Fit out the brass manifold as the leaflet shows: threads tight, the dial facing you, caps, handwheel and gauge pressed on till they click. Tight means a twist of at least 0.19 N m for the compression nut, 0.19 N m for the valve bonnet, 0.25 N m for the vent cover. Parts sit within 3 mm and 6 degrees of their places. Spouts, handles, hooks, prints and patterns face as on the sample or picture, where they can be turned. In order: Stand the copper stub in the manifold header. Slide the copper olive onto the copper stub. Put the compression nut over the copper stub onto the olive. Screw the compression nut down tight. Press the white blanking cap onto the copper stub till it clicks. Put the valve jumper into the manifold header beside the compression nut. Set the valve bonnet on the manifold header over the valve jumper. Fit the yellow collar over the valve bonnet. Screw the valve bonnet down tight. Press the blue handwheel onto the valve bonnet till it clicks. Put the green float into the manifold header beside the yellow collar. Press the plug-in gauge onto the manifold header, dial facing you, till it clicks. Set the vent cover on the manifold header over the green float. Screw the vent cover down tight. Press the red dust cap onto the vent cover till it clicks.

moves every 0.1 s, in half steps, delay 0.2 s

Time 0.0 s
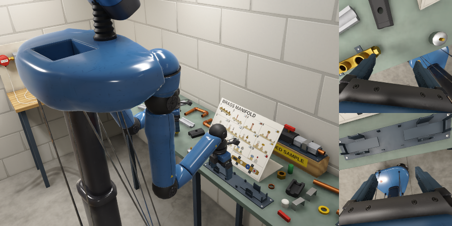C528 R543728523509599508555502417094e480694468 L494728631505600505499505400094e436689574

hold
L500498503501496498500
L500494507503490492500
L498490513504484488500
L497488518505478484500
L499486519504476481500
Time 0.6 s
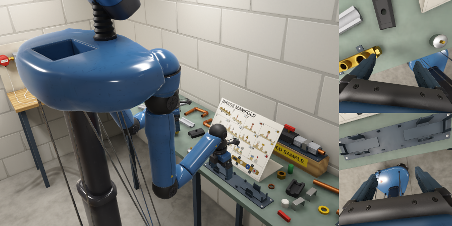C528 R543728523509599508555502417094e480694468 L494727633509599507505506400094e435689574

L499486519504476481500
L500486520504476481500
L499484522503476480500
L499484519500476480500
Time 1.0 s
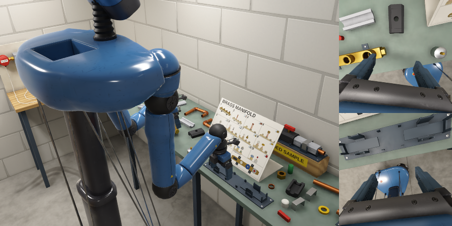C528 R543728523509599508555502417094e480694468 L494724637521597513524507403094e431690573

L499486519500476480500
L499488519501480481500
L499488514502484484500
L500492507500490490500
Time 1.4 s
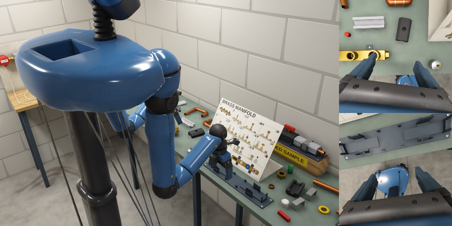C528 R543728523509599508555502417094e480694468 L494721641533593518542503409094e428691571

hold
L500500503500498500500
hold
hold
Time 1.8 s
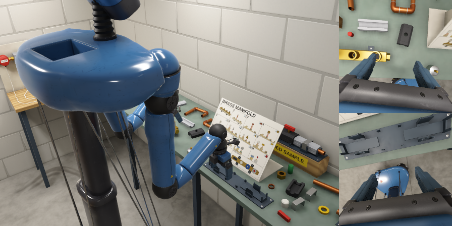C528 R543728523509599508555502417094e480694468 L494720643537591520548500412094e426692570

B501503499
B503511497
B506523495
L496502505 B510534493
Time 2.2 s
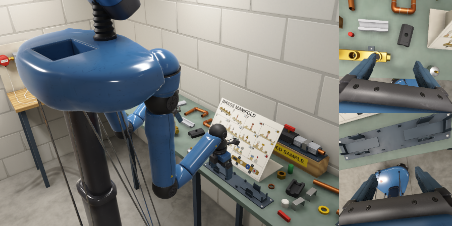C528 R543728523509599509555502417094e480694468 L494720643537591520548500412094e426692571

B513544491
B515551489
B516557488
B517560487
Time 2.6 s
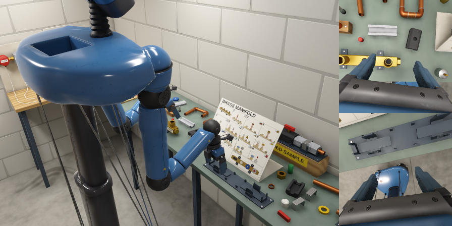C528 R536728535509599508553502415094e473694480 L490720657537591520546500411094e422692584

B518560486
B518559486
B517556487
B515552489
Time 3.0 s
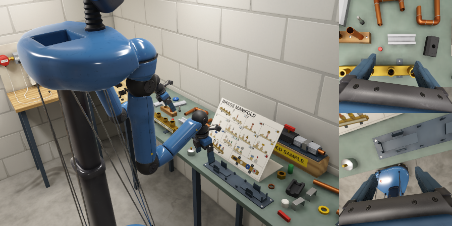C528 R526728557510599508550502413094e461694504 L485720680538591518542500409094e414692609

B513545490
B510536492
B507526494
B504515496
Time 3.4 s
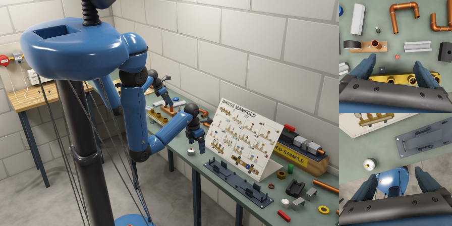C528 R518728576510599507547501412094e451694525 L482720700539591516539500408094e408692632

hold
hold
hold
hold
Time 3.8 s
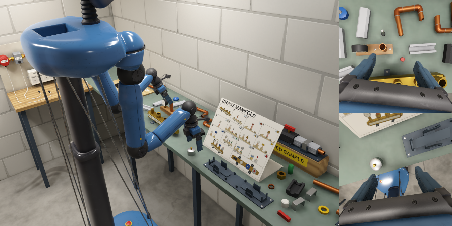C528 R516728580510599507546501411094e448694532 L481720705539591516538500408094e406692640

hold
hold
hold
hold
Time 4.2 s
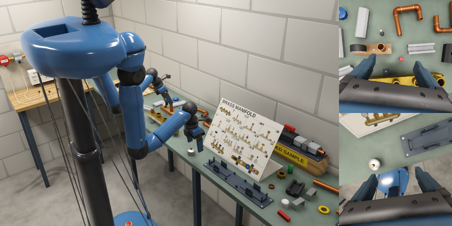C528 R517728579510599507546502411094e448694531 L482720704539591516538500408094e407692639

hold
L508492518500494500460
L516488541500488500460
L522492563499484502460
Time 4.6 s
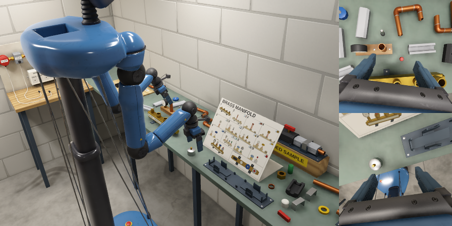C528 R517728579510599507546502411094e448694532 L482720705539591516539500408094e406692640

L524500571499482502500
L516518548500488500464
L506534517
L500526500
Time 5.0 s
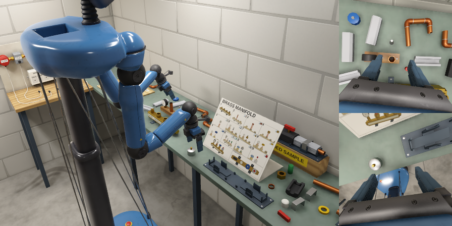C528 R517728579510599507546502411094e448694531 L486719718536591520549500413057e413688648

hold
hold
hold
L499500502
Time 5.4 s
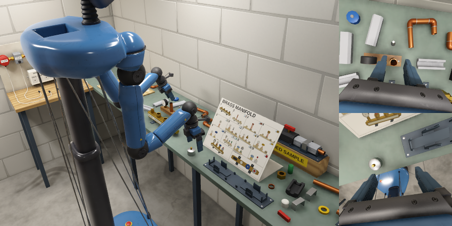C528 R517728579510599507546502411094e448694531 L487723719536591521550500413042e414688649

hold
hold
hold
hold
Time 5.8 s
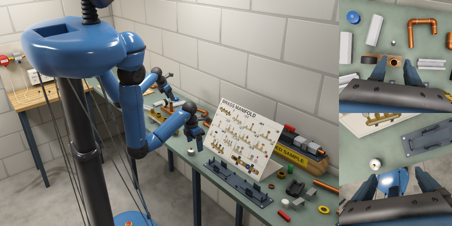C528 R517728579510599507546502411094e448694531 L487723719536591521550500413042e414688648

hold
L502518501
L502536501
L500546500
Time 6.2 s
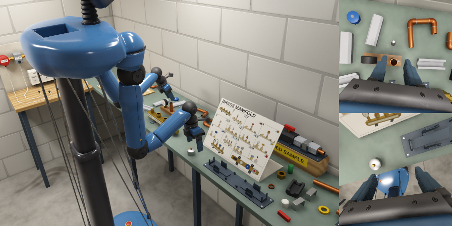C528 R517728579510599507546502411094e448694531 L487724719536591521550500413042e414688649

L500548500
L500540500
L500526500
L500512500
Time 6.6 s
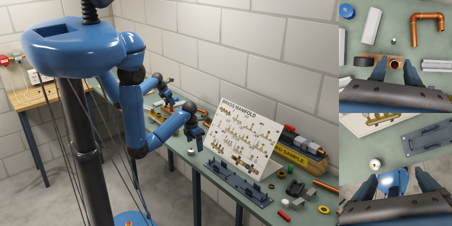C528 R517728579510599507546502411094e448694531 L487734719536591520550500413042e413688648

hold
hold
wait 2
L500500500500500500460
L500500500500500500460
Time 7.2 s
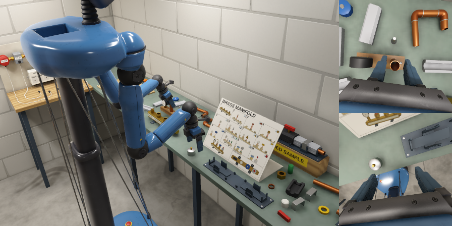C528 R517728579510599507546502411094e448694531 L487737719536591521550500413042e413689647

L500498500500500500460
hold
L500500500500500500460
hold
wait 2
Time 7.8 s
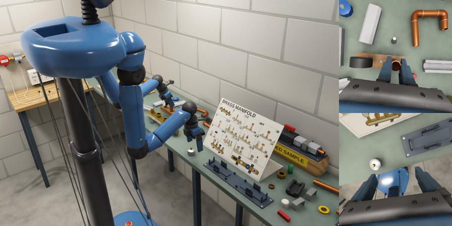C528 R517728579510599507546502411094e448694531 L487736719536591521550500413021e413688647

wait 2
L500478500
L498454499
L493436492
L486428480500502500500
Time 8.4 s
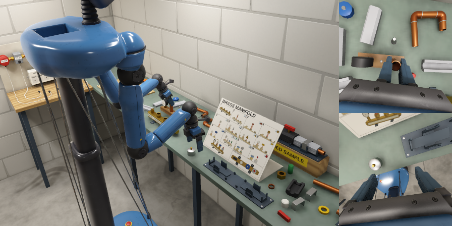C528 R517728579510599507546502411094e448694531 L487733719536591521550500413021e413689647

L468438459500506500500
L452456436500508500500
L442466423500510500500
L441468422499510502500
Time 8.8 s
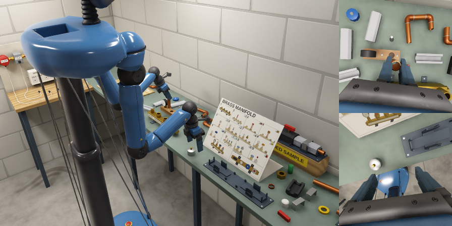C528 R517728579510599507546502411094e448694531 L482720712537591520548500412021e411690645

L441468425499510502500
L447474428500510500500
L464500450500508500500
L483524474
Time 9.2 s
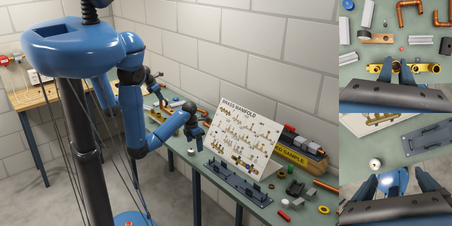C528 R517728579510599507546502411094e448694531 L469712696538591518541501409021e400694633

L492522491
hold
L500502500
hold
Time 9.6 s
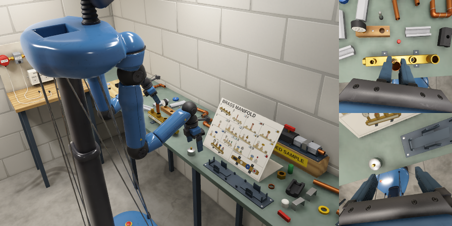C528 R517728579510599507546502411094e448694531 L465715690538591517539501408021e394694626

hold
L500508500498500499500
L502518501
L502520501
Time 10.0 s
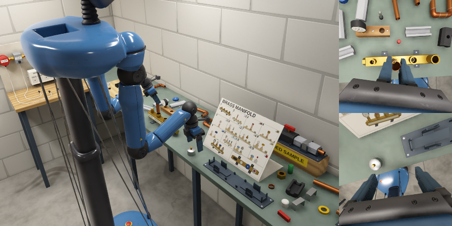C528 R517728579510599507546502411094e448694531 L465716691538591516539500408021e394694626

L500516500
L500510500
hold
hold
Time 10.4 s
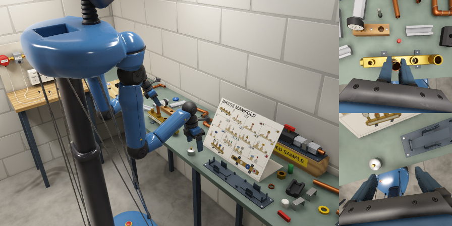C528 R517728579510599507546502411094e448694531 L465720691538591516539500408021e393695626

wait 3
L500498500
hold
L500498500
hold
hold
L500512500
L500524500
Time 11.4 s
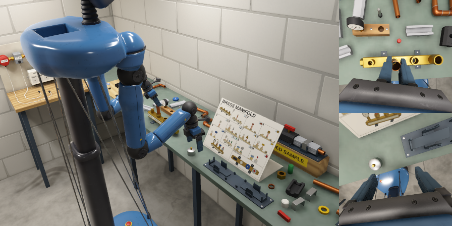C528 R517728579510599507546502411094e448694531 L466720691538591516539500408021e393695626

L500524500
L500518500
L500510500
hold
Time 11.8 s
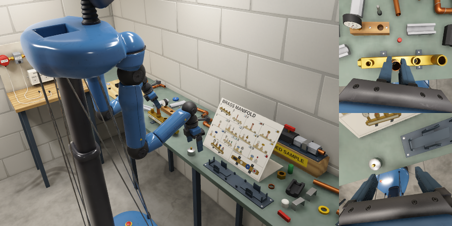C528 R517728579510599507546502411094e448694531 L466724691538591516539500408021e392695625

hold
hold
L500504500499502502515
hold
hold
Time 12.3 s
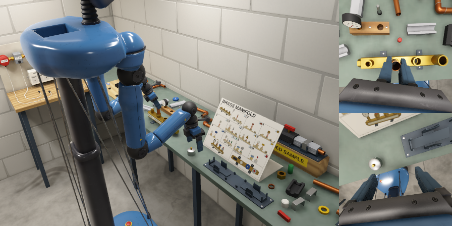C528 R517728579510599507546502411094e448694531 L466725691539591516539500408021e392695624

hold
hold
hold
hold
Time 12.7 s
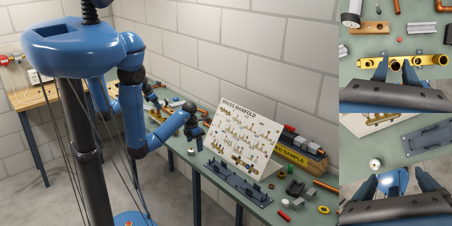C528 R517728579510599507546502411094e448694531 L466725691538591515538500407036e392695624

hold
hold
L500478500
L501458498
L506444485500504500500
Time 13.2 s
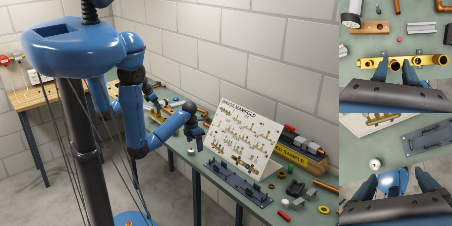C528 R517728579510599507546502411094e448694531 L466725691538591515538500407036e392695624

L513444468500510500500
L527466441500518500500
L536492421500524500500
L540508414501526498500
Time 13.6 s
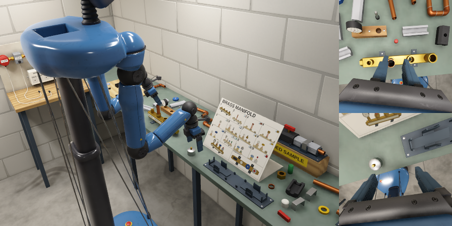C528 R517728579510599507546502411094e448694531 L467714687539591514535500406036e394694626

L537516420499524497500
L524526447499516497500
L509536475498508499500
L504524493
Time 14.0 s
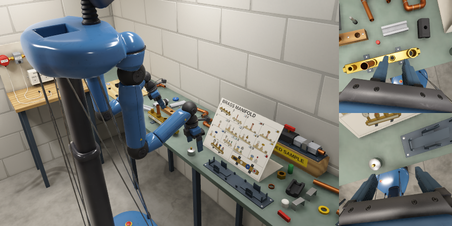C528 R517728579510599507546502411094e448694531 L475715670541591507517500401036e392695623

L501508498
hold
hold
hold
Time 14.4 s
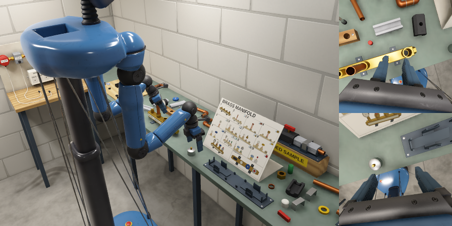C528 R517728579510599507546502411094e448694531 L477720666542591505514500401036e390695622

B500498500
B500494500
L500500500 B501489500
B501484500
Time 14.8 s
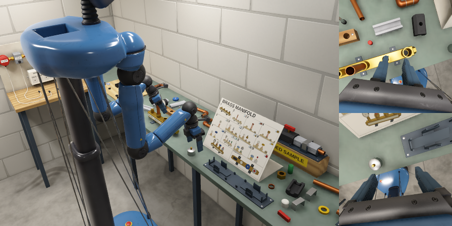C528 R517728579510599507546502411094e448694531 L477720666542591505514500401036e390695622

B501480500
B501476500
B501472500
B501468500
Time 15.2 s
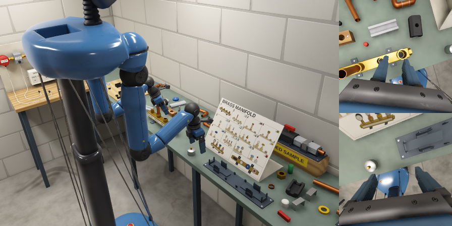C528 R521728574510599507546502411094e452694526 L480720661542591505514499401036e394695617

B501464500
B502461500
B502458500
B502454499
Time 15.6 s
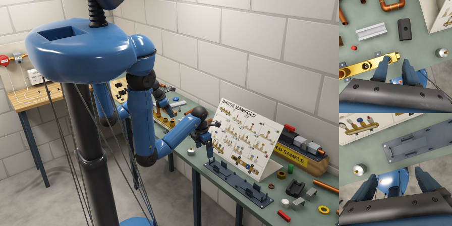C528 R529728563510599507546502411094e461694515 L489720650542591505514499401036e402695605

B502450499
B502448500
B502446500
B502444500
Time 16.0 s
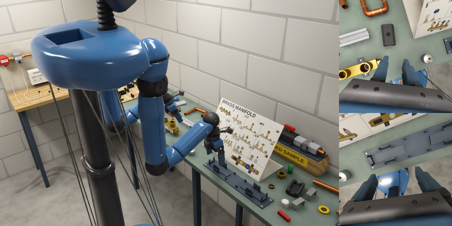C528 R541728546510599507546502411094e473694499 L501720634542591505513499401036e414695589

B502442500
B502441500
B503439499
B503438499
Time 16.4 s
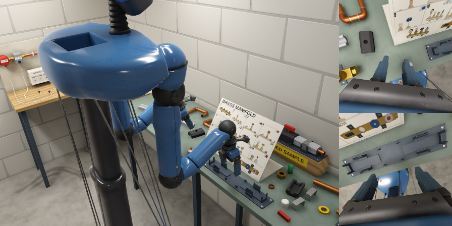C528 R556728526510599507546502411094e488694478 L516720613542591505513499401036e429695569

B503437500
B502437500
B502437500
B502437500
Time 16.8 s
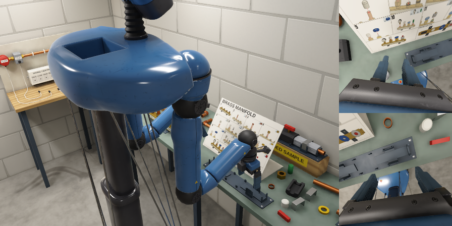C528 R573728504510599507546502411094e504694456 L533720591542591505513499401036e446695547

B503438500
B503439499
B503440499
B502441500
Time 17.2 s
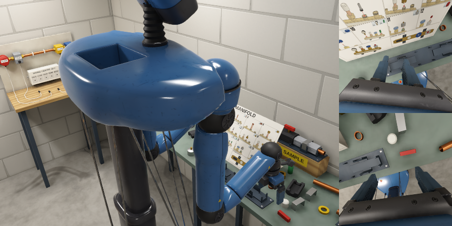C528 R590728481510599507546502411094e521694434 L550720568542591505513500401036e463695524

B502443500
B502445500
B502448500
B502450500
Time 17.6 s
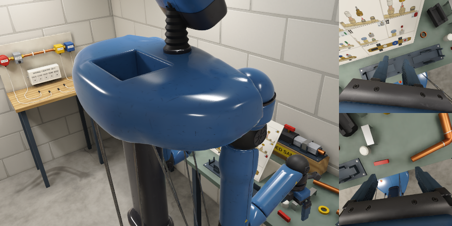C528 R606728460510599507545502411094e537694412 L566720547542591505513500401036e479695503

B502453499
B502456499
B502460500
B502463500
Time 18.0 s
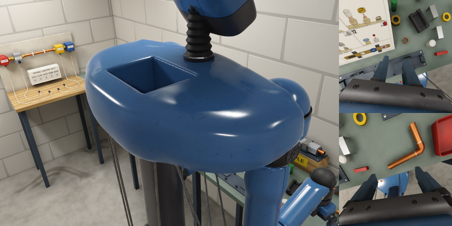C528 R619728441510599507545502411094e550694394 L579720529542591505513500401036e492695485

B501467500
B501471500
B501475500
B501479500
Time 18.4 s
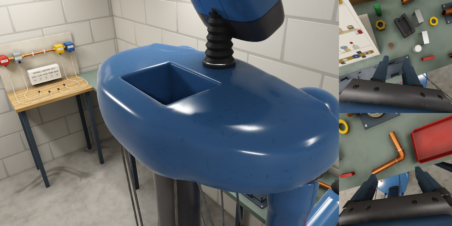C528 R629728428510599507545502411094e560694381 L590720516542591505513500401036e502695472

B501483500
B500487500
B500492500
hold
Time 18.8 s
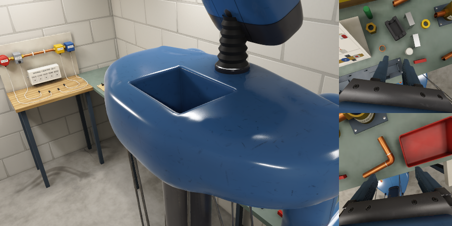C528 R635728420510599507545502411094e566694373 L595720508542591505513500401036e508695464

hold
L498500503
hold
hold
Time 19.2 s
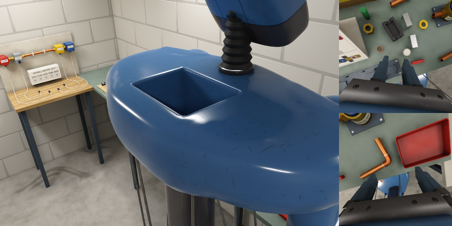C528 R636728418510599507545502411094e567694371 L596720506542591505513500401036e509695462

hold
L509510512499498502512
L516524532500496504500
L525538553500492504500
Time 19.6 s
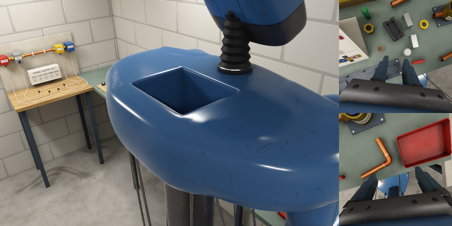C528 R636728419510599507545502411094e567694372 L596720506542591505513500401036e509695463

L531548563499490506500
L530556561501490507500
L526558551502492505500
L516552529501496503500
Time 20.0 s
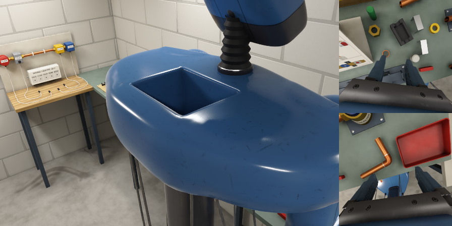C528 R636728419510599507545502411094e567694371 L602728516538592506518499402048e517694468

L504542509
L498524499
hold
hold
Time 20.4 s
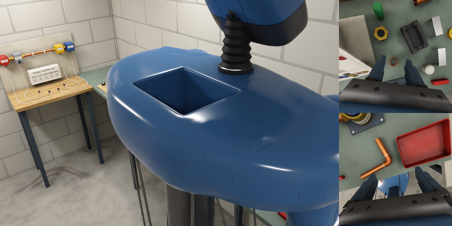C528 R636728419510599507545502411094e567694372 L606739524535593508522500402048e521694472

hold
L500518500
L499536502
L499546502
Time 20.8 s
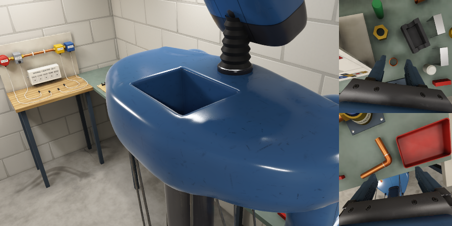C528 R636728419510599507545502411094e567694371 L605740524535593508522500402048e521694471

L499550502
L497542501
L497528501
L500514500
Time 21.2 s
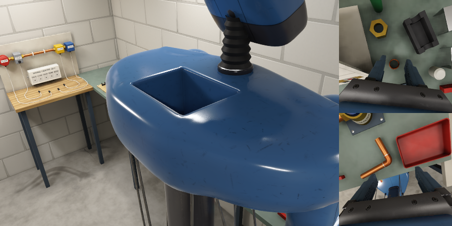C528 R636728419510599507545502411094e567694371 L605750524535593508522500402048e521694471

hold
hold
hold
L500498500500500500460
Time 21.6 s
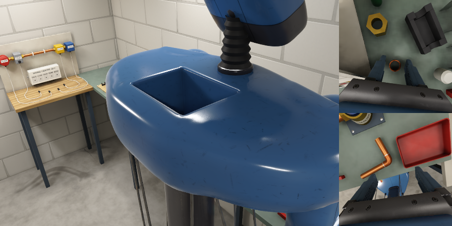C528 R636728419510599507545502411094e567694371 L605754524535593508522500402048e521694471

L500498500500500500460
L500500500500500500460
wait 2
L498498499500500500468
hold
L500500500
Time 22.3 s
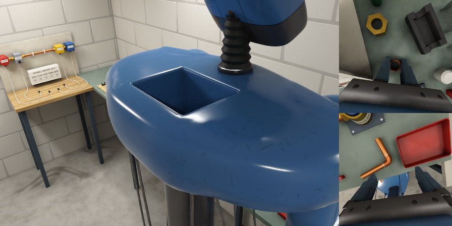C528 R636728419510599507545502411094e567694371 L605754524535593508522500402027e521694471

hold
hold
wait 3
L500478500
L500454500
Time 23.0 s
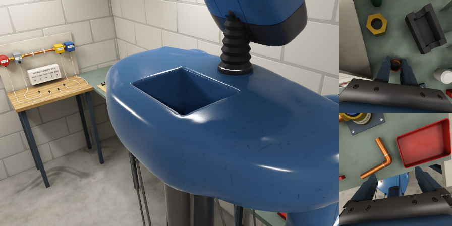C528 R636728419510599507545502411094e567694371 L605754524535593508522500402027e521694471

L499436493
L503424483499502497500
L504418468501508494500
L507422456501510494500
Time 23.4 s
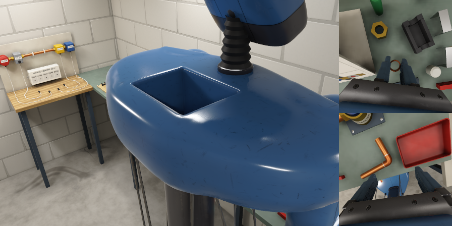C528 R636728419510599507545502411094e567694371 L605743523536593508522500402027e520694471

L507438458501508494500
L507456467500508496500
L503476483499504497500
hold
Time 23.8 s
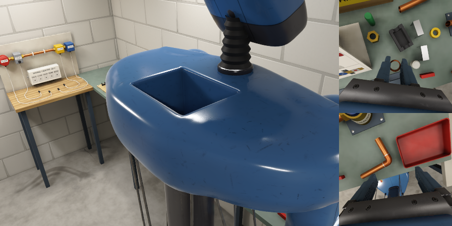C528 R636728419510599507545502411094e567694371 L607728515541591507516501401027e518694468

hold
hold
L500500500 B500501500
B499505500
B498511500
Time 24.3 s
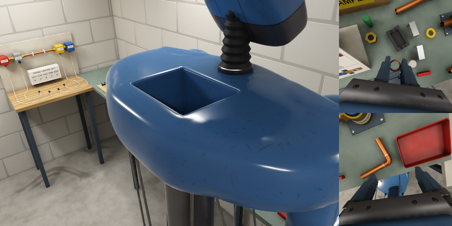C528 R636728419510599507545502411094e567694371 L607726514541591506514500401027e518694468

B496519500
B494527500
B493534500
B492540500
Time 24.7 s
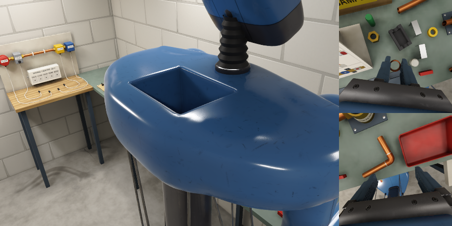C528 R633728421510599508545502411094e564694375 L604726516541591507515501401027e515694471

B491544500
B490547500
B490549500
B490550500
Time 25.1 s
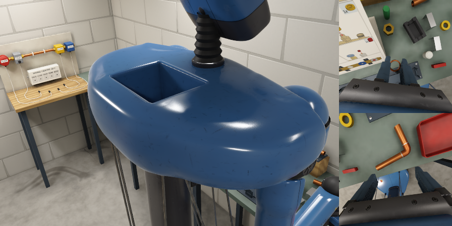C528 R620728434510599507545502411094e551694387 L591726529541591506515500401027e502694484

B490550500
B490549500
B491546500
B492541500
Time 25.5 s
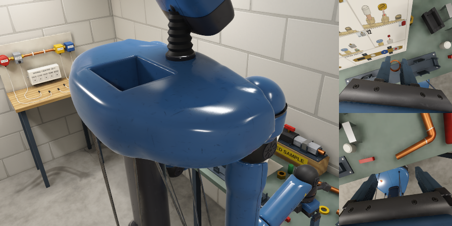C528 R604728450510599507545502411094e535694403 L575726545541591506515500401027e486694499

B492536500
B493531500
B495524500
B497516500
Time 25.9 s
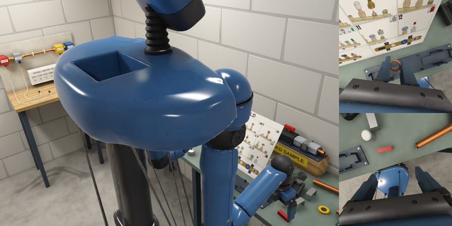C528 R590728464510599507545501411094e521694416 L561726559542591506515500401027e472694513

B499508500
hold
hold
hold
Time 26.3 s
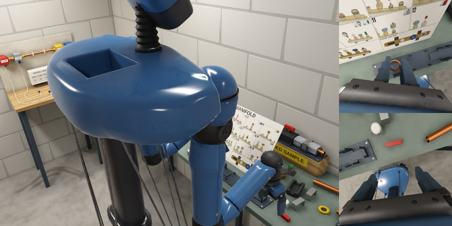C528 R584728469511599507545501411094e515694422 L555726564542591506515500401027e466694518

hold
hold
hold
hold
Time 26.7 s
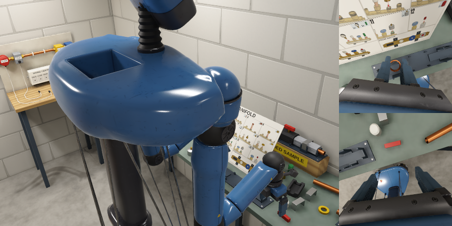C528 R585728468510599507545502411094e516694422 L556726563541591506514500401027e466694518

hold
hold
R505500507504520500469
R510500519508542502500
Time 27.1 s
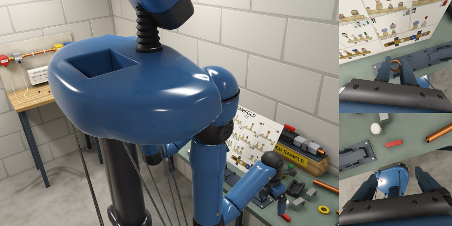C528 R584728469510599507545502411094e516694422 L555726564542591506515500401027e466694518

R513502530513562505500
R518502538516576504500
R521502540518582505500
R521502540518584508500
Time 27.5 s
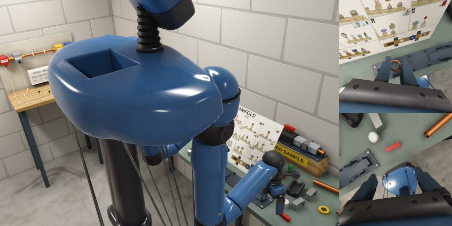C528 R586728473511599510518508402087e518695423 L555726564541591506515500401027e466694518

R520502539520584509500
R520500539522584510500
R519500540521584512500
R519502540520584514500
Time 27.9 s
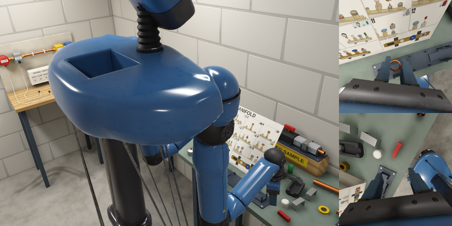C528 R591729482514598516456520413063e522695426 L555726564541591506515500401027e466694518

R519502540521582516500
R520502539522582517500
R520500539522582517500
R518502538521582519500
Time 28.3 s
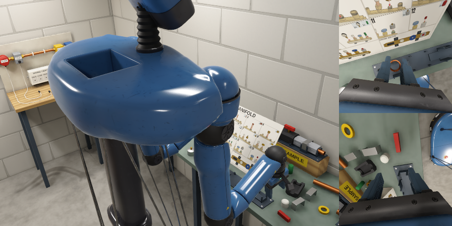C528 R595729491515596522411523461063e526694430 L555726564541591506515500401027e466694518

R520502539522582522500
R520502539522582522500
R520500539521580523500
R520502539522580526500
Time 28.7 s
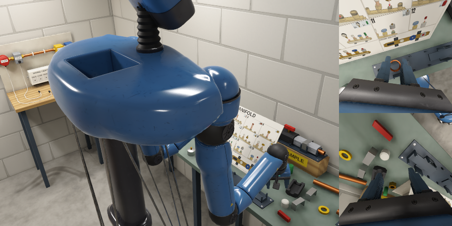C528 R600730499517595528404510524063e530694433 L555726564541591506515500401027e466694518

R519502540522580526500
R517502539522580526500
R518500538522580526500
R518502538521578528500
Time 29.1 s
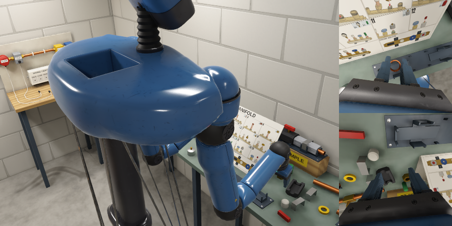C528 R604731508518593532436486576063e535692438 L555726564541591506515500401027e466694518

R520502539522578531500
R520502539521578532500
R518500538521578532500
R518500538521578532500
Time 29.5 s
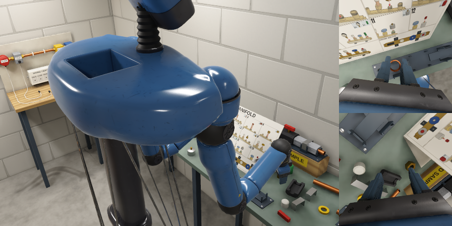C528 R608731517518591536495464593063e539691442 L555726564541591506515500401027e466694518

R518502538520578534500
R518502538521578537500
R518500538521578537500
R518502538519576536500
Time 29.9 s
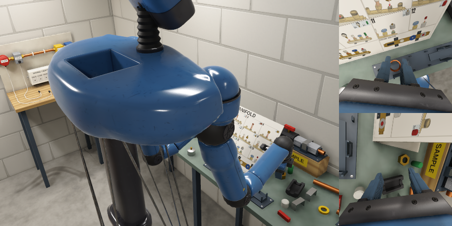C528 R612732525518590539556458571063e544688448 L555726564541591506515500401027e466694518

R518502538518576538500
R518502538518576538500
R520508539518576538500
R517516535517570535500
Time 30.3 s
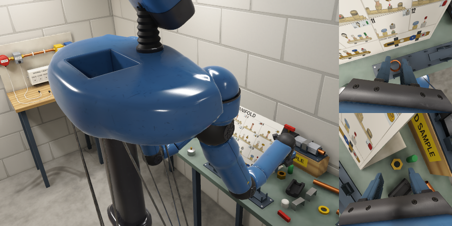C528 R616732534516589542595474520063e549685453 L555726564541591506515500401027e466694518

R511530522511546525500
R504542509505520512500
R501528503501508503500
hold
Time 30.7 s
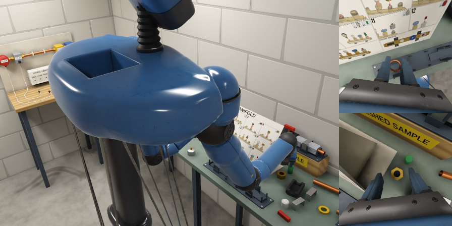C528 R620737541515588545596499471063e554681459 L555726564541591506515500401027e466694518

hold
hold
R501516498500502500500
R501534498500506500500
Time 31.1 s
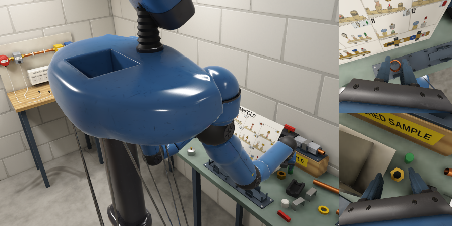C528 R620740541515588545594500467063e554680459 L555726564541591506515500401027e466694518

R503544499500508500500
R501546498
R501538498
R500524500501502498500
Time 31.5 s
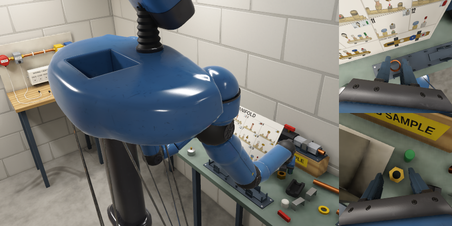C528 R620747541517588544593500464063e555680460 L555726564541591506515500401027e466694518

R500512500
R498504499500500500500
hold
hold
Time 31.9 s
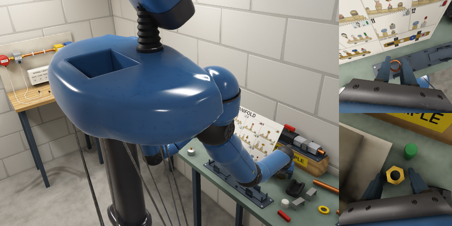C528 R620753541518588544593500463063e556679461 L555726564541591506515500401027e466694518

R500500500500500500460
R500500500500500500460
R498498499500500500460
hold
R500500500500500500460
R500500500500500500461
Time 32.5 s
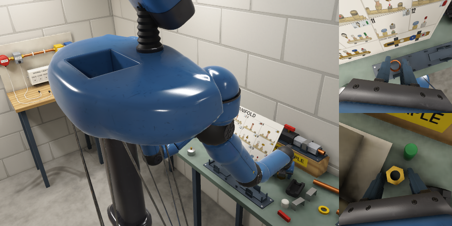C528 R620753541518588544593500463052e556679461 L555726564541591506515500401027e466694518

hold
hold
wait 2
R500476500 L480500486500502500500
R499452497499496497500 L460500473
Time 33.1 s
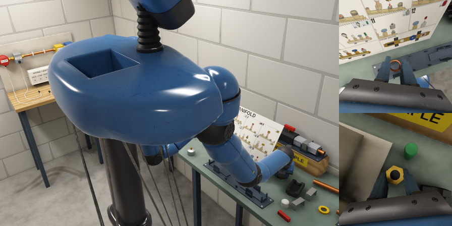C528 R620753541518588544593500463039e556679461 L555726564541591506515500401027e466694518

R498436487495480488500 L452498466501502498500
R492434473489460478500 L454498467
R492448461483444470500 L472498480500502500500
R492468454477432464500
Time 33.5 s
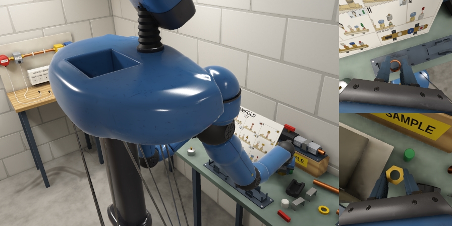C528 R620744540518588544595496469039e553681458 L549726559542591506513500401027e459695514

R492478452476426461500 L502500501
R492480452476426461500
R492480452473426462500 L500500500
R491478451472424464500
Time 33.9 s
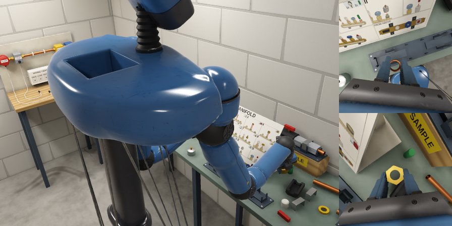C528 R618735530521589540593469520039e548686452 L545726557542591505512500401027e456695512

R489476450471424465500
R489478450471424465500
R491478451471426465500
R492478452470426467500
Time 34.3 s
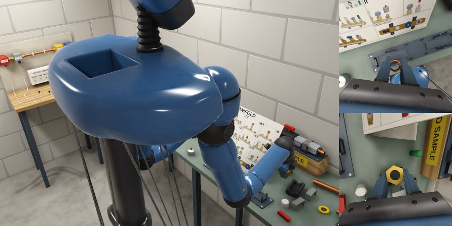C528 R616731519525590534555457572039e543689446 L545726557542591505512500401027e456694512

R491478451468424471500
R490480453468426471500
R492482461474440476500
R495488472480456482500
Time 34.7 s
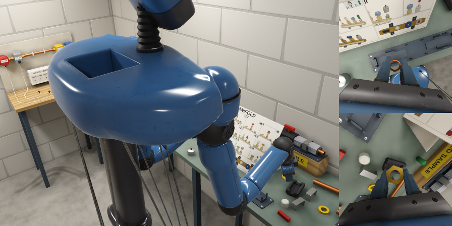C528 R614726508530591530495470595039e538691440 L545726557542591505512500401027e456694512

R499492486489476491500
hold
hold
R499500502
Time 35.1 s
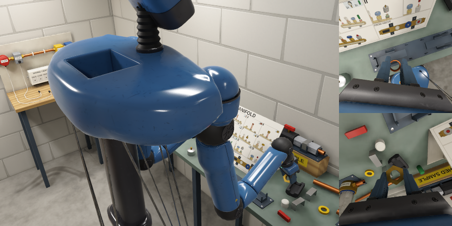C528 R613723502532591527459488591039e535692437 L545726557542591506512500401027e456695512

hold
hold
hold
R498500499 L498500499
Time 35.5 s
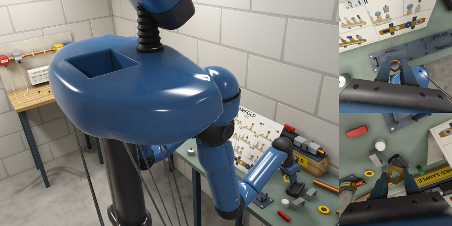C528 R613723502532591527459488590039e535692437 L545726557542591505512500401027e456695512

hold
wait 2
B500501500
B500504500
B499509500
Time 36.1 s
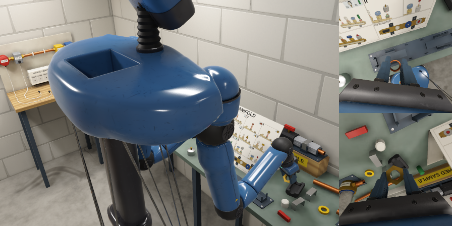C528 R613723502532591527459488591039e535692437 L545726557542591505512500401027e456694512

B498514500
R495496504499500497500 B498518500
B498523501
B498527501
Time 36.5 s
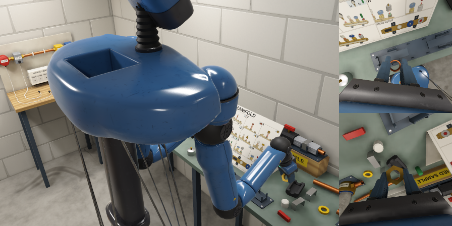C528 R611723504532591527459487590039e533692440 L543726559542591506512501401027e453694514

B497531500
B497534500
B497538501
B496541501
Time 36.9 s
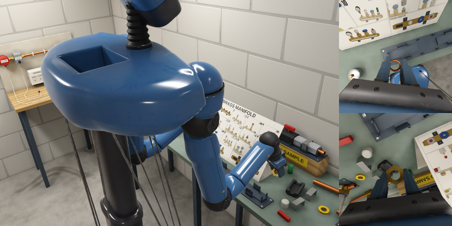C528 R603723514533591527459488590039e525692449 L535726568542591506513500401027e446694523

B496545501
B496548501
B495550500
B495552500
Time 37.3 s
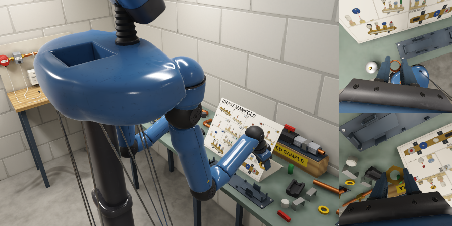C528 R591723528533591527459488590039e513692463 L523726582542591506513500401027e434694537

B495554501
B495556501
B495558501
B495558501
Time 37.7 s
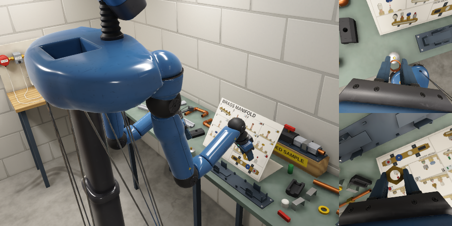C528 R576723547533591527459488590039e499692481 L508726601542591506513500401027e419694555

B494559501
B494559501
B495559501
B495558501
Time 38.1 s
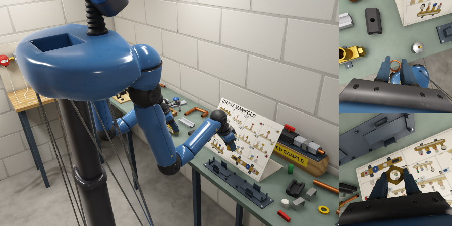C528 R559723567533591527458488590039e482692502 L491726621542591506513500401027e402694575

B495557501
B495556501
B495555500
B495553500
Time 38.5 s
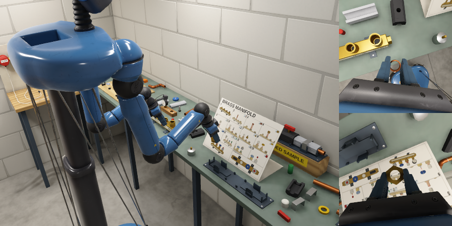C528 R542723588532591527458488590039e465692522 L474726641542591506514500401027e385694595

B495550501
B496547501
B496545501
B496542500
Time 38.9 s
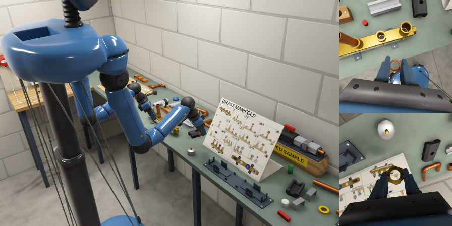C528 R527723606532591527458488590039e450692540 L458726660542591506514500401027e370694613

B496539500
B497535501
B497531501
B498527500
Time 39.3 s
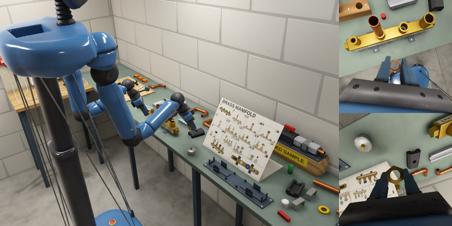C528 R514723621532591527458488590039e437692555 L446726674542591506514500401027e357694628

B498523500
B498518500
B499514500
B499510500
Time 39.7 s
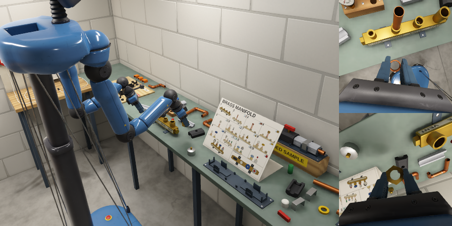C528 R506723631532591527458488590039e429692564 L437726684542591506514500401027e349694638

hold
hold
hold
hold
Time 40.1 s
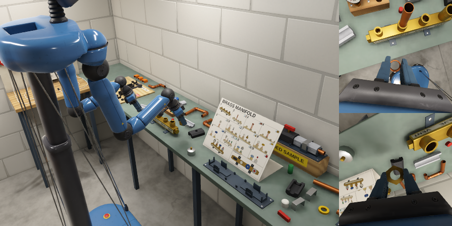C528 R503723634532591527458488590039e426692568 L434726688542591506514500401027e346694641

hold
hold
hold
L515492502500502500500
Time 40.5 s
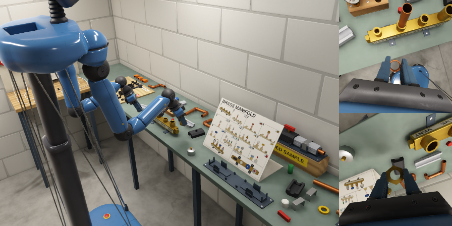C528 R504723634532591527458488590039e427692568 L435726687542591506514500401027e346694641

L536482502499504502500
L555472505500504504500
L569466508500506504500
L578462509500508504500
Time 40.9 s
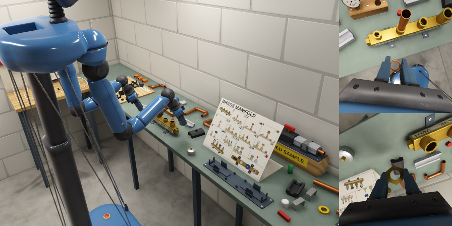C528 R503723634532591527458488590039e427692568 L438724688542591505513500401027e350695643

L578462509500506504500
L577462508500506504500
L570468506498506503500
L546494504499504502500
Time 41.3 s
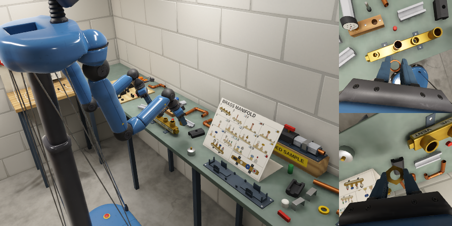C528 R504723634532591527458488590039e427692568 L455716689538592504508500400027e367692652

L521520500
L504520500
hold
hold
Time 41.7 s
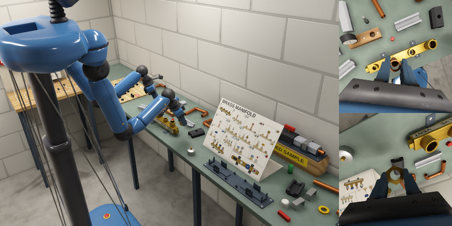C528 R504723634532591527458488590039e427692568 L466715690536593502505500400027e378689657

L500498500
hold
hold
L503500499
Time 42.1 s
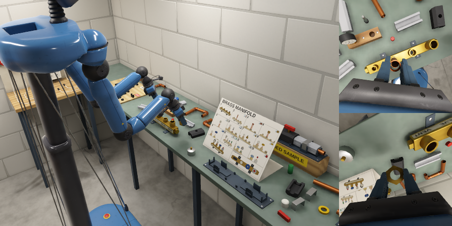C528 R503723634532591527458488590039e427692568 L466716690537593502505500400027e377689657

hold
hold
L500498500
hold
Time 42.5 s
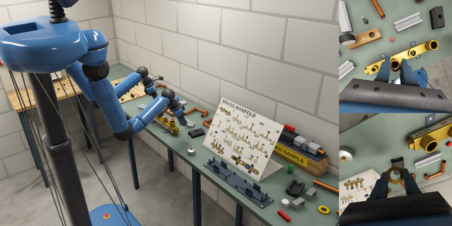C528 R503723634532591527458488590039e427692568 L466716690537593502505500400027e378689657

hold
L499510497
L498518496
L498520496
L498516499
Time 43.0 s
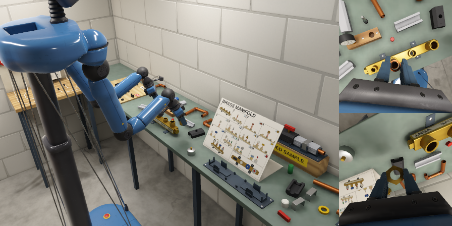C528 R504723634532591527458488590039e427692568 L466717690536593502505500400027e377689656

L500508500
L500502500
L500500500
hold
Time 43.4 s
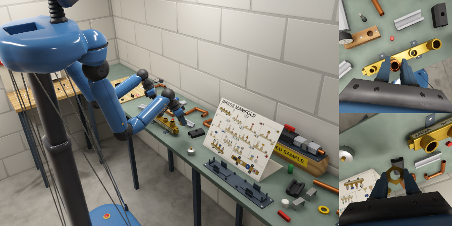C528 R503723634532591527458488590039e427692568 L466720690537593502505500400027e376690656

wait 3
L498498499
hold
hold
L500520500
L500540500
L498552499
L497554501
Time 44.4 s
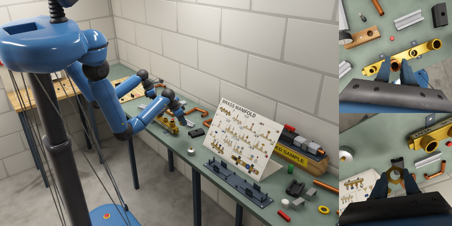C528 R503723634532591527458488590039e427692568 L466722690536593502505500400027e376690656

L500544500
L500530500
L498516499
hold
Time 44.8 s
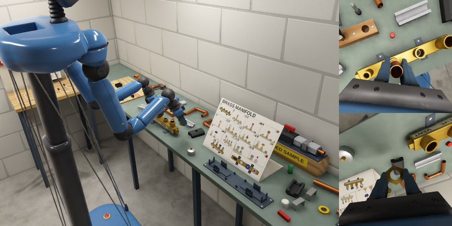C528 R503723634532591527458488590039e427692568 L466733690537593502505500400027e374691655

hold
hold
L498500499
L498492499501502503500
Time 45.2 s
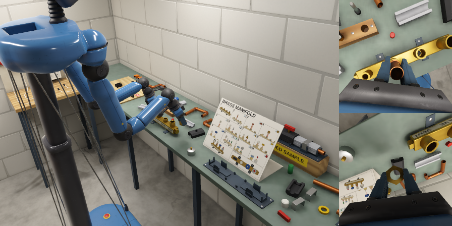C528 R503723634532591527458488590039e426692568 L466734690537593502505500400027e373691654

L500490500
L500492500500500500500
hold
hold
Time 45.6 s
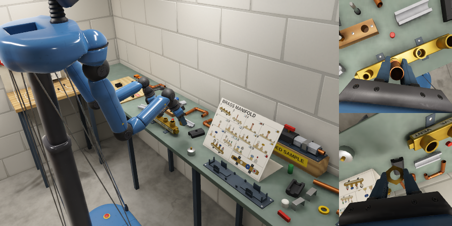C528 R504723634532591527458488590039e427692568 L466733690536593502504500400027e374691655

L500504500
L500510500
L498508499
hold
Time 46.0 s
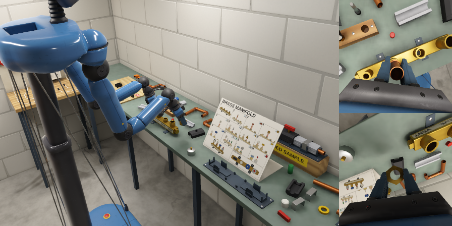C528 R503723634532591527458488590039e427692568 L466733690536593502504500400027e374691655

hold
hold
L500502500500500500515
hold
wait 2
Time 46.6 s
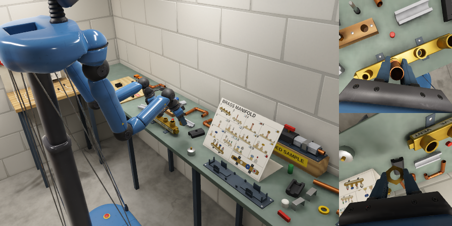C528 R503723634532591527458488590039e427692568 L466734690536593502504500400027e374691654

hold
hold
hold
hold
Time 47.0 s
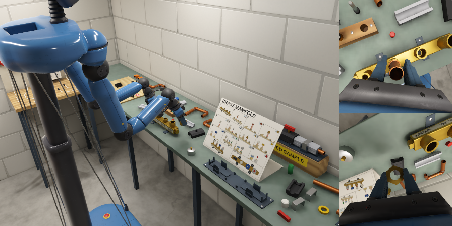C528 R503723634532591527458488590039e427692568 L466734690536593502504500400042e373691654

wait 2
R488496516508514507500 L500474500
R475490534514532515500 L498448499
R462486554521548524500 L498430499
R451484568527560532500 L499422506
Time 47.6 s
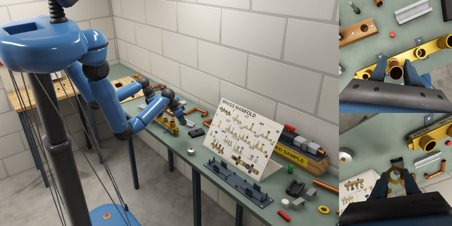C528 R503723635532591528462485591039e427692568 L466732690536593502504500400042e374691655

R447482575529566538500 L490434529500494500500
R447482575526568538500 L477456556500486500500
R447480575525568540500 L470486580499482497500
R445480574524570542500 L463510594500478496500
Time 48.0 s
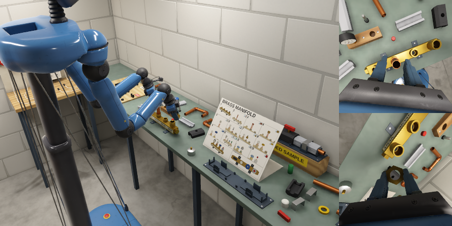C528 R493719649524591533509464593039e428691573 L465717693537593503506501400042e377689657

R444480576521570543500 L460520600502476497500
R446480577520568542500 L460520600502476497500
R447480575519568543500 L461522598500478496500
R448480574517568547500 L464528590500480496500
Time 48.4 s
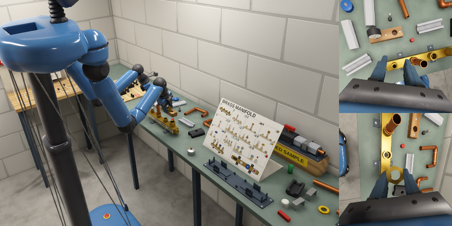C528 R481715666514591539565462566039e430689581 L458717712538592509522500403042e375689662

R448480574514568548500 L475536562502484497500
R451486568511562544500 L486542531
R467508545508542530500 L495528509
R483526520505522515500
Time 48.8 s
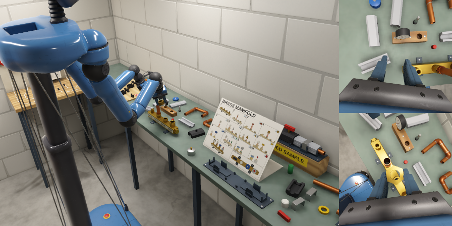C528 R469711683505589545597486519039e431685590 L450723731539591515537499407042e373688667

R495520504501508505500
L499498497
hold
hold
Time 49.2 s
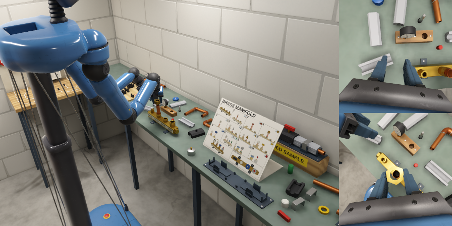C528 R464714690501588547600500498039e430684593 L450727732539591515537500407042e372689667

hold
hold
hold
R501500498
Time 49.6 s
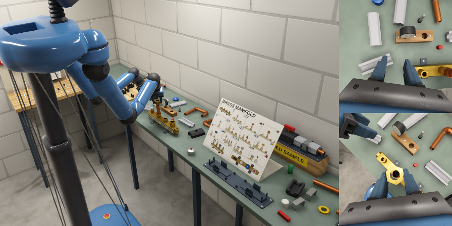C528 R464714690501588547600500498039e430684593 L449727732539591515537500407042e372689666

hold
R501498498
hold
hold
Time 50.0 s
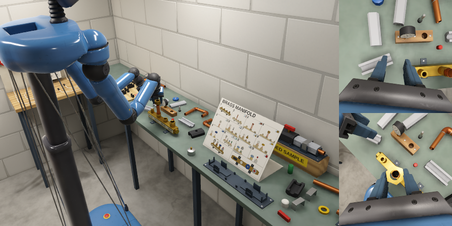C528 R464714690501588547600500498039e430684593 L449727732539591515537500407042e372689666

R497510501
R496520502502500501500
R497520501
R498516499
hold
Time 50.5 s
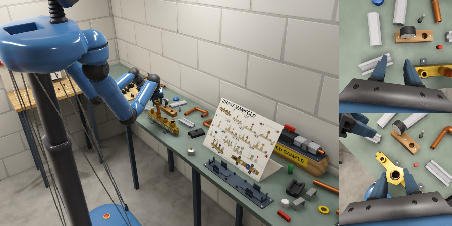C528 R464717690501588547600500498039e430685592 L449727732539591515537500407042e372689666

R500500500
hold
hold
R500520500
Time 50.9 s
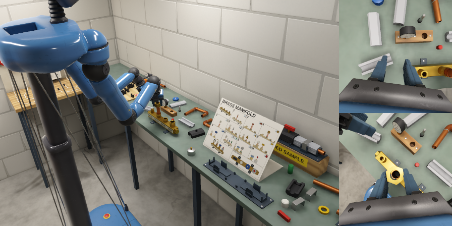C528 R464719690501588548600500498039e429685592 L449727732539591515537500407042e372689666

R500542500
R498554499
R498554499
R499546497
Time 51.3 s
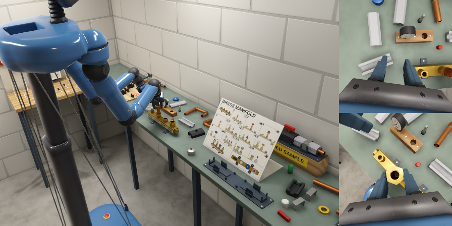C528 R464725690501588548600500498039e429685591 L449727732539591515537500407042e372689666

R501532498
R500516500
hold
L502500501500498500500
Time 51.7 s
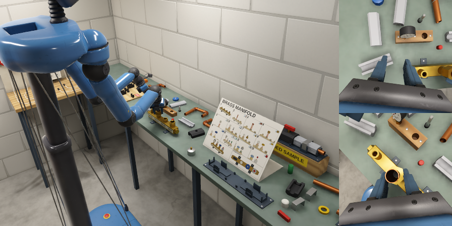C528 R464734690501588548600500498039e429686590 L449727732539591515537500407042e372689666

L502500501
hold
R500504500500500500517
hold
hold
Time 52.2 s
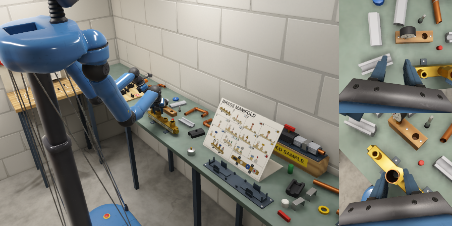C528 R464734690501588548600500498039e429686590 L450727732539591516538500407042e372689666

hold
R500500500
hold
R499498497498500499500
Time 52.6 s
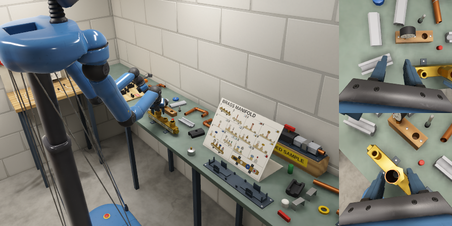C528 R464735690501588548600500498056e429686590 L450727732539591516538500407042e372689666

R498500499493500500500
R499500502486500501500
R501502503477500500500
R501502503470500499500
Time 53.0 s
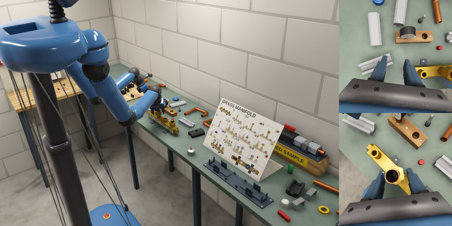C528 R464735690501589545600500498056e429685591 L450727732539591516538500407042e372689666

R499502502469500501500
R498502499469500501500
R501502498469500501500
R500500500469500501500
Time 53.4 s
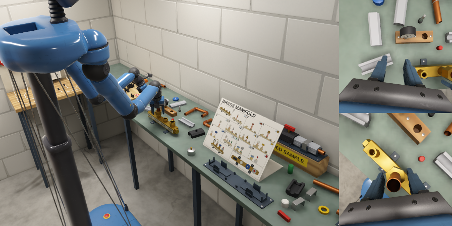C528 R464735690500596527600500498056e432679601 L450727732539591516538500407042e372689666

R500498500475500499500
R500498500481500501500
R498500499490500501500
R498498499
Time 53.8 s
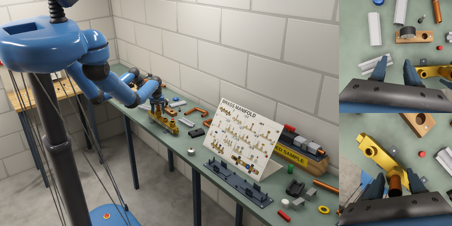C528 R464736690500600505600500498056e435669613 L450727732539591516538500407042e372689666

hold
hold
hold
R500500500500494500500
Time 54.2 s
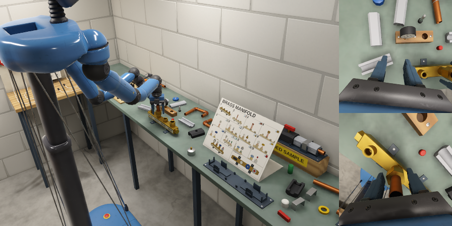C528 R464736690500600500600500498056e435667616 L450727732539591516538500407042e372689666

R500500500500456500500
R500500500500416500500
R500498500500398500500
R500498500500394500500
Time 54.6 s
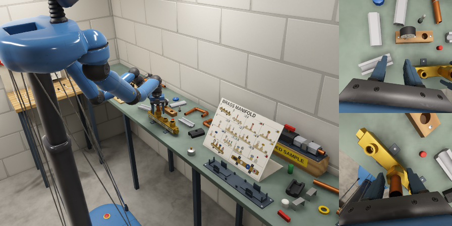C528 R464736690500600500599500513056e435667616 L450727732539591516538500407042e372689666

R500500500500394500500
R500500500500396500500
R500498500500396500500
R500498500500394500500
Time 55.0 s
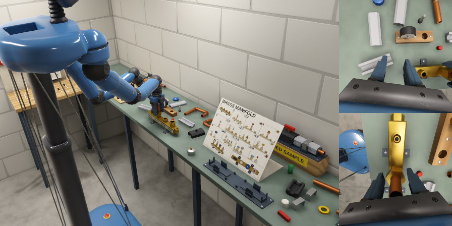C528 R464736690500600500560500580056e435666616 L450727732539591516538500407042e372689666

R498500499500394500500
R498500499500396500500
R500500500500396500500
R500498500500396500500
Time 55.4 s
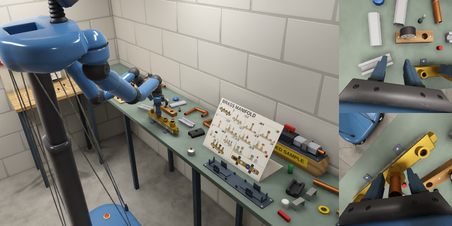C528 R464736690500600500484500599056e435666616 L450727732539591516538500407042e372689666

R500498500500396500500
R500500500500394500500
R500500500500394500500
R499500497500396500500
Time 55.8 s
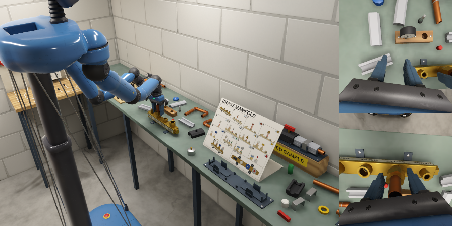C528 R464736690500600500418500558056e435666616 L450727732539591516538500407042e372689666

R499500497500394500500
R500500500500396500500
R500498500500396500500
R500498500500394500500
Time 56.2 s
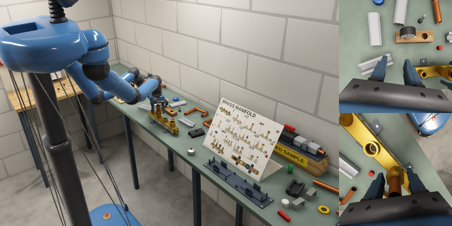C528 R464736690500600500402500481056e435667616 L450727732539591516538500407042e372689666

R500500500500394500500
R500500500500396500500
R500498500500396500500
R500498500500396500500
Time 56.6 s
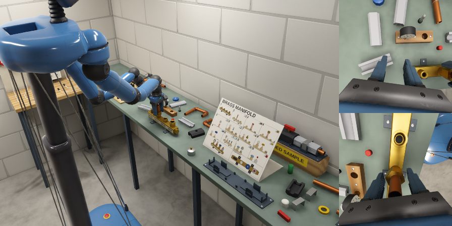C528 R464736690500600500446500416056e435667616 L450727732539591516538500407042e372689666

R500500500500394500500
R500500500500402500500
R500498500500440500500
R498498499500480500500
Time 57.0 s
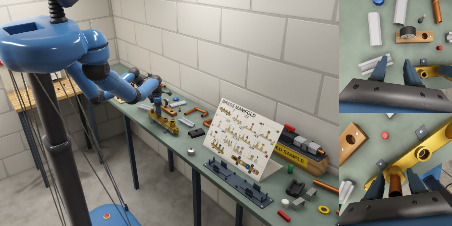C528 R464736690500600500523500403056e435666616 L450727732539591516538500407042e372689666

R498500499
hold
R500500500500500500460
R500498500500500500460
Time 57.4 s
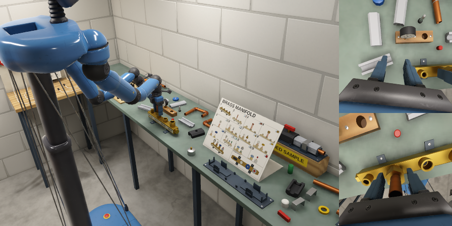C528 R464736690500600500548500412056e435666616 L450727732539591516538500407042e372689666

R500498500500500500460
hold
R500500500500500500460
R500500500501500498461
R500500500501508498500
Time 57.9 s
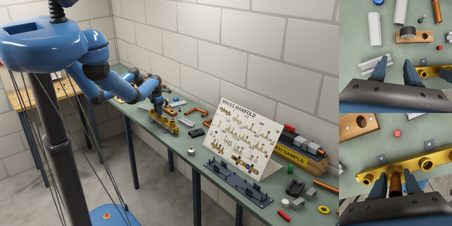C528 R464736690500600500548500412039e435666616 L450727732539591516538500407042e372689666

R500500500500542500500
R500500500500580500500
R500500500500598500500
R500500500500600500500
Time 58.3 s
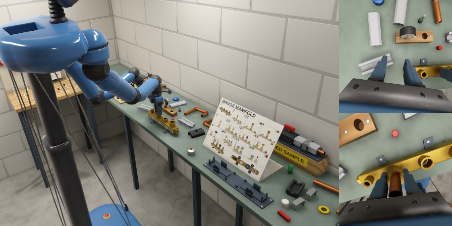C528 R464736690500600500536500407039e435666616 L450727732539591516538500407042e372689666

R500500500500600500500
R500500500500602500500
R500500500500602500500
R500500500500600500500
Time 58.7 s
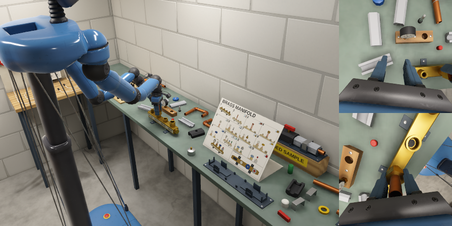C528 R464736690500600500462500408039e435666616 L450727732539591516538500407042e372689666

R498500499500600500500
R499500497500602500500
R499502497500600500500
R498502499500600500500
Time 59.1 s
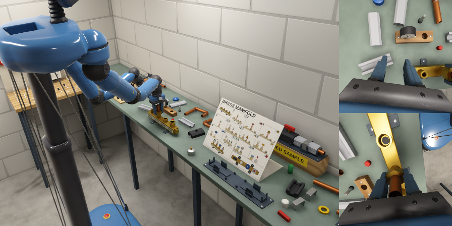C528 R464736690500600500408500461039e435666616 L450727732539591516538500407042e372689666

R498502499500600500500
R498502499500600500500
R498502499500600500500
R498502499500600500500
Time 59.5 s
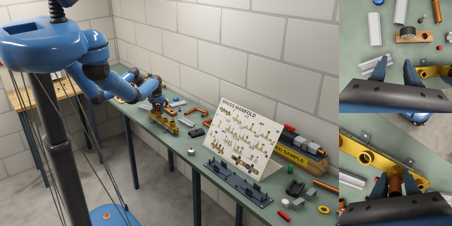C528 R464736690500600500406500535039e436666616 L450727732539591516538500407042e372689666

R498502499500602500500
R498502499500602500500
R498502499500600500500
R498502499500600500500
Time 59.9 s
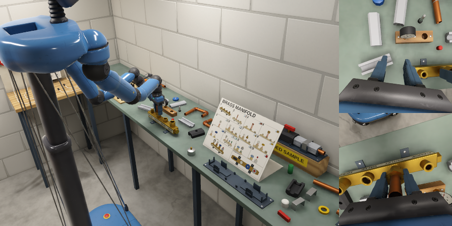C528 R464736690500600500458500591039e435666616 L450727732539591516538500407042e372689666

R498502499500600500500
R498502499500600500500
R498502499500602500500
R498502499500602500500
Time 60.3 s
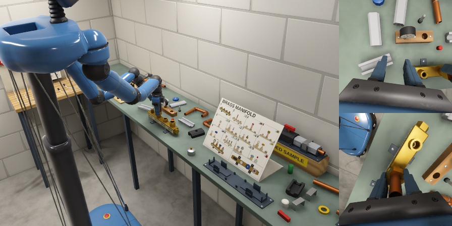C528 R464736690500600500532500595039e435667616 L450727732539591516538500407042e372689666

R498502499500600500500
R498502499500600500500
R498502499500600500500
R498502499500594500500
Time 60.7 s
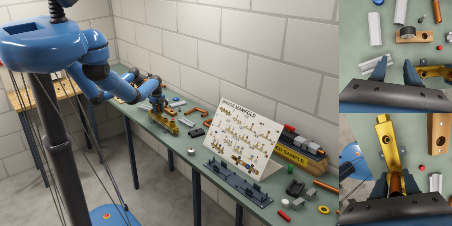C528 R464736690500600500589500545039e435667616 L450727732539591516538500407042e372689666

R500502500500558500500
hold
hold
R500502500500500500500
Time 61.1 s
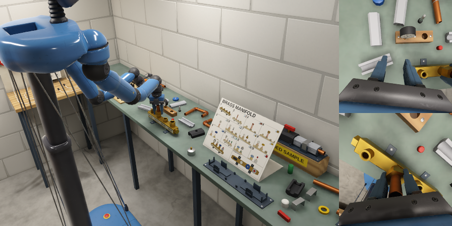C528 R464736690500600500599500484039e435667616 L450727732539591516538500407042e372689666

hold
R500502500500500500517
hold
hold
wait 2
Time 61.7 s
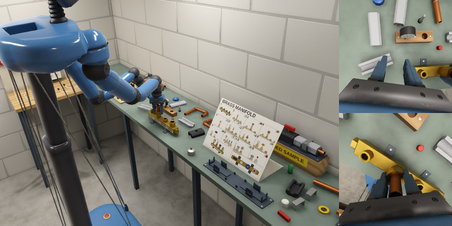C528 R464736690500600500598500482040e435667616 L450727732539591516538500407042e372689666

hold
R500498500500492500500
R498498499500454500500
R498500499500414500500
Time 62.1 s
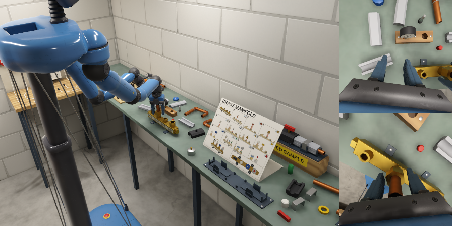C528 R464736690500600500599500483056e435667616 L450727732539591516538500407042e372689666

R500500500500398500500
R500500500500396500500
R500500500500396500500
R500500500500396500500
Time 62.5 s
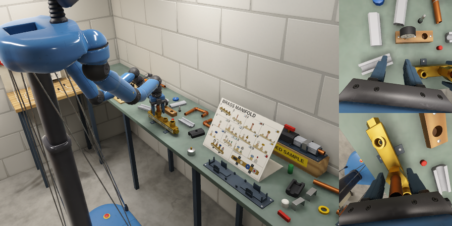C528 R464736690500600500590500545056e435667616 L450727732539591516538500407042e372689666

R500498500500394500500
R500498500499394502500
R498500499499394502500
R500500500500396500500
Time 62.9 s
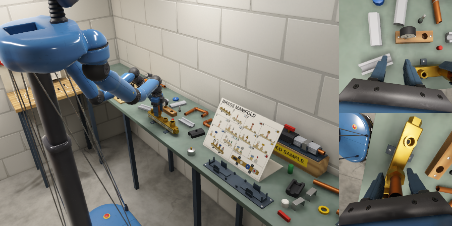C528 R464736690500600500530500595056e435667616 L450727732539591516538500407042e372689666

R501500498500396500500
R501498498500396500500
R498498499500394500500
R498500499500394500500
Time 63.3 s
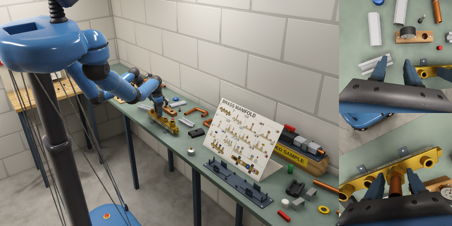C528 R464736690500600500452500588056e436666616 L450727732539591516538500407042e372689666

R500500500500394500500
R501500498500394500500
R501498498500396500500
R500500500500396500500
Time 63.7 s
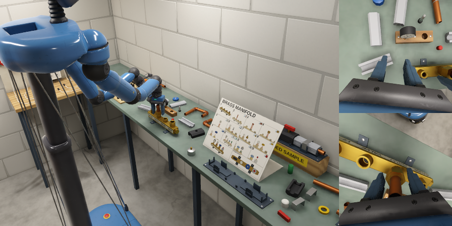C528 R464736690500600500403500526056e435666616 L450727732539591516538500407042e372689666

R500500500500396500500
R500498500500394500500
R500498500500394500500
R500500500500396500500
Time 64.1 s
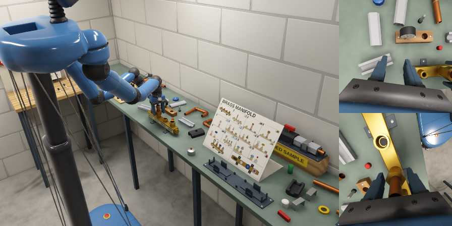C528 R464736690500600500414500449056e435666616 L450727732539591516538500407042e372689666

R498500499500396500500
R500500500500396500500
R500500500500394500500
R500498500500402500500
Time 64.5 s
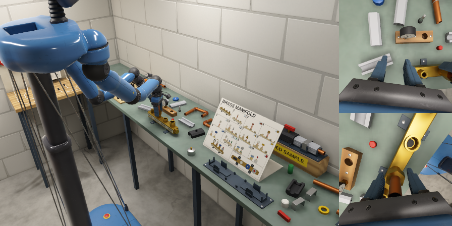C528 R464736690500600500478500403056e435666616 L450727732539591516538500407042e372689666

R499498497500440500500
R501500498500480500500
R500500500
hold
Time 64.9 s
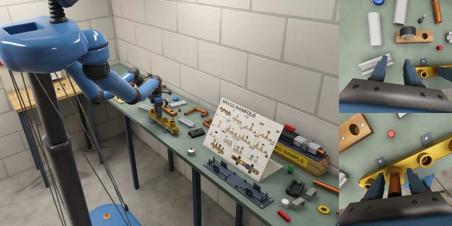C528 R464736690500600500534500406056e435667616 L450727732539591516538500407042e372689666

R500500500500500500460
R500500500500500500460
R500498500500500500460
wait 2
R498500499500500500460
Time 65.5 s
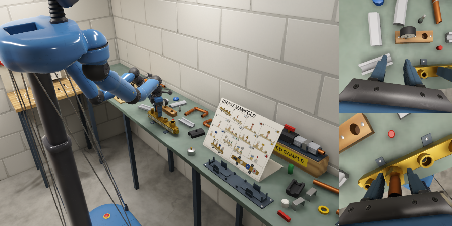C528 R464736690500600500534500406056e435666616 L450727732539591516538500407042e372689666

R499500497500500500490
R499500497500500500490
R499500497500508500490
R499500497500544500500
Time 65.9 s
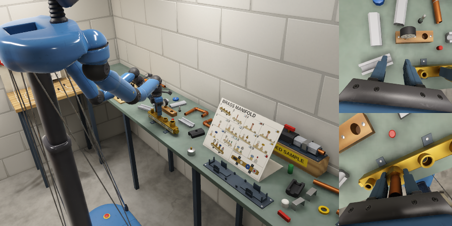C528 R464736690500600500534500406039e435666616 L450727732539591516538500407042e372689666

R499500497500584500500
R499500497500602500500
R499500497500606500500
R499500497500606500500
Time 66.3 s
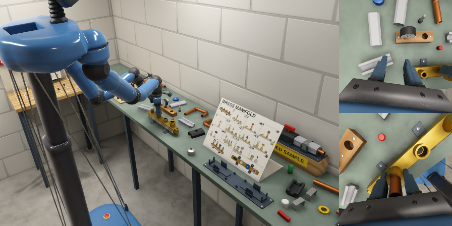C528 R464736690500600500492500400039e435666616 L450727732539591516538500407042e372689666

R499500497500608500500
R499500497500606500500
R499500497500606500500
R501500498500606500500
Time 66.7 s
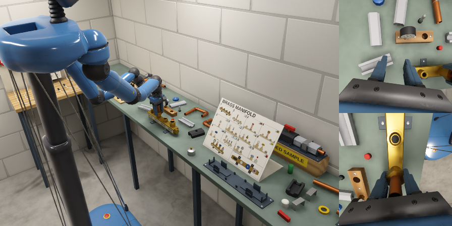C528 R464736690500600500422500437039e435667616 L450727732539591516538500407042e372689666

R501500498500606500500
R501500498500606500500
R501500498500606500500
R501500498500604500500
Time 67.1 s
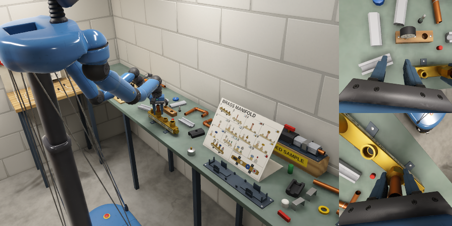C528 R464736690500600500401500513039e435666616 L449727732539591516538500407042e372689666

R501500498500604500500
R501500498500606500500
R501500498500606500500
R501500498500606500500
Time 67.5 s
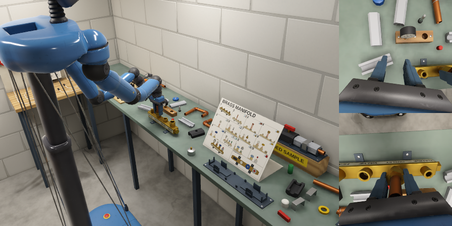C528 R464737690500600500440500580039e435667616 L449727732539591516538500407042e372689666

R501500498500604500500
R501500498500606500500
R501500498500606500500
R502500497500604500500
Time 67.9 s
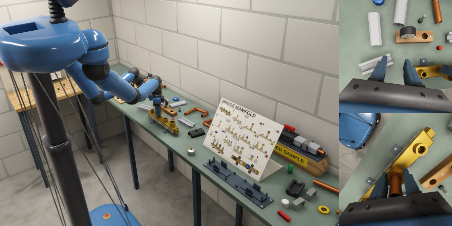C528 R464737690500600500517500599039e435667616 L450727732539591516538500407042e372689666

R502500497500604500500
R502500497500606500500
R502500497500606500500
R502500497500604500500
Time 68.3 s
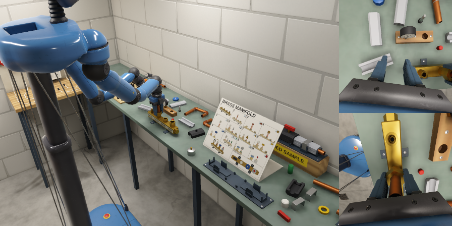C528 R464737690500600500583500556039e435667616 L449727732539591516538500407042e372689666

R502500497500598500500
R500500496500562500500
hold
hold
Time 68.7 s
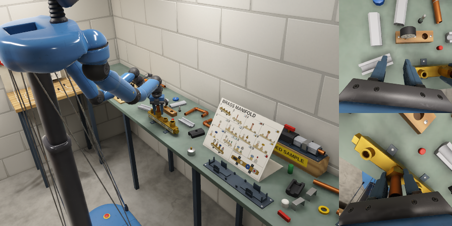C528 R464737690500600500599500486039e435666616 L450727732539591516538500407042e372689666

hold
R500500496500500500517
hold
hold
hold
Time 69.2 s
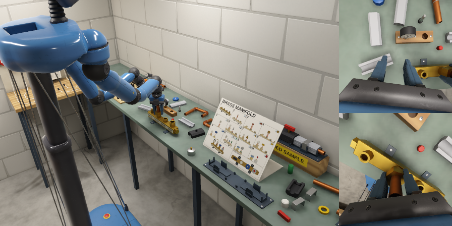C528 R464737690500600500598500482039e435667616 L450727732539591516538500407042e372689666

hold
hold
R499500502500476500500
R499498502500432500500
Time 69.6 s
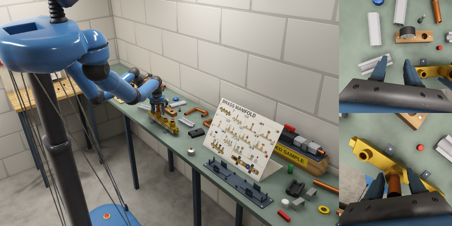C528 R464737690500600500598500482056e435667616 L450727732539591516538500407042e372689666

R500498500500404500500
R500498500500396500500
R500500500500394500500
R500500500500394500500
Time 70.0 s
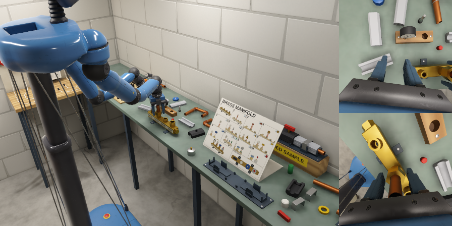C528 R464737690500600500594500535056e435667616 L450727732539591516538500407042e372689666

R500500500500396500500
R500498500500396500500
R500498500500394500500
R498500499500394500500
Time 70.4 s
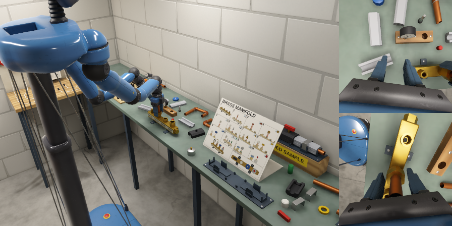C528 R464737690500600500540500592056e435667616 L450727732539591516538500407042e372689666

R498500499500396500500
R500500500500396500500
R501500498499394502500
R501498498499394502500
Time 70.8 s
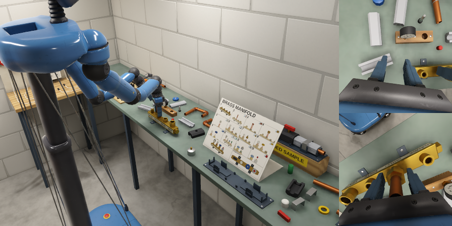C528 R464737690500600500461500592056e435667616 L450727732539591516538500407042e372689666

R500498500500396500500
R500500500501396498500
R498500499500396500500
R498498499500394500500
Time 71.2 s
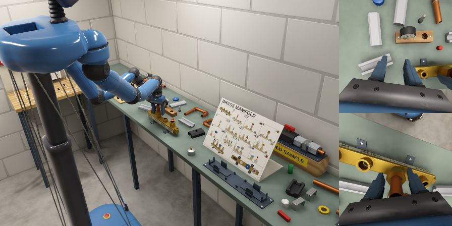C528 R464737690500600500407500536056e436666616 L450727732539591516538500407042e372689666

R500498500500394500500
R500500500500394500500
R500500500500396500500
R500500500500396500500
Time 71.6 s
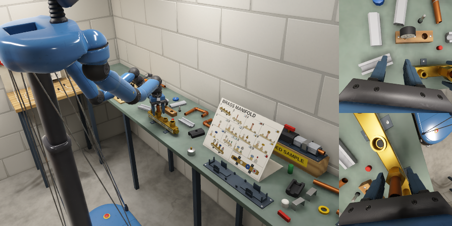C528 R464737690500600500410500457056e435666616 L450727732539591516538500407042e372689666

R500500500500396500500
R500498500500394500500
R500498500500394500500
R500500500500394500500
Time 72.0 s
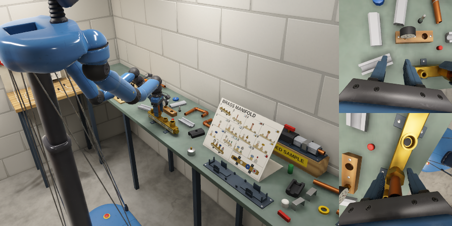C528 R464737690500600500468500405056e436666616 L450727732539591516538500407042e372689666

R500500500500420500500
R500500500500462500500
hold
hold
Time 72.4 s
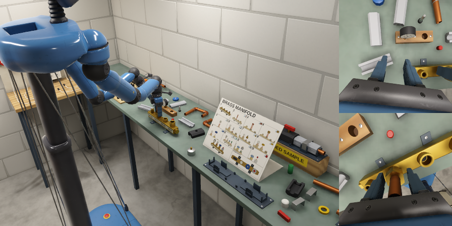C528 R464737690500600500533500406056e435666616 L450727732539591516538500407042e372689666

R498498499
hold
hold
R500500500500500500460
R500500500500500500460
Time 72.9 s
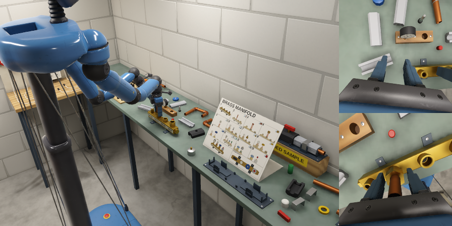C528 R464737690500600500534500406056e435666616 L450727732539591516538500407042e372689666

R500498500500500500460
hold
R501500498500500500460
R501500498500500500490
R501500498500524500490
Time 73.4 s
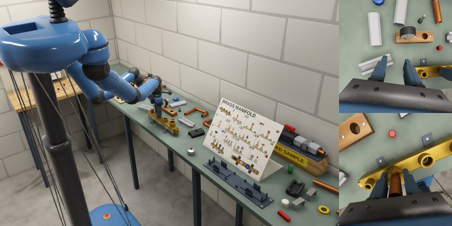C528 R464737690500600500534500406039e435666616 L450727732539591516538500407042e372689666

R501500498500568500490
R501500498500596500500
R501500498500606500500
R501500498500606500500
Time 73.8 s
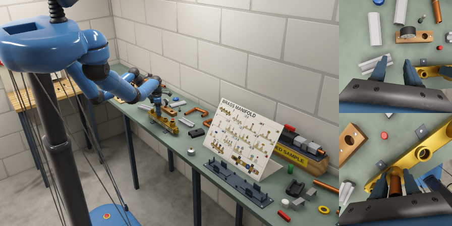C528 R464737690500600500501500400039e435666616 L449727732539591516538500407042e372689666

R501500498500604500500
R501500498500606500500
R501500498500606500500
R501500498500606500500
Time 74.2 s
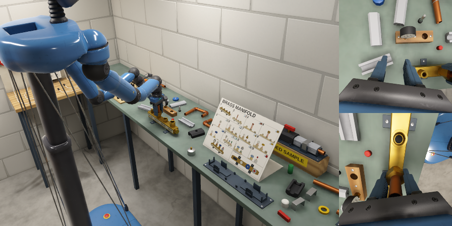C528 R464737690500600500429500430039e436666616 L449727732539591516538500407042e372689666

R501500498500604500500
R501500498500606500500
R499500497500606500500
R499500497500606500500
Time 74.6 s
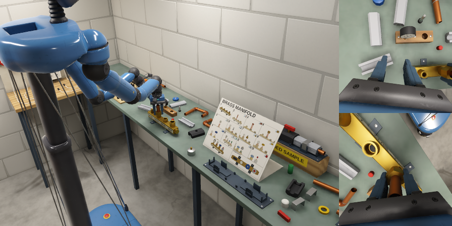C528 R464737690500600500400500502039e436666616 L450727732539591516538500407042e372689666

R499500497500604500500
R499500497500604500500
R501500498500606500500
R501500498500606500500
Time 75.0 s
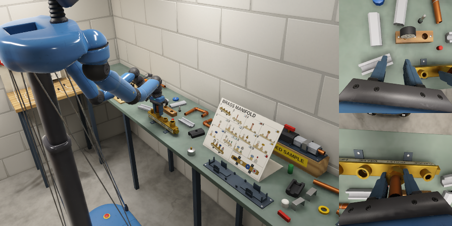C528 R464737690500600500433500574039e435667616 L450727732539591516538500407042e372689666

R501500498500606500500
R499500497500606500500
R499500497500606500500
R499500497500606500500
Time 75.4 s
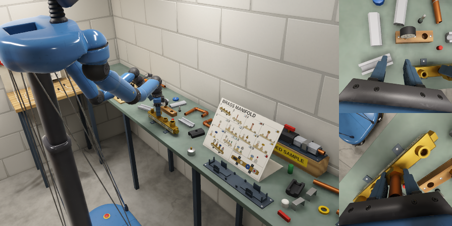C528 R464737690500600500507500600039e436666616 L449727732539591516538500407042e372689666

R501500498500604500500
R501500498500604500500
R501500498500606500500
R501500498500606500500
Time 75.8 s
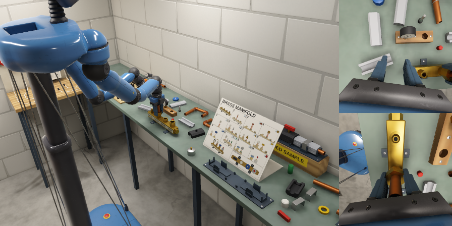C528 R464737690500600500577500564039e435667616 L450727732539591516538500407042e372689666

R501500498500606500500
R501500498500582500500
R501500498500538500500
R501500498500510500500
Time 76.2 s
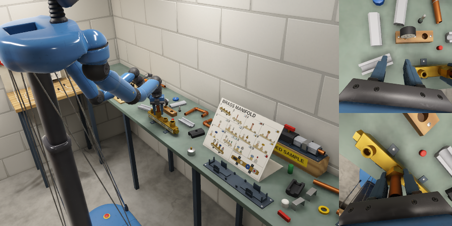C528 R464737690500600500600500491039e435666616 L449727732539591516538500407042e372689666

hold
hold
R501500498500498500517
hold
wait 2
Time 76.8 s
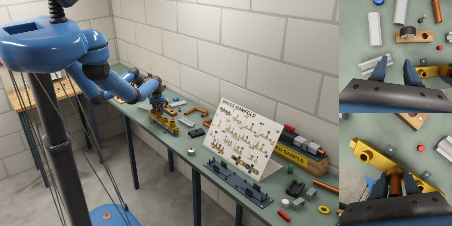C528 R464737690500600500598500482039e435666616 L449727732539591516538500407042e372689666

hold
hold
R498498499500478500500
R498498499500438500500
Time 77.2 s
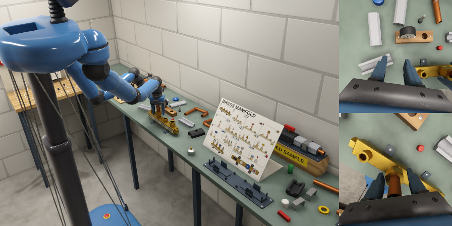C528 R464737690500600500598500482056e435667616 L450727732539591516538500407042e372689666

R500500500500408500500
R500500500500402500500
R500498500500402500500
R500498500500400500500
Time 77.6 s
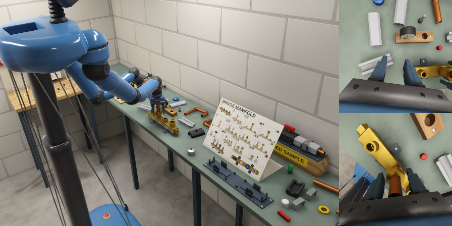C528 R464737690500600500597500523056e435667616 L450727732539591516538500407042e372689666

R500500500500400500500
R500500500500402500500
R498500499500402500500
R498498499500400500500
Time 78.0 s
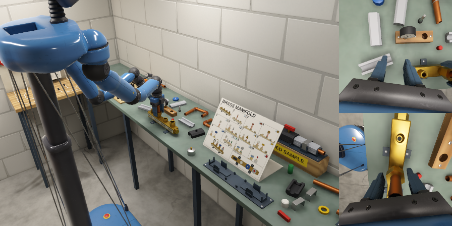C528 R464737690500600500554500584056e435667616 L450727732539591516538500407042e372689666

R500500500499400502500
R500500500499400502500
R500498500500400500500
R500498500500402500500
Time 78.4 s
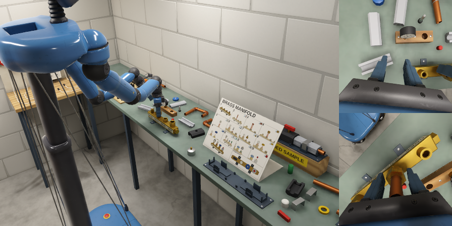C528 R464737690500600500482500598056e436666616 L450727732539591516538500407042e372689666

R500500500500402500500
R500500500500400500500
R499500497500400500500
R498498499500400500500
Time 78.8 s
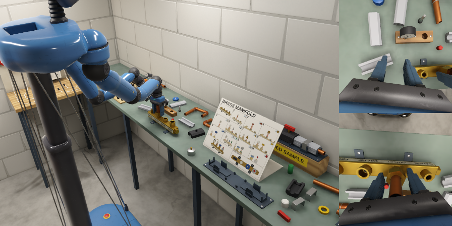C528 R464737690500600500419500559056e436666617 L450727732539591516538500407042e372689666

R500500500500402500500
R500498500500402500500
R500498500500400500500
R500500500500400500500
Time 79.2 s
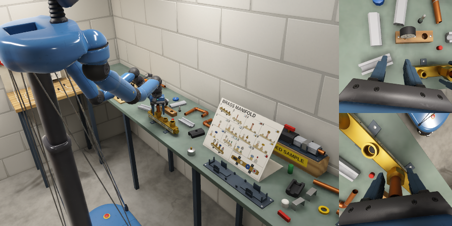C528 R464737690500600499401500486056e436666616 L450727732539591516538500407042e372689666

R500500500500424500500
R500500500500464500500
hold
hold
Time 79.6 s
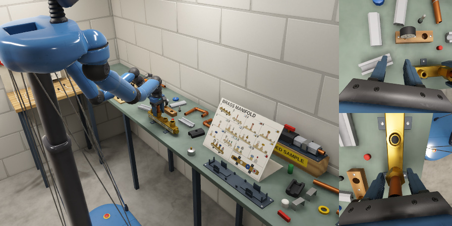C528 R464737690500600499433500426056e436666616 L450727732539591516538500407042e372689666

R498498499500500500460
R498498499500500500460
R500500500500500500460
hold
R501498498500502500460
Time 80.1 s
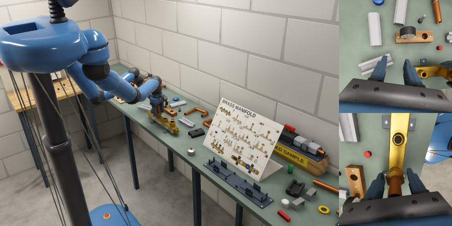C528 R464737690500600499436500424056e435666616 L450727732539591516538500407042e372689666

R499498497500502500490
R499498497500508500490
R499498497500542500490
R499498497500582500500
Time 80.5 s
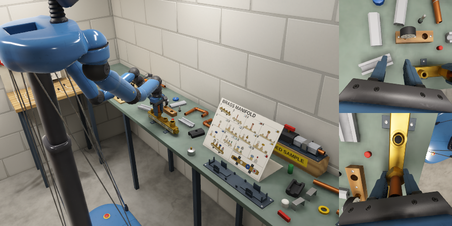C528 R464737690500600500435500424039e435666616 L450727732539591516538500407042e372689666

R499498497500600500500
R501498498500602500500
R501498498500602500500
R501498498500602500500
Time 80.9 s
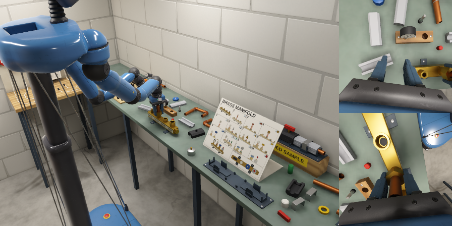C528 R464737690500600500406500466039e435666616 L450727732539591516538500407042e372689666

R501498498500604500500
R501498498500604500500
R501498498500604500500
R501498498500602500500
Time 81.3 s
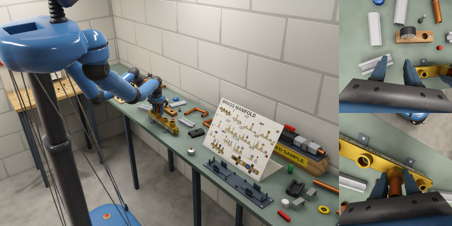C528 R464737690500600500409500541039e436666616 L450727732539591516538500407042e372689666

R501498498500602500500
R501498498500604500500
R501498498500604500500
R501498498500598500500
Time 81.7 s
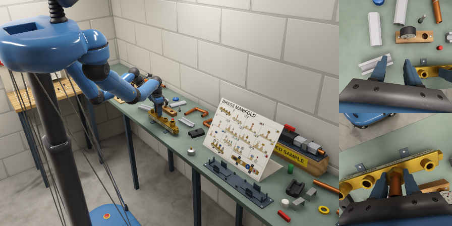C528 R464737690499600500464500593039e436666616 L450727732539591516538500407042e372689666

R502498497500578500500
R502498497500558500500
R502498497500542500500
R502498497500528500500
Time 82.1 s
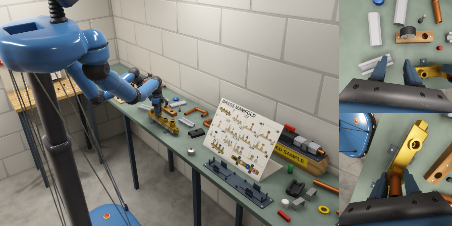C528 R464737690499600500532500595039e435667616 L450727732539591516538500407042e372689666

R502498497500516500500
hold
hold
R502498497500504500514
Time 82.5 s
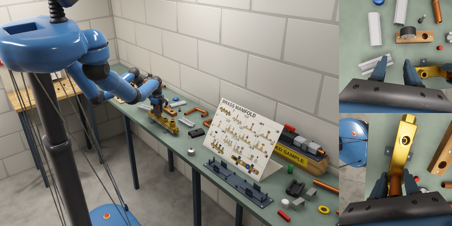C528 R464737690500600501551500586039e435667616 L450727732539591516538500407042e372689666

hold
hold
hold
hold
hold
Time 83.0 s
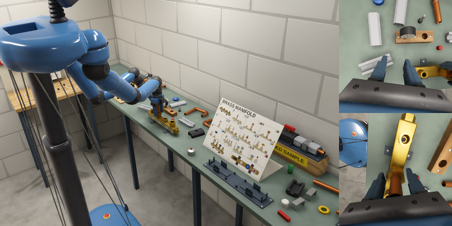C528 R464737690500600500552500585053e436667616 L450727732539591516538500407042e372689666

hold
hold
R500476500 L500484500
R500448500 L500470500501500498500
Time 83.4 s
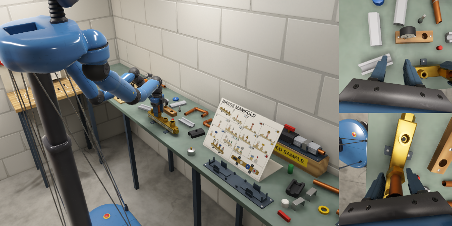C528 R464737690500600501553500585053e436667616 L450727732539591516538500407042e372689666

R498428499 L500466500
R500420496500502500500 L498468499
R508426482504514498500 L498480499
R518442462510528494500 L500494500
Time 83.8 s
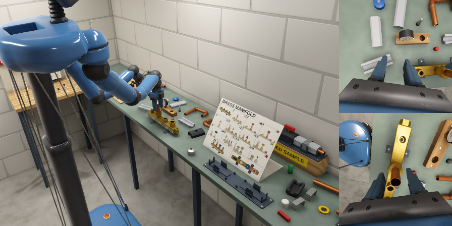C528 R464725690500600501553499585053e435668615 L450721732539590516538500407042e373688667

R530476437518544492500
R541508415525558494500
R544522405528564496500
R545522403529566498500
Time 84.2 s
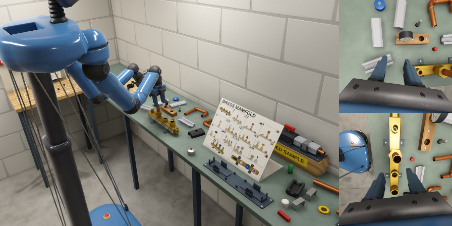C528 R469716680506599511573488568053e434676606 L450720733539590516538500407042e373688667

R544520405526564503500
R541522406524562507500
R540522408522562510500
R541522406520562514500
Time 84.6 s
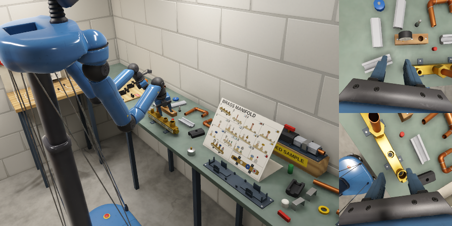C528 R479720658514595527596480521053e429689582 L450720732539590516538500407042e373688667

R541520406521560515500
R540520408520558517500
R533516424515548514500
R523512444510534511500
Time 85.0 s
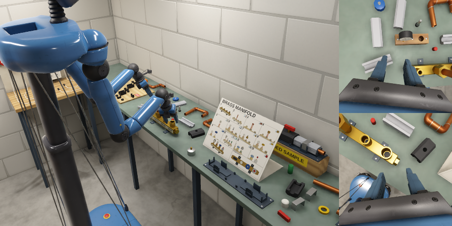C528 R488725638518592535596491472053e422693566 L450720732539591516538500407042e373688667

R512506472506518506500
R504502493
hold
hold
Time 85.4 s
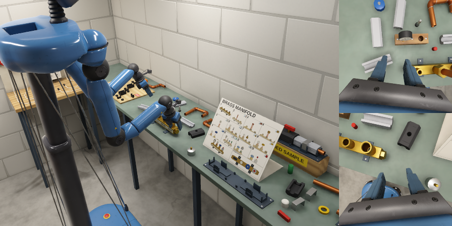C528 R492727627520590538588501452053e418694560 L450720732539591516538500407042e373688667

B500499500
B503493500
B507482500
B512470499
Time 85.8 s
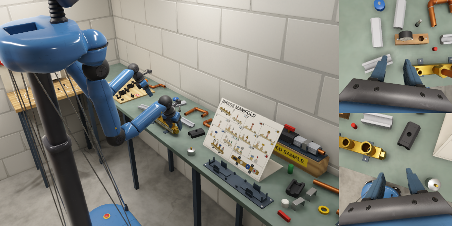C528 R493727627520591537588500452053e418694560 L450720732539590516538500407042e373688667

B516459499
B520451499
B523446499
B523444499
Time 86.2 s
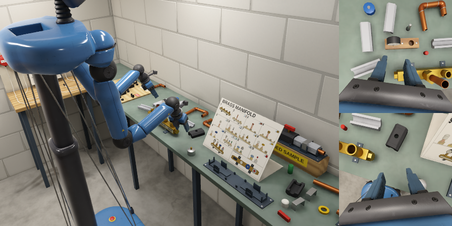C528 R505727619521591537588500452053e429694552 L462720724540590516538500407042e384688660

B523444499
B521448499
B519454499
B515462499
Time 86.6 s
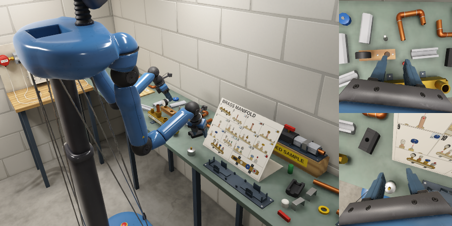C528 R529727603520591537588500452053e452694538 L487720708539591516537500407042e407688646

B511473499
B506485500
R491496504498500499500
hold
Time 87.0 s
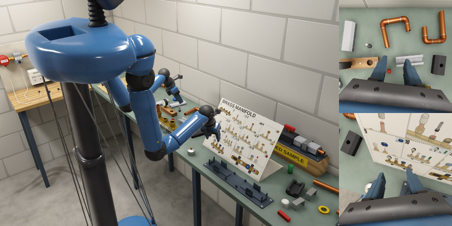C528 R544728593520591537587501451053e467694527 L502720698539591516537501407042e423688635

hold
hold
hold
hold
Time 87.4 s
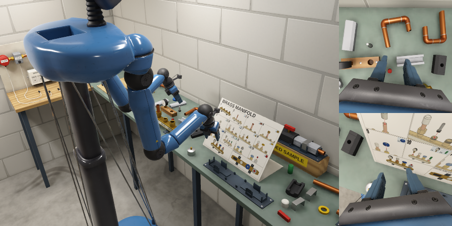C528 R542727595521591537588500452053e468694527 L500720700540590516537500407042e424688635

hold
hold
hold
hold
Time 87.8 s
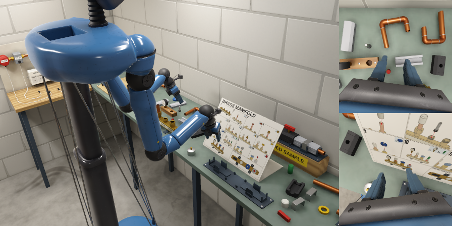C528 R543728594520591537587500452053e468694527 L501720699539591516537500407042e424688635

R515500478499506502500
R531502453499514502500
R547504430497520501500
R556506415496526502500
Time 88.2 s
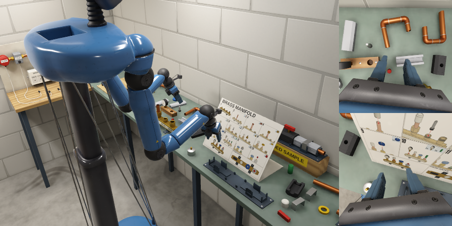C528 R545727591521591536586500449053e468694527 L500720699540590516537500407042e424688635

R562504409496528502500
R563504407497528501500
R560504408497528501500
R563504407497530501500
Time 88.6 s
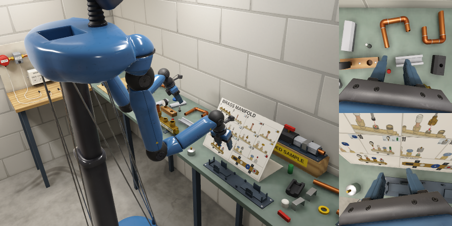C528 R558728572526592530574501433053e470694526 L501720699539591516537500407042e424688635

R563504407497530501500
R563506407498528499500
R563504407498528499500
R562504409498528499500
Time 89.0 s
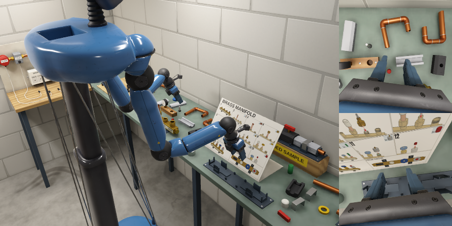C528 R571730552531593522558500419053e476693525 L501720699539591516537500407042e424688635

R562502409498528496500
R562502409499528495500
R562504409500530496500
R560504408500530496500
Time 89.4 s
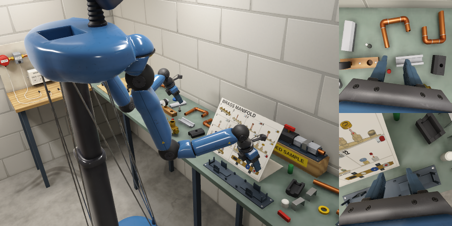C528 R585730531536592515539499408053e484692523 L501720699539591516537500407042e424688635

R560502408500528496500
R562504409500526496500
R560508412501526494500
R553516420501524494500
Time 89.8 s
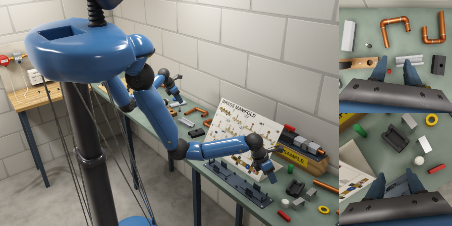C528 R599731510541591507518499402053e495688518 L501720699539591516537500407042e424688635

R533532450500516496500
R513542482
R503528499500502500500
R499508502
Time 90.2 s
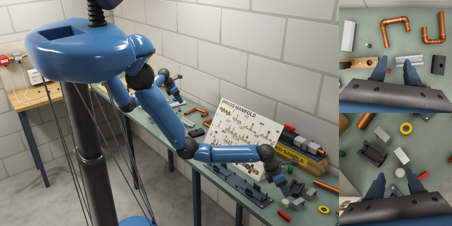C528 R608737496544590502504500400053e504684513 L501720699539591516537500407042e424688635

R499500502
hold
R500502500
R504516493
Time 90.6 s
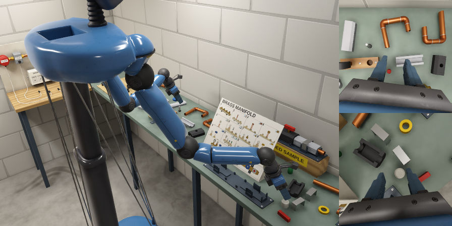C528 R608739496544590501503500400053e504683512 L501720699539591516537500407042e424688635

R509530489
R509542489
R505548491
R502542497
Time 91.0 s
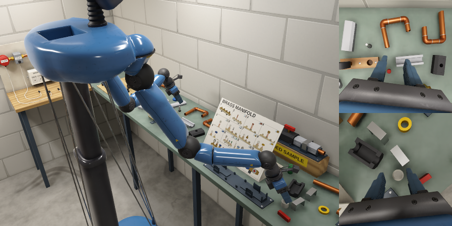C528 R610744495544590502503500400053e506682512 L501720699539591516537500407042e424688635

R498530499
hold
R500502500
hold
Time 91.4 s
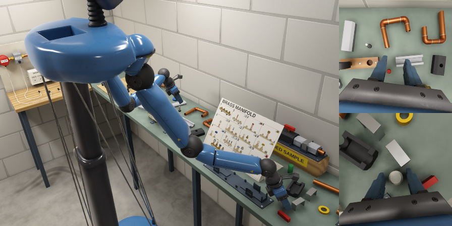C528 R610753494544590502503500400053e508681511 L501720699539591516537500407042e424688635

hold
R500498500500500500460
R498498499500500500460
R498500499500500500460
R500500500500500500460
R500500500500500500464
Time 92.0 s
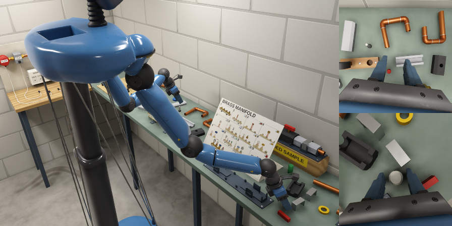C528 R610753494544590502503500400050e508681511 L501720699539591516537500407042e424688635

hold
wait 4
R500476500
R499452502
R491436516500496500500
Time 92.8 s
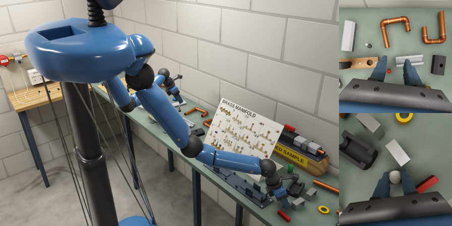C528 R610753494544590502503500400031e509681511 L501720699539591516537500407042e424688635

R478432534500490500500
R463440557499482502500
R451456578500476504500
R448464586501476503500
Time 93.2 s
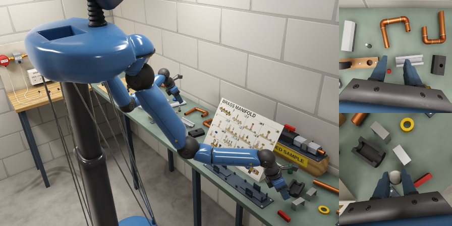C528 R608740497544590503507500400031e504684513 L501720699539591516537500407042e424688635

R448464586501476503500
R448464586501474503500
R449466584502474501500
R458472568500478500500
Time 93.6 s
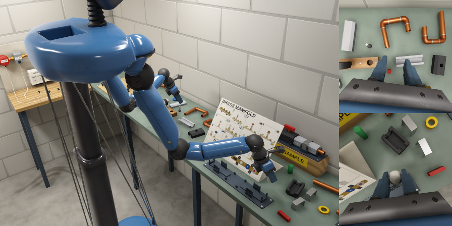C528 R597731515542590510524499403031e494689518 L501720699539591516537500407042e424688635

R469480549500484500500
R482490527
R495498509502498501500
hold
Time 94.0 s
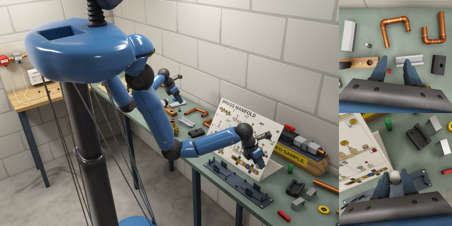C528 R588724530540590516539499408031e487691522 L501720699539591516537500407042e424688635

R501500498
hold
B500504500
B500513500
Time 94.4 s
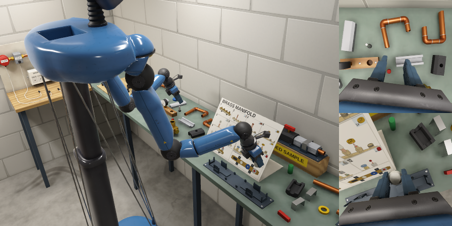C528 R587724531539591517540500408031e487691522 L501720699539591516537500407042e424688635

B500523500
B500532500
B500540500
B500547501
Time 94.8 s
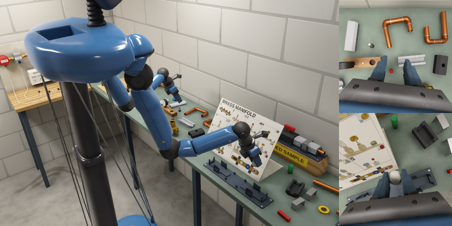C528 R585725534539591517540501408031e484691526 L499719702539591516537501407042e421688639

B499552501
B499556500
B499558500
B500559500
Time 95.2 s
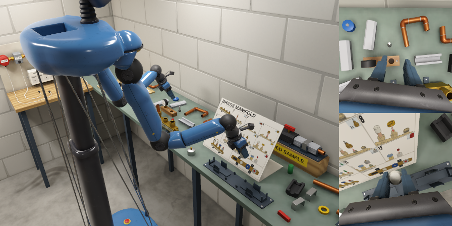C528 R573724552539591517540500408031e472691543 L486720720539591516537500407042e409688655

B500558501
B500556501
B499553501
R501500498 B499549500
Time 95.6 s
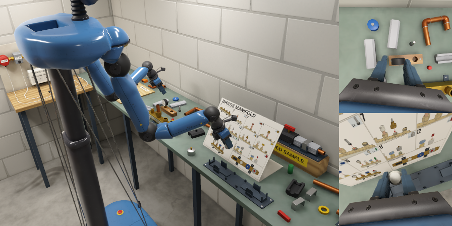C528 R557724573539590517540500408031e457691564 L471720741539590516537500407042e394688677

B500543500
B500535500
B500527500
B500518500
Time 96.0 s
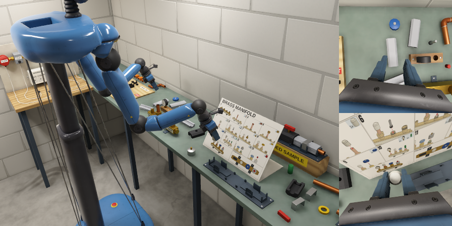C528 R544724592539590517540500408031e444691582 L457720760540590516538500407042e381688695

B500509500
hold
hold
hold
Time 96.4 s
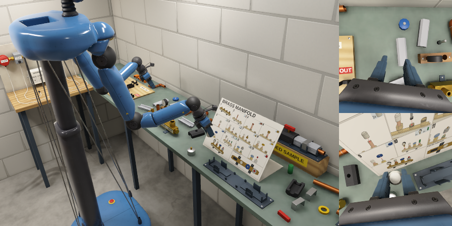C528 R539724600539590517540499408031e439691589 L452720767540590516538500407042e376688702

hold
hold
R496496507 B500500500
R483496520499494502500
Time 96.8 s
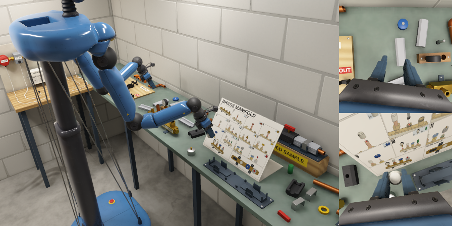C528 R540724598539590517540500408031e440691589 L453720766539591516538500407042e376688702

R466494538499486502500
R449492560498480503500
R436488578498474503500
R429486586498472503500
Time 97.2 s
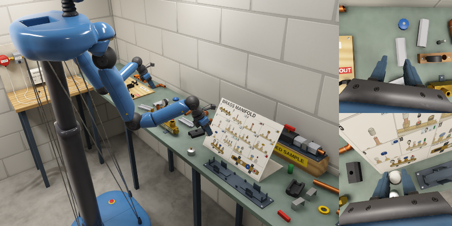C528 R536723603538591518545500411031e437692590 L453720767539591516538500407042e376688702

R428486588498472503500
R429486586501472503500
R429486586501472503500
R429488586501470503500
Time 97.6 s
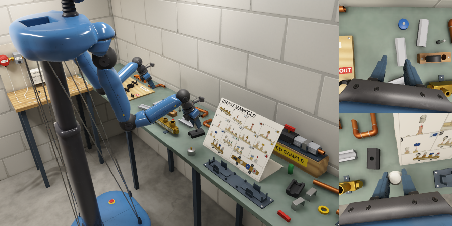C528 R521720621531592523562499421031e429693592 L453720766539591516538500407042e376688702

R432488585501470503500
R431486587501472503500
R429486586502472501500
R428486588504472500500
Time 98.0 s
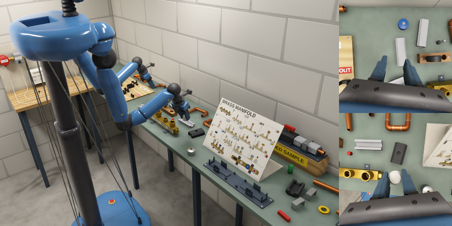C528 R506718640524593529578499437031e424694593 L453720766539591516538500407042e376688702

R429486586503472502500
R429484586503470502500
R431484587504470500500
R431486587505472499500
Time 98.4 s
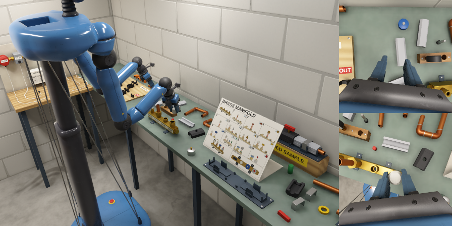C528 R490715659517592534589500455031e422694595 L453720767539591516538500407042e376688702

R431486587505472499500
R431484587505472499500
R433488584505474499500
R453510558505482499500
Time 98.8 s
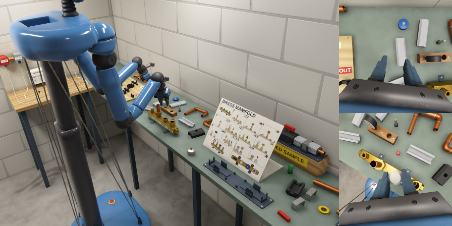C528 R475712678510591540597500475031e423694600 L453720766539591516538500407042e376688702

R475526532504490500500
R491522511
hold
hold
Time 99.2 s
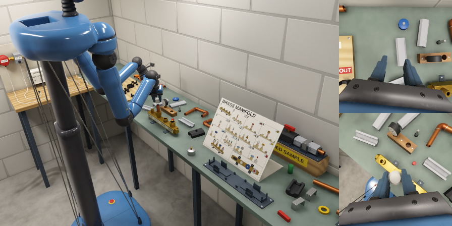C528 R464713691505590544599500489031e423693603 L453720767539591516538500407042e376688702

hold
hold
hold
R499500502
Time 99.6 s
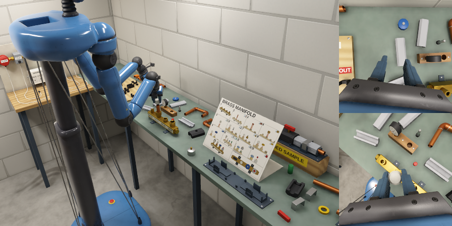C528 R464714691505590544599500490031e423693603 L453720766539591516538500407042e376688702

hold
hold
R500498500
hold
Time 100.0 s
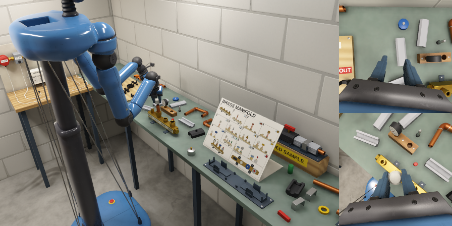C528 R464714692505590544599500489031e423693603 L453720766539591516538500407042e376688702

hold
R501510498
R502520497
R502522497
R501518498
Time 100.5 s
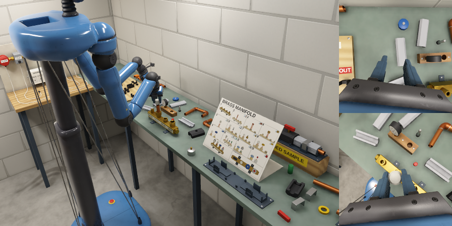C528 R464716692505590544599500489031e423693603 L453720766539591516538500407042e376688702

hold
R498502499
hold
hold
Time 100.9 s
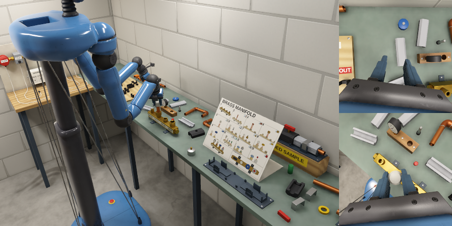C528 R464719691505590544599500489031e422693602 L453720766539591516538500407042e376688702

R500508500
R500518500
R500520500
R500514500
R500506500
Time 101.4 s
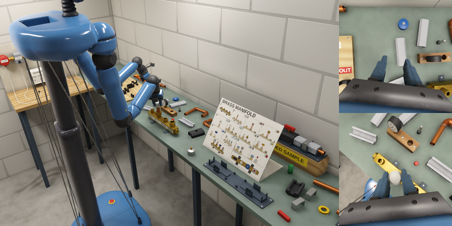C528 R464721691505590544599500489031e422693601 L453720766539591516538500407042e376688702

hold
hold
R500510500
R498516499
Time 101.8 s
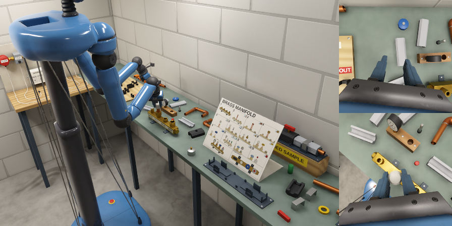C528 R464722691505590544599500489031e421694600 L453720766539590516538500407042e376688702

R499522497498500499500
R498526499
R498526499
hold
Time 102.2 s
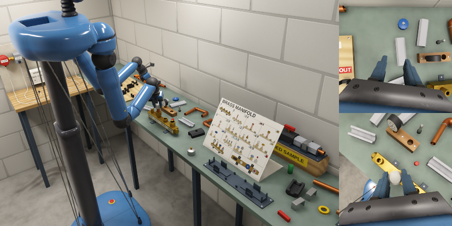C528 R464723691506589545599499489031e421694600 L453719766540590516538500407042e376688702

R500520500
R500514500
R500508500
R500502500
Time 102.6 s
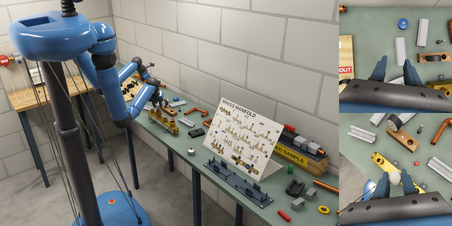C528 R464723691506589545599499489031e421694600 L453720766539590516538500407042e376688702

hold
hold
hold
R498502499500500500515
hold
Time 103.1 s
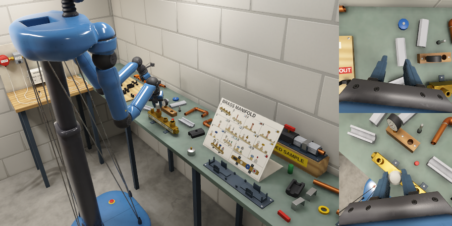C528 R464723692505590544599499489031e421694600 L453720766539591516538500407042e376688702

hold
hold
hold
R500498500
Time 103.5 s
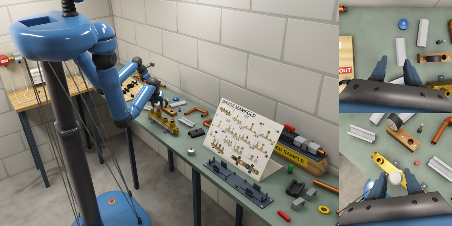C528 R464723691505590544599499489046e421694600 L453720766539591516538500407042e376688702

hold
hold
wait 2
R500474500
R504450498
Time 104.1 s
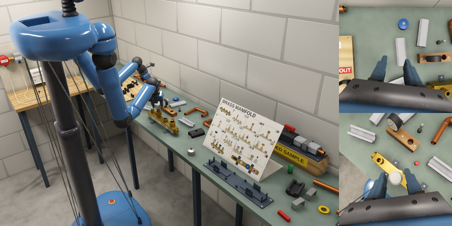C528 R464723691505590544599499489046e421694600 L453720766539591516538500407042e376688702

R527446486499506502500
R552456470497514501500
R577476459497522501500
R594496450497526501500
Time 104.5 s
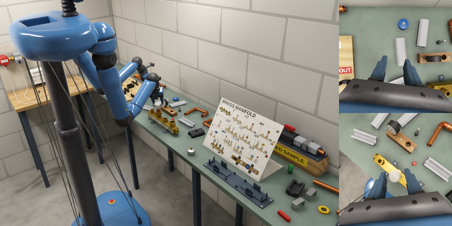C528 R466715690506590544599500488046e423693603 L453720766539590516538500407042e376688702

R598506446497528501500
R598508446497528501500
R597510445500528500500
R589514450500526500500
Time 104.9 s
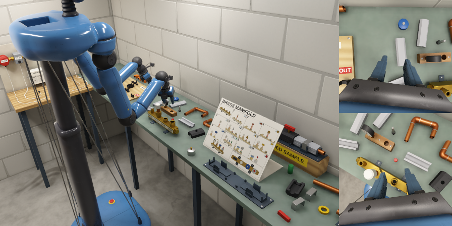C528 R486712680513591541595500470046e428692603 L453720766539591516538500407042e376688702

R564528465498520499500
R532540481498510499500
R511530493
hold
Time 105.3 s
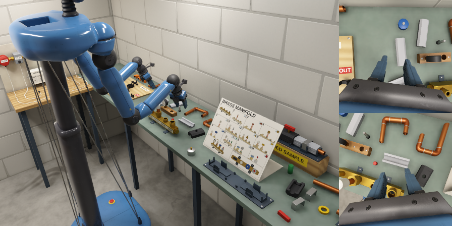C528 R504716670519591537588501452046e433691603 L453720766539591516538500407042e376688702

hold
hold
L500500500
R500510500e498512499 L500510500e500510500
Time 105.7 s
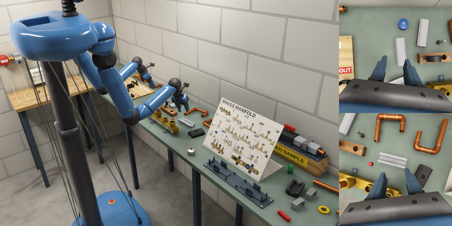C528 R506720669520591537587500451046e433692602 L453720766539591516538500407042e376688702

R500526500e498528499 L500526500e500526500
R500540500e497540498 L500540500e500538500
R500544500e497542498 L500546500e498542499
R500544500e497542498 L500544500e498542499
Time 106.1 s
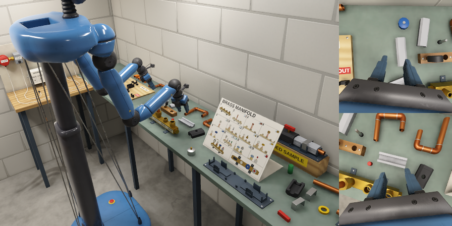C528 R506723669520591537587500451046e433694602 L453723766539591516538500407042e376691702

R500534500e500540500 L500534500e502540501
R500518500e500528500 L500518500e502528501
hold
hold
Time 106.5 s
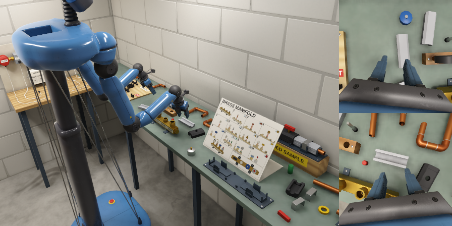C528 R506732669520591537587500451046e432704602 L453732766539591516538500407042e376700702

R498500499
hold
R500500500500500500484
R498500515
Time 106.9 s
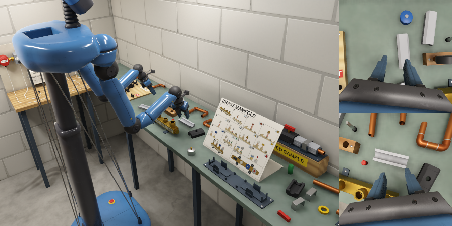C528 R506733669520591537587500451046e433705602 L453733767539590516538500407042e376701702

R495498536501496498500
R493496563503490499500
R493496588503486499500
R490494601503486499500
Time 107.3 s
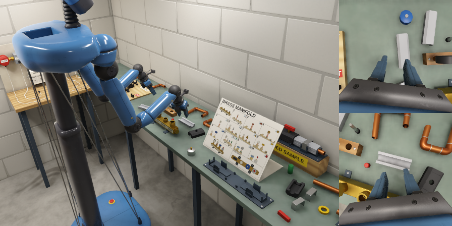C528 R505733674520591537588500453033e433704604 L453733766539591516538500407042e376701702

R488492604503486499500 L500500500
R489492602503484499500
R489494602505484499500
R489494602505486499500
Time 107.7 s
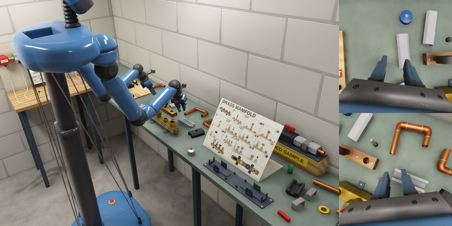C528 R503731697516590541593500464030e440700615 L453733767539591516538500407042e376701702

R489492602504486498500
R490496601504486498500
R490504596505486499500
R492520569505490499500
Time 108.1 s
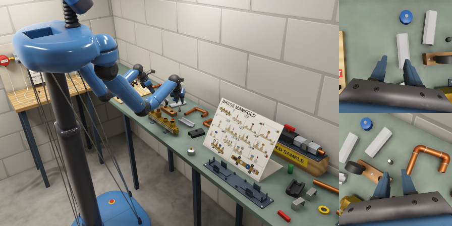C528 R501730719512589545597500474030e445693629 L453733766539591516538500407042e376701702

R496536530503494499500
R500534504
R503514499
R501502498
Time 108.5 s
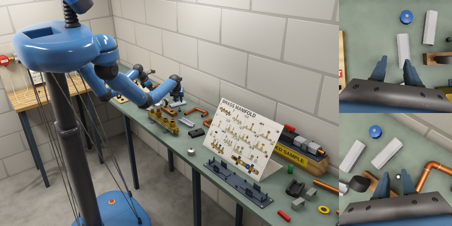C528 R499736732509588547598500481030e448686638 L453733767539591516538500407042e376701702

hold
hold
R501508498
R503522499
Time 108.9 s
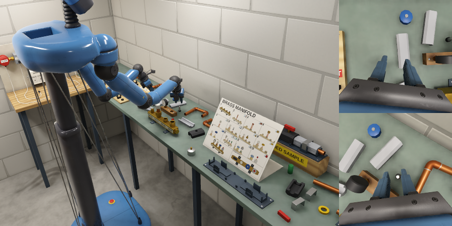C528 R499737732509587548598500481030e448686638 L453733766539591516538500407042e376701702

R504534498
R502540497
R501536498
R500526500
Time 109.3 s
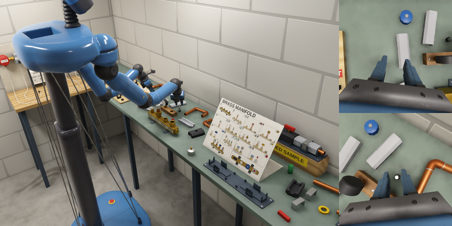C528 R500743731509587548598500481030e449685638 L453733766539591516538500407042e376701702

R498516499
R498506499
hold
hold
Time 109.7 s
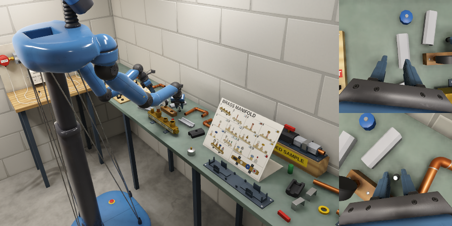C528 R500748731509587548598500481030e449685638 L453733766539591516538500407042e376701702

R500500500500500500470
hold
hold
hold
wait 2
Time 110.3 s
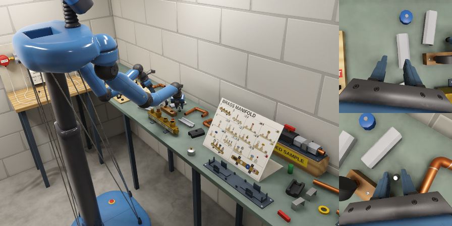C528 R500748731509587548598500481030e449685639 L453733766539591516538500407042e376701702

hold
hold
R498476499
R498454496
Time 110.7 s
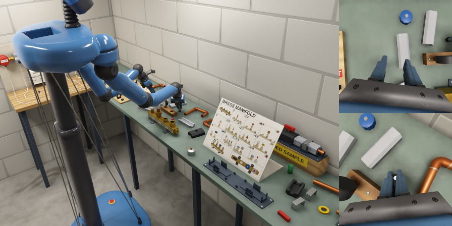C528 R500748731509587548598500481011e449685639 L453733766539591516538500407042e376701702

R493440484
R485434466500502500500
R473450438500504500500
R465470417500504500500
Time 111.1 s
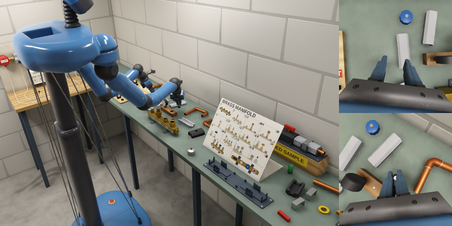C528 R499737729510587548598500481011e448687636 L453733767539591516538500407042e376701702

R460478410
R461478408499504502500
R461480408
R460480410498504499500
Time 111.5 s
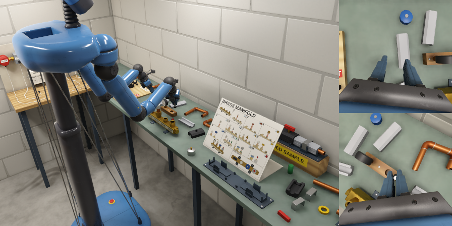C528 R491730711511587548598500478011e439697623 L453733766539591516538500407042e376701702

R460480410498504499500
R460480410499504502500
R460480410
R464484414500502500500
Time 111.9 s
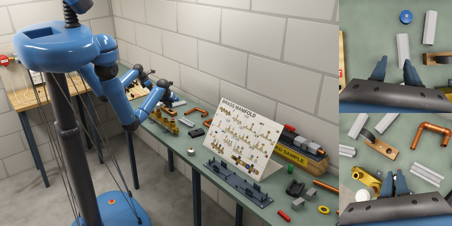C528 R482725691513587547597499475011e430704608 L453733766539591516538500407042e376701702

R476506442
R488528472499502502500
R496524491
R499508497
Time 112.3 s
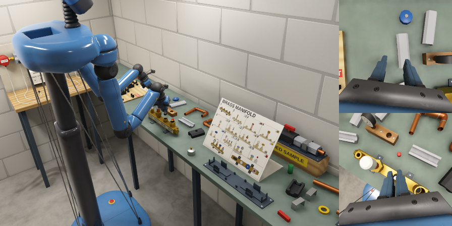C528 R476724676513587547596500473011e420707596 L453733766539590516538500407042e376701702

hold
hold
hold
hold
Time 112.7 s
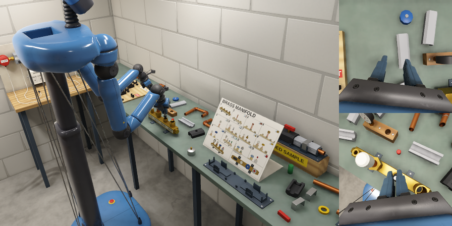C528 R476726675513587547596500473011e419707594 L453733767539591516538500407042e376701702

hold
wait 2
R500512500
R500522500501500498500
R498522499
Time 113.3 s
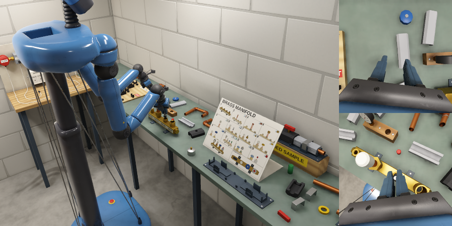C528 R476726675513587547596500473011e419707594 L453733766539591516538500407042e376701702

R498516499
R500508500
hold
hold
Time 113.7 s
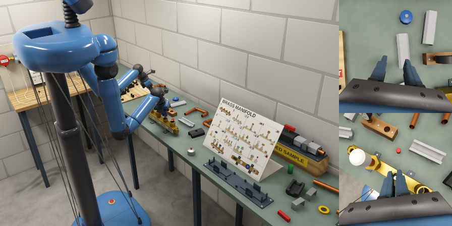C528 R476731675514587547596500473011e417708592 L453733766539591516538500407042e376701702

R500510500
R500518500
R498520499
R500514500
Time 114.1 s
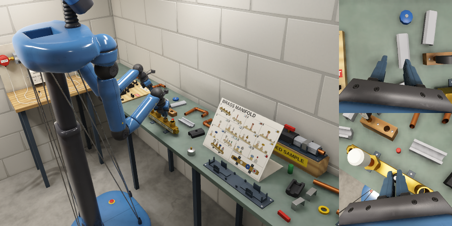C528 R476732675514587547596500473011e417708592 L453733766539591516538500407042e376701702

R500508500
hold
hold
R500504500499500502513
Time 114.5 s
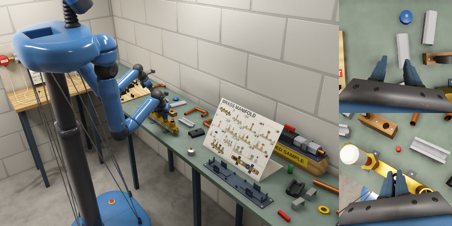C528 R476735675514587547596500473011e416708591 L453733766539590516538500407042e376701702

hold
hold
hold
hold
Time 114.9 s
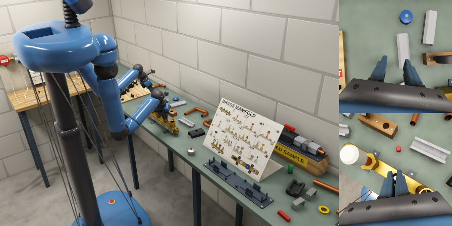C528 R476735675513587547596500473011e416708591 L453733766539591516538500407042e376701702

hold
hold
hold
R500478500 L510486487500504500500
R500456493498502499500 L518472473500508500500
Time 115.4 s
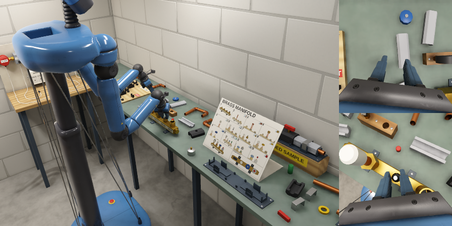C528 R476735675513587547596500473024e416708591 L453733766539591516538500407042e376701702

R499454462497508501500 L529456459500510500500
R498468427495514501500 L534448450500512500500
R496486403494518503500 L529452454500512500500
R495502398494520503500 L522466466499510502500
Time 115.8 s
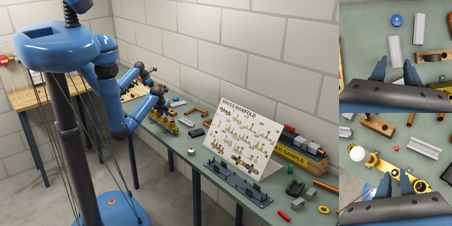C528 R476727670515588545595500469024e416708591 L458726760540590514532500405042e378701701

R496508415494516503500 L513482482
R499506437495512501500
R500504468496508500500
hold
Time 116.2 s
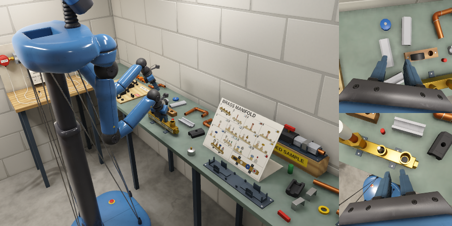C528 R475727650518590539590500457024e407707583 L462719753540591511526500404042e382700701

R500500500
hold
hold
B501495500
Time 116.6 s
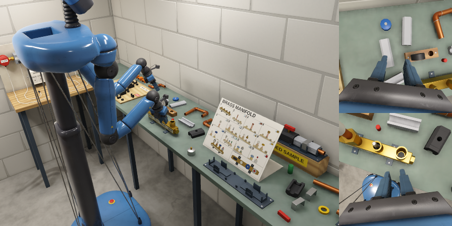C528 R475728647520591537589500454024e404707582 L462720754540591511526500404042e382700701

B504486500
B507475500
B509465500
B511456500
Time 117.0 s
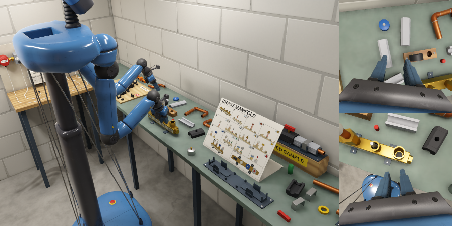C528 R477727645520591537589499455024e406707580 L464720752541591511526500404042e384700700

B513450500
B514444501
B515440501
B516438500
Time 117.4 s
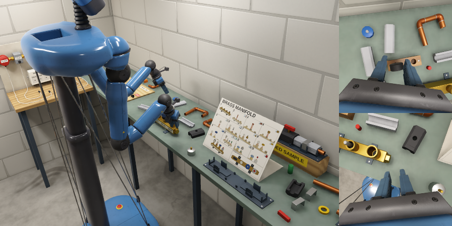C528 R494728631520591537589499455024e421707568 L481720737540591511526500404042e398700687

B516437500
B516437500
B516439501
B515443500
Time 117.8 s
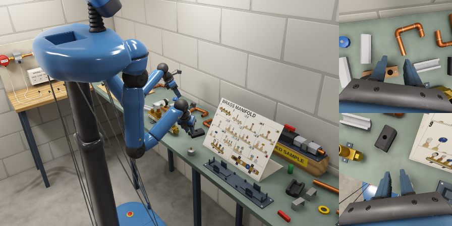C528 R515728612519591537589499455024e442707549 L502720719540591511527500404042e420700669

B513447500
B511454500
B510462501
B508471500
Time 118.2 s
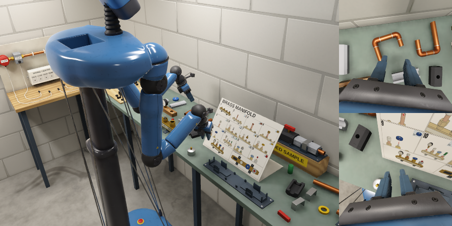C528 R535728595519591537589500455024e463707532 L522720702540591511527500404042e440700651

B505480500
B502490500
hold
hold
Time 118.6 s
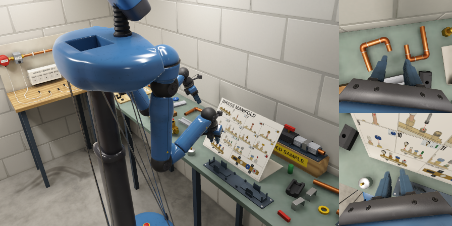C528 R545728587519591538589500455024e474707523 L532720694540591511527500404042e451700642

hold
hold
hold
hold
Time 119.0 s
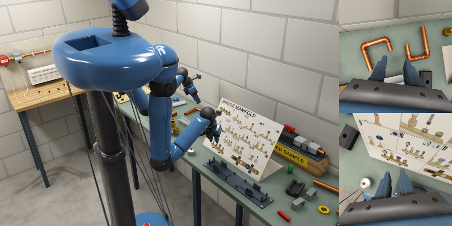C528 R544727588520591537589499455024e474707522 L530720695540591511527500404042e451700642

hold
hold
hold
L517502487498506499521
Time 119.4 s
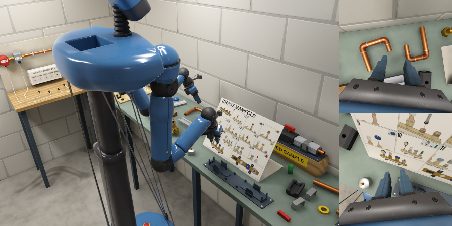C528 R544728587519591537589500455024e474707522 L531720694540591511527500404042e451700642

L539502469498514499500
L559504454499522497500
L575506442498526496500
L581506436498528496500
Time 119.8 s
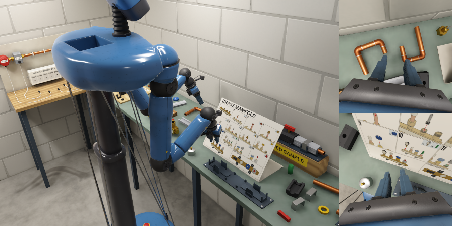C528 R544728588519591537589499455024e474707522 L536720690542591508520499402047e453699641

L581504436499528495500
L578506437498528492500
L578506437498528492500
L581504436499528490500
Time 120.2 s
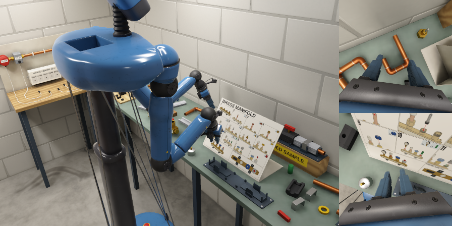C528 R544728588519591537589499455024e474707522 L555722676545589497498497400063e461696641

L581504436499528490500
L581506436499528490500
L580506438500528488500
L575512442500526488500
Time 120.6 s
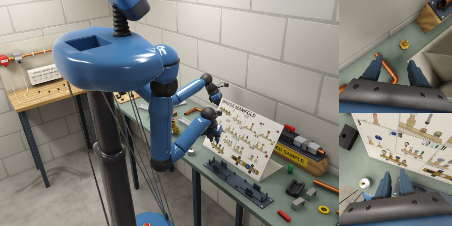C528 R544728588519591537589499455024e474707522 L572723662549586486476497403063e471690639

L565520448500522488500
L540532468500514493500
L513540489
L502528501
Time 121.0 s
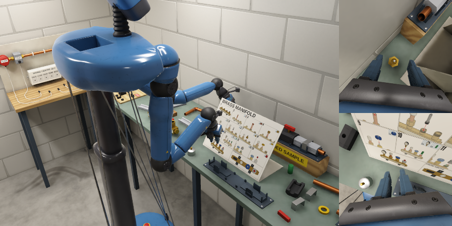C528 R544728588519591537589499455024e474707522 L588727649552582476459500409063e481683638

hold
hold
hold
L497518501
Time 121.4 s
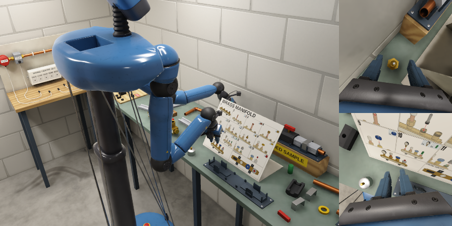C528 R544728588519591537589499455024e474707522 L589732649552582476458500409063e483681638

L497538501
L500552500500502500500
L500554500
L499554502
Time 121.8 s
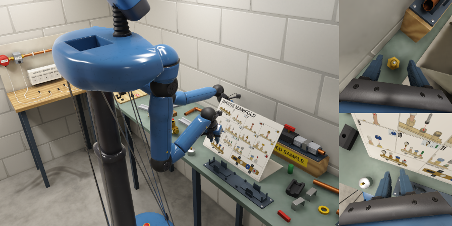C528 R544728588519591537589499455024e474707522 L589738649552582476458500409063e482682638

L499554502
L500542500
L498530499
L498516499
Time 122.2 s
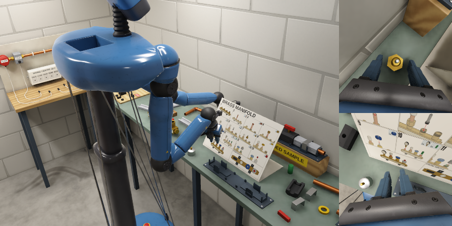C528 R544728588519591537589499455024e474707522 L589750649552582475457500410063e485678639

hold
L500498500
hold
L500500500500500500460
L500500500500500500460
L500498500500500500460
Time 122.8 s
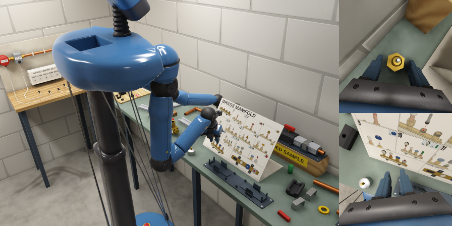C528 R544728588519591537589499455024e474707522 L589753649552582475457500410063e487676640

L500498500500500500460
L498500499500500500460
L498500499500500500490
L498500499500500500490
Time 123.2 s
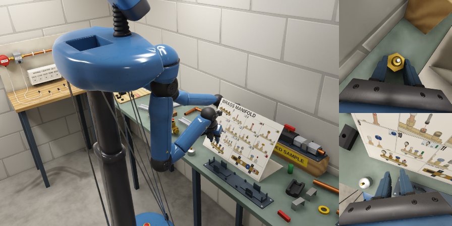C528 R544728588519591537589499455024e474707522 L589753649552582475457500410039e487676640

L500500500500500500490
hold
hold
hold
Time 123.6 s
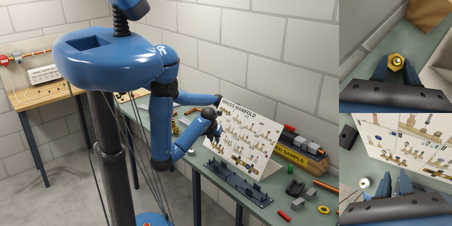C528 R544728588519591537589499455024e474707522 L589753649552582475457500410039e487676640

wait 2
R513500482493482492538 L500476500
R528502461485462482500 L496448502500498500500
R539502442477444475500 L480432514501492503500
R549502429470430471500 L458432529501486505500
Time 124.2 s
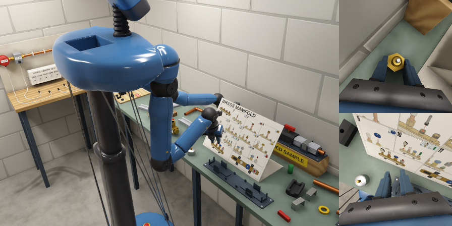C528 R546728585520591536593494464024e474707522 L588749649552582476458500409039e486678639

R553504425468422472500 L435446543499480509500
R554504423468420472500 L417462556498474511500
R557504422467420474500 L411468561500470512500
R557504422464420474500 L410470563501468510500
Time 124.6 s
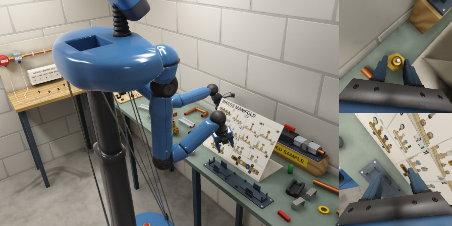C528 R557729569522594528594472520062e476707526 L577736657550585482469498405039e475688638

R559502423465420477500 L411470561501468510500
R559502423464420479500 L411470561501468510500
R560504424463420481500 L413468562502468508500
R562504425462418485500 L414470561503468506500
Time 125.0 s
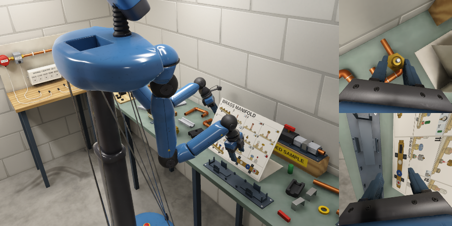C528 R570729553525595518558470576062e483708529 L557729670547588495493498400039e462696638

R564502426461418487500 L427474550504474505500
R565502429460420488500 L446482538502482504500
R568502431459418490500 L472490521501490503500
R571502430460418493500
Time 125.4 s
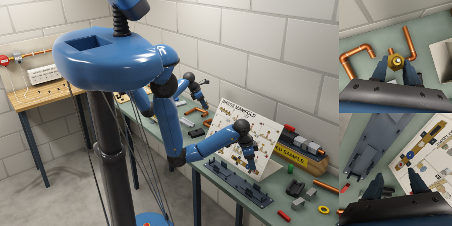C528 R584730536528596508498492600062e493707530 L540723682543590506514500401039e453700638

R571502430459420495500
R572502433459420495500
R575502435459418499500
R576502438458420501500
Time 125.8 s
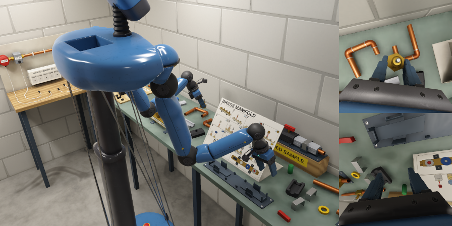C528 R599731521531595498441521578062e505705528 L538723684542591508517500402039e452700638

R577500439457420503500
R581500441456420504500
R584500440457422507500
R583502442456422509500
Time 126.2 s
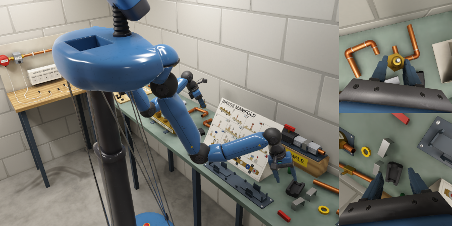C528 R616732507534593488409536520062e518701525 L538723684542591508517500402039e452700638

R583502442455422510500
R583502442455424513500
R579504444456426516500
R573512450459432515500
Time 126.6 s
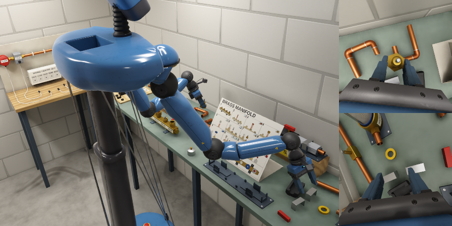C528 R634733494536590478414523454062e533693521 L538723684542591508517500402039e452700638

R549530468472456509500
R519542488487482502500
R503530499
hold
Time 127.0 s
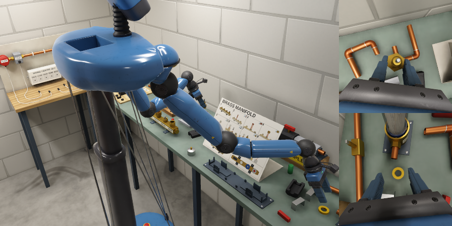C528 R647738485538588471439500421062e546682517 L538723684542591508517500402039e452700638

R499498502500500500500
hold
R500502500
R502516497
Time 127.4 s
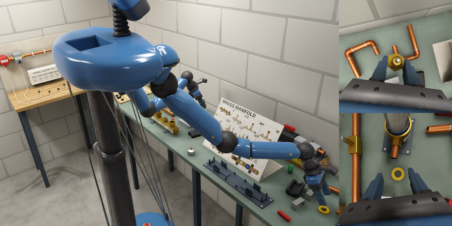C528 R647740485539587471440500420062e546682517 L538723684542591508517500402039e452700638

R504532493
R508544491
R508550491
R503542495
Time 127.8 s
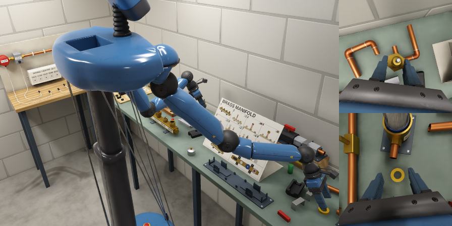C528 R648745484538588471440500420062e547681517 L538723684542591508517500402039e452700638

R501530498
R500514500
hold
hold
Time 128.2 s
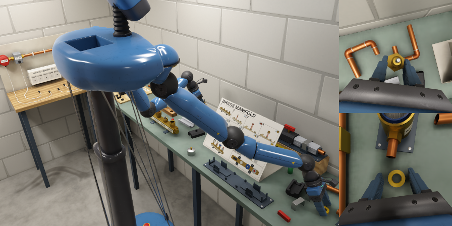C528 R649754483538588471439500420062e552675515 L538723684542591508517500402039e452700638

hold
R500498500500500500460
R500498500500500500460
R498500499500500500460
hold
R500498500500500500460
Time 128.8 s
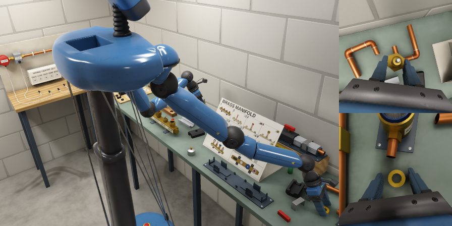C528 R649753483538588471440500420059e552675515 L538723684542591508517500402039e452700638

R500498500500500500490
R500498500500500500490
R500500500500500500490
hold
hold
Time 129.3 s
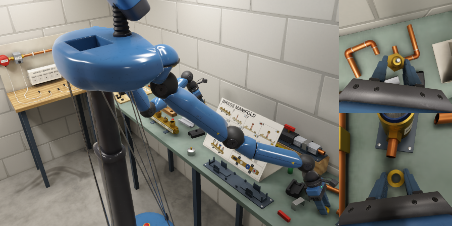C528 R649753483538588471439500420041e552675515 L538723684542591508517500402039e452700638

hold
hold
R498474499 L499484502
R496448502 L499466502
R480440511500498500500 L498452499
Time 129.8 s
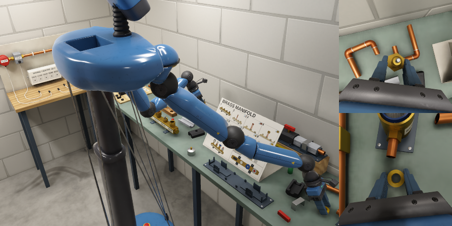C528 R649753483538588471440500420041e552675515 L538722684542591507517500401039e452700638

R463440524502496501500 L498444499
R440452539501492503500 L500446500
R421466551501490503500 L499458502
R411476557502490504500 L499476502
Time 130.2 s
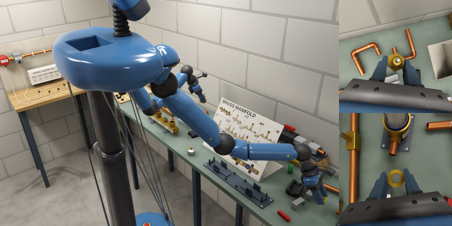C528 R643740486539588472441500419041e543685518 L538712684542590508517500402039e455698640

R410478559502490504500
R410478559502490504500
R410478559502490504500 L501498498500498500500
R412478560502490504500
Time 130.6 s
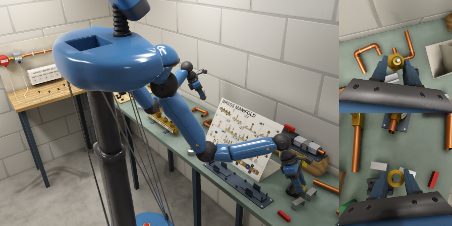C528 R624734499539589476448500415041e525697523 L538707684542591508517500402039e457697642

R412478560502490504500 L498498499500500500500
R410478559501490503500
R411478557501490503500
R425480549502492504500
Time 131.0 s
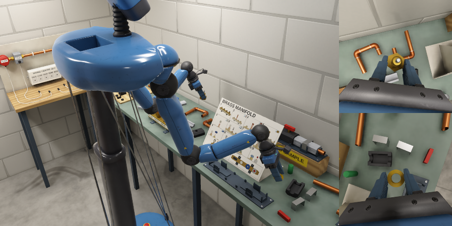C528 R604728512540590480455500411041e509704528 L538707684541591508518500402039e458697642

R444486537502494504500
R469494521501496503500
hold
R500502500
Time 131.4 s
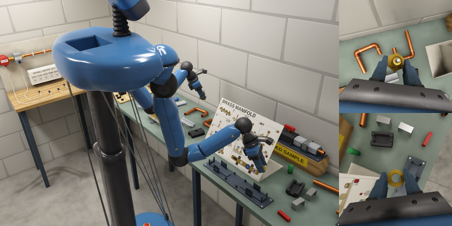C528 R589724522539590483460500408041e496707530 L538707684542591508518500402039e458697642

hold
hold
hold
B499501500
B496505500
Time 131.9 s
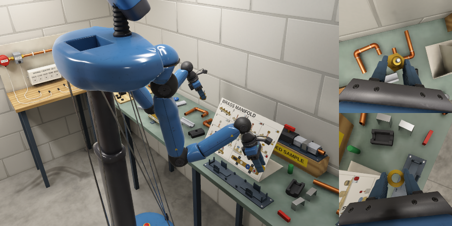C528 R589725522539591483460500408041e495707530 L538707684542591508518500402039e458697642

B492511500
B487517500
B482524500
B478529500
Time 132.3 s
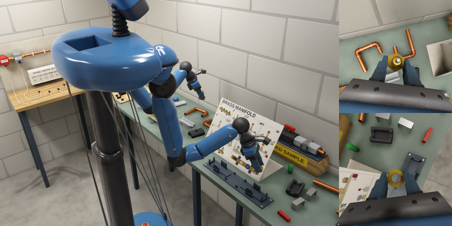C528 R586725523538591484460500408041e492707531 L535708685541591508518500402039e455697642

B475534500
B472537500
B470539500
B469540500
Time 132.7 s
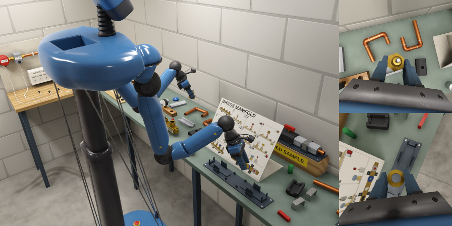C528 R569725529539591483460500408041e477707535 L518707690541591508518500402039e440697647

R498498499 B468542500
B468542500
B469541500
B471538500
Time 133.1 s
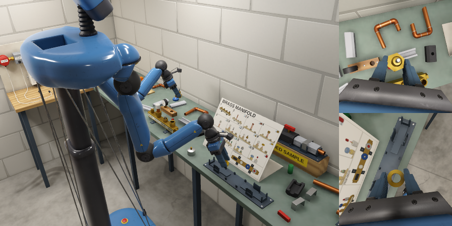C528 R547725536539591483460500408041e456707542 L496707697541591508518500402039e418697654

B473535500
B476531500
B480526500
B485521500
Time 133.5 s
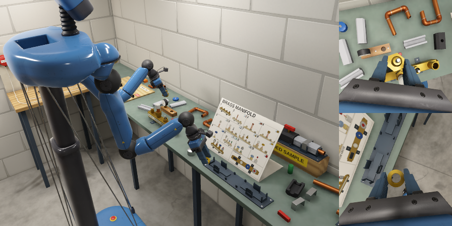C528 R526724542539591483460500408041e435707549 L475707704542591508518500402039e398697661

B489515500
B493509500
hold
hold
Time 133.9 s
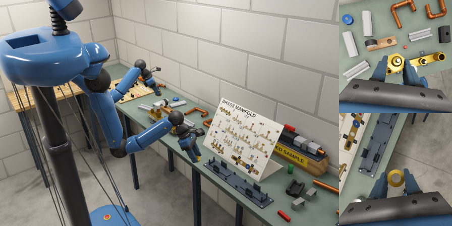C528 R516724545539591483460500408041e423707553 L465707707542591508518500402039e386697664

L510500478501502498500
L515502458501504494500
L517502436501506491500
L520502422500508488500
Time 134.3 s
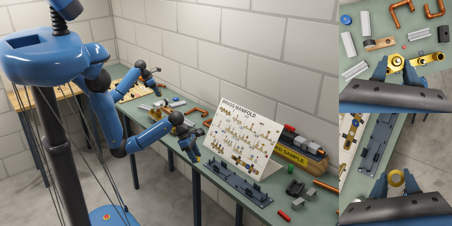C528 R517725545539591483460500408041e422707553 L467708704543590508517500401039e385697664

L523506414501508487500
L527512414501508487500
L525526422500506488500
L520540438501506491500
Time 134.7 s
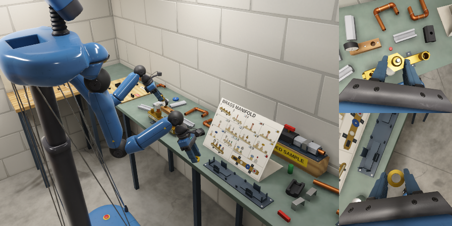C528 R516724545539591483460500408041e422707553 L472709687551586506511500401039e381701656

L513552459500504493500
L505558475500502496500
L503554488
L500544496501500498500
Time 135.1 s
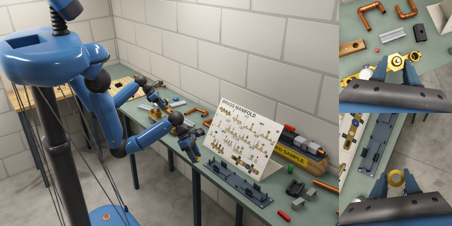C528 R517725545539591483460500408041e422707553 L476719674556583504508500400039e375704649

L498524499
hold
hold
L500498500
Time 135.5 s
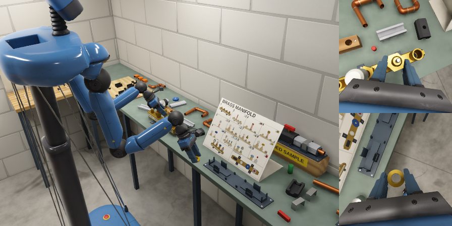C528 R516724545539591483460500408041e422707553 L476727673557582505508500400039e371705648

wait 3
L497498501
hold
L499500502
hold
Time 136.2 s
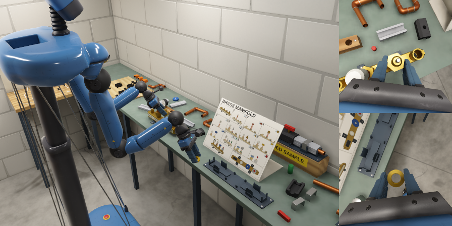C528 R516725545539591483460500408041e422707553 L476727673557582504508500400039e371705648

hold
L497514501498500499500
L496528500
L497528501
L497520501
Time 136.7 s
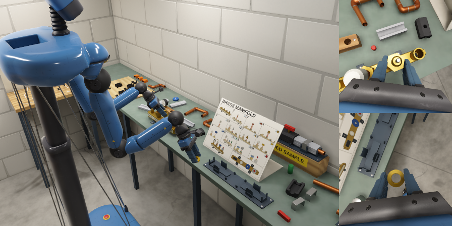C528 R516725545539591483460500408041e422707553 L476729674557582504508499400039e370705648

L498512499
hold
L500498500
hold
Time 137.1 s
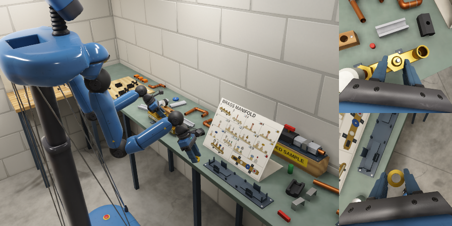C528 R516724545539591483460500408041e422707553 L475733674557582504508499400039e368705647

L500500500
L500506500
L500514500
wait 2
L499502502
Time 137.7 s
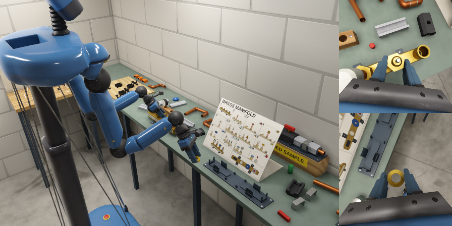C528 R516724545539591483460500408041e422707553 L475735674557582504508499400039e368706647

hold
L499504502500500500517
hold
hold
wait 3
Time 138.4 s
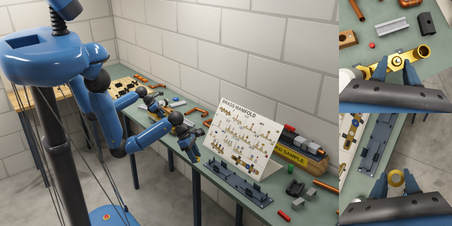C528 R516724545539591484460500408041e422707553 L475735674557582504508499400039e368706647

hold
L501498498499500509500
L501500498498500520500
L501504498497500529500
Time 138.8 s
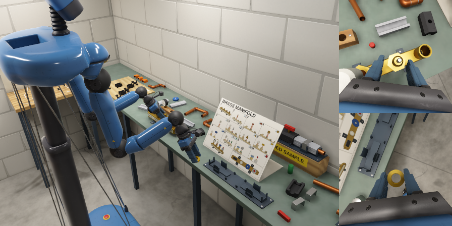C528 R516725545539591483460500408041e422707553 L475736674557582504508499400056e368706647

L500506500498500536500
L502504501498500538500
L501502498497500537500
L498500499497500537500
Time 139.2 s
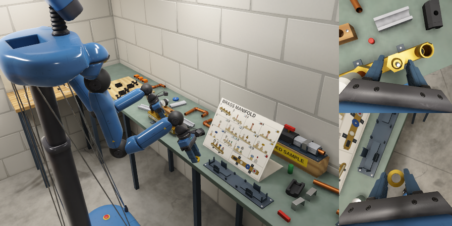C528 R516724545539591483460500408041e422707553 L475736674539592503508499400056e378703650

L498500499498500536500
L500500500498500531500
L500500500498500524500
L498500499499500513500
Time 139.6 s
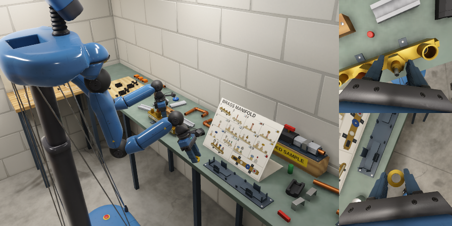C528 R516724545539591483460500408041e422707553 L475737674512599500508500400056e393696653

hold
hold
hold
L500498500500500500460
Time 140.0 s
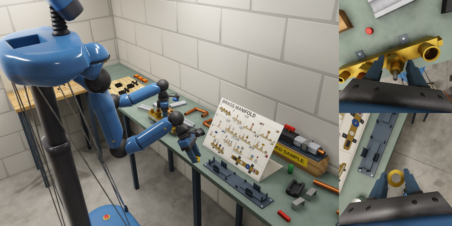C528 R517725545539591483460500408041e422707553 L475737673500600500508500400056e399692654

L502500501500500500460
L502500501500500500460
hold
L498498499500500500460
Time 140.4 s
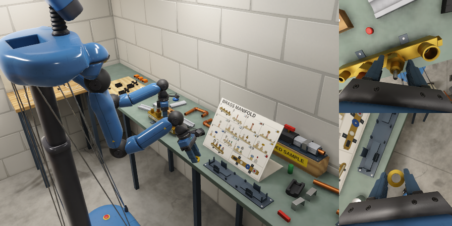C528 R516724545539591483460500408041e422707553 L475737674500600500508500400056e399692654

L498498499500500500461
hold
hold
L498500499500524500500
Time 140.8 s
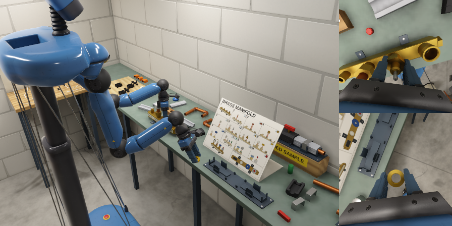C528 R517725545539591483460500408041e422707553 L476737674500600500508500400039e399692654

L498500499500566500500
L498500499500594500500
L498500499500602500500
L498500499500602500500
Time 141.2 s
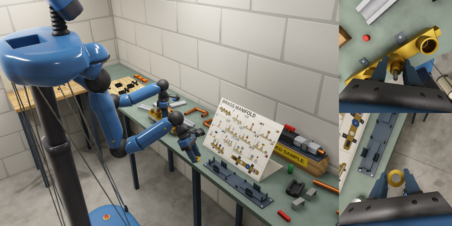C528 R516725545539591483460500408041e422707553 L476737674500600500475500403039e399692654

L498500499500602500500
L499500502500604500500
L499500502500604500500
L499500502500602500500
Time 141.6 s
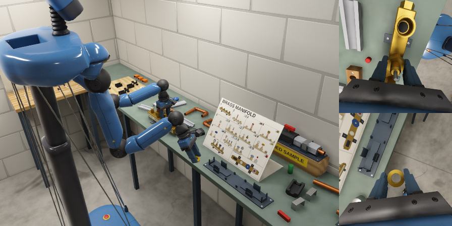C528 R516725545539591483460500408041e422707553 L476737673500600500414500449039e399692654

L499500502500602500500
L499500502500604500500
L500500500500604500500
L500502500500602500500
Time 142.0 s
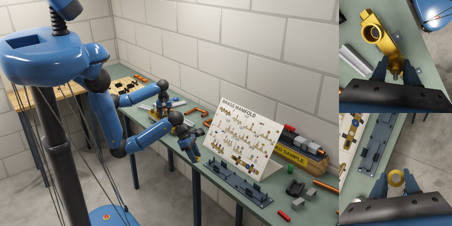C528 R516725545539591483460500408041e422707553 L475737673500600500403500525039e399692654

L500502500500602500500
L502502501500604500500
L502502501500604500500
L502502501500602500500
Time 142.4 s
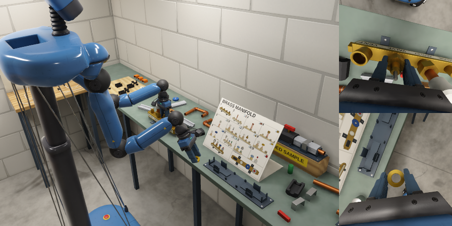C528 R516724545539591483460500408041e422707553 L475737674500600500449500586039e399692654

L502502501500604500500
L502502501500604500500
L502502501500602500500
L500502500500602500500
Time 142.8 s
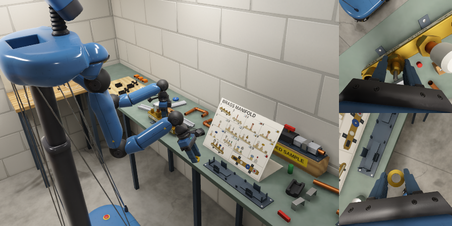C528 R516724545539591483460500408041e422707553 L475737674500600500526500597039e399692654

L501502498500604500500
L501502498500604500500
L501502498500604500500
L501502498500604500500
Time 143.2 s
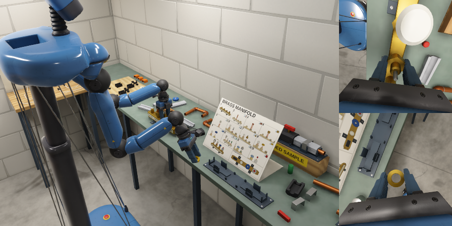C528 R516724545539591483460500408041e422707553 L475737674500600500587500550039e399692654

L501502498500604500500
L501502498500602500500
L501502498500602500500
L501502498500604500500
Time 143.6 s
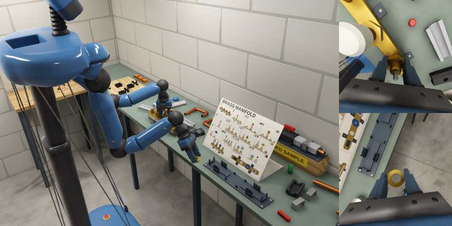C528 R516724545539591483460500408041e422707553 L475737674500600500596500473039e399692654

L498502499500604500500
L498502499500580500500
L498502499500538500500
hold
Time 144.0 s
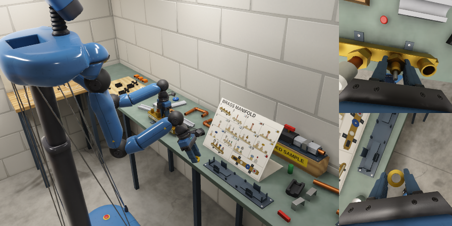C528 R516725545539591483460500408041e422707553 L476737674500600500551500414039e399692654

hold
L498502499500498500517
hold
hold
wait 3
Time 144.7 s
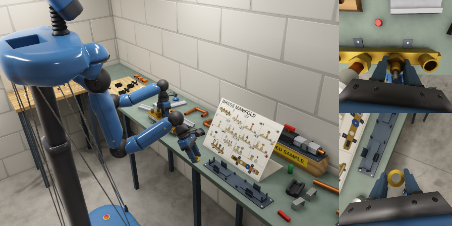C528 R516725545539591483460500408041e422707553 L476738674500600500543500410039e399692654

L500498500500492500500
L500500500500456500500
L500500500500416500500
L500500500500398500500
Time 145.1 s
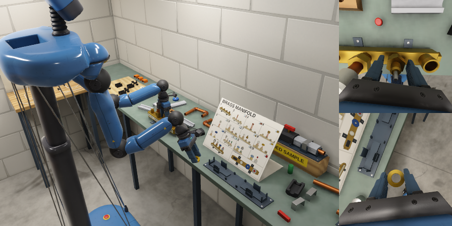C528 R516724545539591483460500408041e422707553 L475738674500600500545500411056e399692654

L500498500500396500500
L500498500500394500500
L500500500500394500500
L500500500500396500500
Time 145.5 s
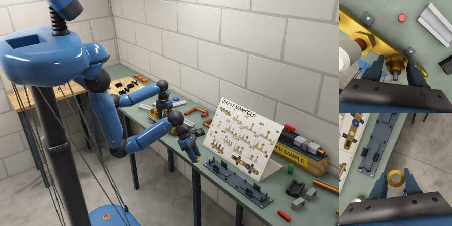C528 R516724545539591483460500408041e422707553 L475738674500600500592500462056e399692654

L500500500500394500500
L500498500500394500500
L498500499500396500500
L498500499500396500500
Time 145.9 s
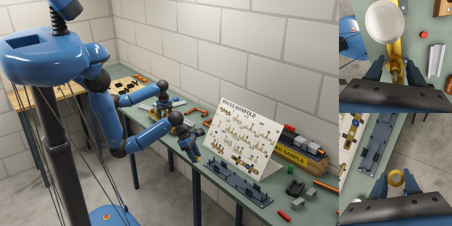C528 R516724545539591483460500408041e422707553 L476738674501600500591500541056e399692654

L500500500500394500500
L500498500500394500500
L500498500500394500500
L500500500500396500500
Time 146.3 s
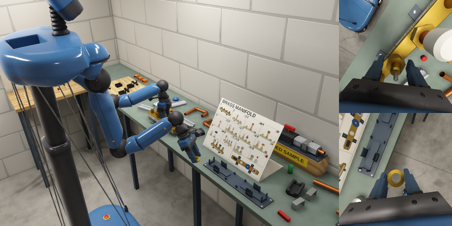C528 R516724545539591483460500408041e422707553 L475738674500600500534499594056e399692654

L500500500500396500500
L500500500500394500500
L500498500500394500500
L498498499500396500500
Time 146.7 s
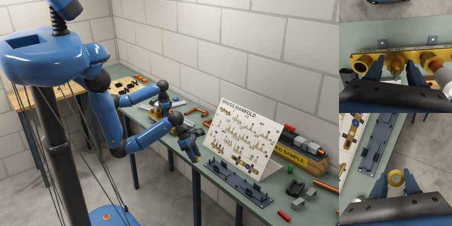C528 R516725545539591483460500408041e422707553 L476738674500600501456499590056e399692654

L498500499500396500500
L500500500500394500500
L500500500498396499500
L500500500498396499500
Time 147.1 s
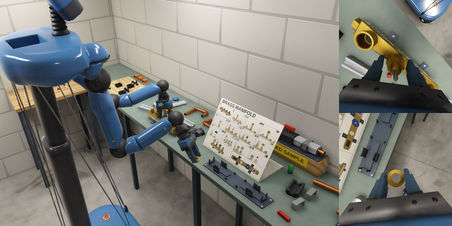C528 R516725545539591483460500408041e422707553 L475738673499600500405499530056e399692654

L500500500500394500500
L500500500500394500500
L498500499500402500500
L497498501500440500500
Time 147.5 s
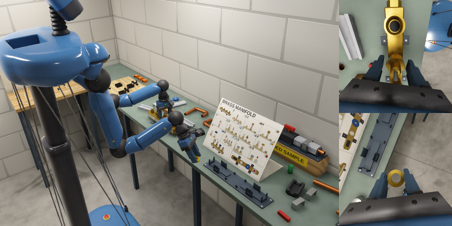C528 R516724545539591483460500408041e422707553 L476738674500600500412499452056e399692654

L500498500500480500500
hold
L500500500
L500500500500500500460
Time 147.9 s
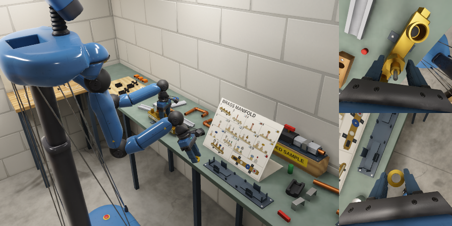C528 R516724545539591483460500408041e422707553 L475738674500600499444499417056e399692654

L500500500500500500460
L500500500500500500460
hold
L500498500500500500460
L500498500500500500490
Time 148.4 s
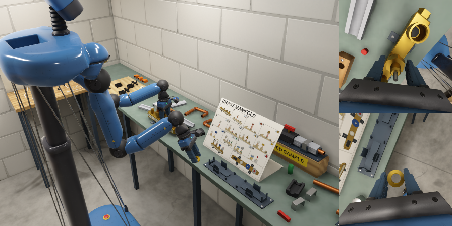C528 R516725545539591483460500408041e422707553 L476738674500600499444499417045e399692654

L500498500500508500490
L500498500500546500490
L500498500500584500500
L500498500500602500500
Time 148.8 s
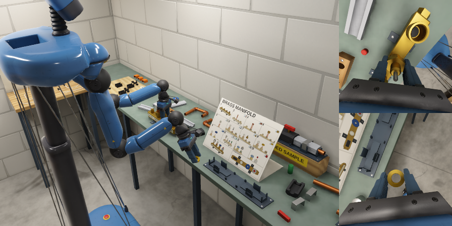C528 R516725545539591483460500408041e422707553 L476738674500600499442499419039e399692654

L499498502500606500500
L499498502500604500500
L500498500500604500500
L500498500500606500500
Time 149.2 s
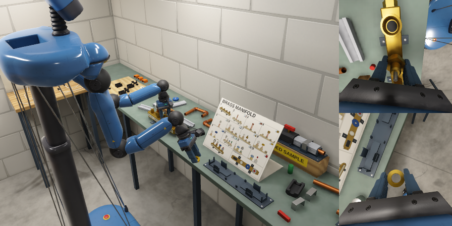C528 R516724545539591483460500408041e422707553 L475738673499600500403499477039e399692654

L500498500500606500500
L500498500500606500500
L500498500500606500500
L500498500500606500500
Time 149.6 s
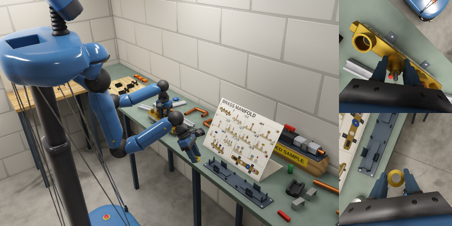C528 R516724545539591483460500408041e422707553 L475738673499600500416499554039e399692654

L500498500500604500500
L502498501500604500500
L502498501500606500500
L500498500500606500500
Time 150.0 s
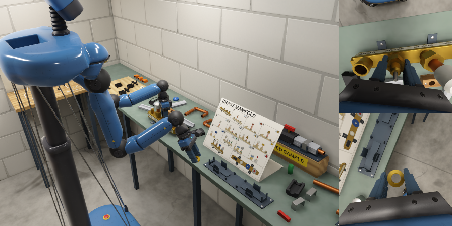C528 R516724545539591483460500408041e422707553 L475738674500600501481499598039e399692654

L500498500500606500500
L500498500500604500500
L500498500500606500500
L501498498500606500500
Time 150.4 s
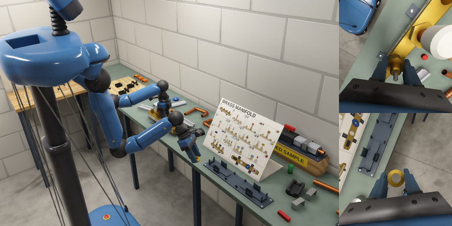C528 R516725545539591483460500408041e422707553 L475738674500600501558499582039e399692653

L501498498500604500500
L501498498500606500500
L501498498500606500500
L501498498500604500500
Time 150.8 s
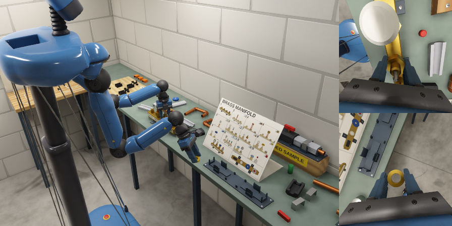C528 R516724545539591483460500408041e422707553 L475738674501600500599499516039e399692654

L500498500500606500500
L500498500500606500500
L498498499500598500500
L498498499500560500500
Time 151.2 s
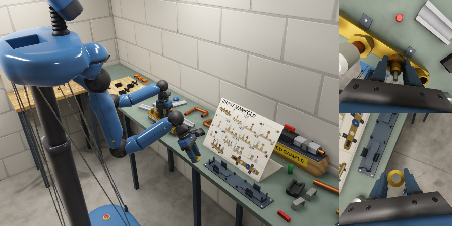C528 R516724545539591483460500408041e422707553 L476738674501600500579499439039e399692654

L498498499500520500500
hold
hold
hold
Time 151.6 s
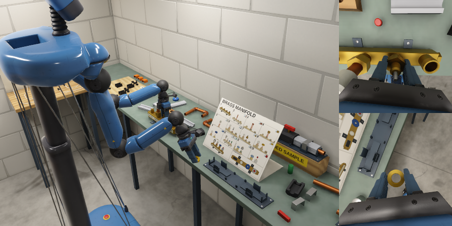C528 R517725545539591483460500408041e422707553 L476738674501600500543499410039e399692654

L498498499500500500517
hold
hold
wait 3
L500500500500492500500
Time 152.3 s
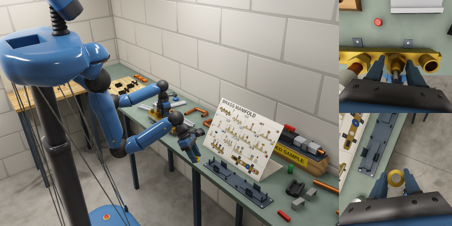C528 R516725545539591483460500408041e422707553 L475738674500600500543499410056e399692654

L502500501500456500500
L502500501500416500500
L500498500500398500500
L498498499500396500500
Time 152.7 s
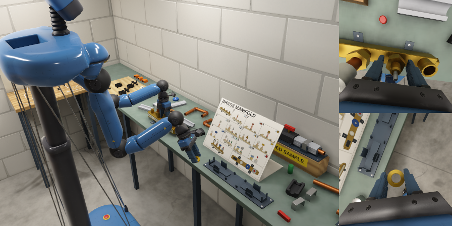C528 R516725545539591483460500408041e422707553 L476738674501600500563499422056e399692654

L498500499500396500500
L500500500500394500500
L500500500500394500500
L500498500500396500500
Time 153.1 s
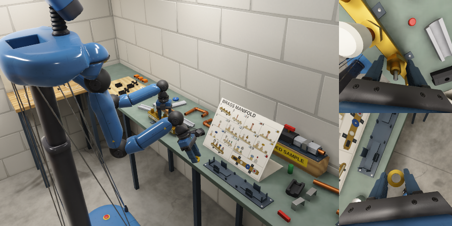C528 R516724545539591483460500408041e422707553 L475738674501600500600499491056e399692654

L500500500500396500500
L500500500500394500500
L500498500500394500500
L500498500500396500500
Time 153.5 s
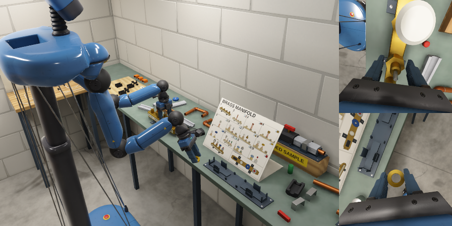C528 R516725545539591483460500408041e422707553 L476738674500600501575499566056e399692653

L498500499500396500500
L497500501500396500500
L499500502500394500500
L500500500500394500500
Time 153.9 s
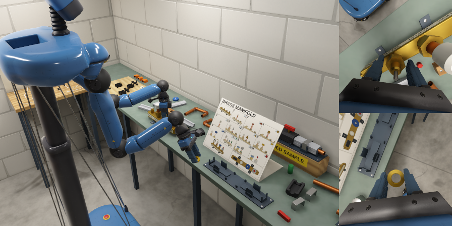C528 R516725545539591483460500408041e422707553 L475738674500600501505499600056e399692653

L500500500500394500500
L500498500500396500500
L500498500500396500500
L498500499498394499500
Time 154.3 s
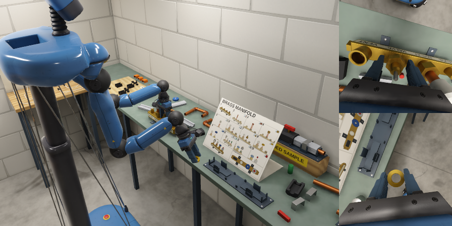C528 R516725545539591483460500408041e422707553 L475738674499600501431499572056e399692654

L498500499500394500500
L500500500500396500500
L500500500500396500500
L500500500500396500500
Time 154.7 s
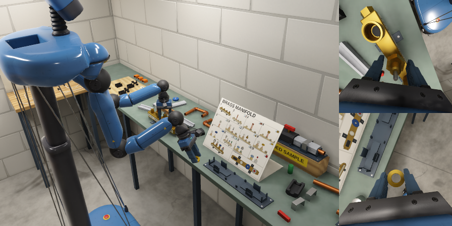C528 R516724545539591483460500408041e422707553 L475738674499600500400499500056e399692654

L500500500500394500500
L500498500500402500500
L498498499500440500500
L498500499500480500500
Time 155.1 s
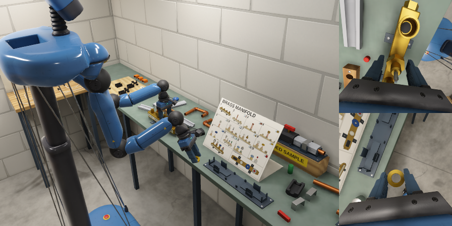C528 R516725545539591483460500408041e422707553 L476738674499600499430499429056e399692654

L500500500
hold
L500498500501500498460
L500500500500500500460
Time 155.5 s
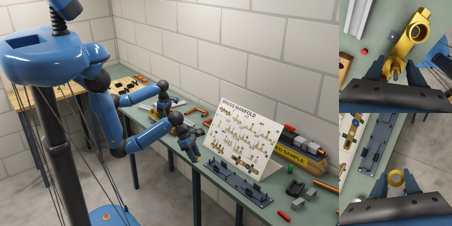C528 R516724545539591483460500408041e422707553 L475738674500600499443499418056e399692654

L500500500500500500460
hold
L498500499500500500460
L500500500500500500490
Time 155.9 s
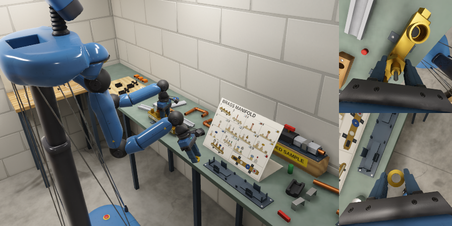C528 R516724545539591483460500408041e422707553 L476738674500600499443499418039e399692654

L500500500500508500490
L500500500500544500490
L500500500500584500500
L500500500500602500500
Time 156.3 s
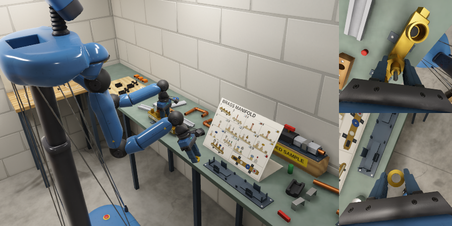C528 R516724545539591483460500408041e422707553 L476738674500600499438499422039e399692654

L499500502500606500500
L499500502500606500500
L499500502500604500500
L500500500500604500500
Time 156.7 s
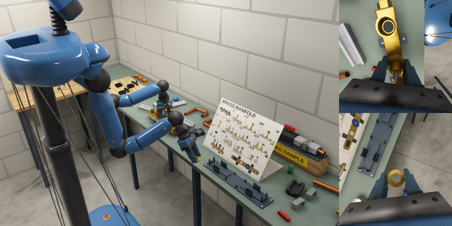C528 R516725545539591483460500408041e422707553 L475738673499600500401499487039e399692654

L500500500500606500500
L500500500500606500500
L500500500500604500500
L500500500500604500500
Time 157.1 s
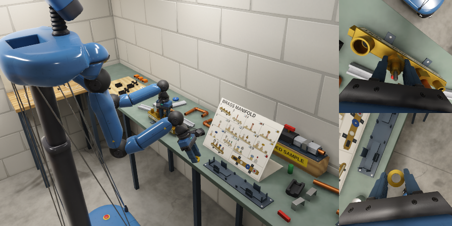C528 R516724545539591483460500408041e422707553 L475738674499600500422499563039e399692654

L500500500500606500500
L502500501500606500500
L502500501500606500500
L500500500500606500500
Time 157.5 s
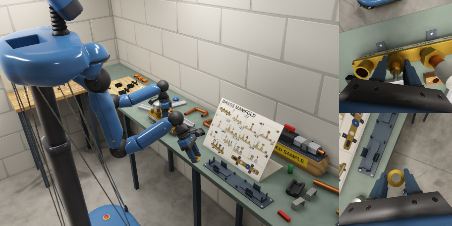C528 R516724545539591483460500408041e422707553 L475738674500600501491499600039e399692654

L500500500500606500500
L500500500500604500500
L500500500500604500500
L501500498500606500500
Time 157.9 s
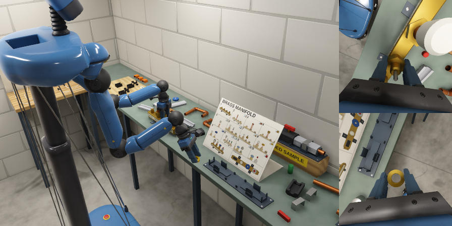C528 R516725545539591483460500408041e422707553 L475738674500600501566499576039e399692653

L501500498500606500500
L501500498500606500500
L501500498500604500500
L500500500500604500500
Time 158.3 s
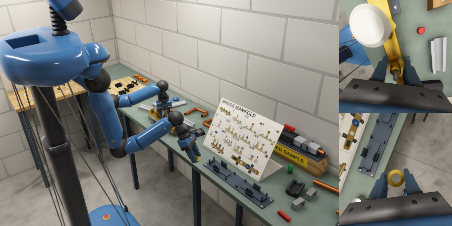C528 R516724545539591483460500408041e422707553 L475738674501600500600499505039e399692654

L500500500500606500500
L500500500500606500500
L498500499500598500500
L498500499500560500500
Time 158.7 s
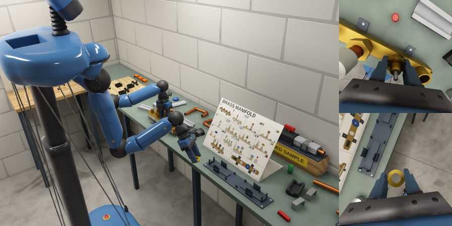C528 R516725545539591483460500408041e422707553 L476738674501600500573499431039e399692654

hold
hold
hold
L498500499500500500517
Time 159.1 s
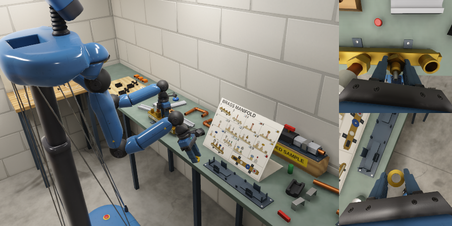C528 R516725545539591483460500408041e422707553 L476739674501600500543499410039e399692654

hold
hold
L500498500
hold
hold
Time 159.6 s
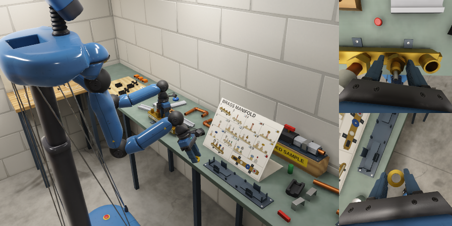C528 R516725545539591483460500408041e422707553 L475739674501600500543499410056e399692654

L500500500500478500500
L500500500500436500500
L500500500500406500500
L500500500500398500500
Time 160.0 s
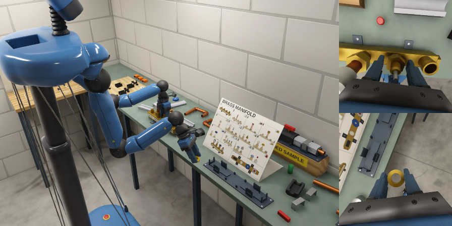C528 R516725545539591483460500408041e422707553 L475739674501600500556499417056e399692654

L500498500500398500500
L500498500500398500500
L500500500500398500500
L500500500500398500500
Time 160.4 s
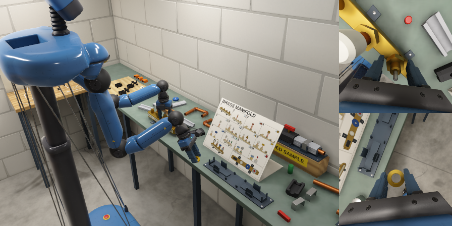C528 R516724545539591483460500408041e422707553 L476738674501600500598499479056e399692654

L500500500500398500500
L498498499500398500500
L498498499500396500500
L500500500500396500500
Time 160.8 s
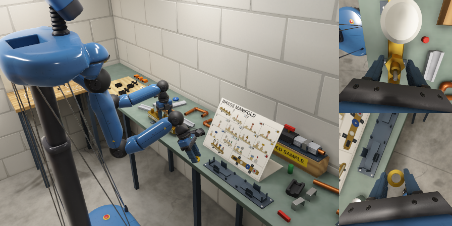C528 R516725545539591483460500408041e422707553 L476739674500600501584499554056e399692654

L500500500500398500500
L500500500500398500500
L500500500500398500500
L500498500500398500500
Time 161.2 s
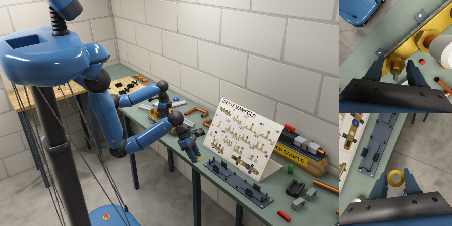C528 R516724545539591483460500408041e422707553 L476739674500600501521499598056e399692653

L497498501500422500500
L497500501500462500500
hold
L500500500
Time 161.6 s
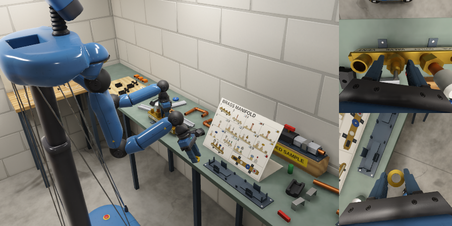C528 R516725545539591483460500408041e422707553 L475738674499600501458499591056e399692654

hold
L500500500498500499460
L500500500500500500460
L500498500500500500460
hold
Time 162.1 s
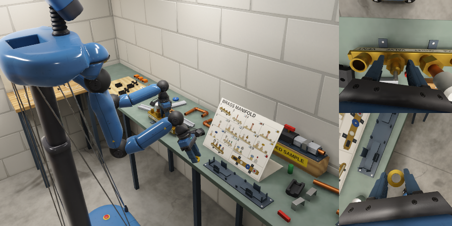C528 R516725545539591483460500408041e422707553 L475739674500600500457500590056e399692654

L500500500500500500460
hold
L500500500500522500500
L500500500500562500500
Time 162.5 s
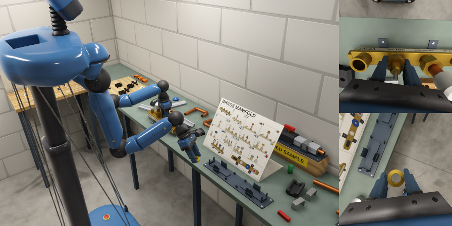C528 R516724545539591483460500408041e422707553 L475738674500600500457499590039e399692654

L500500500500588500500
L500500500500594500500
L500500500500596500500
L500500500500596500500
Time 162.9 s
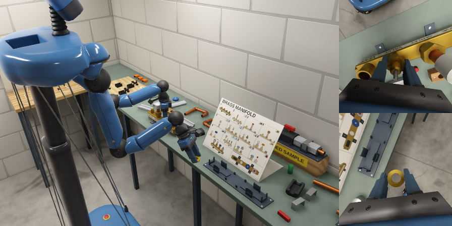C528 R516724545539591483460500408041e422707553 L476739674500600501504499600039e399692654

L500500500500598500500
L500500500500596500500
L500500500500596500500
L500500500500598500500
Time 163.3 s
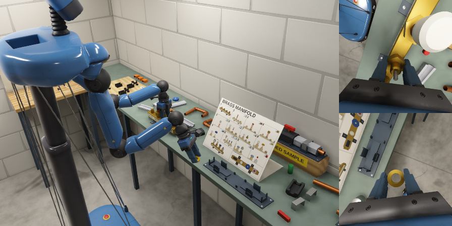C528 R516724545539591483460500408041e422707553 L475739674500600501571499571039e399692654

L500500500500596500500
L500500500500596500500
L500500500500584500500
L500500500500564500500
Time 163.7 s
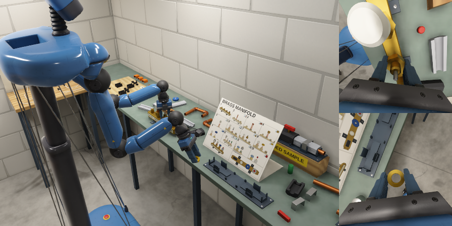C528 R516724545539591483460500408041e422707553 L475739674500600500600500505039e399692654

L500500500500546500500
L500500500500534500500
L500500500500522500500
hold
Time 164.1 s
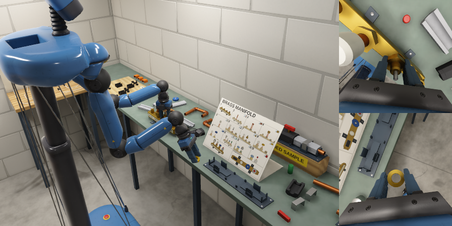C528 R516724545539591483460500408041e422707553 L475739674501600500592500462039e399692654

hold
L500500500500504500514
hold
hold
hold
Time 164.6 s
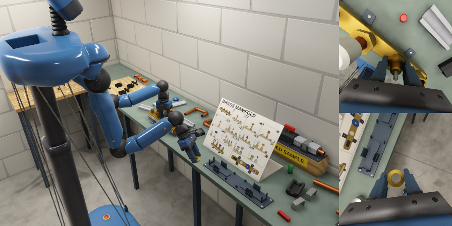C528 R516724545539591483460500408041e422707553 L475739674501600500590500457039e399692654

hold
hold
R492498521500494500500 L500474500500500496500
R484496546501488503500 L500446500502500489500
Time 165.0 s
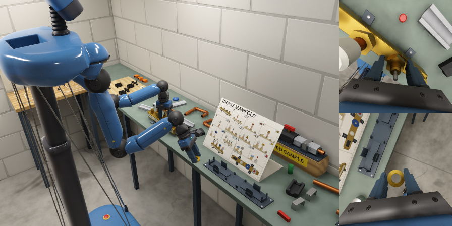C528 R516725545539591483460500408041e422707553 L476739674500600500590500456053e399692654

R477494575501482503500 L499428502504500486500
R472494592501478503500 L497418505505500484500
R469492597502474504500 L492412518509500480500
R469492600502474504500 L485416538514500476500
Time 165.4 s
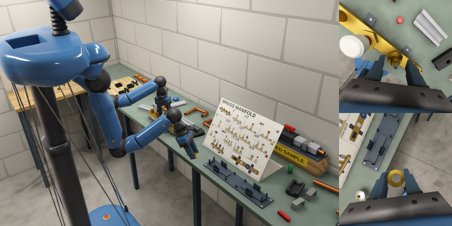C528 R514724555539591487468500405041e420707554 L476729674507600502589494456053e397693653

R468494602502474504500 L473436565518500481500
R469492600503474502500 L461462586519500488500
R471492601502474501500 L454488598518500497500
R471492601502474501500 L450510601516498505500
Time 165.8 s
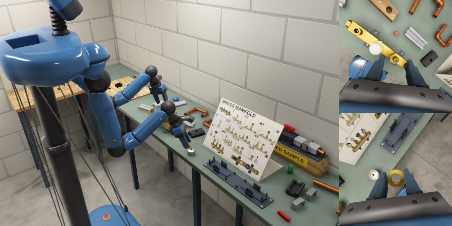C528 R507722577539592495487500401041e419707555 L472711682523597511588484454053e393695655

R471492601502474501500 L452516602515498506500
R469494600503474499500 L451514599516500505500
R469492600503474499500 L451514599517500503500
R470492598503474499500 L451516596517498503500
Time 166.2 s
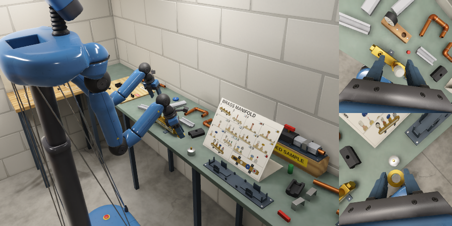C528 R500721599538592503507500400041e421707559 L462711704523595523588490453053e387697660

R469492600503474499500 L455534589514498504500
R469492600504474498500 L464552574511500502500
R471490601502474497500 L478560545507500500500
R470492598502474497500 L493554517
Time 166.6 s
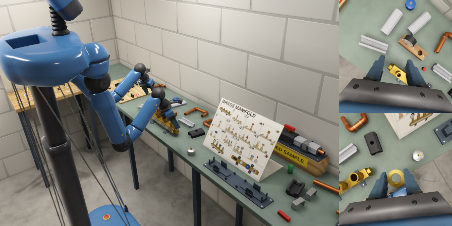C528 R493719621538592512526501403041e423706565 L451716725520592534588498453053e382699664

R470492598502474497500 L499532502502500501500
R471492597503474495500
R470492598503474495500 L499500497
R469492600503474495500 L498500499
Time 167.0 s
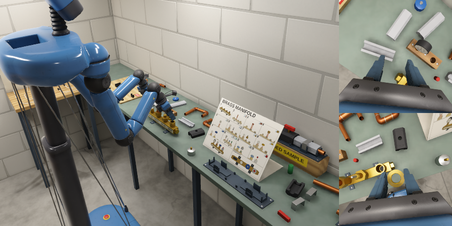C528 R486717644537591520545501411041e426704574 L448727732520591537588500453053e377700663

R470490598503476495500
R472494592503478495500
R480514562503484495500
R490530529502492497500
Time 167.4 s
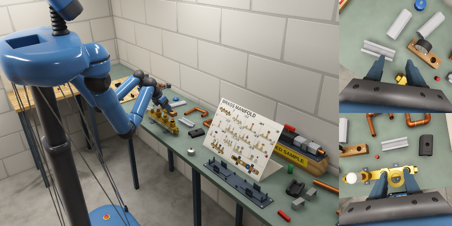C528 R480716666536589528561500421041e427700585 L448727731520591537588500453053e377700663

R498524508
hold
hold
hold
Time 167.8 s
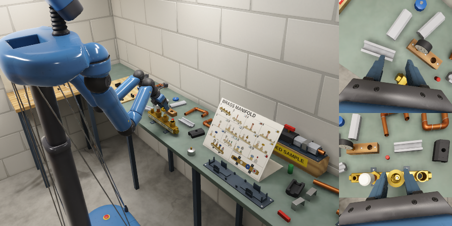C528 R477720675536588532567499426041e427699588 L448727732520591537588500453053e377700663

R500512500
R501528498
R501534498
R499532497
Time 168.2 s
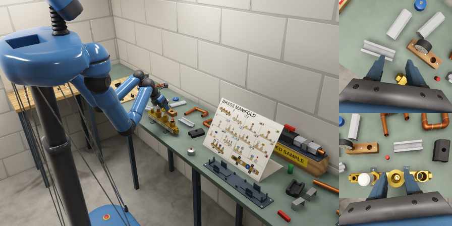C528 R477721675536588532567500426041e427699588 L448727732520591537588500453053e377700663

R498526499
R498520499
R500512500
hold
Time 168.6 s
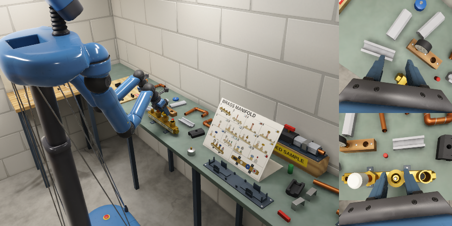C528 R477728675536588532567500426041e426700586 L448727731520591537588500453053e377700663

R500498500
hold
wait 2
R500508500
R500516500
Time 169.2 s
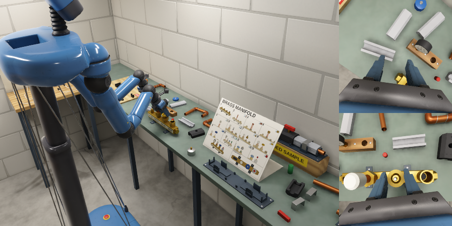C528 R477730675536588532567500426041e425700585 L448727732520591537588500453053e377700663

R500516500
R500512500
hold
hold
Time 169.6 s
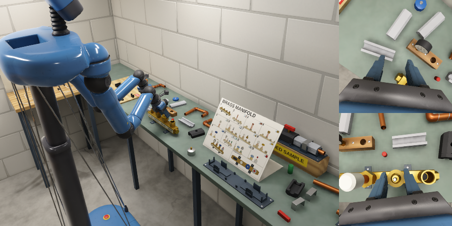C528 R477732675536588532567500426041e425701585 L448727732520591537588500453053e377700663

R498502499500498500515
hold
hold
hold
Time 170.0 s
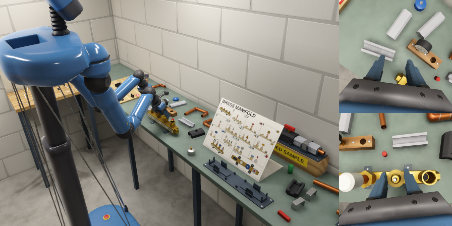C528 R477733675536587533568500426041e425701585 L448727732520591537588500453053e377700663

hold
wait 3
R500474500 L500484500
R501448498 L500470500500498500500
R503430488500502500500 L500464500
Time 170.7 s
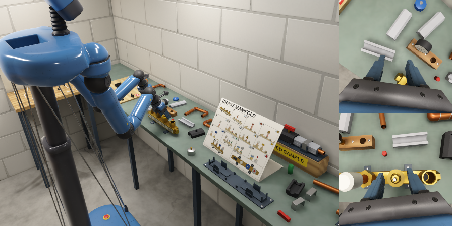C528 R477733675536587533568500426056e425701584 L448727732520591537588500453053e377700663

R504430470499506502500 L500468500
R507462437498512503500 L500480500
R512500405498516503500
R513516390498518503500
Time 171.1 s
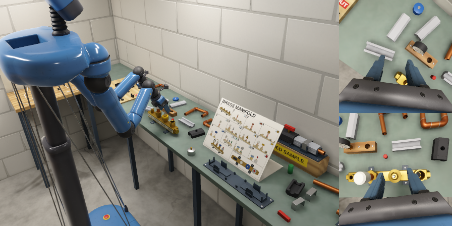C528 R477720672536588532566500425056e426700586 L448720732520591537589500453053e379699664

R513520387497520505500
R512520389496520502500
R512520389496520502500
R513520390496520502500
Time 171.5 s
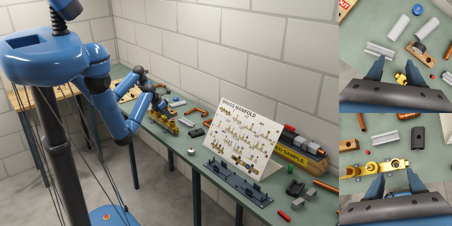C528 R480721649537589526556501417056e423705572 L448720732520591537589500453053e380699665

R513520394496520502500
R510516411499516502500
R508512435499512502500
R504508465
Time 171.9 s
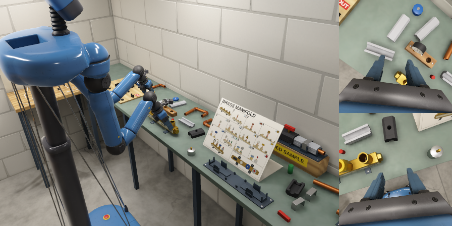C528 R483725625539590518543500410056e416707558 L448720732520591537589500453053e380699665

R502502489498502499500
hold
R499500502
hold
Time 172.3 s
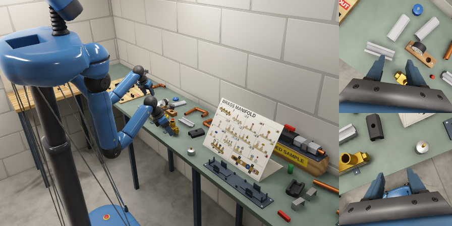C528 R484727616539591516538500407056e412708553 L448720732520591537589500453053e380699665

hold
hold
L499500497
hold
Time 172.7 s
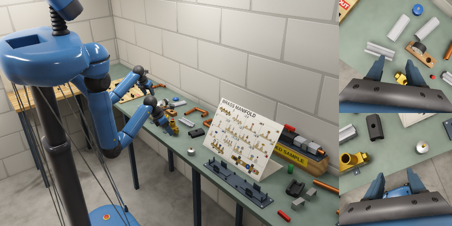C528 R484727616539591516538500407056e412708553 L448720732520591537589500453053e379699665

hold
hold
L500498500 B501500500
B505500500
B512498500
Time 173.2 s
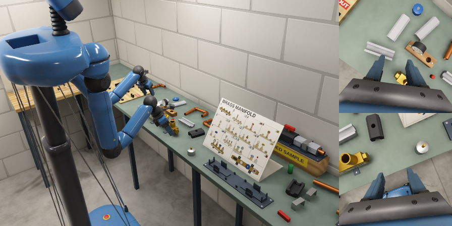C528 R484727616539591516538500407056e412708553 L448720731520591537589500453053e379699664

B519497500
L505504503 B525496500
B530495499
B532494499
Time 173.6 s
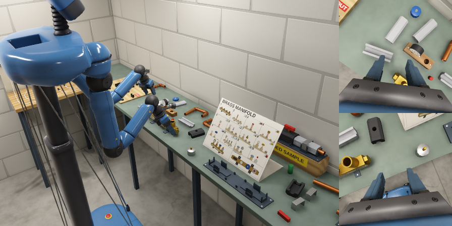C528 R487727618540590516538500407056e416708555 L452719733520591537589500453053e384699667

B534494500
B534494500
B533494500
B531494500
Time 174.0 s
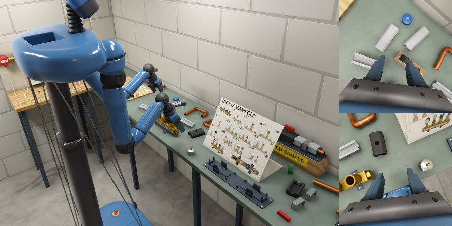C528 R501727624539591516537500407056e429708561 L466720740520591537588500453053e397699673

B528495500
B524496499
B519496499
B513497500
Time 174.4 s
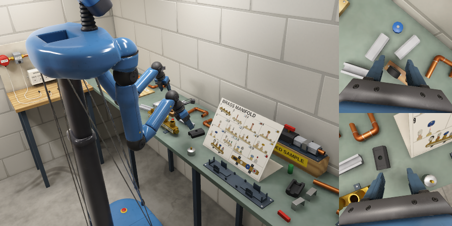C528 R514727630539591516537500407056e442708567 L479720746520591537588500453053e410699679

B506499500
hold
hold
hold
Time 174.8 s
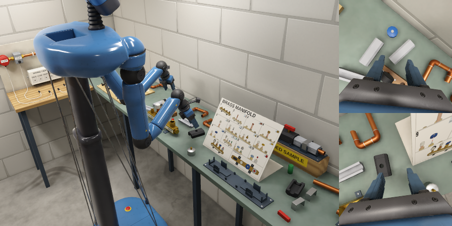C528 R520727633539591515537500407056e448708570 L485720748519591537588500453053e416699681

hold
hold
hold
hold
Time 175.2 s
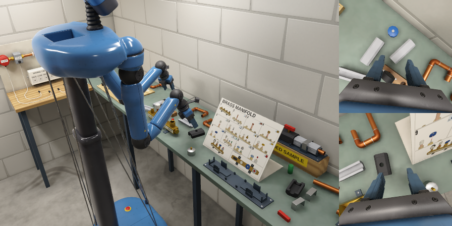C528 R519727633539591516537500407056e448708570 L484719748520591537588500453053e415699681

hold
L499500502500500500516
L505506519
L512514539503500499500
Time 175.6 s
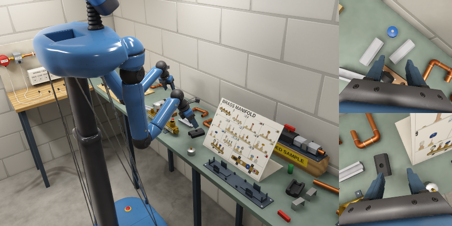C528 R520727633539591516537500407056e448708570 L485720748520591537588500453053e415699681

L520524560504498498500
L525532577504498498500
L527534585504500498500
L525534584505500496500
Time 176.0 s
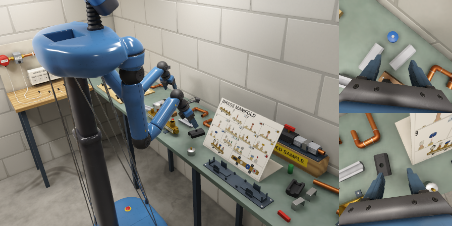C528 R520727633539591516537500407056e448708570 L487723756520590538589500454069e418697685

L523538576506498497500
L520544565
L513546538
L505542512501500498500
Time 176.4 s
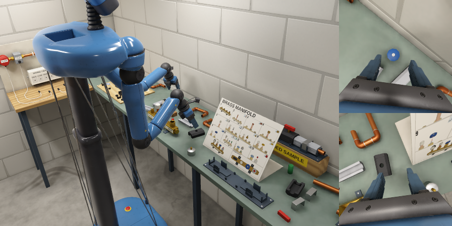C528 R520727633539591516537500407056e448708570 L493731774521589541589500455069e424691695

L499526502
hold
hold
L501500498
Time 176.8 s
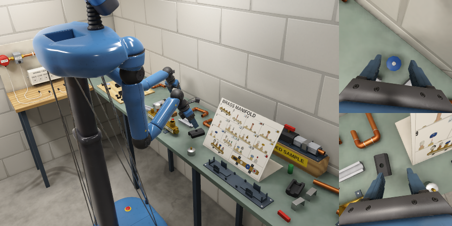C528 R520727633539591516537500407056e448708570 L494740779521588542589500455069e425688698

L501504498
L501516498
L501532498
L501546498
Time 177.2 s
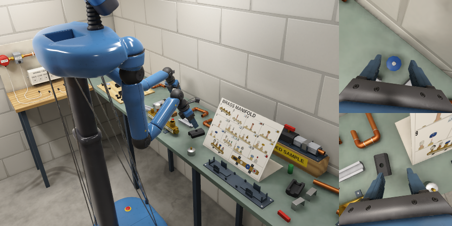C528 R520727633539591516537500407056e448708570 L494740779522588542589500455069e425688698

L500550500
L500542500
L500526500
L500512500
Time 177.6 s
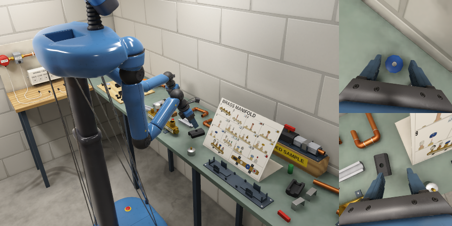C528 R520727633539591516537500407056e448708570 L495750779521588542589500455069e426687698

hold
hold
hold
hold
L500500500
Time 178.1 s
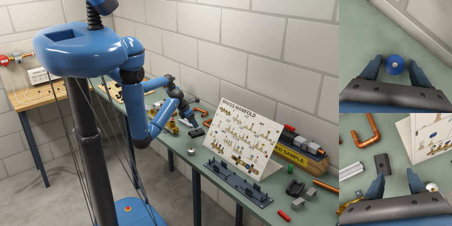C528 R520727633539591516537500407056e448708570 L495753779522588542589500455069e426687699

L502500501
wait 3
L499500497500500500460
L501500498500500500460
L500500500500500500460
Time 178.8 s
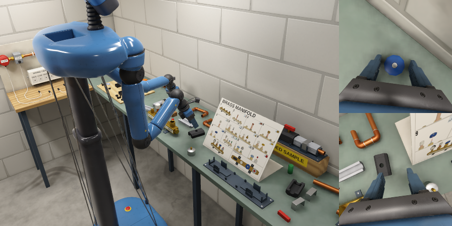C528 R520727633539591516537500407056e448708570 L495753779522588542589500455069e427686699

hold
L500500500500500500460
L500500500500500500490
L500500500500500500490
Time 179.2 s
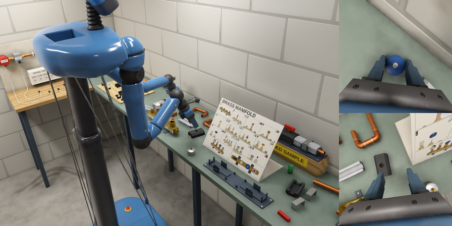C528 R520727633539591516537500407056e448708570 L495754779522588542589500455049e427687699

L500500500500500500490
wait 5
L498476499
L497450498
L482430494500498500500
L463424488500494500500
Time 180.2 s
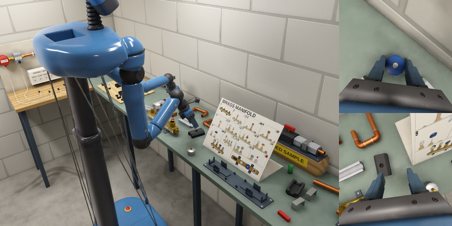C528 R520727633539591515537500407056e448708570 L495750779522588542589500455049e426687698

L440430479497490501500
L421440473495486501500
L411444469495484501500
L410446471496484502500
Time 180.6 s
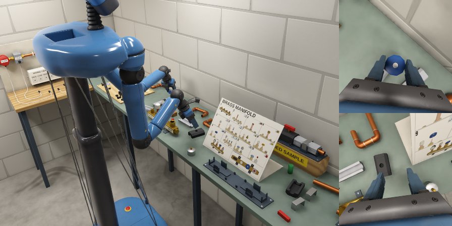C528 R520727633539591516537500407056e448708570 L485734776519588542591499460049e420692694

L413446470496484502500
L416448470496484502500
L429456475496488502500
L447468483498490503500
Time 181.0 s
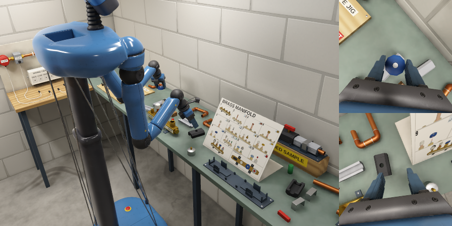C528 R520727633539591516537500407056e448708570 L466722769514590542596499471049e411699688

L472484493
L492496498
L500500500
hold
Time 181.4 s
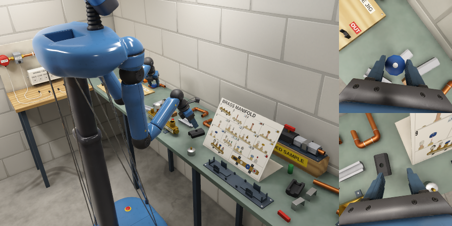C528 R519727633539591516537500407056e448708570 L456716766510590542597500476049e407701685

hold
B500496500
B499488500
B497478500
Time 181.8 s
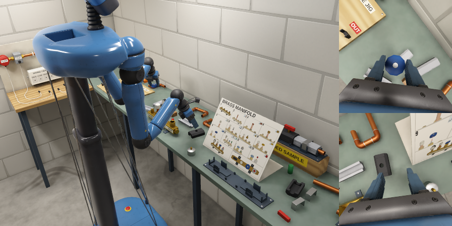C528 R520727633539591516537500407056e448708570 L456717766510590541597500476049e407701685

B496470499
B496463499
B496457499
B495452499
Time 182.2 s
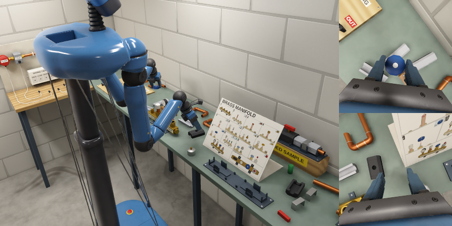C528 R524727624539591515537499407056e452708562 L461717757510591541597500476049e411701678

B494448499
B494445499
B494444499
B494444498
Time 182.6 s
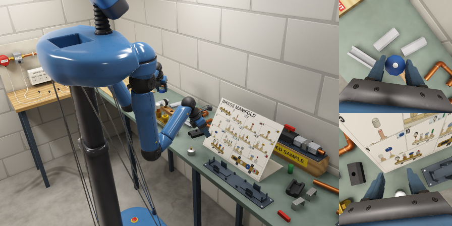C528 R535727604539591515537500407056e462708544 L473717737510591541597500476049e422701659

B494445498
B494448499
B494451500
B495456499
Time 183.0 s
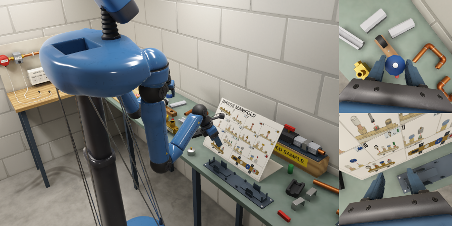C528 R548727580539591515536500407056e474708521 L486716714510590542597501475049e434701637

B496463499
B497470499
L498502503498500499500 B498477500
B499486500
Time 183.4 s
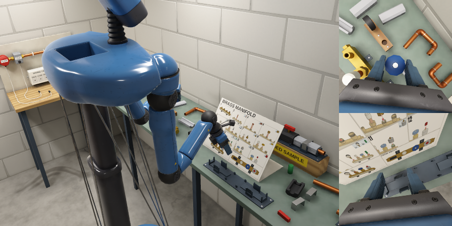C528 R556727563539591515536500407056e483708503 L495716697510590542597501475049e444701619

B499494500
hold
hold
hold
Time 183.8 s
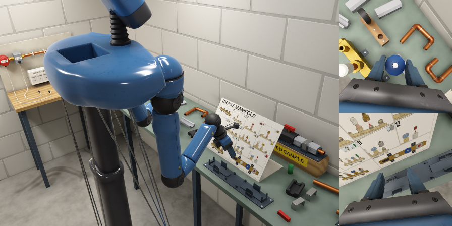C528 R559727559539591515536500407056e486708497 L497716692510591541597500475049e447701613

hold
hold
L501498498
hold
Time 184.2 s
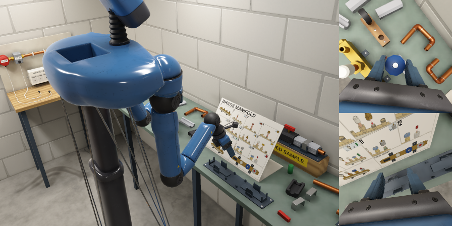C528 R559727559539591515536500407056e486708497 L497717693511591541597500475049e447701613

hold
hold
L485498487500498500500
L466496471503496499500
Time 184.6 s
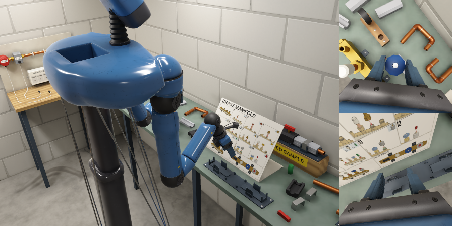C528 R559727559539591515536500407056e486708497 L497717693511591541597500475049e447701613

L445494455505494498500
L433494444505492498500
L428496441504492500500
L430500445504494500500
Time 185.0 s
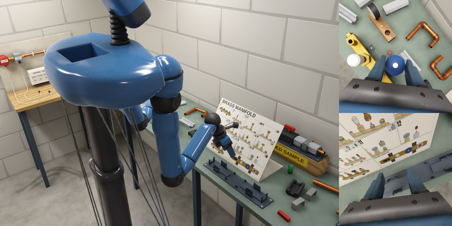C528 R559727559539591515536500407056e486708497 L488716686510589544598500479049e442703607

L454516463503496499500
L479530484
L495524497500498500500
L500510500
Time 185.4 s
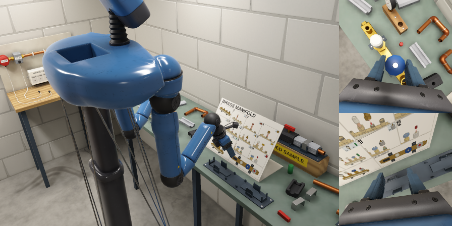C528 R559727559540591515536500407056e486708497 L476718676509588547598499482049e431707594

hold
hold
L501510498
L502522497501500503500
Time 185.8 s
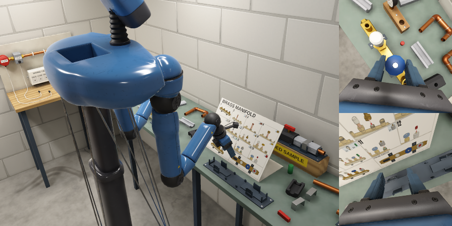C528 R559727559539591515536500407056e486708497 L476720676508588547599499483049e429707592

L501524498
L500520500
L500510500
hold
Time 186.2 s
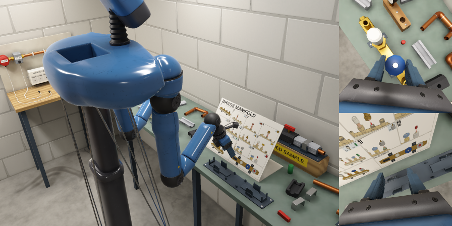C528 R559727559539591515536500407056e486708497 L476724675507588547599501483049e429707590

L500502500
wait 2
L500508500
L500516500
L498522499
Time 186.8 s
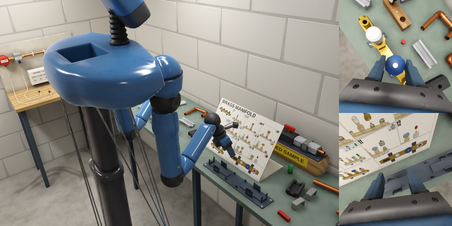C528 R559727559539591515536500407056e486708497 L476725675508588547599500483049e428708590

L498526499
L498528499
L498526499495500502500
L498518499
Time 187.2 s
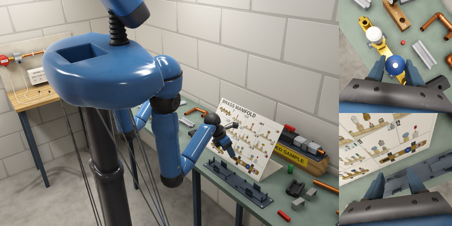C528 R559727559540591515536500407056e486708497 L476725675508587549599500483049e427707589

L501510498
L501502498
L501496498
L500494500
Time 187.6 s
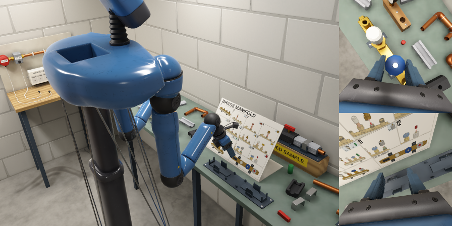C528 R559727559539591515536500407056e486708497 L476725675508587548599500483049e428708589

hold
hold
L501494498500500500514
hold
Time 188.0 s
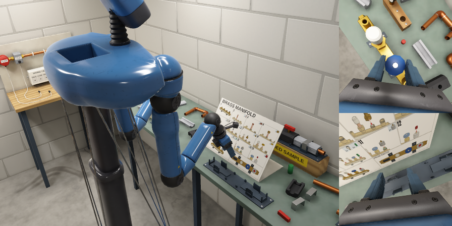C528 R559727559539591515536500407056e486708497 L476725675508588547599500483049e428708590

hold
hold
hold
hold
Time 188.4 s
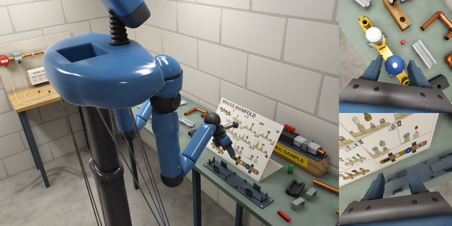C528 R559727559539591515536500407056e486708497 L476724675508588547599500483063e428707590

hold
hold
hold
hold
R516490488510518503488 L500480500
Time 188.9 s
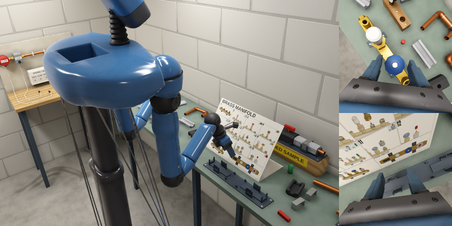C528 R559727559539591515536500407056e486708497 L476725675508588547599500483063e428707590

R533480477520538509500 L502462497500502500500
R549476470527558513500 L518456480499508502500
R560474467534572517500 L534460460496516503500
R564476465536576518500 L549472442495522502500
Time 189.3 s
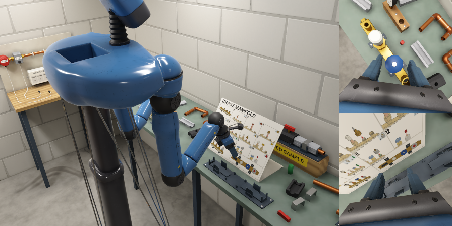C528 R564724556538591517517511402055e487708498 L476719674508588546598500482063e429707592

R563480466535578520500 L556488433495526502500
R559484469535578520500 L556500433496526500500
R559486469535578520500 L551510437496524500500
R556490470534578521500 L534522460496516500500
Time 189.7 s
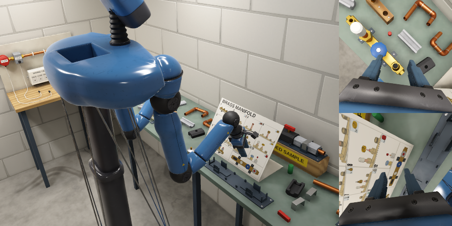C528 R578719549536591520457535416044e496707502 L488714661515590542594501465063e431707592

R557492472535578524500 L514530483
R557494472533578523500 L503522495500502500500
R557494472533580523500 L501508498
R554496473532578525500
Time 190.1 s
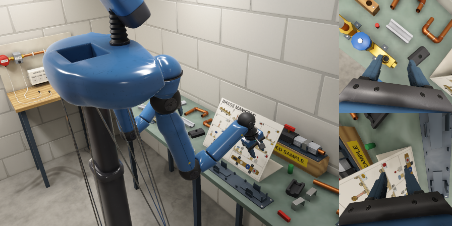C528 R590718542533592524414539467044e506705504 L494719654518591538590500457063e430707589

R554496473531578527500
R555498476531580527500
R554500478529578526500
R552500477528578527500
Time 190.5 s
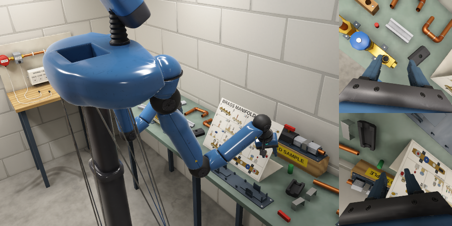C528 R603717536530592527407521531044e516702504 L494720654518590538590500456063e429708589

R551500478530578528500
R550500480527578529500
R549500482526580531500 L500500500
R547500485526578531500
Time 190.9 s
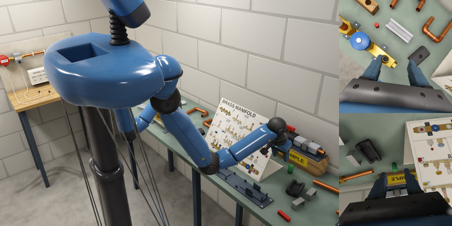C528 R615717531527591531441491580044e526698503 L494720654518590538590500456063e429708589

R544502491526578531500
R542502494526578531500
R539500497525578533500
R534500501524578534500
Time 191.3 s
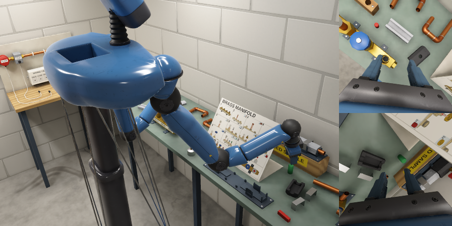C528 R625718528524591534501465594044e535693502 L494720654518590539590500456063e429708589

R533502507524578534500
R526504515524578534500
R521504523522578535500
R511504538521578537500
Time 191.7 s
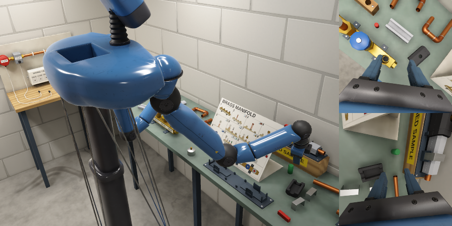C528 R633718529521590537562458567044e543687501 L494720654518590539590500456063e429708589

R502504549522578538500
R495510557522576538500
R494518559521574537500
R496536553516566532500
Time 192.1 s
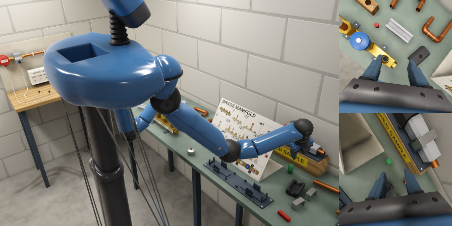C528 R635720538518590541596475512044e547684504 L494720654518590539590500456063e429708589

R496554544512552527500
R498558524509530517500
R500550509504512505500
R498530499
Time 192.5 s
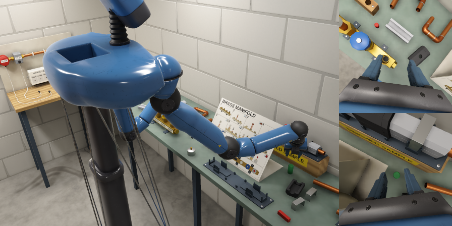C528 R634729549516589543594499467044e546683508 L494720654518590538590500456063e429708589

hold
hold
hold
R500512500
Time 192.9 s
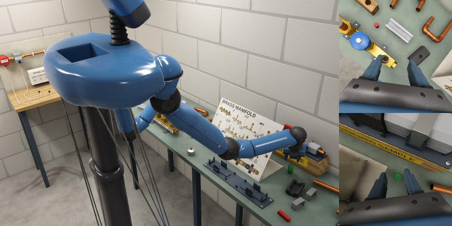C528 R634734549517588544593500464044e546684508 L494720654518590539590500456063e429708589

R499528497
R499538497
R499538497
R499530497
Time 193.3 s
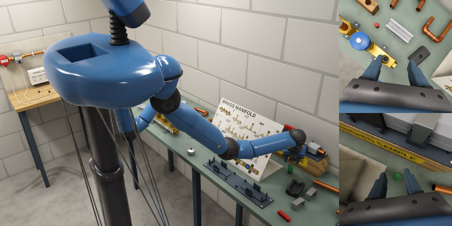C528 R634739549517588544593500464044e546684508 L494720654518590538590500456063e429708589

R499522497
R500512500
hold
hold
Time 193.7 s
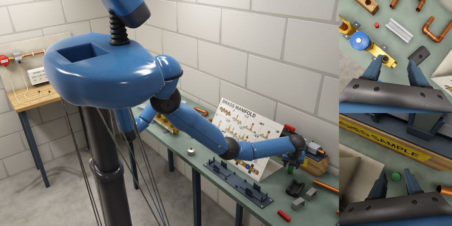C528 R634745549516588544594500465044e546684508 L494720654518590539590500456063e429708589

hold
R500498500500500500460
R500500500500500500460
R500500500500500500460
hold
R500498500500500500469
hold
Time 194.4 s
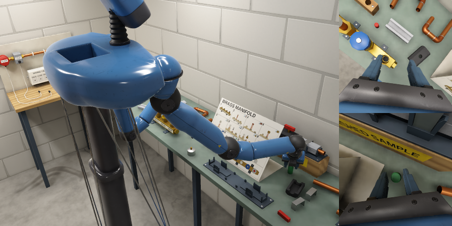C528 R634745549517588544594500465031e546684508 L494720654518590539590500456063e429708589

hold
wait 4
R498476499 L520500514
R497452496 L545500530498502499500
R492438486499506502500 L567500545498504499500
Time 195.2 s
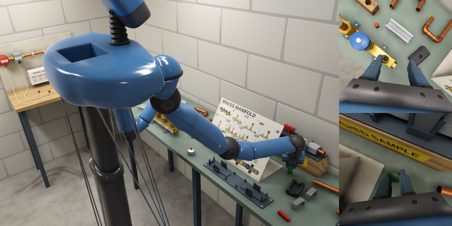C528 R634745549517588544594500465023e546684508 L494720654518590539590500456063e429708589

R483432472498512503500 L578500553500504500500
R468440450498518503500 L570500546500504500500
R453450432496526503500 L554498535
R440456436496530503500 L527498517500502500500
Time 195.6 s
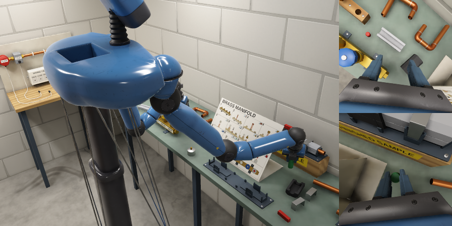C528 R632732546518589542592500460023e543687507 L507720663519591537589500454063e441705598

R427456450498532503500
R416458469498530503500
R409460486496528503500
R408462496499528502500
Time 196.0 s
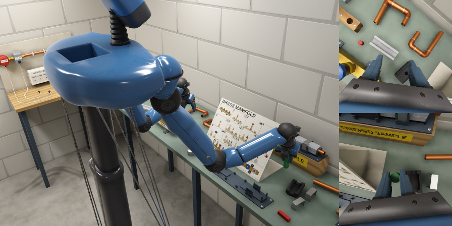C528 R620722533525590536581501441023e530696502 L515720668519591537588500453063e447703603

R411466503499526502500
R425472506499520502500
R446480506500516500500 L500498500
R472490505
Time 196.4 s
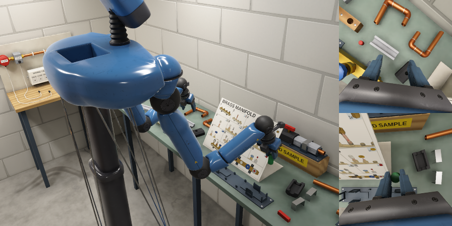C528 R600713531532591528567500426023e515703502 L514720668520591537588500453063e447703603

R492498502
hold
hold
hold
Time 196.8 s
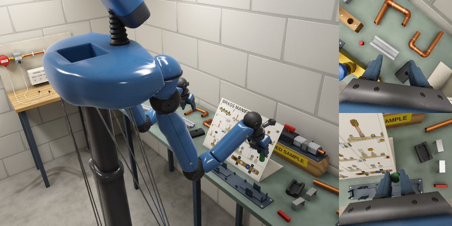C528 R592710532534591526561500421023e510704502 L514720668520591537588500453063e447703603

hold
B500501500
B500505500
B499510500
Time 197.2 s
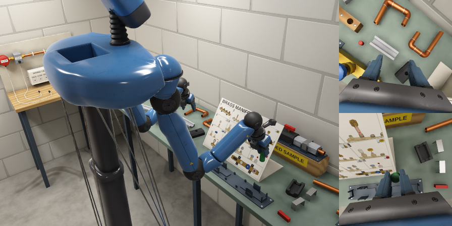C528 R593710532533591526561500421023e510704502 L515720668520591537588500453063e447703603

B498516500
B498521500
B498527500
R496498503 B497531500
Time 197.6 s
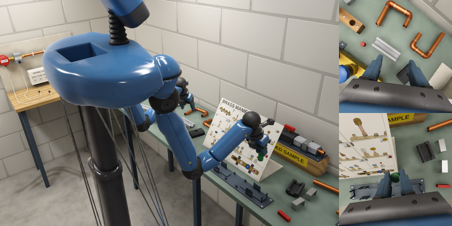C528 R591711534533591526561500421023e507704505 L513720671520591537588500453063e444703606

B496536501
B496540501
B496543500
B496546500
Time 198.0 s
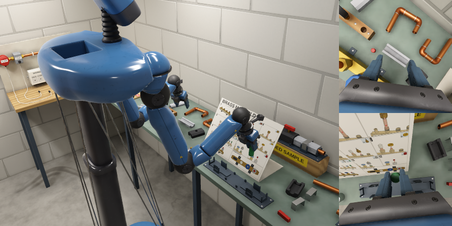C528 R581710545533591526561500421023e499704516 L503720681520591537588500453063e436703616

B495550500
B495553501
B495556501
B495558501
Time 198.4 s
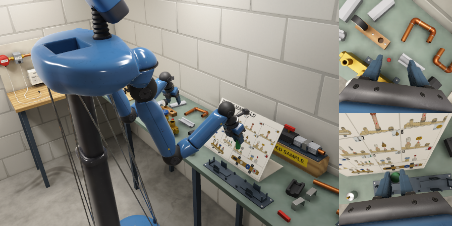C528 R568710561533591526562500421023e485704532 L490720697520591537588500453063e422703632

B494560500
B494561500
B494561500
B495561501
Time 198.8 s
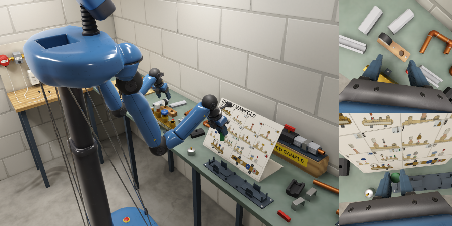C528 R552710582533591526562500421023e469704552 L473720718520591537588500453063e406703652

B495560501
B494560500
B494558500
B495557501
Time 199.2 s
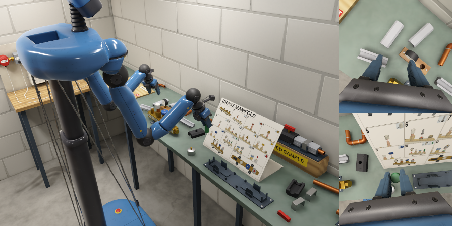C528 R534710603533591526562500421023e452704573 L455720739520591537588500453063e388703673

B495555501
B495552500
B495549500
B496545500
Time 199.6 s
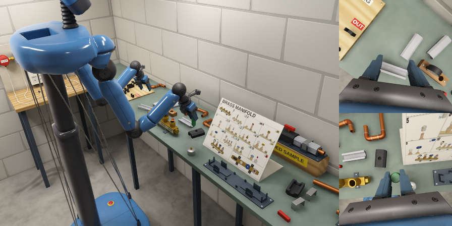C528 R517710623533591526562500421023e435704593 L438720759520591537589500454063e371703693

B496541500
B497537501
B497533501
B497529500
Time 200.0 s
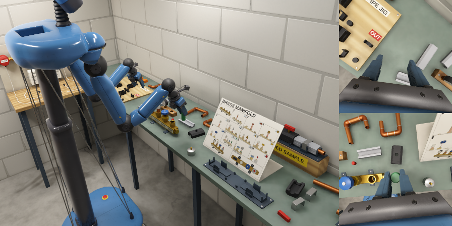C528 R504710639533591526562500421023e422704608 L425720775520591537589500454063e358703709

B498524500
B499519500
B499513500
B499508500
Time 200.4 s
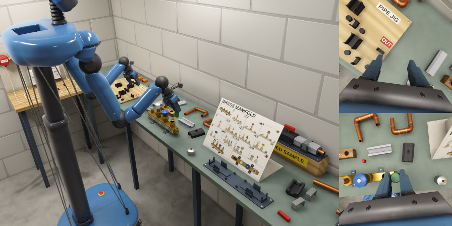C528 R495710650533591526562500422023e413704619 L416720785520591537589500454063e350703719

hold
hold
hold
hold
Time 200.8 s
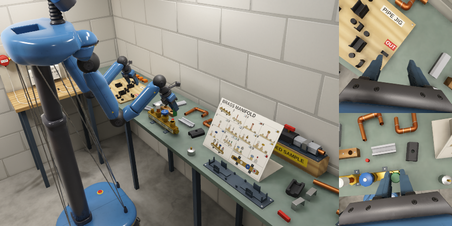C528 R493710653533591526562500422023e411704622 L414720788520591537589500454063e347703722

hold
hold
R491506511501496498500
R485516519502494497500
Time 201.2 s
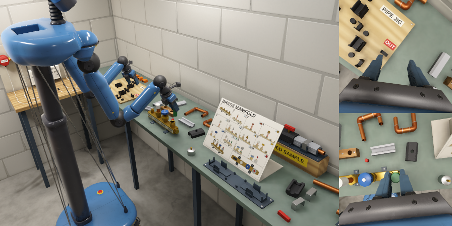C528 R493710652533591526562500422023e411704622 L414720787519591537589500454063e347703722

R476528525505492496500
R474536529505490496500
R482536520502492497500
R493532508
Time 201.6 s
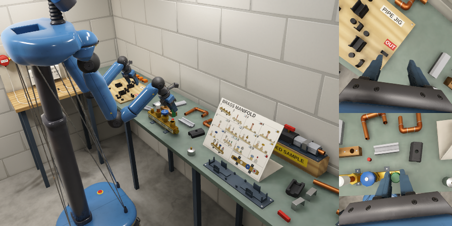C528 R490714656534589529565500424023e406705621 L414720788519591537589500454063e347703722

R499518502
R500506500
hold
hold
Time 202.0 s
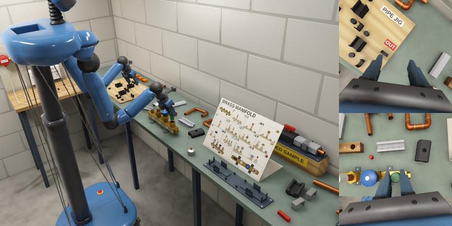C528 R488720659534589531568500427023e401707620 L414720788519591537589500454063e347703722

R499508497
R499518495501500498500
R500520496
R501516498
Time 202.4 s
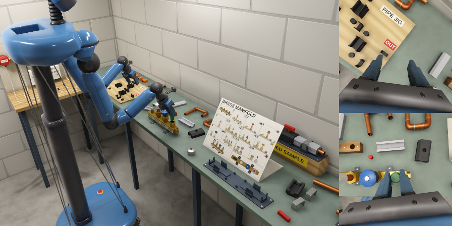C528 R488721659534589531568500427023e400707620 L414720788519591537589500454063e347703722

R500510500
hold
hold
hold
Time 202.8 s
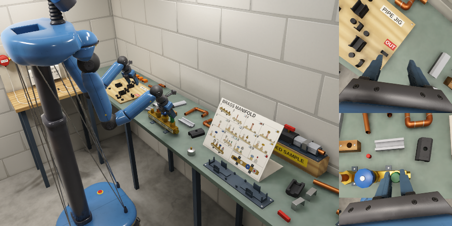C528 R488725658535588532568500427023e398707619 L414720788519591537589500454063e347703722

hold
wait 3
R501516498
R501532498
R500534500
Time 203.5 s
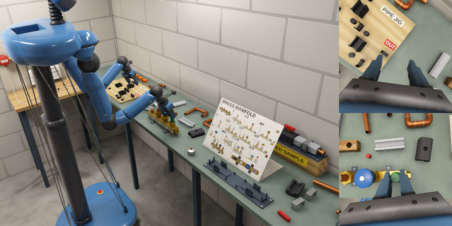C528 R488725658535588532568500427023e398707619 L414720788519591537589500454063e347703722

R500526500
R500514500
hold
hold
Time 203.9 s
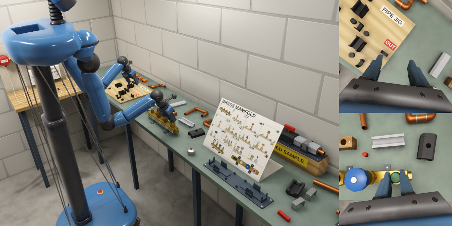C528 R488732658535588532568500427023e396707619 L414720788519591537589500454063e347703722

R501502498500500500515
hold
hold
hold
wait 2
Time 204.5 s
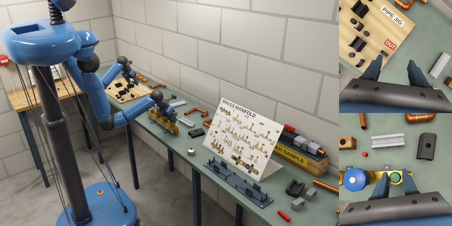C528 R488732658535588532568500427038e395707618 L414720788519591537589500454063e347703722

hold
hold
hold
R499478502500498500500
R498458503497490498500
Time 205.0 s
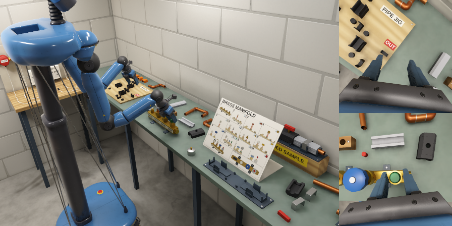C528 R488732658535588532568499427038e395707618 L414720788519591537589500454063e347703722

R497462505484464488500
R497478505471440479500
R496492507467428474500
R496502507467426474500
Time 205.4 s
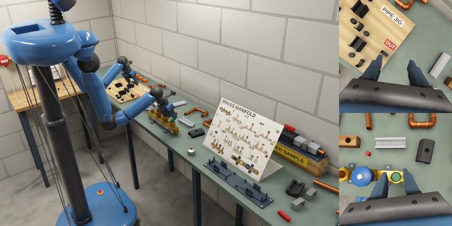C528 R488726658534589531577493436038e398707619 L414720788519591537589500454063e347703722

R496506507466426476500
R496508507466424476500
R496510507465424477500
R496512507465426477500
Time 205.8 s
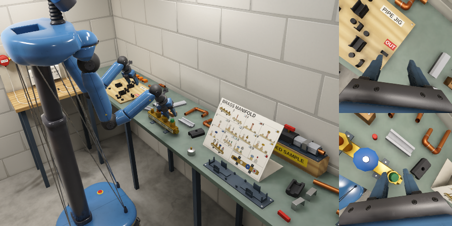C528 R487726660535589527593466491038e398707620 L414720788519591537589500454063e347703722

R496510507465424477500
R496510507464424479500
R498512508464424479500
R502514508465424480500
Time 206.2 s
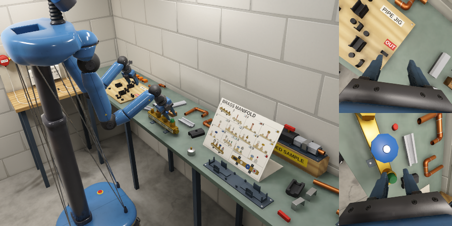C528 R486728661536590524573457552038e397707620 L414720788519591537589500454063e347703722

R506516510465424480500
R509518512467426481500
R515520513474438485500
R515522518481448489500
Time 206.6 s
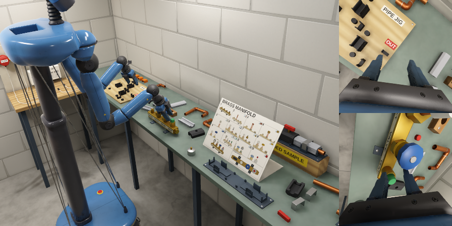C528 R483729662537591519525471592040e395707620 L413719787520591537589500454063e347703722

R513524517490468494500
R511524518497484498500
hold
hold
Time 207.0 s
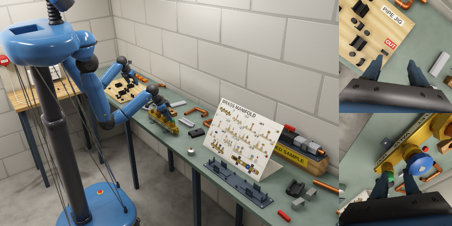C528 R483729662538591516493485599038e396707620 L413719787520591537589500454063e347703722

hold
R512514519e497492498 L508496507e500490500
R512498519e497476498 L508480507e500476500
R512476519e498462499 L506464506e502462501
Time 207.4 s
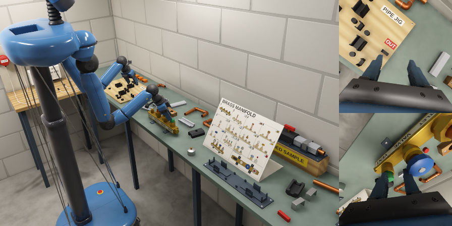C528 R483729662538591516491486599038e396707620 L413719787520591537589500454063e347703722

R511452520e503458502 L504454505e503456502
R503442515e503456502 L501452503e503456502
R495450504e498458499 L495458501e500458500
R497456498e498458499 L494458499e498460499
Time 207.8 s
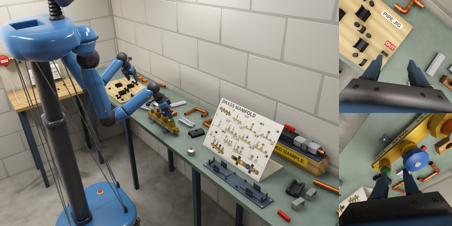C528 R485725664538591517489486598038e396700621 L415711788519591537589500454063e348696722

R500460496e498460499 L498458496e498460499
R502468497e497460498 L502468497e497462498
R503484499e495470497 L503484499e496472495
L502498501
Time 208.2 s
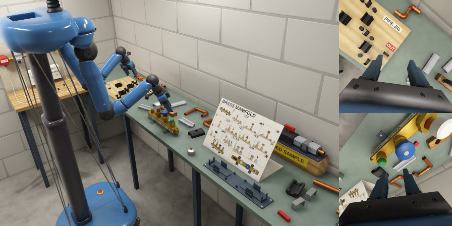C528 R485714665538591518488485598038e396691621 L414701788520591537589500454063e348687723

hold
hold
hold
R496488514493480496532
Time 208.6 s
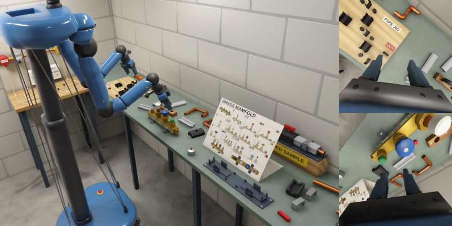C528 R485713664538591518489485598038e395687620 L414700788519591537589500454063e347683722

R496476530484460491500
R495470545477440487500
R493472556471426486500
R490480561468420484500
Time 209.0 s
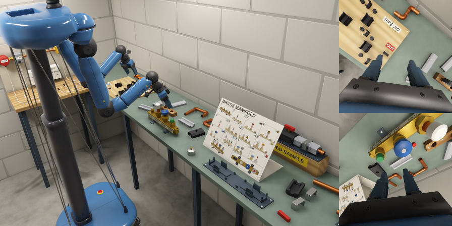C528 R484710667538591519473491596038e397687621 L414700787519591537589500454063e347683722

R490490561469418482500
R491498560469418482500
R491506560469420482500
R491510560469420482500
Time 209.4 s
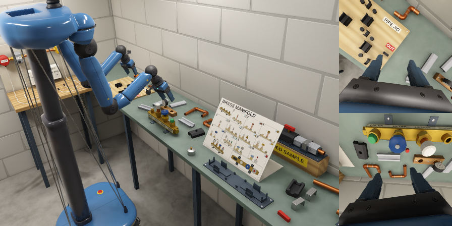C528 R483705681538590520425518563070e401686626 L414700788519591537589500454063e347683722

R491512560469418482500
R491514560469418482500
R490514561469418482500
R491512560470420480500
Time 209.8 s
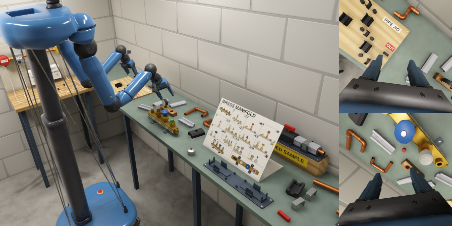C528 R481708694537590521407538502070e404685631 L414700788519591537589500454063e347683722

R491510560470420480500
R491510560470418480500
R491510560470418480500
R491512560468420479500
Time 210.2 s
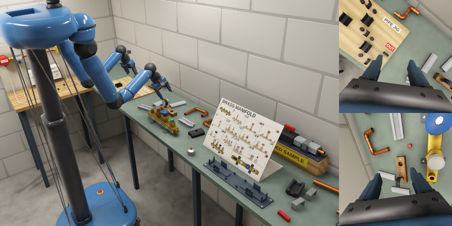C528 R479711707537590523432542440070e406683638 L414700788519591537589500454063e347683722

R491512560469420478500
R491510560471418479500
R491510560470420480500
R492516558471420479500
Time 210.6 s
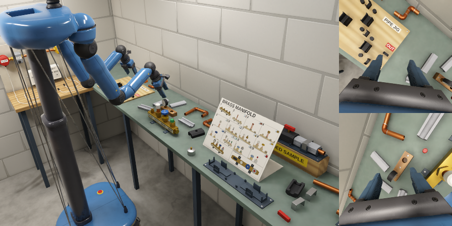C528 R477714721537590523489529405070e409680645 L414700788519591537589500454063e347683722

R491524555473426480500
R493536535482452487500
R496542514492478493500
R499530502
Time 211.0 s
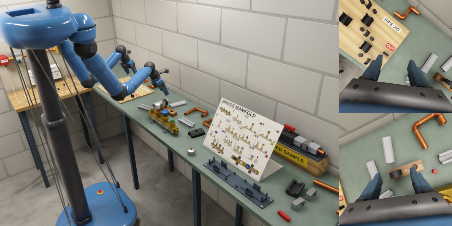C528 R475718734536590525548504413070e411676653 L414700788519591537589500454063e347683722

hold
hold
hold
R500522500
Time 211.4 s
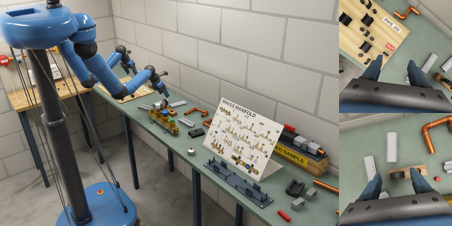C528 R475724736536590525557500418070e411676654 L414700788519591537589500454063e347683722

R500546500
R500558500
R500560500
R500550500
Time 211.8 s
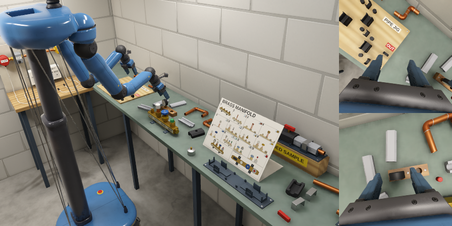C528 R475729736536590525557500418070e411676654 L414700788519591537589500454063e347683722

R500536500
R500518500
hold
hold
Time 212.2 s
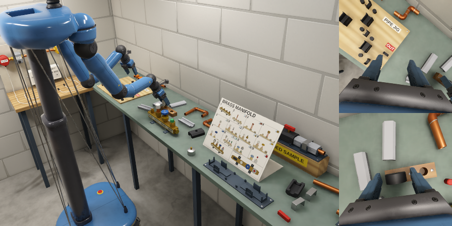C528 R475740736536590525557500418070e411675654 L414700788519591537589500454063e347683722

R498498499500500500460
R498500499500500500460
R500500500500500500460
hold
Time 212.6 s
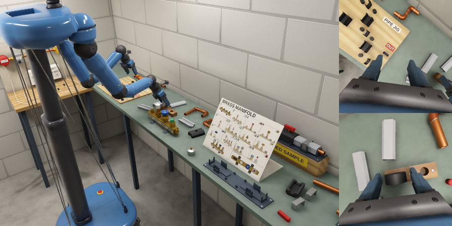C528 R475741736536590525557500418070e411675654 L414700788519591537589500454063e347683722

R500498500500500500460
R500498500500500500490
R500498500500500500490
R500498500500500500490
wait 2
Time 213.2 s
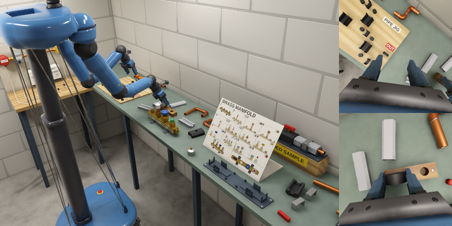C528 R475741736536590525557500418049e411675655 L414700788519591537589500454063e347683722

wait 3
R500478500
R499454497
R493436492
R484428479
R468440456
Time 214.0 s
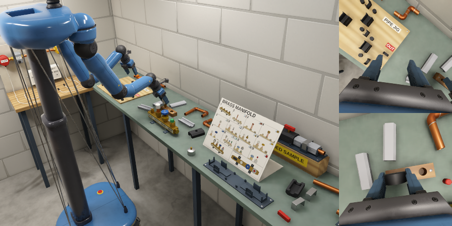C528 R475736736536590525557500418049e411676654 L414700788519591537589500454063e347683722

R452458435
R444468424
R443470423
R443472423
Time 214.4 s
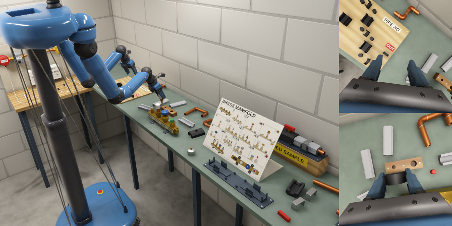C528 R468723727536590525557500418049e405681645 L414700788519591537589500454063e347683722

R449478429
R465502452
R482524476
R493522492
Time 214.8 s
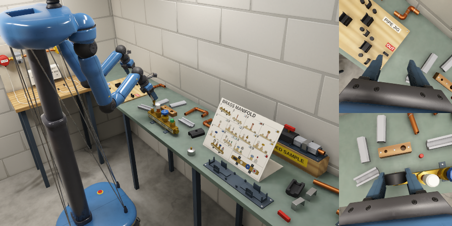C528 R456716710536590525557500418049e395686630 L414700788519591537589500454063e347683722

hold
R500502500500498500500
hold
hold
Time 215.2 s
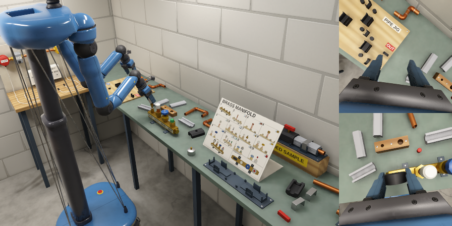C528 R454720707536590525557500418049e393687626 L414700788519591537589500454063e347683722

R498508499
R498518499
R500520500
R499514502
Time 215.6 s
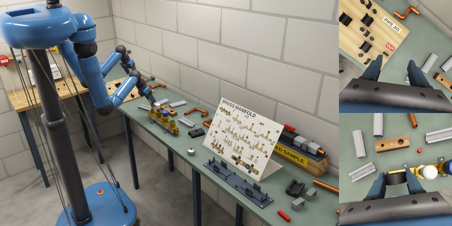C528 R454721707536590525557500418049e393687626 L414700788519591537589500454063e347683722

R500508500
hold
hold
hold
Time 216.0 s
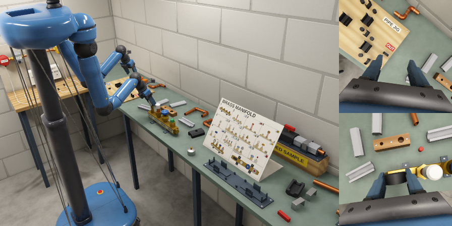C528 R454725707536590525557500418049e392687625 L414700788519591537589500454063e347683722

R500506500
R500514500
R500516500
R500512500
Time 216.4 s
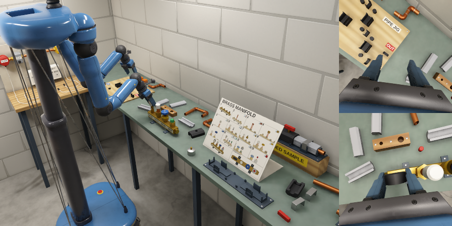C528 R454726707536590525557500418049e392687625 L414700788519591537589500454063e347683722

R500506500
hold
hold
R498508499
R498514499
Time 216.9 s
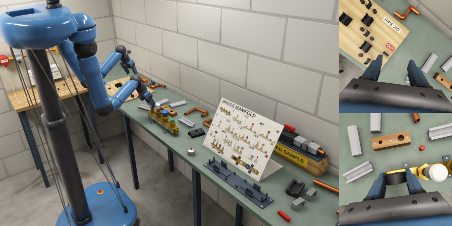C528 R454728707536590525557500418049e392687625 L414700788519591537589500454063e347683722

R498522499
R498526499
R499528497
R499526497
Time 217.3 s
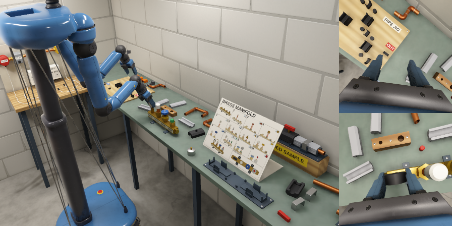C528 R454728707537589526557500418049e392687624 L414699787520591537589500454063e347683722

R501520498
R500512500
R500504500
R500498500
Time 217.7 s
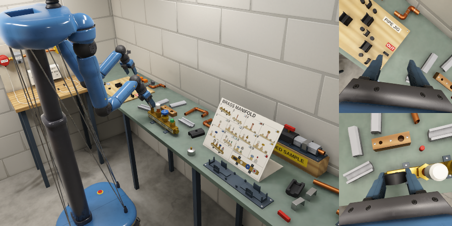C528 R454728707537589526557500418049e392687624 L414700787520591537589500454063e347683722

R500496500
hold
hold
hold
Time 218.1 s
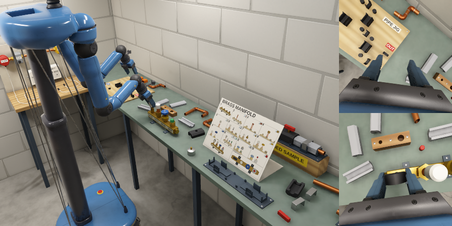C528 R454728707536590525557500418049e392687625 L414700788519591537589500454063e347683722

R498510499
R499522497
R499528497
R499538497
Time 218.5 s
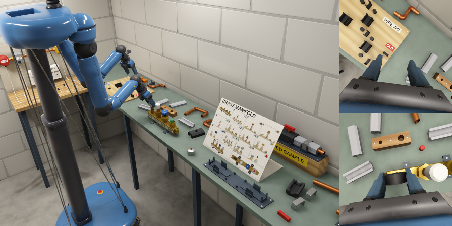C528 R454728707537589526557500418049e392687625 L414700788520591537589500454063e347683722

R499546497
R498552496
R498550496
R498544496
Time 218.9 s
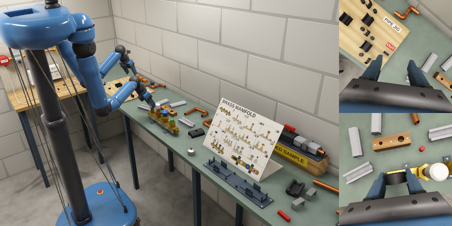C528 R454728707539588527557500418049e391687624 L413699787520591537589500454063e347683722

R498528496
R499514497
R498500499
R500486500
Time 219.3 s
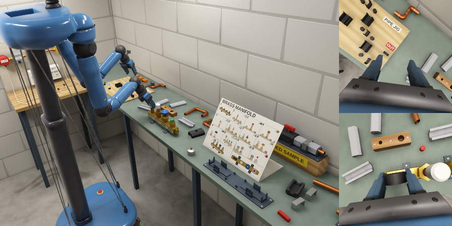C528 R454729707538588527557500418049e391687624 L414700787520591537589500454063e347683722

R500484500
hold
hold
hold
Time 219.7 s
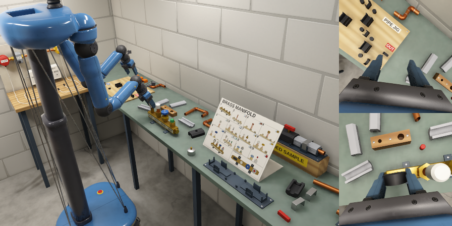C528 R454729707536590525557500418049e392687624 L415700788519591537589500454063e347684722

R500484500500500500515
hold
hold
hold
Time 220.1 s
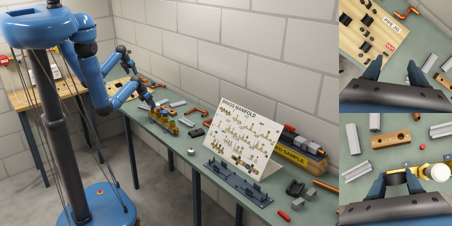C528 R454729707535590525557500418049e392687625 L414700788519591537589500454063e347683722

hold
hold
R500504500
hold
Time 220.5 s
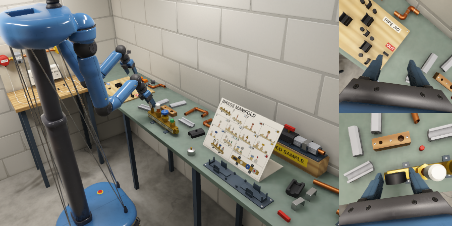C528 R454727707536590525557500418064e392687625 L414700787519591537589500454063e347683722

hold
hold
hold
hold
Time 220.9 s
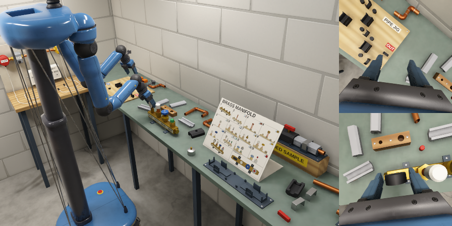C528 R454728708536590525557500418064e392687625 L414700788519591537589500454063e347683722

R500474500500500500506
R501446498
R505428491502504501500
R513422477502506501500
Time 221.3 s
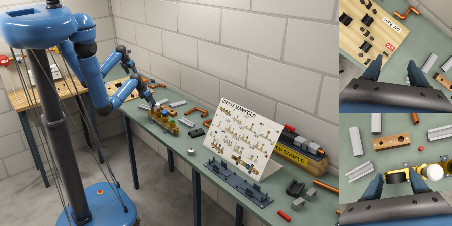C528 R454723707536590525557500418064e392687625 L414700788519591537589500454063e347683722

R529436450505512503500
R544456424509518505500
R553480408509522505500
R555498405507524504500
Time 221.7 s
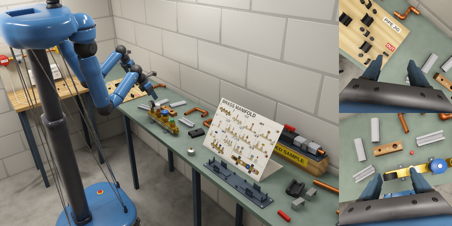C528 R458709699536590526551504414070e394687626 L414700788519591537589500454063e347683722

R555510405507524504500
R554518406505524503500
R554524406504524505500
R553526408503524506500
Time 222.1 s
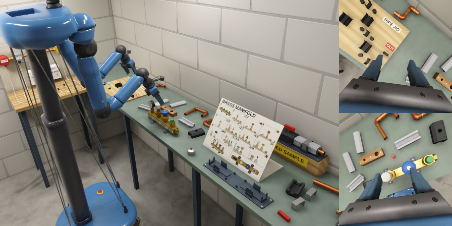C528 R471709678537590525535511407070e391687620 L414700787519591537589500454063e347683722

R552526405502524508500
R552526405500524512500
R550526404498524515500
R549526406498524515500
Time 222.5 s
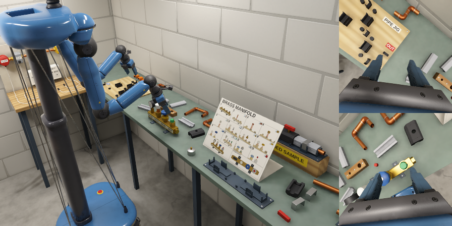C528 R482714657536591521517516403070e391688618 L414700788520591537589500454063e347683722

R549526406497526517500
R549526406495526520500
R550524404494524522500
R549524403493524524500
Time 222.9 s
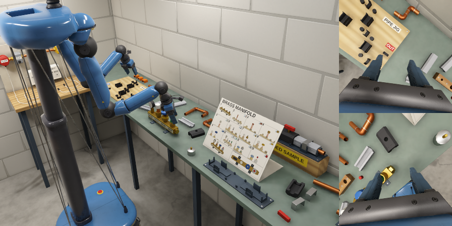C528 R493720636526595514496516401070e400687618 L414700788519591537589500454063e347683722

R549522403492526523500
R548522405491526520500
R546528409491524520500
R541532420490522517500
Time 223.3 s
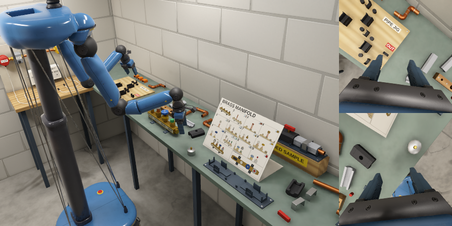C528 R504726615511599506475508404070e417682615 L414700788519591537589500454063e347683722

R526540450492514509500
R509546480496504502500
R500532496
R499508502500500500500
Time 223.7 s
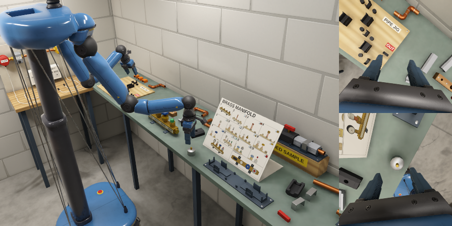C528 R512734600500600500462500408070e432676610 L414700787519591537589500454063e347683722

hold
hold
hold
hold
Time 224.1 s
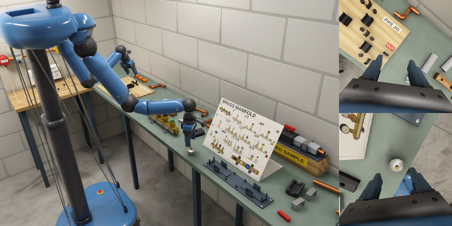C528 R512737600500600500462500408070e432675610 L414700788519591537589500454063e347683722

R502508497498512499500
R503520495498524499500
R506534494500528500500
R504544493500528500500
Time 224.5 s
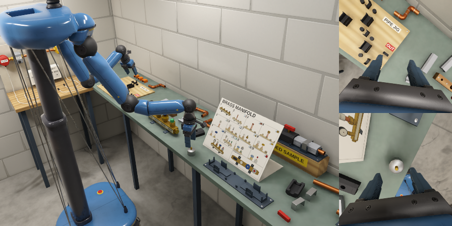C528 R512738600500600499456499410070e432675610 L414700788519591537589500454063e347683722

R502550497500518500500
R501548498
R500536500
R498526499
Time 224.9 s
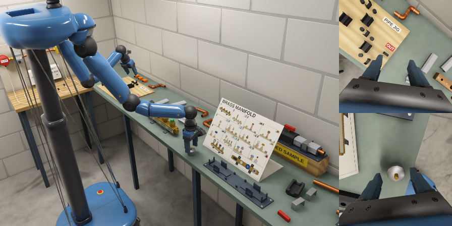C528 R513748599500600499442499418070e435674610 L414700788519591537589500454063e347683722

hold
R500502500
R500500500
hold
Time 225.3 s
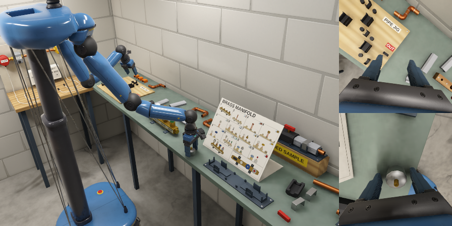C528 R513753599500600499442499418070e436673609 L414700788519591537589500454063e347683722

R500500500500502500460
R500500500500502500460
R500498500500500500460
hold
R498500499500500500460
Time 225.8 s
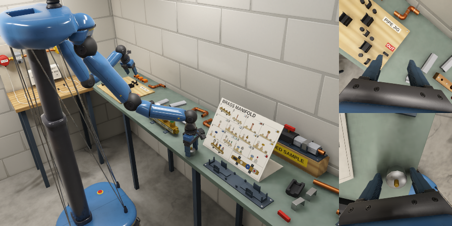C528 R513753599500600499442499419070e436673609 L414700788519591537589500454063e347683722

R500500500500500500460
R500500500500500500490
R500500500500500500490
R500500500500500500490
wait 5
R500478500
R499454502501498498500
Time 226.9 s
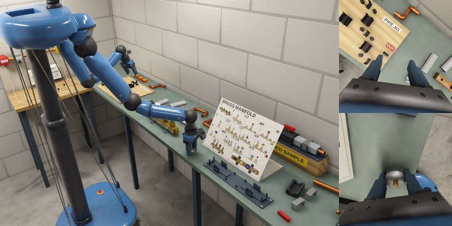C528 R513753599500600499442499419046e436673609 L414700788519591537589500454063e347683722

R495436513500494496500
R488430530501490491500
R481442549502482485500
R479460561502476480500
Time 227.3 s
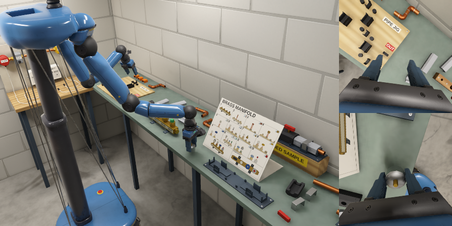C528 R513745600502600499444501417046e432675610 L414700788519591537589500454063e347683722

R476468567499474478500
R476468569498474480500
R473466575498472483500
R469462579496468486500
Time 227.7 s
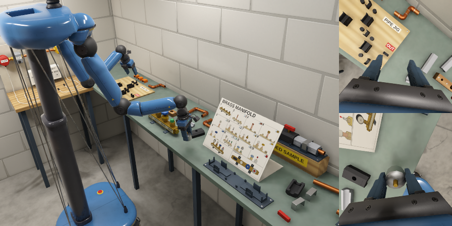C528 R508734612516599501459507409046e419682615 L414700788519591537589500454063e347683722

R465462581493468496500
R464462583494468503500
R464464579494470510500
R464466574493472517500
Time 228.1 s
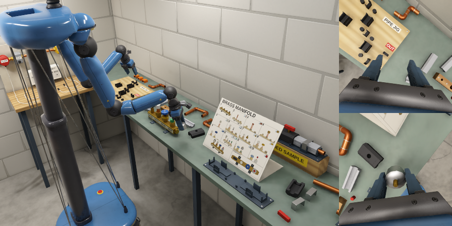C528 R501726630525597502481507402046e409685619 L414700788519591537589500454063e347683722

R466468568493474521500
R467474566494474522500
R469494563497476521500
R472514553498480520500
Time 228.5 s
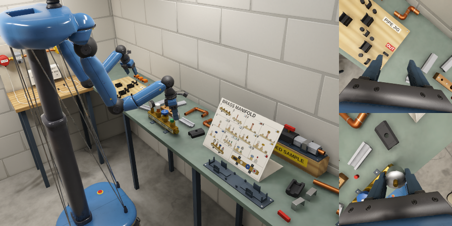C528 R493719646514599501503500400046e412684624 L414700788519591537589500454063e347683722

R482532531497486512500
R493540512
R497528501
hold
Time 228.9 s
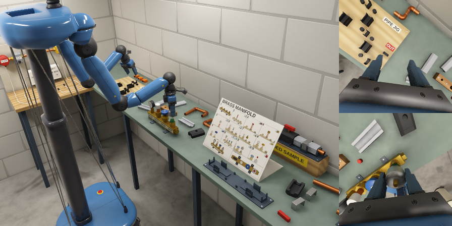C528 R487721658501600499518499402046e415682628 L414700788519591537589500454063e347683722

hold
hold
R500512500
R500526500502500501500
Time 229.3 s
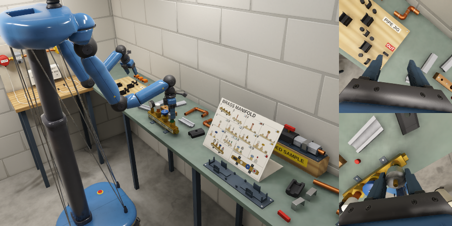C528 R487725658501600499519499402046e414683628 L414700788519591537589500454063e347683722

R500530500
R501526498
R498522499
R498518499
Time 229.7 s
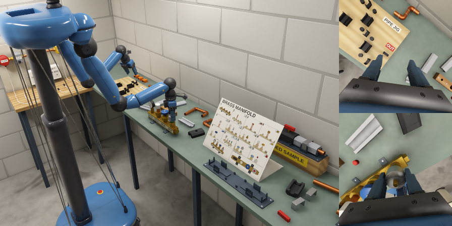C528 R487729658500600500518500402046e414683627 L414700788519591537589500454063e347683722

hold
hold
hold
R500502500500544500500
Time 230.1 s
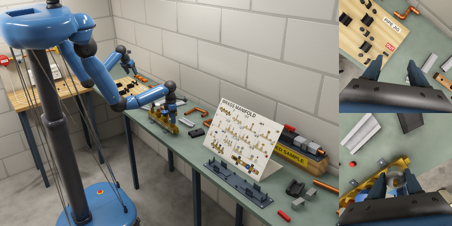C528 R487733657500600500518500402046e413683627 L414700788519591537589500454063e347683722

R500502500500586500500
R500502500498600499500
R500500500498604499500
R500500500500604500500
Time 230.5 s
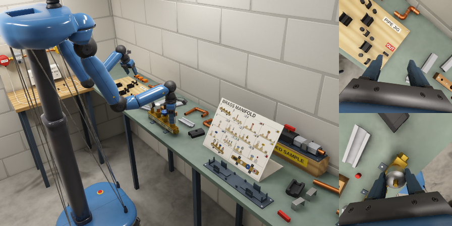C528 R487733657500600500477500403046e413683627 L414700788519591537589500454063e347683722

R500500500500602500500
R499500502500602500500
R499500502500604500500
R499500502500602500500
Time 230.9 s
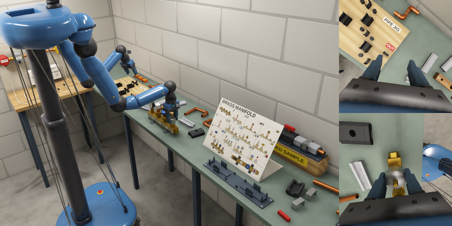C528 R487733657500600500415500448046e413683627 L414700788519591537589500454063e347683722

R499500502500602500500
R499500502500602500500
R499500502500602500500
R499500502500604500500
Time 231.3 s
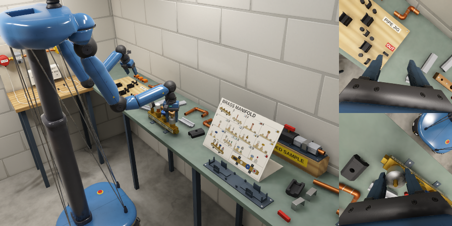C528 R487733657500600500403500523046e413683627 L414700787519591537589500454063e347683722

R499500502500604500500
R499500502500602500500
R499500502500602500500
R501500503500602500500
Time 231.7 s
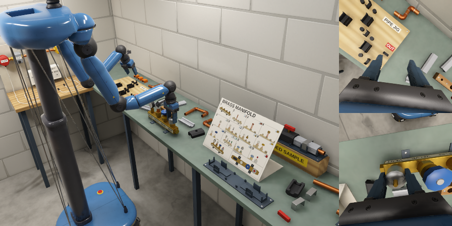C528 R487733657500600500448500585046e413683627 L414700788519591537589500454063e347683722

R501500503500602500500
R501500503500602500500
R501500503500602500500
R501500503500602500500
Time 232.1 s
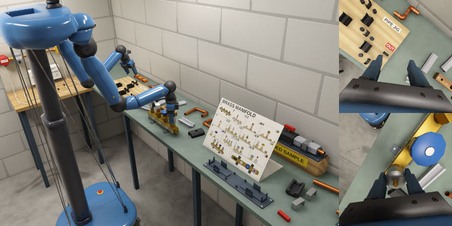C528 R487733657500600500523500597046e413683627 L414700788519591537589500454063e347683722

R501498503500602500500
R501498503500604500500
R501498503500604500500
R501498503500602500500
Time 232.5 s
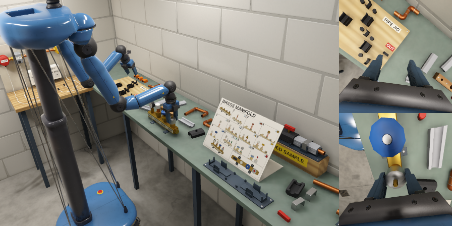C528 R487733657500600500585500553046e413683627 L414700788519591537589500454063e347683722

R502498501500602500500
R502498501500602500500
R502498501500602500500
R502498501500602500500
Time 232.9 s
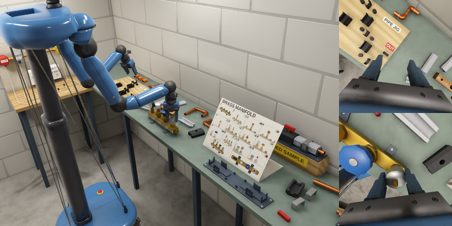C528 R487734658500600500597500477046e413683627 L414700788519591537589500454063e347683722

R502498501500596500500
R501498503500560500500
hold
hold
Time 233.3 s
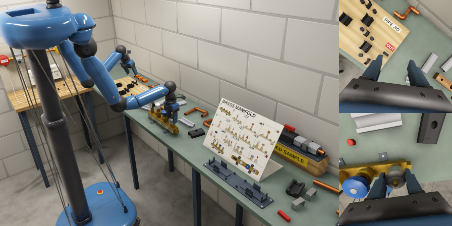C528 R487734657500600500558500419046e413683627 L414700788519591537589500454063e347683722

hold
R499498502500500500513
hold
hold
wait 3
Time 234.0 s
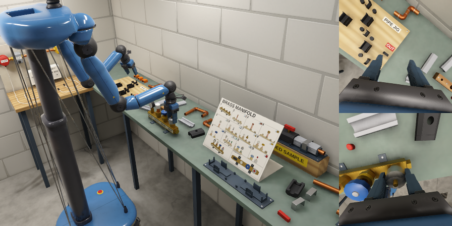C528 R487734657500600500555500416046e413683627 L414700788519591537589500454063e347683722

R501500498500476500500
R501500498500436500500
R500500500500408500500
R498500499500400500500
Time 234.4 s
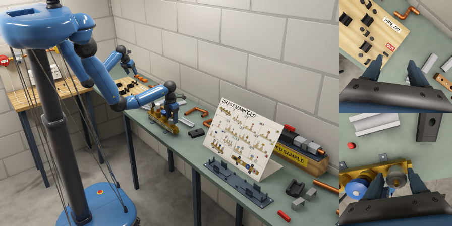C528 R487733658500600500561500421059e413683627 L414700788519591537589500454063e347683722

R498500499500400500500
R500498500500400500500
R500498500500400500500
R500500500500400500500
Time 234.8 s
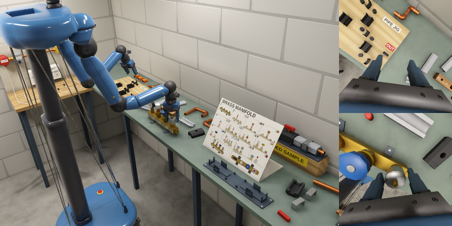C528 R487734658500600500598500481059e413683627 L414700788519591537589500454063e347683722

R498500499500400500500
R498500499500400500500
R500500500500400500500
R500500500502400501500
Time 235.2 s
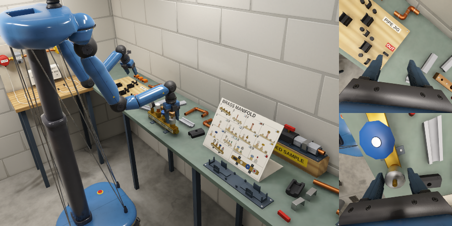C528 R487733658500600500584500555059e413683627 L414700788519591537589500454063e347683722

R500498500502400501500
R500498500500400500500
R500500500500400500500
R498500499500400500500
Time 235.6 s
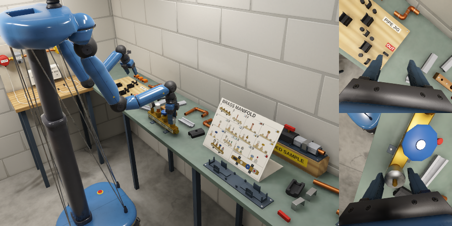C528 R487733658499600501522499598059e414683627 L414700788519591537589500454063e347683722

R498500499500400500500
R500500500501400498500
R500498500501400498500
R498498499500400500500
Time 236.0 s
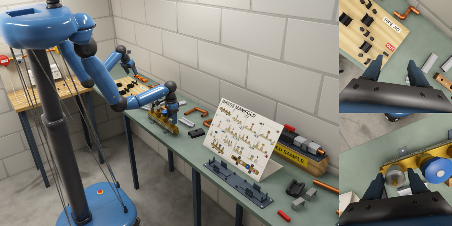C528 R487734658499600500448499586059e414683627 L414700788519591537589500454063e347683722

R498500499500400500500
R500500500500400500500
R500500500500400500500
R500500500501400498500
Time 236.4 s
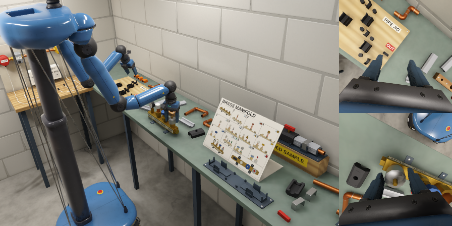C528 R487733658499600500403499526059e414683627 L414700788519591537589500454063e347683722

R500500500501400498500
R500498500500400500500
R500498500500400500500
R498500499500400500500
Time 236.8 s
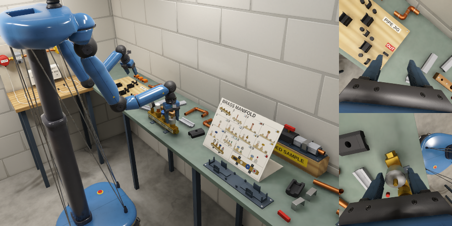C528 R487734658500600500413500451059e413683627 L414700788519591537589500454063e347683722

R498500499501400498500
R500500500501400498500
R500498500500422500500
R500498500500464500500
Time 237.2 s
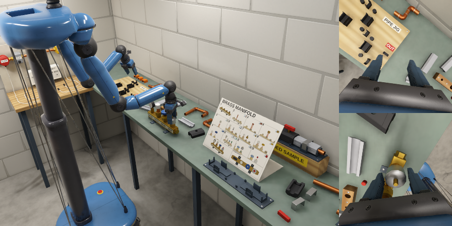C528 R487733658500600500471500404059e413683627 L414700788519591537589500454063e347683722

hold
hold
hold
R500500500500500500460
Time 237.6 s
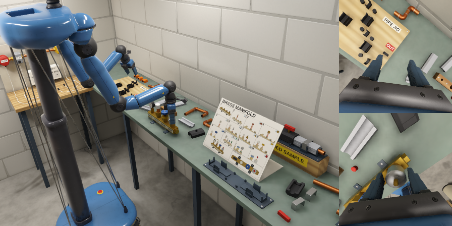C528 R487733658500600500506500400059e413683627 L414700788519591537589500454063e347683722

R500500500500500500460
R500500500500500500460
R498498499500500500460
R499498502500500500490
R499498502502500501490
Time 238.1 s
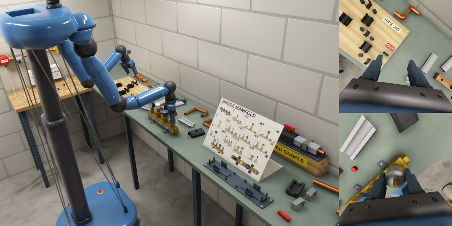C528 R487734657500600500506500400046e413683627 L414700788519591537589500454063e347683722

R499498502502522501490
R499498502500564500500
R499500502500592500500
R499500502500600500500
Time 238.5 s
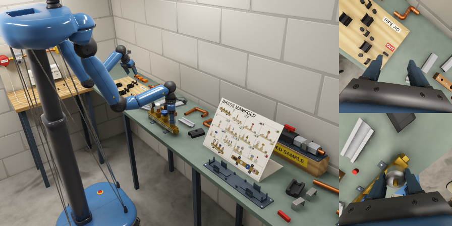C528 R487734657500600500492500400046e413683627 L414700788519591537589500454063e347683722

R499500502500600500500
R499500502500600500500
R499500502500600500500
R500500500500600500500
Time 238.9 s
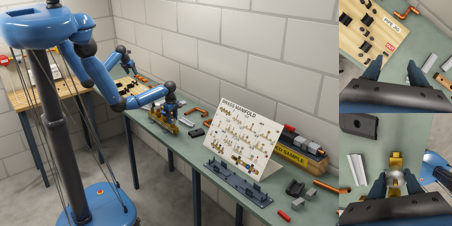C528 R487734657500600500426500433046e413683627 L414700787519591537589500454063e347683722

R500498500500602500500
R499498502500600500500
R499498502500600500500
R499498502500600500500
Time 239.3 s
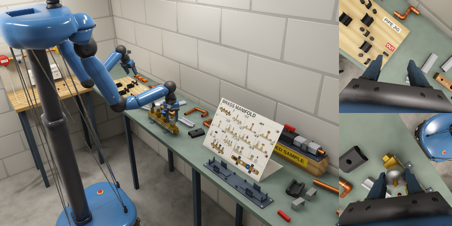C528 R487734657500600500400500503046e413683627 L414700788519591537589500454063e347683722

R499498502500600500500
R500498500500600500500
R500498500498600499500
R500498500498600499500
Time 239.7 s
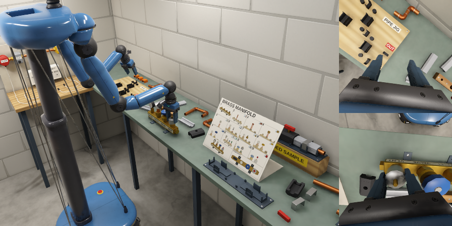C528 R487734657500600500430500572046e413683627 L414700788519591537589500454063e347683722

R500498500500600500500
R500498500498602499500
R499498502500602500500
R499498502500600500500
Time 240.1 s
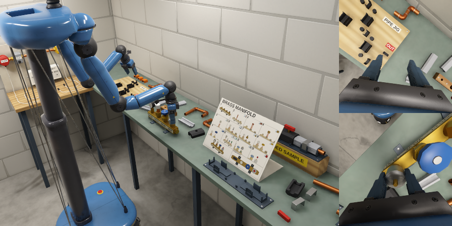C528 R487734657500600500499500600046e413683627 L414700788519591537589500454063e347683722

R499498502500600500500
R500498500500600500500
R500498500499600502500
R500498500499600502500
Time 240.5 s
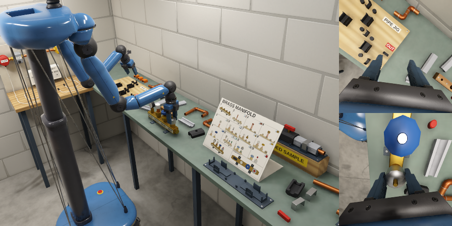C528 R487734657500600500569500572046e413683627 L414700788519591537589500454063e347683722

R499498502500600500500
R499498502500600500500
R499498502500600500500
R499498502500600500500
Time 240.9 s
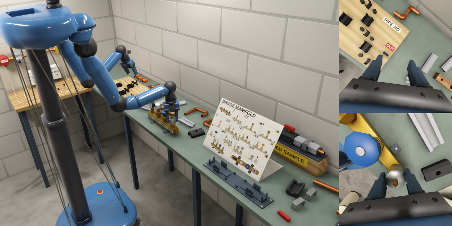C528 R487734657500600500600500504046e413683627 L414700788519591537589500454063e347683722

R499498502500602500500
R499498502500600500500
R499498502500576500500
R499498502500536500500
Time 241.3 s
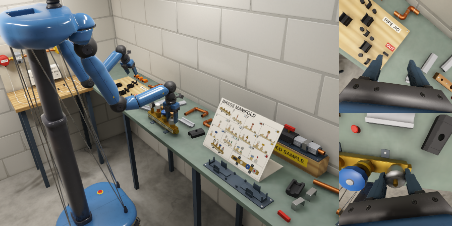C528 R487734657500600500574500433046e413683627 L414700788519591537589500454063e347683722

R499498502500510500500
hold
hold
R499498502500498500513
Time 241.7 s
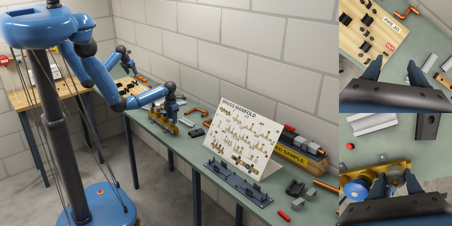C528 R487734657500600500555500416046e413683627 L414700788519591537589500454063e347683722

hold
hold
hold
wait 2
R499500497500478500500
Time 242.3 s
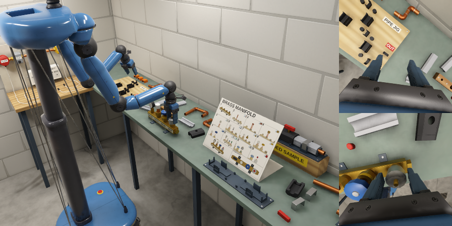C528 R487734658500600500555500417059e413683627 L414700788519591537589500454063e347683722

R499500497500436500500
R498500499500408500500
R500500500500402500500
R500500500500400500500
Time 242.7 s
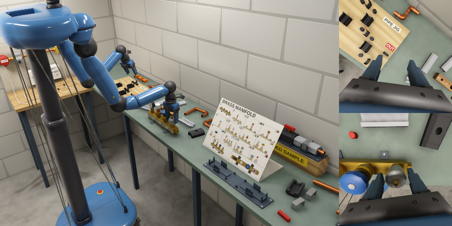C528 R487734657500600500579500438059e413683627 L414700788519591537589500454063e347683722

R500500500500400500500
R500500500499400502500
R500500500499400502500
R500498500500400500500
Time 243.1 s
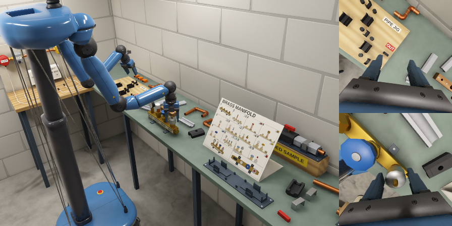C528 R487734657500600500600500510059e413683627 L414700788519591537589500454063e347683722

R498498499500400500500
R498500499500400500500
R500500500500400500500
R500500500500400500500
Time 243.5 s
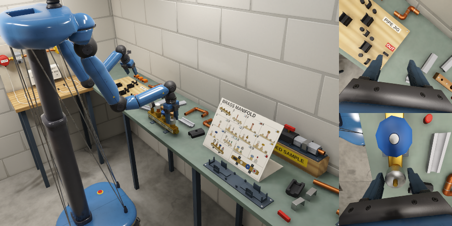C528 R487734657500600499564501576059e413683627 L414700788519591537589500454063e347683722

R500498500500400500500
R501500498500400500500
R501500498499400502500
R498500499499400502500
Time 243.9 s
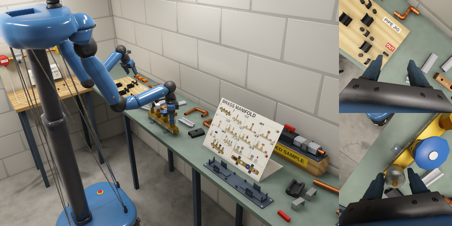C528 R487734657501600499493501600059e413683627 L414700788519591537589500454063e347683722

R499498502500400500500
R500498500500400500500
R500500500500400500500
R500500500500400500500
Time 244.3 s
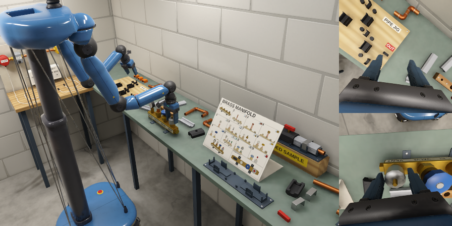C528 R487734657500600499426501567059e413683627 L414700788519591537589500454063e347683722

R500500500500400500500
R500498500500400500500
R498498499500400500500
R498500499500400500500
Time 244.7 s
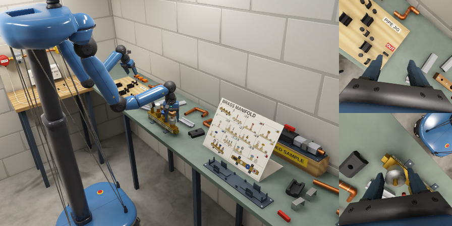C528 R487734657501600500400501497059e413683627 L414700788519591537589500454063e347683722

R500500500500400500500
R500500500500400500500
R500500500500400500500
R500500500500400500500
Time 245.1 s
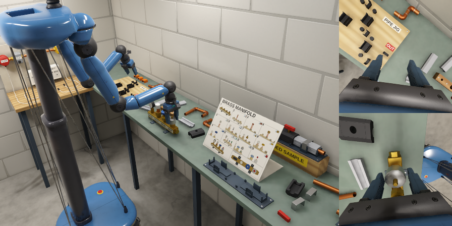C528 R487734657501600500430501428059e413683627 L414700788519591537589500454063e347683722

R500498500500402500500
R500498500500424500500
R500500500500464500500
R498500499500490500500
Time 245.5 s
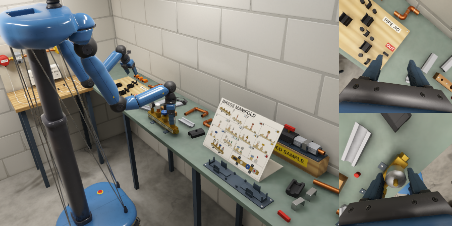C528 R487734657500600500497500400059e413683627 L414700788519591537589500454063e347683722

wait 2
R500500500500502500460
R500500500500500500460
R500498500500500500460
hold
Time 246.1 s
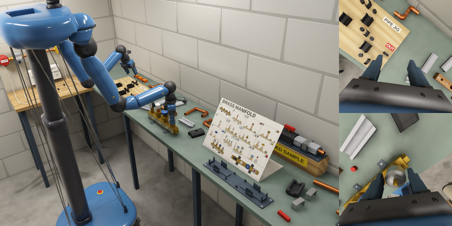C528 R487734657500600500506500400059e413683627 L414700788519591537589500454063e347683722

R500500500500500500460
R500500500500500500490
R500500500500524500490
R500500500500564500490
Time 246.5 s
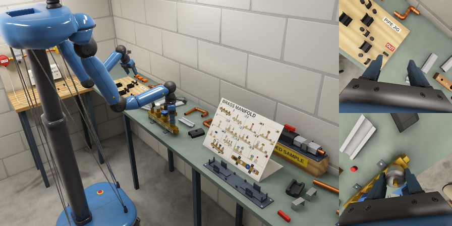C528 R487734657500600500506500400046e413683627 L414700788519591537589500454063e347683722

R500500500500590500500
R500500500500598500500
R500500500500600500500
R500500500500600500500
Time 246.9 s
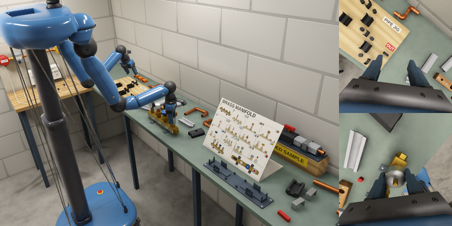C528 R487734657500600500466500406046e413683627 L414700788519591537589500454063e347683722

R500500500500602500500
R500500500500602500500
R500500500500600500500
R500500500500600500500
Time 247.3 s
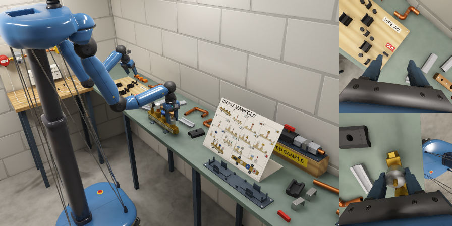C528 R487734657500600500410500457046e413683627 L414700788519591537589500454063e347683722

R500500500500600500500
R500500500500600500500
R500500500500600500500
R500500500500600500500
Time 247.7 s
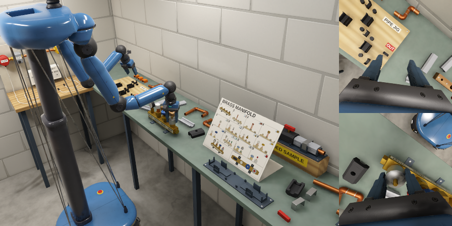C528 R487734657500600500405500531046e413683627 L414700788519591537589500454063e347683722

R500500500500600500500
R500500500500600500500
R498500499500602500500
R497500501500602500500
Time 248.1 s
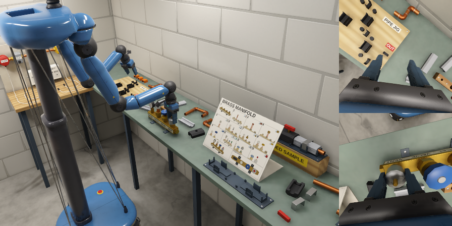C528 R487734657500600500453500588046e413683627 L414700788519591537589500454063e347683722

R497500501500600500500
R499500502500600500500
R499500502500600500500
R499500502500600500500
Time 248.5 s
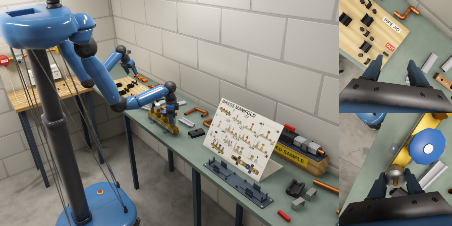C528 R487734657500600500528500596046e413683627 L414700788519591537589500454063e347683722

R499500502500600500500
R499500502500600500500
R499500502500600500500
R499500502500600500500
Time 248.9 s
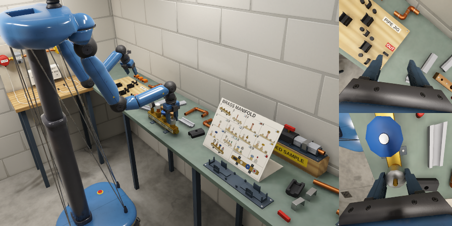C528 R487734657500600500587500549046e413683627 L414700787519591537589500454063e347683722

R499500502500600500500
R499500502500600500500
R499500502500602500500
R499500502500600500500
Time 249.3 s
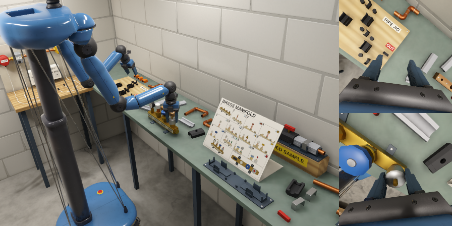C528 R487734657500600500597500475046e413683627 L414700788519591537589500454063e347683722

R499500502500576500500
R499500502500536500500
hold
hold
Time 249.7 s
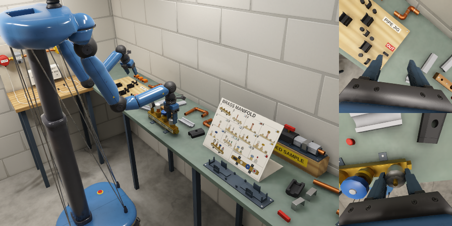C528 R487734657500600500558500419046e413683627 L414700788519591537589500454063e347683722

R499500502500500500513
hold
hold
hold
R500498500
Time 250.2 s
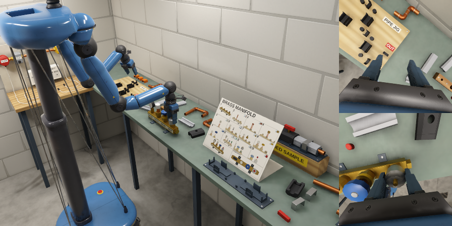C528 R487734657500600500554500416050e413683627 L414700788519591537589500454063e347683722

hold
R501498498500492500500
R500500500500460500500
R500500500500428500500
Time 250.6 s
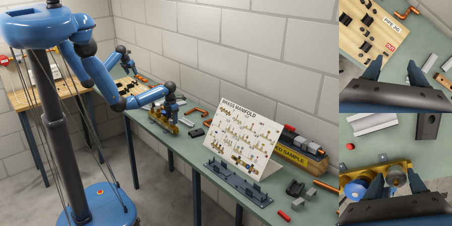C528 R487734658500600500555500417059e413683627 L414700788519591537589500454063e347683722

R500500500500412500500
R498500499500410500500
R498500499500410500500
R500500500500408500500
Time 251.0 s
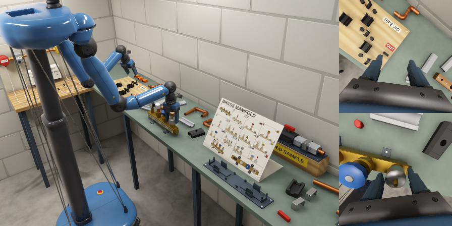C528 R487734657500600500590500457059e413683627 L414700788519591537589500454063e347683722

R500498500500408500500
R500498500500410500500
R498500499500410500500
R498500499499410502500
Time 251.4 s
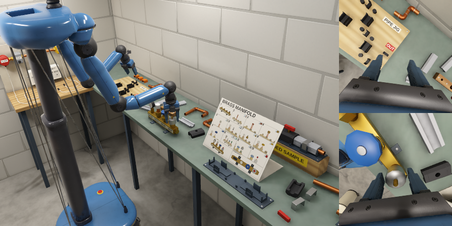C528 R487734657500600500597500526059e413683627 L414700788519591537589500454063e347683722

R500500500499410502500
R500500500500416500500
R500500500500448500500
R500498500500482500500
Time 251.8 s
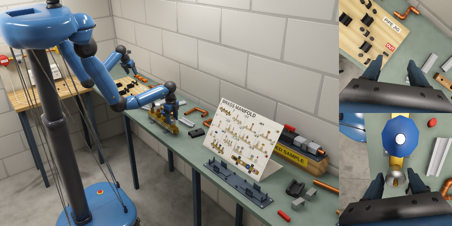C528 R487734657500600499558501581059e413683627 L414700788519591537589500454063e347683722

hold
hold
R499500497500500500460
R499500497500500500460
R500500500500500500460
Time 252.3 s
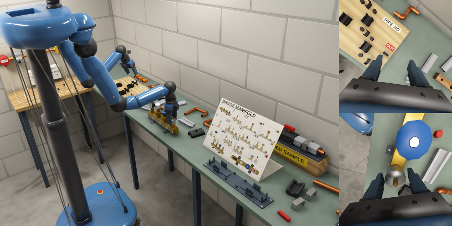C528 R487734657500600499545501589059e413683627 L414700788519591537589500454063e347683722

hold
hold
R500500500500500500460
R500500500500506500490
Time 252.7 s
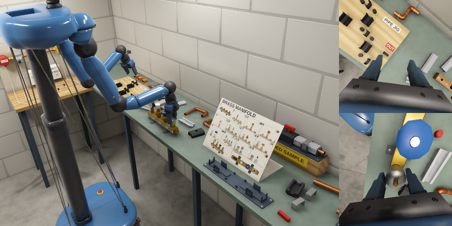C528 R487734657500600499545501589046e413683627 L414700788519591537589500454063e347683722

R500500500500536500490
R500500500500568500490
R500500500500582500500
R498500499500584500500
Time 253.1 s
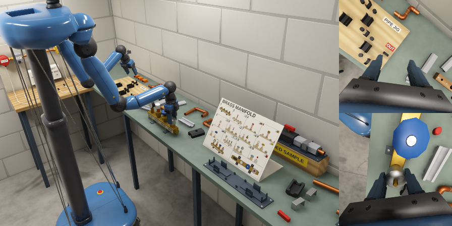C528 R487734657500600499555501583046e413683627 L414700788519591537589500454063e347683722

R498500499500584500500
R498500499500584500500
R498500499500584500500
R498500499500582500500
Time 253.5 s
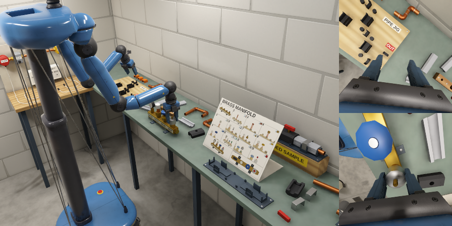C528 R487734657499600500594501534046e413683627 L414700788519591537589500454063e347683722

R498500499500568500500
R498500499500552500500
R498500499500538500500
R498500499500526500500
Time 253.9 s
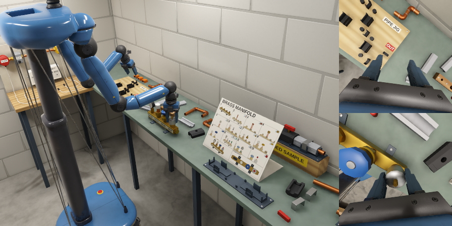C528 R487734657499600500597501476046e414683627 L414700788519591537589500454063e347683722

R498500499500516500500
hold
hold
R498500499500504500514
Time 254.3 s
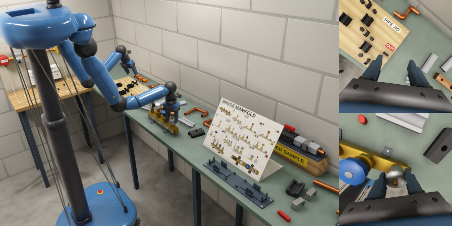C528 R487734657499600500591501458046e413683627 L414700788519591537589500454063e347683722

hold
hold
hold
hold
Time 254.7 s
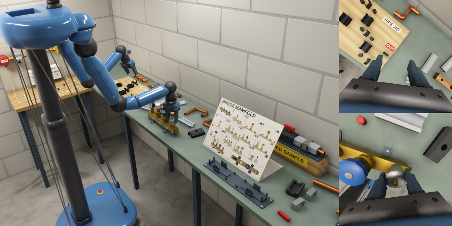C528 R487734657499600500590501457046e413683627 L414700788519591537589500454063e347683722

R500498500
hold
hold
R500476500501500498500
R500452500502500497500
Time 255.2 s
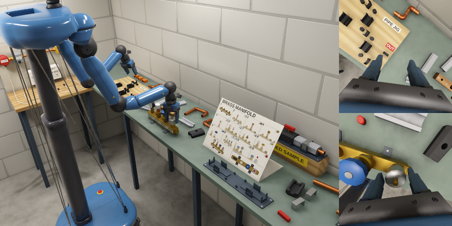C528 R487734657499600500590501456060e413683627 L414700788519591537589500454063e347683722

R499434502501498494500
R499424509502492492500
R503428532504476489500
R505442556505454484500
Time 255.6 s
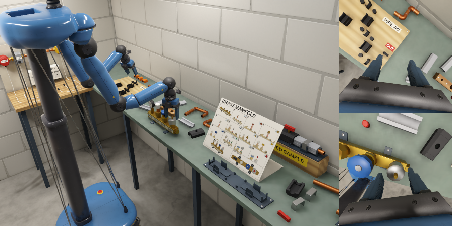C528 R487725657502600501590499457060e413683627 L414700788519591537589500454063e347683722

R505468579502436485500
R503492594497424489500
R503502599493420496500
R501508595488422505500
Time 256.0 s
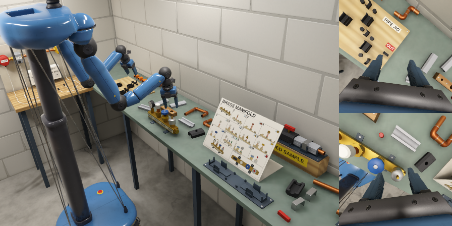C528 R487713669511599506599489488060e414682630 L414700788519591537589500454063e347683722

R498528580487432511500
R498548564489444512500
R498562540492464509500
R497570521497480505500
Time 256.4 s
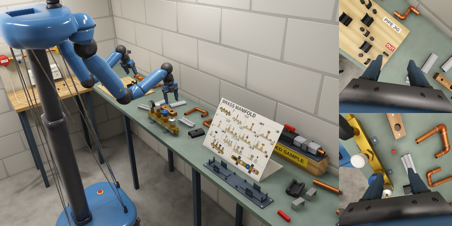C528 R488716689506600503589493545060e421677641 L414700788519591537589500454063e347683722

R497572510501490503500
R500568504502494501500
R502560501500498500500
R500548500
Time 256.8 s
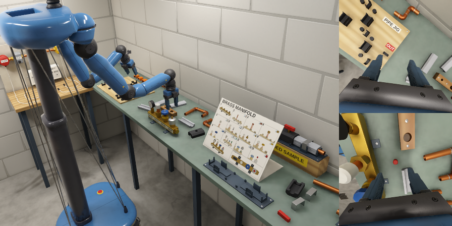C528 R487731696500600500579500562060e424674646 L414700788519591537589500454063e347683722

R500526500
R498508499
hold
hold
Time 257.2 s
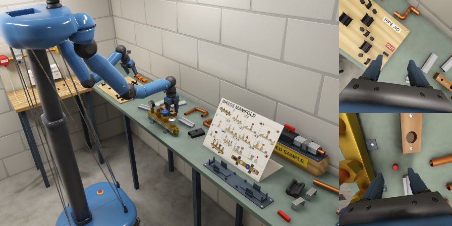C528 R487742696500600500578500562060e425673647 L414700788519591537589500454063e347683722

R499514502500500500478
R497534505
R494546506
R495550504
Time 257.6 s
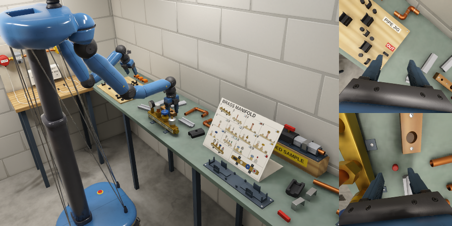C528 R487743696500600500578500562060e425673647 L414700788519591537589500454063e347683722

R499540502
R500526500
R498514499
hold
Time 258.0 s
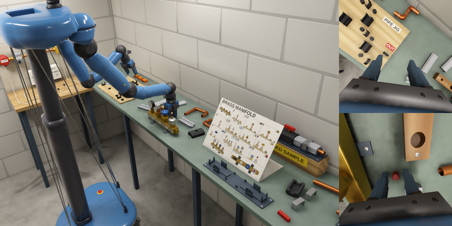C528 R486753697500600500578500562038e427672649 L414700788519591537589500454063e347683722

hold
R500476500
R500450500
R501428498
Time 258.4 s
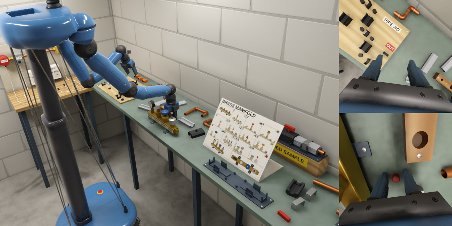C528 R486755697500600500578500562038e427671649 L414700788519591537589500454063e347683722

R500418496
R501438494
R503468495
R504506498
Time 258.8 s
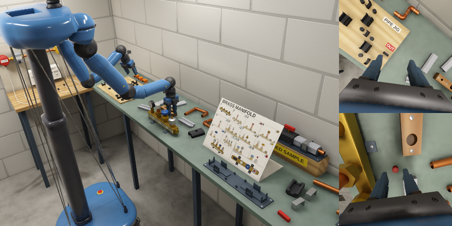C528 R486741697500600500578500562038e424674646 L414700788519591537589500454063e347683722

R503534499
R500528500
hold
hold
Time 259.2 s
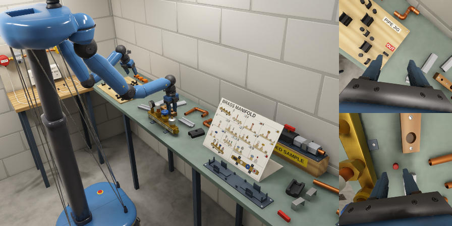C528 R487740696500600500578500562038e425674646 L414700788519591537589500454063e347683722

R498500499
R498504499
R499516502
R498532503
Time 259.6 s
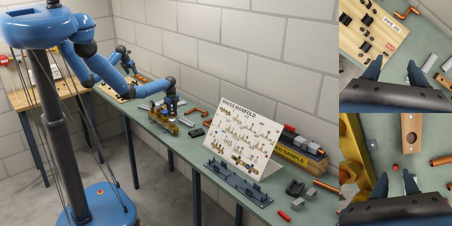C528 R487742696500600500578500562038e425674646 L414700788519591537589500454063e347683722

R497546505
R497552505
R498542503
R498528499
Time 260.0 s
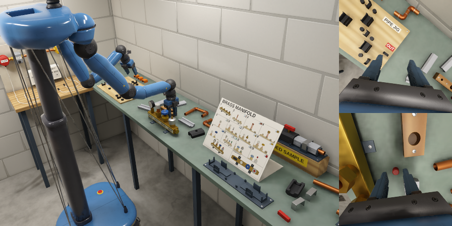C528 R486748697500600500578500562038e426673648 L414700788519591537589500454063e347683722

hold
R500502500
R500500500
hold
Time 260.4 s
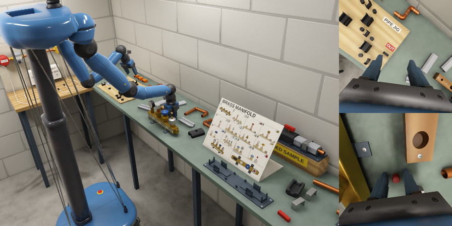C528 R486755697500600500578500562038e427671649 L414700788519591537589500454063e347683722

R500496500
R500476500
R500452500
R501430498
R502418497502498501500
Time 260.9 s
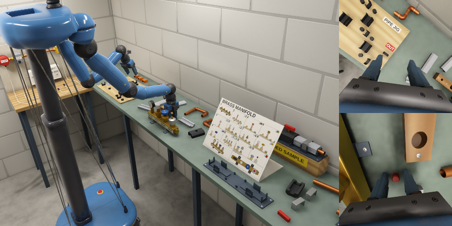C528 R486753697500600500578500562038e427672649 L414700788519591537589500454063e347683722

R501436494
R501468494
R502508497
R501534498
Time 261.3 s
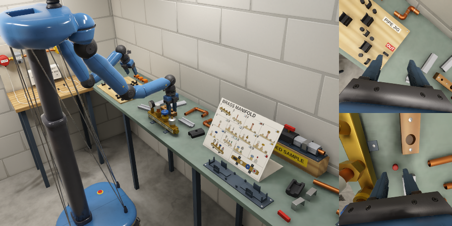C528 R486738696500600501578499563038e424674646 L414700788519591537589500454063e347683722

R500526500
R500508500
hold
hold
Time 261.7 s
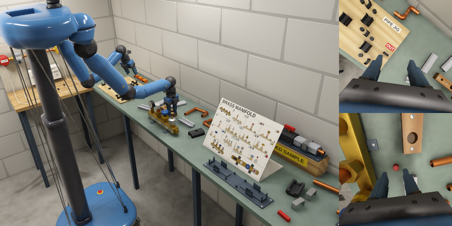C528 R487742696500600501578500563038e425674646 L414700788519591537589500454063e347683722

R500516500
R499534502
R499546502
R500550500
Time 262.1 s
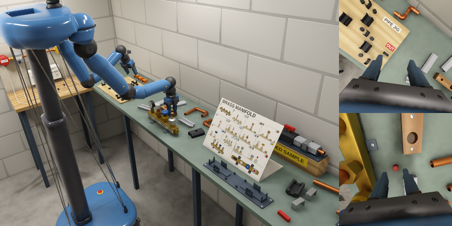C528 R487743696500600501578500563038e425674646 L414700788519591537589500454063e347683722

R500542500
R500526500
R498512499
hold
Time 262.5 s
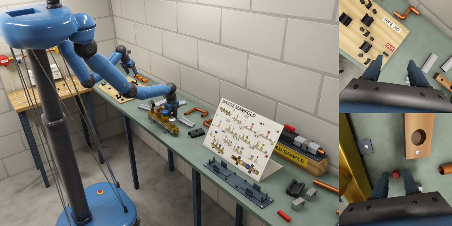C528 R487753696500600501578500563038e427672648 L414700788519591537589500454063e347683722

hold
hold
R500500500500500500462
hold
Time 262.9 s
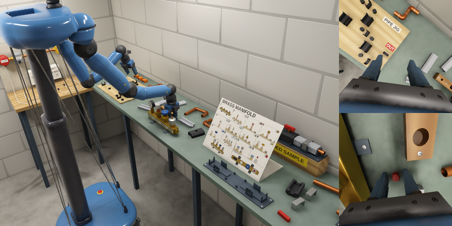C528 R487755696500600501578500563038e427671648 L414700788519591537589500454063e347683722

hold
hold
hold
hold
hold
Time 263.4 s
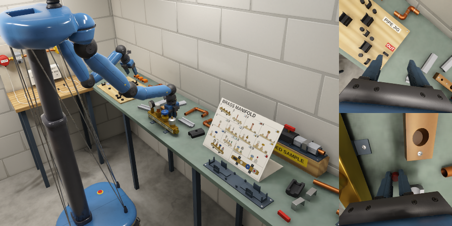C528 R487755696500600501578500563018e427671648 L414700788519591537589500454063e347683722

hold
R500474500
R501446498
R510426490503504495500
R523416476507508488500
R535418460512514484500
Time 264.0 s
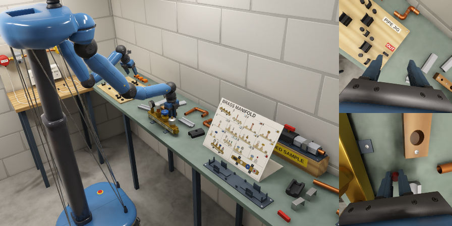C528 R487749696500600501578499563018e426673647 L414700788519591537589500454063e347683722

R541424445514518480500
R528426431510518487500
R507430419504518498500
R486438411498518508500
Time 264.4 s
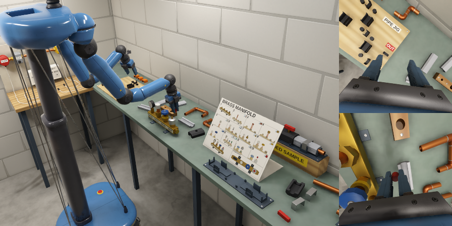C528 R494731688512599508582485555018e420678639 L414700788519591537589500454063e347683722

R471446410491516516500
R466466411489514519500
R466490418489512519500
R477520448492508514500
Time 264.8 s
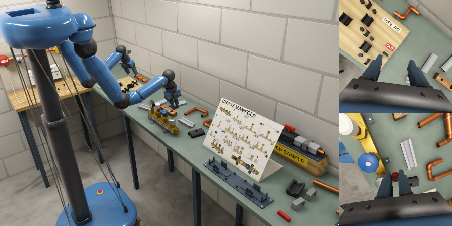C528 R492717669510599506589488544018e417681631 L414700788519591537589500454063e347683722

R491540479
R497532494
hold
hold
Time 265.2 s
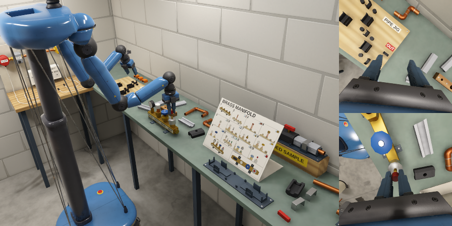C528 R487720658500600501592499538018e415682628 L414700788519591537589500454063e347683722

hold
R502512501
R502524501
R500526500
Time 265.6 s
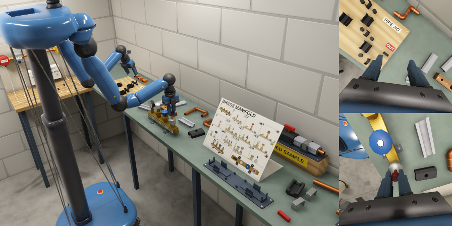C528 R487722658500600501592499538018e415683627 L414700788519591537589500454063e347683722

R500520500
R500516500
R500506500
hold
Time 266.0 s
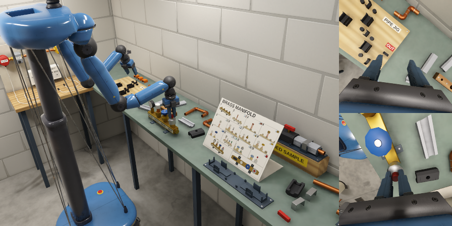C528 R487727658500600501592499538018e414683627 L414700788519591537589500454063e347683722

hold
R500508500
R500516500
R498522499
R498528499499500502500
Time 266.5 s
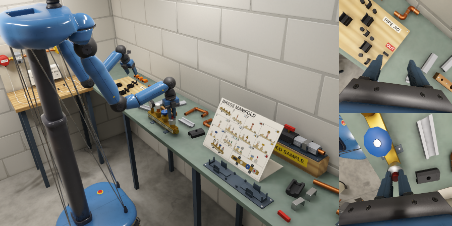C528 R487727658501600501592499538018e414683627 L414700788519591537589500454063e347683722

hold
hold
R499518502
R499510502
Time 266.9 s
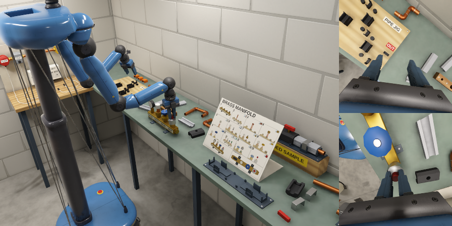C528 R487728657501600501592498538018e414683627 L413699787520591537589500454063e347683722

R499502502
R499496502
R499494502
hold
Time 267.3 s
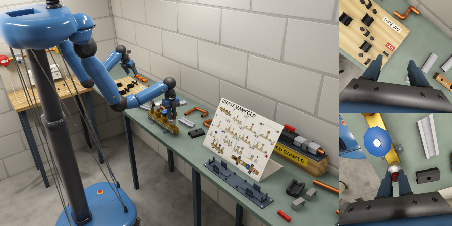C528 R487728657500600500592500538018e414683627 L414700787519591537589500454063e347683722

hold
R499494502500500500514
hold
hold
hold
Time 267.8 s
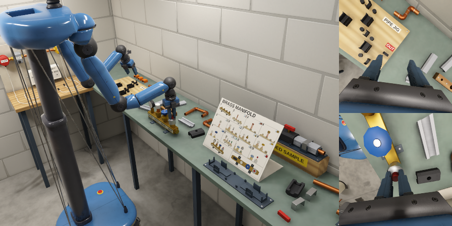C528 R487728657500600500592500538018e414683627 L414700788519591537589500454063e347683722

hold
hold
hold
hold
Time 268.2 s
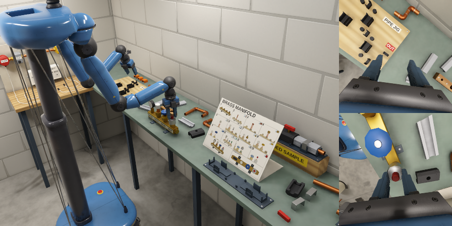C528 R487727658500600500592500538032e414683627 L414700788519591537589500454063e347683722

hold
R501476498500500500530
R500456493501508498500
R498462464502534492500
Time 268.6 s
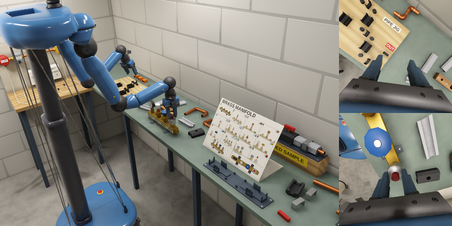C528 R487726658500600500592500538032e414683627 L414700788519591537589500454063e347683722

R495482433506562485500
R493500415510576483500
R495510412512580484500
R495514412516582484500
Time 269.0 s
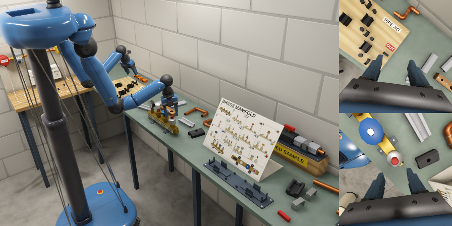C528 R486720648508600503599491506061e410684624 L414700788519591537589500454063e347683722

R494516414519582483500
R494516414521580484500
R494516414525580484500
R495514412527578485500
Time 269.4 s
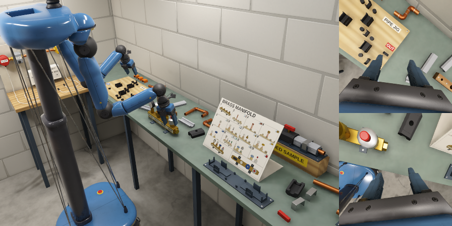C528 R485723628523597506582484445062e396687617 L414700788519591537589500454063e347683722

R496514415529574486500
R496512431525560489500
R497508450518544492500
R499504474511524497500
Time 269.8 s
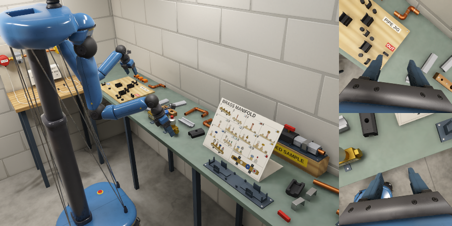C528 R484726609538592509537494407062e385688616 L414700788519591537589500454063e347683722

hold
hold
hold
hold
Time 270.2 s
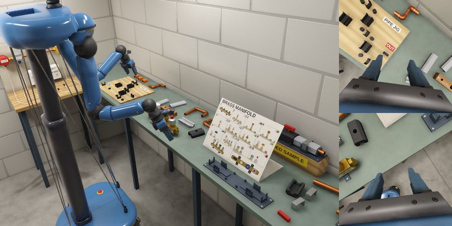C528 R484727604541591510522500402062e383688617 L414700788519591537589500454063e347683722

hold
hold
hold
hold
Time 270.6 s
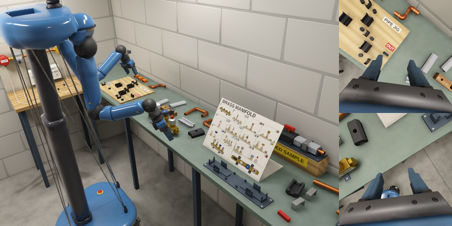C528 R484727604541591509522500402062e383688617 L414700788519591537589500454063e347683722

hold
hold
hold
hold
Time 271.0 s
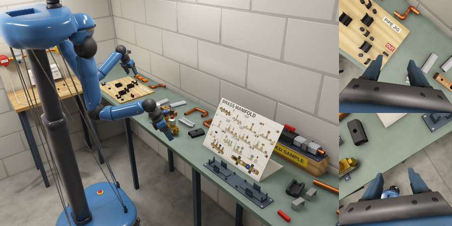C528 R484727604541591509522500402062e383688617 L414700788519591537589500454063e347683722

done
